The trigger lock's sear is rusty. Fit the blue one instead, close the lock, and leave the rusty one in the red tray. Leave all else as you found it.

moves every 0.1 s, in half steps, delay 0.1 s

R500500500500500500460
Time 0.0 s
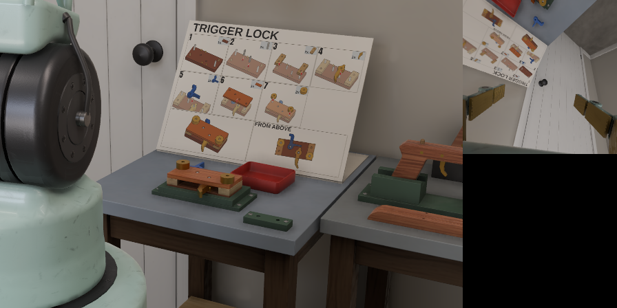C519 R468539608495555583400503491176e457394474

R507514493497500502460
R518536481492500506460
R525550476488500511460
R520554479486498514460
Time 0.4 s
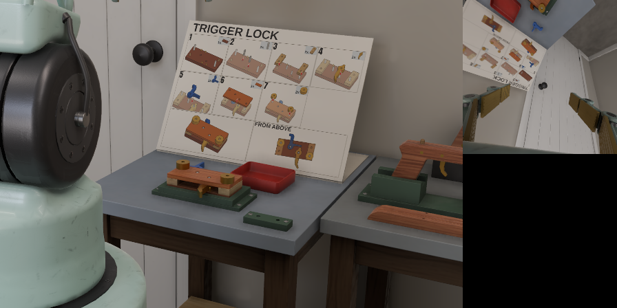C519 R471545605492559580400499491142e460395477

R516550484484494516460
R513546487483494514460
R511540488483494514460
R509538489482492512460
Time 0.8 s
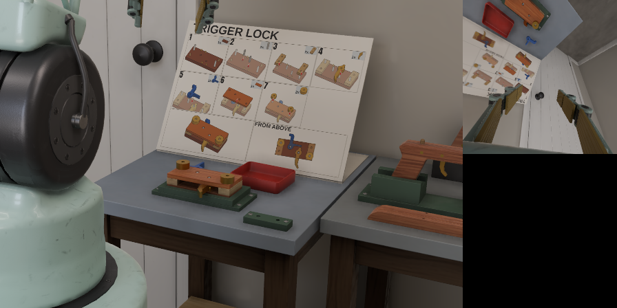C519 R474556602481567572402485487077e467398483

R511538491481492511460
R507534493481492508468
R506532491480492506500
R507532493479490504500
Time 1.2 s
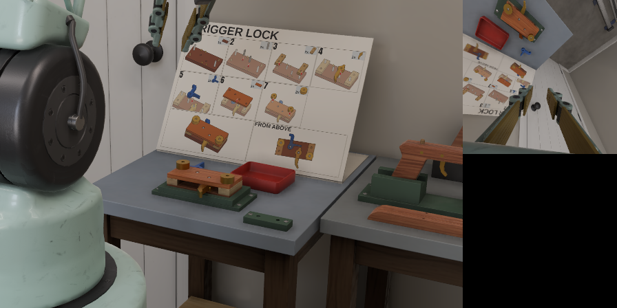C519 R476562600473574562404478484038e472401489

R506532491479490502500
R504534492478490500500
R504532492479492497500
R506532494479492494500
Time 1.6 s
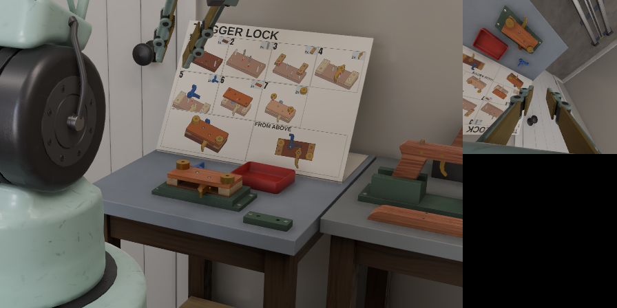C519 R477569599469582548405475481038e475404495

R506532494478490493500
R506534494479490490500
R506534494478490488500
R504534492478492486500
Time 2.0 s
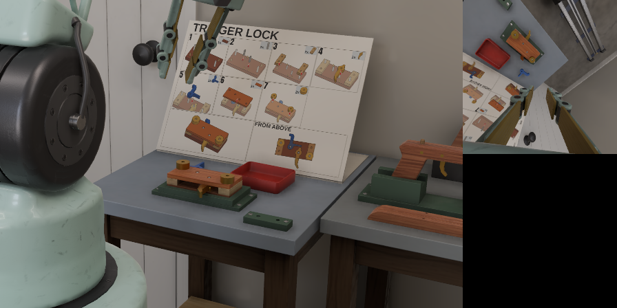C519 R478576597471590533405477478038e475407502

R506536494479492483500
R504536495481490482500
R505538497481490479500
R504542495482492476500
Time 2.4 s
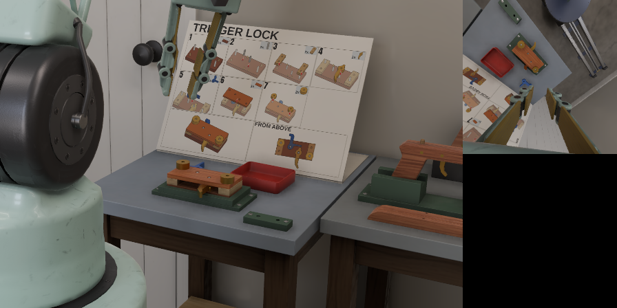C519 R479584596480596518405485474038e473411510

R504548495482492476500
R505554497482490476500
R504562495483492478500
R502568496486494483500
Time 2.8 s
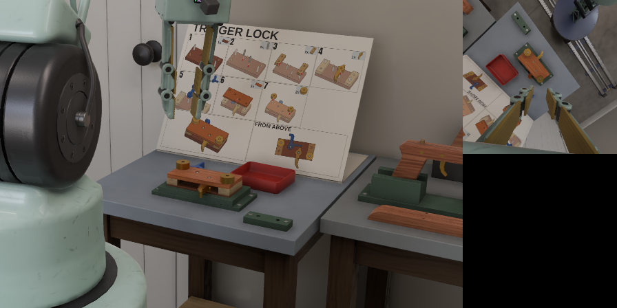C519 R480595595495600504405497469038e468417521

R502554496491496489500
R501526497
hold
hold
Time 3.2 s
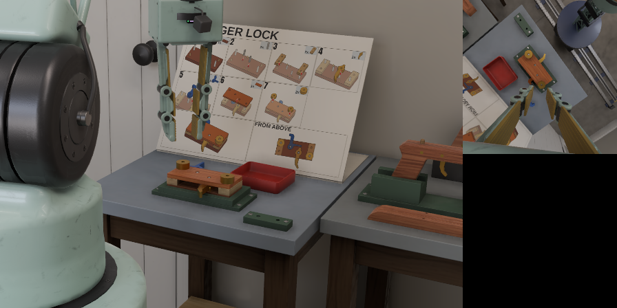C519 R480602595499600500405500468038e467421528

R500504500
R498522494
R499542488499498498500
R500552486
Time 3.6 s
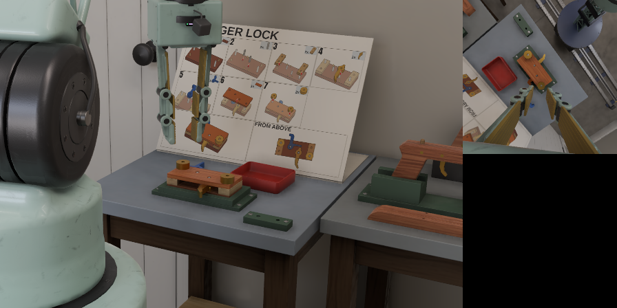C519 R480606594500600500406500467037e467423530

R499546488
R500536493
R501528497
R499514498
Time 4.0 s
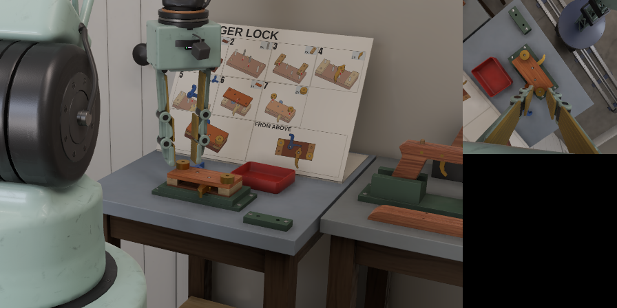C519 R480615592500600499406500467037e468427535

R500504500
hold
R500500500500500500481
R500500500
hold
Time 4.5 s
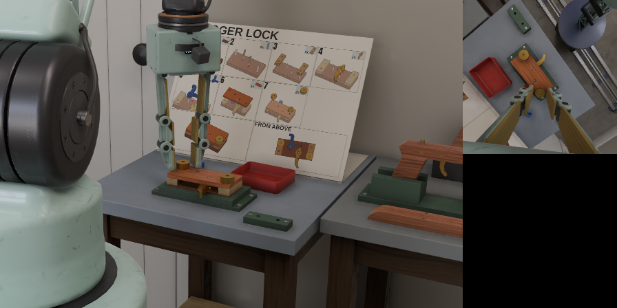C519 R480615592500600500406500467029e468428536

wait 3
R500500500500500500492
hold
hold
R500500500500466500490
R500500500500430500500
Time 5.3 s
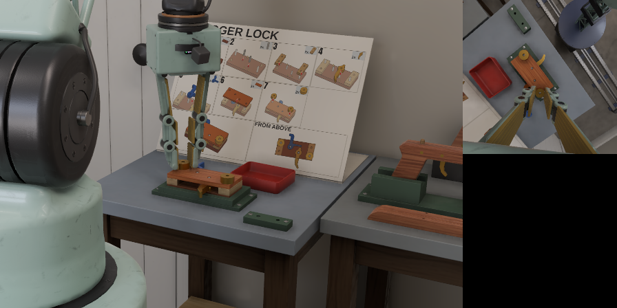C519 R480615592500600500406500465024e468428536

R501500502500414500500
R501500502500416500500
R501500502500418500500
R500500500500416500500
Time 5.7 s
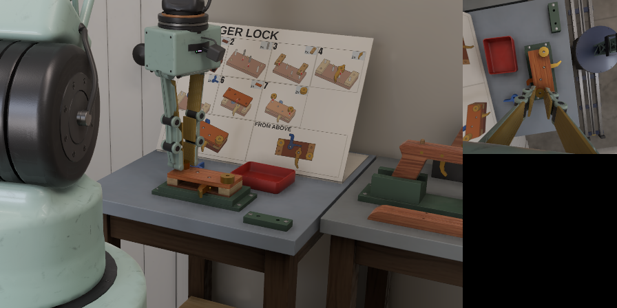C519 R480615592500600500444500417024e468428536

R500500500500416500500
R500500500500418500500
R500500500500418500500
R500500500500416500500
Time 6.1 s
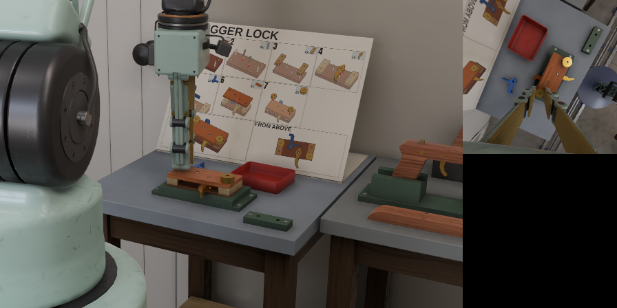C519 R480615592500600500502500400024e468428535

R500500500500416500500
R500500500500416500500
R500500500500416500500
R500500500500416500500
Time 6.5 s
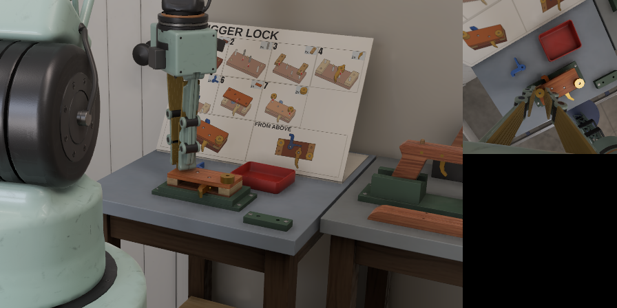C519 R480615592500600500560500420024e468427535

R500500500500418500500
R500500500500418500500
R500500500500416500500
R500500500500416500500
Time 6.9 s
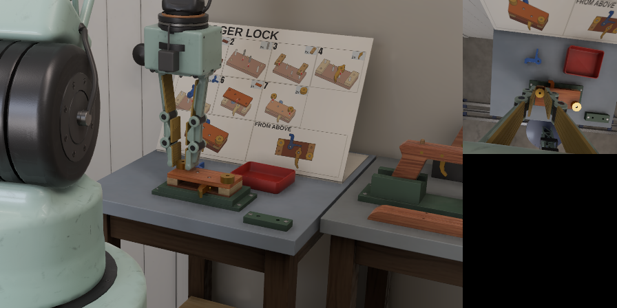C519 R480615592500600500595500469024e469427535

R500500500500416500500
R500500500500418500500
R500500500500418500500
R500500500499416498500
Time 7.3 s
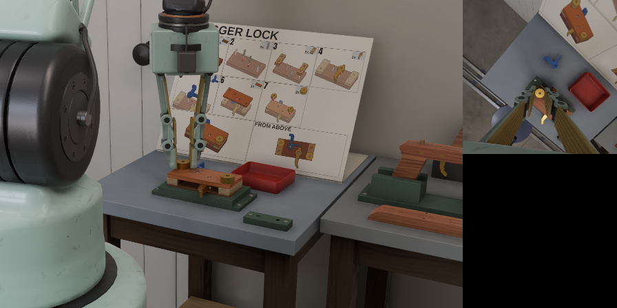C519 R480615592500600500596500529024e469427535

R500500500499416498500
R500500500500416500500
R500500500500416500500
R500500500500416500500
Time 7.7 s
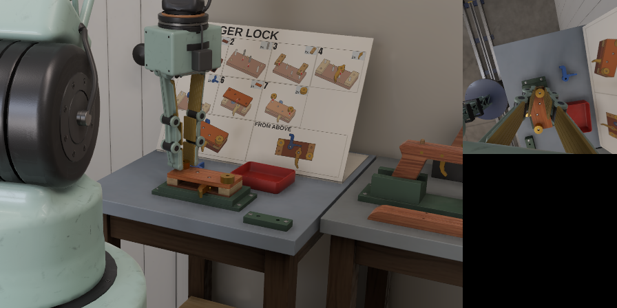C519 R480615592500600500561500580024e469427535

R500500500500416500500
R500500500500418500500
R500500500500418500500
R500500500500416500500
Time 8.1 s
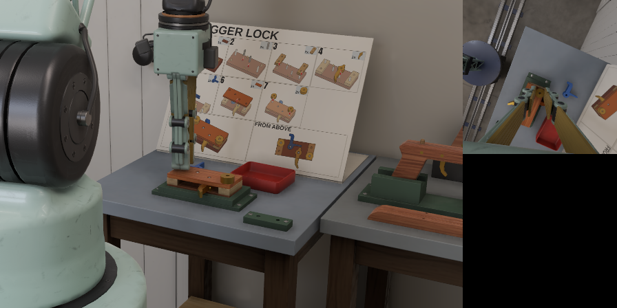C519 R480615592500600500503500600024e469427535

R500500500500416500500
R500500500500416500500
R500500500500416500500
R500500500500416500500
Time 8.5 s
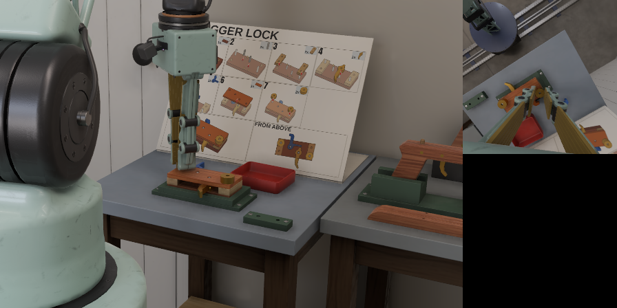C519 R480615592500600500445500583024e469427535

R500500500500420500510
R500500500500442500508
R500500500500466500500
R500500500500486500500
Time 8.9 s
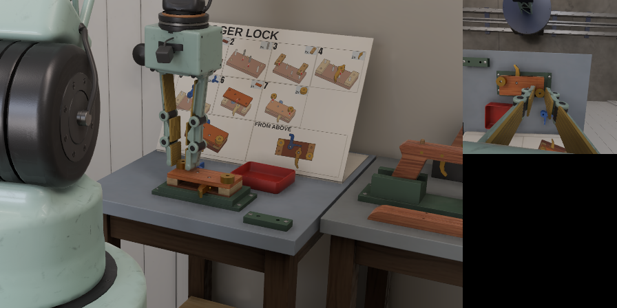C519 R480615592500600500412500547034e469427535

hold
hold
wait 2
R500500500500534500500
R500500500500566500500
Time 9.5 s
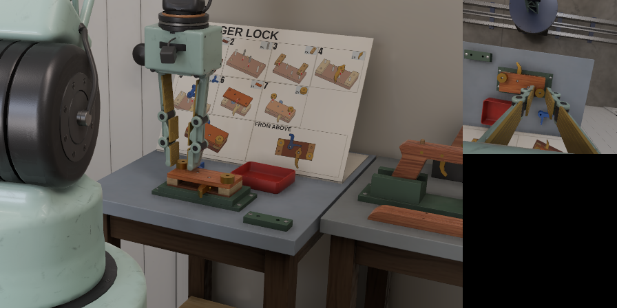C519 R480615592500600500411500546032e469427535

R500500500500582500500
R500500500500582500500
R500500500500582500500
R500500500500582500500
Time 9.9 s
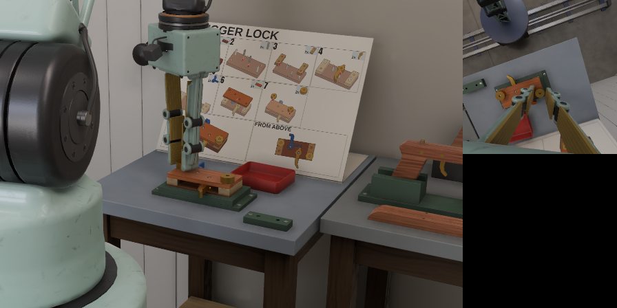C519 R480615592500600500452500588032e469427535

R500498500500582500500
R500498500500582500500
R500500500500582500500
R500502500500582500500
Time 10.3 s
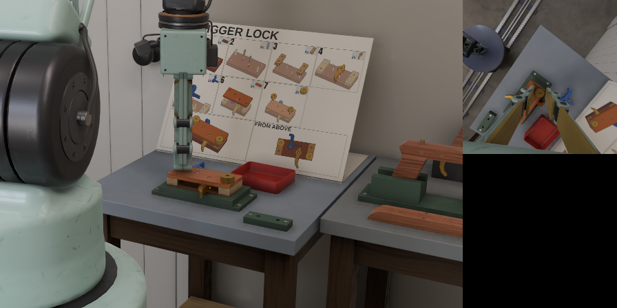C519 R480615592500600500518500598032e469427535

R500500500500580500500
R500500500500580500500
R500500500500582500500
R500500500500582500500
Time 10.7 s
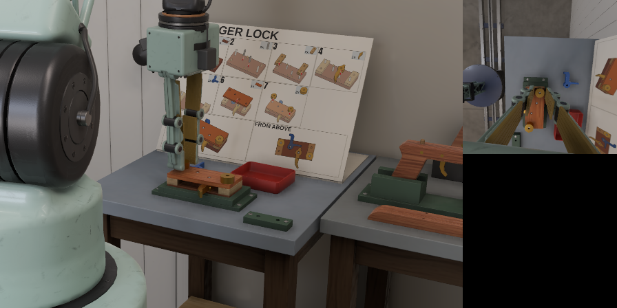C519 R480615592500600500571500571032e469427535

R500500500500582500500
R500500500500582500500
R500500500500582500500
R500500500500582500500
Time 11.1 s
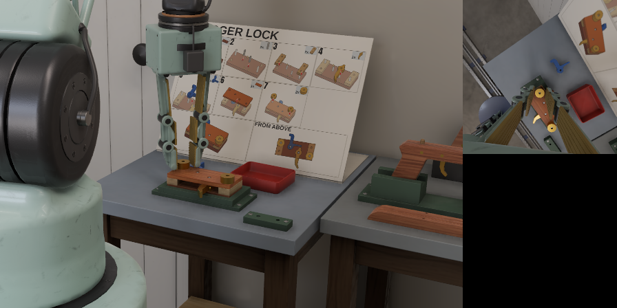C519 R480615592500600500598500518032e468427535

R500500500500582500500
R500500500500580500500
R500498500500580500500
R500500500500582500500
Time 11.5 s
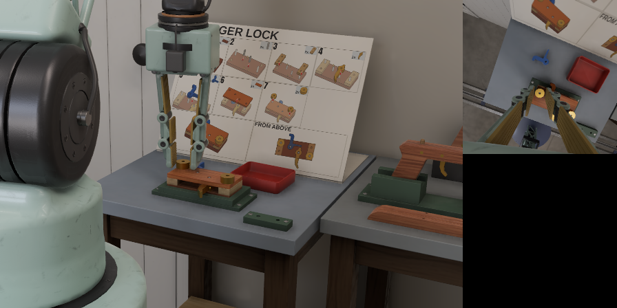C519 R480615592500600500594500466032e468427535

R500500500500582500500
R500500500500582500500
R500500500500582500500
R500500500501582502500
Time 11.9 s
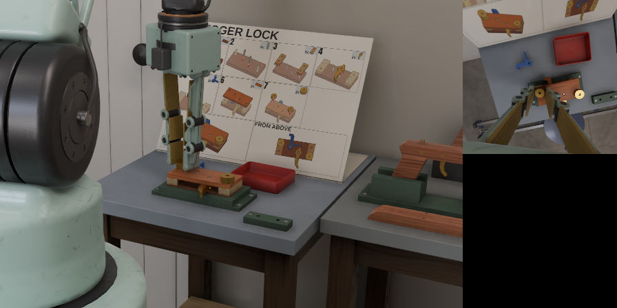C519 R480615592500600500558500418032e468427535

R500500500501582502500
R500500500500580500500
R498500501500580500500
R500500500500582500500
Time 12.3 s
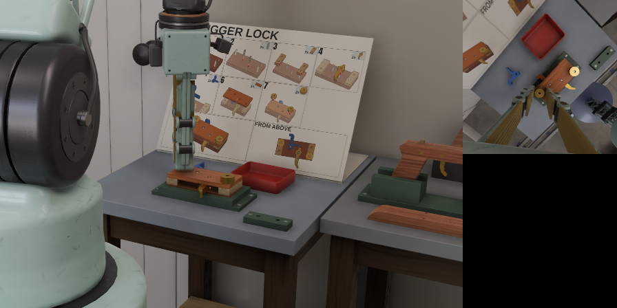C519 R480615592500600500494500400032e468427535

R500500500500582500500
R501500502500582500500
R500500500500582500500
R500500500500582500500
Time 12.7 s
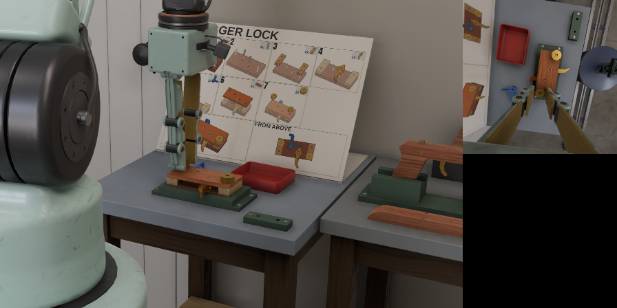C519 R480615592500600500444500417032e469427535

R500500500500582500500
R500500500500580500500
R500500500500580500500
R500500500500574500488
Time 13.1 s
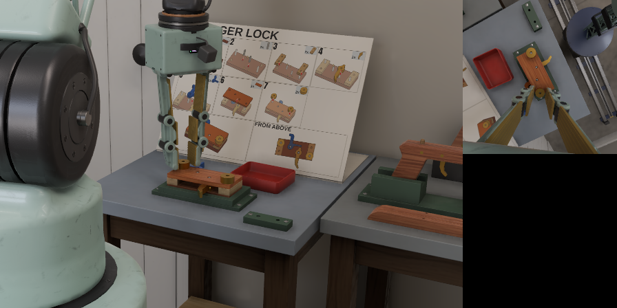C519 R480615592500600500407500464032e469427535

R500500500500552500500
R500500500500516500500
R500500500500470500500
R500500500500434500500
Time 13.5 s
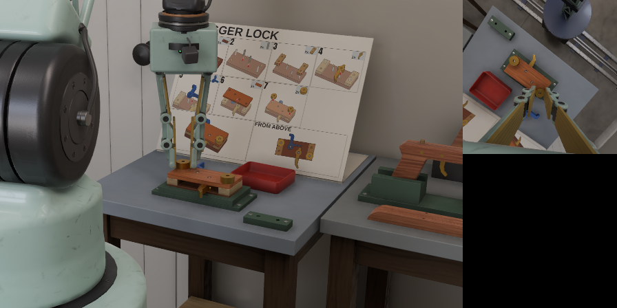C519 R480615592500600500401500490025e469427535

R500500500500418500493
R500500500500416500504
R500500500500418500500
R500500500500418500500
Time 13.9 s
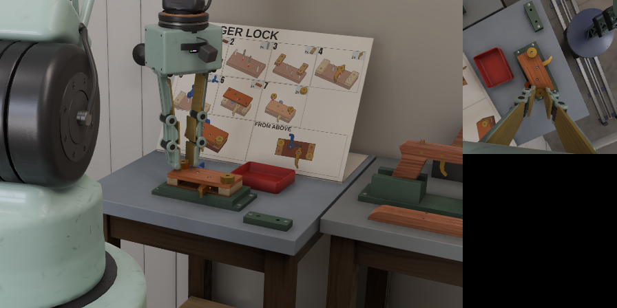C519 R480615592500600500423500436025e468427535

R500500500500418500500
R500500500500418500500
R500500500500420500500
R500500500500418500500
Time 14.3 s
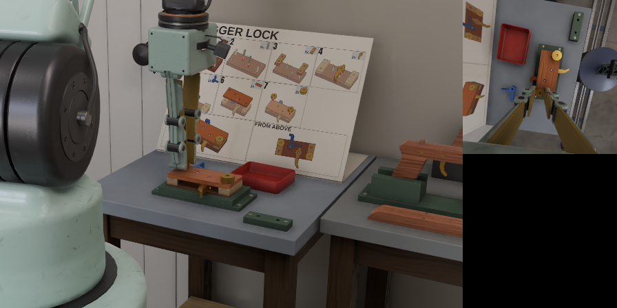C519 R480615592500600500473500404025e468427535

R500500500500418500500
R500500500500418500500
R500500500500418500500
R500500500500418500500
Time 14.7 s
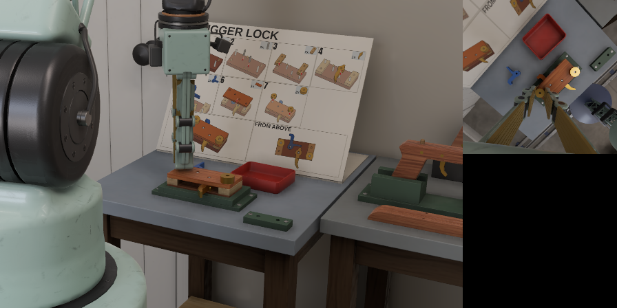C519 R480615592500600500532500405025e468427535

R500500500500418500500
R500500500500418500500
R500500500500420500500
R500500500500420500500
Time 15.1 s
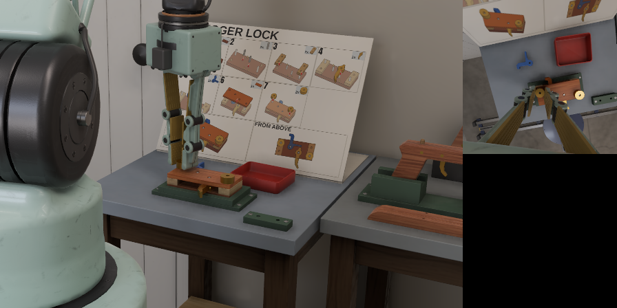C519 R480615592500600500581500441025e468427535

R500500500500418500500
R500500500500418500500
R500500500500418500500
R500500500500418500500
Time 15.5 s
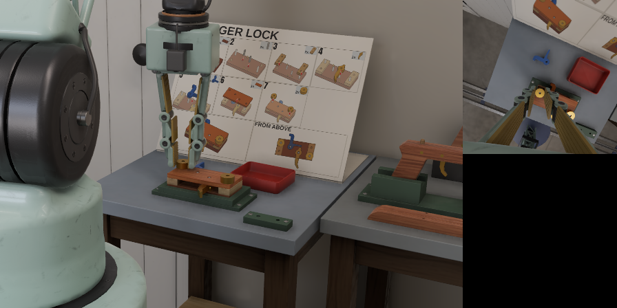C519 R480615592500600500600500504025e469427535

R500500500500418500500
R500500500500418500500
R500500500500418500500
R500500500500418500500
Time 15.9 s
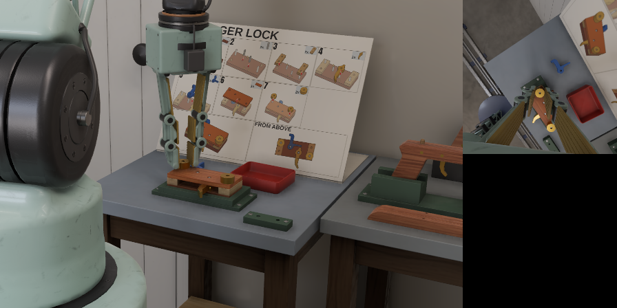C519 R480615592500600500584500554025e469427535

R500500500500418500500
R500500500500418500500
R500500500500418500500
R500500500500418500500
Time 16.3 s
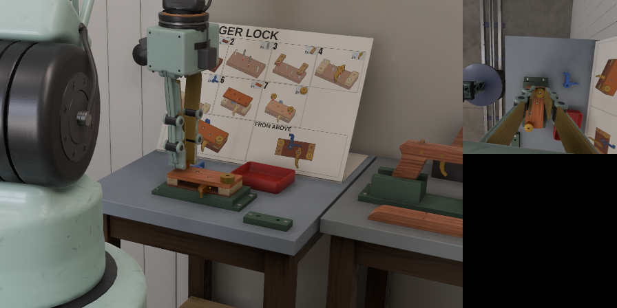C519 R480615592500600500538500593025e469427535

R500500500500420500500
R500500500500420500500
R500500500500418500500
R500500500500418500500
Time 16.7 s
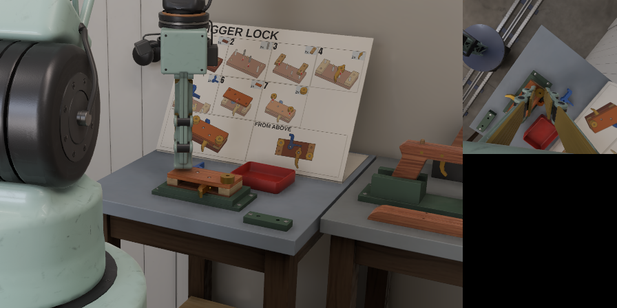C519 R480615592500600500479500598025e469427535

R500500500500418500500
R500500500500418500500
R500500500500418500500
R500500500500430500510
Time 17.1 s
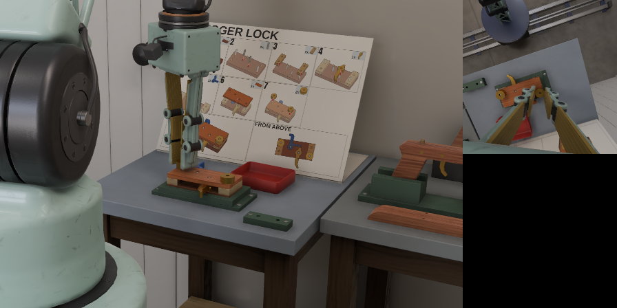C519 R480615592500600500427500568025e469427535

R500500500500454500507
R500500500500478500500
R500500500500492500500
hold
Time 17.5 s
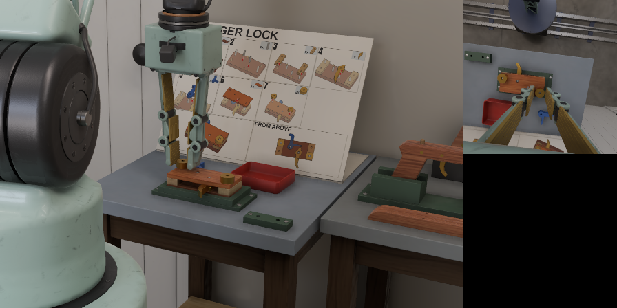C519 R480615592500600500410500543032e469427535

hold
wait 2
R500500500500534500500
R500500500500568500500
R500500500500582500500
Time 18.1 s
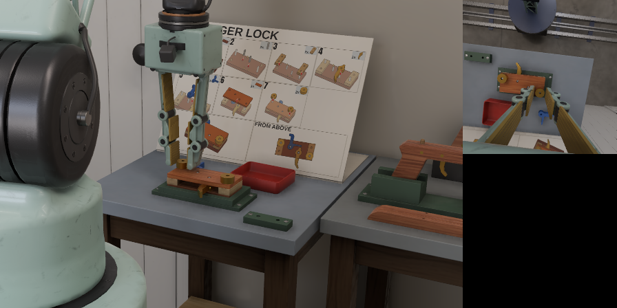C519 R480615592500600500418500557032e469427535

R500500500500582500500
R500500500500582500500
R500500500500582500500
R500500500500582500500
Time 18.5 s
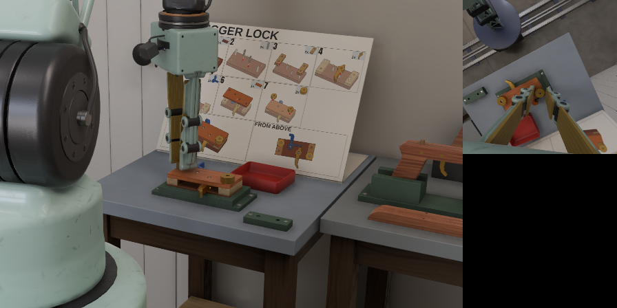C519 R480615592500600500465500594032e469427535

R500500500500582500500
R500500500500582500500
R500500500500582500500
R500500500500582500500
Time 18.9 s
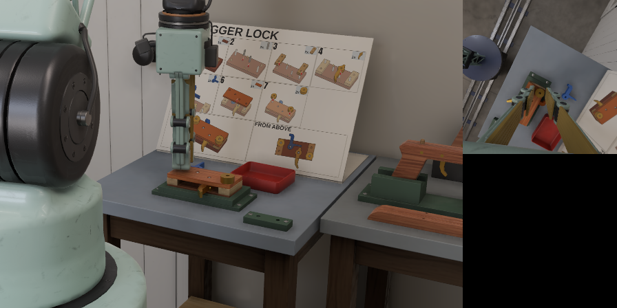C519 R480615592500600500532500595032e469427535

R500500500500582500500
R500500500500582500500
R500500500500580500500
R500500500500580500500
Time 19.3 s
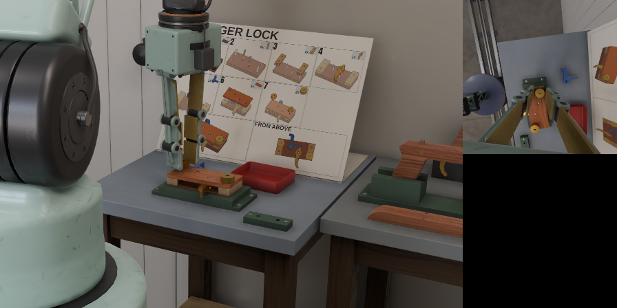C519 R480615592500600500580500559032e469427535

R500500500500582500500
R500500500500582500500
R500500500500582500500
R500500500500582500500
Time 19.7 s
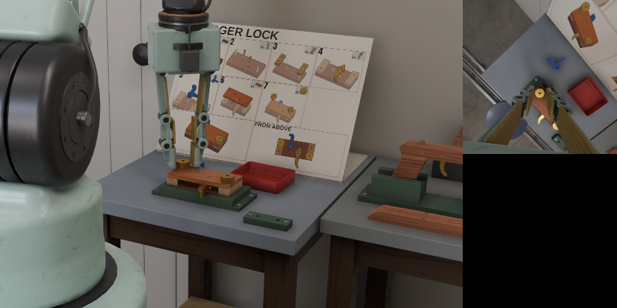C519 R480615592500600500599500511032e468427535

R500500500500582500500
R500500500500582500500
R500500500500582500500
R500500500500580500500
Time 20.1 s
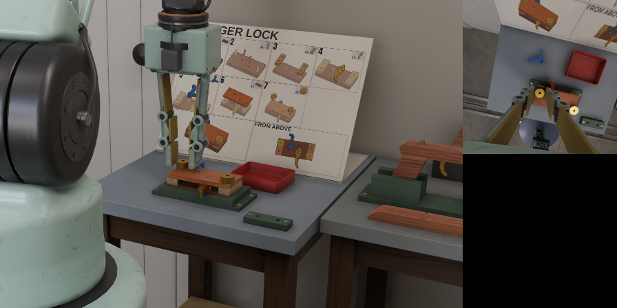C519 R480615592500600500588500452032e468427535

R500500500500580500500
R500500500500582500500
R500500500500582500500
R500500500501582502500
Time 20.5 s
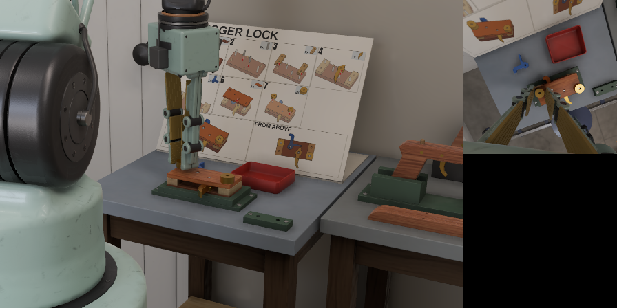C519 R480615592500600500538500407032e468427535

R500500500501582502500
R500500500500582500500
R498500501500582500500
R500500500500580500500
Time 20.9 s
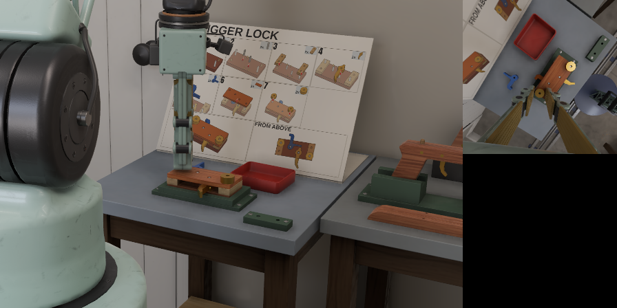C519 R480615592500600500486500401032e468427535

R500500500500582500500
R500500500500582500500
R500500500500582500500
R500500500500582500500
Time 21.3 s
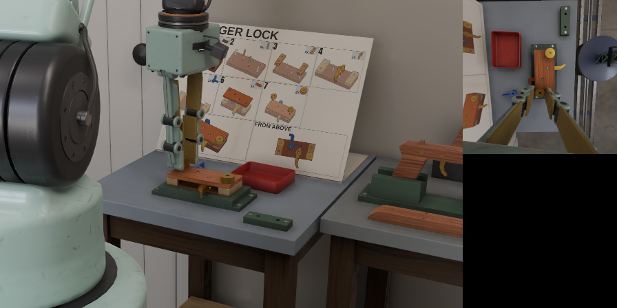C519 R480615592500600500432500427032e468427535

R500500500500580500500
R500500500500580500500
R500500500500574500488
R500500500500552500500
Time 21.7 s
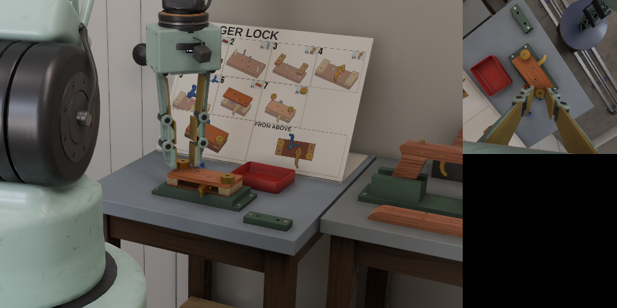C519 R480615592500600500403500478032e468427535

R500500500500518500500
R500500500500470500500
R500500500500432500500
R500500500500418500493
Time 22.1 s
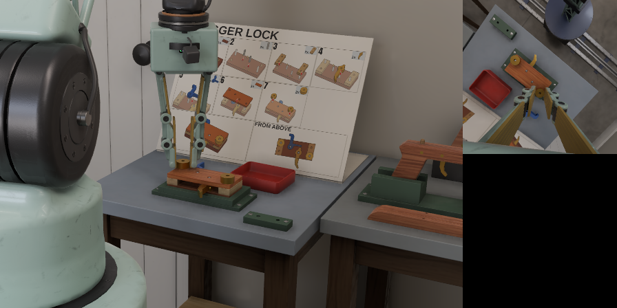C519 R480615592500600500403500477025e468427535

R500500500500418500504
R500500500500418500500
R500500500500418500500
R500500500500418500500
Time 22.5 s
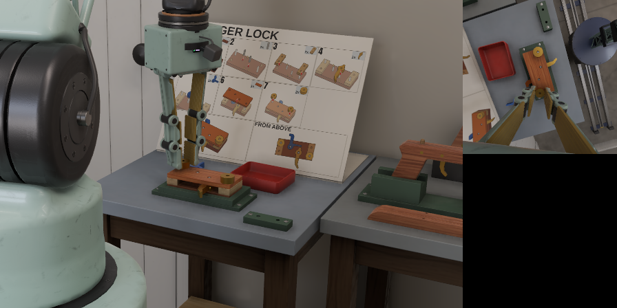C519 R480615592500600500433500426025e468427535

R500500500500418500500
R500500500500418500500
R500500500500418500500
R500500500500418500500
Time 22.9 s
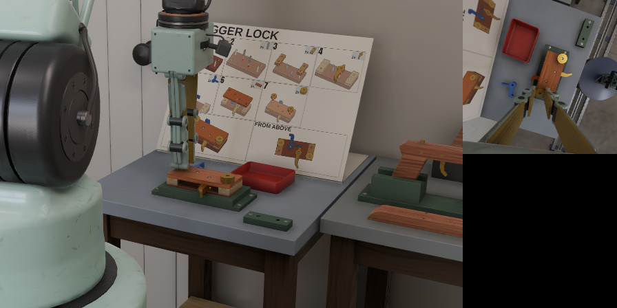C519 R480615592500600500495500400025e468427535

R500500500500418500500
R500500500500420500500
R500500500500418500500
R500500500500418500500
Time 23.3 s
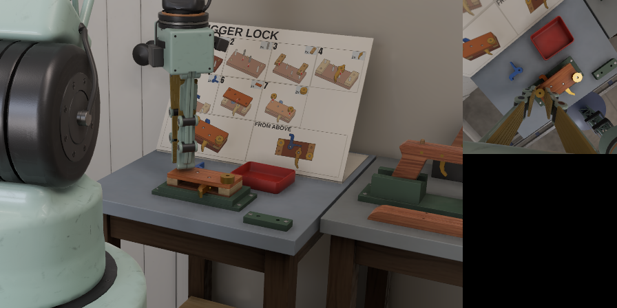C519 R480615592500600500553500415025e468427535

R500500500500418500500
R500500500500418500500
R500500500500418500500
R500500500500418500500
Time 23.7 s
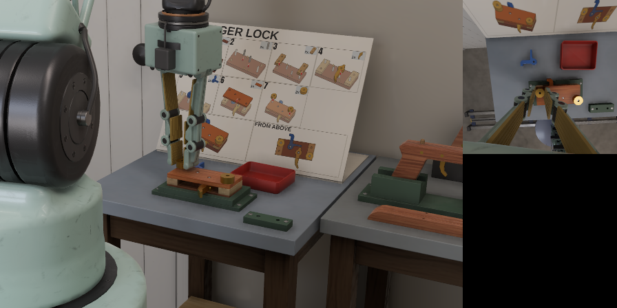C519 R480615592500600500589500454025e468427535

R500500500500418500500
R500500500500418500500
R500500500500418500500
R500500500500420500500
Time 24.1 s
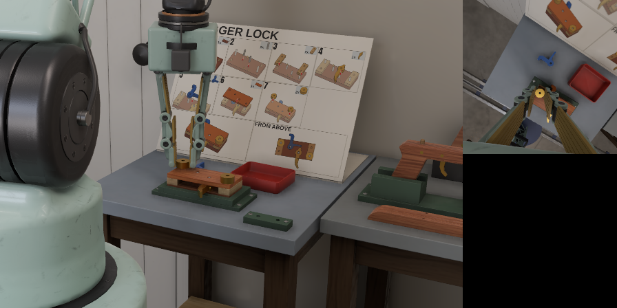C519 R480615592500600500599500512025e468427535

R500500500500418500500
R500500500500418500500
R500500500500418500500
R500500500500418500500
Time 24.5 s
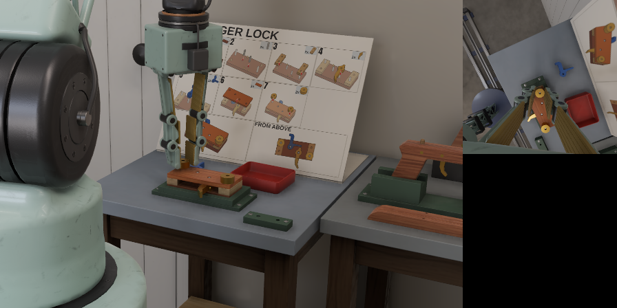C519 R480615592500600500569500572025e469427535

R500500500500418500500
R500500500500418500500
R500500500500418500500
R500500500500420500500
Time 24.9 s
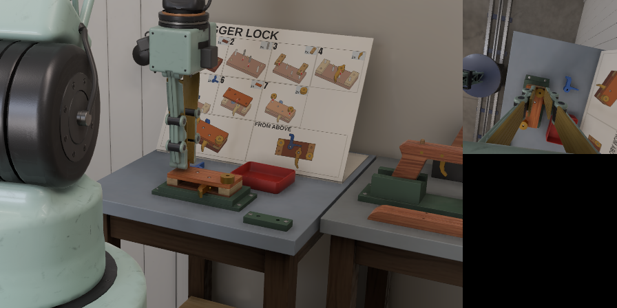C519 R480614592500600500523500597025e469427535

R500500500500420500500
R500500500500418500500
R500500500500418500500
R500500500500418500500
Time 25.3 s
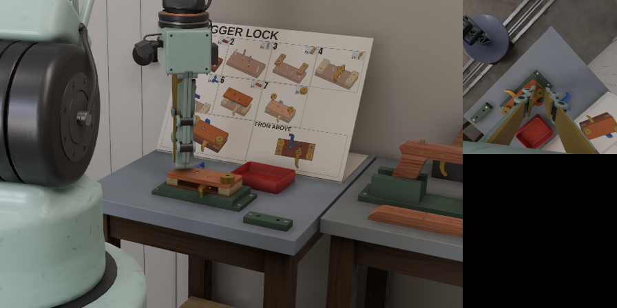C519 R480614592500600500464500593025e469427535

R500500500500418500500
R500500500500418500500
R500500500500430500510
R500500500500454500507
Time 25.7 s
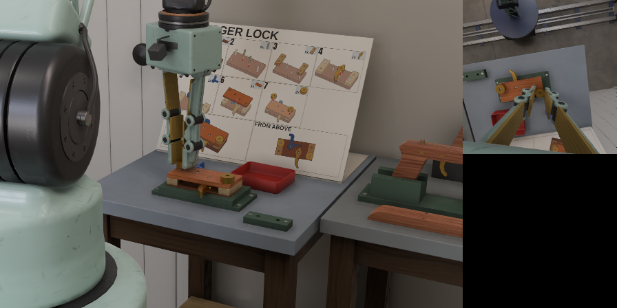C519 R480614592500600500415500552025e468427535

R500500500500478500500
R500500500500492500500
hold
hold
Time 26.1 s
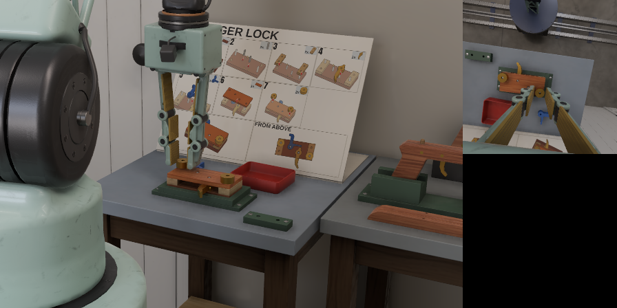C519 R480614592500600500410500543032e468427535

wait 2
R500500500500534500500
R500500500500568500500
R500500500500582500500
R500500500500582500500
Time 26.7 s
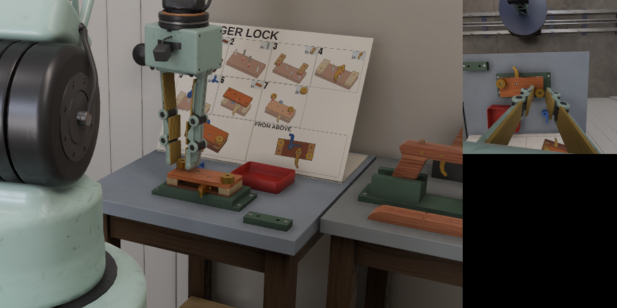C519 R480614592500600500428500569032e469427535

R500500500500582500500
R500500500500582500500
R500500500500582500500
R500500500500582500500
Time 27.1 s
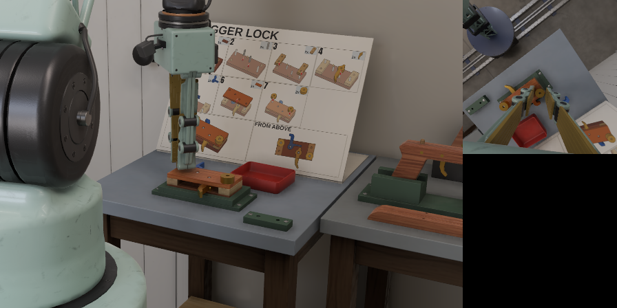C519 R480614592500600500480500598032e469427535

R501500502500582500500
R501500502500582500500
R500500500500582500500
R499500498500582500500
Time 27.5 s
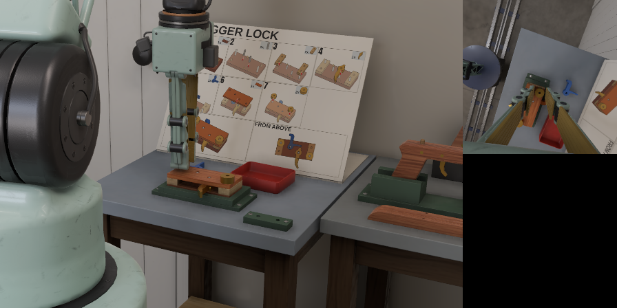C519 R481614592500600500540500592032e469427535

R500500500500580500500
R500500500500580500500
R500500500500582500500
R500500500500582500500
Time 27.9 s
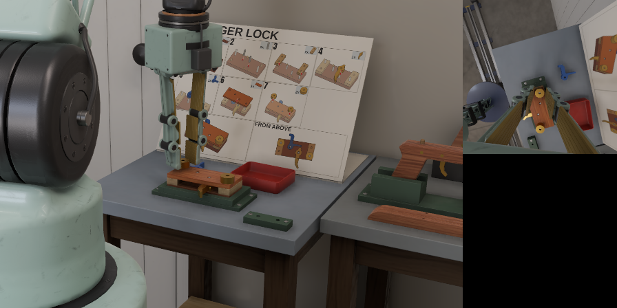C519 R480614592500600500585500553032e469427535

R500500500500582500500
R500500500500582500500
R500500500500582500500
R500500500500582500500
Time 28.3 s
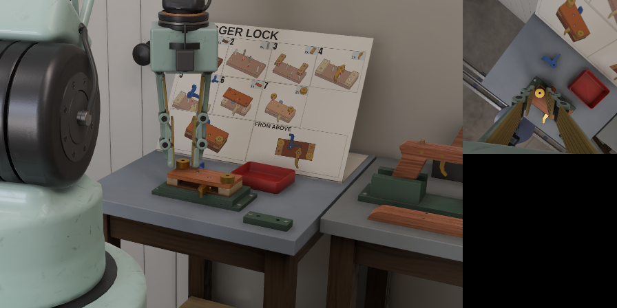C519 R480614592500600500600500495032e468427535

R500500500500582500500
R500500500500580500500
R500500500500580500500
R500500500500582500500
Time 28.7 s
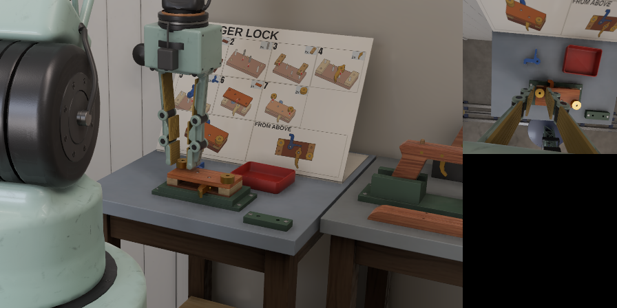C519 R480614592500600500580500440032e468427535

R500500500500582500500
R500500500500582500500
R500500500500582500500
R500500500500582500500
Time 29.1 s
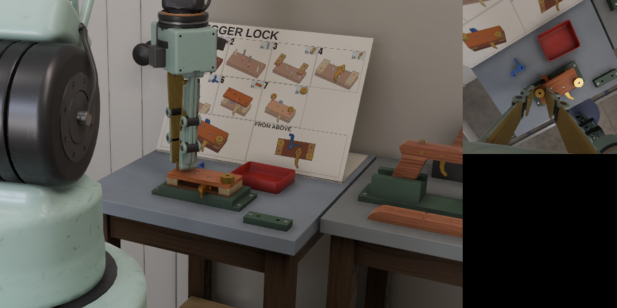C519 R480614592500600500531500405032e468427535

R500500500500582500500
R500500500500580500500
R500500500500580500500
R500500500500582500500
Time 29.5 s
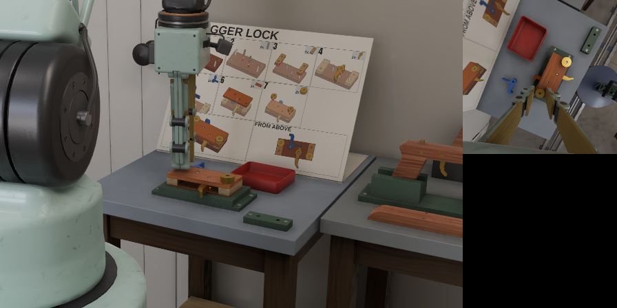C519 R480614592500600500471500404032e468427535

R500500500500582500500
R500500500502582499500
R500500500502582499500
R500500500500582500500
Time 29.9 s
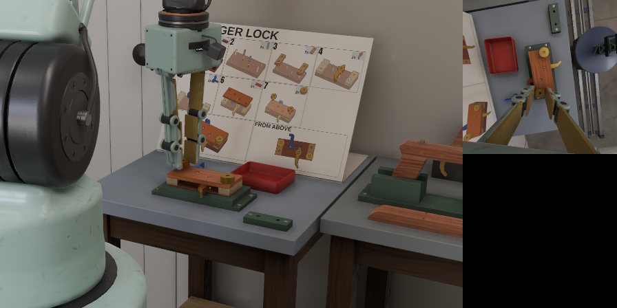C519 R480615592500600500422500438032e468427535

R500500500500582500500
R500500500500574500488
R500498500500550500500
R501500502500516500500
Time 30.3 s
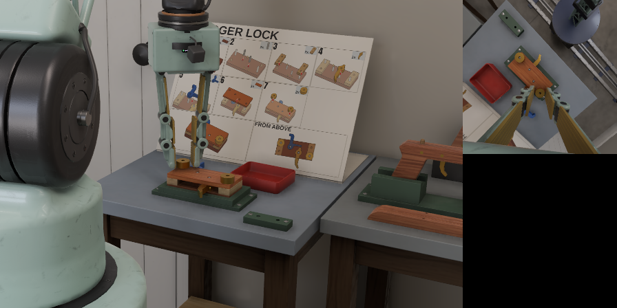C519 R480614592500600500400500492032e468427535

R500500500500470500500
R500500500500434500500
R500500500501418502500
R500500500500418500493
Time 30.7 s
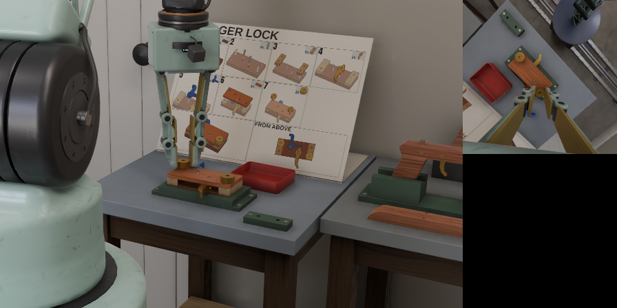C519 R480614592500600500410500456025e469427535

R500500500500418500504
R500500500500418500500
R500500500500418500500
R500500500500418500500
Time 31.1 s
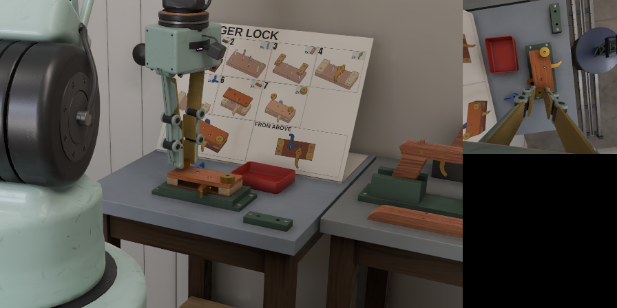C519 R480614592500600500445500416025e469427535

R500500500500418500500
R500500500500418500500
R500500500500418500500
R500500500499418498500
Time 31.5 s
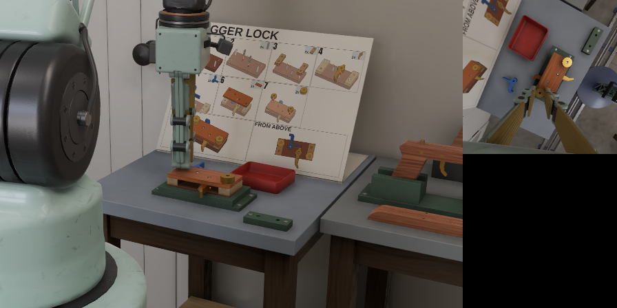C519 R480614592500600500503500400025e469427535

R500500500500418500500
R500500500500420500500
R501500502500420500500
R500500500500418500500
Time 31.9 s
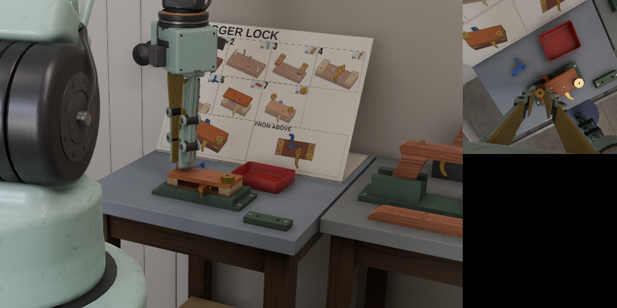C519 R480614592500600500559500419025e469427535

R500500500500418500500
R500500500500418500500
R500500500500418500500
R500500500500418500500
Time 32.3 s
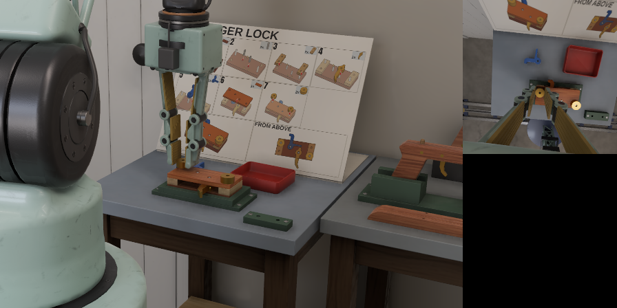C519 R480614592500600500594500467025e468427535

R500500500500418500500
R500500500500418500500
R500500500500418500500
R500500500500418500500
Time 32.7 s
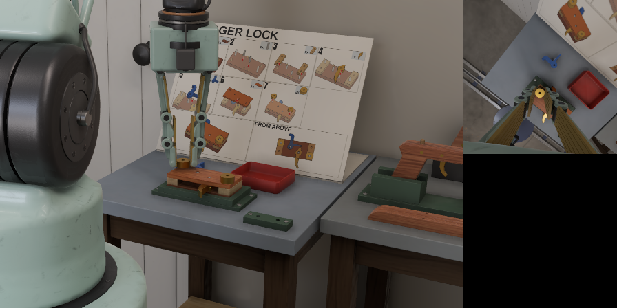C519 R480614592500600500596500527025e468427535

R500500500500418500500
R498500501500418500500
R498500501500418500500
R500500500500418500500
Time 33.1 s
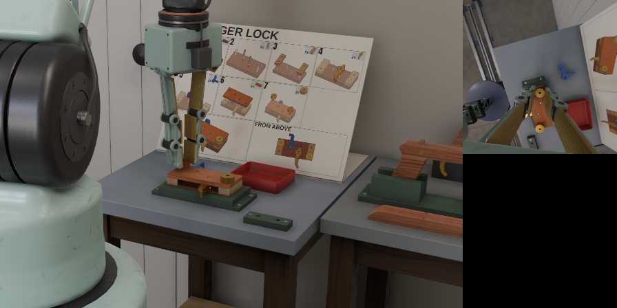C519 R480614592500600500558500582025e468427535

R500500500500418500500
R500500500500420500500
R500500500500420500500
R500500500500418500500
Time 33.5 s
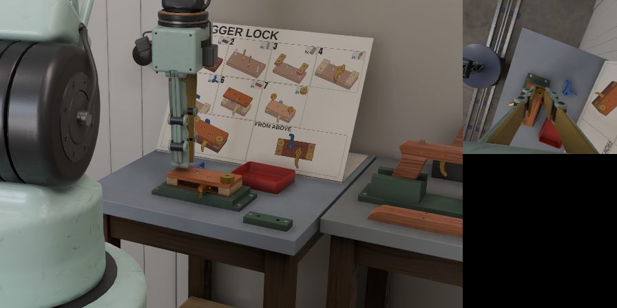C519 R480614592500600500501500600025e468427535

R500500500500418500500
R500500500500418500500
R500500500500418500500
R500500500500418500500
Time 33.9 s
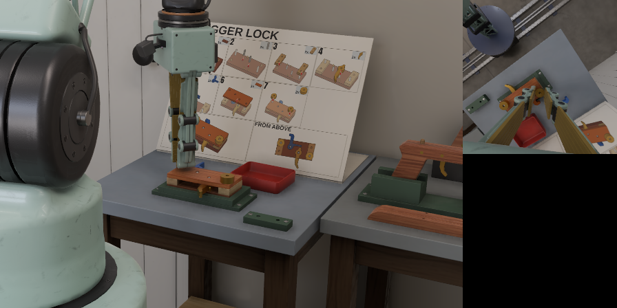C519 R480614592500600500444500583025e468427535

R500500500500418500500
R500500500500430500510
R500500500500454500507
R500500500500478500500
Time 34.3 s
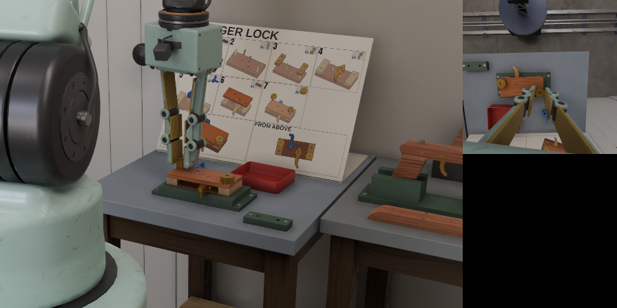C519 R480614592500600500411500546035e468427535

R500500500500492500500
R500500500
hold
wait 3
R500500500500534500500
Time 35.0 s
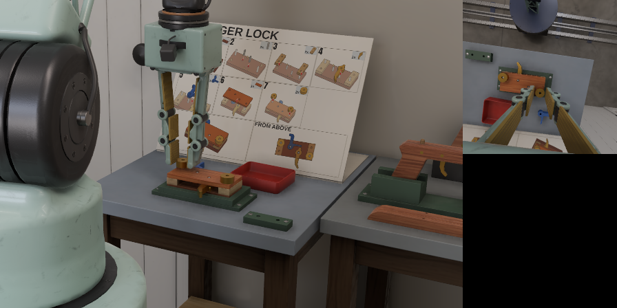C519 R480614592500600500410500543032e468427535

R500500500500570500500
R500500500500584500500
R500500500500584500500
R500500500500584500500
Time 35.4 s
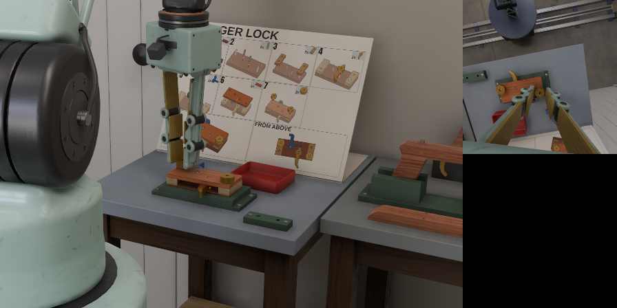C519 R480614592500600500440500580032e468427535

R500500500500584500500
R500500500500584500500
R500500500500584500500
R500500500500584500500
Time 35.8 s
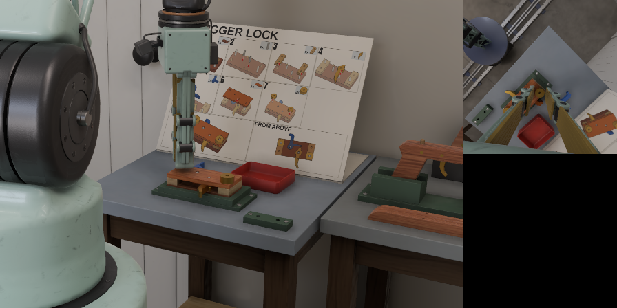C519 R480614592500600500506500600032e468427535

R500500500500584500500
R500500500500584500500
R500500500500584500500
R500500500500584500500
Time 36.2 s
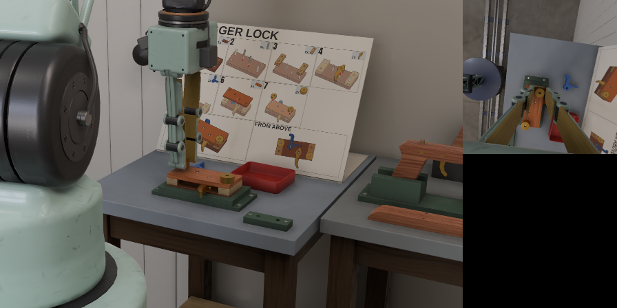C519 R480614592500600500563500578032e468427535

R500500500500582500500
R500500500500582500500
R500500500500584500500
R500500500500584500500
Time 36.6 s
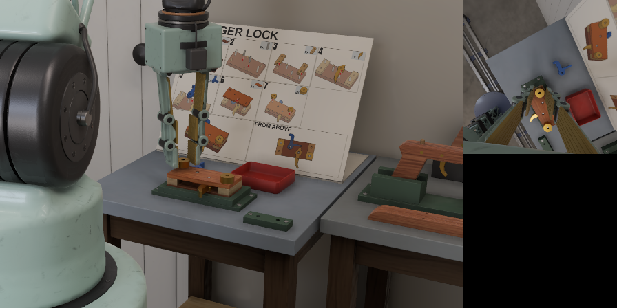C519 R480614592500600500594500535032e468427535

R500500500500584500500
R500500500500584500500
R500500500500584500500
R500500500500584500500
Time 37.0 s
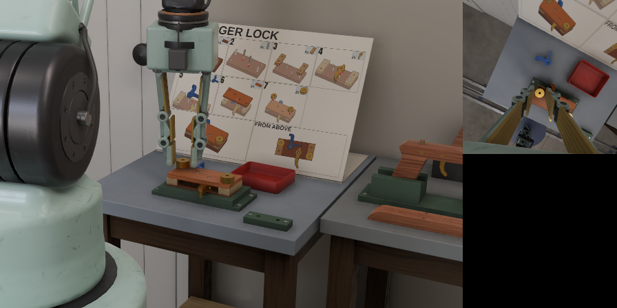C519 R480614592500600500596500473032e468427535

R500500500500584500500
R500500500500582500500
R500500500500582500500
R500500500500580500488
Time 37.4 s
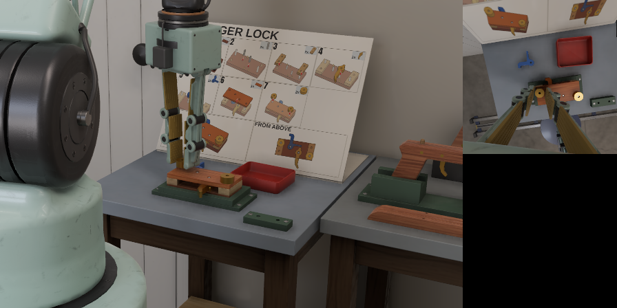C519 R480614592500600500557500418032e468427535

R500500500500558500500
R500500500500526500500
R500500500500478500500
R500500500500438500500
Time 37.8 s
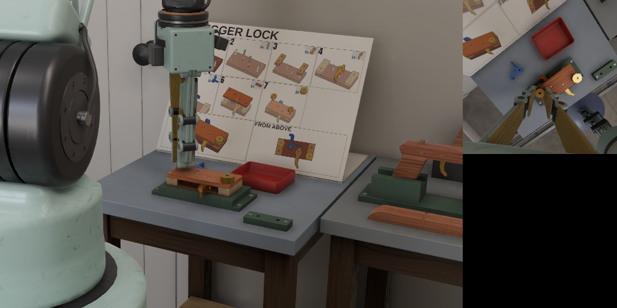C519 R480614592500600500535500406025e468427535

R500500500500420500493
R500500500500418500504
R500500500500418500500
R500500500500418500500
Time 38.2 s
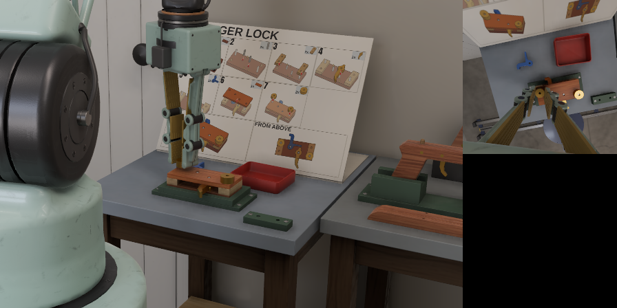C519 R480614592500600500580500440025e468427535

R500500500500418500500
R500500500500418500500
R500500500500418500500
R500500500500418500500
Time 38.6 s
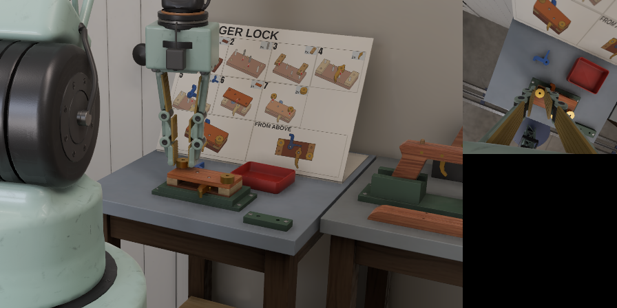C519 R480614592500600500600500497025e468427535

R500500500500418500500
R500500500500418500500
R502500499500418500500
R502500499500418500500
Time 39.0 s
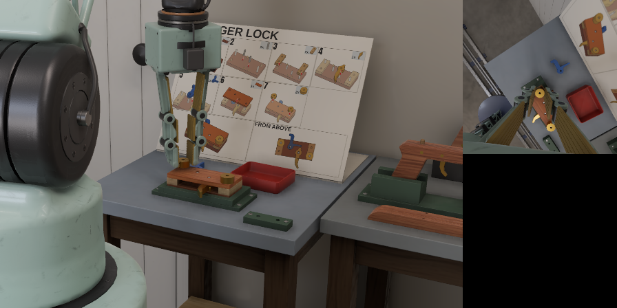C519 R480614592500600500580500561025e468427535

R500500500500418500500
R500500500500418500500
R500500500499418498500
R501500502499418498500
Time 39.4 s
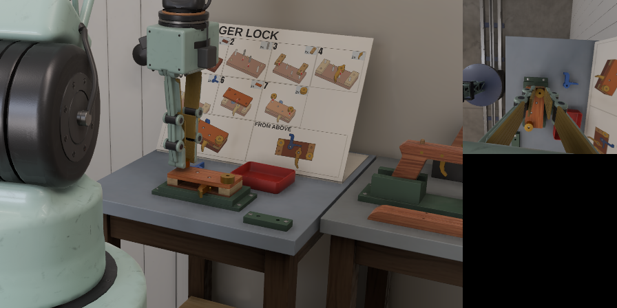C519 R480614592500600500538500593025e468427534

R501500502500418500500
R500500500500418500500
R500500500500418500500
R500500500500418500500
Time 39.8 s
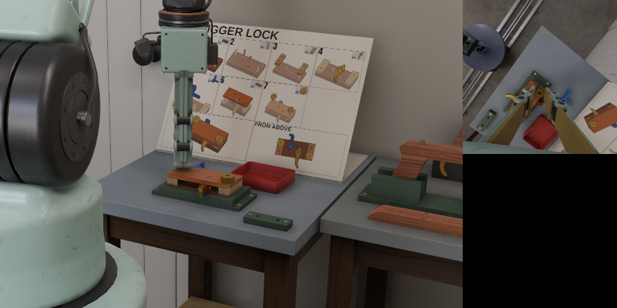C519 R480614592500600500478500598025e468427535

R501500502500418500500
R500500500500418500500
R500500500500418500500
R500498500500424500500
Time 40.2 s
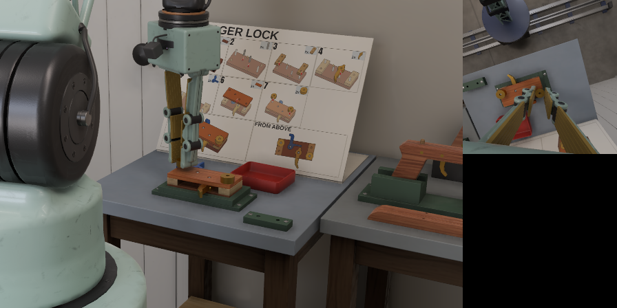C519 R480614592500600500426500567025e468427535

R500490500500452500500
R500482500
R500484500500498500500
hold
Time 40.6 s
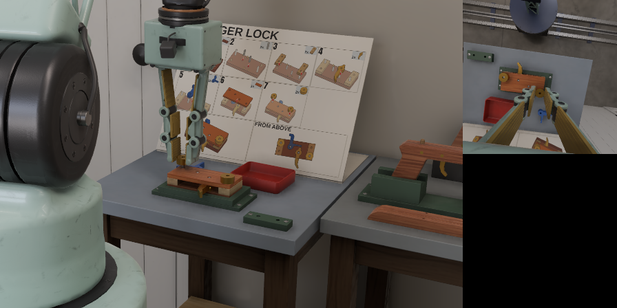C519 R480612592500600500410500543025e468425533

hold
R500500500
R498498501500502500500
R487490506502514499500
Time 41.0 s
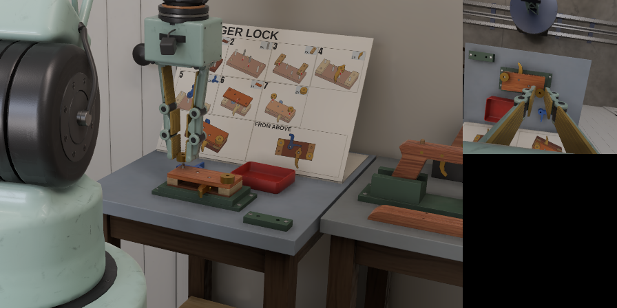C519 R480611592500600500410500544025e468425533

R476484511503530501500
R470488513503548501500
R471500514503560501500
R474506512501566502500
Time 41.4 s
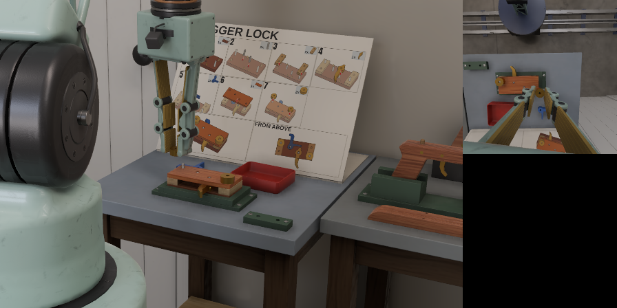C519 R476609594501600502425499566025e464424532

R478506510501568502500
R479508509502568503500
R481510508502568503500
R483510507501570502500
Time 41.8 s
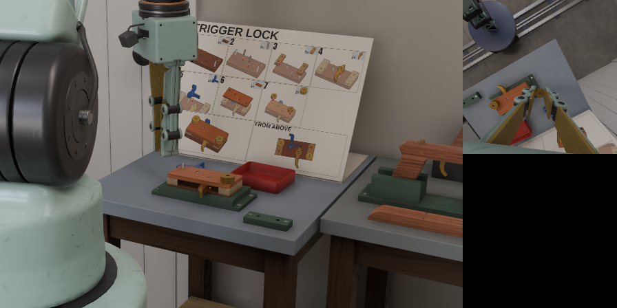C519 R471611596500600502466498594025e461426534

R482510509501570502500
R482510509501568502500
R484510508499568503500
R484512508499568503500
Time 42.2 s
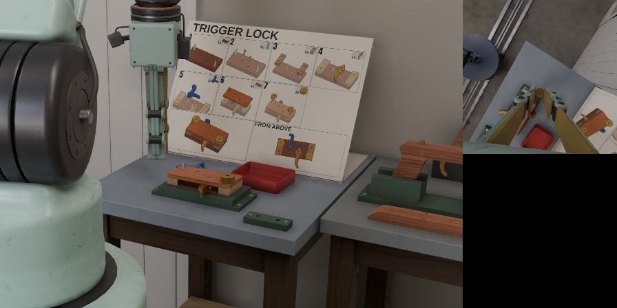C519 R467613598501600502516498599025e459427537

R484516508501570502500
R483520507501570502500
R483524507501568502500
R486534507498558501500
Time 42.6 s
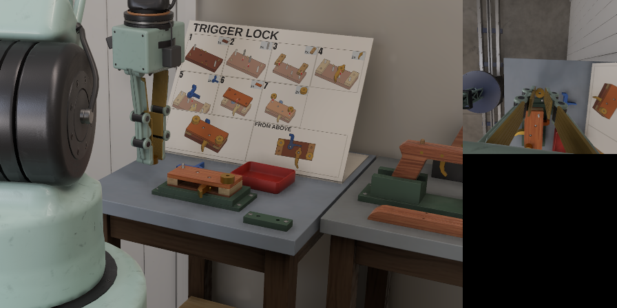C519 R464617600501600502563498578025e457430540

R487542506497544502500
R492540503498526501500
R498528501500510500513
R502514499
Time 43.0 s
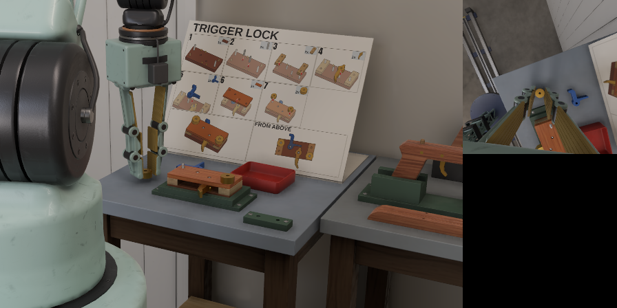C519 R462625601500600500582500557025e457436546

hold
hold
hold
hold
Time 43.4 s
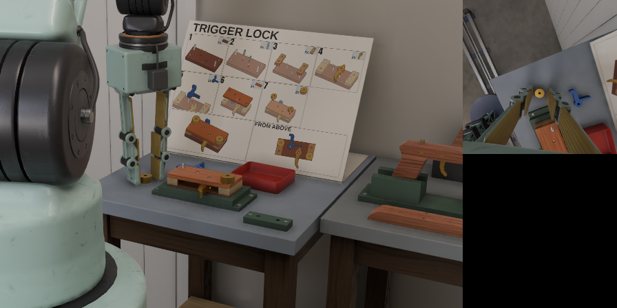C519 R462626601500600500582500558038e457436547

hold
R502474499501506502500
R507448496503514501500
R517436486504540499500
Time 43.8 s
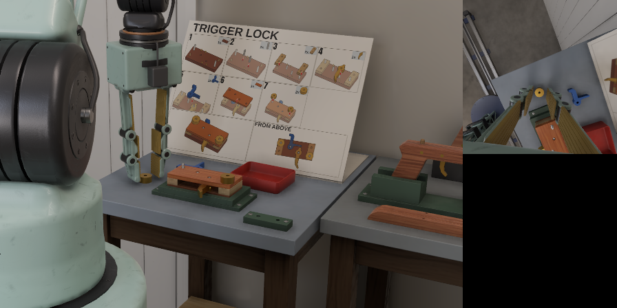C519 R462620600500600501584499554038e457433543

R528448481504566499500
R534462479502578503500
R533472478502580503500
R533480481499580503500
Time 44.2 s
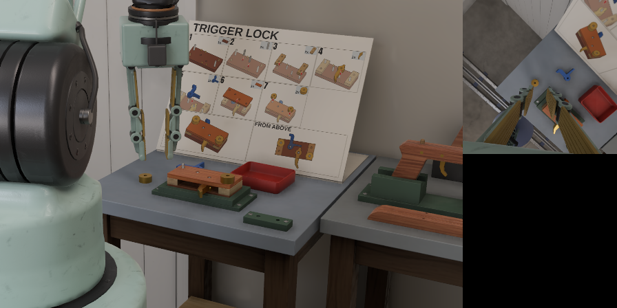C519 R469612596500600504600500504038e461425534

R528484481499580503500
R527488482499580503500
R527490482499580503500
R527490482498580501500
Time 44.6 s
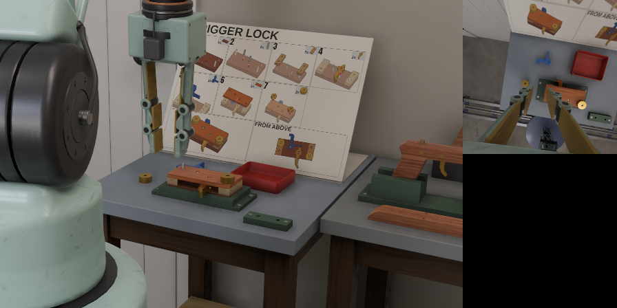C519 R475609592500600505585502447038e464422529

R527492482498580501500
R525494483499580503500
R525494483501578502500
R527494482499580503500
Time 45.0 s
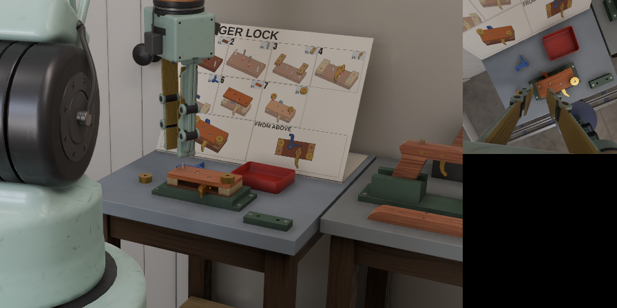C519 R480607588501600505541504409038e467420527

R527494482499580503500
R529496483499580503500
R527498482499580503500
R528498481499580503500
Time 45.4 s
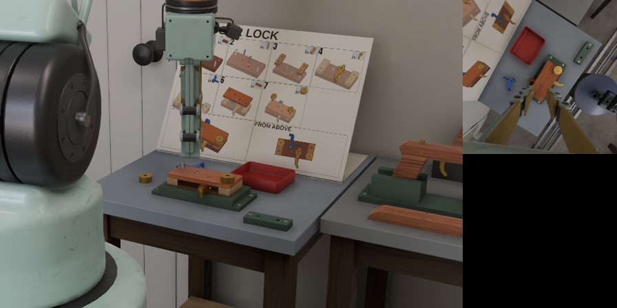C519 R487606584500600504475504403038e471419524

R530498480498580501500
R533500478498582501500
R537504476498582501500
R543510471498584501500
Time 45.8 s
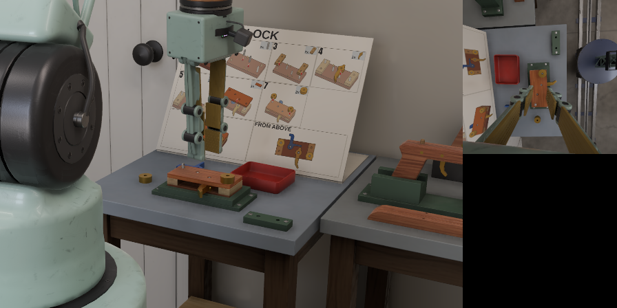C519 R493606580501600504430503429038e475419522

R548516468497580502500
R540528473497556502500
R525538483496530501500
R510536493494512499500
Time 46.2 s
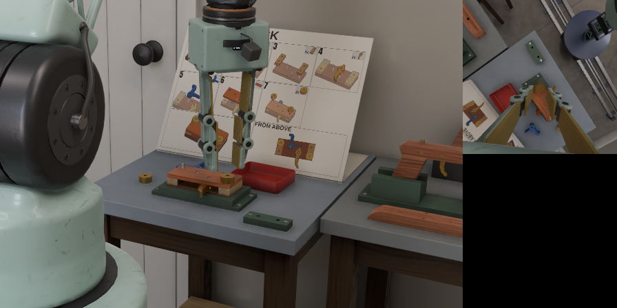C519 R501612574499600501406500465038e482422524

R503526498496504498478
R500512500
R500504500502498499500
hold
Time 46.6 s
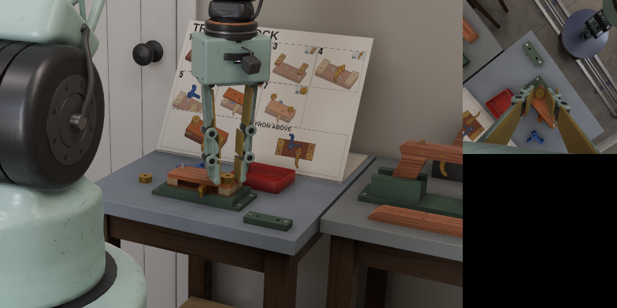C519 R501615574500600500406500466024e483424527

hold
hold
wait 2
R500500500500466500500
R500500500500430500500
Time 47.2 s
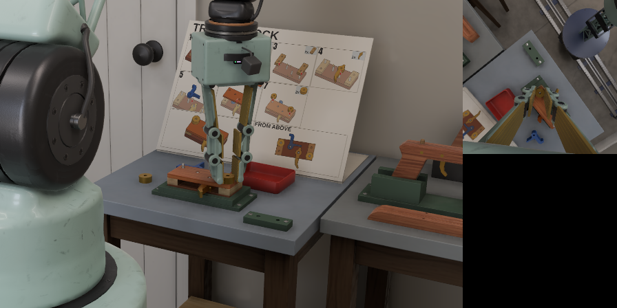C519 R501615574500600500409500458024e483424527

R500498500500414500500
R500498500499416498500
R500500500499416498500
R500500500500416500500
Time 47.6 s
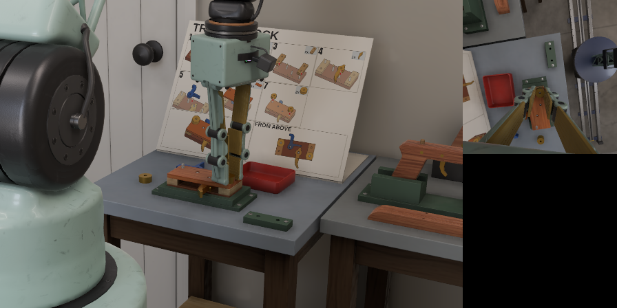C519 R501615574500600500451500413024e483424527

R500498500500416500500
R500498500500416500500
R501498502500416500500
R501500502500416500500
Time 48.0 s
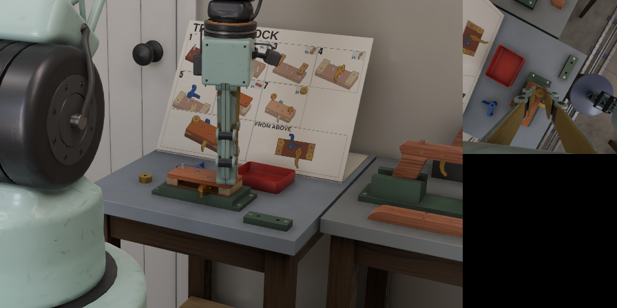C519 R501615574500600500503500400024e483424527

R501500502500416500500
R501500502500416500500
R501500502500418500500
R501500502502416499500
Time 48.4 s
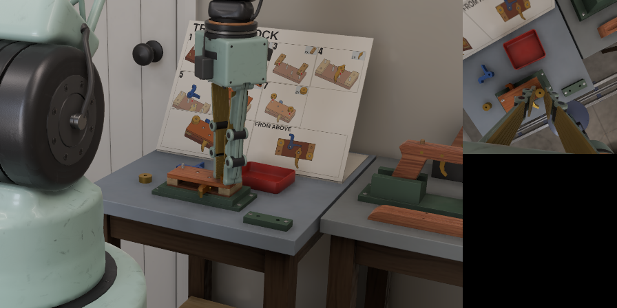C519 R501615574500600499561500421024e483424527

R501500502502416499500
R501498502500416500500
R501500502500416500500
R501500502502416499500
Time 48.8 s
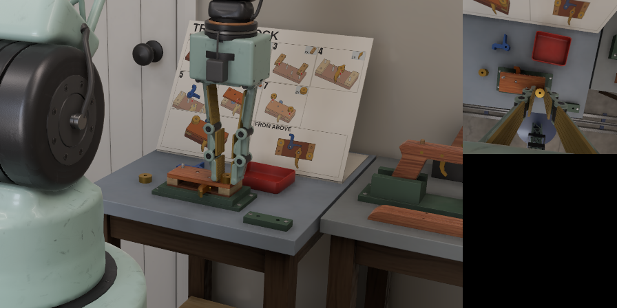C519 R501615574500600500598500479024e483424527

R501500502502416499500
R499500503499416498500
R499500503499416498500
R498500501502416499500
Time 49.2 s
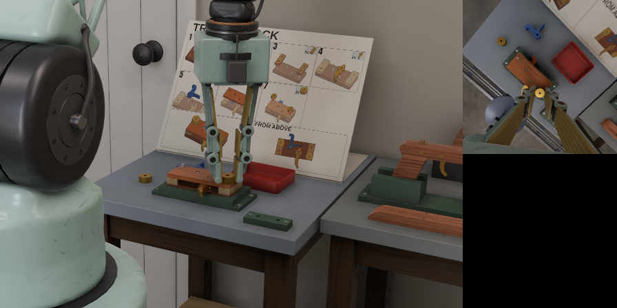C519 R501615574500600500595500532024e483424527

R501500502500416500500
R501498502500416500500
R501500502500416500500
R500500500502416499500
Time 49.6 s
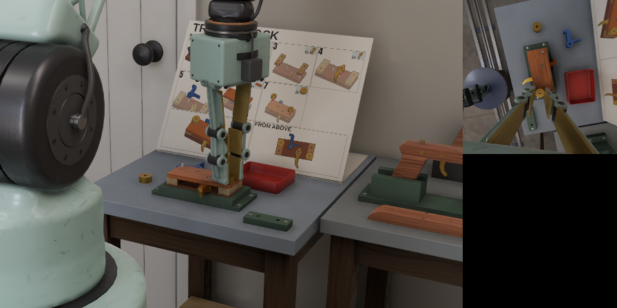C519 R501615574500600499558501581024e483424527

R500500500502416499500
R500498500500416500500
R500500500498416501500
R500500500500416500500
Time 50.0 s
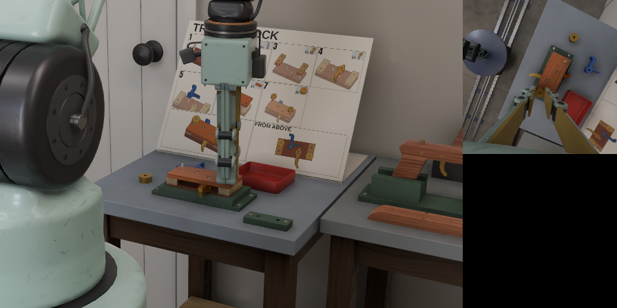C519 R501615574500600500500500600024e483424527

R500500500500416500500
R500500500500416500500
R500500500500416500500
R500500500500424500510
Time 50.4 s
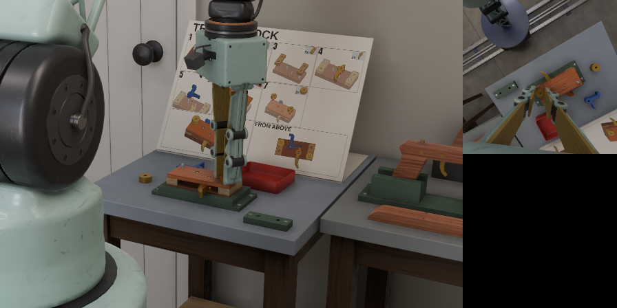C519 R501615574500600500435500576024e483424526

R500500500500448500508
R500500500500472500500
hold
hold
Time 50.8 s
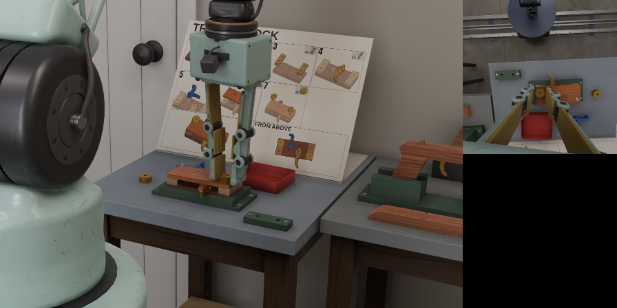C519 R501615574500600500418500557032e483424527

hold
hold
R500500500500534500500
R500498500500566500500
R500500500500582500500
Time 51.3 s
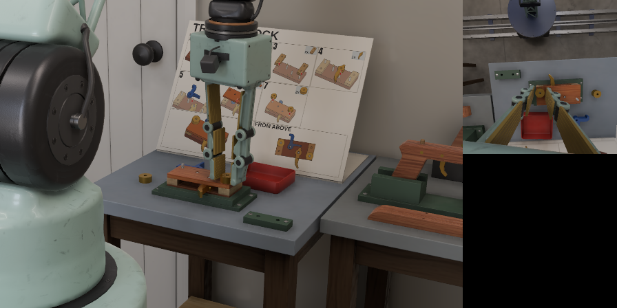C519 R501615574500600500434500575032e483424526

R500500500500582500500
R500500500500582500500
R500500500500582500500
R500500500500582500500
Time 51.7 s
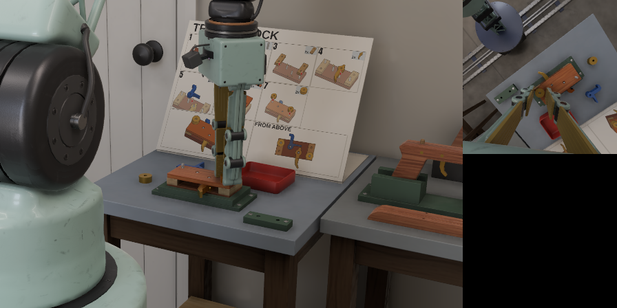C519 R501615574500600500481500598032e483424526

R500500500500582500500
R500500500500582500500
R500500500500582500500
R500500500500582500500
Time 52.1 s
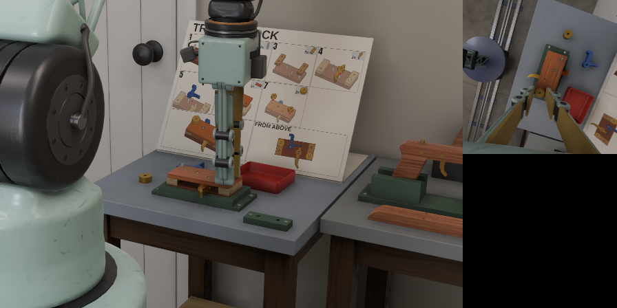C519 R501615574500600500540500591032e483424526

R500498500500580500500
R500500500500580500500
R500500500500582500500
R500500500500582500500
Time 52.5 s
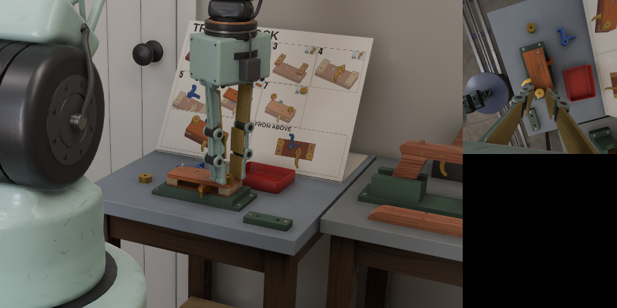C519 R501615574500600500589500546032e483424526

R500500500500582500500
R500500500500582500500
R500500500500582500500
R500500500500582500500
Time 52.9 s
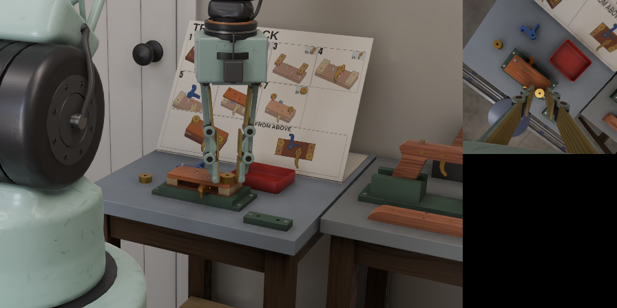C519 R501615574500600500599500487032e483424527

R500500500500580500500
R500500500500580500500
R500500500501582502500
R500500500501582502500
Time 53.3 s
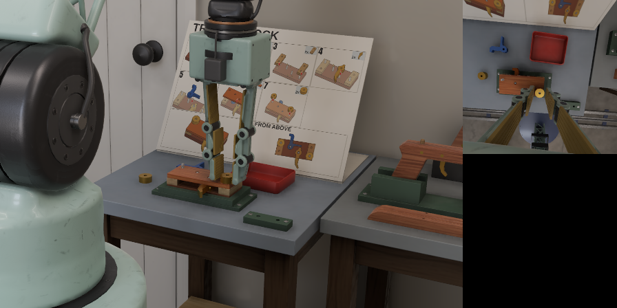C519 R501615574500600500579500439032e483424526

R500500500500582500500
R500500500500582500500
R500500500500582500500
R500500500500582500500
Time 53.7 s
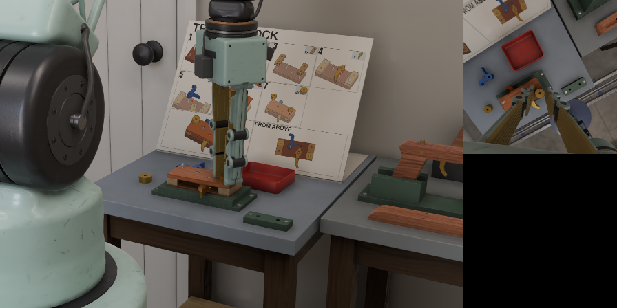C519 R501615574500600500523500403032e483424526

R498500501500582500500
R500500500500582500500
R500500500500580500500
R500500500500582500500
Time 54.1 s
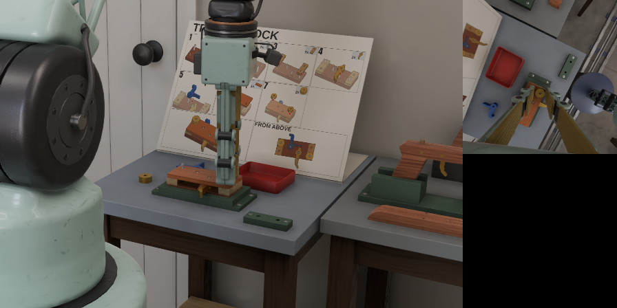C519 R501615574500600500470500405032e483424526

R500500500500582500500
R500500500500582500500
R500500500500582500500
R500500500500580500500
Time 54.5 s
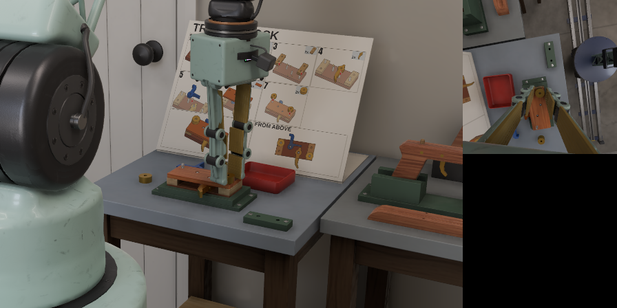C519 R501615574500600500421500439032e483424527

R500500500500580500500
R500500500500582500500
R500500500500574500488
R500500500500552500500
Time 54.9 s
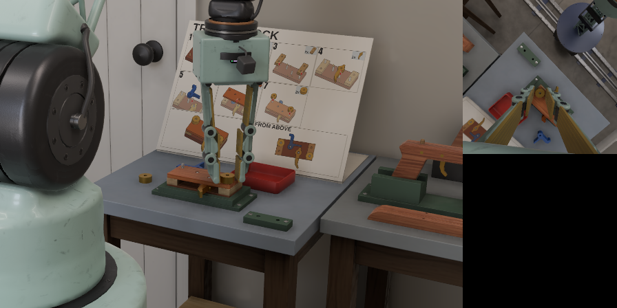C519 R501615574500600500400500494032e483424527

R500500500500518500500
R500500500500470500500
R500500500500432500500
R500500500500418500493
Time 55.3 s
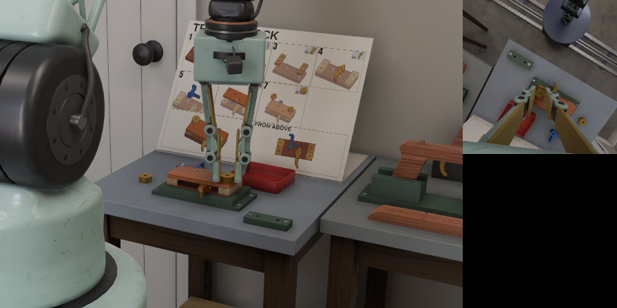C519 R501615574500600500400500493025e483424526

R500500500500416500504
R500500500500418500500
R500500500500420500500
R500500500500418500500
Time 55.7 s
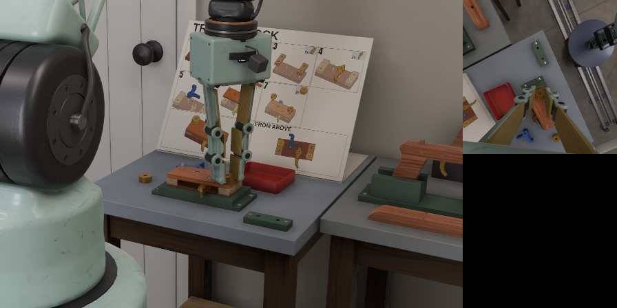C519 R501615574500600500422500437024e483424526

R500500500500418500500
R500500500500418500500
R500500500500418500500
R500500500500418500500
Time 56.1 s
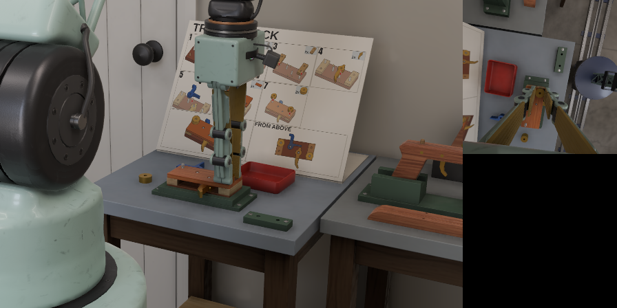C519 R501615574500600500479500402024e483424526

R500500500500418500500
R500500500500418500500
R500500500500418500500
R500500500500420500500
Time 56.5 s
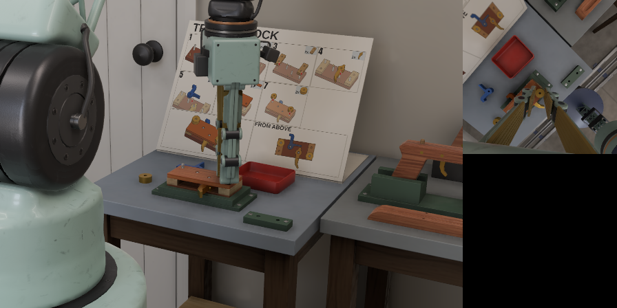C519 R501615574500600500532500405024e483424526

R500500500500418500500
R500500500500418500500
R500500500500418500500
R500500500500418500500
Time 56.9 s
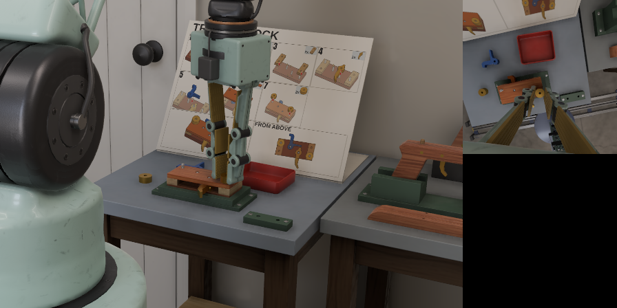C519 R501615574500600500584500446024e483424526

R500500500500418500500
R500500500500420500500
R500500500500418500500
R500500500500418500500
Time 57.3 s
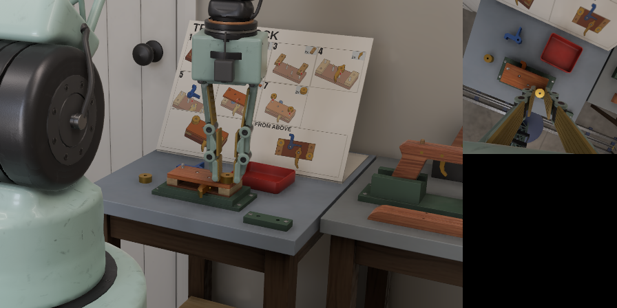C519 R501615574500600500600500504024e483424526

R500500500500418500500
R500500500500418500500
R500500500500418500500
R500500500500418500500
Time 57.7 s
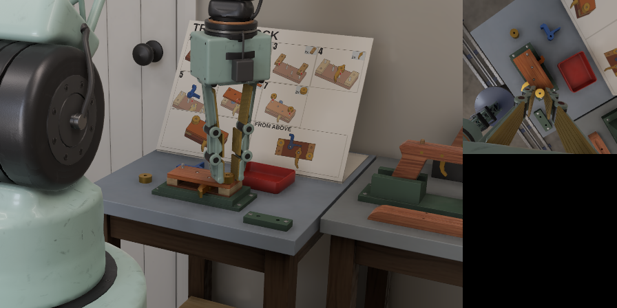C519 R501615574500600500584500554024e483424526

R500500500500420500500
R500500500500420500500
R500500500500418500500
R500500500500418500500
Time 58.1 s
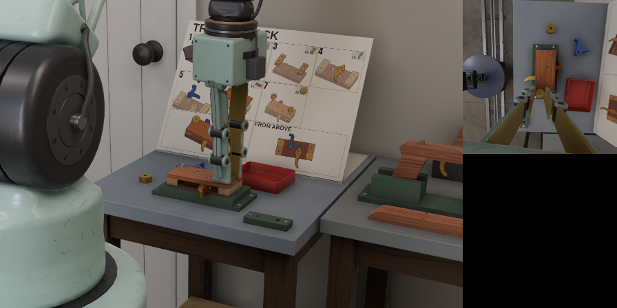C519 R501615574500600500532500595024e483424526

R500500500500418500500
R500500500500418500500
R500500500500418500500
R500500500500418500500
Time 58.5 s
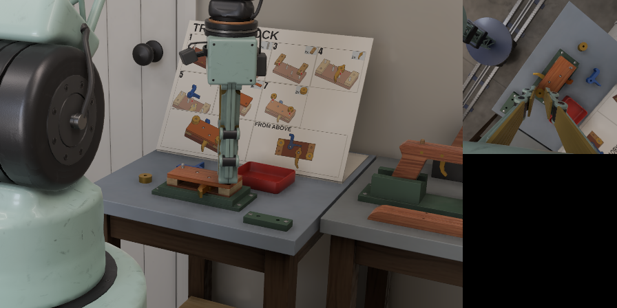C519 R501615574500600500472500596024e483424526

R500500500500418500500
R500500500500418500500
R500500500500430500510
R500500500500454500507
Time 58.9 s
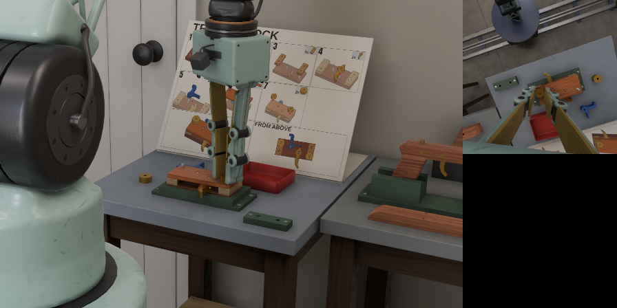C519 R501615574500600500424500565025e483424526

R500500500500478500500
R500500500500492500500
hold
hold
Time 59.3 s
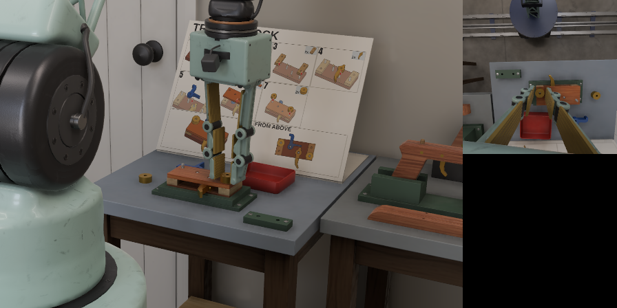C519 R501615574500600500418500557032e483424526

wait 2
R500500500500534500500
R500500500500568500500
R500500500500582500500
R500500500500582500500
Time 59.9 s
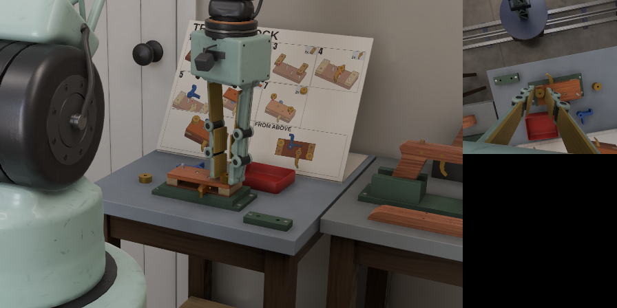C519 R501615574500600500440500580032e483424526

R500500500500582500500
R500500500500582500500
R500500500500582500500
R500500500500582500500
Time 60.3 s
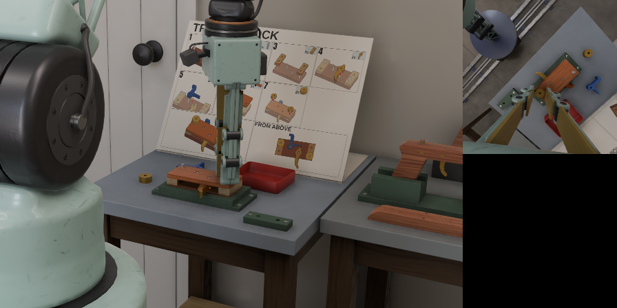C519 R501615574500600500496500600032e483424526

R500500500500582500500
R500500500500582500500
R500500500500582500500
R500500500500580500500
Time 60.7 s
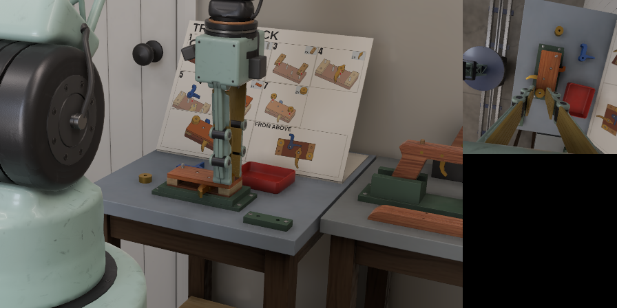C519 R501615574500600500560500580032e483424526

R500500500500580500500
R500500500500582500500
R500500500500582500500
R500500500500582500500
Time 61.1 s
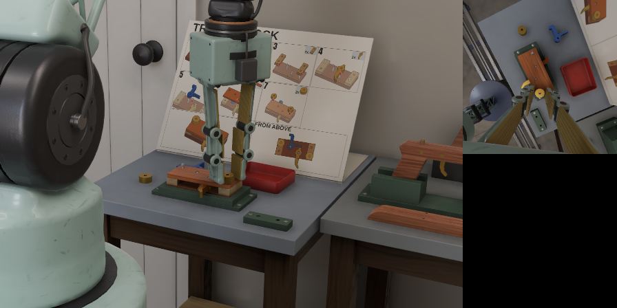C519 R501615574500600500595500532032e483424526

R500500500500582500500
R500500500500582500500
R500500500500582500500
R500500500500580500500
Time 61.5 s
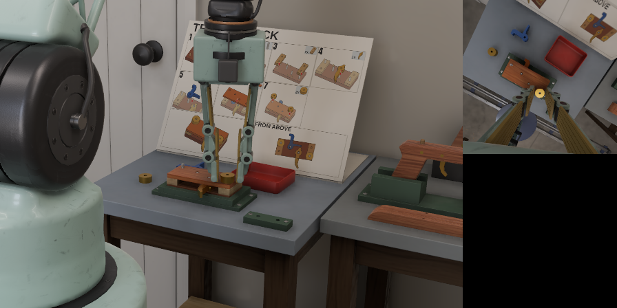C519 R501615574500600500598500479032e483424526

R500500500500580500500
R500500500500582500500
R500500500500582500500
R500500500501582502500
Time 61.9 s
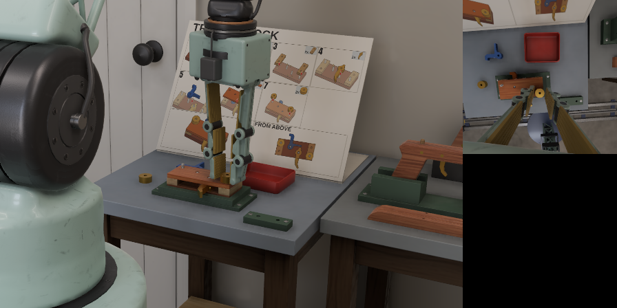C519 R501615574501600500563500423032e483424526

R500500500501582502500
R500500500500582500500
R500500500500582500500
R500500500500580500500
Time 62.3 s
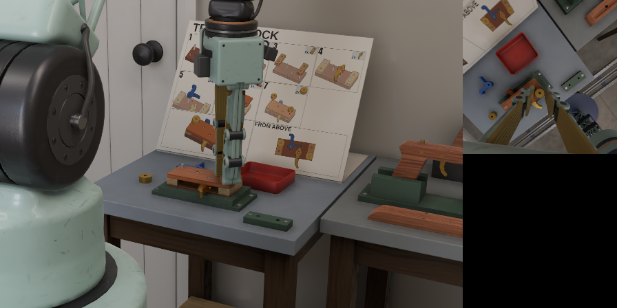C519 R501615574500600500515500401032e483424526

R500500500500580500500
R500500500500582500500
R500500500500582500500
R500498500500582500500
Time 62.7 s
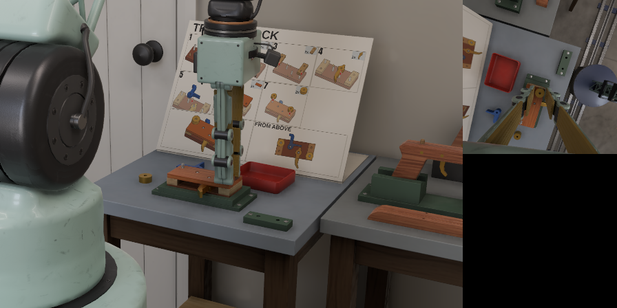C519 R501615574500600500456500410032e483424526

R501500502500582500500
R500500500500582500500
R500500500500582500500
R500500500500582500500
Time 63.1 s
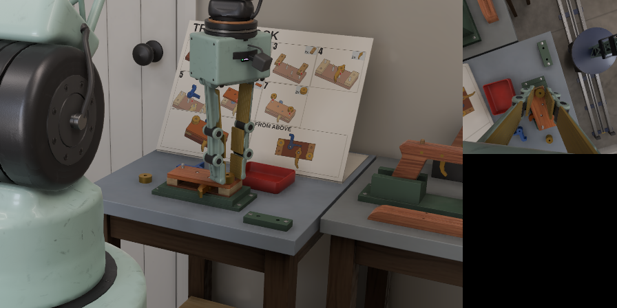C519 R501615574500600500413500451032e483424526

R500500500500580500500
R500500500500572500489
R500500500500550500500
R500500500500518500500
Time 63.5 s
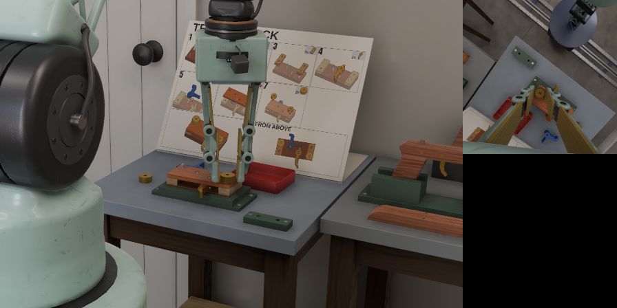C519 R501615574500600500400500504029e483424526

R500500500500470500500
R500500500500434500500
R500500500500418500493
R500500500500416500504
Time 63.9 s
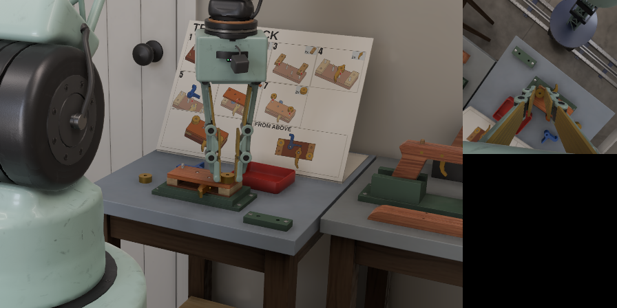C519 R501615574500600500402500478025e483424526

R500500500500418500500
R500500500500420500500
R500500500500418500500
R500500500500418500500
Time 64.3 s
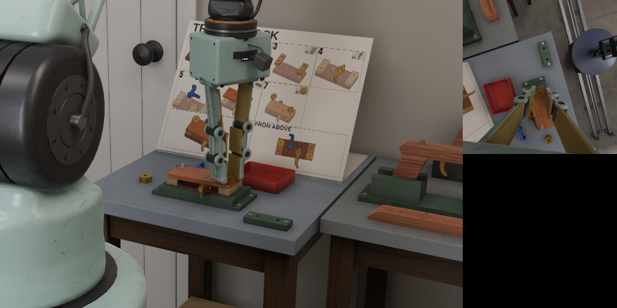C519 R501615574500600500432500426025e483424526

R500500500500418500500
R500500500500418500500
R500500500500418500500
R500500500500418500500
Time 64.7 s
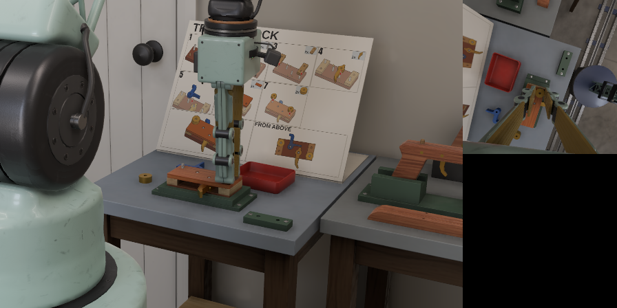C519 R501614574500600500487500401025e483424526

R500500500500418500500
R500500500500420500500
R500500500500420500500
R500500500500418500500
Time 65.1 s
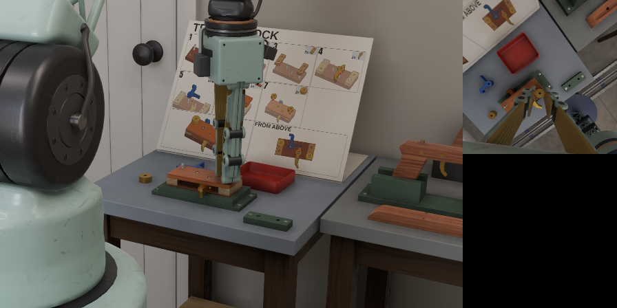C519 R501614574500600500545500411025e483424526

R500500500500418500500
R500500500500418500500
R500500500500418500500
R500500500500418500500
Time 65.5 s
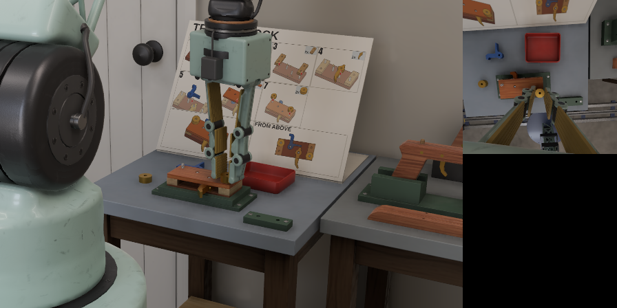C519 R501614574500600500591500459025e483423526

R500500500500418500500
R500500500500418500500
R500500500500418500500
R500500500500418500500
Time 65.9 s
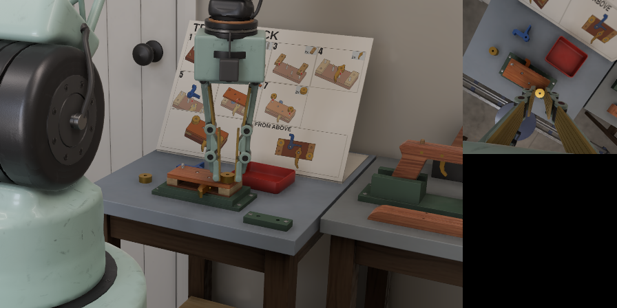C519 R501614574500600500599500511025e483423526

R500500500500418500500
R500500500500418500500
R500500500500418500500
R500500500500420500500
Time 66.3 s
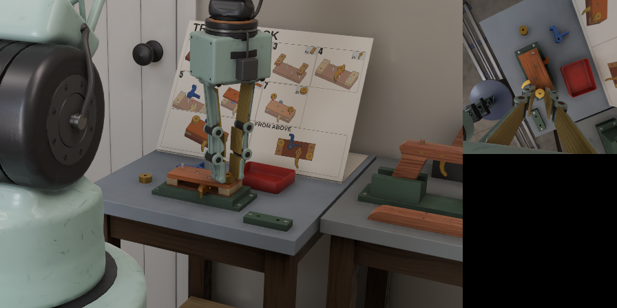C519 R501614574500600500570500572025e483424526

R500500500500420500500
R500500500500418500500
R500500500500418500500
R500500500500418500500
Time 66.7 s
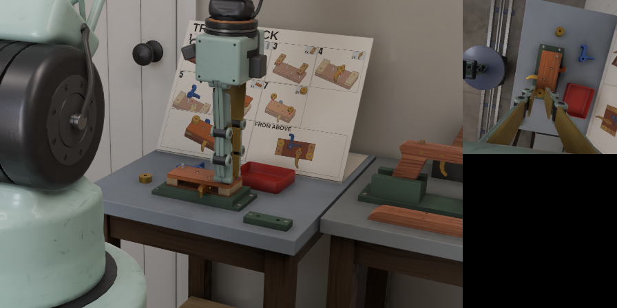C519 R501614574500600500517500599025e483424526

R500500500500418500500
R500500500500418500500
R500500500500418500500
R500500500500418500500
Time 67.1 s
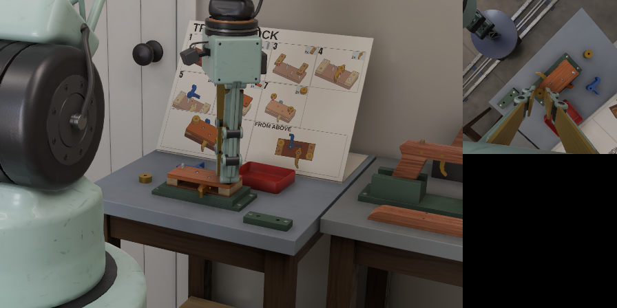C519 R501614574500600500465500594025e483424526

R500500500500418500500
R500500500500430500510
R500500500500454500507
R500500500500478500500
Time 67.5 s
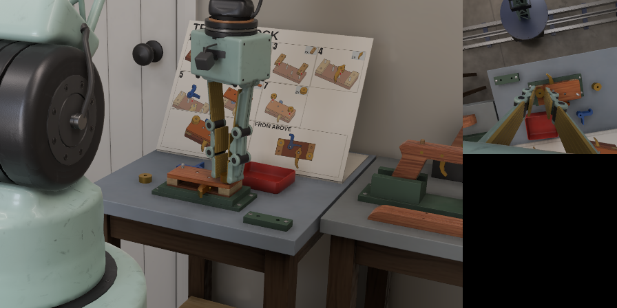C519 R501614574500600500420500560035e483424526

hold
hold
R501500502500500500500
hold
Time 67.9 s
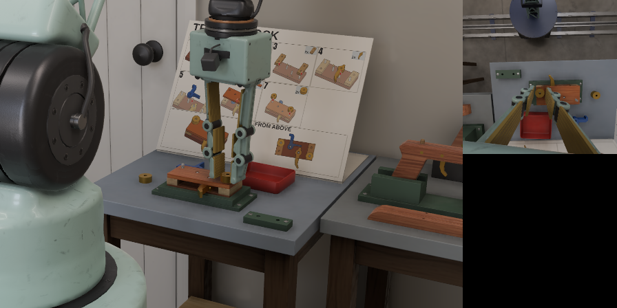C519 R501614574500600500418500557032e483424526

hold
hold
R499500498500534500500
R499500498500568500500
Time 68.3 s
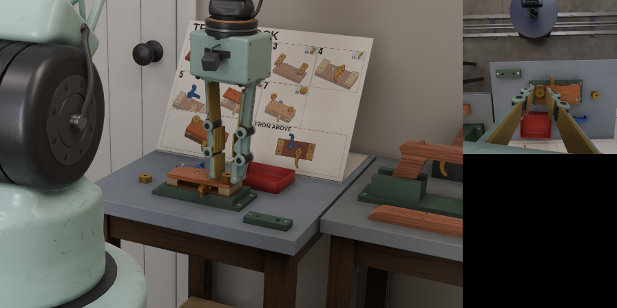C519 R501614574500600500423500564032e483424526

R500500500502582499500
R501500502500582500500
R500500500500582500500
R500500500500582500500
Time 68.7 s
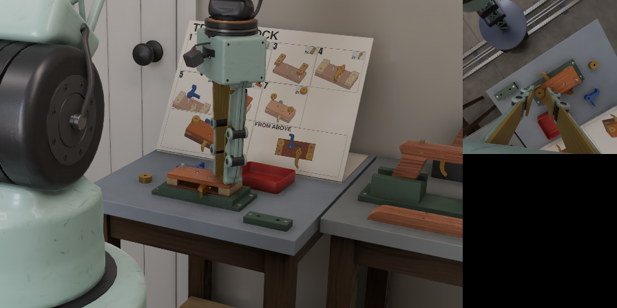C519 R501614574500600500481500598032e483424526

R500500500500582500500
R500500500500582500500
R500500500500582500500
R500500500500582500500
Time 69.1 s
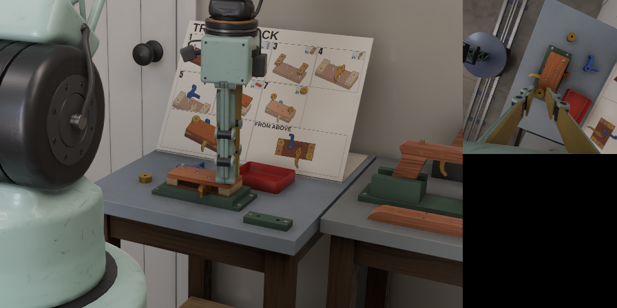C519 R501614574500600500533500594032e483423526

R500500500500582500500
R500500500500580500500
R500500500500580500500
R500500500500582500500
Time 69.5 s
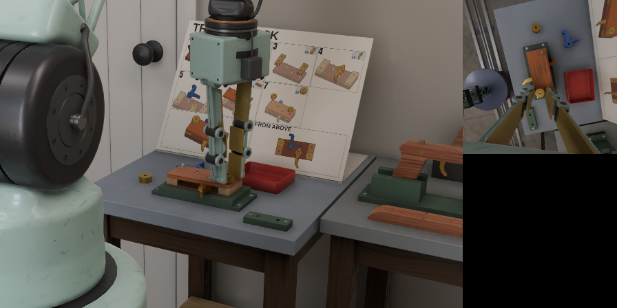C519 R501614574500600500581500559032e483423526

R500500500500582500500
R500500500500582500500
R500500500500582500500
R500500500500582500500
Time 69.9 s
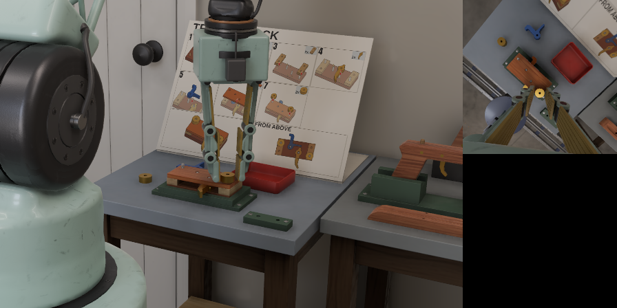C519 R501614574500600500600500502032e483424526

R500500500500582500500
R500500500500582500500
R500500500500580500500
R500500500500580500500
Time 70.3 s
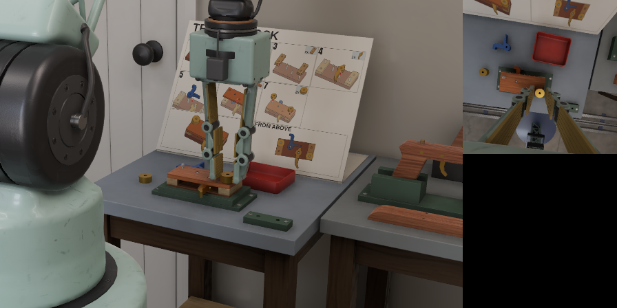C519 R501614574500600500583500445032e483423526

R500500500500582500500
R500500500500582500500
R500500500500582500500
R501500502500582500500
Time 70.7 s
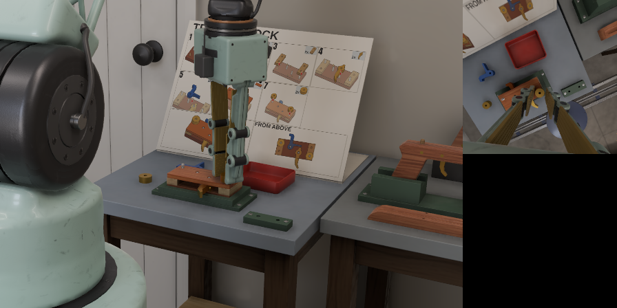C519 R501614574500600500537500407032e483424526

R500500500500582500500
R500500500500580500500
R500500500500580500500
R500500500500582500500
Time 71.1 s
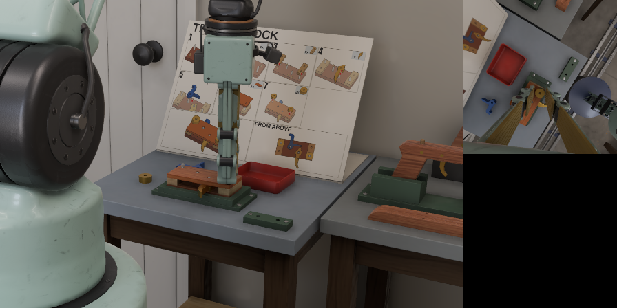C519 R501614574500600500478500402032e483424526

R500500500502582499500
R500500500502582499500
R500500500500582500500
R500500500500582500500
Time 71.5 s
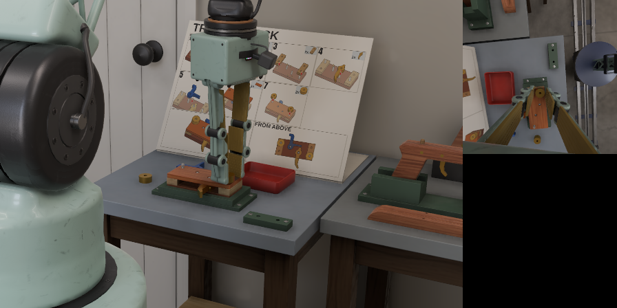C519 R501614574500600500421500438032e483424526

R500500500500582500500
R499500498500582500500
R500500500500582500500
R500500500500574500488
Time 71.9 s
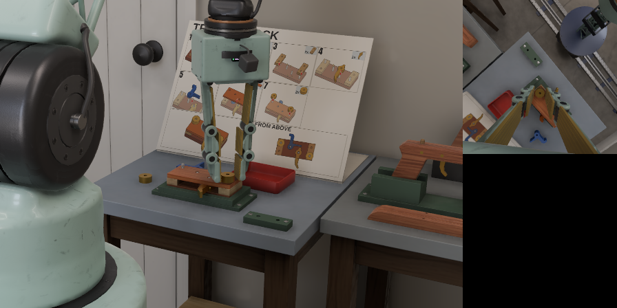C519 R501614574500600500401500487032e483424526

R500500500500550500500
R500500500500516500500
R501500502500470500500
R500500500500434500500
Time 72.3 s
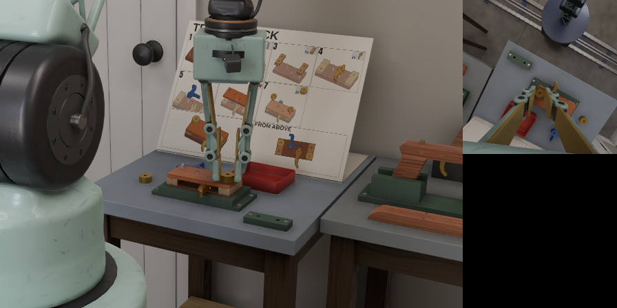C519 R501614574500600500400500500025e483424526

R500500500500418500493
R500500500501416502504
R501500502501418502500
R500500500500418500500
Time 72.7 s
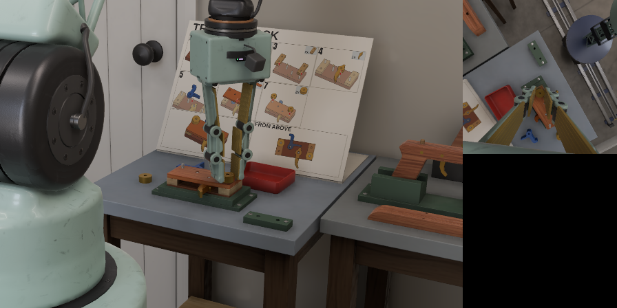C519 R501614574500600500418500443025e483423526

R500500500499418498500
R500500500500418500500
R500500500500420500500
R500500500500418500500
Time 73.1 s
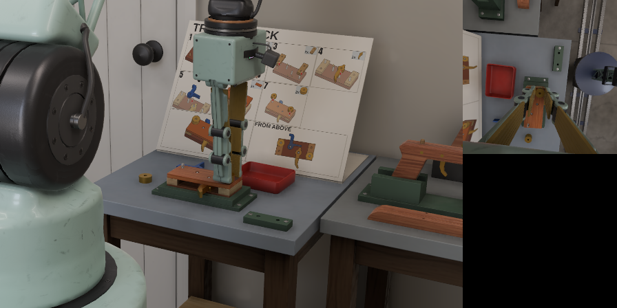C519 R501614574500600500464500407025e483423526

R500500500500418500500
R500500500500418500500
R500500500500418500500
R500500500500418500500
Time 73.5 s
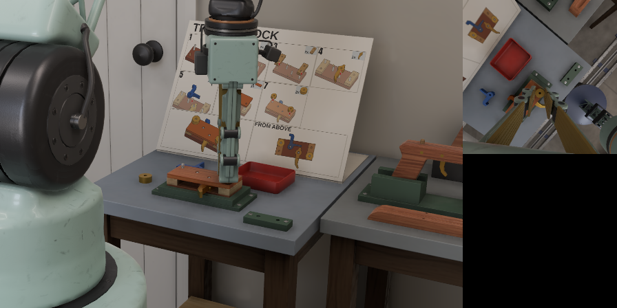C519 R501614574500600500532500405025e483423526

R500500500500418500500
R500500500500418500500
R500500500500418500500
R500500500500418500500
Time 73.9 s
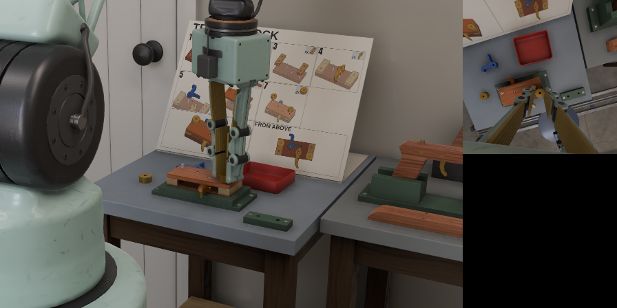C519 R501614574500600500575500434025e483423526

R500500500500418500500
R500500500500418500500
R500500500500420500500
R500500500500418500500
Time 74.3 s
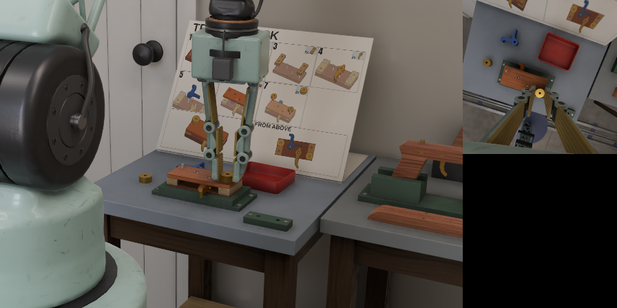C519 R501614574500600500599500488025e483423526

R500500500500418500500
R500500500500418500500
R500500500500418500500
R500500500500418500500
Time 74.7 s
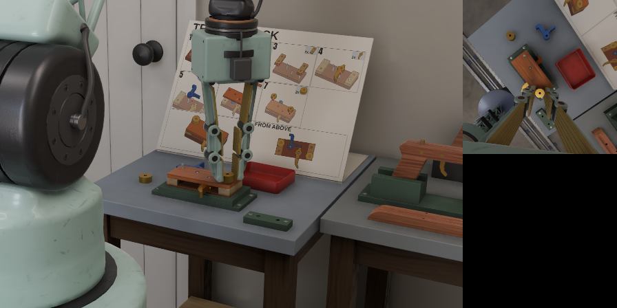C519 R501614574500600500588500547025e483423526

R500500500502418499500
R500500500500418500500
R500500500500420500500
R500500500500420500500
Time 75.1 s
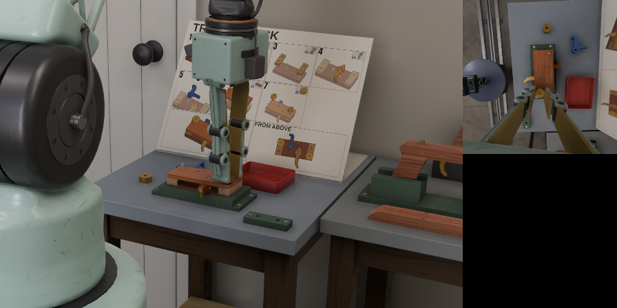C519 R501614574500600500546500589025e483423526

R500500500502418499500
R501500502500418500500
R501500502500418500500
R500500500500418500500
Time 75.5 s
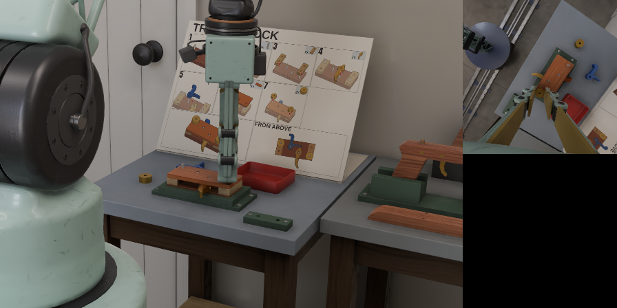C519 R501614574500600499487500599025e483424526

R500500500502418499500
R500500500502418499500
R501500502500418500500
R501500502500430500510
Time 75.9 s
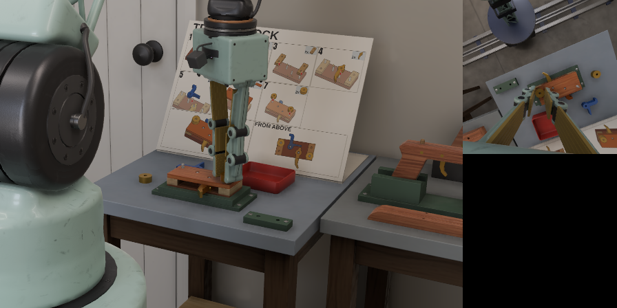C519 R501614574500600500428500569025e483423526

R501500502500456500507
R501500502500478500500
R500500500500492500500
hold
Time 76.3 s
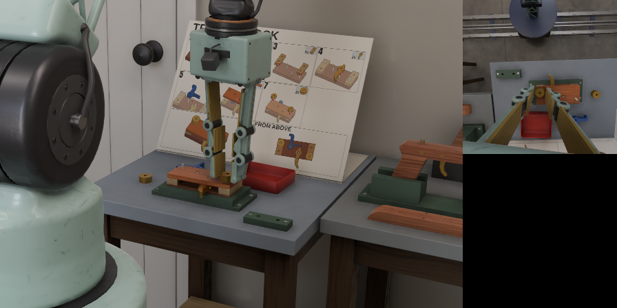C519 R501614574500600500418500557032e483423526

hold
hold
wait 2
R500500500500534500500
R500500500500568500500
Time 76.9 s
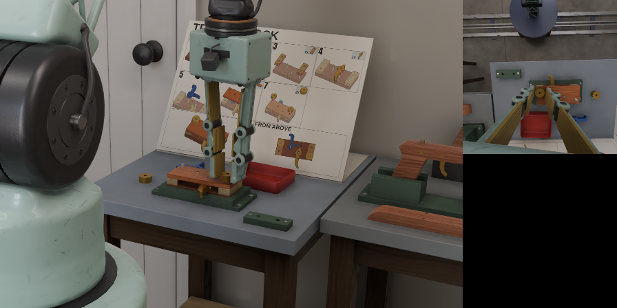C519 R501614574500600500419500559032e483423526

R500500500500584500500
R500500500500586500500
R500500500500584500500
R500500500500584500500
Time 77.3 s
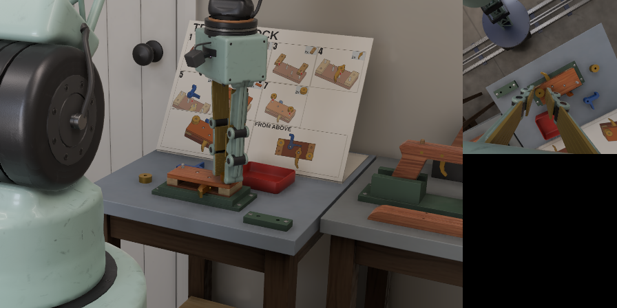C519 R501614574500600500468500595032e483423526

R500500500500584500500
R500500500500584500500
R500500500500584500500
R500500500500584500500
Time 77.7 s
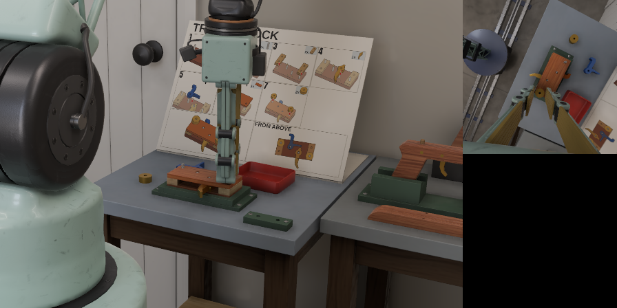C519 R501614574500600500529500596032e483423526

R500500500500584500500
R500500500500584500500
R500500500500584500500
R500500500500582500500
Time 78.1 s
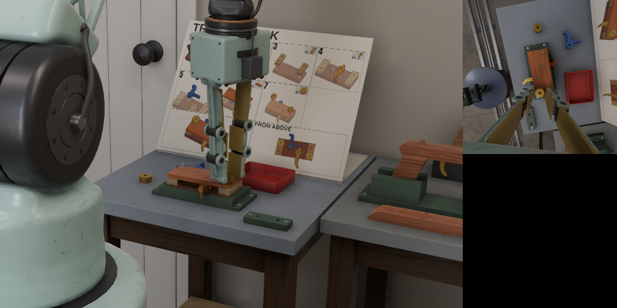C519 R501614574500600500580500561032e483423526

R500500500500582500500
R500500500500584500500
R500500500500584500500
R500500500500584500500
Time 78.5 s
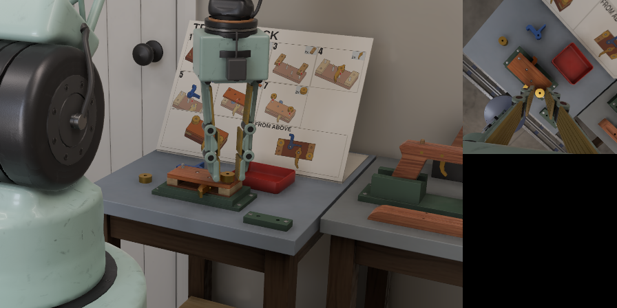C519 R501614574500600500600500503032e483423526

R500500500500584500500
R500500500500584500500
R500500500500584500500
R500500500500584500500
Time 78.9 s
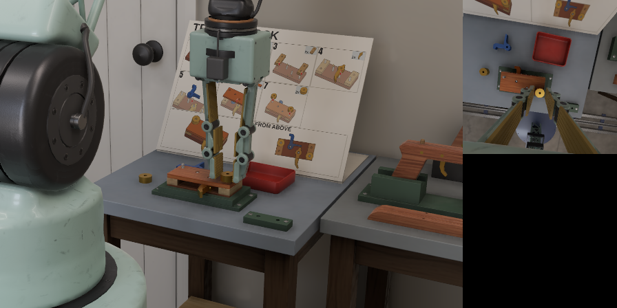C519 R501614574500600500583500444032e483423526

R500500500500584500500
R500500500500584500500
R500500500500584500500
R500500500500578500488
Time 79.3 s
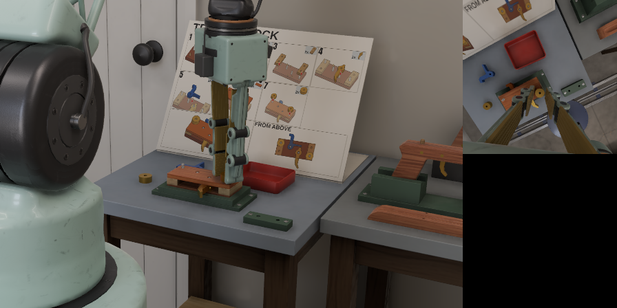C519 R501614574500600500535500406032e483423526

R500500500500556500500
R500500500500526500500
R500500500500478500500
R500500500500440500500
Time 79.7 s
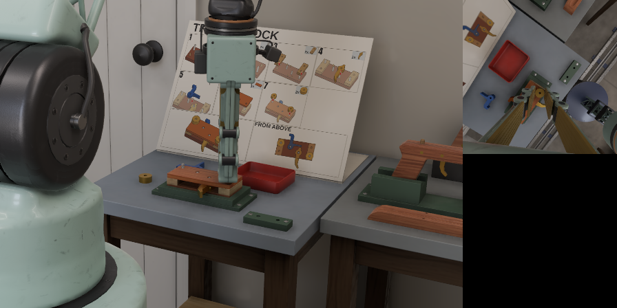C519 R501614574500600500504500400024e483423526

R500500500500420500500
R500500500500416500494
R500500500500416500500
R500500500500418500500
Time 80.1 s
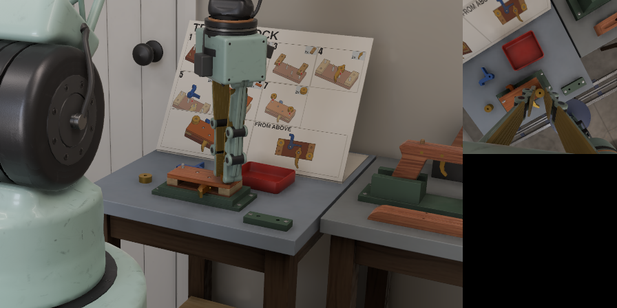C519 R501614574500600500558500418024e483423526

R500500500500418500500
R500500500500418500500
R500500500500418500500
R500500500500418500500
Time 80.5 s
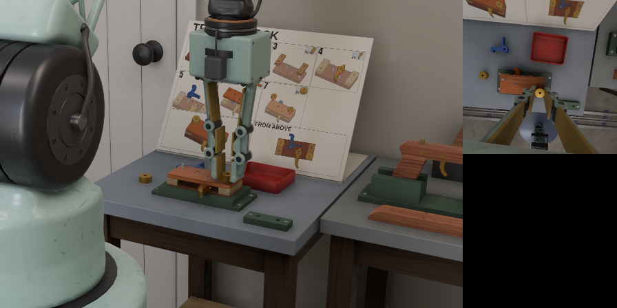C519 R501614574500600500594500466024e483423526

R500500500500418500500
R500500500500418500500
R500500500500418500500
R500500500500418500500
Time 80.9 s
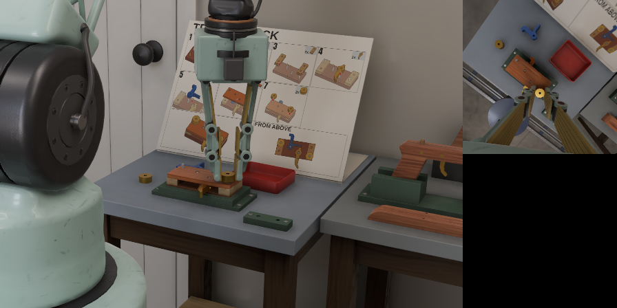C519 R501614574500600500597500526024e483423526

R500500500500418500500
R500500500500418500500
R500500500500418500500
R500500500500418500500
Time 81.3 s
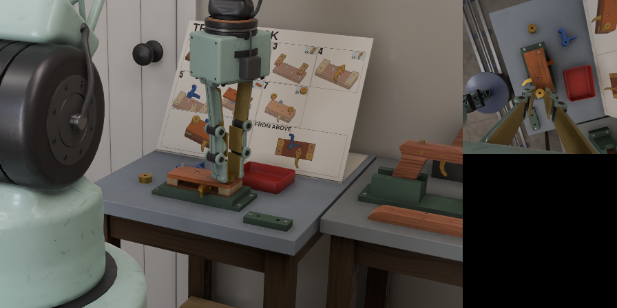C519 R501614574500600500565500576024e483423526

R500500500500418500500
R500500500500418500500
R500500500500418500500
R500500500500418500500
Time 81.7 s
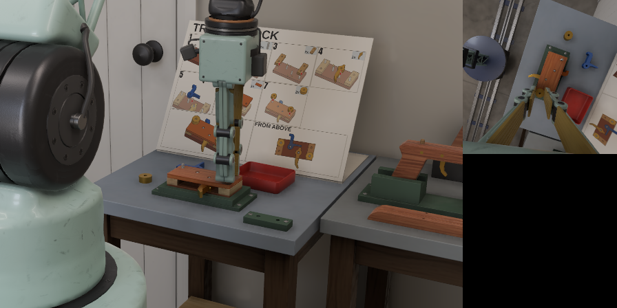C519 R501614574500600500510500600024e483423526

R501500502500416500500
R501500502500418500500
R500500500500418500500
R500500500500418500500
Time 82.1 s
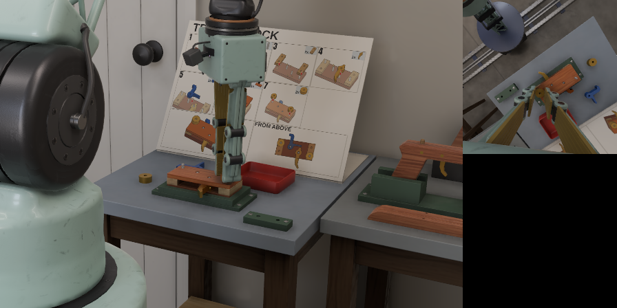C519 R501614574500600500444500583024e483423526

R500498500500424500500
R500490500500452500500
R500480500
R500484500
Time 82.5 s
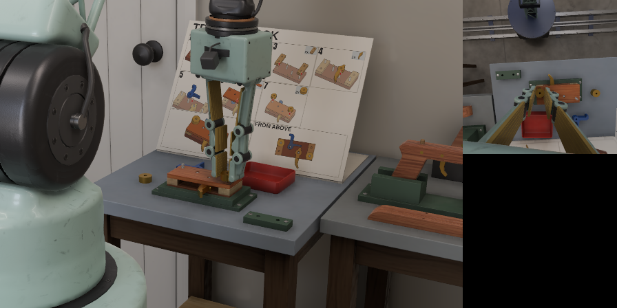C519 R501613574500600500418500557024e482422524

hold
R500502500500500500500
hold
R502498499502504499500
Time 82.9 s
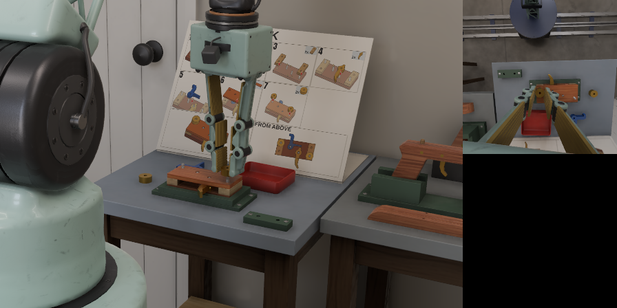C519 R501611574500600500418500557024e482422524

R516492499502520499500
R531484496502538499500
R540490495503558501500
R537500494503572501500
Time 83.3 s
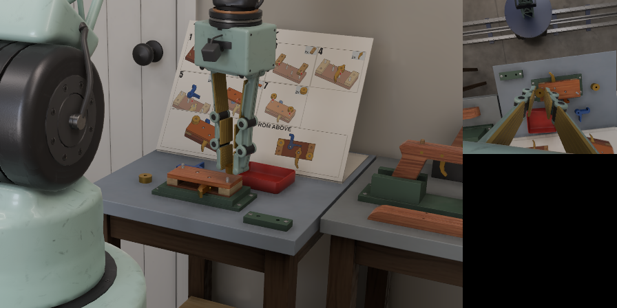C519 R506609574500600501431499572024e485420521

R536508496502578499500
R531510496500580500500
R528512496500578500500
R526514495500578500500
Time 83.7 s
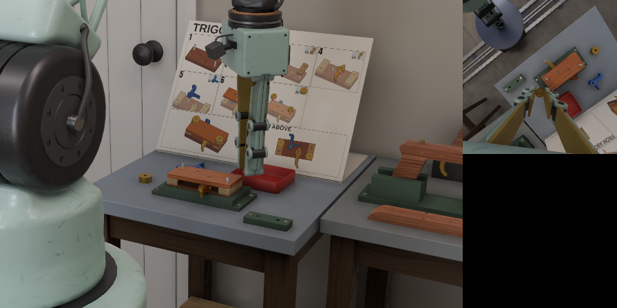C519 R514611573500600502489498599024e490422521

R524516496502578499500
R525518498500578500500
R527520497500578500500
R527526497498576501500
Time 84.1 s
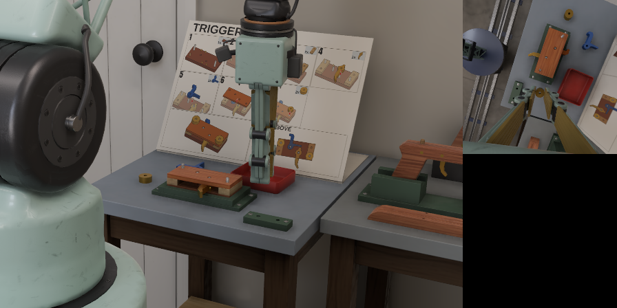C519 R518614572501600502539498592024e494425523

R521540498498564501500
R516550499498550501500
R511544498497530499500
R503530498499510498513
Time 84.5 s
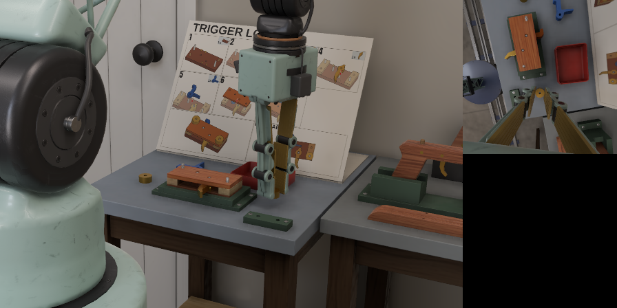C519 R522623571500600500574500567024e500432529

hold
R500504500502500499500
R500500500
hold
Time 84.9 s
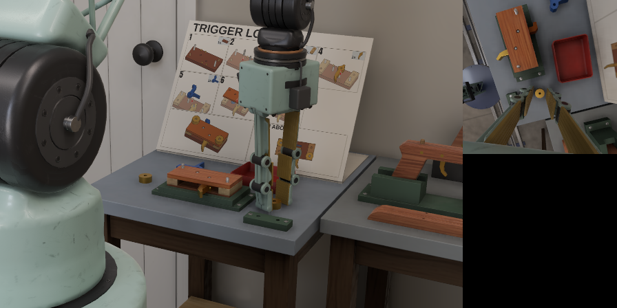C519 R523626571500600500575500566037e500433530

hold
hold
R500476500
R497450499502502499540
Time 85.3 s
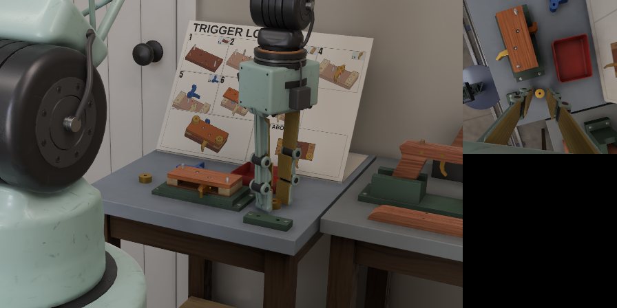C519 R522626571500600500575500566037e499432529

R480430506511520498540
R462432516521540496540
R450446522527558497540
R445464522529568500540
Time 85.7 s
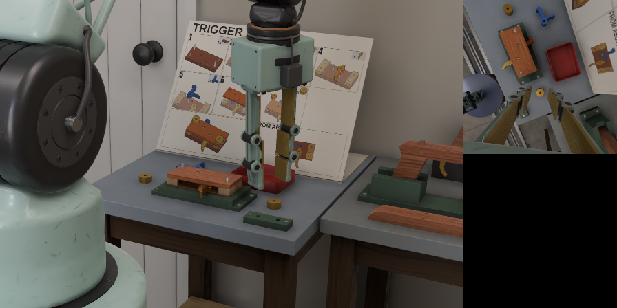C519 R517612573504599510587492549062e489420518

R452482522526564502540
R458490516522554504540
R463494517521548506540
R460494519522550507540
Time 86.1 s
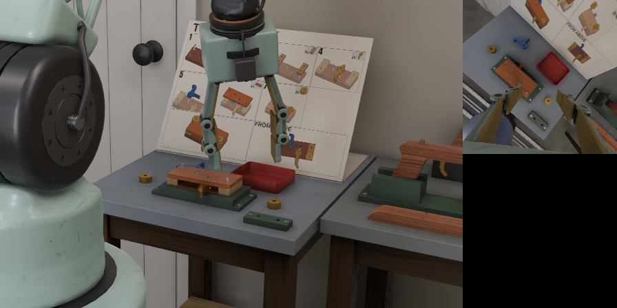C519 R508609577511596525599488505109e482417517

R443492526526556509528
R434502527527558511500
R437520525520544508500
R450530522512526507500
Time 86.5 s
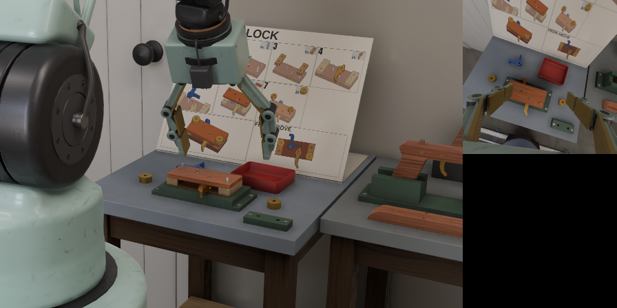C519 R495609582519591536592497461144e471418522

R470522513506510506500
hold
hold
hold
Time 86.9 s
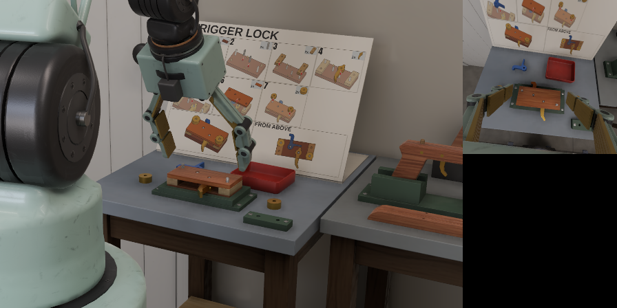C519 R491612584519591538590499456144e469420526

R500516500
R502528499
R501532502
R500524500
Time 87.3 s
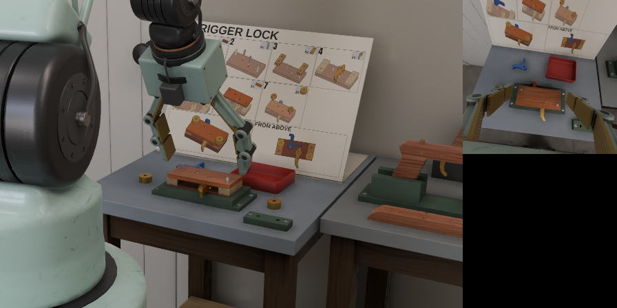C519 R491616584518591538590500457144e471424530

R500512500
hold
hold
R499500498500500500477
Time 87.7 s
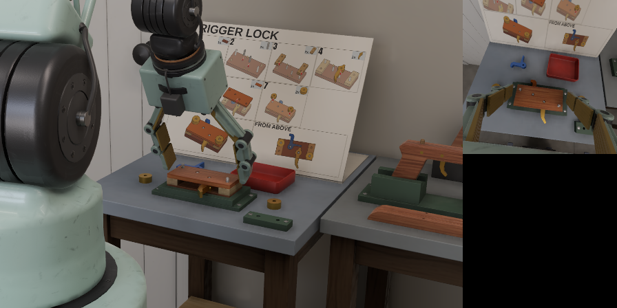C519 R491618584518591538590500457144e471425532

hold
hold
hold
hold
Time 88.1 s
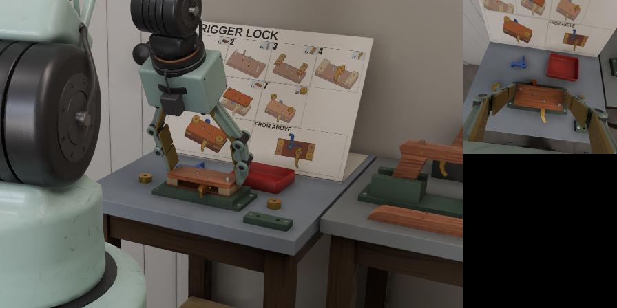C519 R491618584518591538590500457127e471425532

hold
R500500500498500501492
hold
hold
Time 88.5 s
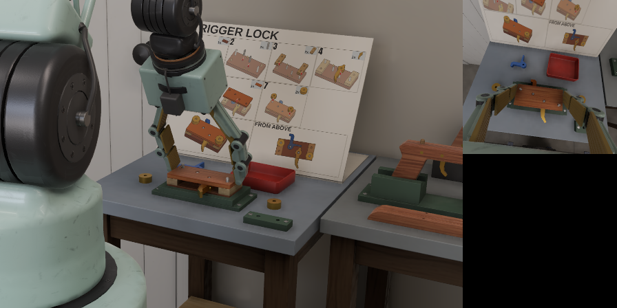C519 R491618584518591537590500457126e471425532

R501488502
R500474500
R493464497502498499500
R479466497
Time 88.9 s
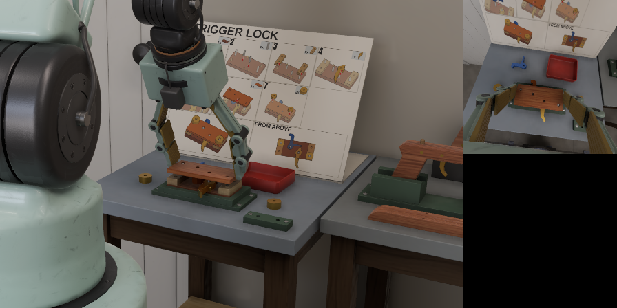C519 R491614584518591538591500458126e470421527

R442482488503500501500
R407498480
R388518476503502501500
R390536475501502502500
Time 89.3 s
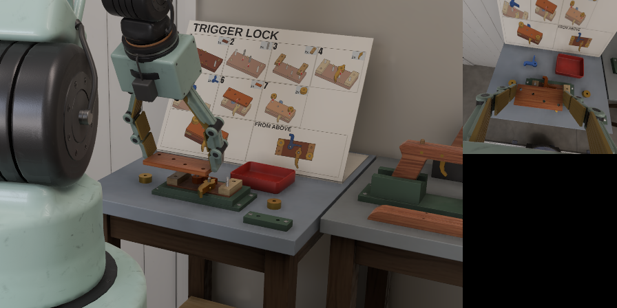C519 R471614579519590540590500456126e456420528

R414554483498500501500
R445564489495498503500
R474556498
R493538500498498504514
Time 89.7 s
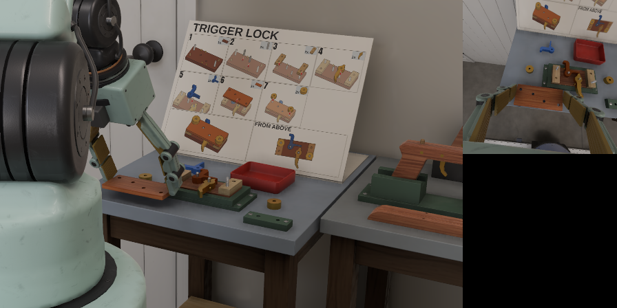C519 R461625577519590538590499456126e445430540

R500518500
hold
hold
hold
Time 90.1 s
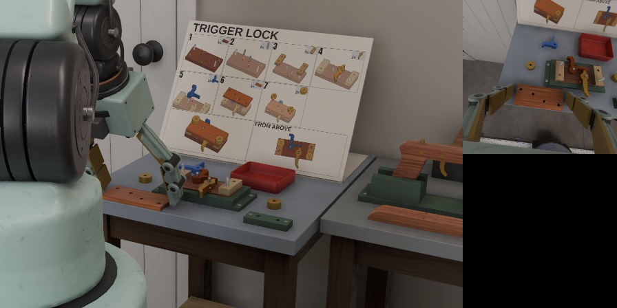C519 R461627577518591538590500457141e446432543

hold
R503478501
R505456504500500500460
R523438513504500499460
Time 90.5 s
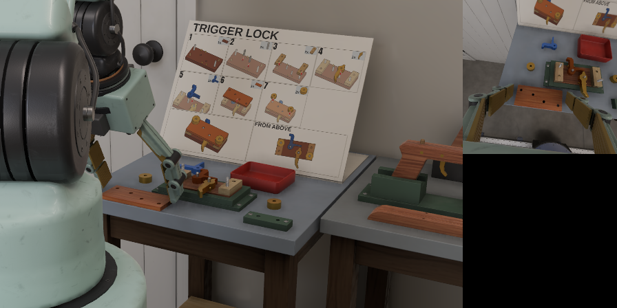C519 R462621578518591538590500457141e446428538

R545436528509500499460
R568446541511500498460
R581460549508498497460
R589478554507498496460
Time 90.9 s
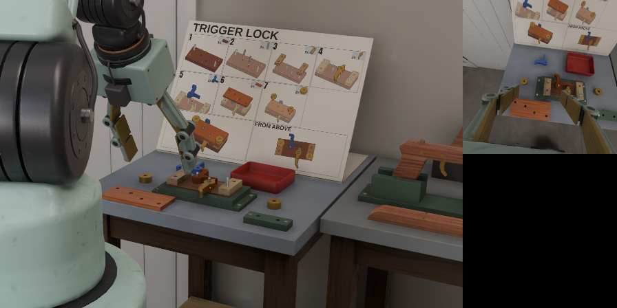C519 R477611587519588544591502458092e456420528

R588488552506498494460
R571502542504500495460
R550514532502502496460
R524512515502504496474
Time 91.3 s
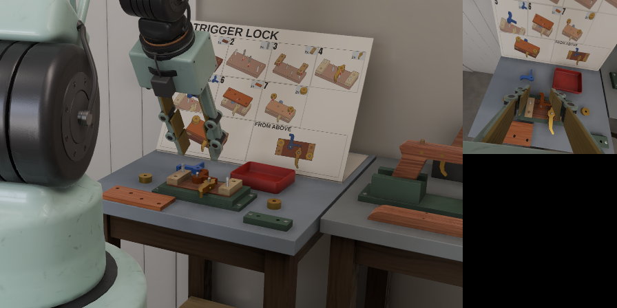C519 R490611594520587545591501458042e467422529

hold
hold
R500502500502500499500
R500502500
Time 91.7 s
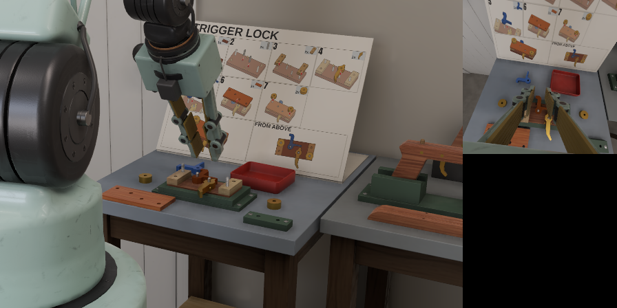C519 R491611595521587545590500457030e467423530

R500500500
hold
hold
R498516501
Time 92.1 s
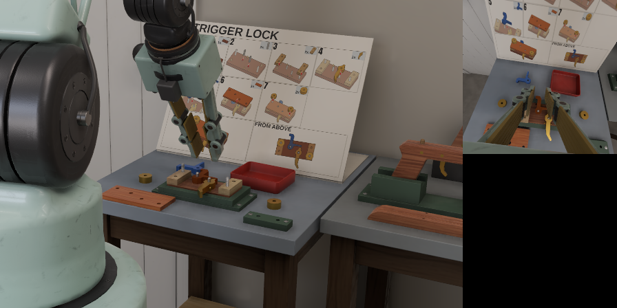C519 R491612595521586545590500457030e467423530

R498528501
R498532501
R499524498
R499520498
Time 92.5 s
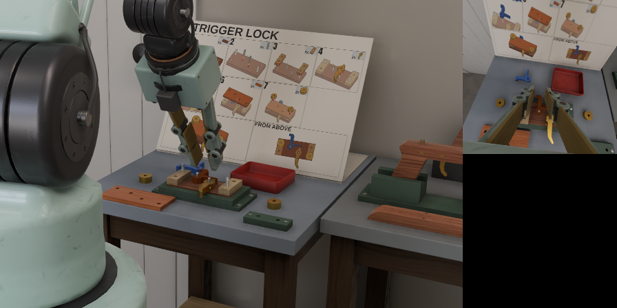C519 R490617595522586546590500457030e468428536

R500520500
hold
R500502500
hold
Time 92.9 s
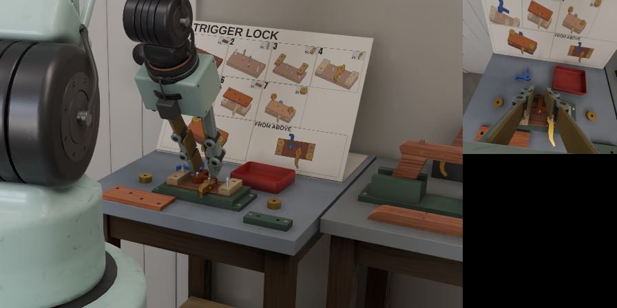C519 R490620595521586545590500457030e468430538

R500500500500500500481
hold
hold
hold
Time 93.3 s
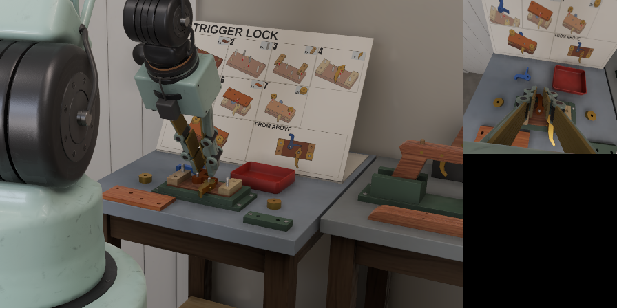C519 R490620595522586545590500457018e468430538

hold
hold
R500500500500500500490
hold
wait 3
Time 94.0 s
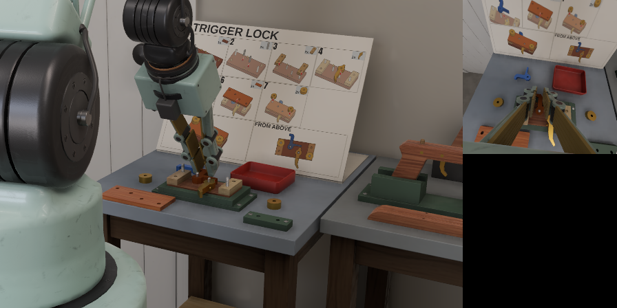C519 R490620595522586545590500457017e468430538

hold
R500486500
R500472500
R502464499
R508466502
R538470513502502499500
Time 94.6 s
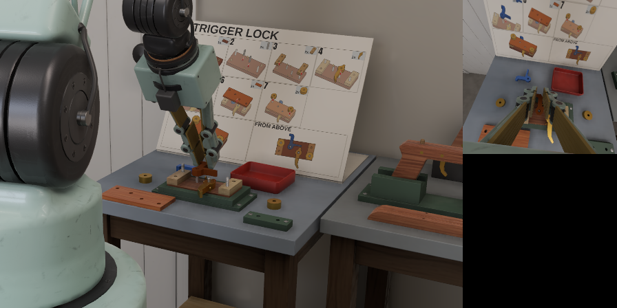C519 R491614595522586545590500457017e468425532

R572476524503506501500
R602494538503508501500
R611506537500508500500
R593522532499506498500
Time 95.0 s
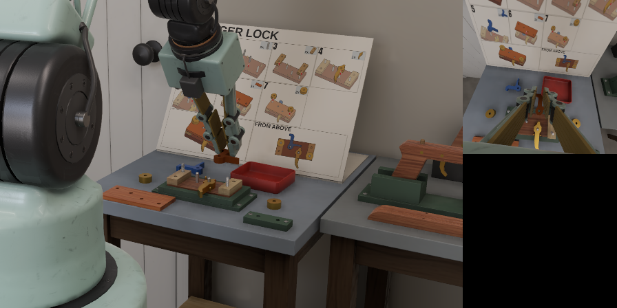C519 R507611600522586545589501454017e479425530

R565532522499504498500
R532524512
hold
R499500498501502497500
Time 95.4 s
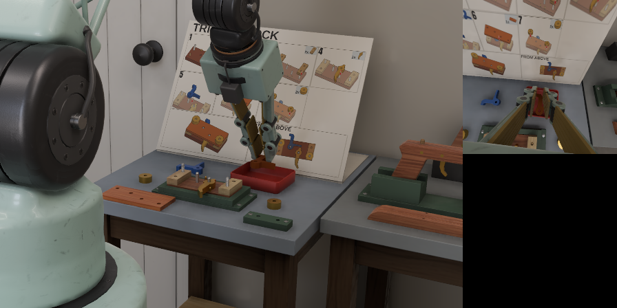C519 R519616604523587544588501452017e486430533

hold
hold
R499514498
R499528498
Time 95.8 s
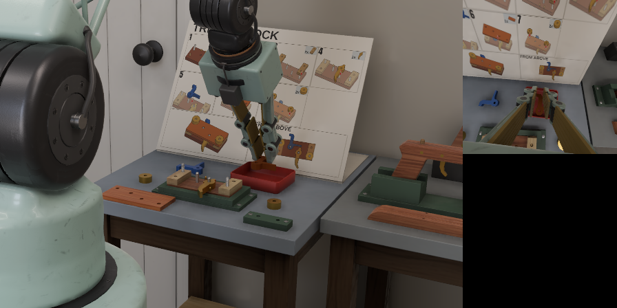C519 R519616604524587544587500451017e485431534

R500534500
R499530498
R499522498
R499518498500500500512
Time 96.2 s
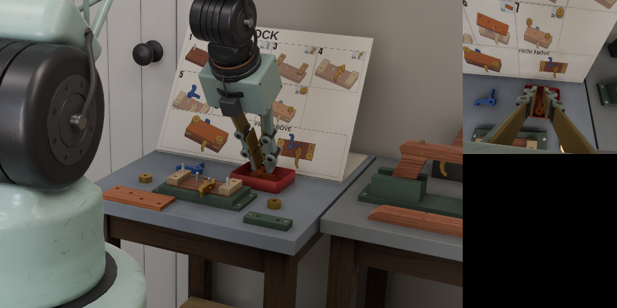C519 R519622604524587544587500451017e487435539

R499510498
hold
hold
hold
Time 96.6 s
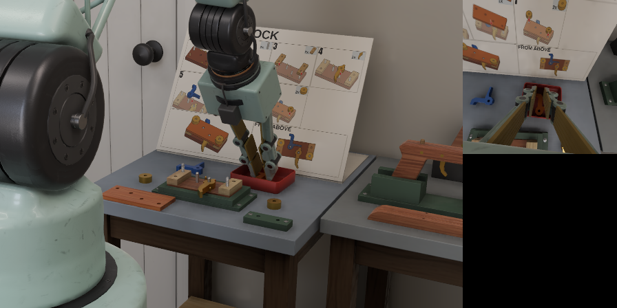C519 R518624604525586544587500451030e488436540

hold
hold
hold
R500476500
R492454503498500501532
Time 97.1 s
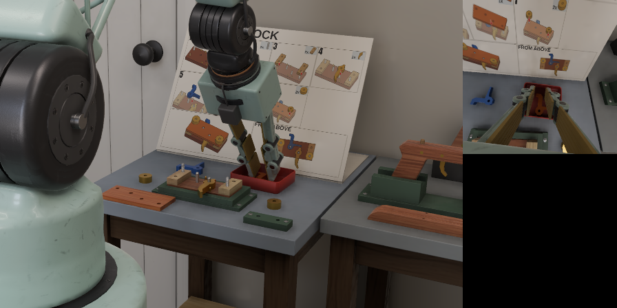C519 R518624604524587544587500451029e487435539

R464450512494498509500
R435468522488496515500
R429486523482496519500
R432492521478498522500
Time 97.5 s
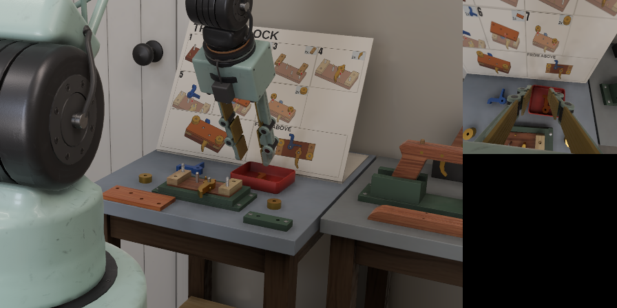C519 R508615607516591538588504453062e480428533

R440500521474500522500
R440500521469500518500
R435498524466498513500
R431508522464498512500
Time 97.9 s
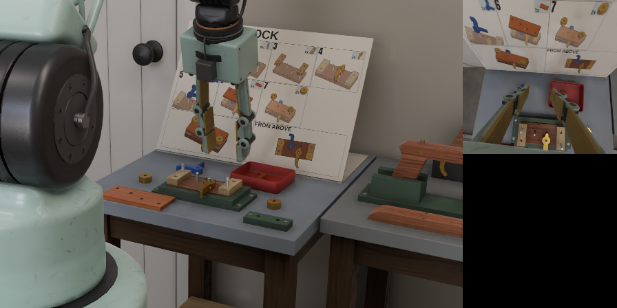C519 R497615611505598521587505452062e475431537

R434518520469496508500
R438526519477494506500
R460520512488496503500
R484510506
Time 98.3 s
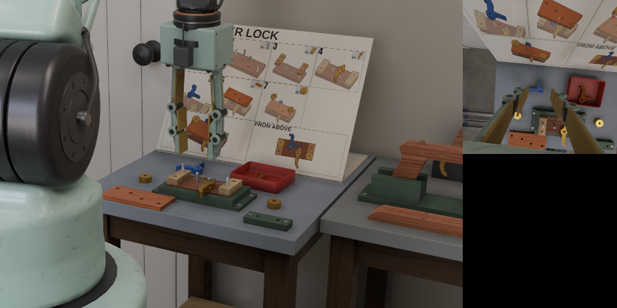C519 R483618615501600500589500454062e469439547

hold
hold
R502518499
R501534497
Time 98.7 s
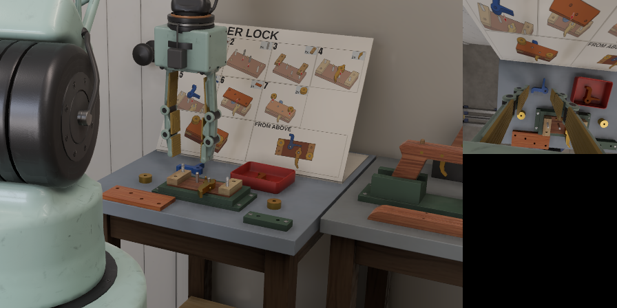C519 R483620615500600500589500454062e470439548

R499538498
R500526500
R500512500
hold
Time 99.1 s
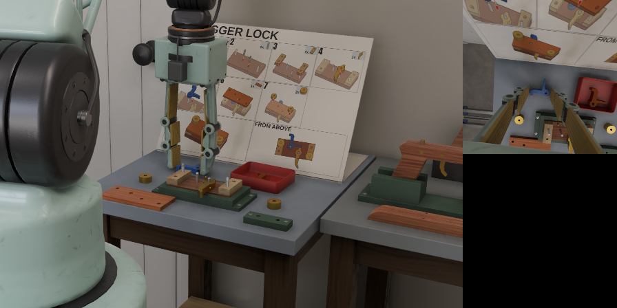C519 R483626615500600500589500454062e470443551

hold
R500498500500500500482
hold
hold
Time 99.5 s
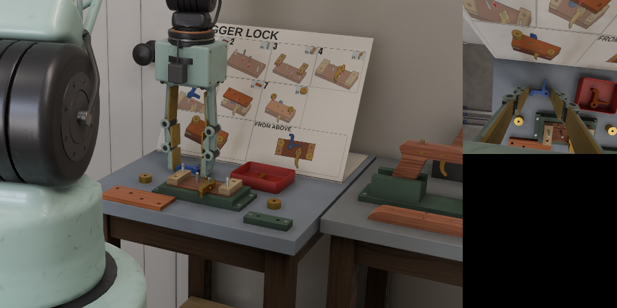C519 R483626615500600500589500454062e470443551

hold
hold
hold
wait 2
R501478497502510499500
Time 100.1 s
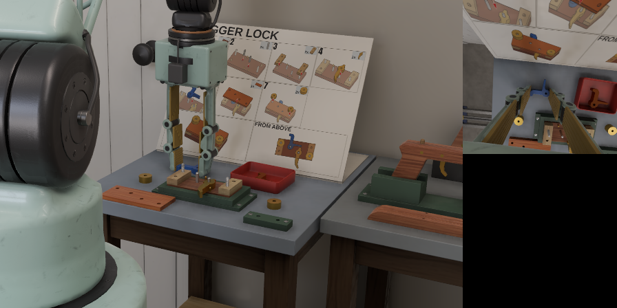C519 R483626615500600500589500454051e470443551

R502456492504522499500
R504444481504542499500
R508452473503560501500
R508464468501570502500
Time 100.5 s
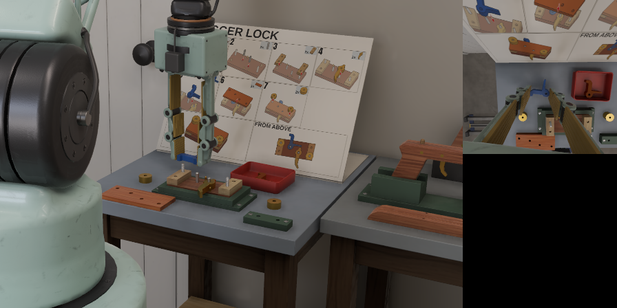C519 R483617612501600503576502435051e470435543

R508472466499570503500
R508480468499570503500
R509484467499570503500
R508486466499570503500
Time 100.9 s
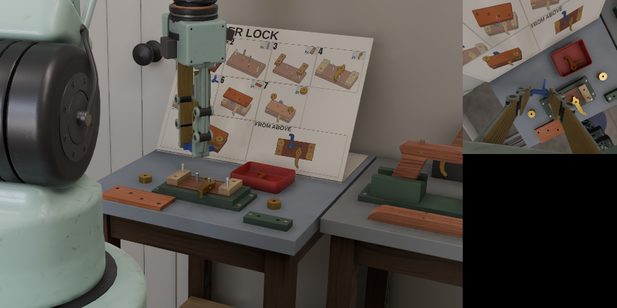C519 R485612605501600504533504406051e470429537

R509488463499570503500
R511492459497570502500
R512498453495568503500
R512508453494558502500
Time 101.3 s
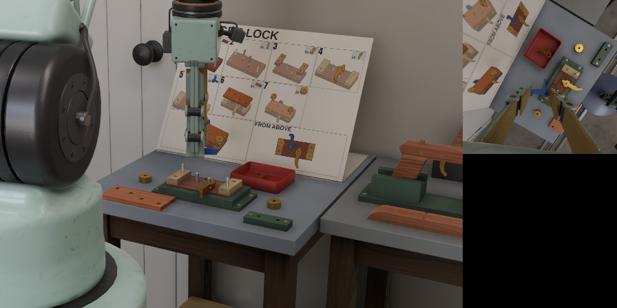C519 R487610597501600504482504402051e472425532

R511520459494542502500
R505518475494522502500
hold
R500498500
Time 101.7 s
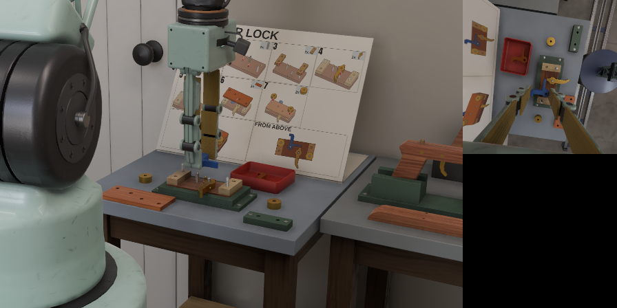C519 R489613590499600500457500410051e474426532

hold
hold
R500504500
R500508500
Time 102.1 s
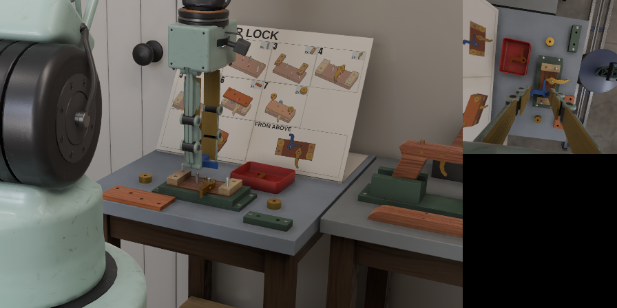C519 R489613590500600500457500410051e474426533

R500510500
R500510500
R500510500
R500510500
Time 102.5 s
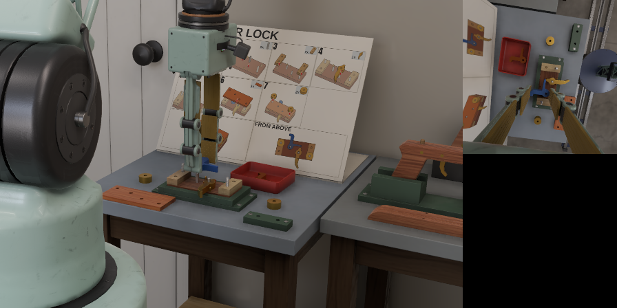C519 R489615590500600500457500410051e474428534

R500510500
R500510500
R500510500
R500510500
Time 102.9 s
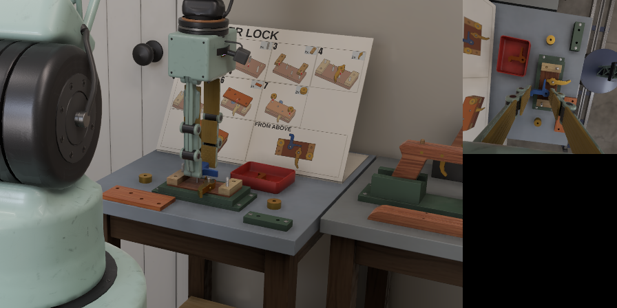C519 R489617590500600500457500410051e475429536

R500510500
R500510500
R500508500
R500508500
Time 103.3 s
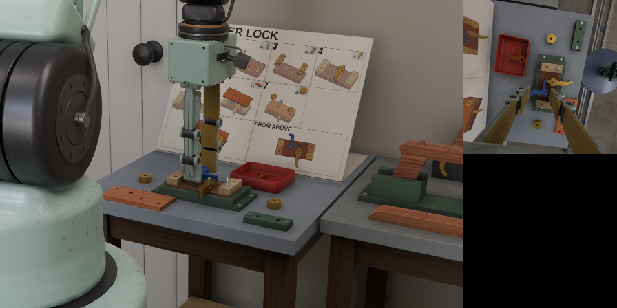C519 R489620590500600500457500410051e475431537

R500506500
hold
R500500500
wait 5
R500500500500500500510
R500500500500500500508
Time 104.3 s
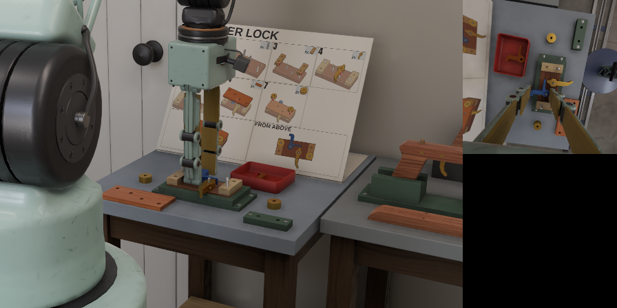C519 R489620590500600500457500410051e475431538

hold
hold
hold
hold
R497480499502498499500
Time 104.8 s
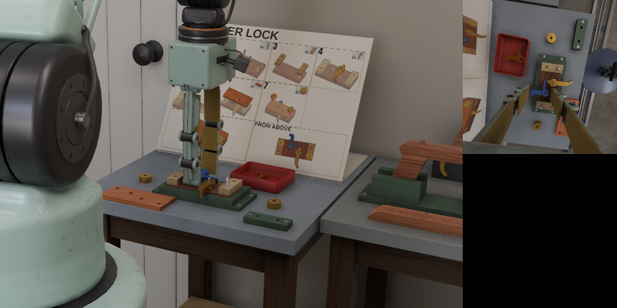C519 R489620590500600500457500410060e475431538

R492460496504494499540
R475454488511474498540
R459470482517454496540
R452484479520446494540
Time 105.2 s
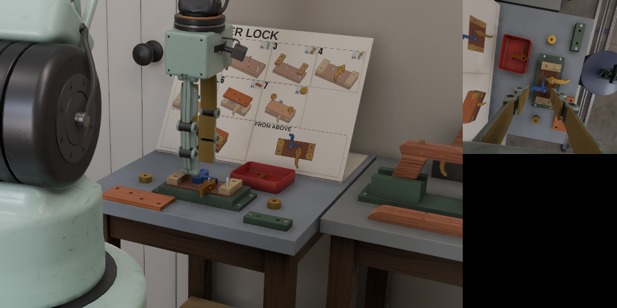C519 R484613588501600507474507404071e471423530

R460492479519444492540
R466498482517442489540
R468500485514442486540
R475500488512454485530
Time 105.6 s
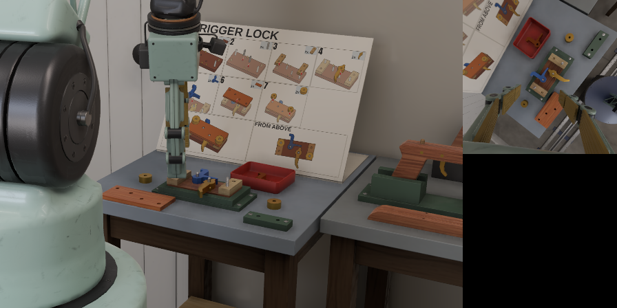C519 R477612585503598520511520403121e465419525

R481502493507468488500
R485502496503476491500
R485500496503476491500
R485500496504474488500
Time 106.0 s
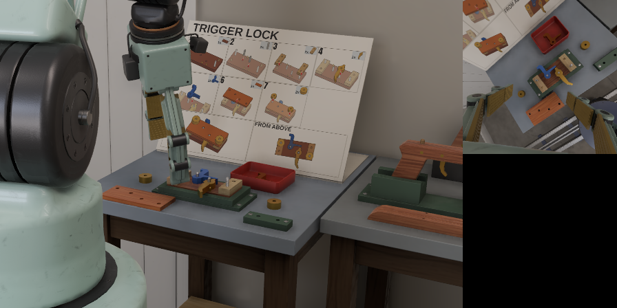C519 R473612583506596528539523411144e462418525

R482504491505464482500
R475508488506454477500
R468512485504446471500
R465516483504442466500
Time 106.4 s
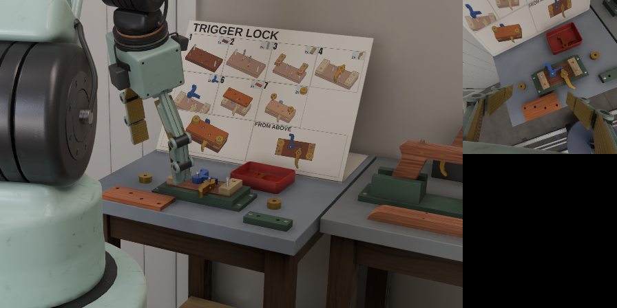C519 R469613581511594533564519426144e456419527

R465526483501446468500
R468538485497454473500
R479534490495470482500
R489516495
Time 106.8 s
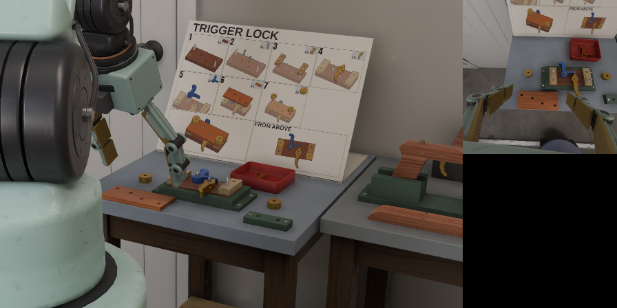C519 R462619578517591538589502455144e446426535

hold
R500500500
hold
R500510500
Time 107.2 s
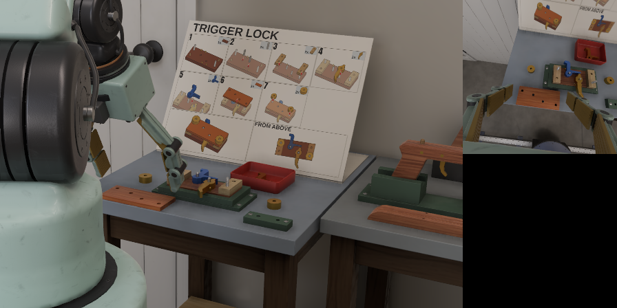C519 R461620577518591538590500457144e446426536

R500526500
R500534500
R500528500
R500516500
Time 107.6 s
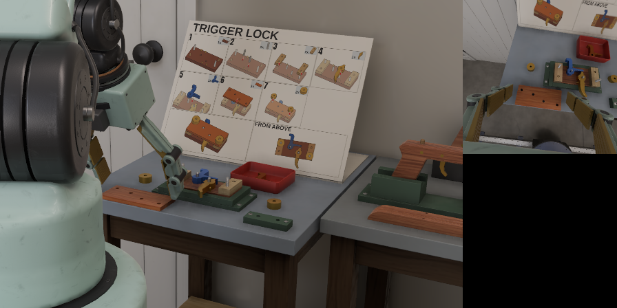C519 R461626577518591538590500457144e446431542

hold
R500502500
R500500500498500501477
hold
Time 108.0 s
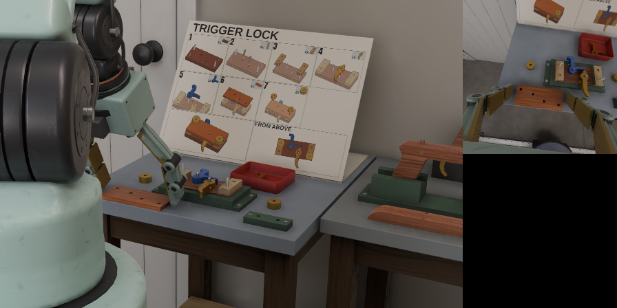C519 R461627577518591538590500456144e446432543

R500500500500500500500
hold
hold
hold
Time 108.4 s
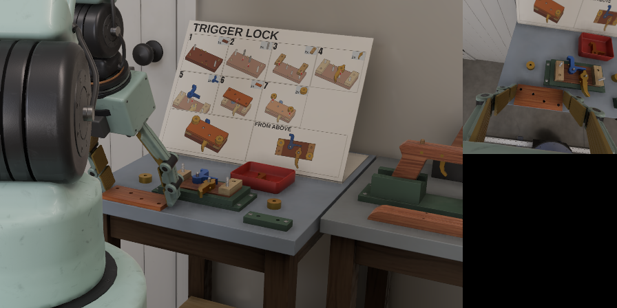C519 R461627577518591537590500456127e446432542

R500502500500500500492
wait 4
R501474502
R508446502502500499500
R538428506503500501500
R574430518506500501500
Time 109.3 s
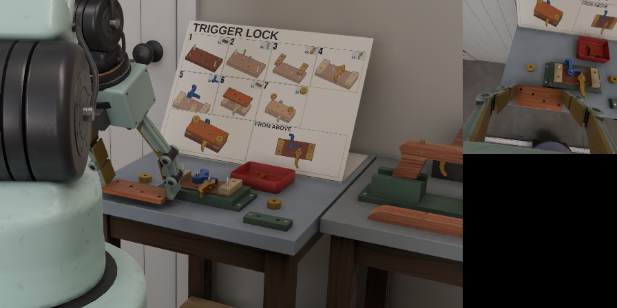C519 R462619577518591538590500457126e449424533

R603448525501498502500
R612468524497496499500
R602496523
R578512516498504497500
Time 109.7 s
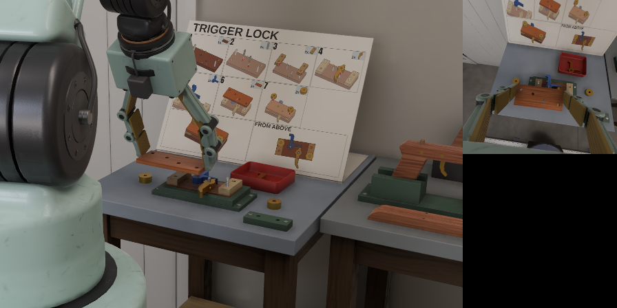C519 R484610582515591538591502459126e467418524

R542512508
R513508506
hold
hold
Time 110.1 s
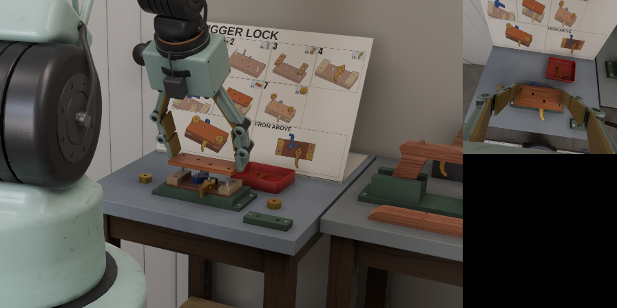C519 R491612584518591537590500457126e470420525

hold
hold
R500502500
R500506500
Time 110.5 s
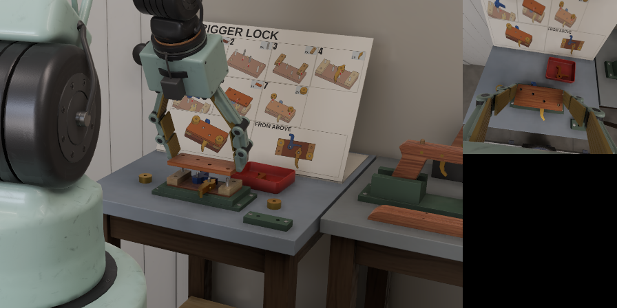C519 R491612584518591537590500457126e470420526

R500510500
R500512500
R500512500
R500512500
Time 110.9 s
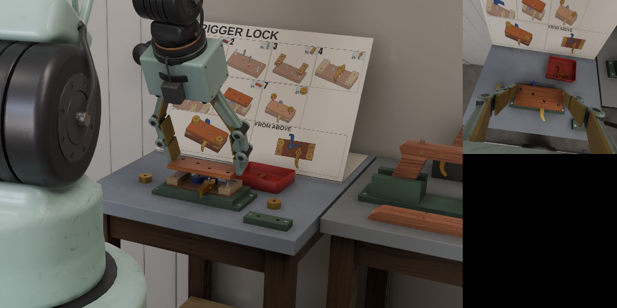C519 R491614584518591537590500457126e470422528

R500512500
R500512500
R500512500
R500512500
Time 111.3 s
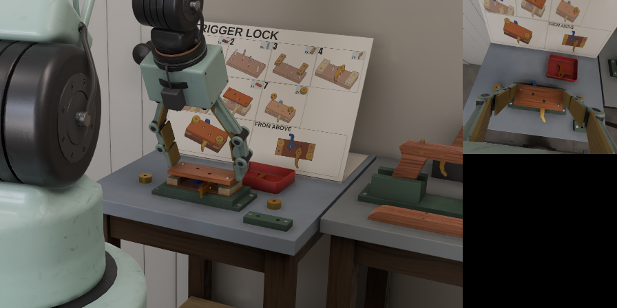C519 R491617584518591537590500457126e471424531

R500510500
hold
R500500500
hold
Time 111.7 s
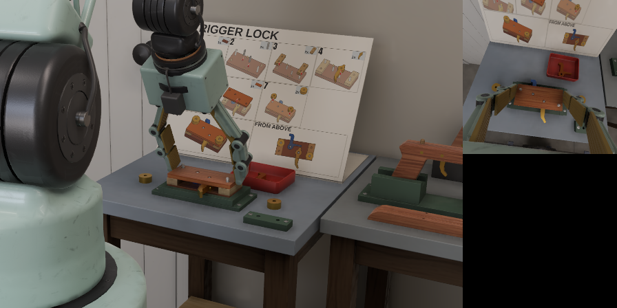C519 R491618584518591537590500457126e471425532

R500500500
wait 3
R500500500500500500514
hold
hold
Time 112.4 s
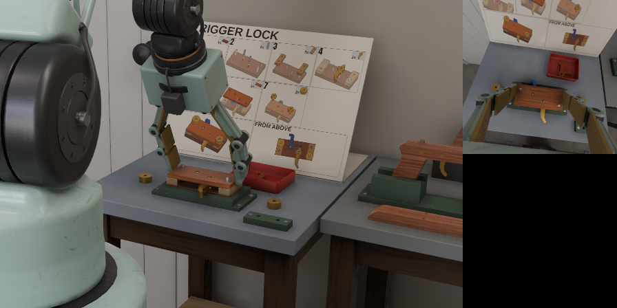C519 R491618584518591537590500457131e471425532

hold
hold
hold
R500478500
R497456502499496498460
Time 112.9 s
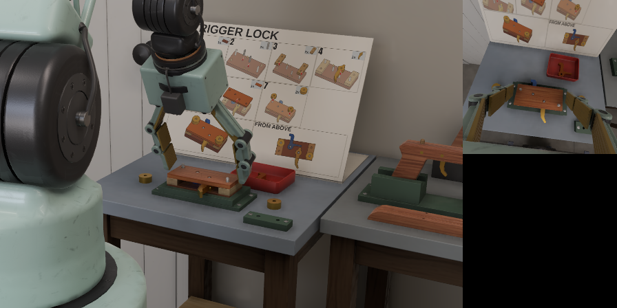C519 R491617584518591537590500457141e471424530

R476454511494472494460
R456472524487444487460
R452488529482424483460
R458494523482420483460
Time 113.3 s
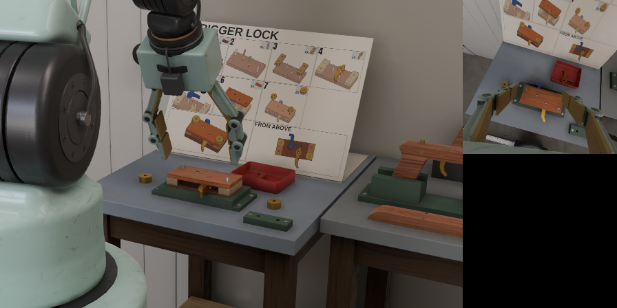C519 R484610588513593535599490491102e466419524

R471500517484428487460
R477502516485438488460
R479500512486444490464
R479500512489450491500
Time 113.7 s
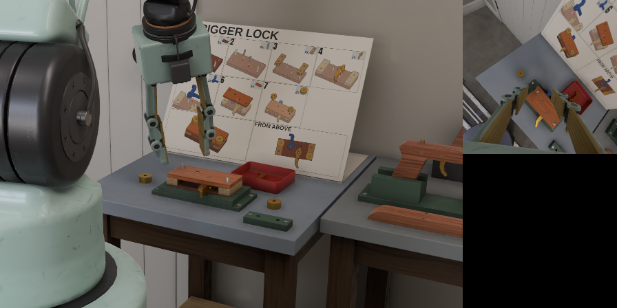C519 R480610591507595529592483535052e466419525

R479498512490452492500
R479500509490452492500
R479502512490446492500
R476504514487434492500
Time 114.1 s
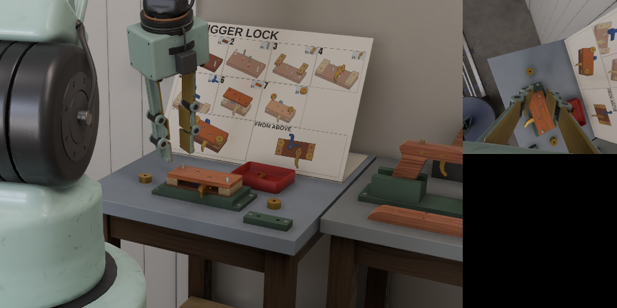C519 R476610593504597523572482567037e464420527

R472504516484422491500
R471506517482414491500
R466508518483410492500
R463514520483408492500
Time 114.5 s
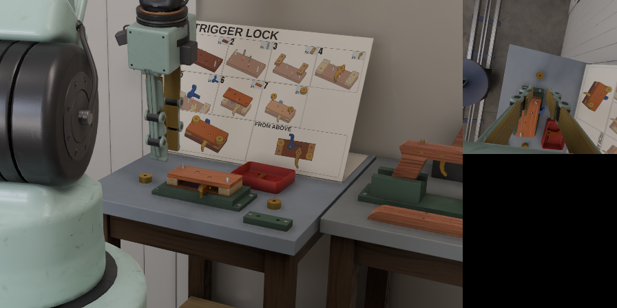C519 R470611596500599512521488597037e461424532

R463520520484416494500
R464532519488438496500
R477538516493462500500
R488526508497482502500
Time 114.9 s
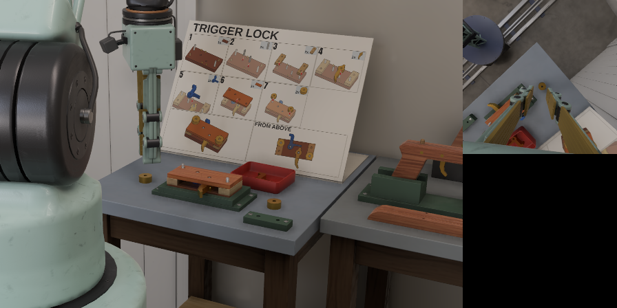C519 R462618600501600500466500594037e457431541

hold
hold
R500500500
R500506500
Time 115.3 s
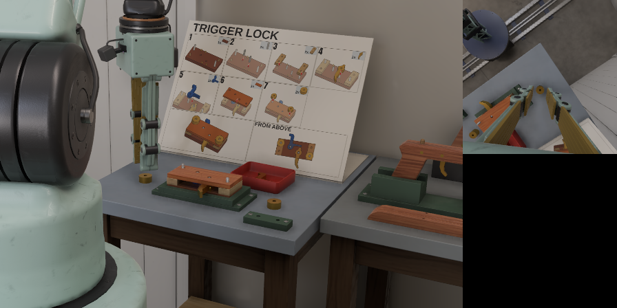C519 R462619601500600500464500593037e457432542

R500522500
R500534500
R500534500
R500522500
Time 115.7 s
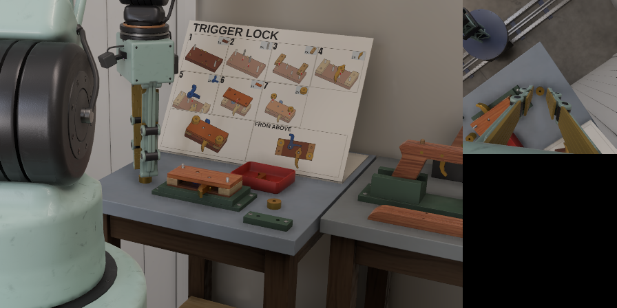C519 R462624601499600500464500593037e457435546

R500512500
hold
hold
R500498500500498500483
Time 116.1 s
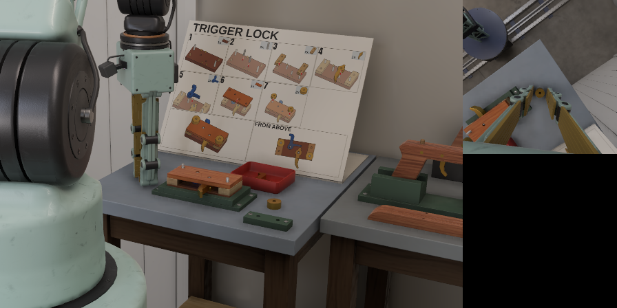C519 R462626601499600500464500593037e457436547

hold
hold
hold
hold
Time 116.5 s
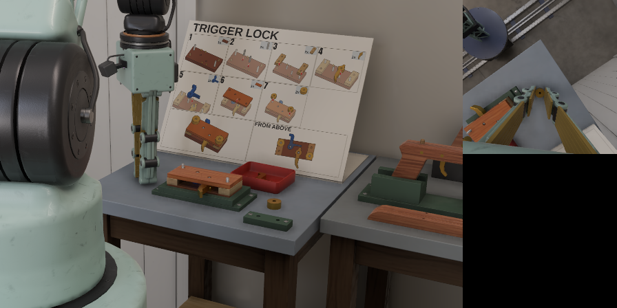C519 R462626601499600500463500593024e457436547

hold
R500500500500500500494
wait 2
R503478501502496499500
R508456497504486499500
R518442491504468499500
R527446487503452498500
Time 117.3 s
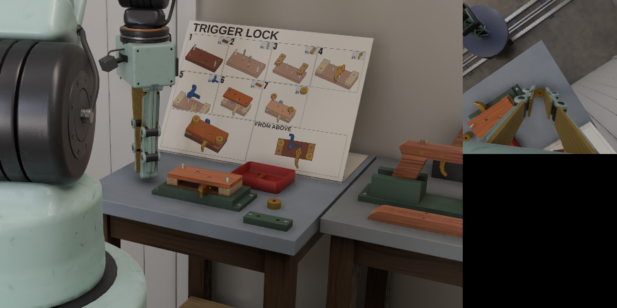C519 R463620600500600502456498590024e458430540

R535456484499444498500
R540464481499442498500
R548476478497444499500
R551482476496448498500
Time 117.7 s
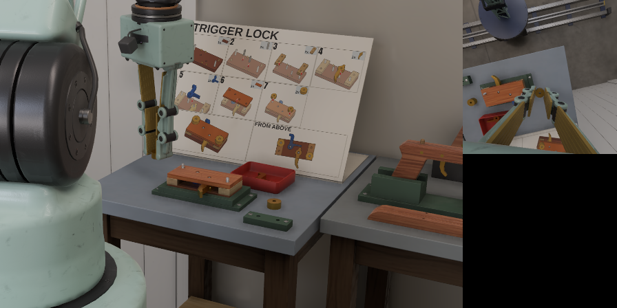C519 R471611597500600503424498565024e463425533

R549498477496462498500
R542510479494476499500
R524510489
R508504497
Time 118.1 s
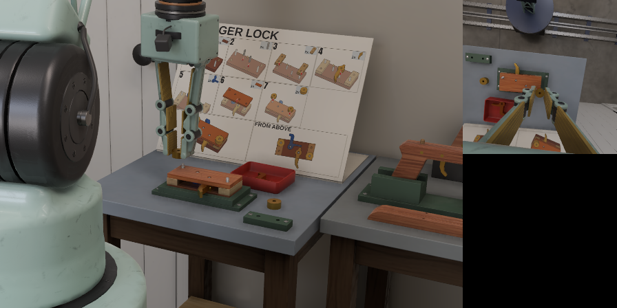C519 R480611592499600501410499544024e469425532

R500500500
hold
R500502500
R500504500
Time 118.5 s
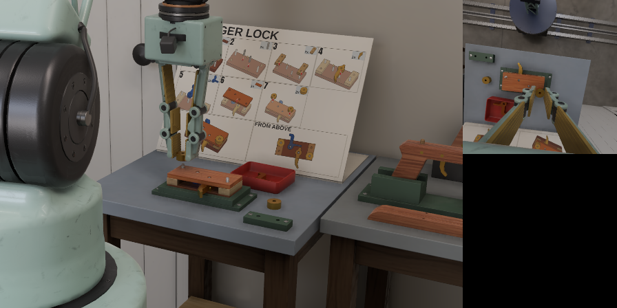C519 R480611592500600500410500544024e468425532

R500508500
R500510500
R500510500
R500510500
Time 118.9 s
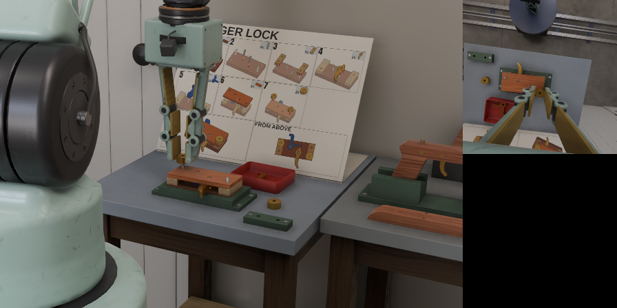C519 R480613592500600500410500544024e468426534

R500508500
R500506500
hold
hold
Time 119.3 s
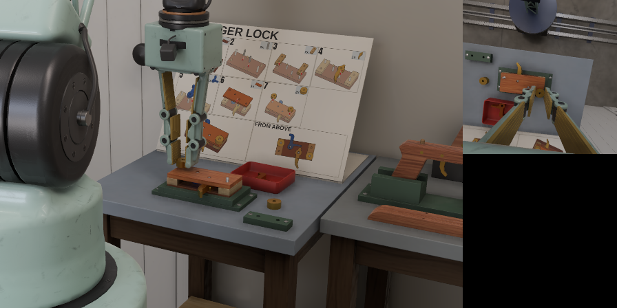C519 R480614592500600500410500544024e469427535

R500500500500532500500
R500500500500566500500
R500500500500582500500
R500500500500582500500
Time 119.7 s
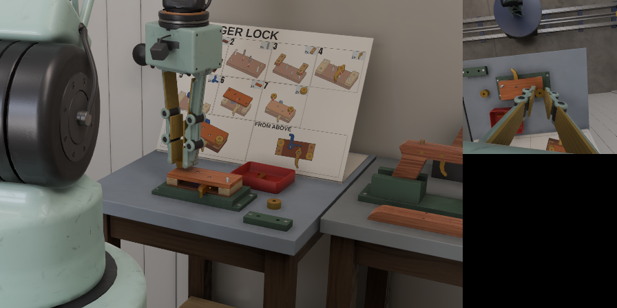C519 R480614592500600500433500575024e469427535

R500500500500582500500
R500500500500580500500
R500500500500580500500
R500500500500582500500
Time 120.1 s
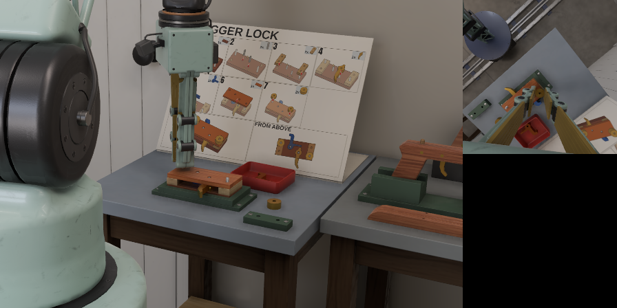C519 R480614592500600500487500599024e468427535

R500500500500582500500
R500500500500582500500
R500500500500582500500
R500500500500582500500
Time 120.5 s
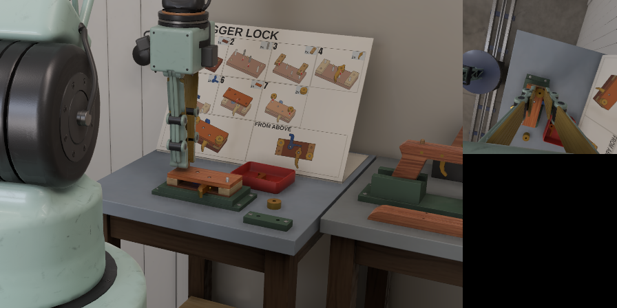C519 R480614592500600500546500589024e468427534

R500500500500582500500
R500500500500580500500
R500500500500580500500
R500500500500582500500
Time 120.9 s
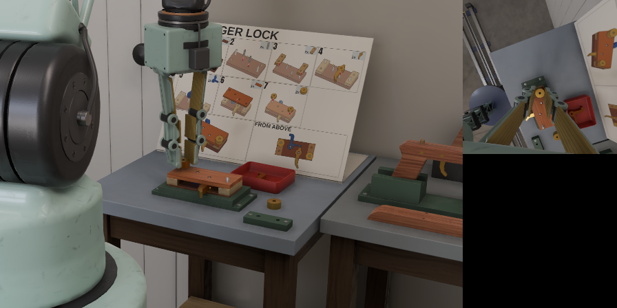C519 R480614592500600500588500547024e468427535

R500500500500582500500
R500500500500582500500
R500500500500582500500
R500500500500582500500
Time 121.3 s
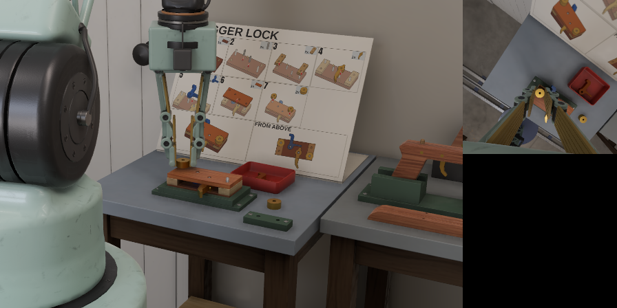C519 R480614592500600500599500489024e468427535

R500500500500582500500
R500500500500582500500
R500500500500582500500
R500500500500582500500
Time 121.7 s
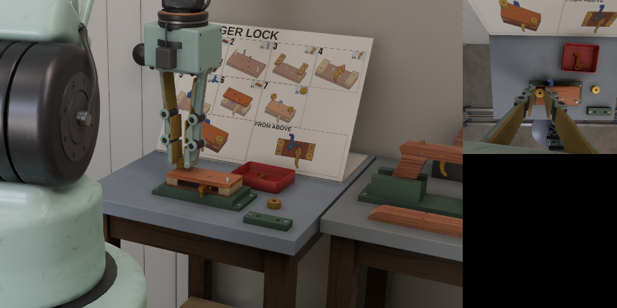C519 R480614592500600500570500428024e468427535

R500500500500582500500
R500500500500582500500
R500500500500582500500
R500500500500582500500
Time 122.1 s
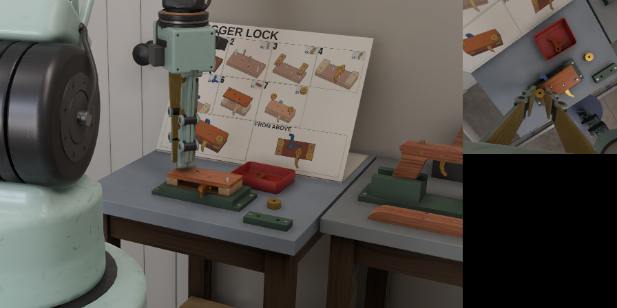C519 R480614592500600500524500403024e468427535

R500500500500582500500
R500500500500582500500
R500500500502582499500
R500500500500582500500
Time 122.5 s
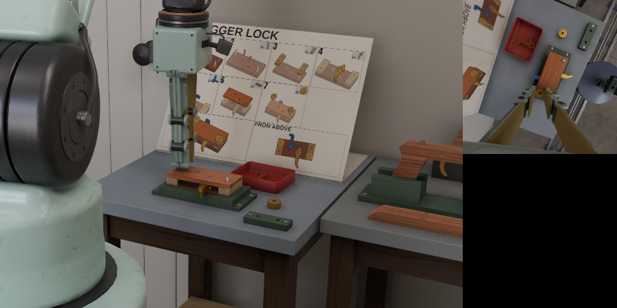C519 R480614592500600500464500407024e468427535

R500500500500580500500
R500500500500582500500
R499500498500582500500
R500500500500582500500
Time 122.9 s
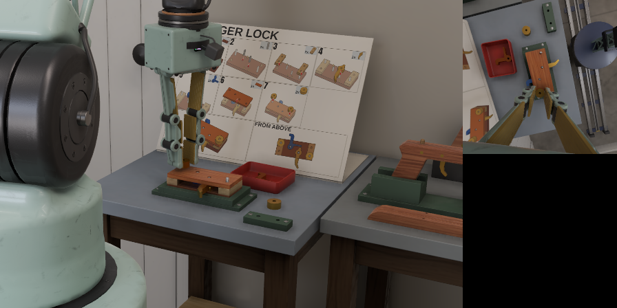C519 R480614592500600500417500444024e468427535

R500500500500582500500
R500502500500576500510
R500502500500552500507
R500500500500528500500
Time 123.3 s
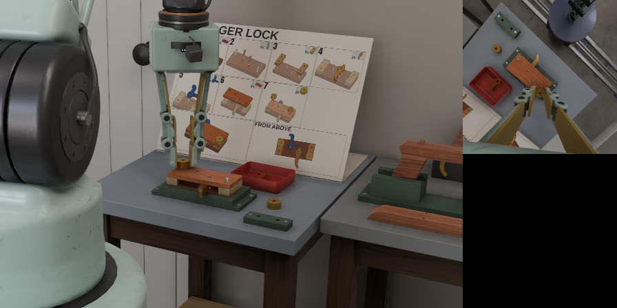C519 R480614592500600500400500492028e469427535

hold
R500500500
hold
hold
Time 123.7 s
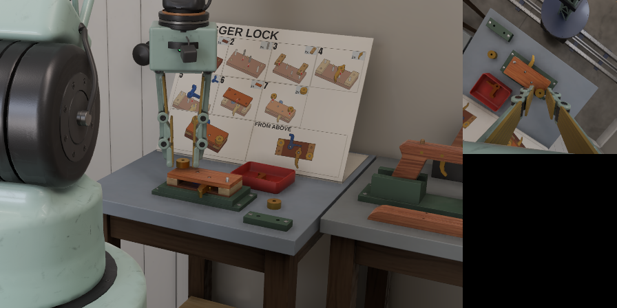C519 R480614592500600500400500496032e469427535

hold
hold
R500500500500466500500
R500500500500432500500
R500500500500418500500
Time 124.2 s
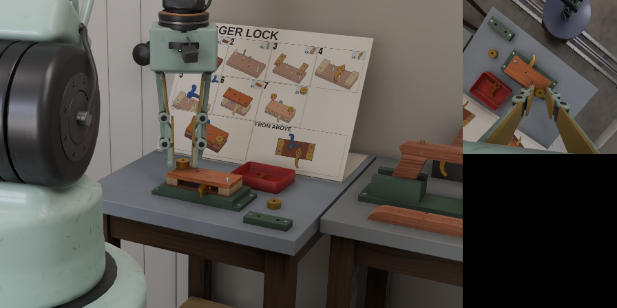C519 R480614592500600500402500480031e468427535

R500500500500418500500
R500500500500418500500
R500500500500418500500
R500500500500418500500
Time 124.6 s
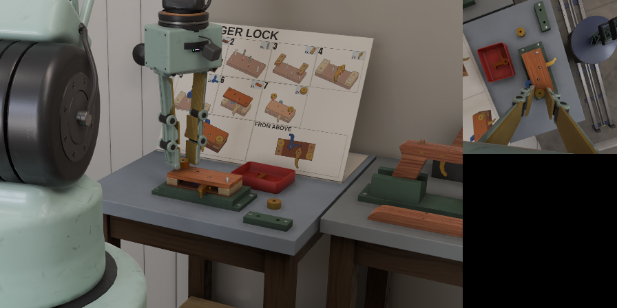C519 R480614592500600500437500423031e468427535

R500500500500420500500
R500500500500420500500
R500500500500418500500
R500500500500418500500
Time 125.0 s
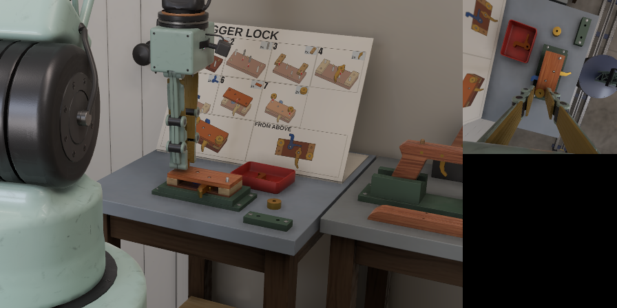C519 R480614592500600500484500401031e468427535

R500500500500418500500
R500500500500418500500
R500500500500418500500
R500500500500418500500
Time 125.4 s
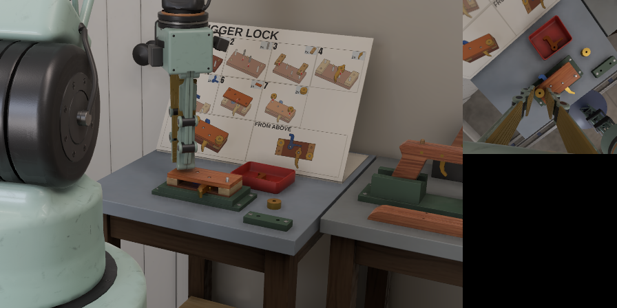C519 R480614592500600500550500414031e468427535

R500498500500420500500
R500498500500420500500
R500500500500418500500
R500502500500418500500
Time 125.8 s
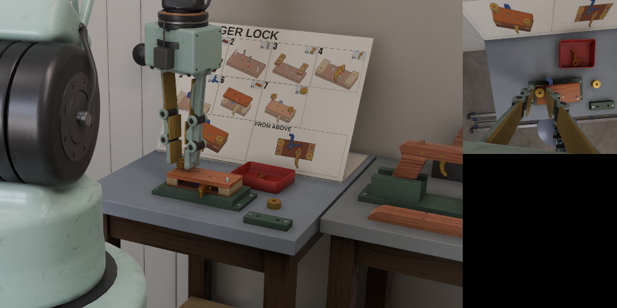C519 R480614592500600500587500450031e468427535

R500500500500418500500
R500500500500418500500
R500500500500418500500
R500500500500420500500
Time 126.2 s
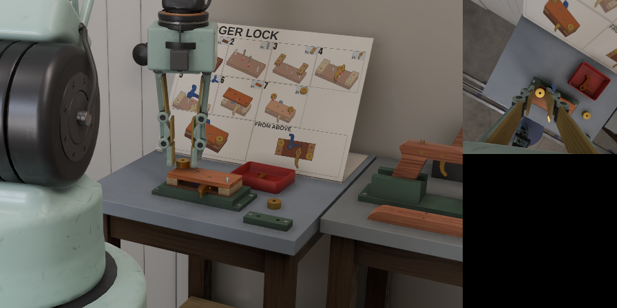C519 R480614592500600500599500517031e469427535

R500500500500418500500
R500500500500418500500
R501500502500418500500
R500500500500418500500
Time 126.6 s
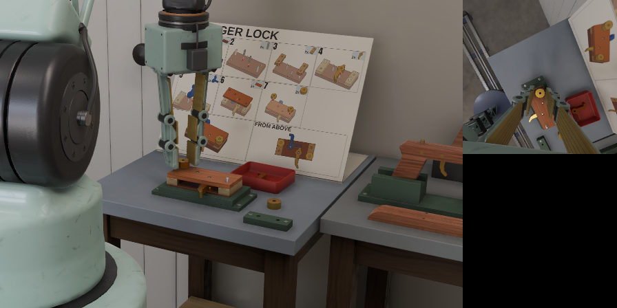C519 R480614592500600500577500564031e469427535

R500500500500420500500
R500500500500420500500
R500500500500418500500
R500500500500418500500
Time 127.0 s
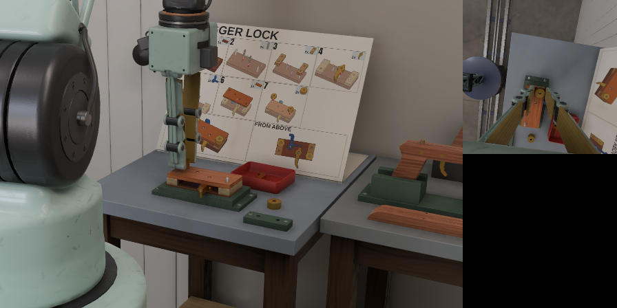C519 R480614592500600500519500598031e469427535

R500500500502418499500
R500500500502418499500
R500500500500418500500
R500500500500418500500
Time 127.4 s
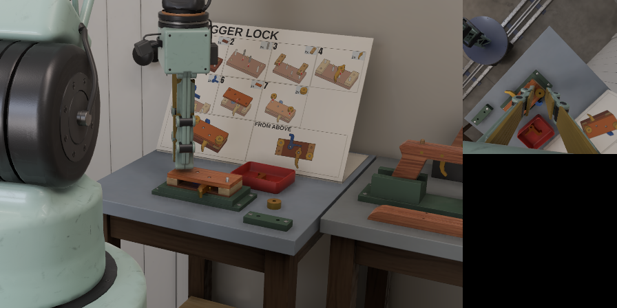C519 R480614592500600500460500592031e468427535

R500500500500420500500
R500500500500418500500
R500500500500426500489
R500500500500450500500
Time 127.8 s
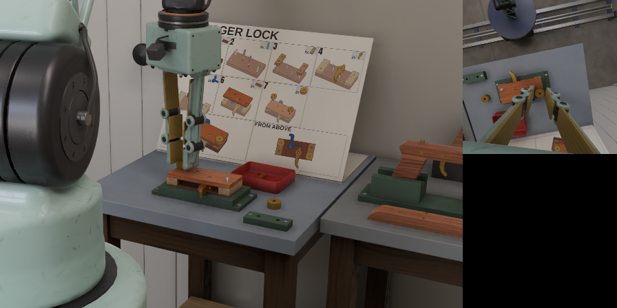C519 R480614592500600500419500559031e468427535

R500500500500484500500
R501500502500530500500
R500500500500566500500
R500500500500582500500
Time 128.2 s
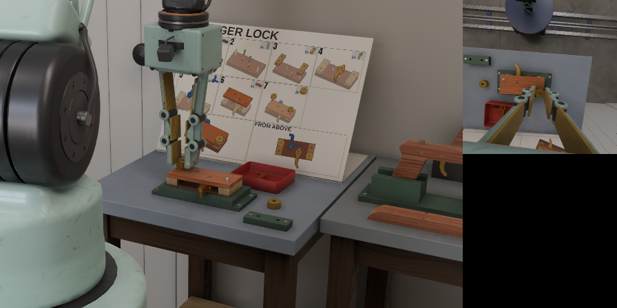C519 R480614592500600500424500565024e468427535

R500500500500584500494
R500500500500582500500
R500500500500582500500
R500500500500582500500
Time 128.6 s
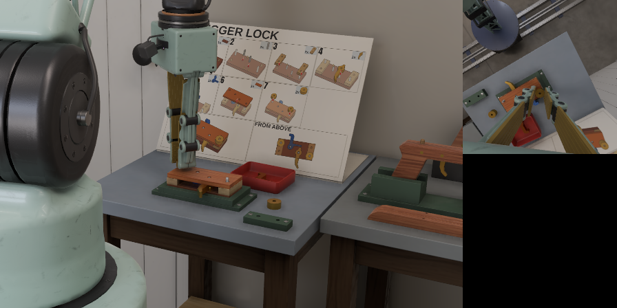C519 R480614592500600500476500597024e468427535

R500500500500582500500
R500500500500582500500
R500500500500582500500
R502500499500582500500
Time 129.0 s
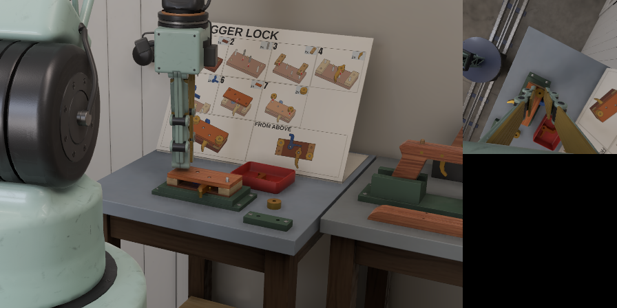C519 R480614592500600500536500593024e468427535

R502500499500580500500
R500500500500582500500
R500500500500582500500
R500500500500582500500
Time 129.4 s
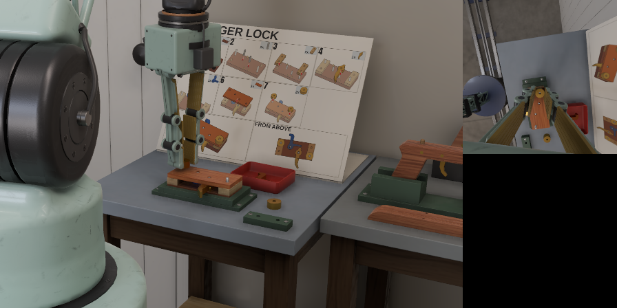C519 R480614592500600500578500563024e468427535

R500500500500582500500
R500500500500582500500
R500500500500582500500
R499500498500582500500
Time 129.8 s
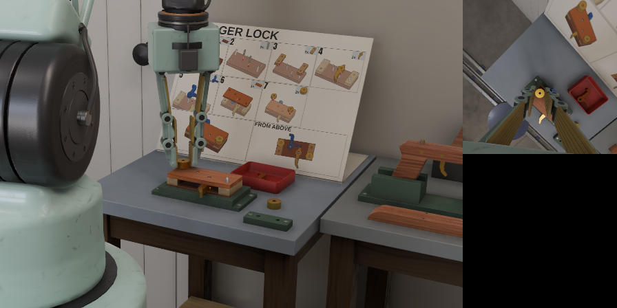C519 R480614592500600500600500507024e468427535

R499500498500582500500
R500500500500582500500
R500500500500580500500
R500500500500580500500
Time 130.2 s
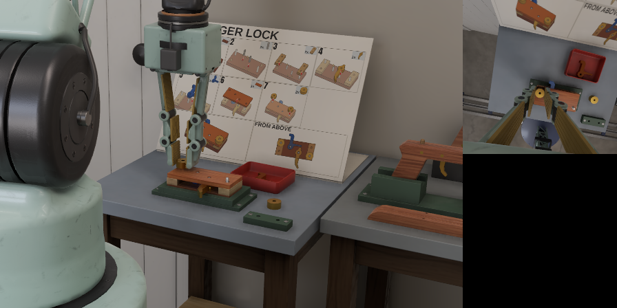C519 R480614592500600500586500449024e468427535

R500500500500582500500
R500500500500582500500
R500500500500582500500
R500500500500582500500
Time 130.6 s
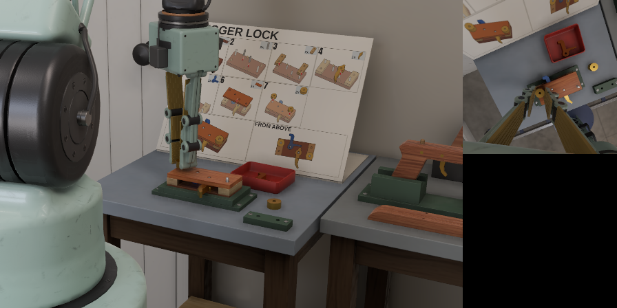C519 R480614592500600500535500406024e468427535

R500500500500582500500
R500500500500582500500
R500500500500582500500
R500500500500582500500
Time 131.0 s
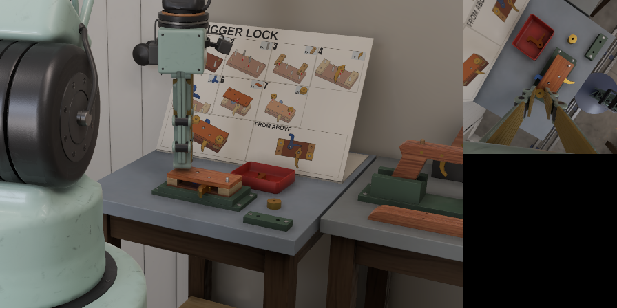C519 R480615592500600500483500402024e468427535

R500500500502582499500
R500500500500582500500
R500500500500582500500
R500500500500582500500
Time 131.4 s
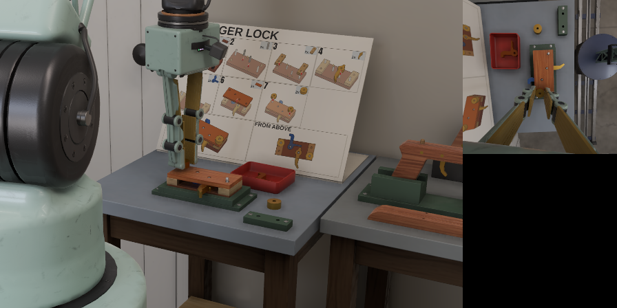C519 R480615592500600500430500429024e468427535

R500500500502580499500
R500500500500580500500
R500500500500570500510
R500500500500546500507
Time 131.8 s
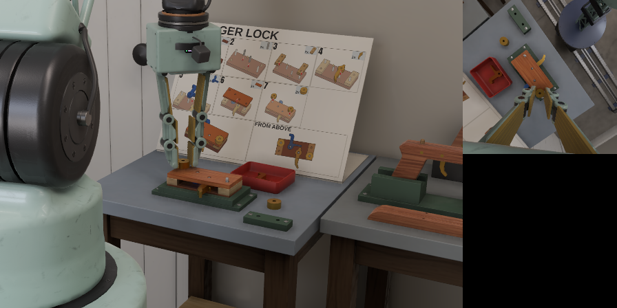C519 R480615592500600500402500481024e468427535

R500500500500522500500
R500500500500508500500
hold
R500500500
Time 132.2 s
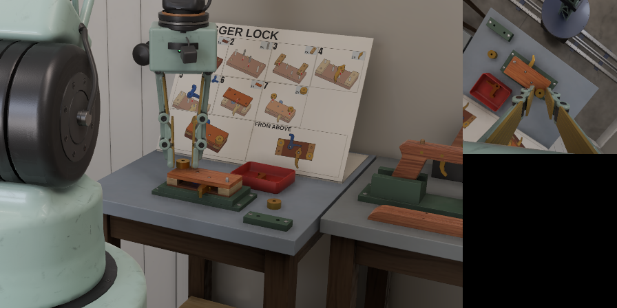C519 R480615592500600500400500496031e468427535

hold
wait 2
R500500500500466500500
R500500500500434500500
R500500500500418500500
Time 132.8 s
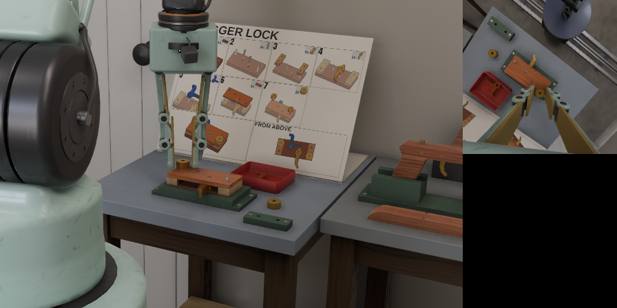C519 R480615592500600500404500473031e468427535

R500500500500418500500
R500500500500418500500
R500500500500418500500
R500500500500418500500
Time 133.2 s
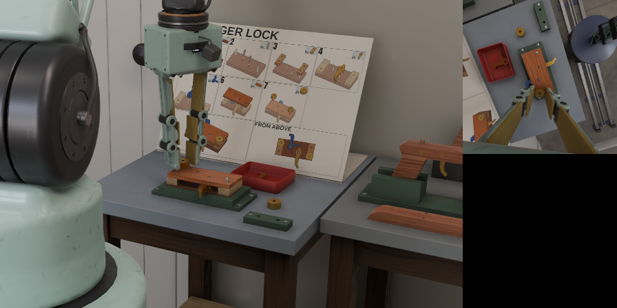C519 R480615592500600500431500428031e468427535

R500500500500418500500
R500500500500418500500
R500500500500418500500
R500500500500418500500
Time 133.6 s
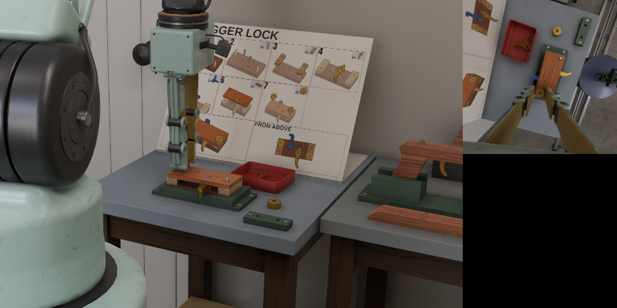C519 R480615592500600500492500400031e468427535

R500500500500418500500
R500500500500420500500
R500500500500420500500
R500500500500418500500
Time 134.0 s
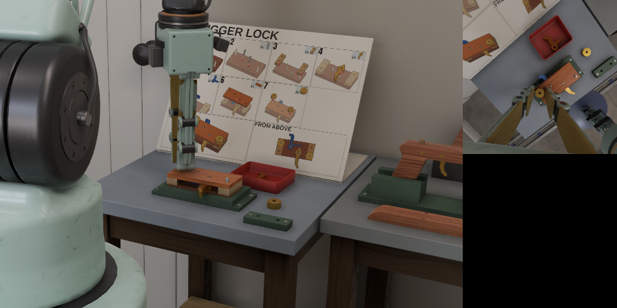C519 R480615592500600500550500413031e469427535

R500500500500418500500
R500500500500418500500
R501500502500418500500
R501500502500418500500
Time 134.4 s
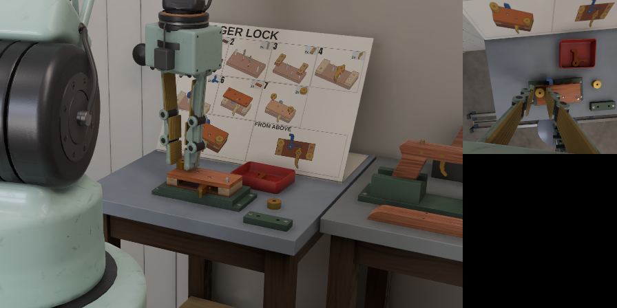C519 R480615592500600500591500457031e469427535

R500500500499418498500
R500500500499418498500
R500500500500420500500
R500500500500420500500
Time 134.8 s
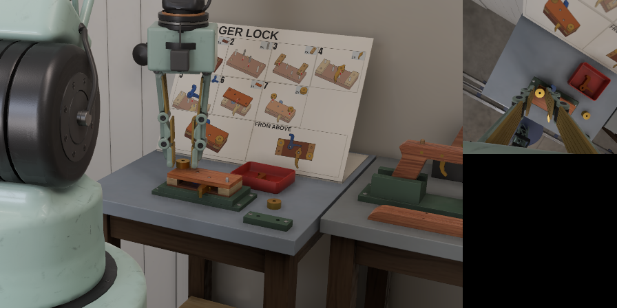C519 R480615592500600500599500516031e468427535

R499500498500418500500
R500500500500418500500
R500500500500418500500
R500500500500418500500
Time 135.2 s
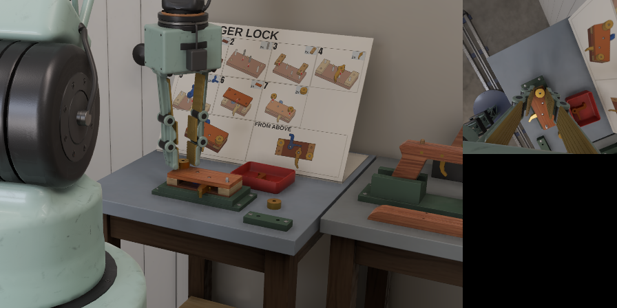C519 R480615592500600500577500564031e468427535

R500500500500418500500
R500500500500418500500
R500500500500418500500
R500500500500420500500
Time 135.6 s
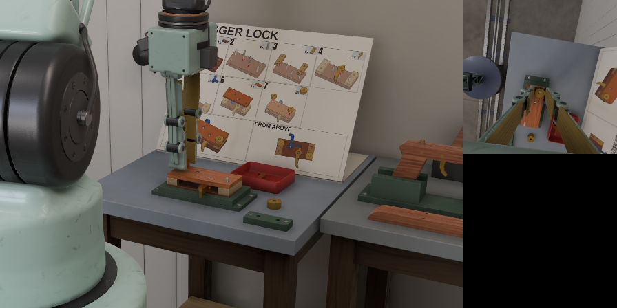C519 R480615592500600500519500598031e468427535

R500500500500420500500
R500500500500418500500
R500500500500418500500
R500500500500418500500
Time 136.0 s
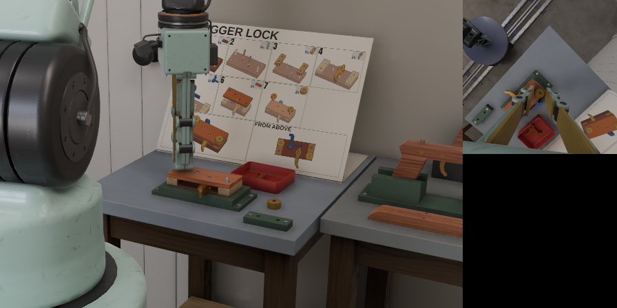C519 R480615592500600500467500594031e468427535

R500500500500418500500
R500500500500418500500
R500500500500426500489
R500500500500450500500
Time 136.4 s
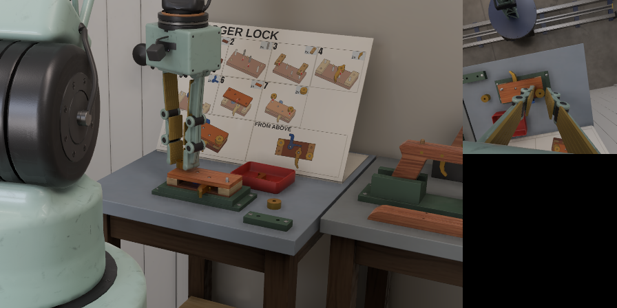C519 R480615592500600500416500554031e468427535

R500500500500484500500
R500500500500530500500
R500500500500566500500
R500500500500582500493
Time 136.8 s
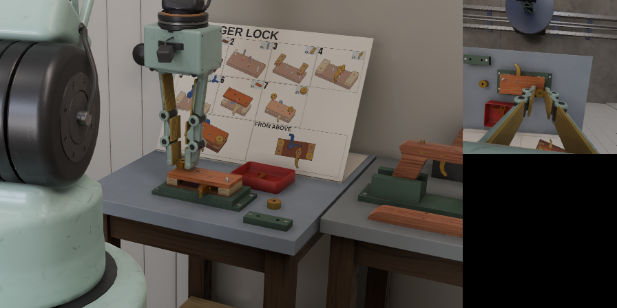C519 R480615592500600500420500559025e468427535

R500500500500584500504
R500500500500582500500
R500500500500582500500
R500500500500582500500
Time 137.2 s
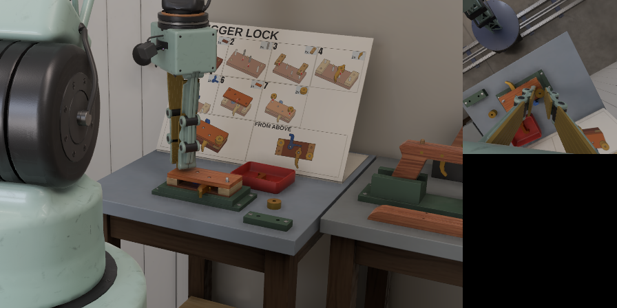C519 R480615592500600500468500595025e468427535

R500500500500582500500
R500500500500582500500
R500500500500582500500
R500500500500580500500
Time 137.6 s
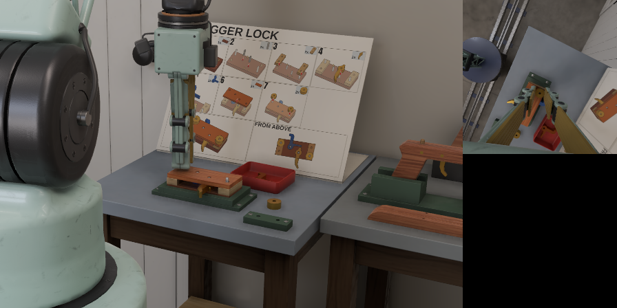C519 R480615592500600500528500596025e468427535

R500500500500582500500
R500500500500582500500
R500500500500582500500
R500500500500582500500
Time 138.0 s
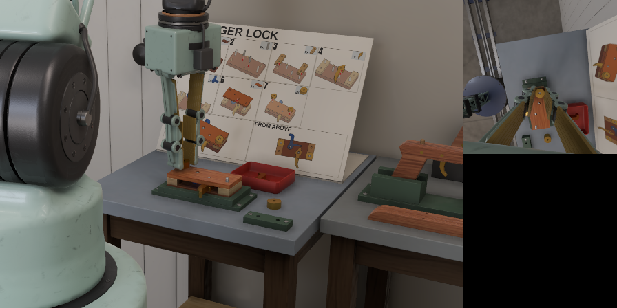C519 R480615592500600500582500557025e468427535

R500500500500582500500
R500500500500582500500
R500500500500582500500
R500500500500582500500
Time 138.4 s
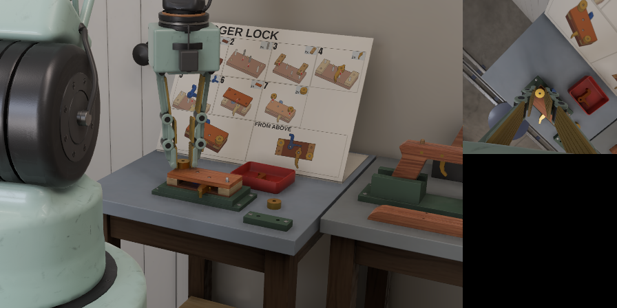C519 R480615592500600500600500507025e469427535

R500500500500582500500
R500500500500582500500
R500500500500580500500
R500500500500580500500
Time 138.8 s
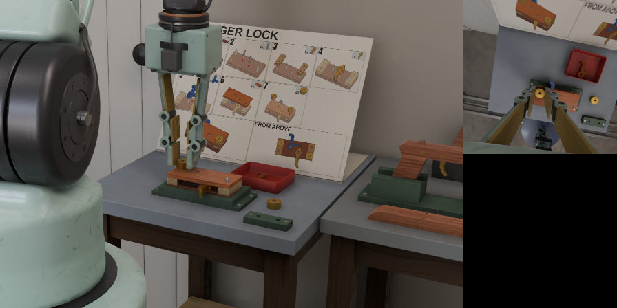C519 R480615592500600500586500449025e469427535

R500500500500582500500
R500500500500582500500
R500500500500582500500
R500500500500582500500
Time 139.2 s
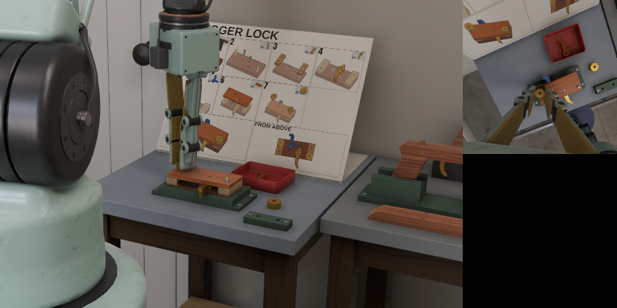C519 R480615592500600500542500409025e469427535

R500500500500582500500
R500500500500582500500
R500500500500582500500
R500500500500582500500
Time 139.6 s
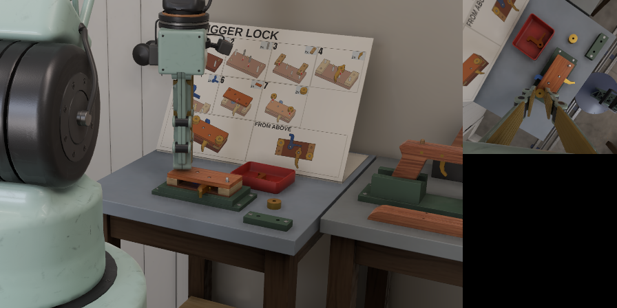C519 R480615592500600500483500402025e469427535

R500500500500582500500
R500500500500580500500
R500500500500582500500
R500500500500582500500
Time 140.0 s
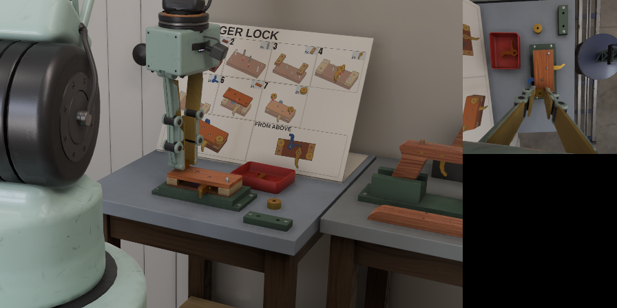C519 R480615592500600500425500434025e469427535

R500500500500582500500
R500500500500582500500
R500500500500570500510
R500500500500546500507
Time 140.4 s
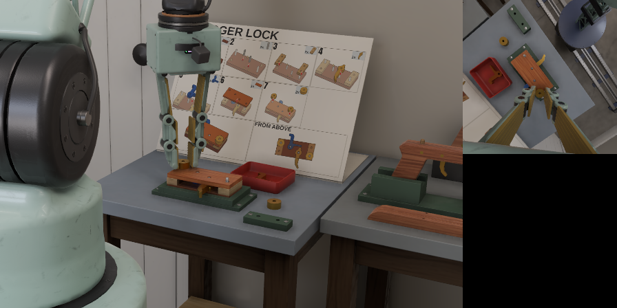C519 R480615592500600500401500486025e468427535

R500500500500522500500
hold
hold
R500500500500500500500
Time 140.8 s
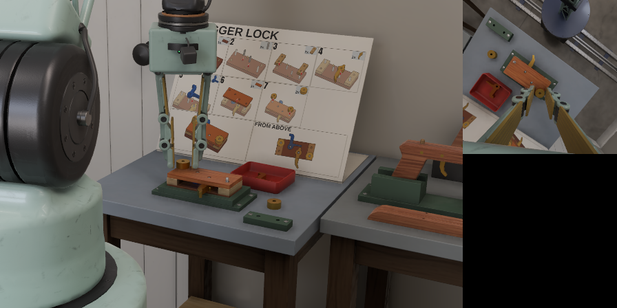C519 R480615592500600500400500496032e468427535

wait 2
R500500500500466500500
R500500500500432500500
R500500500500418500500
R500500500500418500500
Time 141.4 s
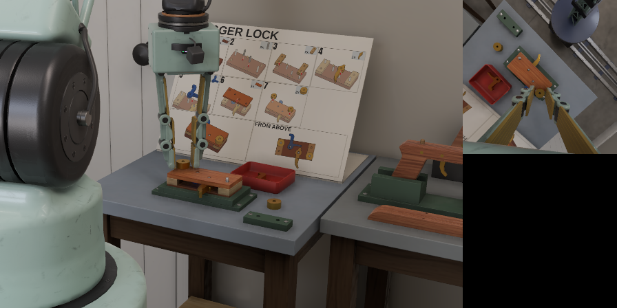C519 R480615592500600500406500466032e468427535

R500500500500418500500
R500500500500418500500
R500500500500418500500
R500500500500418500500
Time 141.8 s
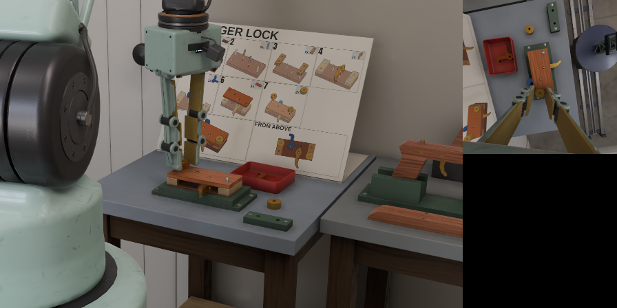C519 R480615592500600500443500418032e468427535

R500500500500420500500
R500500500500420500500
R500500500500418500500
R500498500500418500500
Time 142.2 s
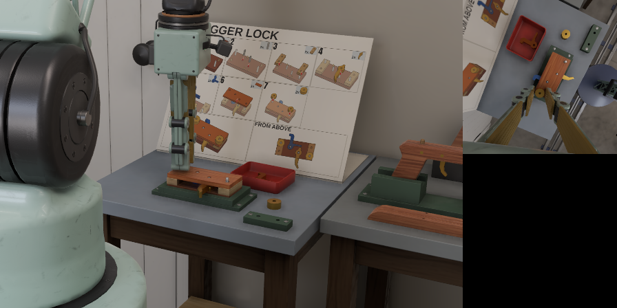C519 R480615592500600500507500400032e469427535

R500498500500418500500
R500500500500418500500
R501502502500418500500
R501500502499418498500
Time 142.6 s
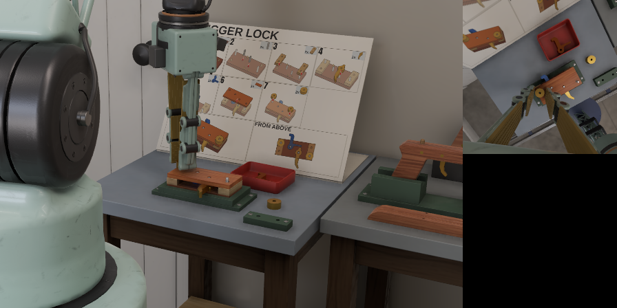C519 R480615592500600500563500422032e469427535

R500500500499418498500
R497500499500418500500
R500500500500420500500
R500500500500420500500
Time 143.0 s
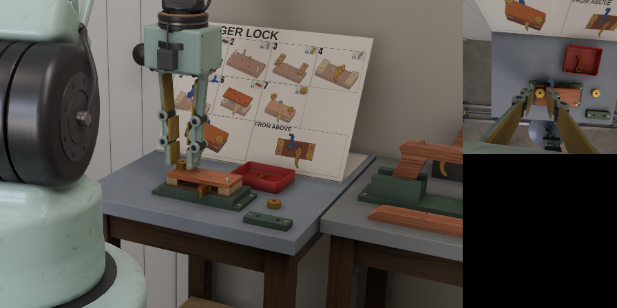C519 R480615592500600500593500464032e468427535

R500500500500418500500
R500500500500418500500
R500500500500418500500
R500500500500418500500
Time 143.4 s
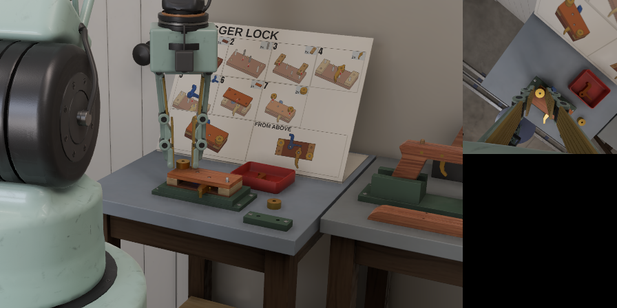C519 R480615592500600500597500524032e468427535

R500500500500418500500
R500500500500418500500
R500500500500418500500
R500500500500420500500
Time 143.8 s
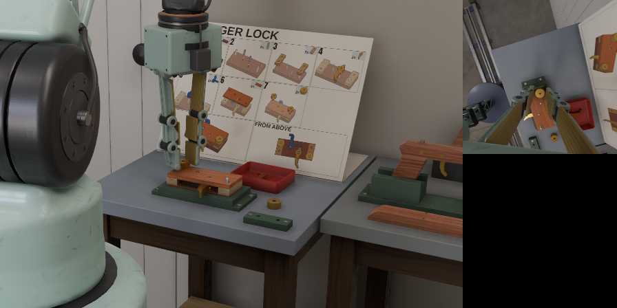C519 R480615592500600500566500575032e468427535

R500500500500420500500
R500500500500418500500
R500500500500418500500
R500500500500418500500
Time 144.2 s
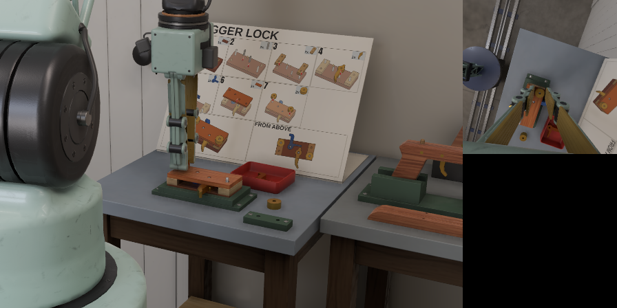C519 R480615592500600500512500599032e468427535

R500500500500418500500
R500500500500418500500
R500500500500418500500
R500500500500418500500
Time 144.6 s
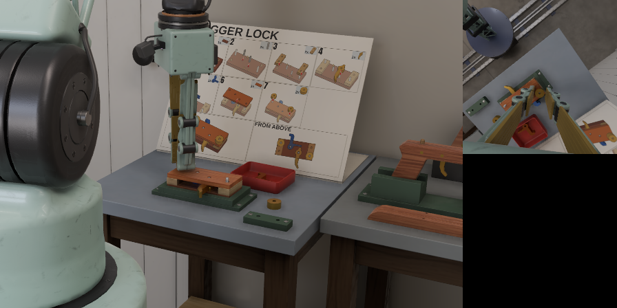C519 R480615592500600500453500588032e468427535

R500500500500418500500
R500500500500426500488
R500500500500450500500
R500500500500484500500
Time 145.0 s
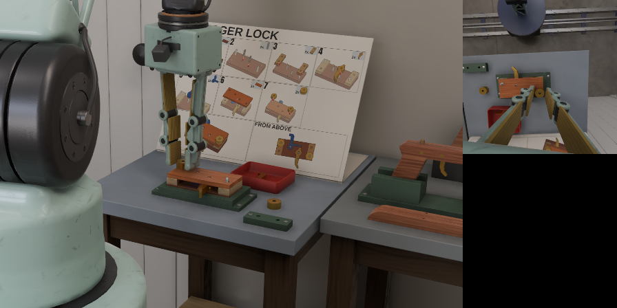C519 R480615592500600500413500550030e468427535

R500500500500530500500
R500500500500566500500
R500500500500582500493
R500500500500584500504
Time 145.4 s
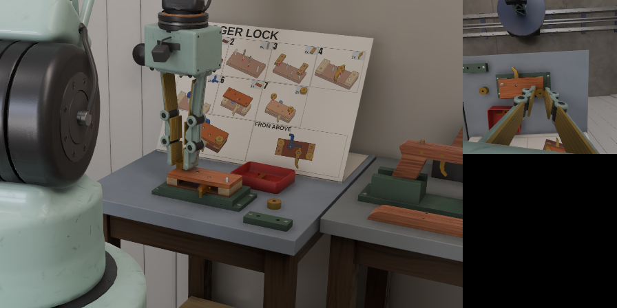C519 R480615592500600500430500571025e468427535

R500500500500582500500
R500500500500582500500
R500500500500582500500
R500500500500582500500
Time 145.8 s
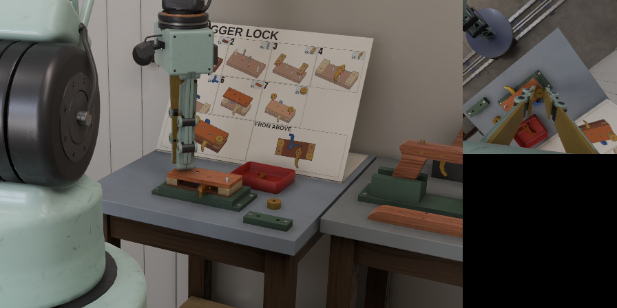C519 R480615592500600500491500600025e468427535

R500500500500582500500
R500500500500582500500
R500500500500582500500
R500500500500582500500
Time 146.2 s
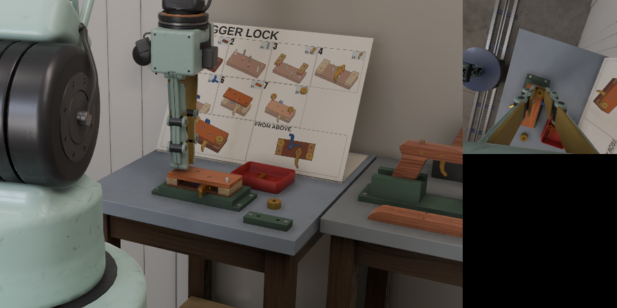C519 R480615592500600500543500591025e469427535

R500500500500582500500
R500500500500582500500
R500500500500580500500
R500500500500582500500
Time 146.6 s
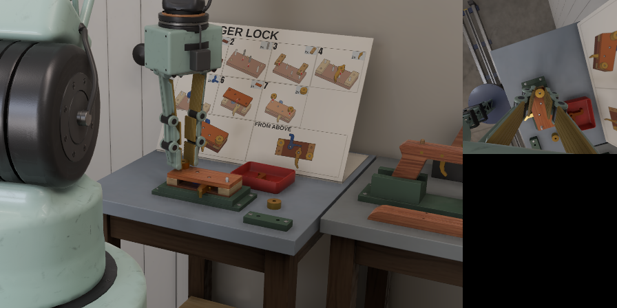C519 R480615592500600500587500550025e469427535

R500500500500582500500
R500500500500582500500
R500500500500582500500
R500500500500582500500
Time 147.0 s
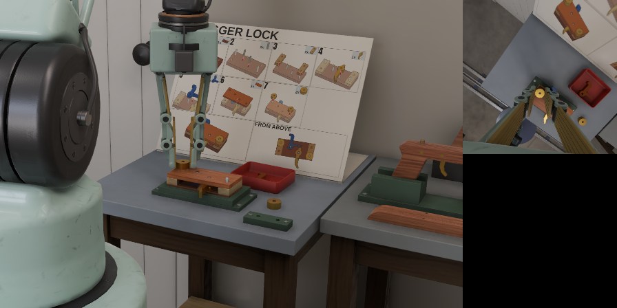C519 R480615592500600500600500492025e469427535

R500500500500580500500
R500500500500580500500
R500500500500582500500
R500500500500582500500
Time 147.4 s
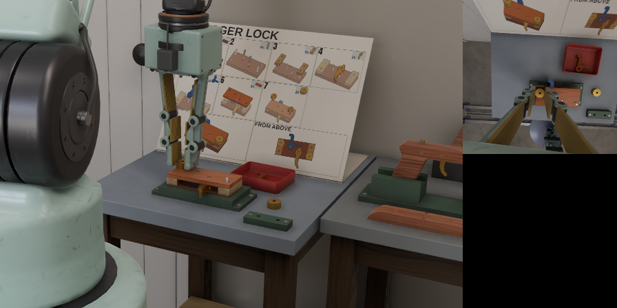C519 R480615592500600500578500437025e469427535

R500500500500582500500
R500500500500582500500
R500500500500582500500
R500500500500582500500
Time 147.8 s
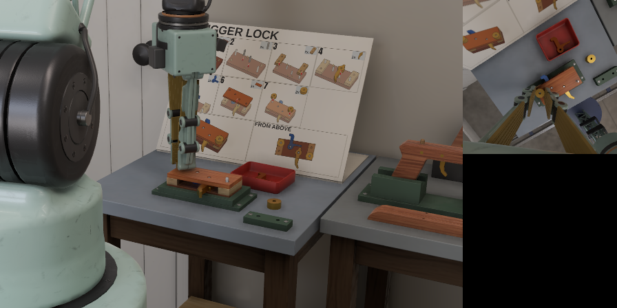C519 R480615592500600500528500404025e469427535

R500500500500582500500
R500500500500582500500
R500500500500582500500
R500500500500582500500
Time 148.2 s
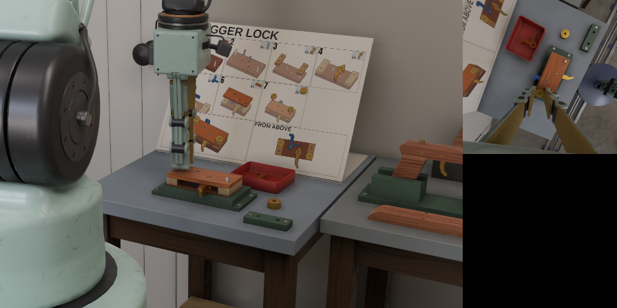C519 R480615592500600500468500405025e468427535

R500500500500580500500
R500500500500580500500
R500500500500582500500
R500500500500582500500
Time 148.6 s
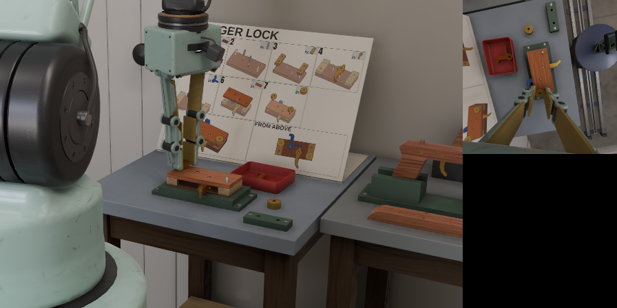C519 R480615592500600500416500446025e468427535

R500500500500582500500
R500500500500570500510
R500500500500546500507
R500500500500522500500
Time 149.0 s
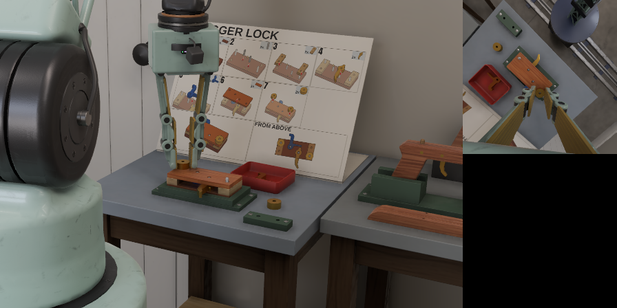C519 R480615592500600500400500493035e468427535

R500500500500508500500
hold
hold
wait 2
R500500500500466500500
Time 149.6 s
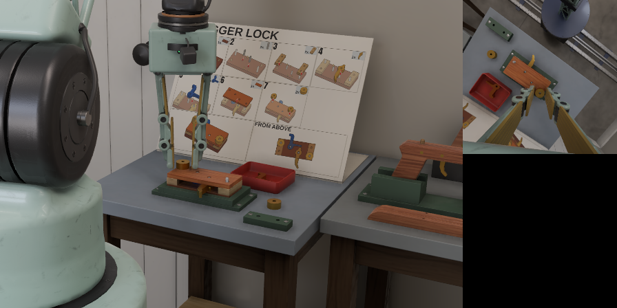C519 R480615592500600500400500496032e468427535

R500500500500432500500
R500500500500416500500
R500500500500416500500
R500500500500418500500
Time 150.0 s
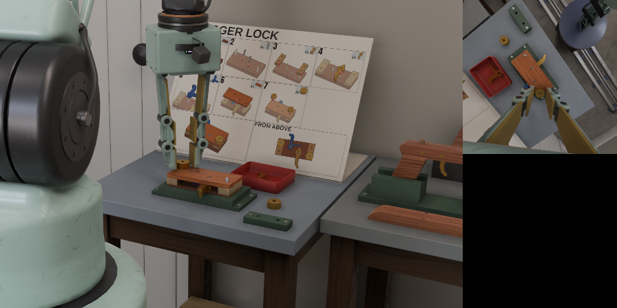C519 R480615592500600500417500445032e468427535

R500500500500418500500
R500500500500418500500
R500500500500416500500
R500500500500416500500
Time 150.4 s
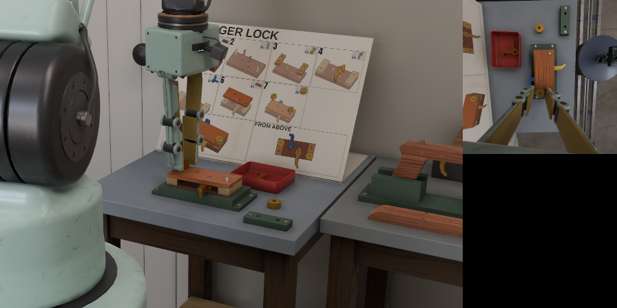C519 R480615592500600500456500410032e468427535

R500500500500418500500
R500500500500418500500
R500500500500418500500
R500500500500418500500
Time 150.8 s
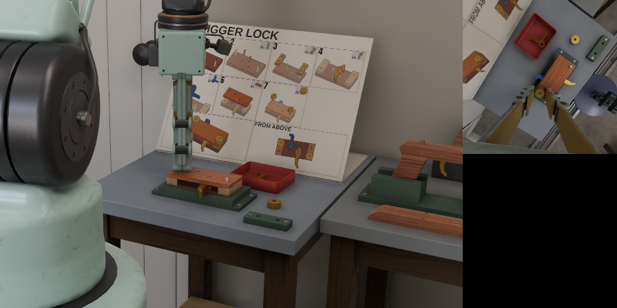C519 R480615592500600500524500403032e468427535

R500500500500418500500
R500500500500418500500
R501500502500416500500
R501500502499416498500
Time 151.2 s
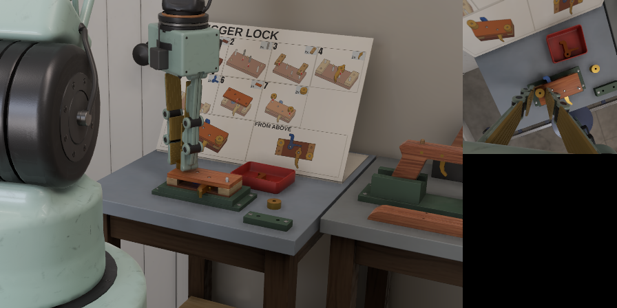C519 R480615592500600500570500428032e469427535

R500500500499418498500
R499500498500418500500
R500500500500418500500
R500500500500418500500
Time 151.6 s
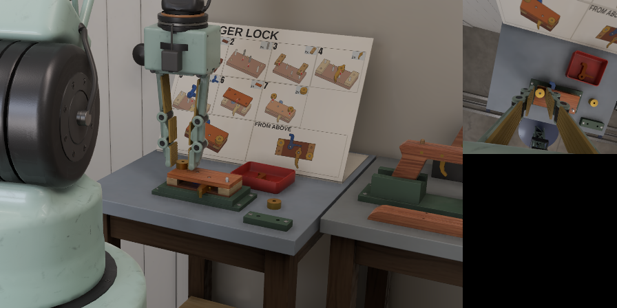C519 R480615592500600500599500490032e468427535

R500500500500418500500
R500500500500430500500
R500500500500456500500
R500500500500480500500
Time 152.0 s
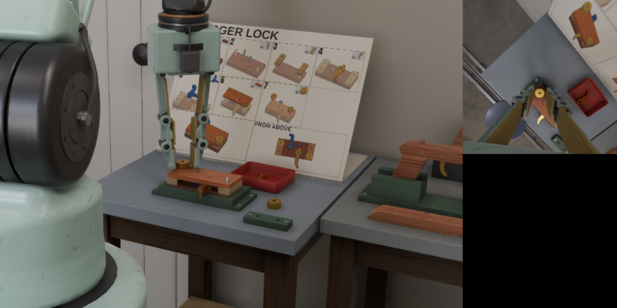C519 R480615592500600500594500535032e468427535

R500500500500494500500
hold
hold
R500500500500500500485
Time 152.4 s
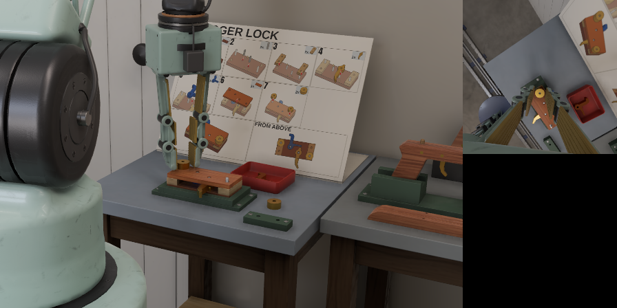C519 R480615592500600500592500540032e468427535

hold
hold
hold
hold
hold
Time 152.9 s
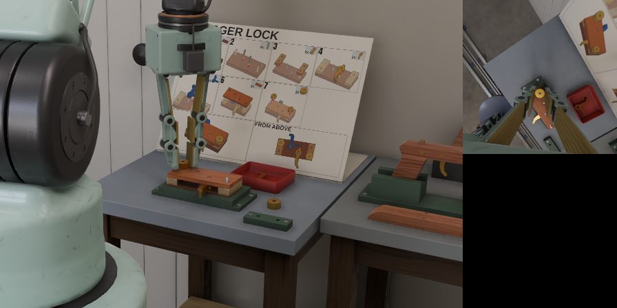C519 R480615592500600500592500540024e468427535

R500500500500518500500
R500500500500552500490
R500500500500576500500
R500500500500582500500
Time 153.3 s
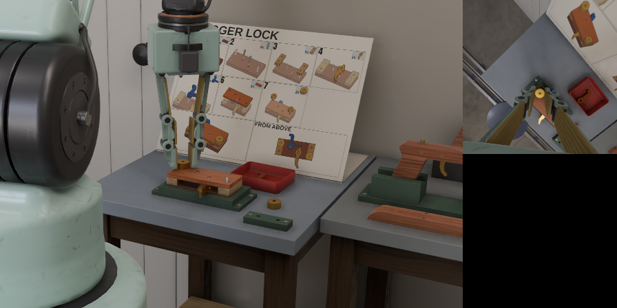C519 R480615592500600500600500509024e468427535

R500500500500582500500
R500500500500582500500
R500500500500584500500
R500500500500584500500
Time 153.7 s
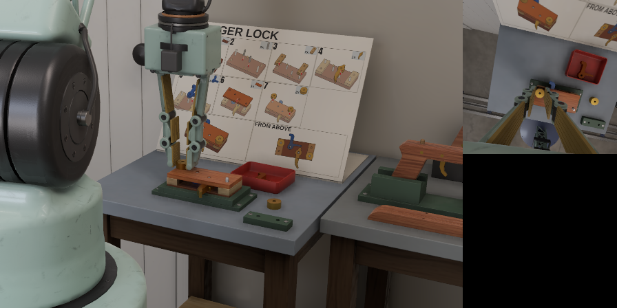C519 R480615592500600500582500443024e468428535

R500500500500582500500
R500500500500582500500
R500500500500584500500
R500500500500584500500
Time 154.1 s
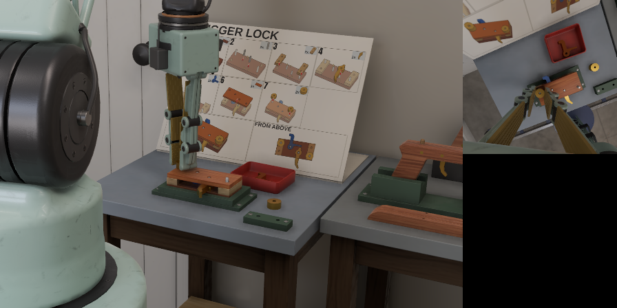C519 R480615592500600500542500409024e468428535

R500500500500582500500
R500500500500582500500
R500500500500584500500
R500500500500584500500
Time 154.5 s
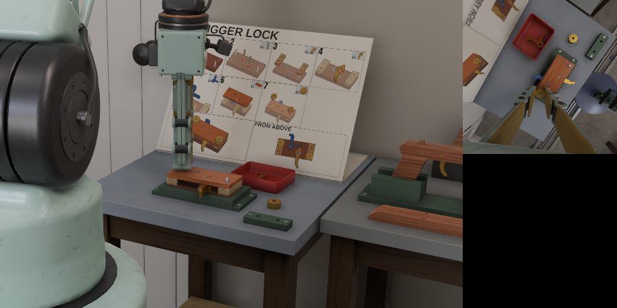C519 R480615592500600500482500402024e469428535

R500500500500582500500
R500500500500582500500
R498500501500584500500
R498500501500564500500
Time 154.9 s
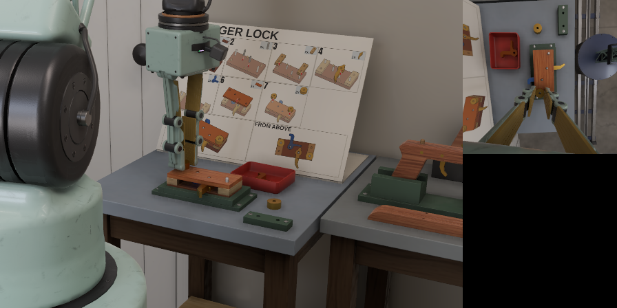C519 R480615592500600500429500429024e468428536

R500500500500530500500
hold
hold
R500500500500502500510
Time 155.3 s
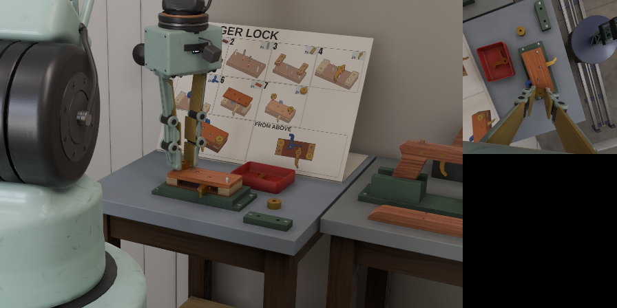C519 R480615592500600500421500439024e469428535

hold
hold
hold
hold
hold
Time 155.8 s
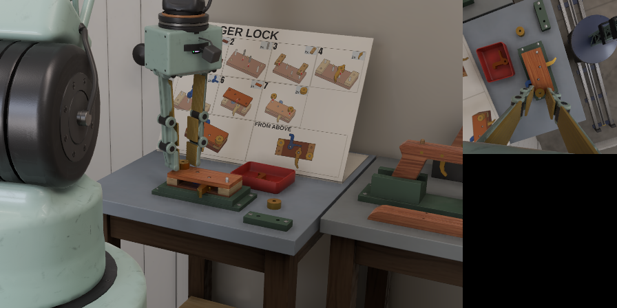C519 R480615592500600500421500439035e469428535

R509480496
R519464489502494499503
R542466479502474499500
R556486472500450500500
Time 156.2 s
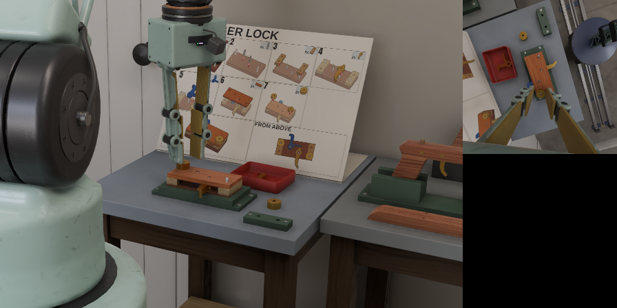C519 R485610590501600501426501433038e470424530

R557498474500438500500
R547500476500432500500
R540502481501430497500
R538504482499430496500
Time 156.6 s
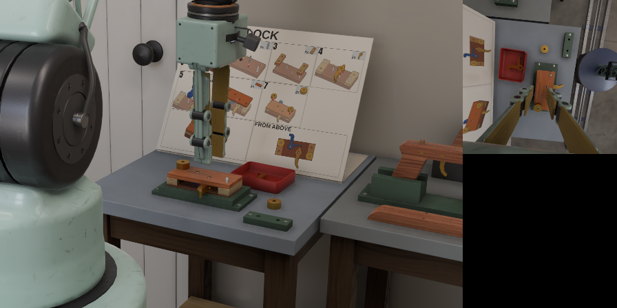C519 R495610585499600502465501406038e478423527

R536502481499430496500
R533502485501430497500
R533504485499430498500
R534504482498430497500
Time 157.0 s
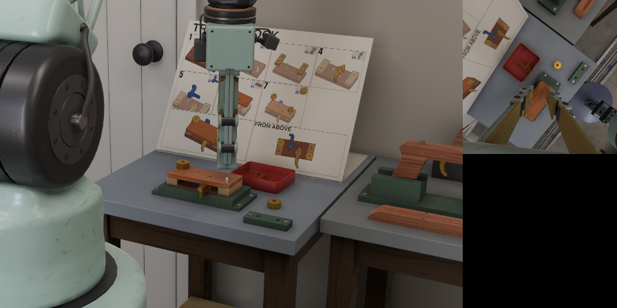C519 R503610581500600502523502403038e482423525

R534506482499430496500
R534506482501430497500
R535506484501430497500
R538510482498432497500
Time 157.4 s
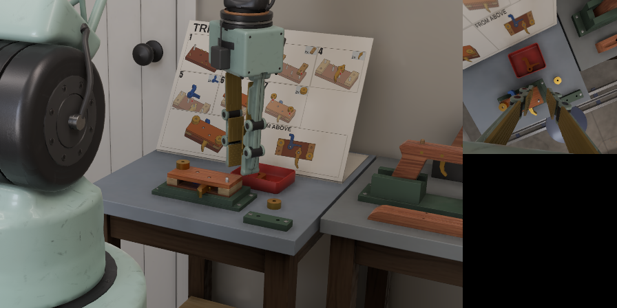C519 R510612577500600503563502423038e487423524

R542512479498432497500
R546516479498436497500
R547528476497448499500
R543536478496464501500
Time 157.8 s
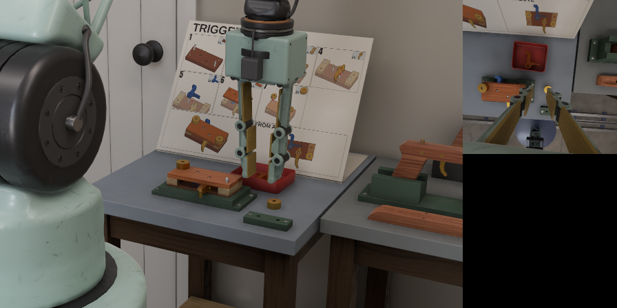C519 R519615573500600501591501459038e494426524

R529528486497482499500
hold
hold
hold
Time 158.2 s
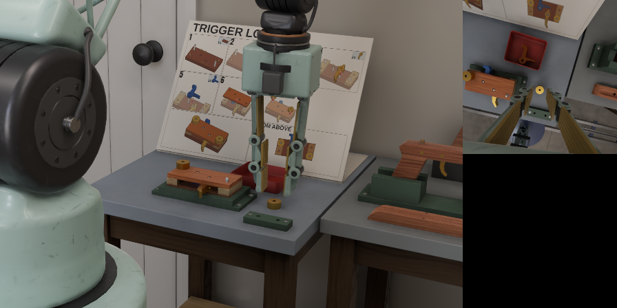C519 R523619571500600500594501466038e498428525

R498518501
R500534500
R501538502
R500524500
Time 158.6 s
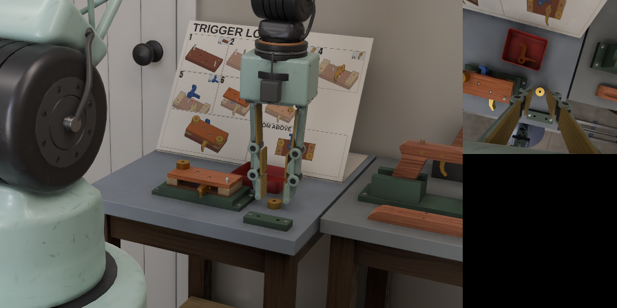C519 R523624571500600500594500466038e500432529

R500512500
hold
hold
R500498500500500500483
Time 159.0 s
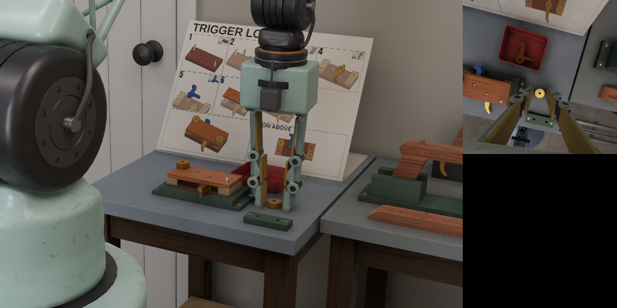C519 R523626571500600500594500466038e500433530

hold
hold
hold
hold
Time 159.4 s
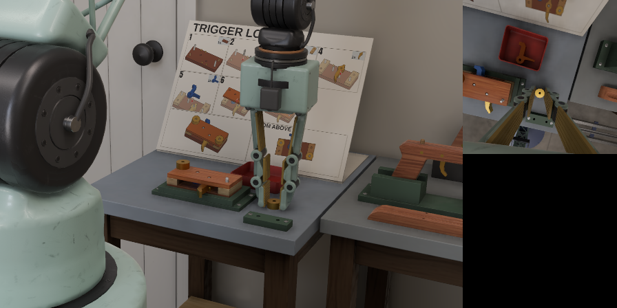C519 R523626571500600500594500466024e500433530

hold
hold
R500500500500500500494
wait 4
R497480499502484499500
R494462502503464498500
R490456499503446498500
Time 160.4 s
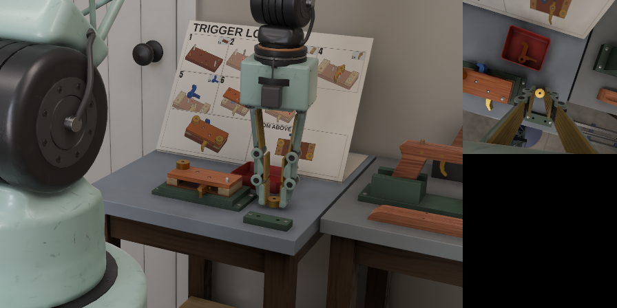C519 R522622571501600501598500478024e498430527

R489468502501434497500
R487476502499426498500
R485480503499426498500
R485484503499426498500
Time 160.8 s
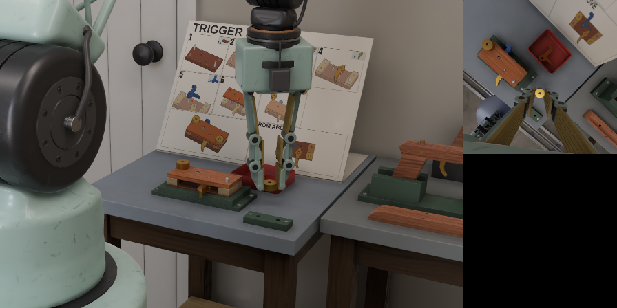C519 R519616571502600503596498529024e494425523

R485486503499426498500
R487486502499426498500
R487486502499426498500
R485488503500426500500
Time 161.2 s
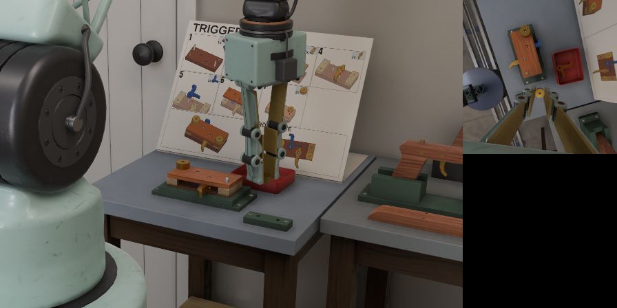C519 R516613572502600503566497575024e491423522

R484490501497424499500
R484492501497424499500
R482492502499426498500
R482492502500426500500
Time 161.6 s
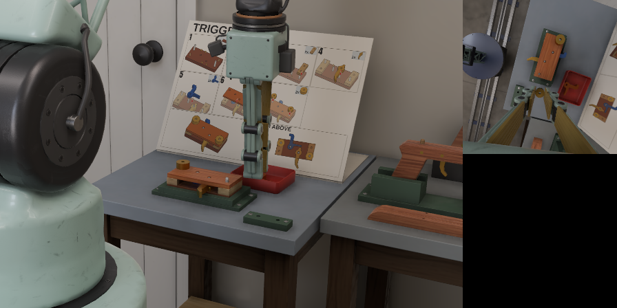C519 R512611572501600502510498600024e489422521

R481492503500424500500
R481494503499424498500
R479494504497424499500
R476494504497424499500
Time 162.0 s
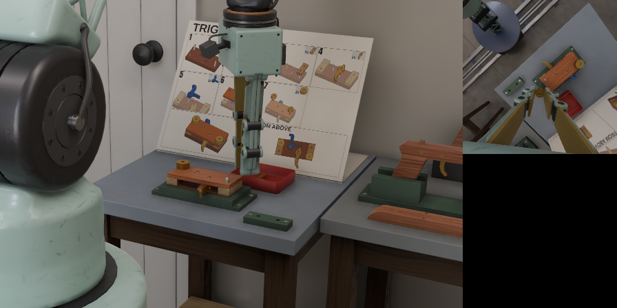C519 R509610573501600502461499592024e486421521

R472496504498424501500
R468506502498432501500
R469514504497444502500
R479512504497466502500
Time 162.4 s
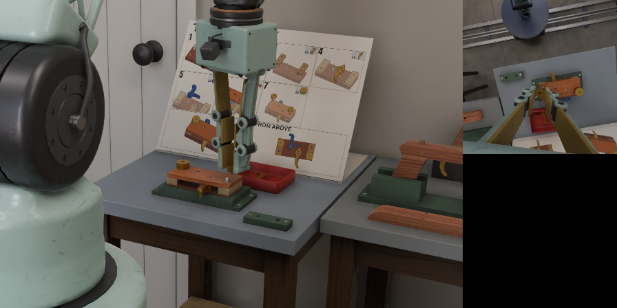C519 R502611574501600500422500562024e482421523

hold
hold
hold
hold
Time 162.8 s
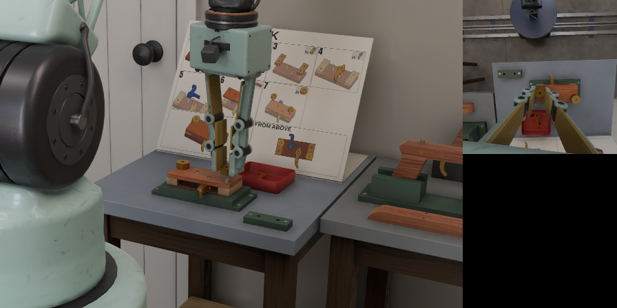C519 R501611574500600500418500558024e482422524

R500504500
R500508500
R500510500
R499510498502498499500
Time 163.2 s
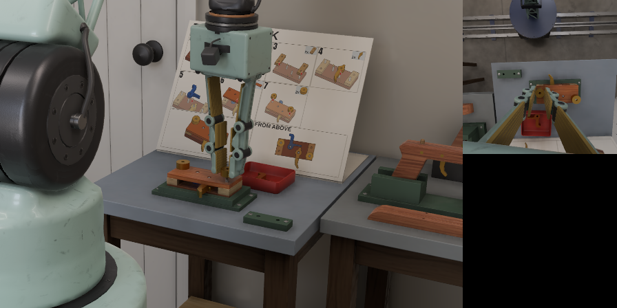C519 R501613574500600500418500558024e482422525

R499510498
R500508500
R501504502
hold
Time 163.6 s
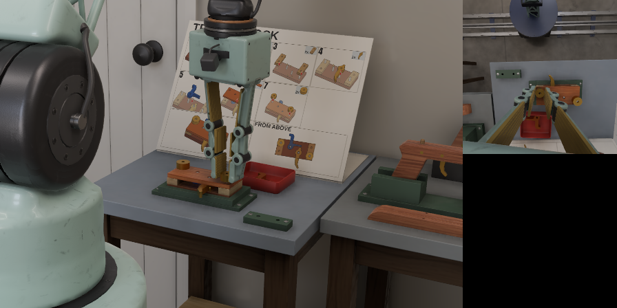C519 R501614574500600500418500557024e483423526

R500500500
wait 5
R500500500500534500500
R500500500500568500500
R500500500500582500500
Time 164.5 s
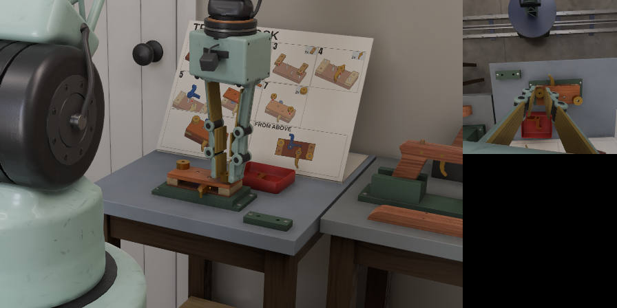C519 R501614574500600500428500570024e483423526

R500500500500580500500
R500500500500580500500
R500500500500582500500
R500500500500582500500
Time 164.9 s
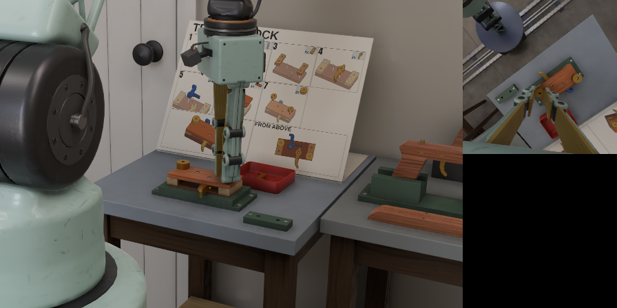C519 R501614574500600500488500599024e483423526

R500500500500582500500
R500500500500580500500
R500500500500582500500
R500500500500582500500
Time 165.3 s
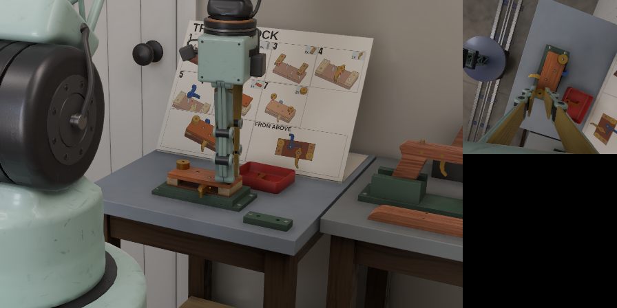C519 R501614574500600500539500592024e483423526

R500500500500582500500
R500500500501582502500
R500500500500582500500
R500500500500582500500
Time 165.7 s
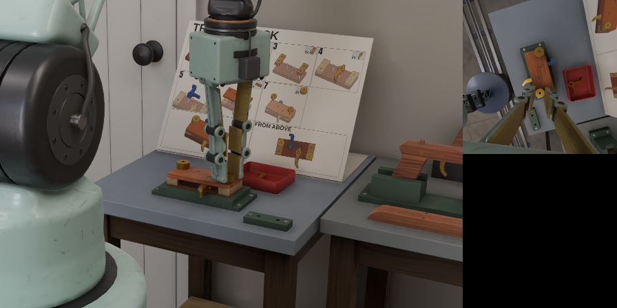C519 R501614574500600500589500546024e483423526

R500500500500582500500
R500500500500582500500
R500500500500582500500
R500500500500580500500
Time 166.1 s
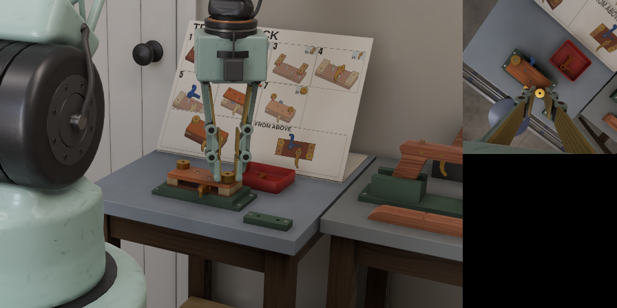C519 R501614574500600500599500487024e483423526

R500500500500582500500
R500500500500582500500
R500500500500582500500
R500500500500582500500
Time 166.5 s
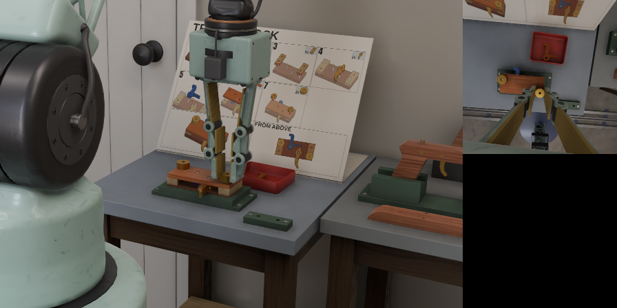C519 R501614574500600500579500439024e483423526

R500500500500582500500
R500500500502582499500
R500500500500582500500
R500500500500582500500
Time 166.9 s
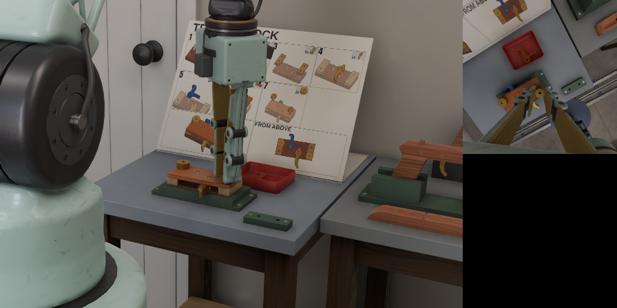C519 R501614574501600500530500405024e483423526

R500500500500582500500
R500500500500582500500
R500500500500582500500
R500500500501582502500
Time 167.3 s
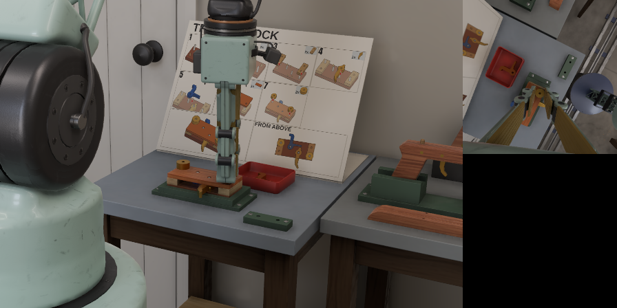C519 R501614574500600500464500407024e483423526

R500500500500582500500
R500500500500582500500
R498500501500580500500
R500500500500580500500
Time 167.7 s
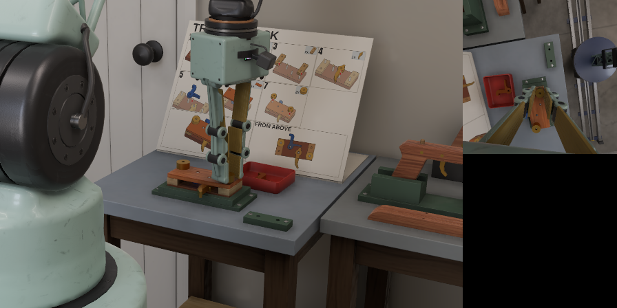C519 R501614574500600500421500438024e483423526

R500500500500582500500
R500500500502582499500
R500500500500576500510
R500500500500552500507
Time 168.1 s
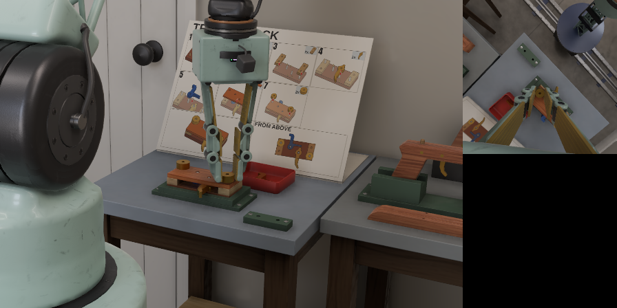C519 R501614574500600500400500493024e483423526

R500500500500528500500
hold
hold
hold
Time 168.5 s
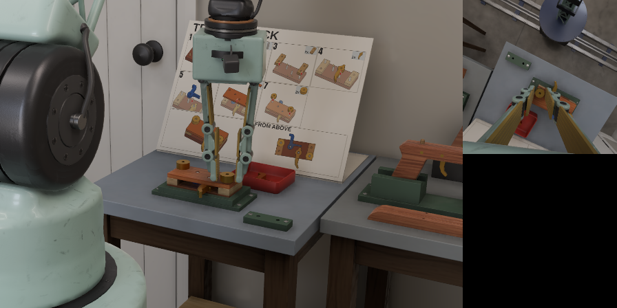C519 R501614574500600500401500512031e483423526

hold
hold
R500500500500466500500
R501500502500434500500
R500500500500418500500
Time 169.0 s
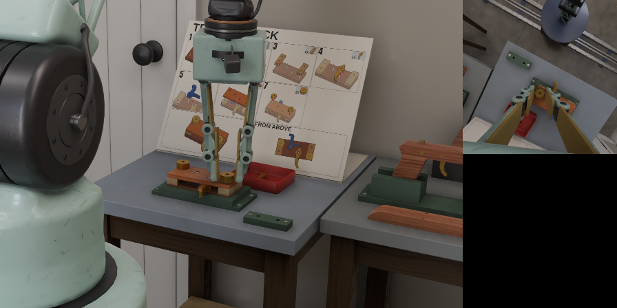C519 R501614574500600500400500496031e483423526

R500500500500418500500
R500500500500418500500
R500500500500418500500
R500500500500418500500
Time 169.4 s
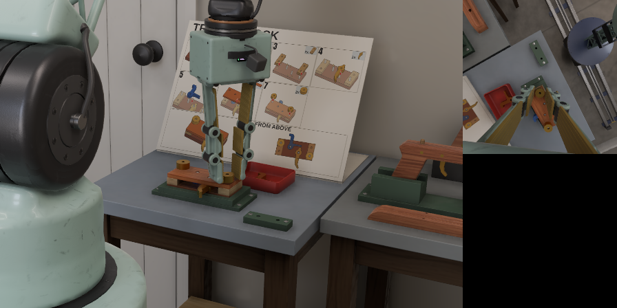C519 R501614574500600500425500434031e483423526

R500500500500418500500
R500500500500418500500
R500500500500418500500
R500500500500418500500
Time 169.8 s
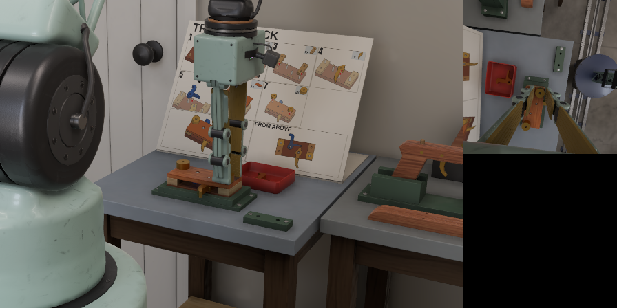C519 R501614574500600500469500405031e483423526

R500500500500420500500
R500500500500420500500
R500500500500418500500
R500500500500418500500
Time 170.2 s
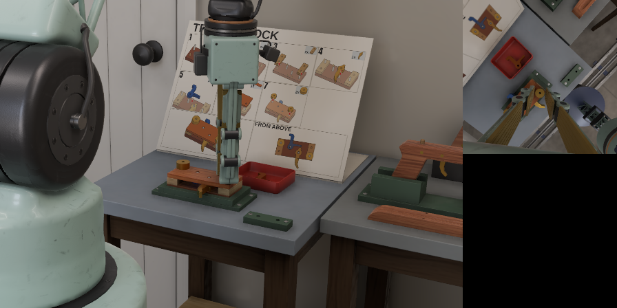C519 R501614574500600500528500404031e483423526

R500500500500418500500
R500500500500418500500
R500500500500418500500
R500500500500418500500
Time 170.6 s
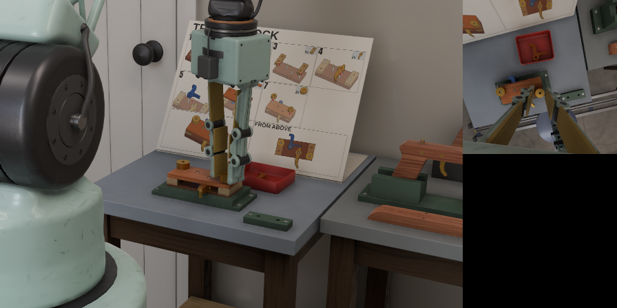C519 R501614574500600500578500438031e483423526

R500500500500418500500
R500500500500420500500
R500500500499418498500
R500500500499418498500
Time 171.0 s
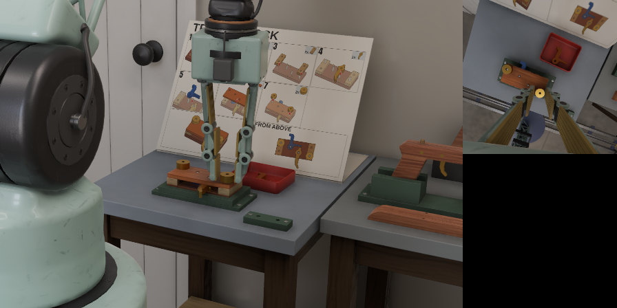C519 R501614574500600500600500501031e483423526

R500500500500418500500
R501500502500420500500
R501500502500420500500
R500500500500418500500
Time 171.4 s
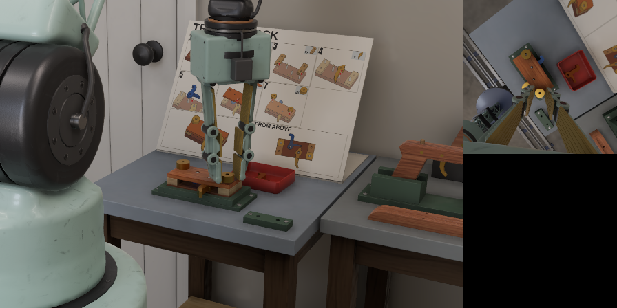C519 R501614574500600500582500557031e483424526

R500500500500418500500
R500500500500418500500
R500500500500418500500
R500500500500418500500
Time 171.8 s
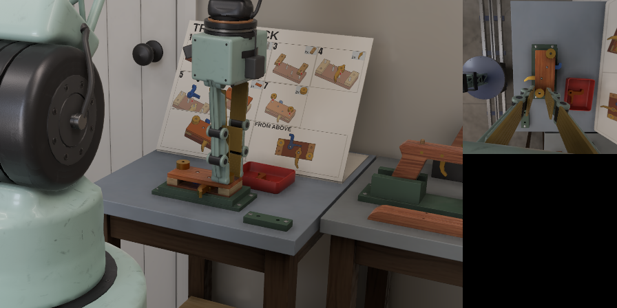C519 R501614574500600500542500591031e483424526

R500500500500418500500
R500500500500418500500
R500500500500420500500
R500500500500420500500
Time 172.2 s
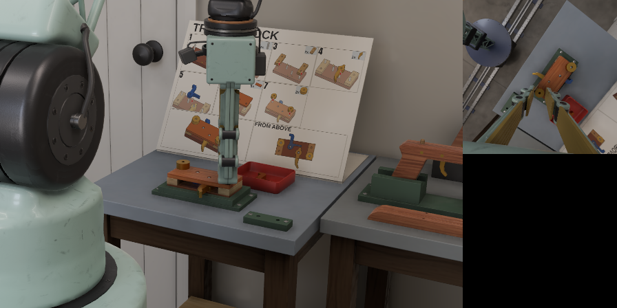C519 R501614574500600500475500597031e483424526

R500500500500418500500
R500500500500418500500
R500500500500426500489
R500500500500450500500
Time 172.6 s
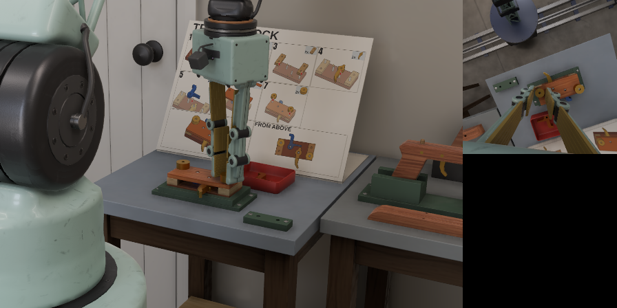C519 R501614574500600500426500567031e483424526

R500500500500484500500
R500500500500530500500
R500500500500566500500
R500500500500582500493
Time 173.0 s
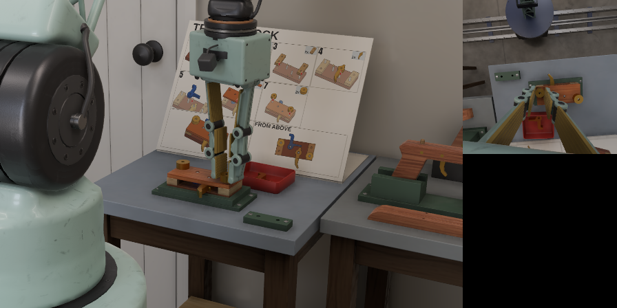C519 R501614574500600500436500577025e483424526

R500500500500584500504
R500500500500582500500
R500500500500580500500
R500500500500582500500
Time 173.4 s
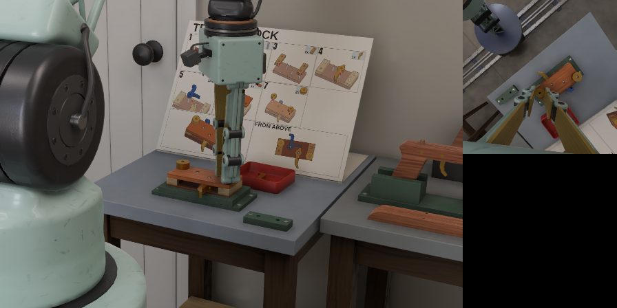C519 R501614574500600500484500599024e483424526

R500500500500582500500
R500500500500582500500
R500500500500582500500
R500500500500582500500
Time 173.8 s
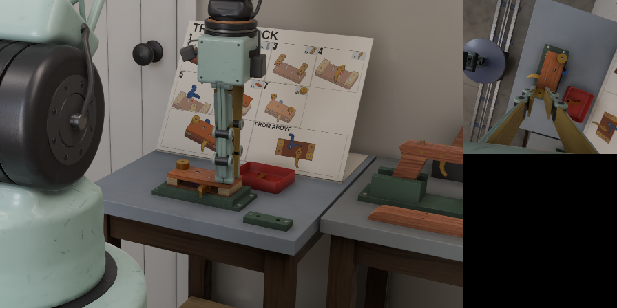C519 R501615574500600500543500590024e483424526

R500500500500582500500
R501500502500582500500
R501500502500582500500
R498500501500582500500
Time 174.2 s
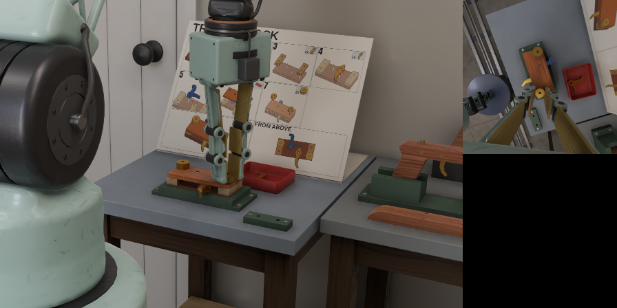C519 R501615574500600500587500550024e483424526

R498500501502580499500
R500500500502582499500
R500500500500582500500
R500500500500582500500
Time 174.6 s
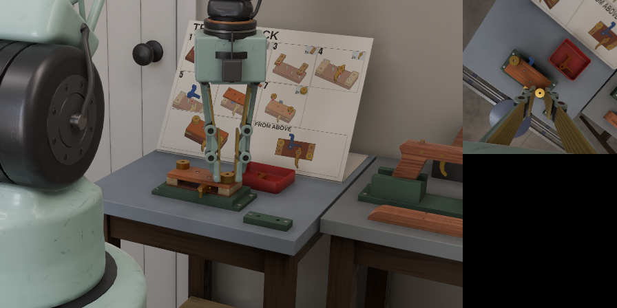C519 R501615574500600500600500491024e483424526

R500500500500582500500
R500500500500582500500
R500500500500580500500
R500500500500580500500
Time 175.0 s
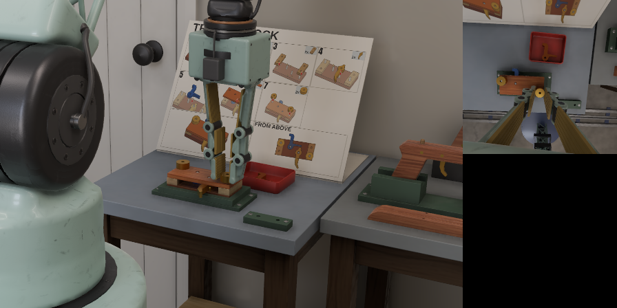C519 R501615574500600500577500436024e483424526

R500500500502582499500
R501500502500582500500
R500500500500582500500
R500500500501582502500
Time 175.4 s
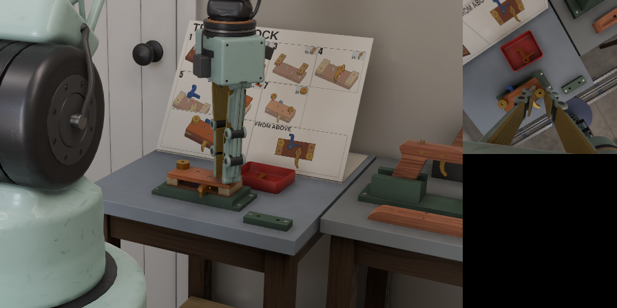C519 R501615574500600499520499402024e483424526

R500500500502582499500
R500500500500582500500
R500500500500582500500
R500500500500582500500
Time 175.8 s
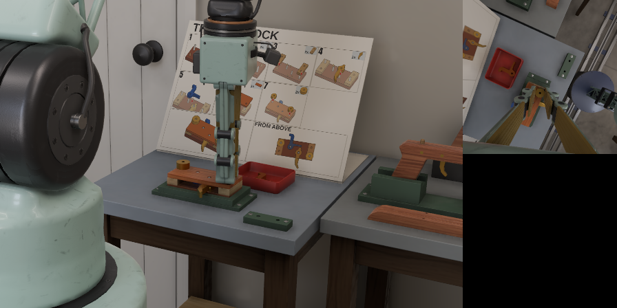C519 R501615574500600500467500406024e483424526

R500500500500582500500
R500500500500582500500
R500500500502582499500
R500500500502582499500
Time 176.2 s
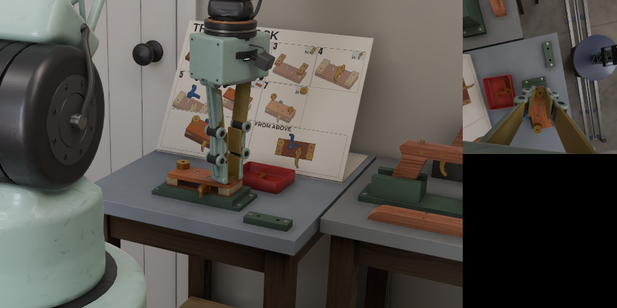C519 R501615574500600500419500441024e483424526

R500500500500580500500
R500500500500580500500
R500500500500570500510
R500500500500546500507
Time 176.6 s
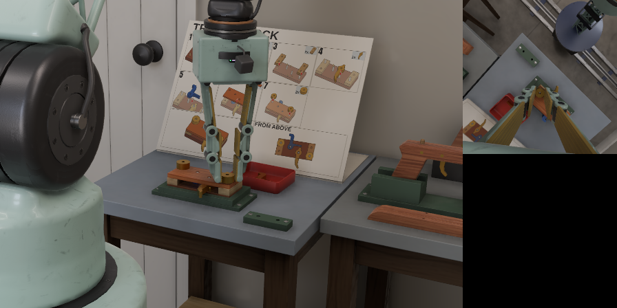C519 R501615574500600500400500496024e483424526

R500500500500524500500
hold
hold
hold
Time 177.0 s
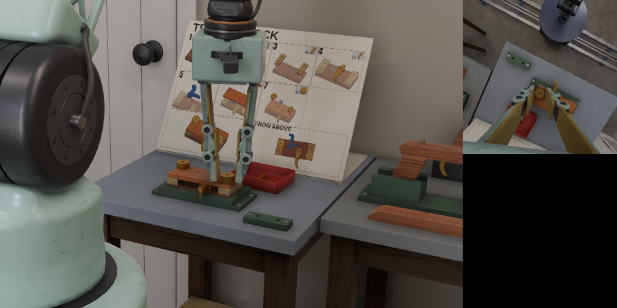C519 R501615574500600500401500512032e483424526

hold
R500500500500466500500
R500500500500432500500
R500500500500418500500
R500500500500418500500
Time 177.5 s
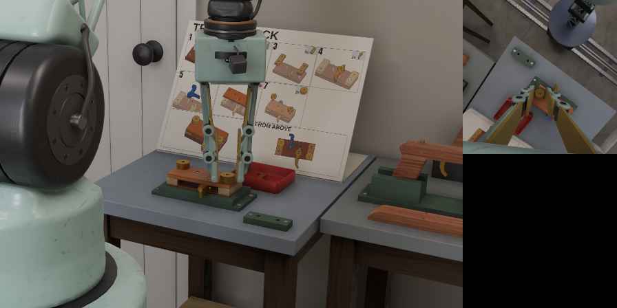C519 R501615574500600500402500481032e483424526

R500500500500418500500
R500500500500418500500
R500498500500418500500
R500498500500418500500
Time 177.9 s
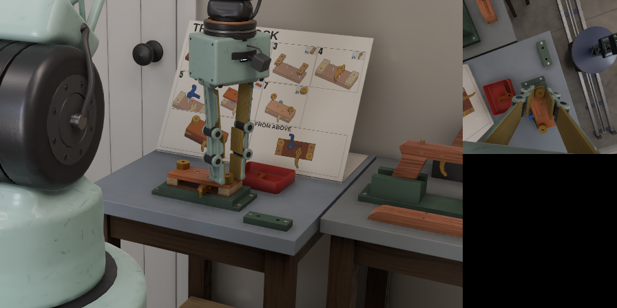C519 R501615574500600500430500428032e483424526

R500500500500418500500
R500502500500420500500
R500500500498420501500
R500500500498418501500
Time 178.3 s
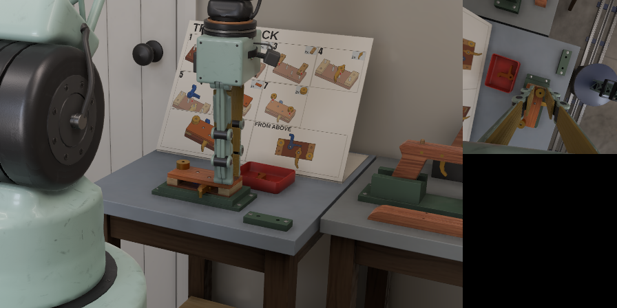C519 R501615574500600500483500401032e483424526

R500500500500418500500
R500500500500418500500
R500498500500418500500
R501500502500418500500
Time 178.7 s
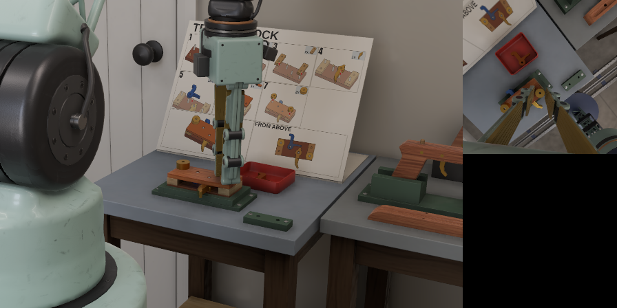C519 R501614574500600500543500410032e483424526

R500500500500418500500
R500500500500420500500
R500500500500418500500
R500500500500418500500
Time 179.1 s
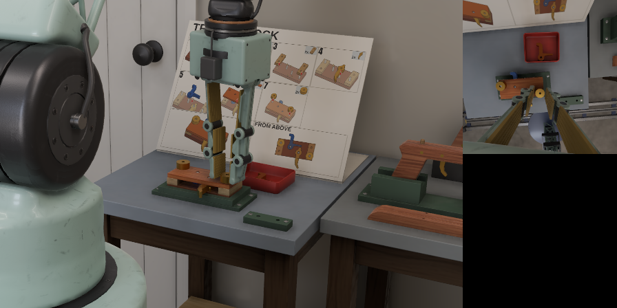C519 R501615574500600500586500450032e483424526

R500500500500418500500
R500500500500418500500
R500500500500418500500
R500500500500420500500
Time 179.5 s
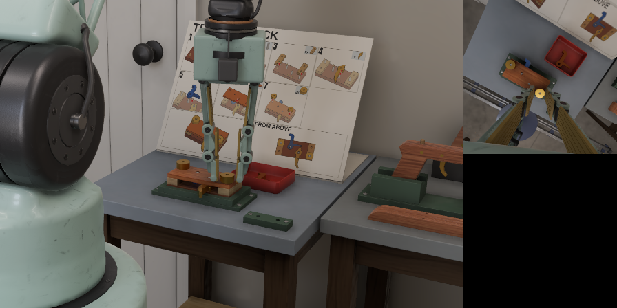C519 R501615574500600500599500516032e483424526

R500500500500420500500
R500500500500418500500
R500500500500418500500
R500500500500418500500
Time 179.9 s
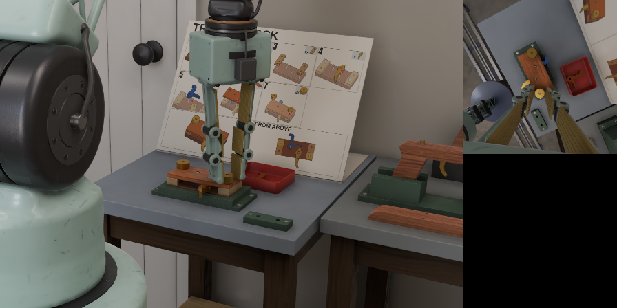C519 R501615574500600500572500569032e483424526

R500500500500418500500
R500500500500418500500
R500500500500420500500
R500500500500418500500
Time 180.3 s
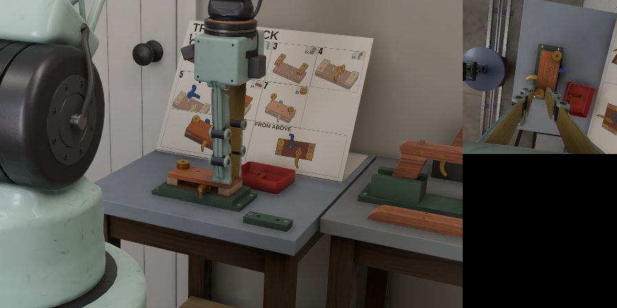C519 R501615574500600500527500596032e483424526

R500500500500418500500
R500500500500418500500
R500500500500420500500
R500500500500420500500
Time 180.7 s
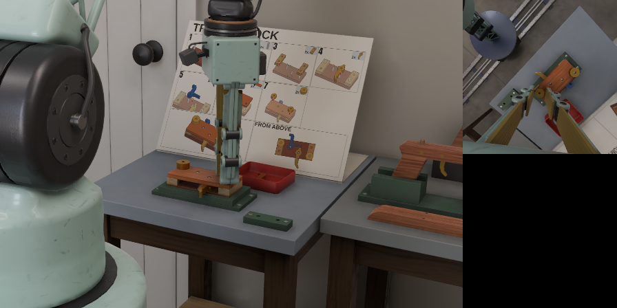C519 R501615574500600500468500595032e483424526

R502500499500418500500
R502500499500426500489
R500500500500450500500
R500500500500484500500
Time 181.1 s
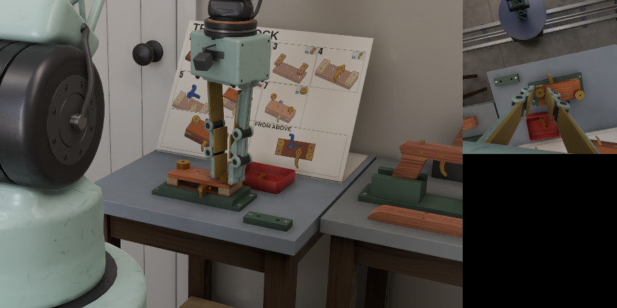C519 R501615574500600500423500563031e483424526

R500500500500530500500
R500500500500566500500
R500500500500582500500
R500500500500582500493
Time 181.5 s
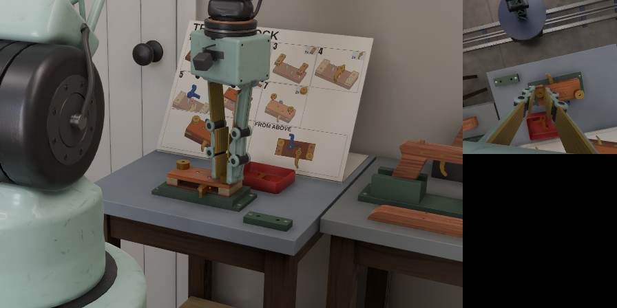C519 R501615574500600500449500586025e483424526

R500500500500582500504
R500500500500582500500
R500500500500582500500
R500500500500582500500
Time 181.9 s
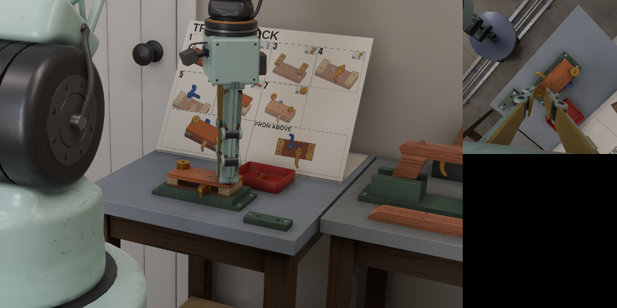C519 R501615574500600500499500600024e483424526

R500500500500582500500
R500500500500582500500
R500500500502582499500
R500500500502582499500
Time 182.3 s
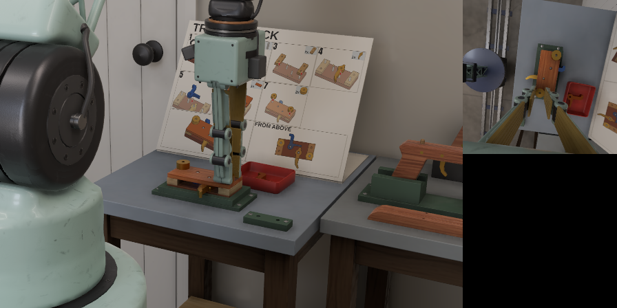C519 R501615574500600500562500578024e483424526

R500500500500580500500
R501500502500580500500
R500500500500582500500
R500500500500582500500
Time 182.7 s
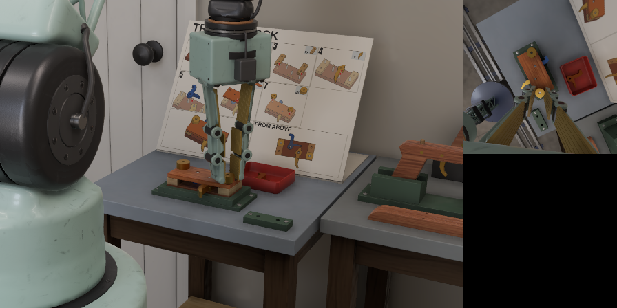C519 R501615574500600500593500536024e483424526

R500500500500582500500
R500500500500582500500
R500500500500582500500
R500500500500582500500
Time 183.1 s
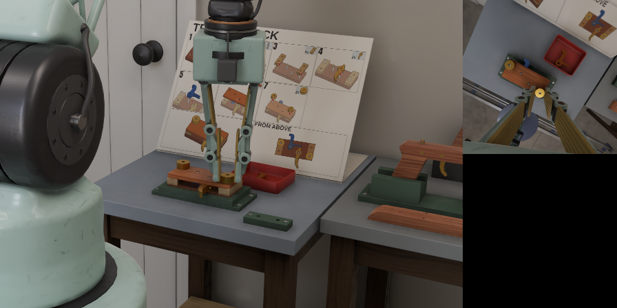C519 R501615574500600500595500469024e483424526

R500500500500582500500
R500500500500582500500
R500500500500582500500
R500500500500582500500
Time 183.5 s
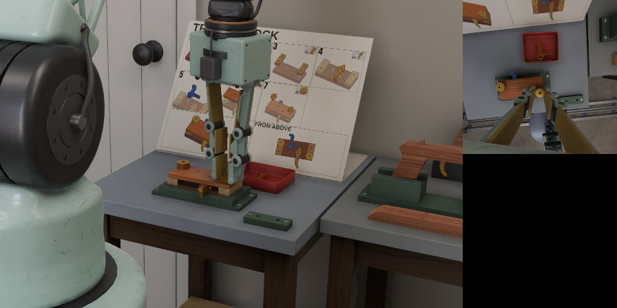C519 R501615574500600500566500425024e483424526

R500500500500580500500
R500500500500580500500
R500500500502582499500
R500500500502582499500
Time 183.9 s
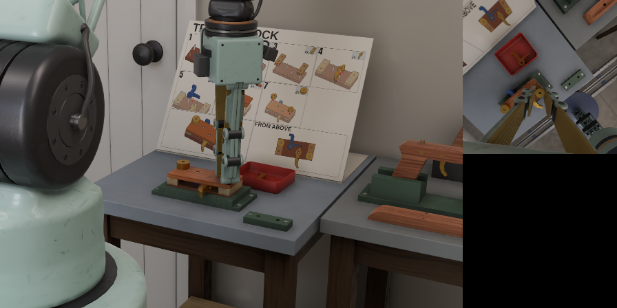C519 R501615574500600500505500400024e483424526

R500500500500582500500
R500500500501582502500
R500500500501582502500
R500500500500582500500
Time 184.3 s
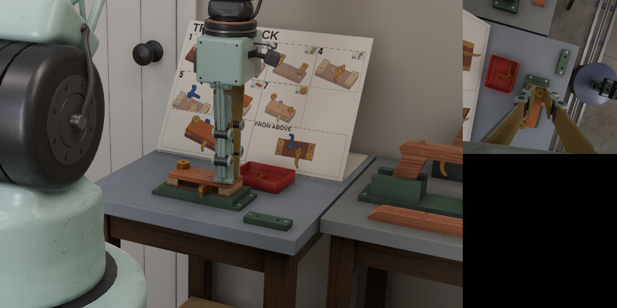C519 R501615574500600500454500411024e483424526

R500500500499582498500
R500500500500582500500
R500500500500582500500
R500500500500582500500
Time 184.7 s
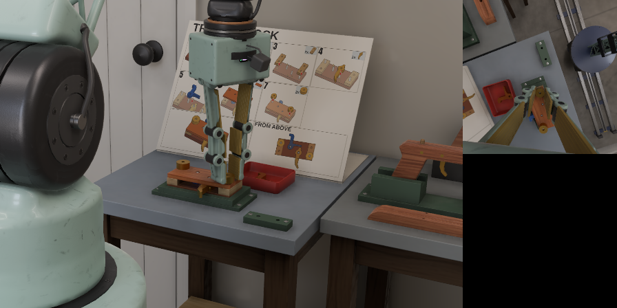C519 R501615574500600500411500454024e483424526

R500500500500582500500
R500500500502570499510
R500500500502544499507
R500500500500522500500
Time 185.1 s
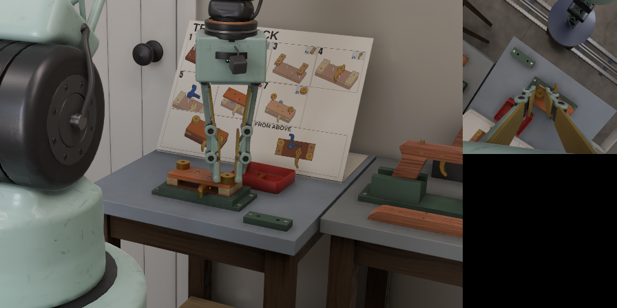C519 R501615574500600500400500506031e483424526

hold
hold
R500500500500500500500
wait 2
R500500500500466500500
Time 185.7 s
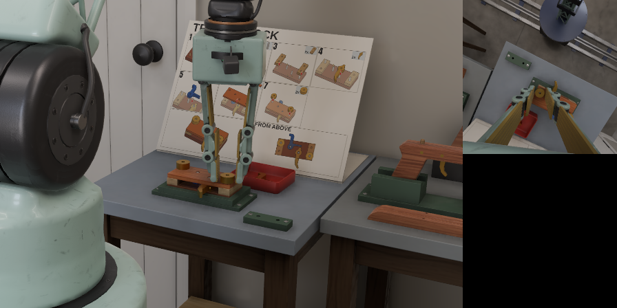C519 R501615574500600500401500512032e483424526

R500500500500432500500
R500500500500418500500
R500500500500418500500
R500500500500418500500
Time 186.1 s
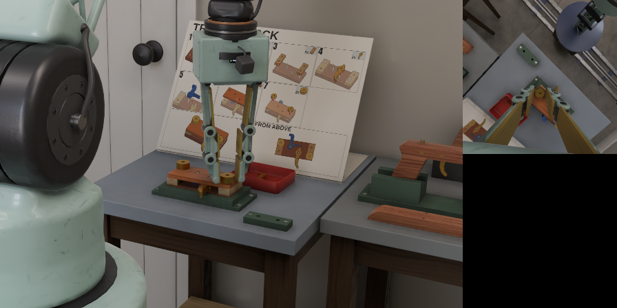C519 R501615574500600500409500459032e483424526

R500500500500418500500
R500500500500418500500
R500500500500418500500
R500500500500418500500
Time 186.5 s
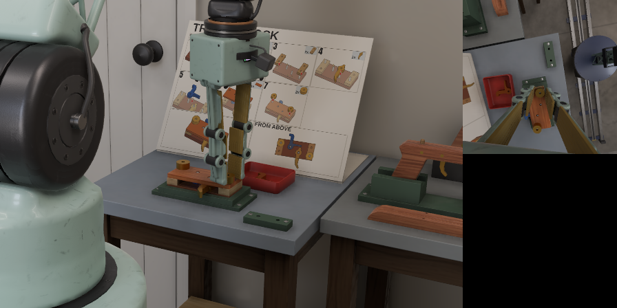C519 R501615574500600500442500418032e483424526

R500500500500418500500
R500500500500418500500
R500500500500420500500
R500500500500420500500
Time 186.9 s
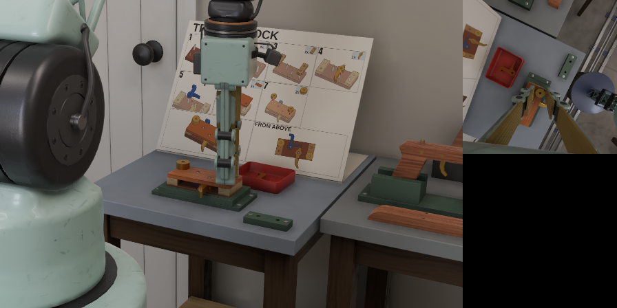C519 R501615574500600500499500400032e483424526

R500500500500418500500
R500500500499418498500
R500500500499418498500
R500500500500418500500
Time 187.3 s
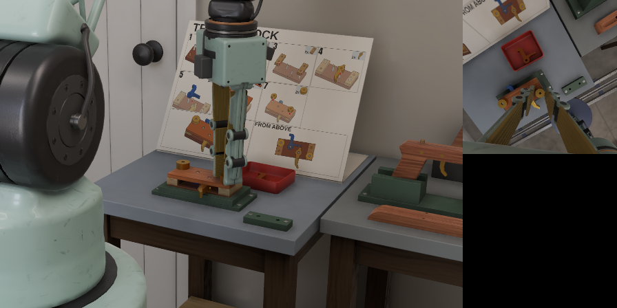C519 R501615574500600500556500417032e483424526

R500500500500418500500
R500500500500418500500
R500500500500420500500
R502500499500420500500
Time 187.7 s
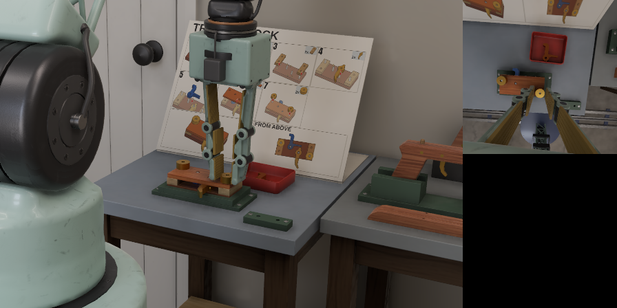C519 R501615574500600500596500471032e483424526

R500498500500418500500
R500498500500418500500
R500500500500418500500
R500502500499418498500
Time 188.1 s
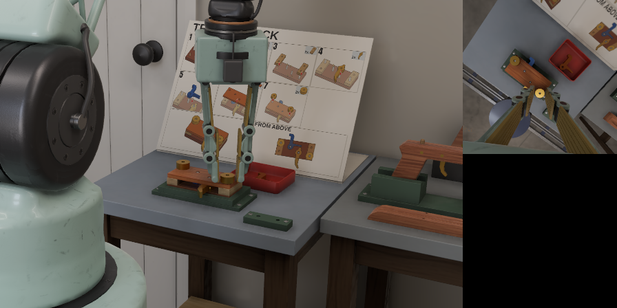C519 R501615574500600500595500530032e483424526

R500500500499418498500
R500500500500418500500
R500500500500418500500
R500500500500420500500
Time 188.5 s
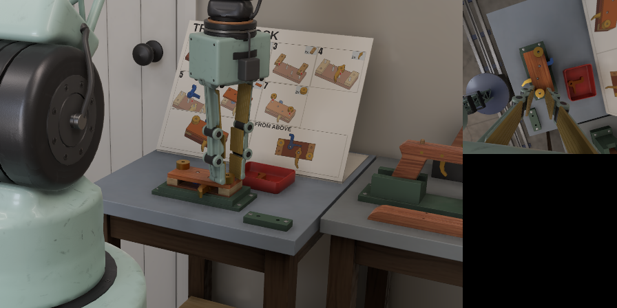C519 R501615574500600500561500579032e483424526

R500500500500420500500
R500500500500418500500
R500500500500418500500
R500500500500418500500
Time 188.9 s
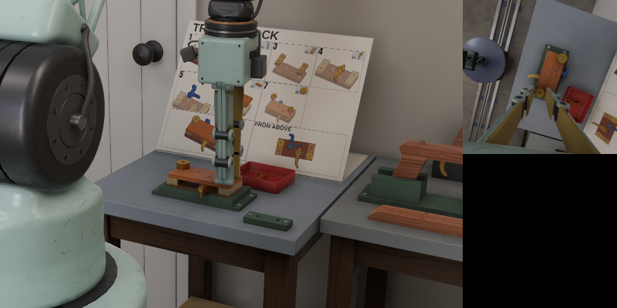C519 R501615574500600500512500599032e483424526

R500500500500418500500
R500500500500418500500
R500500500500418500500
R500500500500420500500
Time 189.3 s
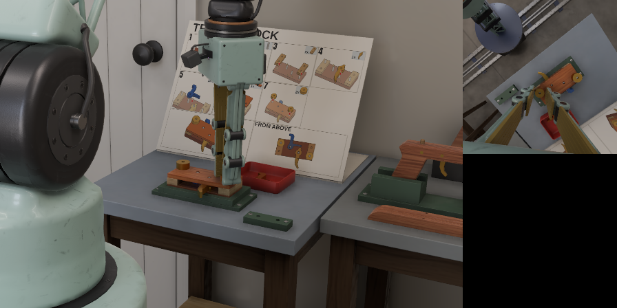C519 R501615574500600500454500589032e483424526

R500500500500426500488
R500500500500450500500
R500500500500484500500
R500500500500530500500
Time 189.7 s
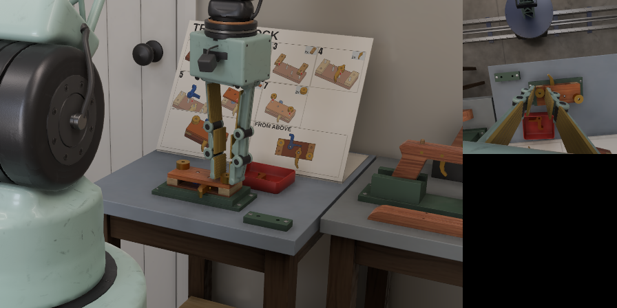C519 R501615574500600500420500560025e483424526

R500500500500566500500
R500500500500582500493
R500500500500584500504
R500500500500582500500
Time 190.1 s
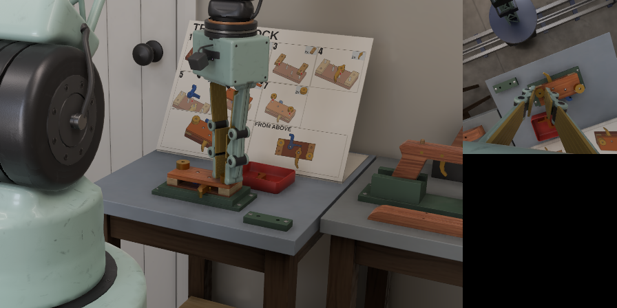C519 R501615574500600500456500590025e483424526

R500500500500580500500
R500500500500580500500
R500500500500582500500
R500500500500582500500
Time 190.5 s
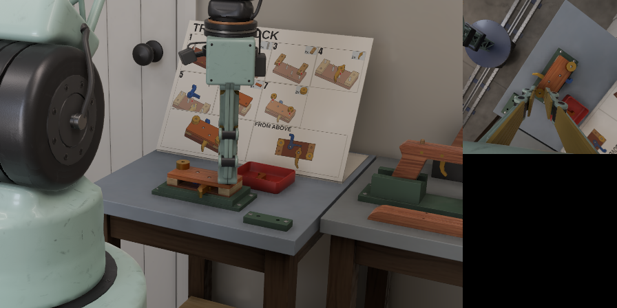C519 R501615574500600500514500599025e483424526

R500500500500582500500
R500500500500582500500
R500500500500582500500
R500500500500582500500
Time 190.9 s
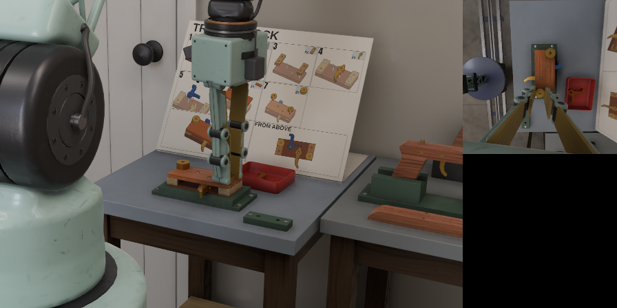C519 R501615574500600500573500568025e483424526

R500500500500582500500
R500500500500582500500
R500500500500582500500
R500500500500582500500
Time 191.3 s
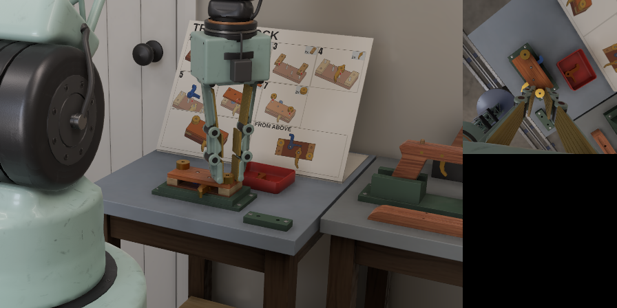C519 R501615574500600500598500521025e483424526

R500500500500582500500
R500500500500582500500
R500500500500582500500
R500500500500580500500
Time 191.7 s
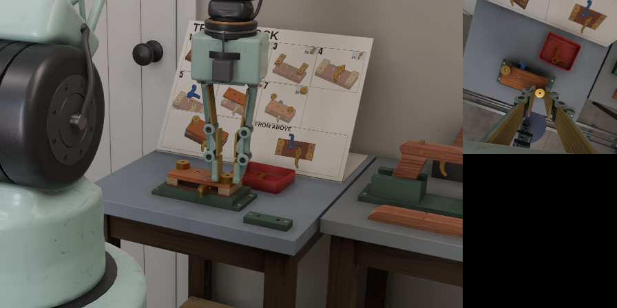C519 R501615574500600500592500462025e483424526

R500500500500582500500
R500500500500582500500
R500500500500582500500
R500500500500582500500
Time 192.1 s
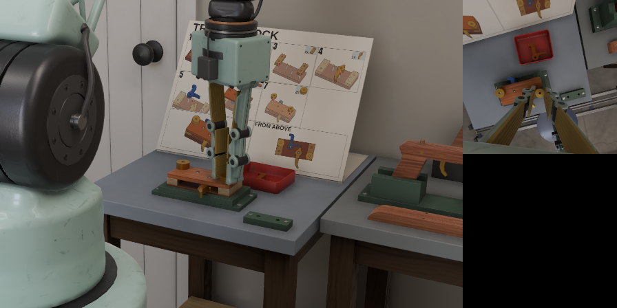C519 R501615574500600500548500412025e483424526

R500500500500582500500
R500500500500582500500
R500500500500582500500
R500500500500582500500
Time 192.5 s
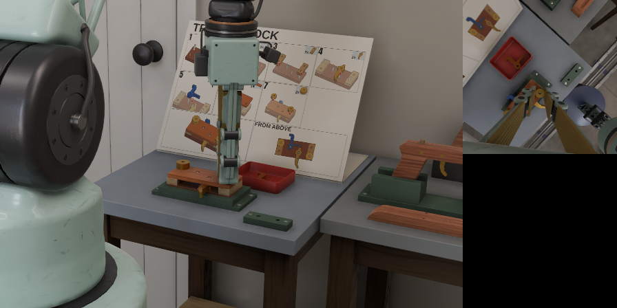C519 R501615574500600500497500400025e483424526

R500500500500582500500
R500500500500580500500
R500500500500582500500
R500500500500582500500
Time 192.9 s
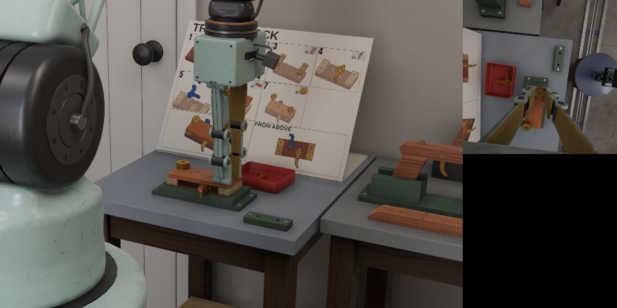C519 R501615574500600500441500419025e483424526

R500500500500582500500
R500500500500582500500
R500500500500582500500
R500500500500582500500
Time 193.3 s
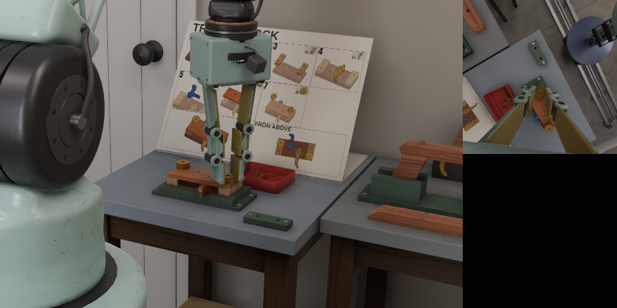C519 R501615574500600500403500475025e483424526

R500500500500570500510
R500500500500546500507
R500500500500522500500
hold
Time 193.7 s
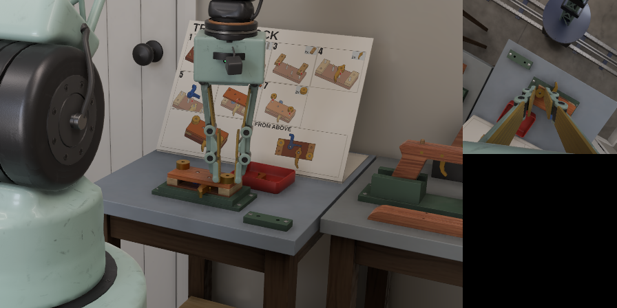C519 R501615574500600500401500512035e483424526

hold
hold
hold
hold
R500500500500466500500
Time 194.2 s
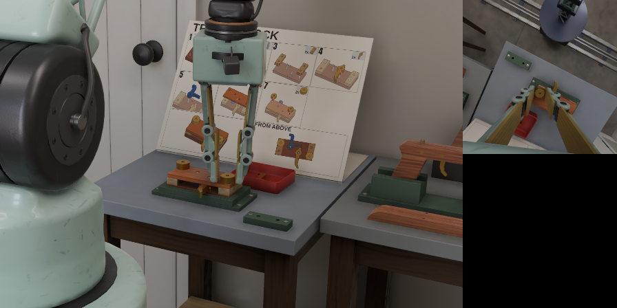C519 R501615574500600500401500512032e483424526

R500500500500432500500
R500500500500416500500
R500500500500416500500
R500500500500416500500
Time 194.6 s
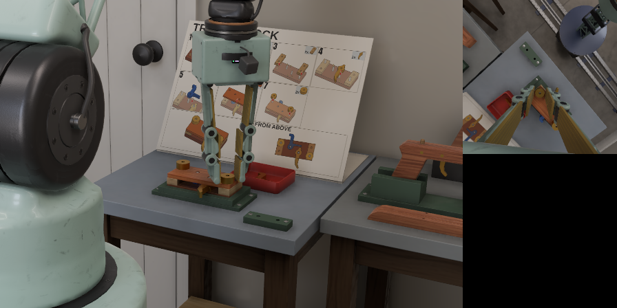C519 R501615574500600500409500458032e483424526

R500500500500416500500
R500500500500416500500
R500500500500416500500
R500500500500416500500
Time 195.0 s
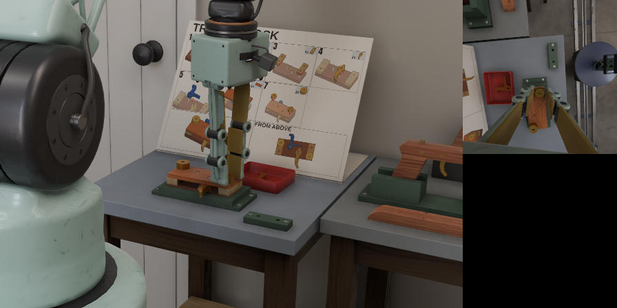C519 R501615574500600500458500409032e483424526

R500500500500418500500
R501500502500418500500
R501500502500416500500
R500500500500416500500
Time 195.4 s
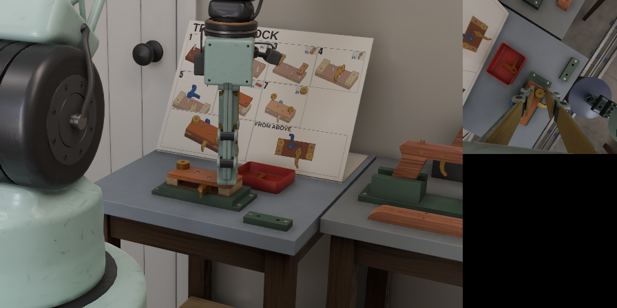C519 R501615574500600500518500402032e483424526

R500500500500416500500
R500500500500418500500
R500500500500416500500
R500500500500416500500
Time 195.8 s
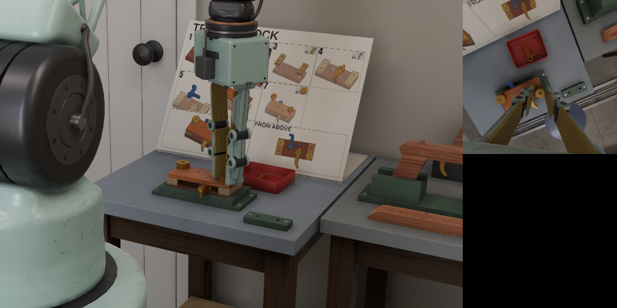C519 R501615574500600500566500425032e483424526

R500500500500416500500
R500500500500418500500
R500500500500418500500
R500500500500416500500
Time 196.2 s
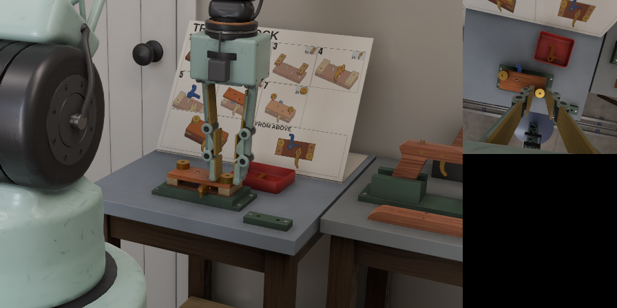C519 R501615574500600500597500477032e483424526

R500500500500428500500
R500500500500454500500
R500500500500478500500
hold
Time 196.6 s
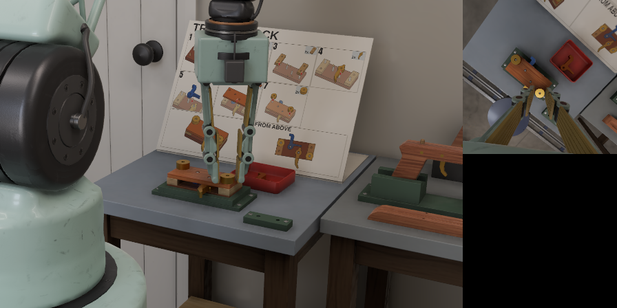C519 R501615574500600500599500515032e483424527

hold
R500500500500500500485
hold
hold
hold
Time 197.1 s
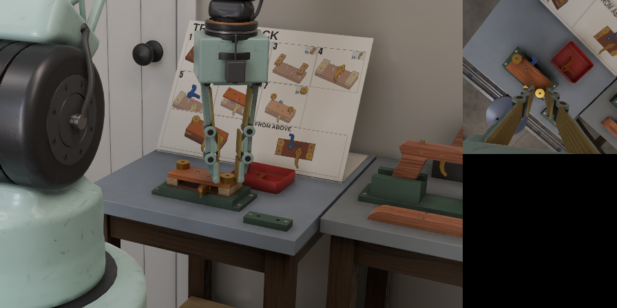C519 R501615574500600500599500515024e483424527

hold
hold
R500500500502504499500
R500500500502530499490
R500500500500562500500
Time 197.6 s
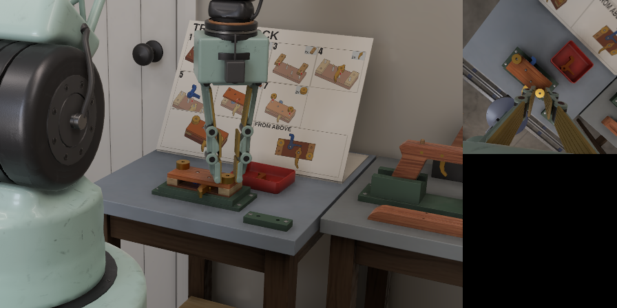C519 R501615574500600501600500507024e483424526

R500500500498580501500
R500500500500584500500
R500500500500582500500
R500500500500582500500
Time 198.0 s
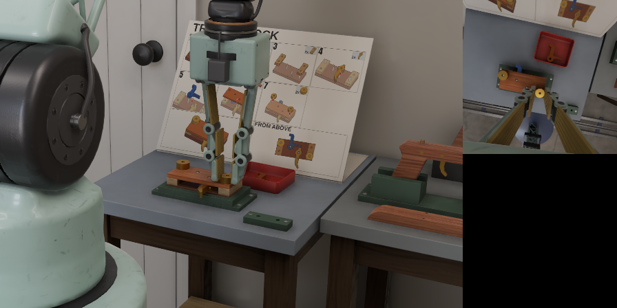C519 R501615574500600500586500449024e483424526

R500500500500584500500
R500500500500584500500
R500500500500582500500
R500500500500582500500
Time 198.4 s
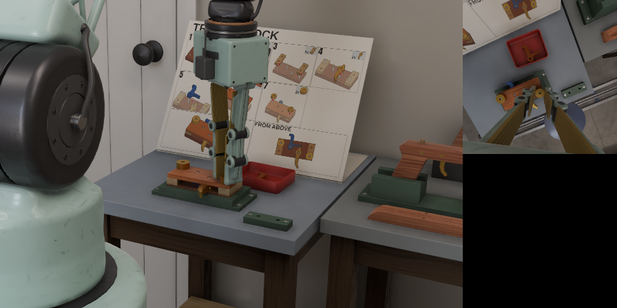C519 R501615574500600500541500409024e483424526

R500500500500582500500
R500500500500582500500
R500500500500582500500
R500500500500584500500
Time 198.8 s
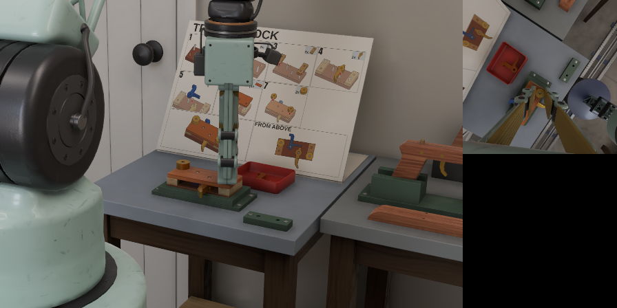C519 R501615574500600500474500403024e483424527

R500500500500584500500
R500500500500582500500
R500500500500582500500
R500500500500582500500
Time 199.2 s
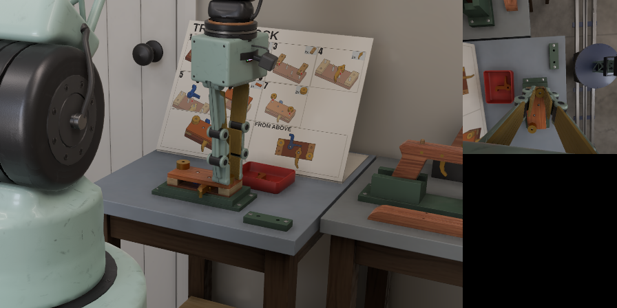C519 R501615574500600500429500430024e483424527

R500500500500560500500
R500500500500528500500
hold
hold
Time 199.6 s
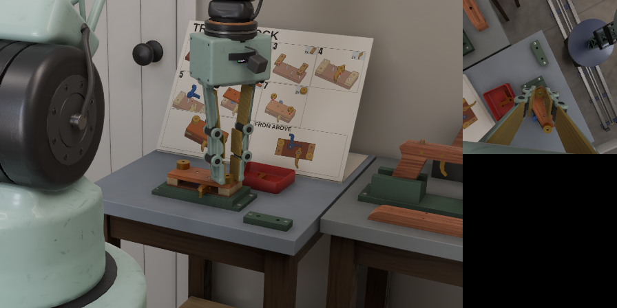C519 R501615574500600500413500451024e483424527

R501500502500502500510
hold
hold
hold
hold
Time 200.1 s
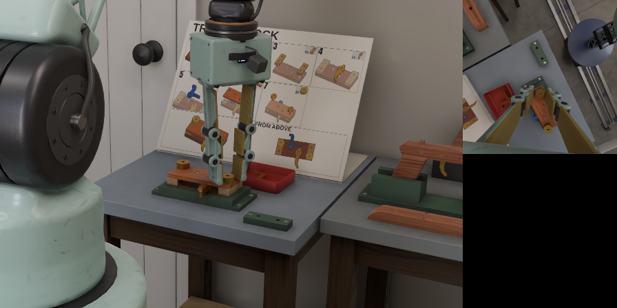C519 R501615574500600500413500451035e483424527

hold
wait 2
R500480500502500499500
R500462500504500499540
R499456498514500496540
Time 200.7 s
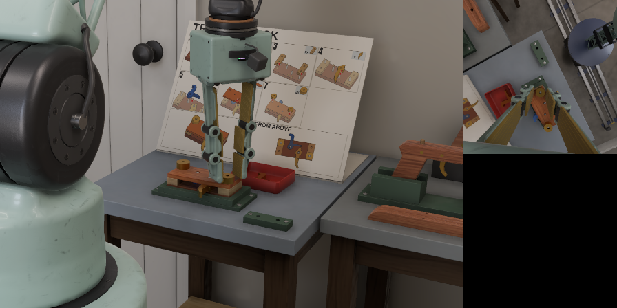C519 R501610574501600502413502451037e482421523

R500468500523500492540
R498474497527500489540
R499476498527500489540
R499480498525500491540
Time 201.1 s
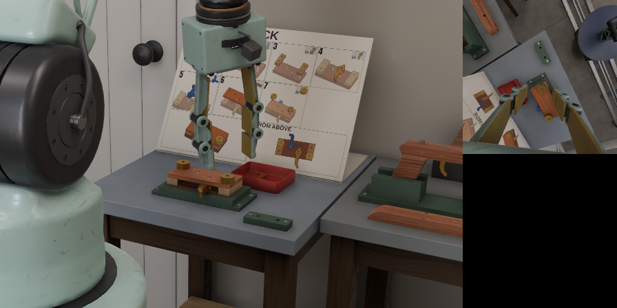C519 R501605574507598519413516453075e478414514

R499480498523500492540
R498480497523500492540
R498478497523500492540
R496476491521500491540
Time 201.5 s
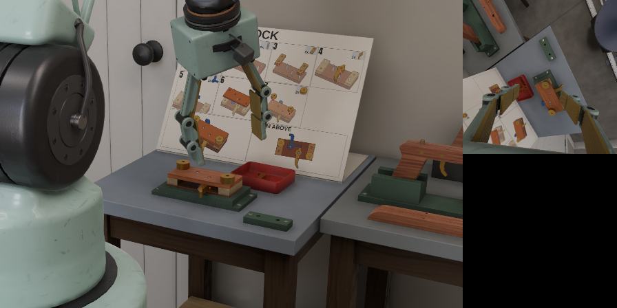C519 R501601573514592536415529457128e476410508

R497478488516500494540
R497486492508500497534
hold
R498500501500500500500
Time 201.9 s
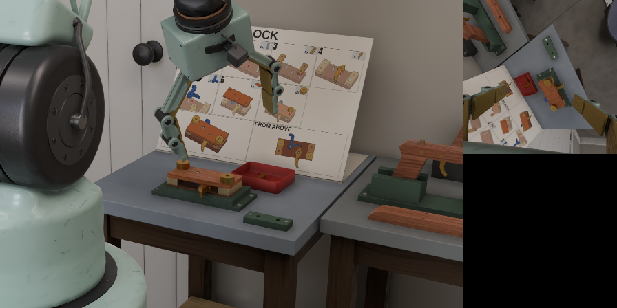C519 R500597572516589542416535459176e475409505

R500502500
hold
hold
hold
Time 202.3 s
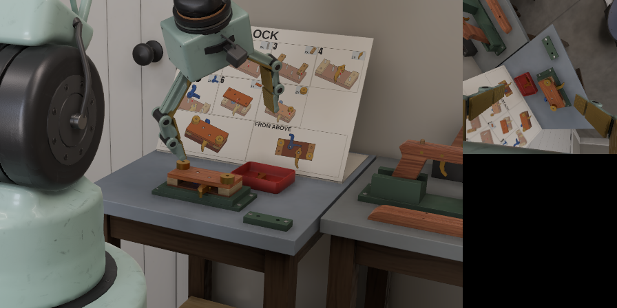C519 R500597572516589543416535459176e475409505

hold
hold
hold
hold
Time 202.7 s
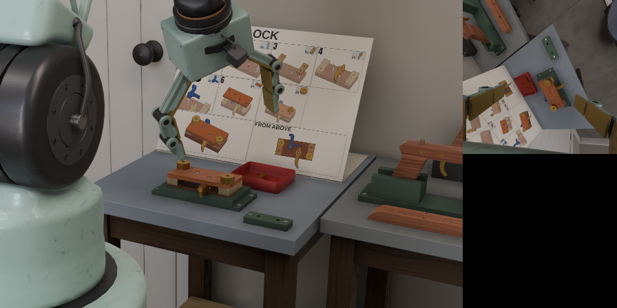C519 R500597572516589542416535459176e475409505

hold
hold
hold
hold
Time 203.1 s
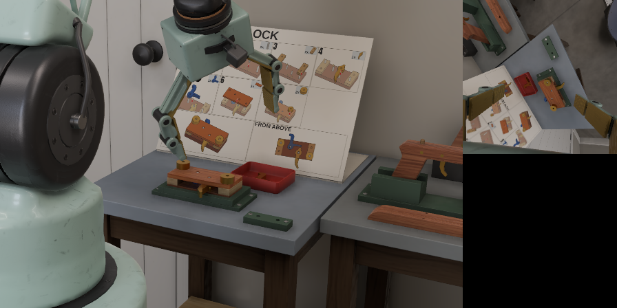C519 R500597572516589542416535459176e475409505

done
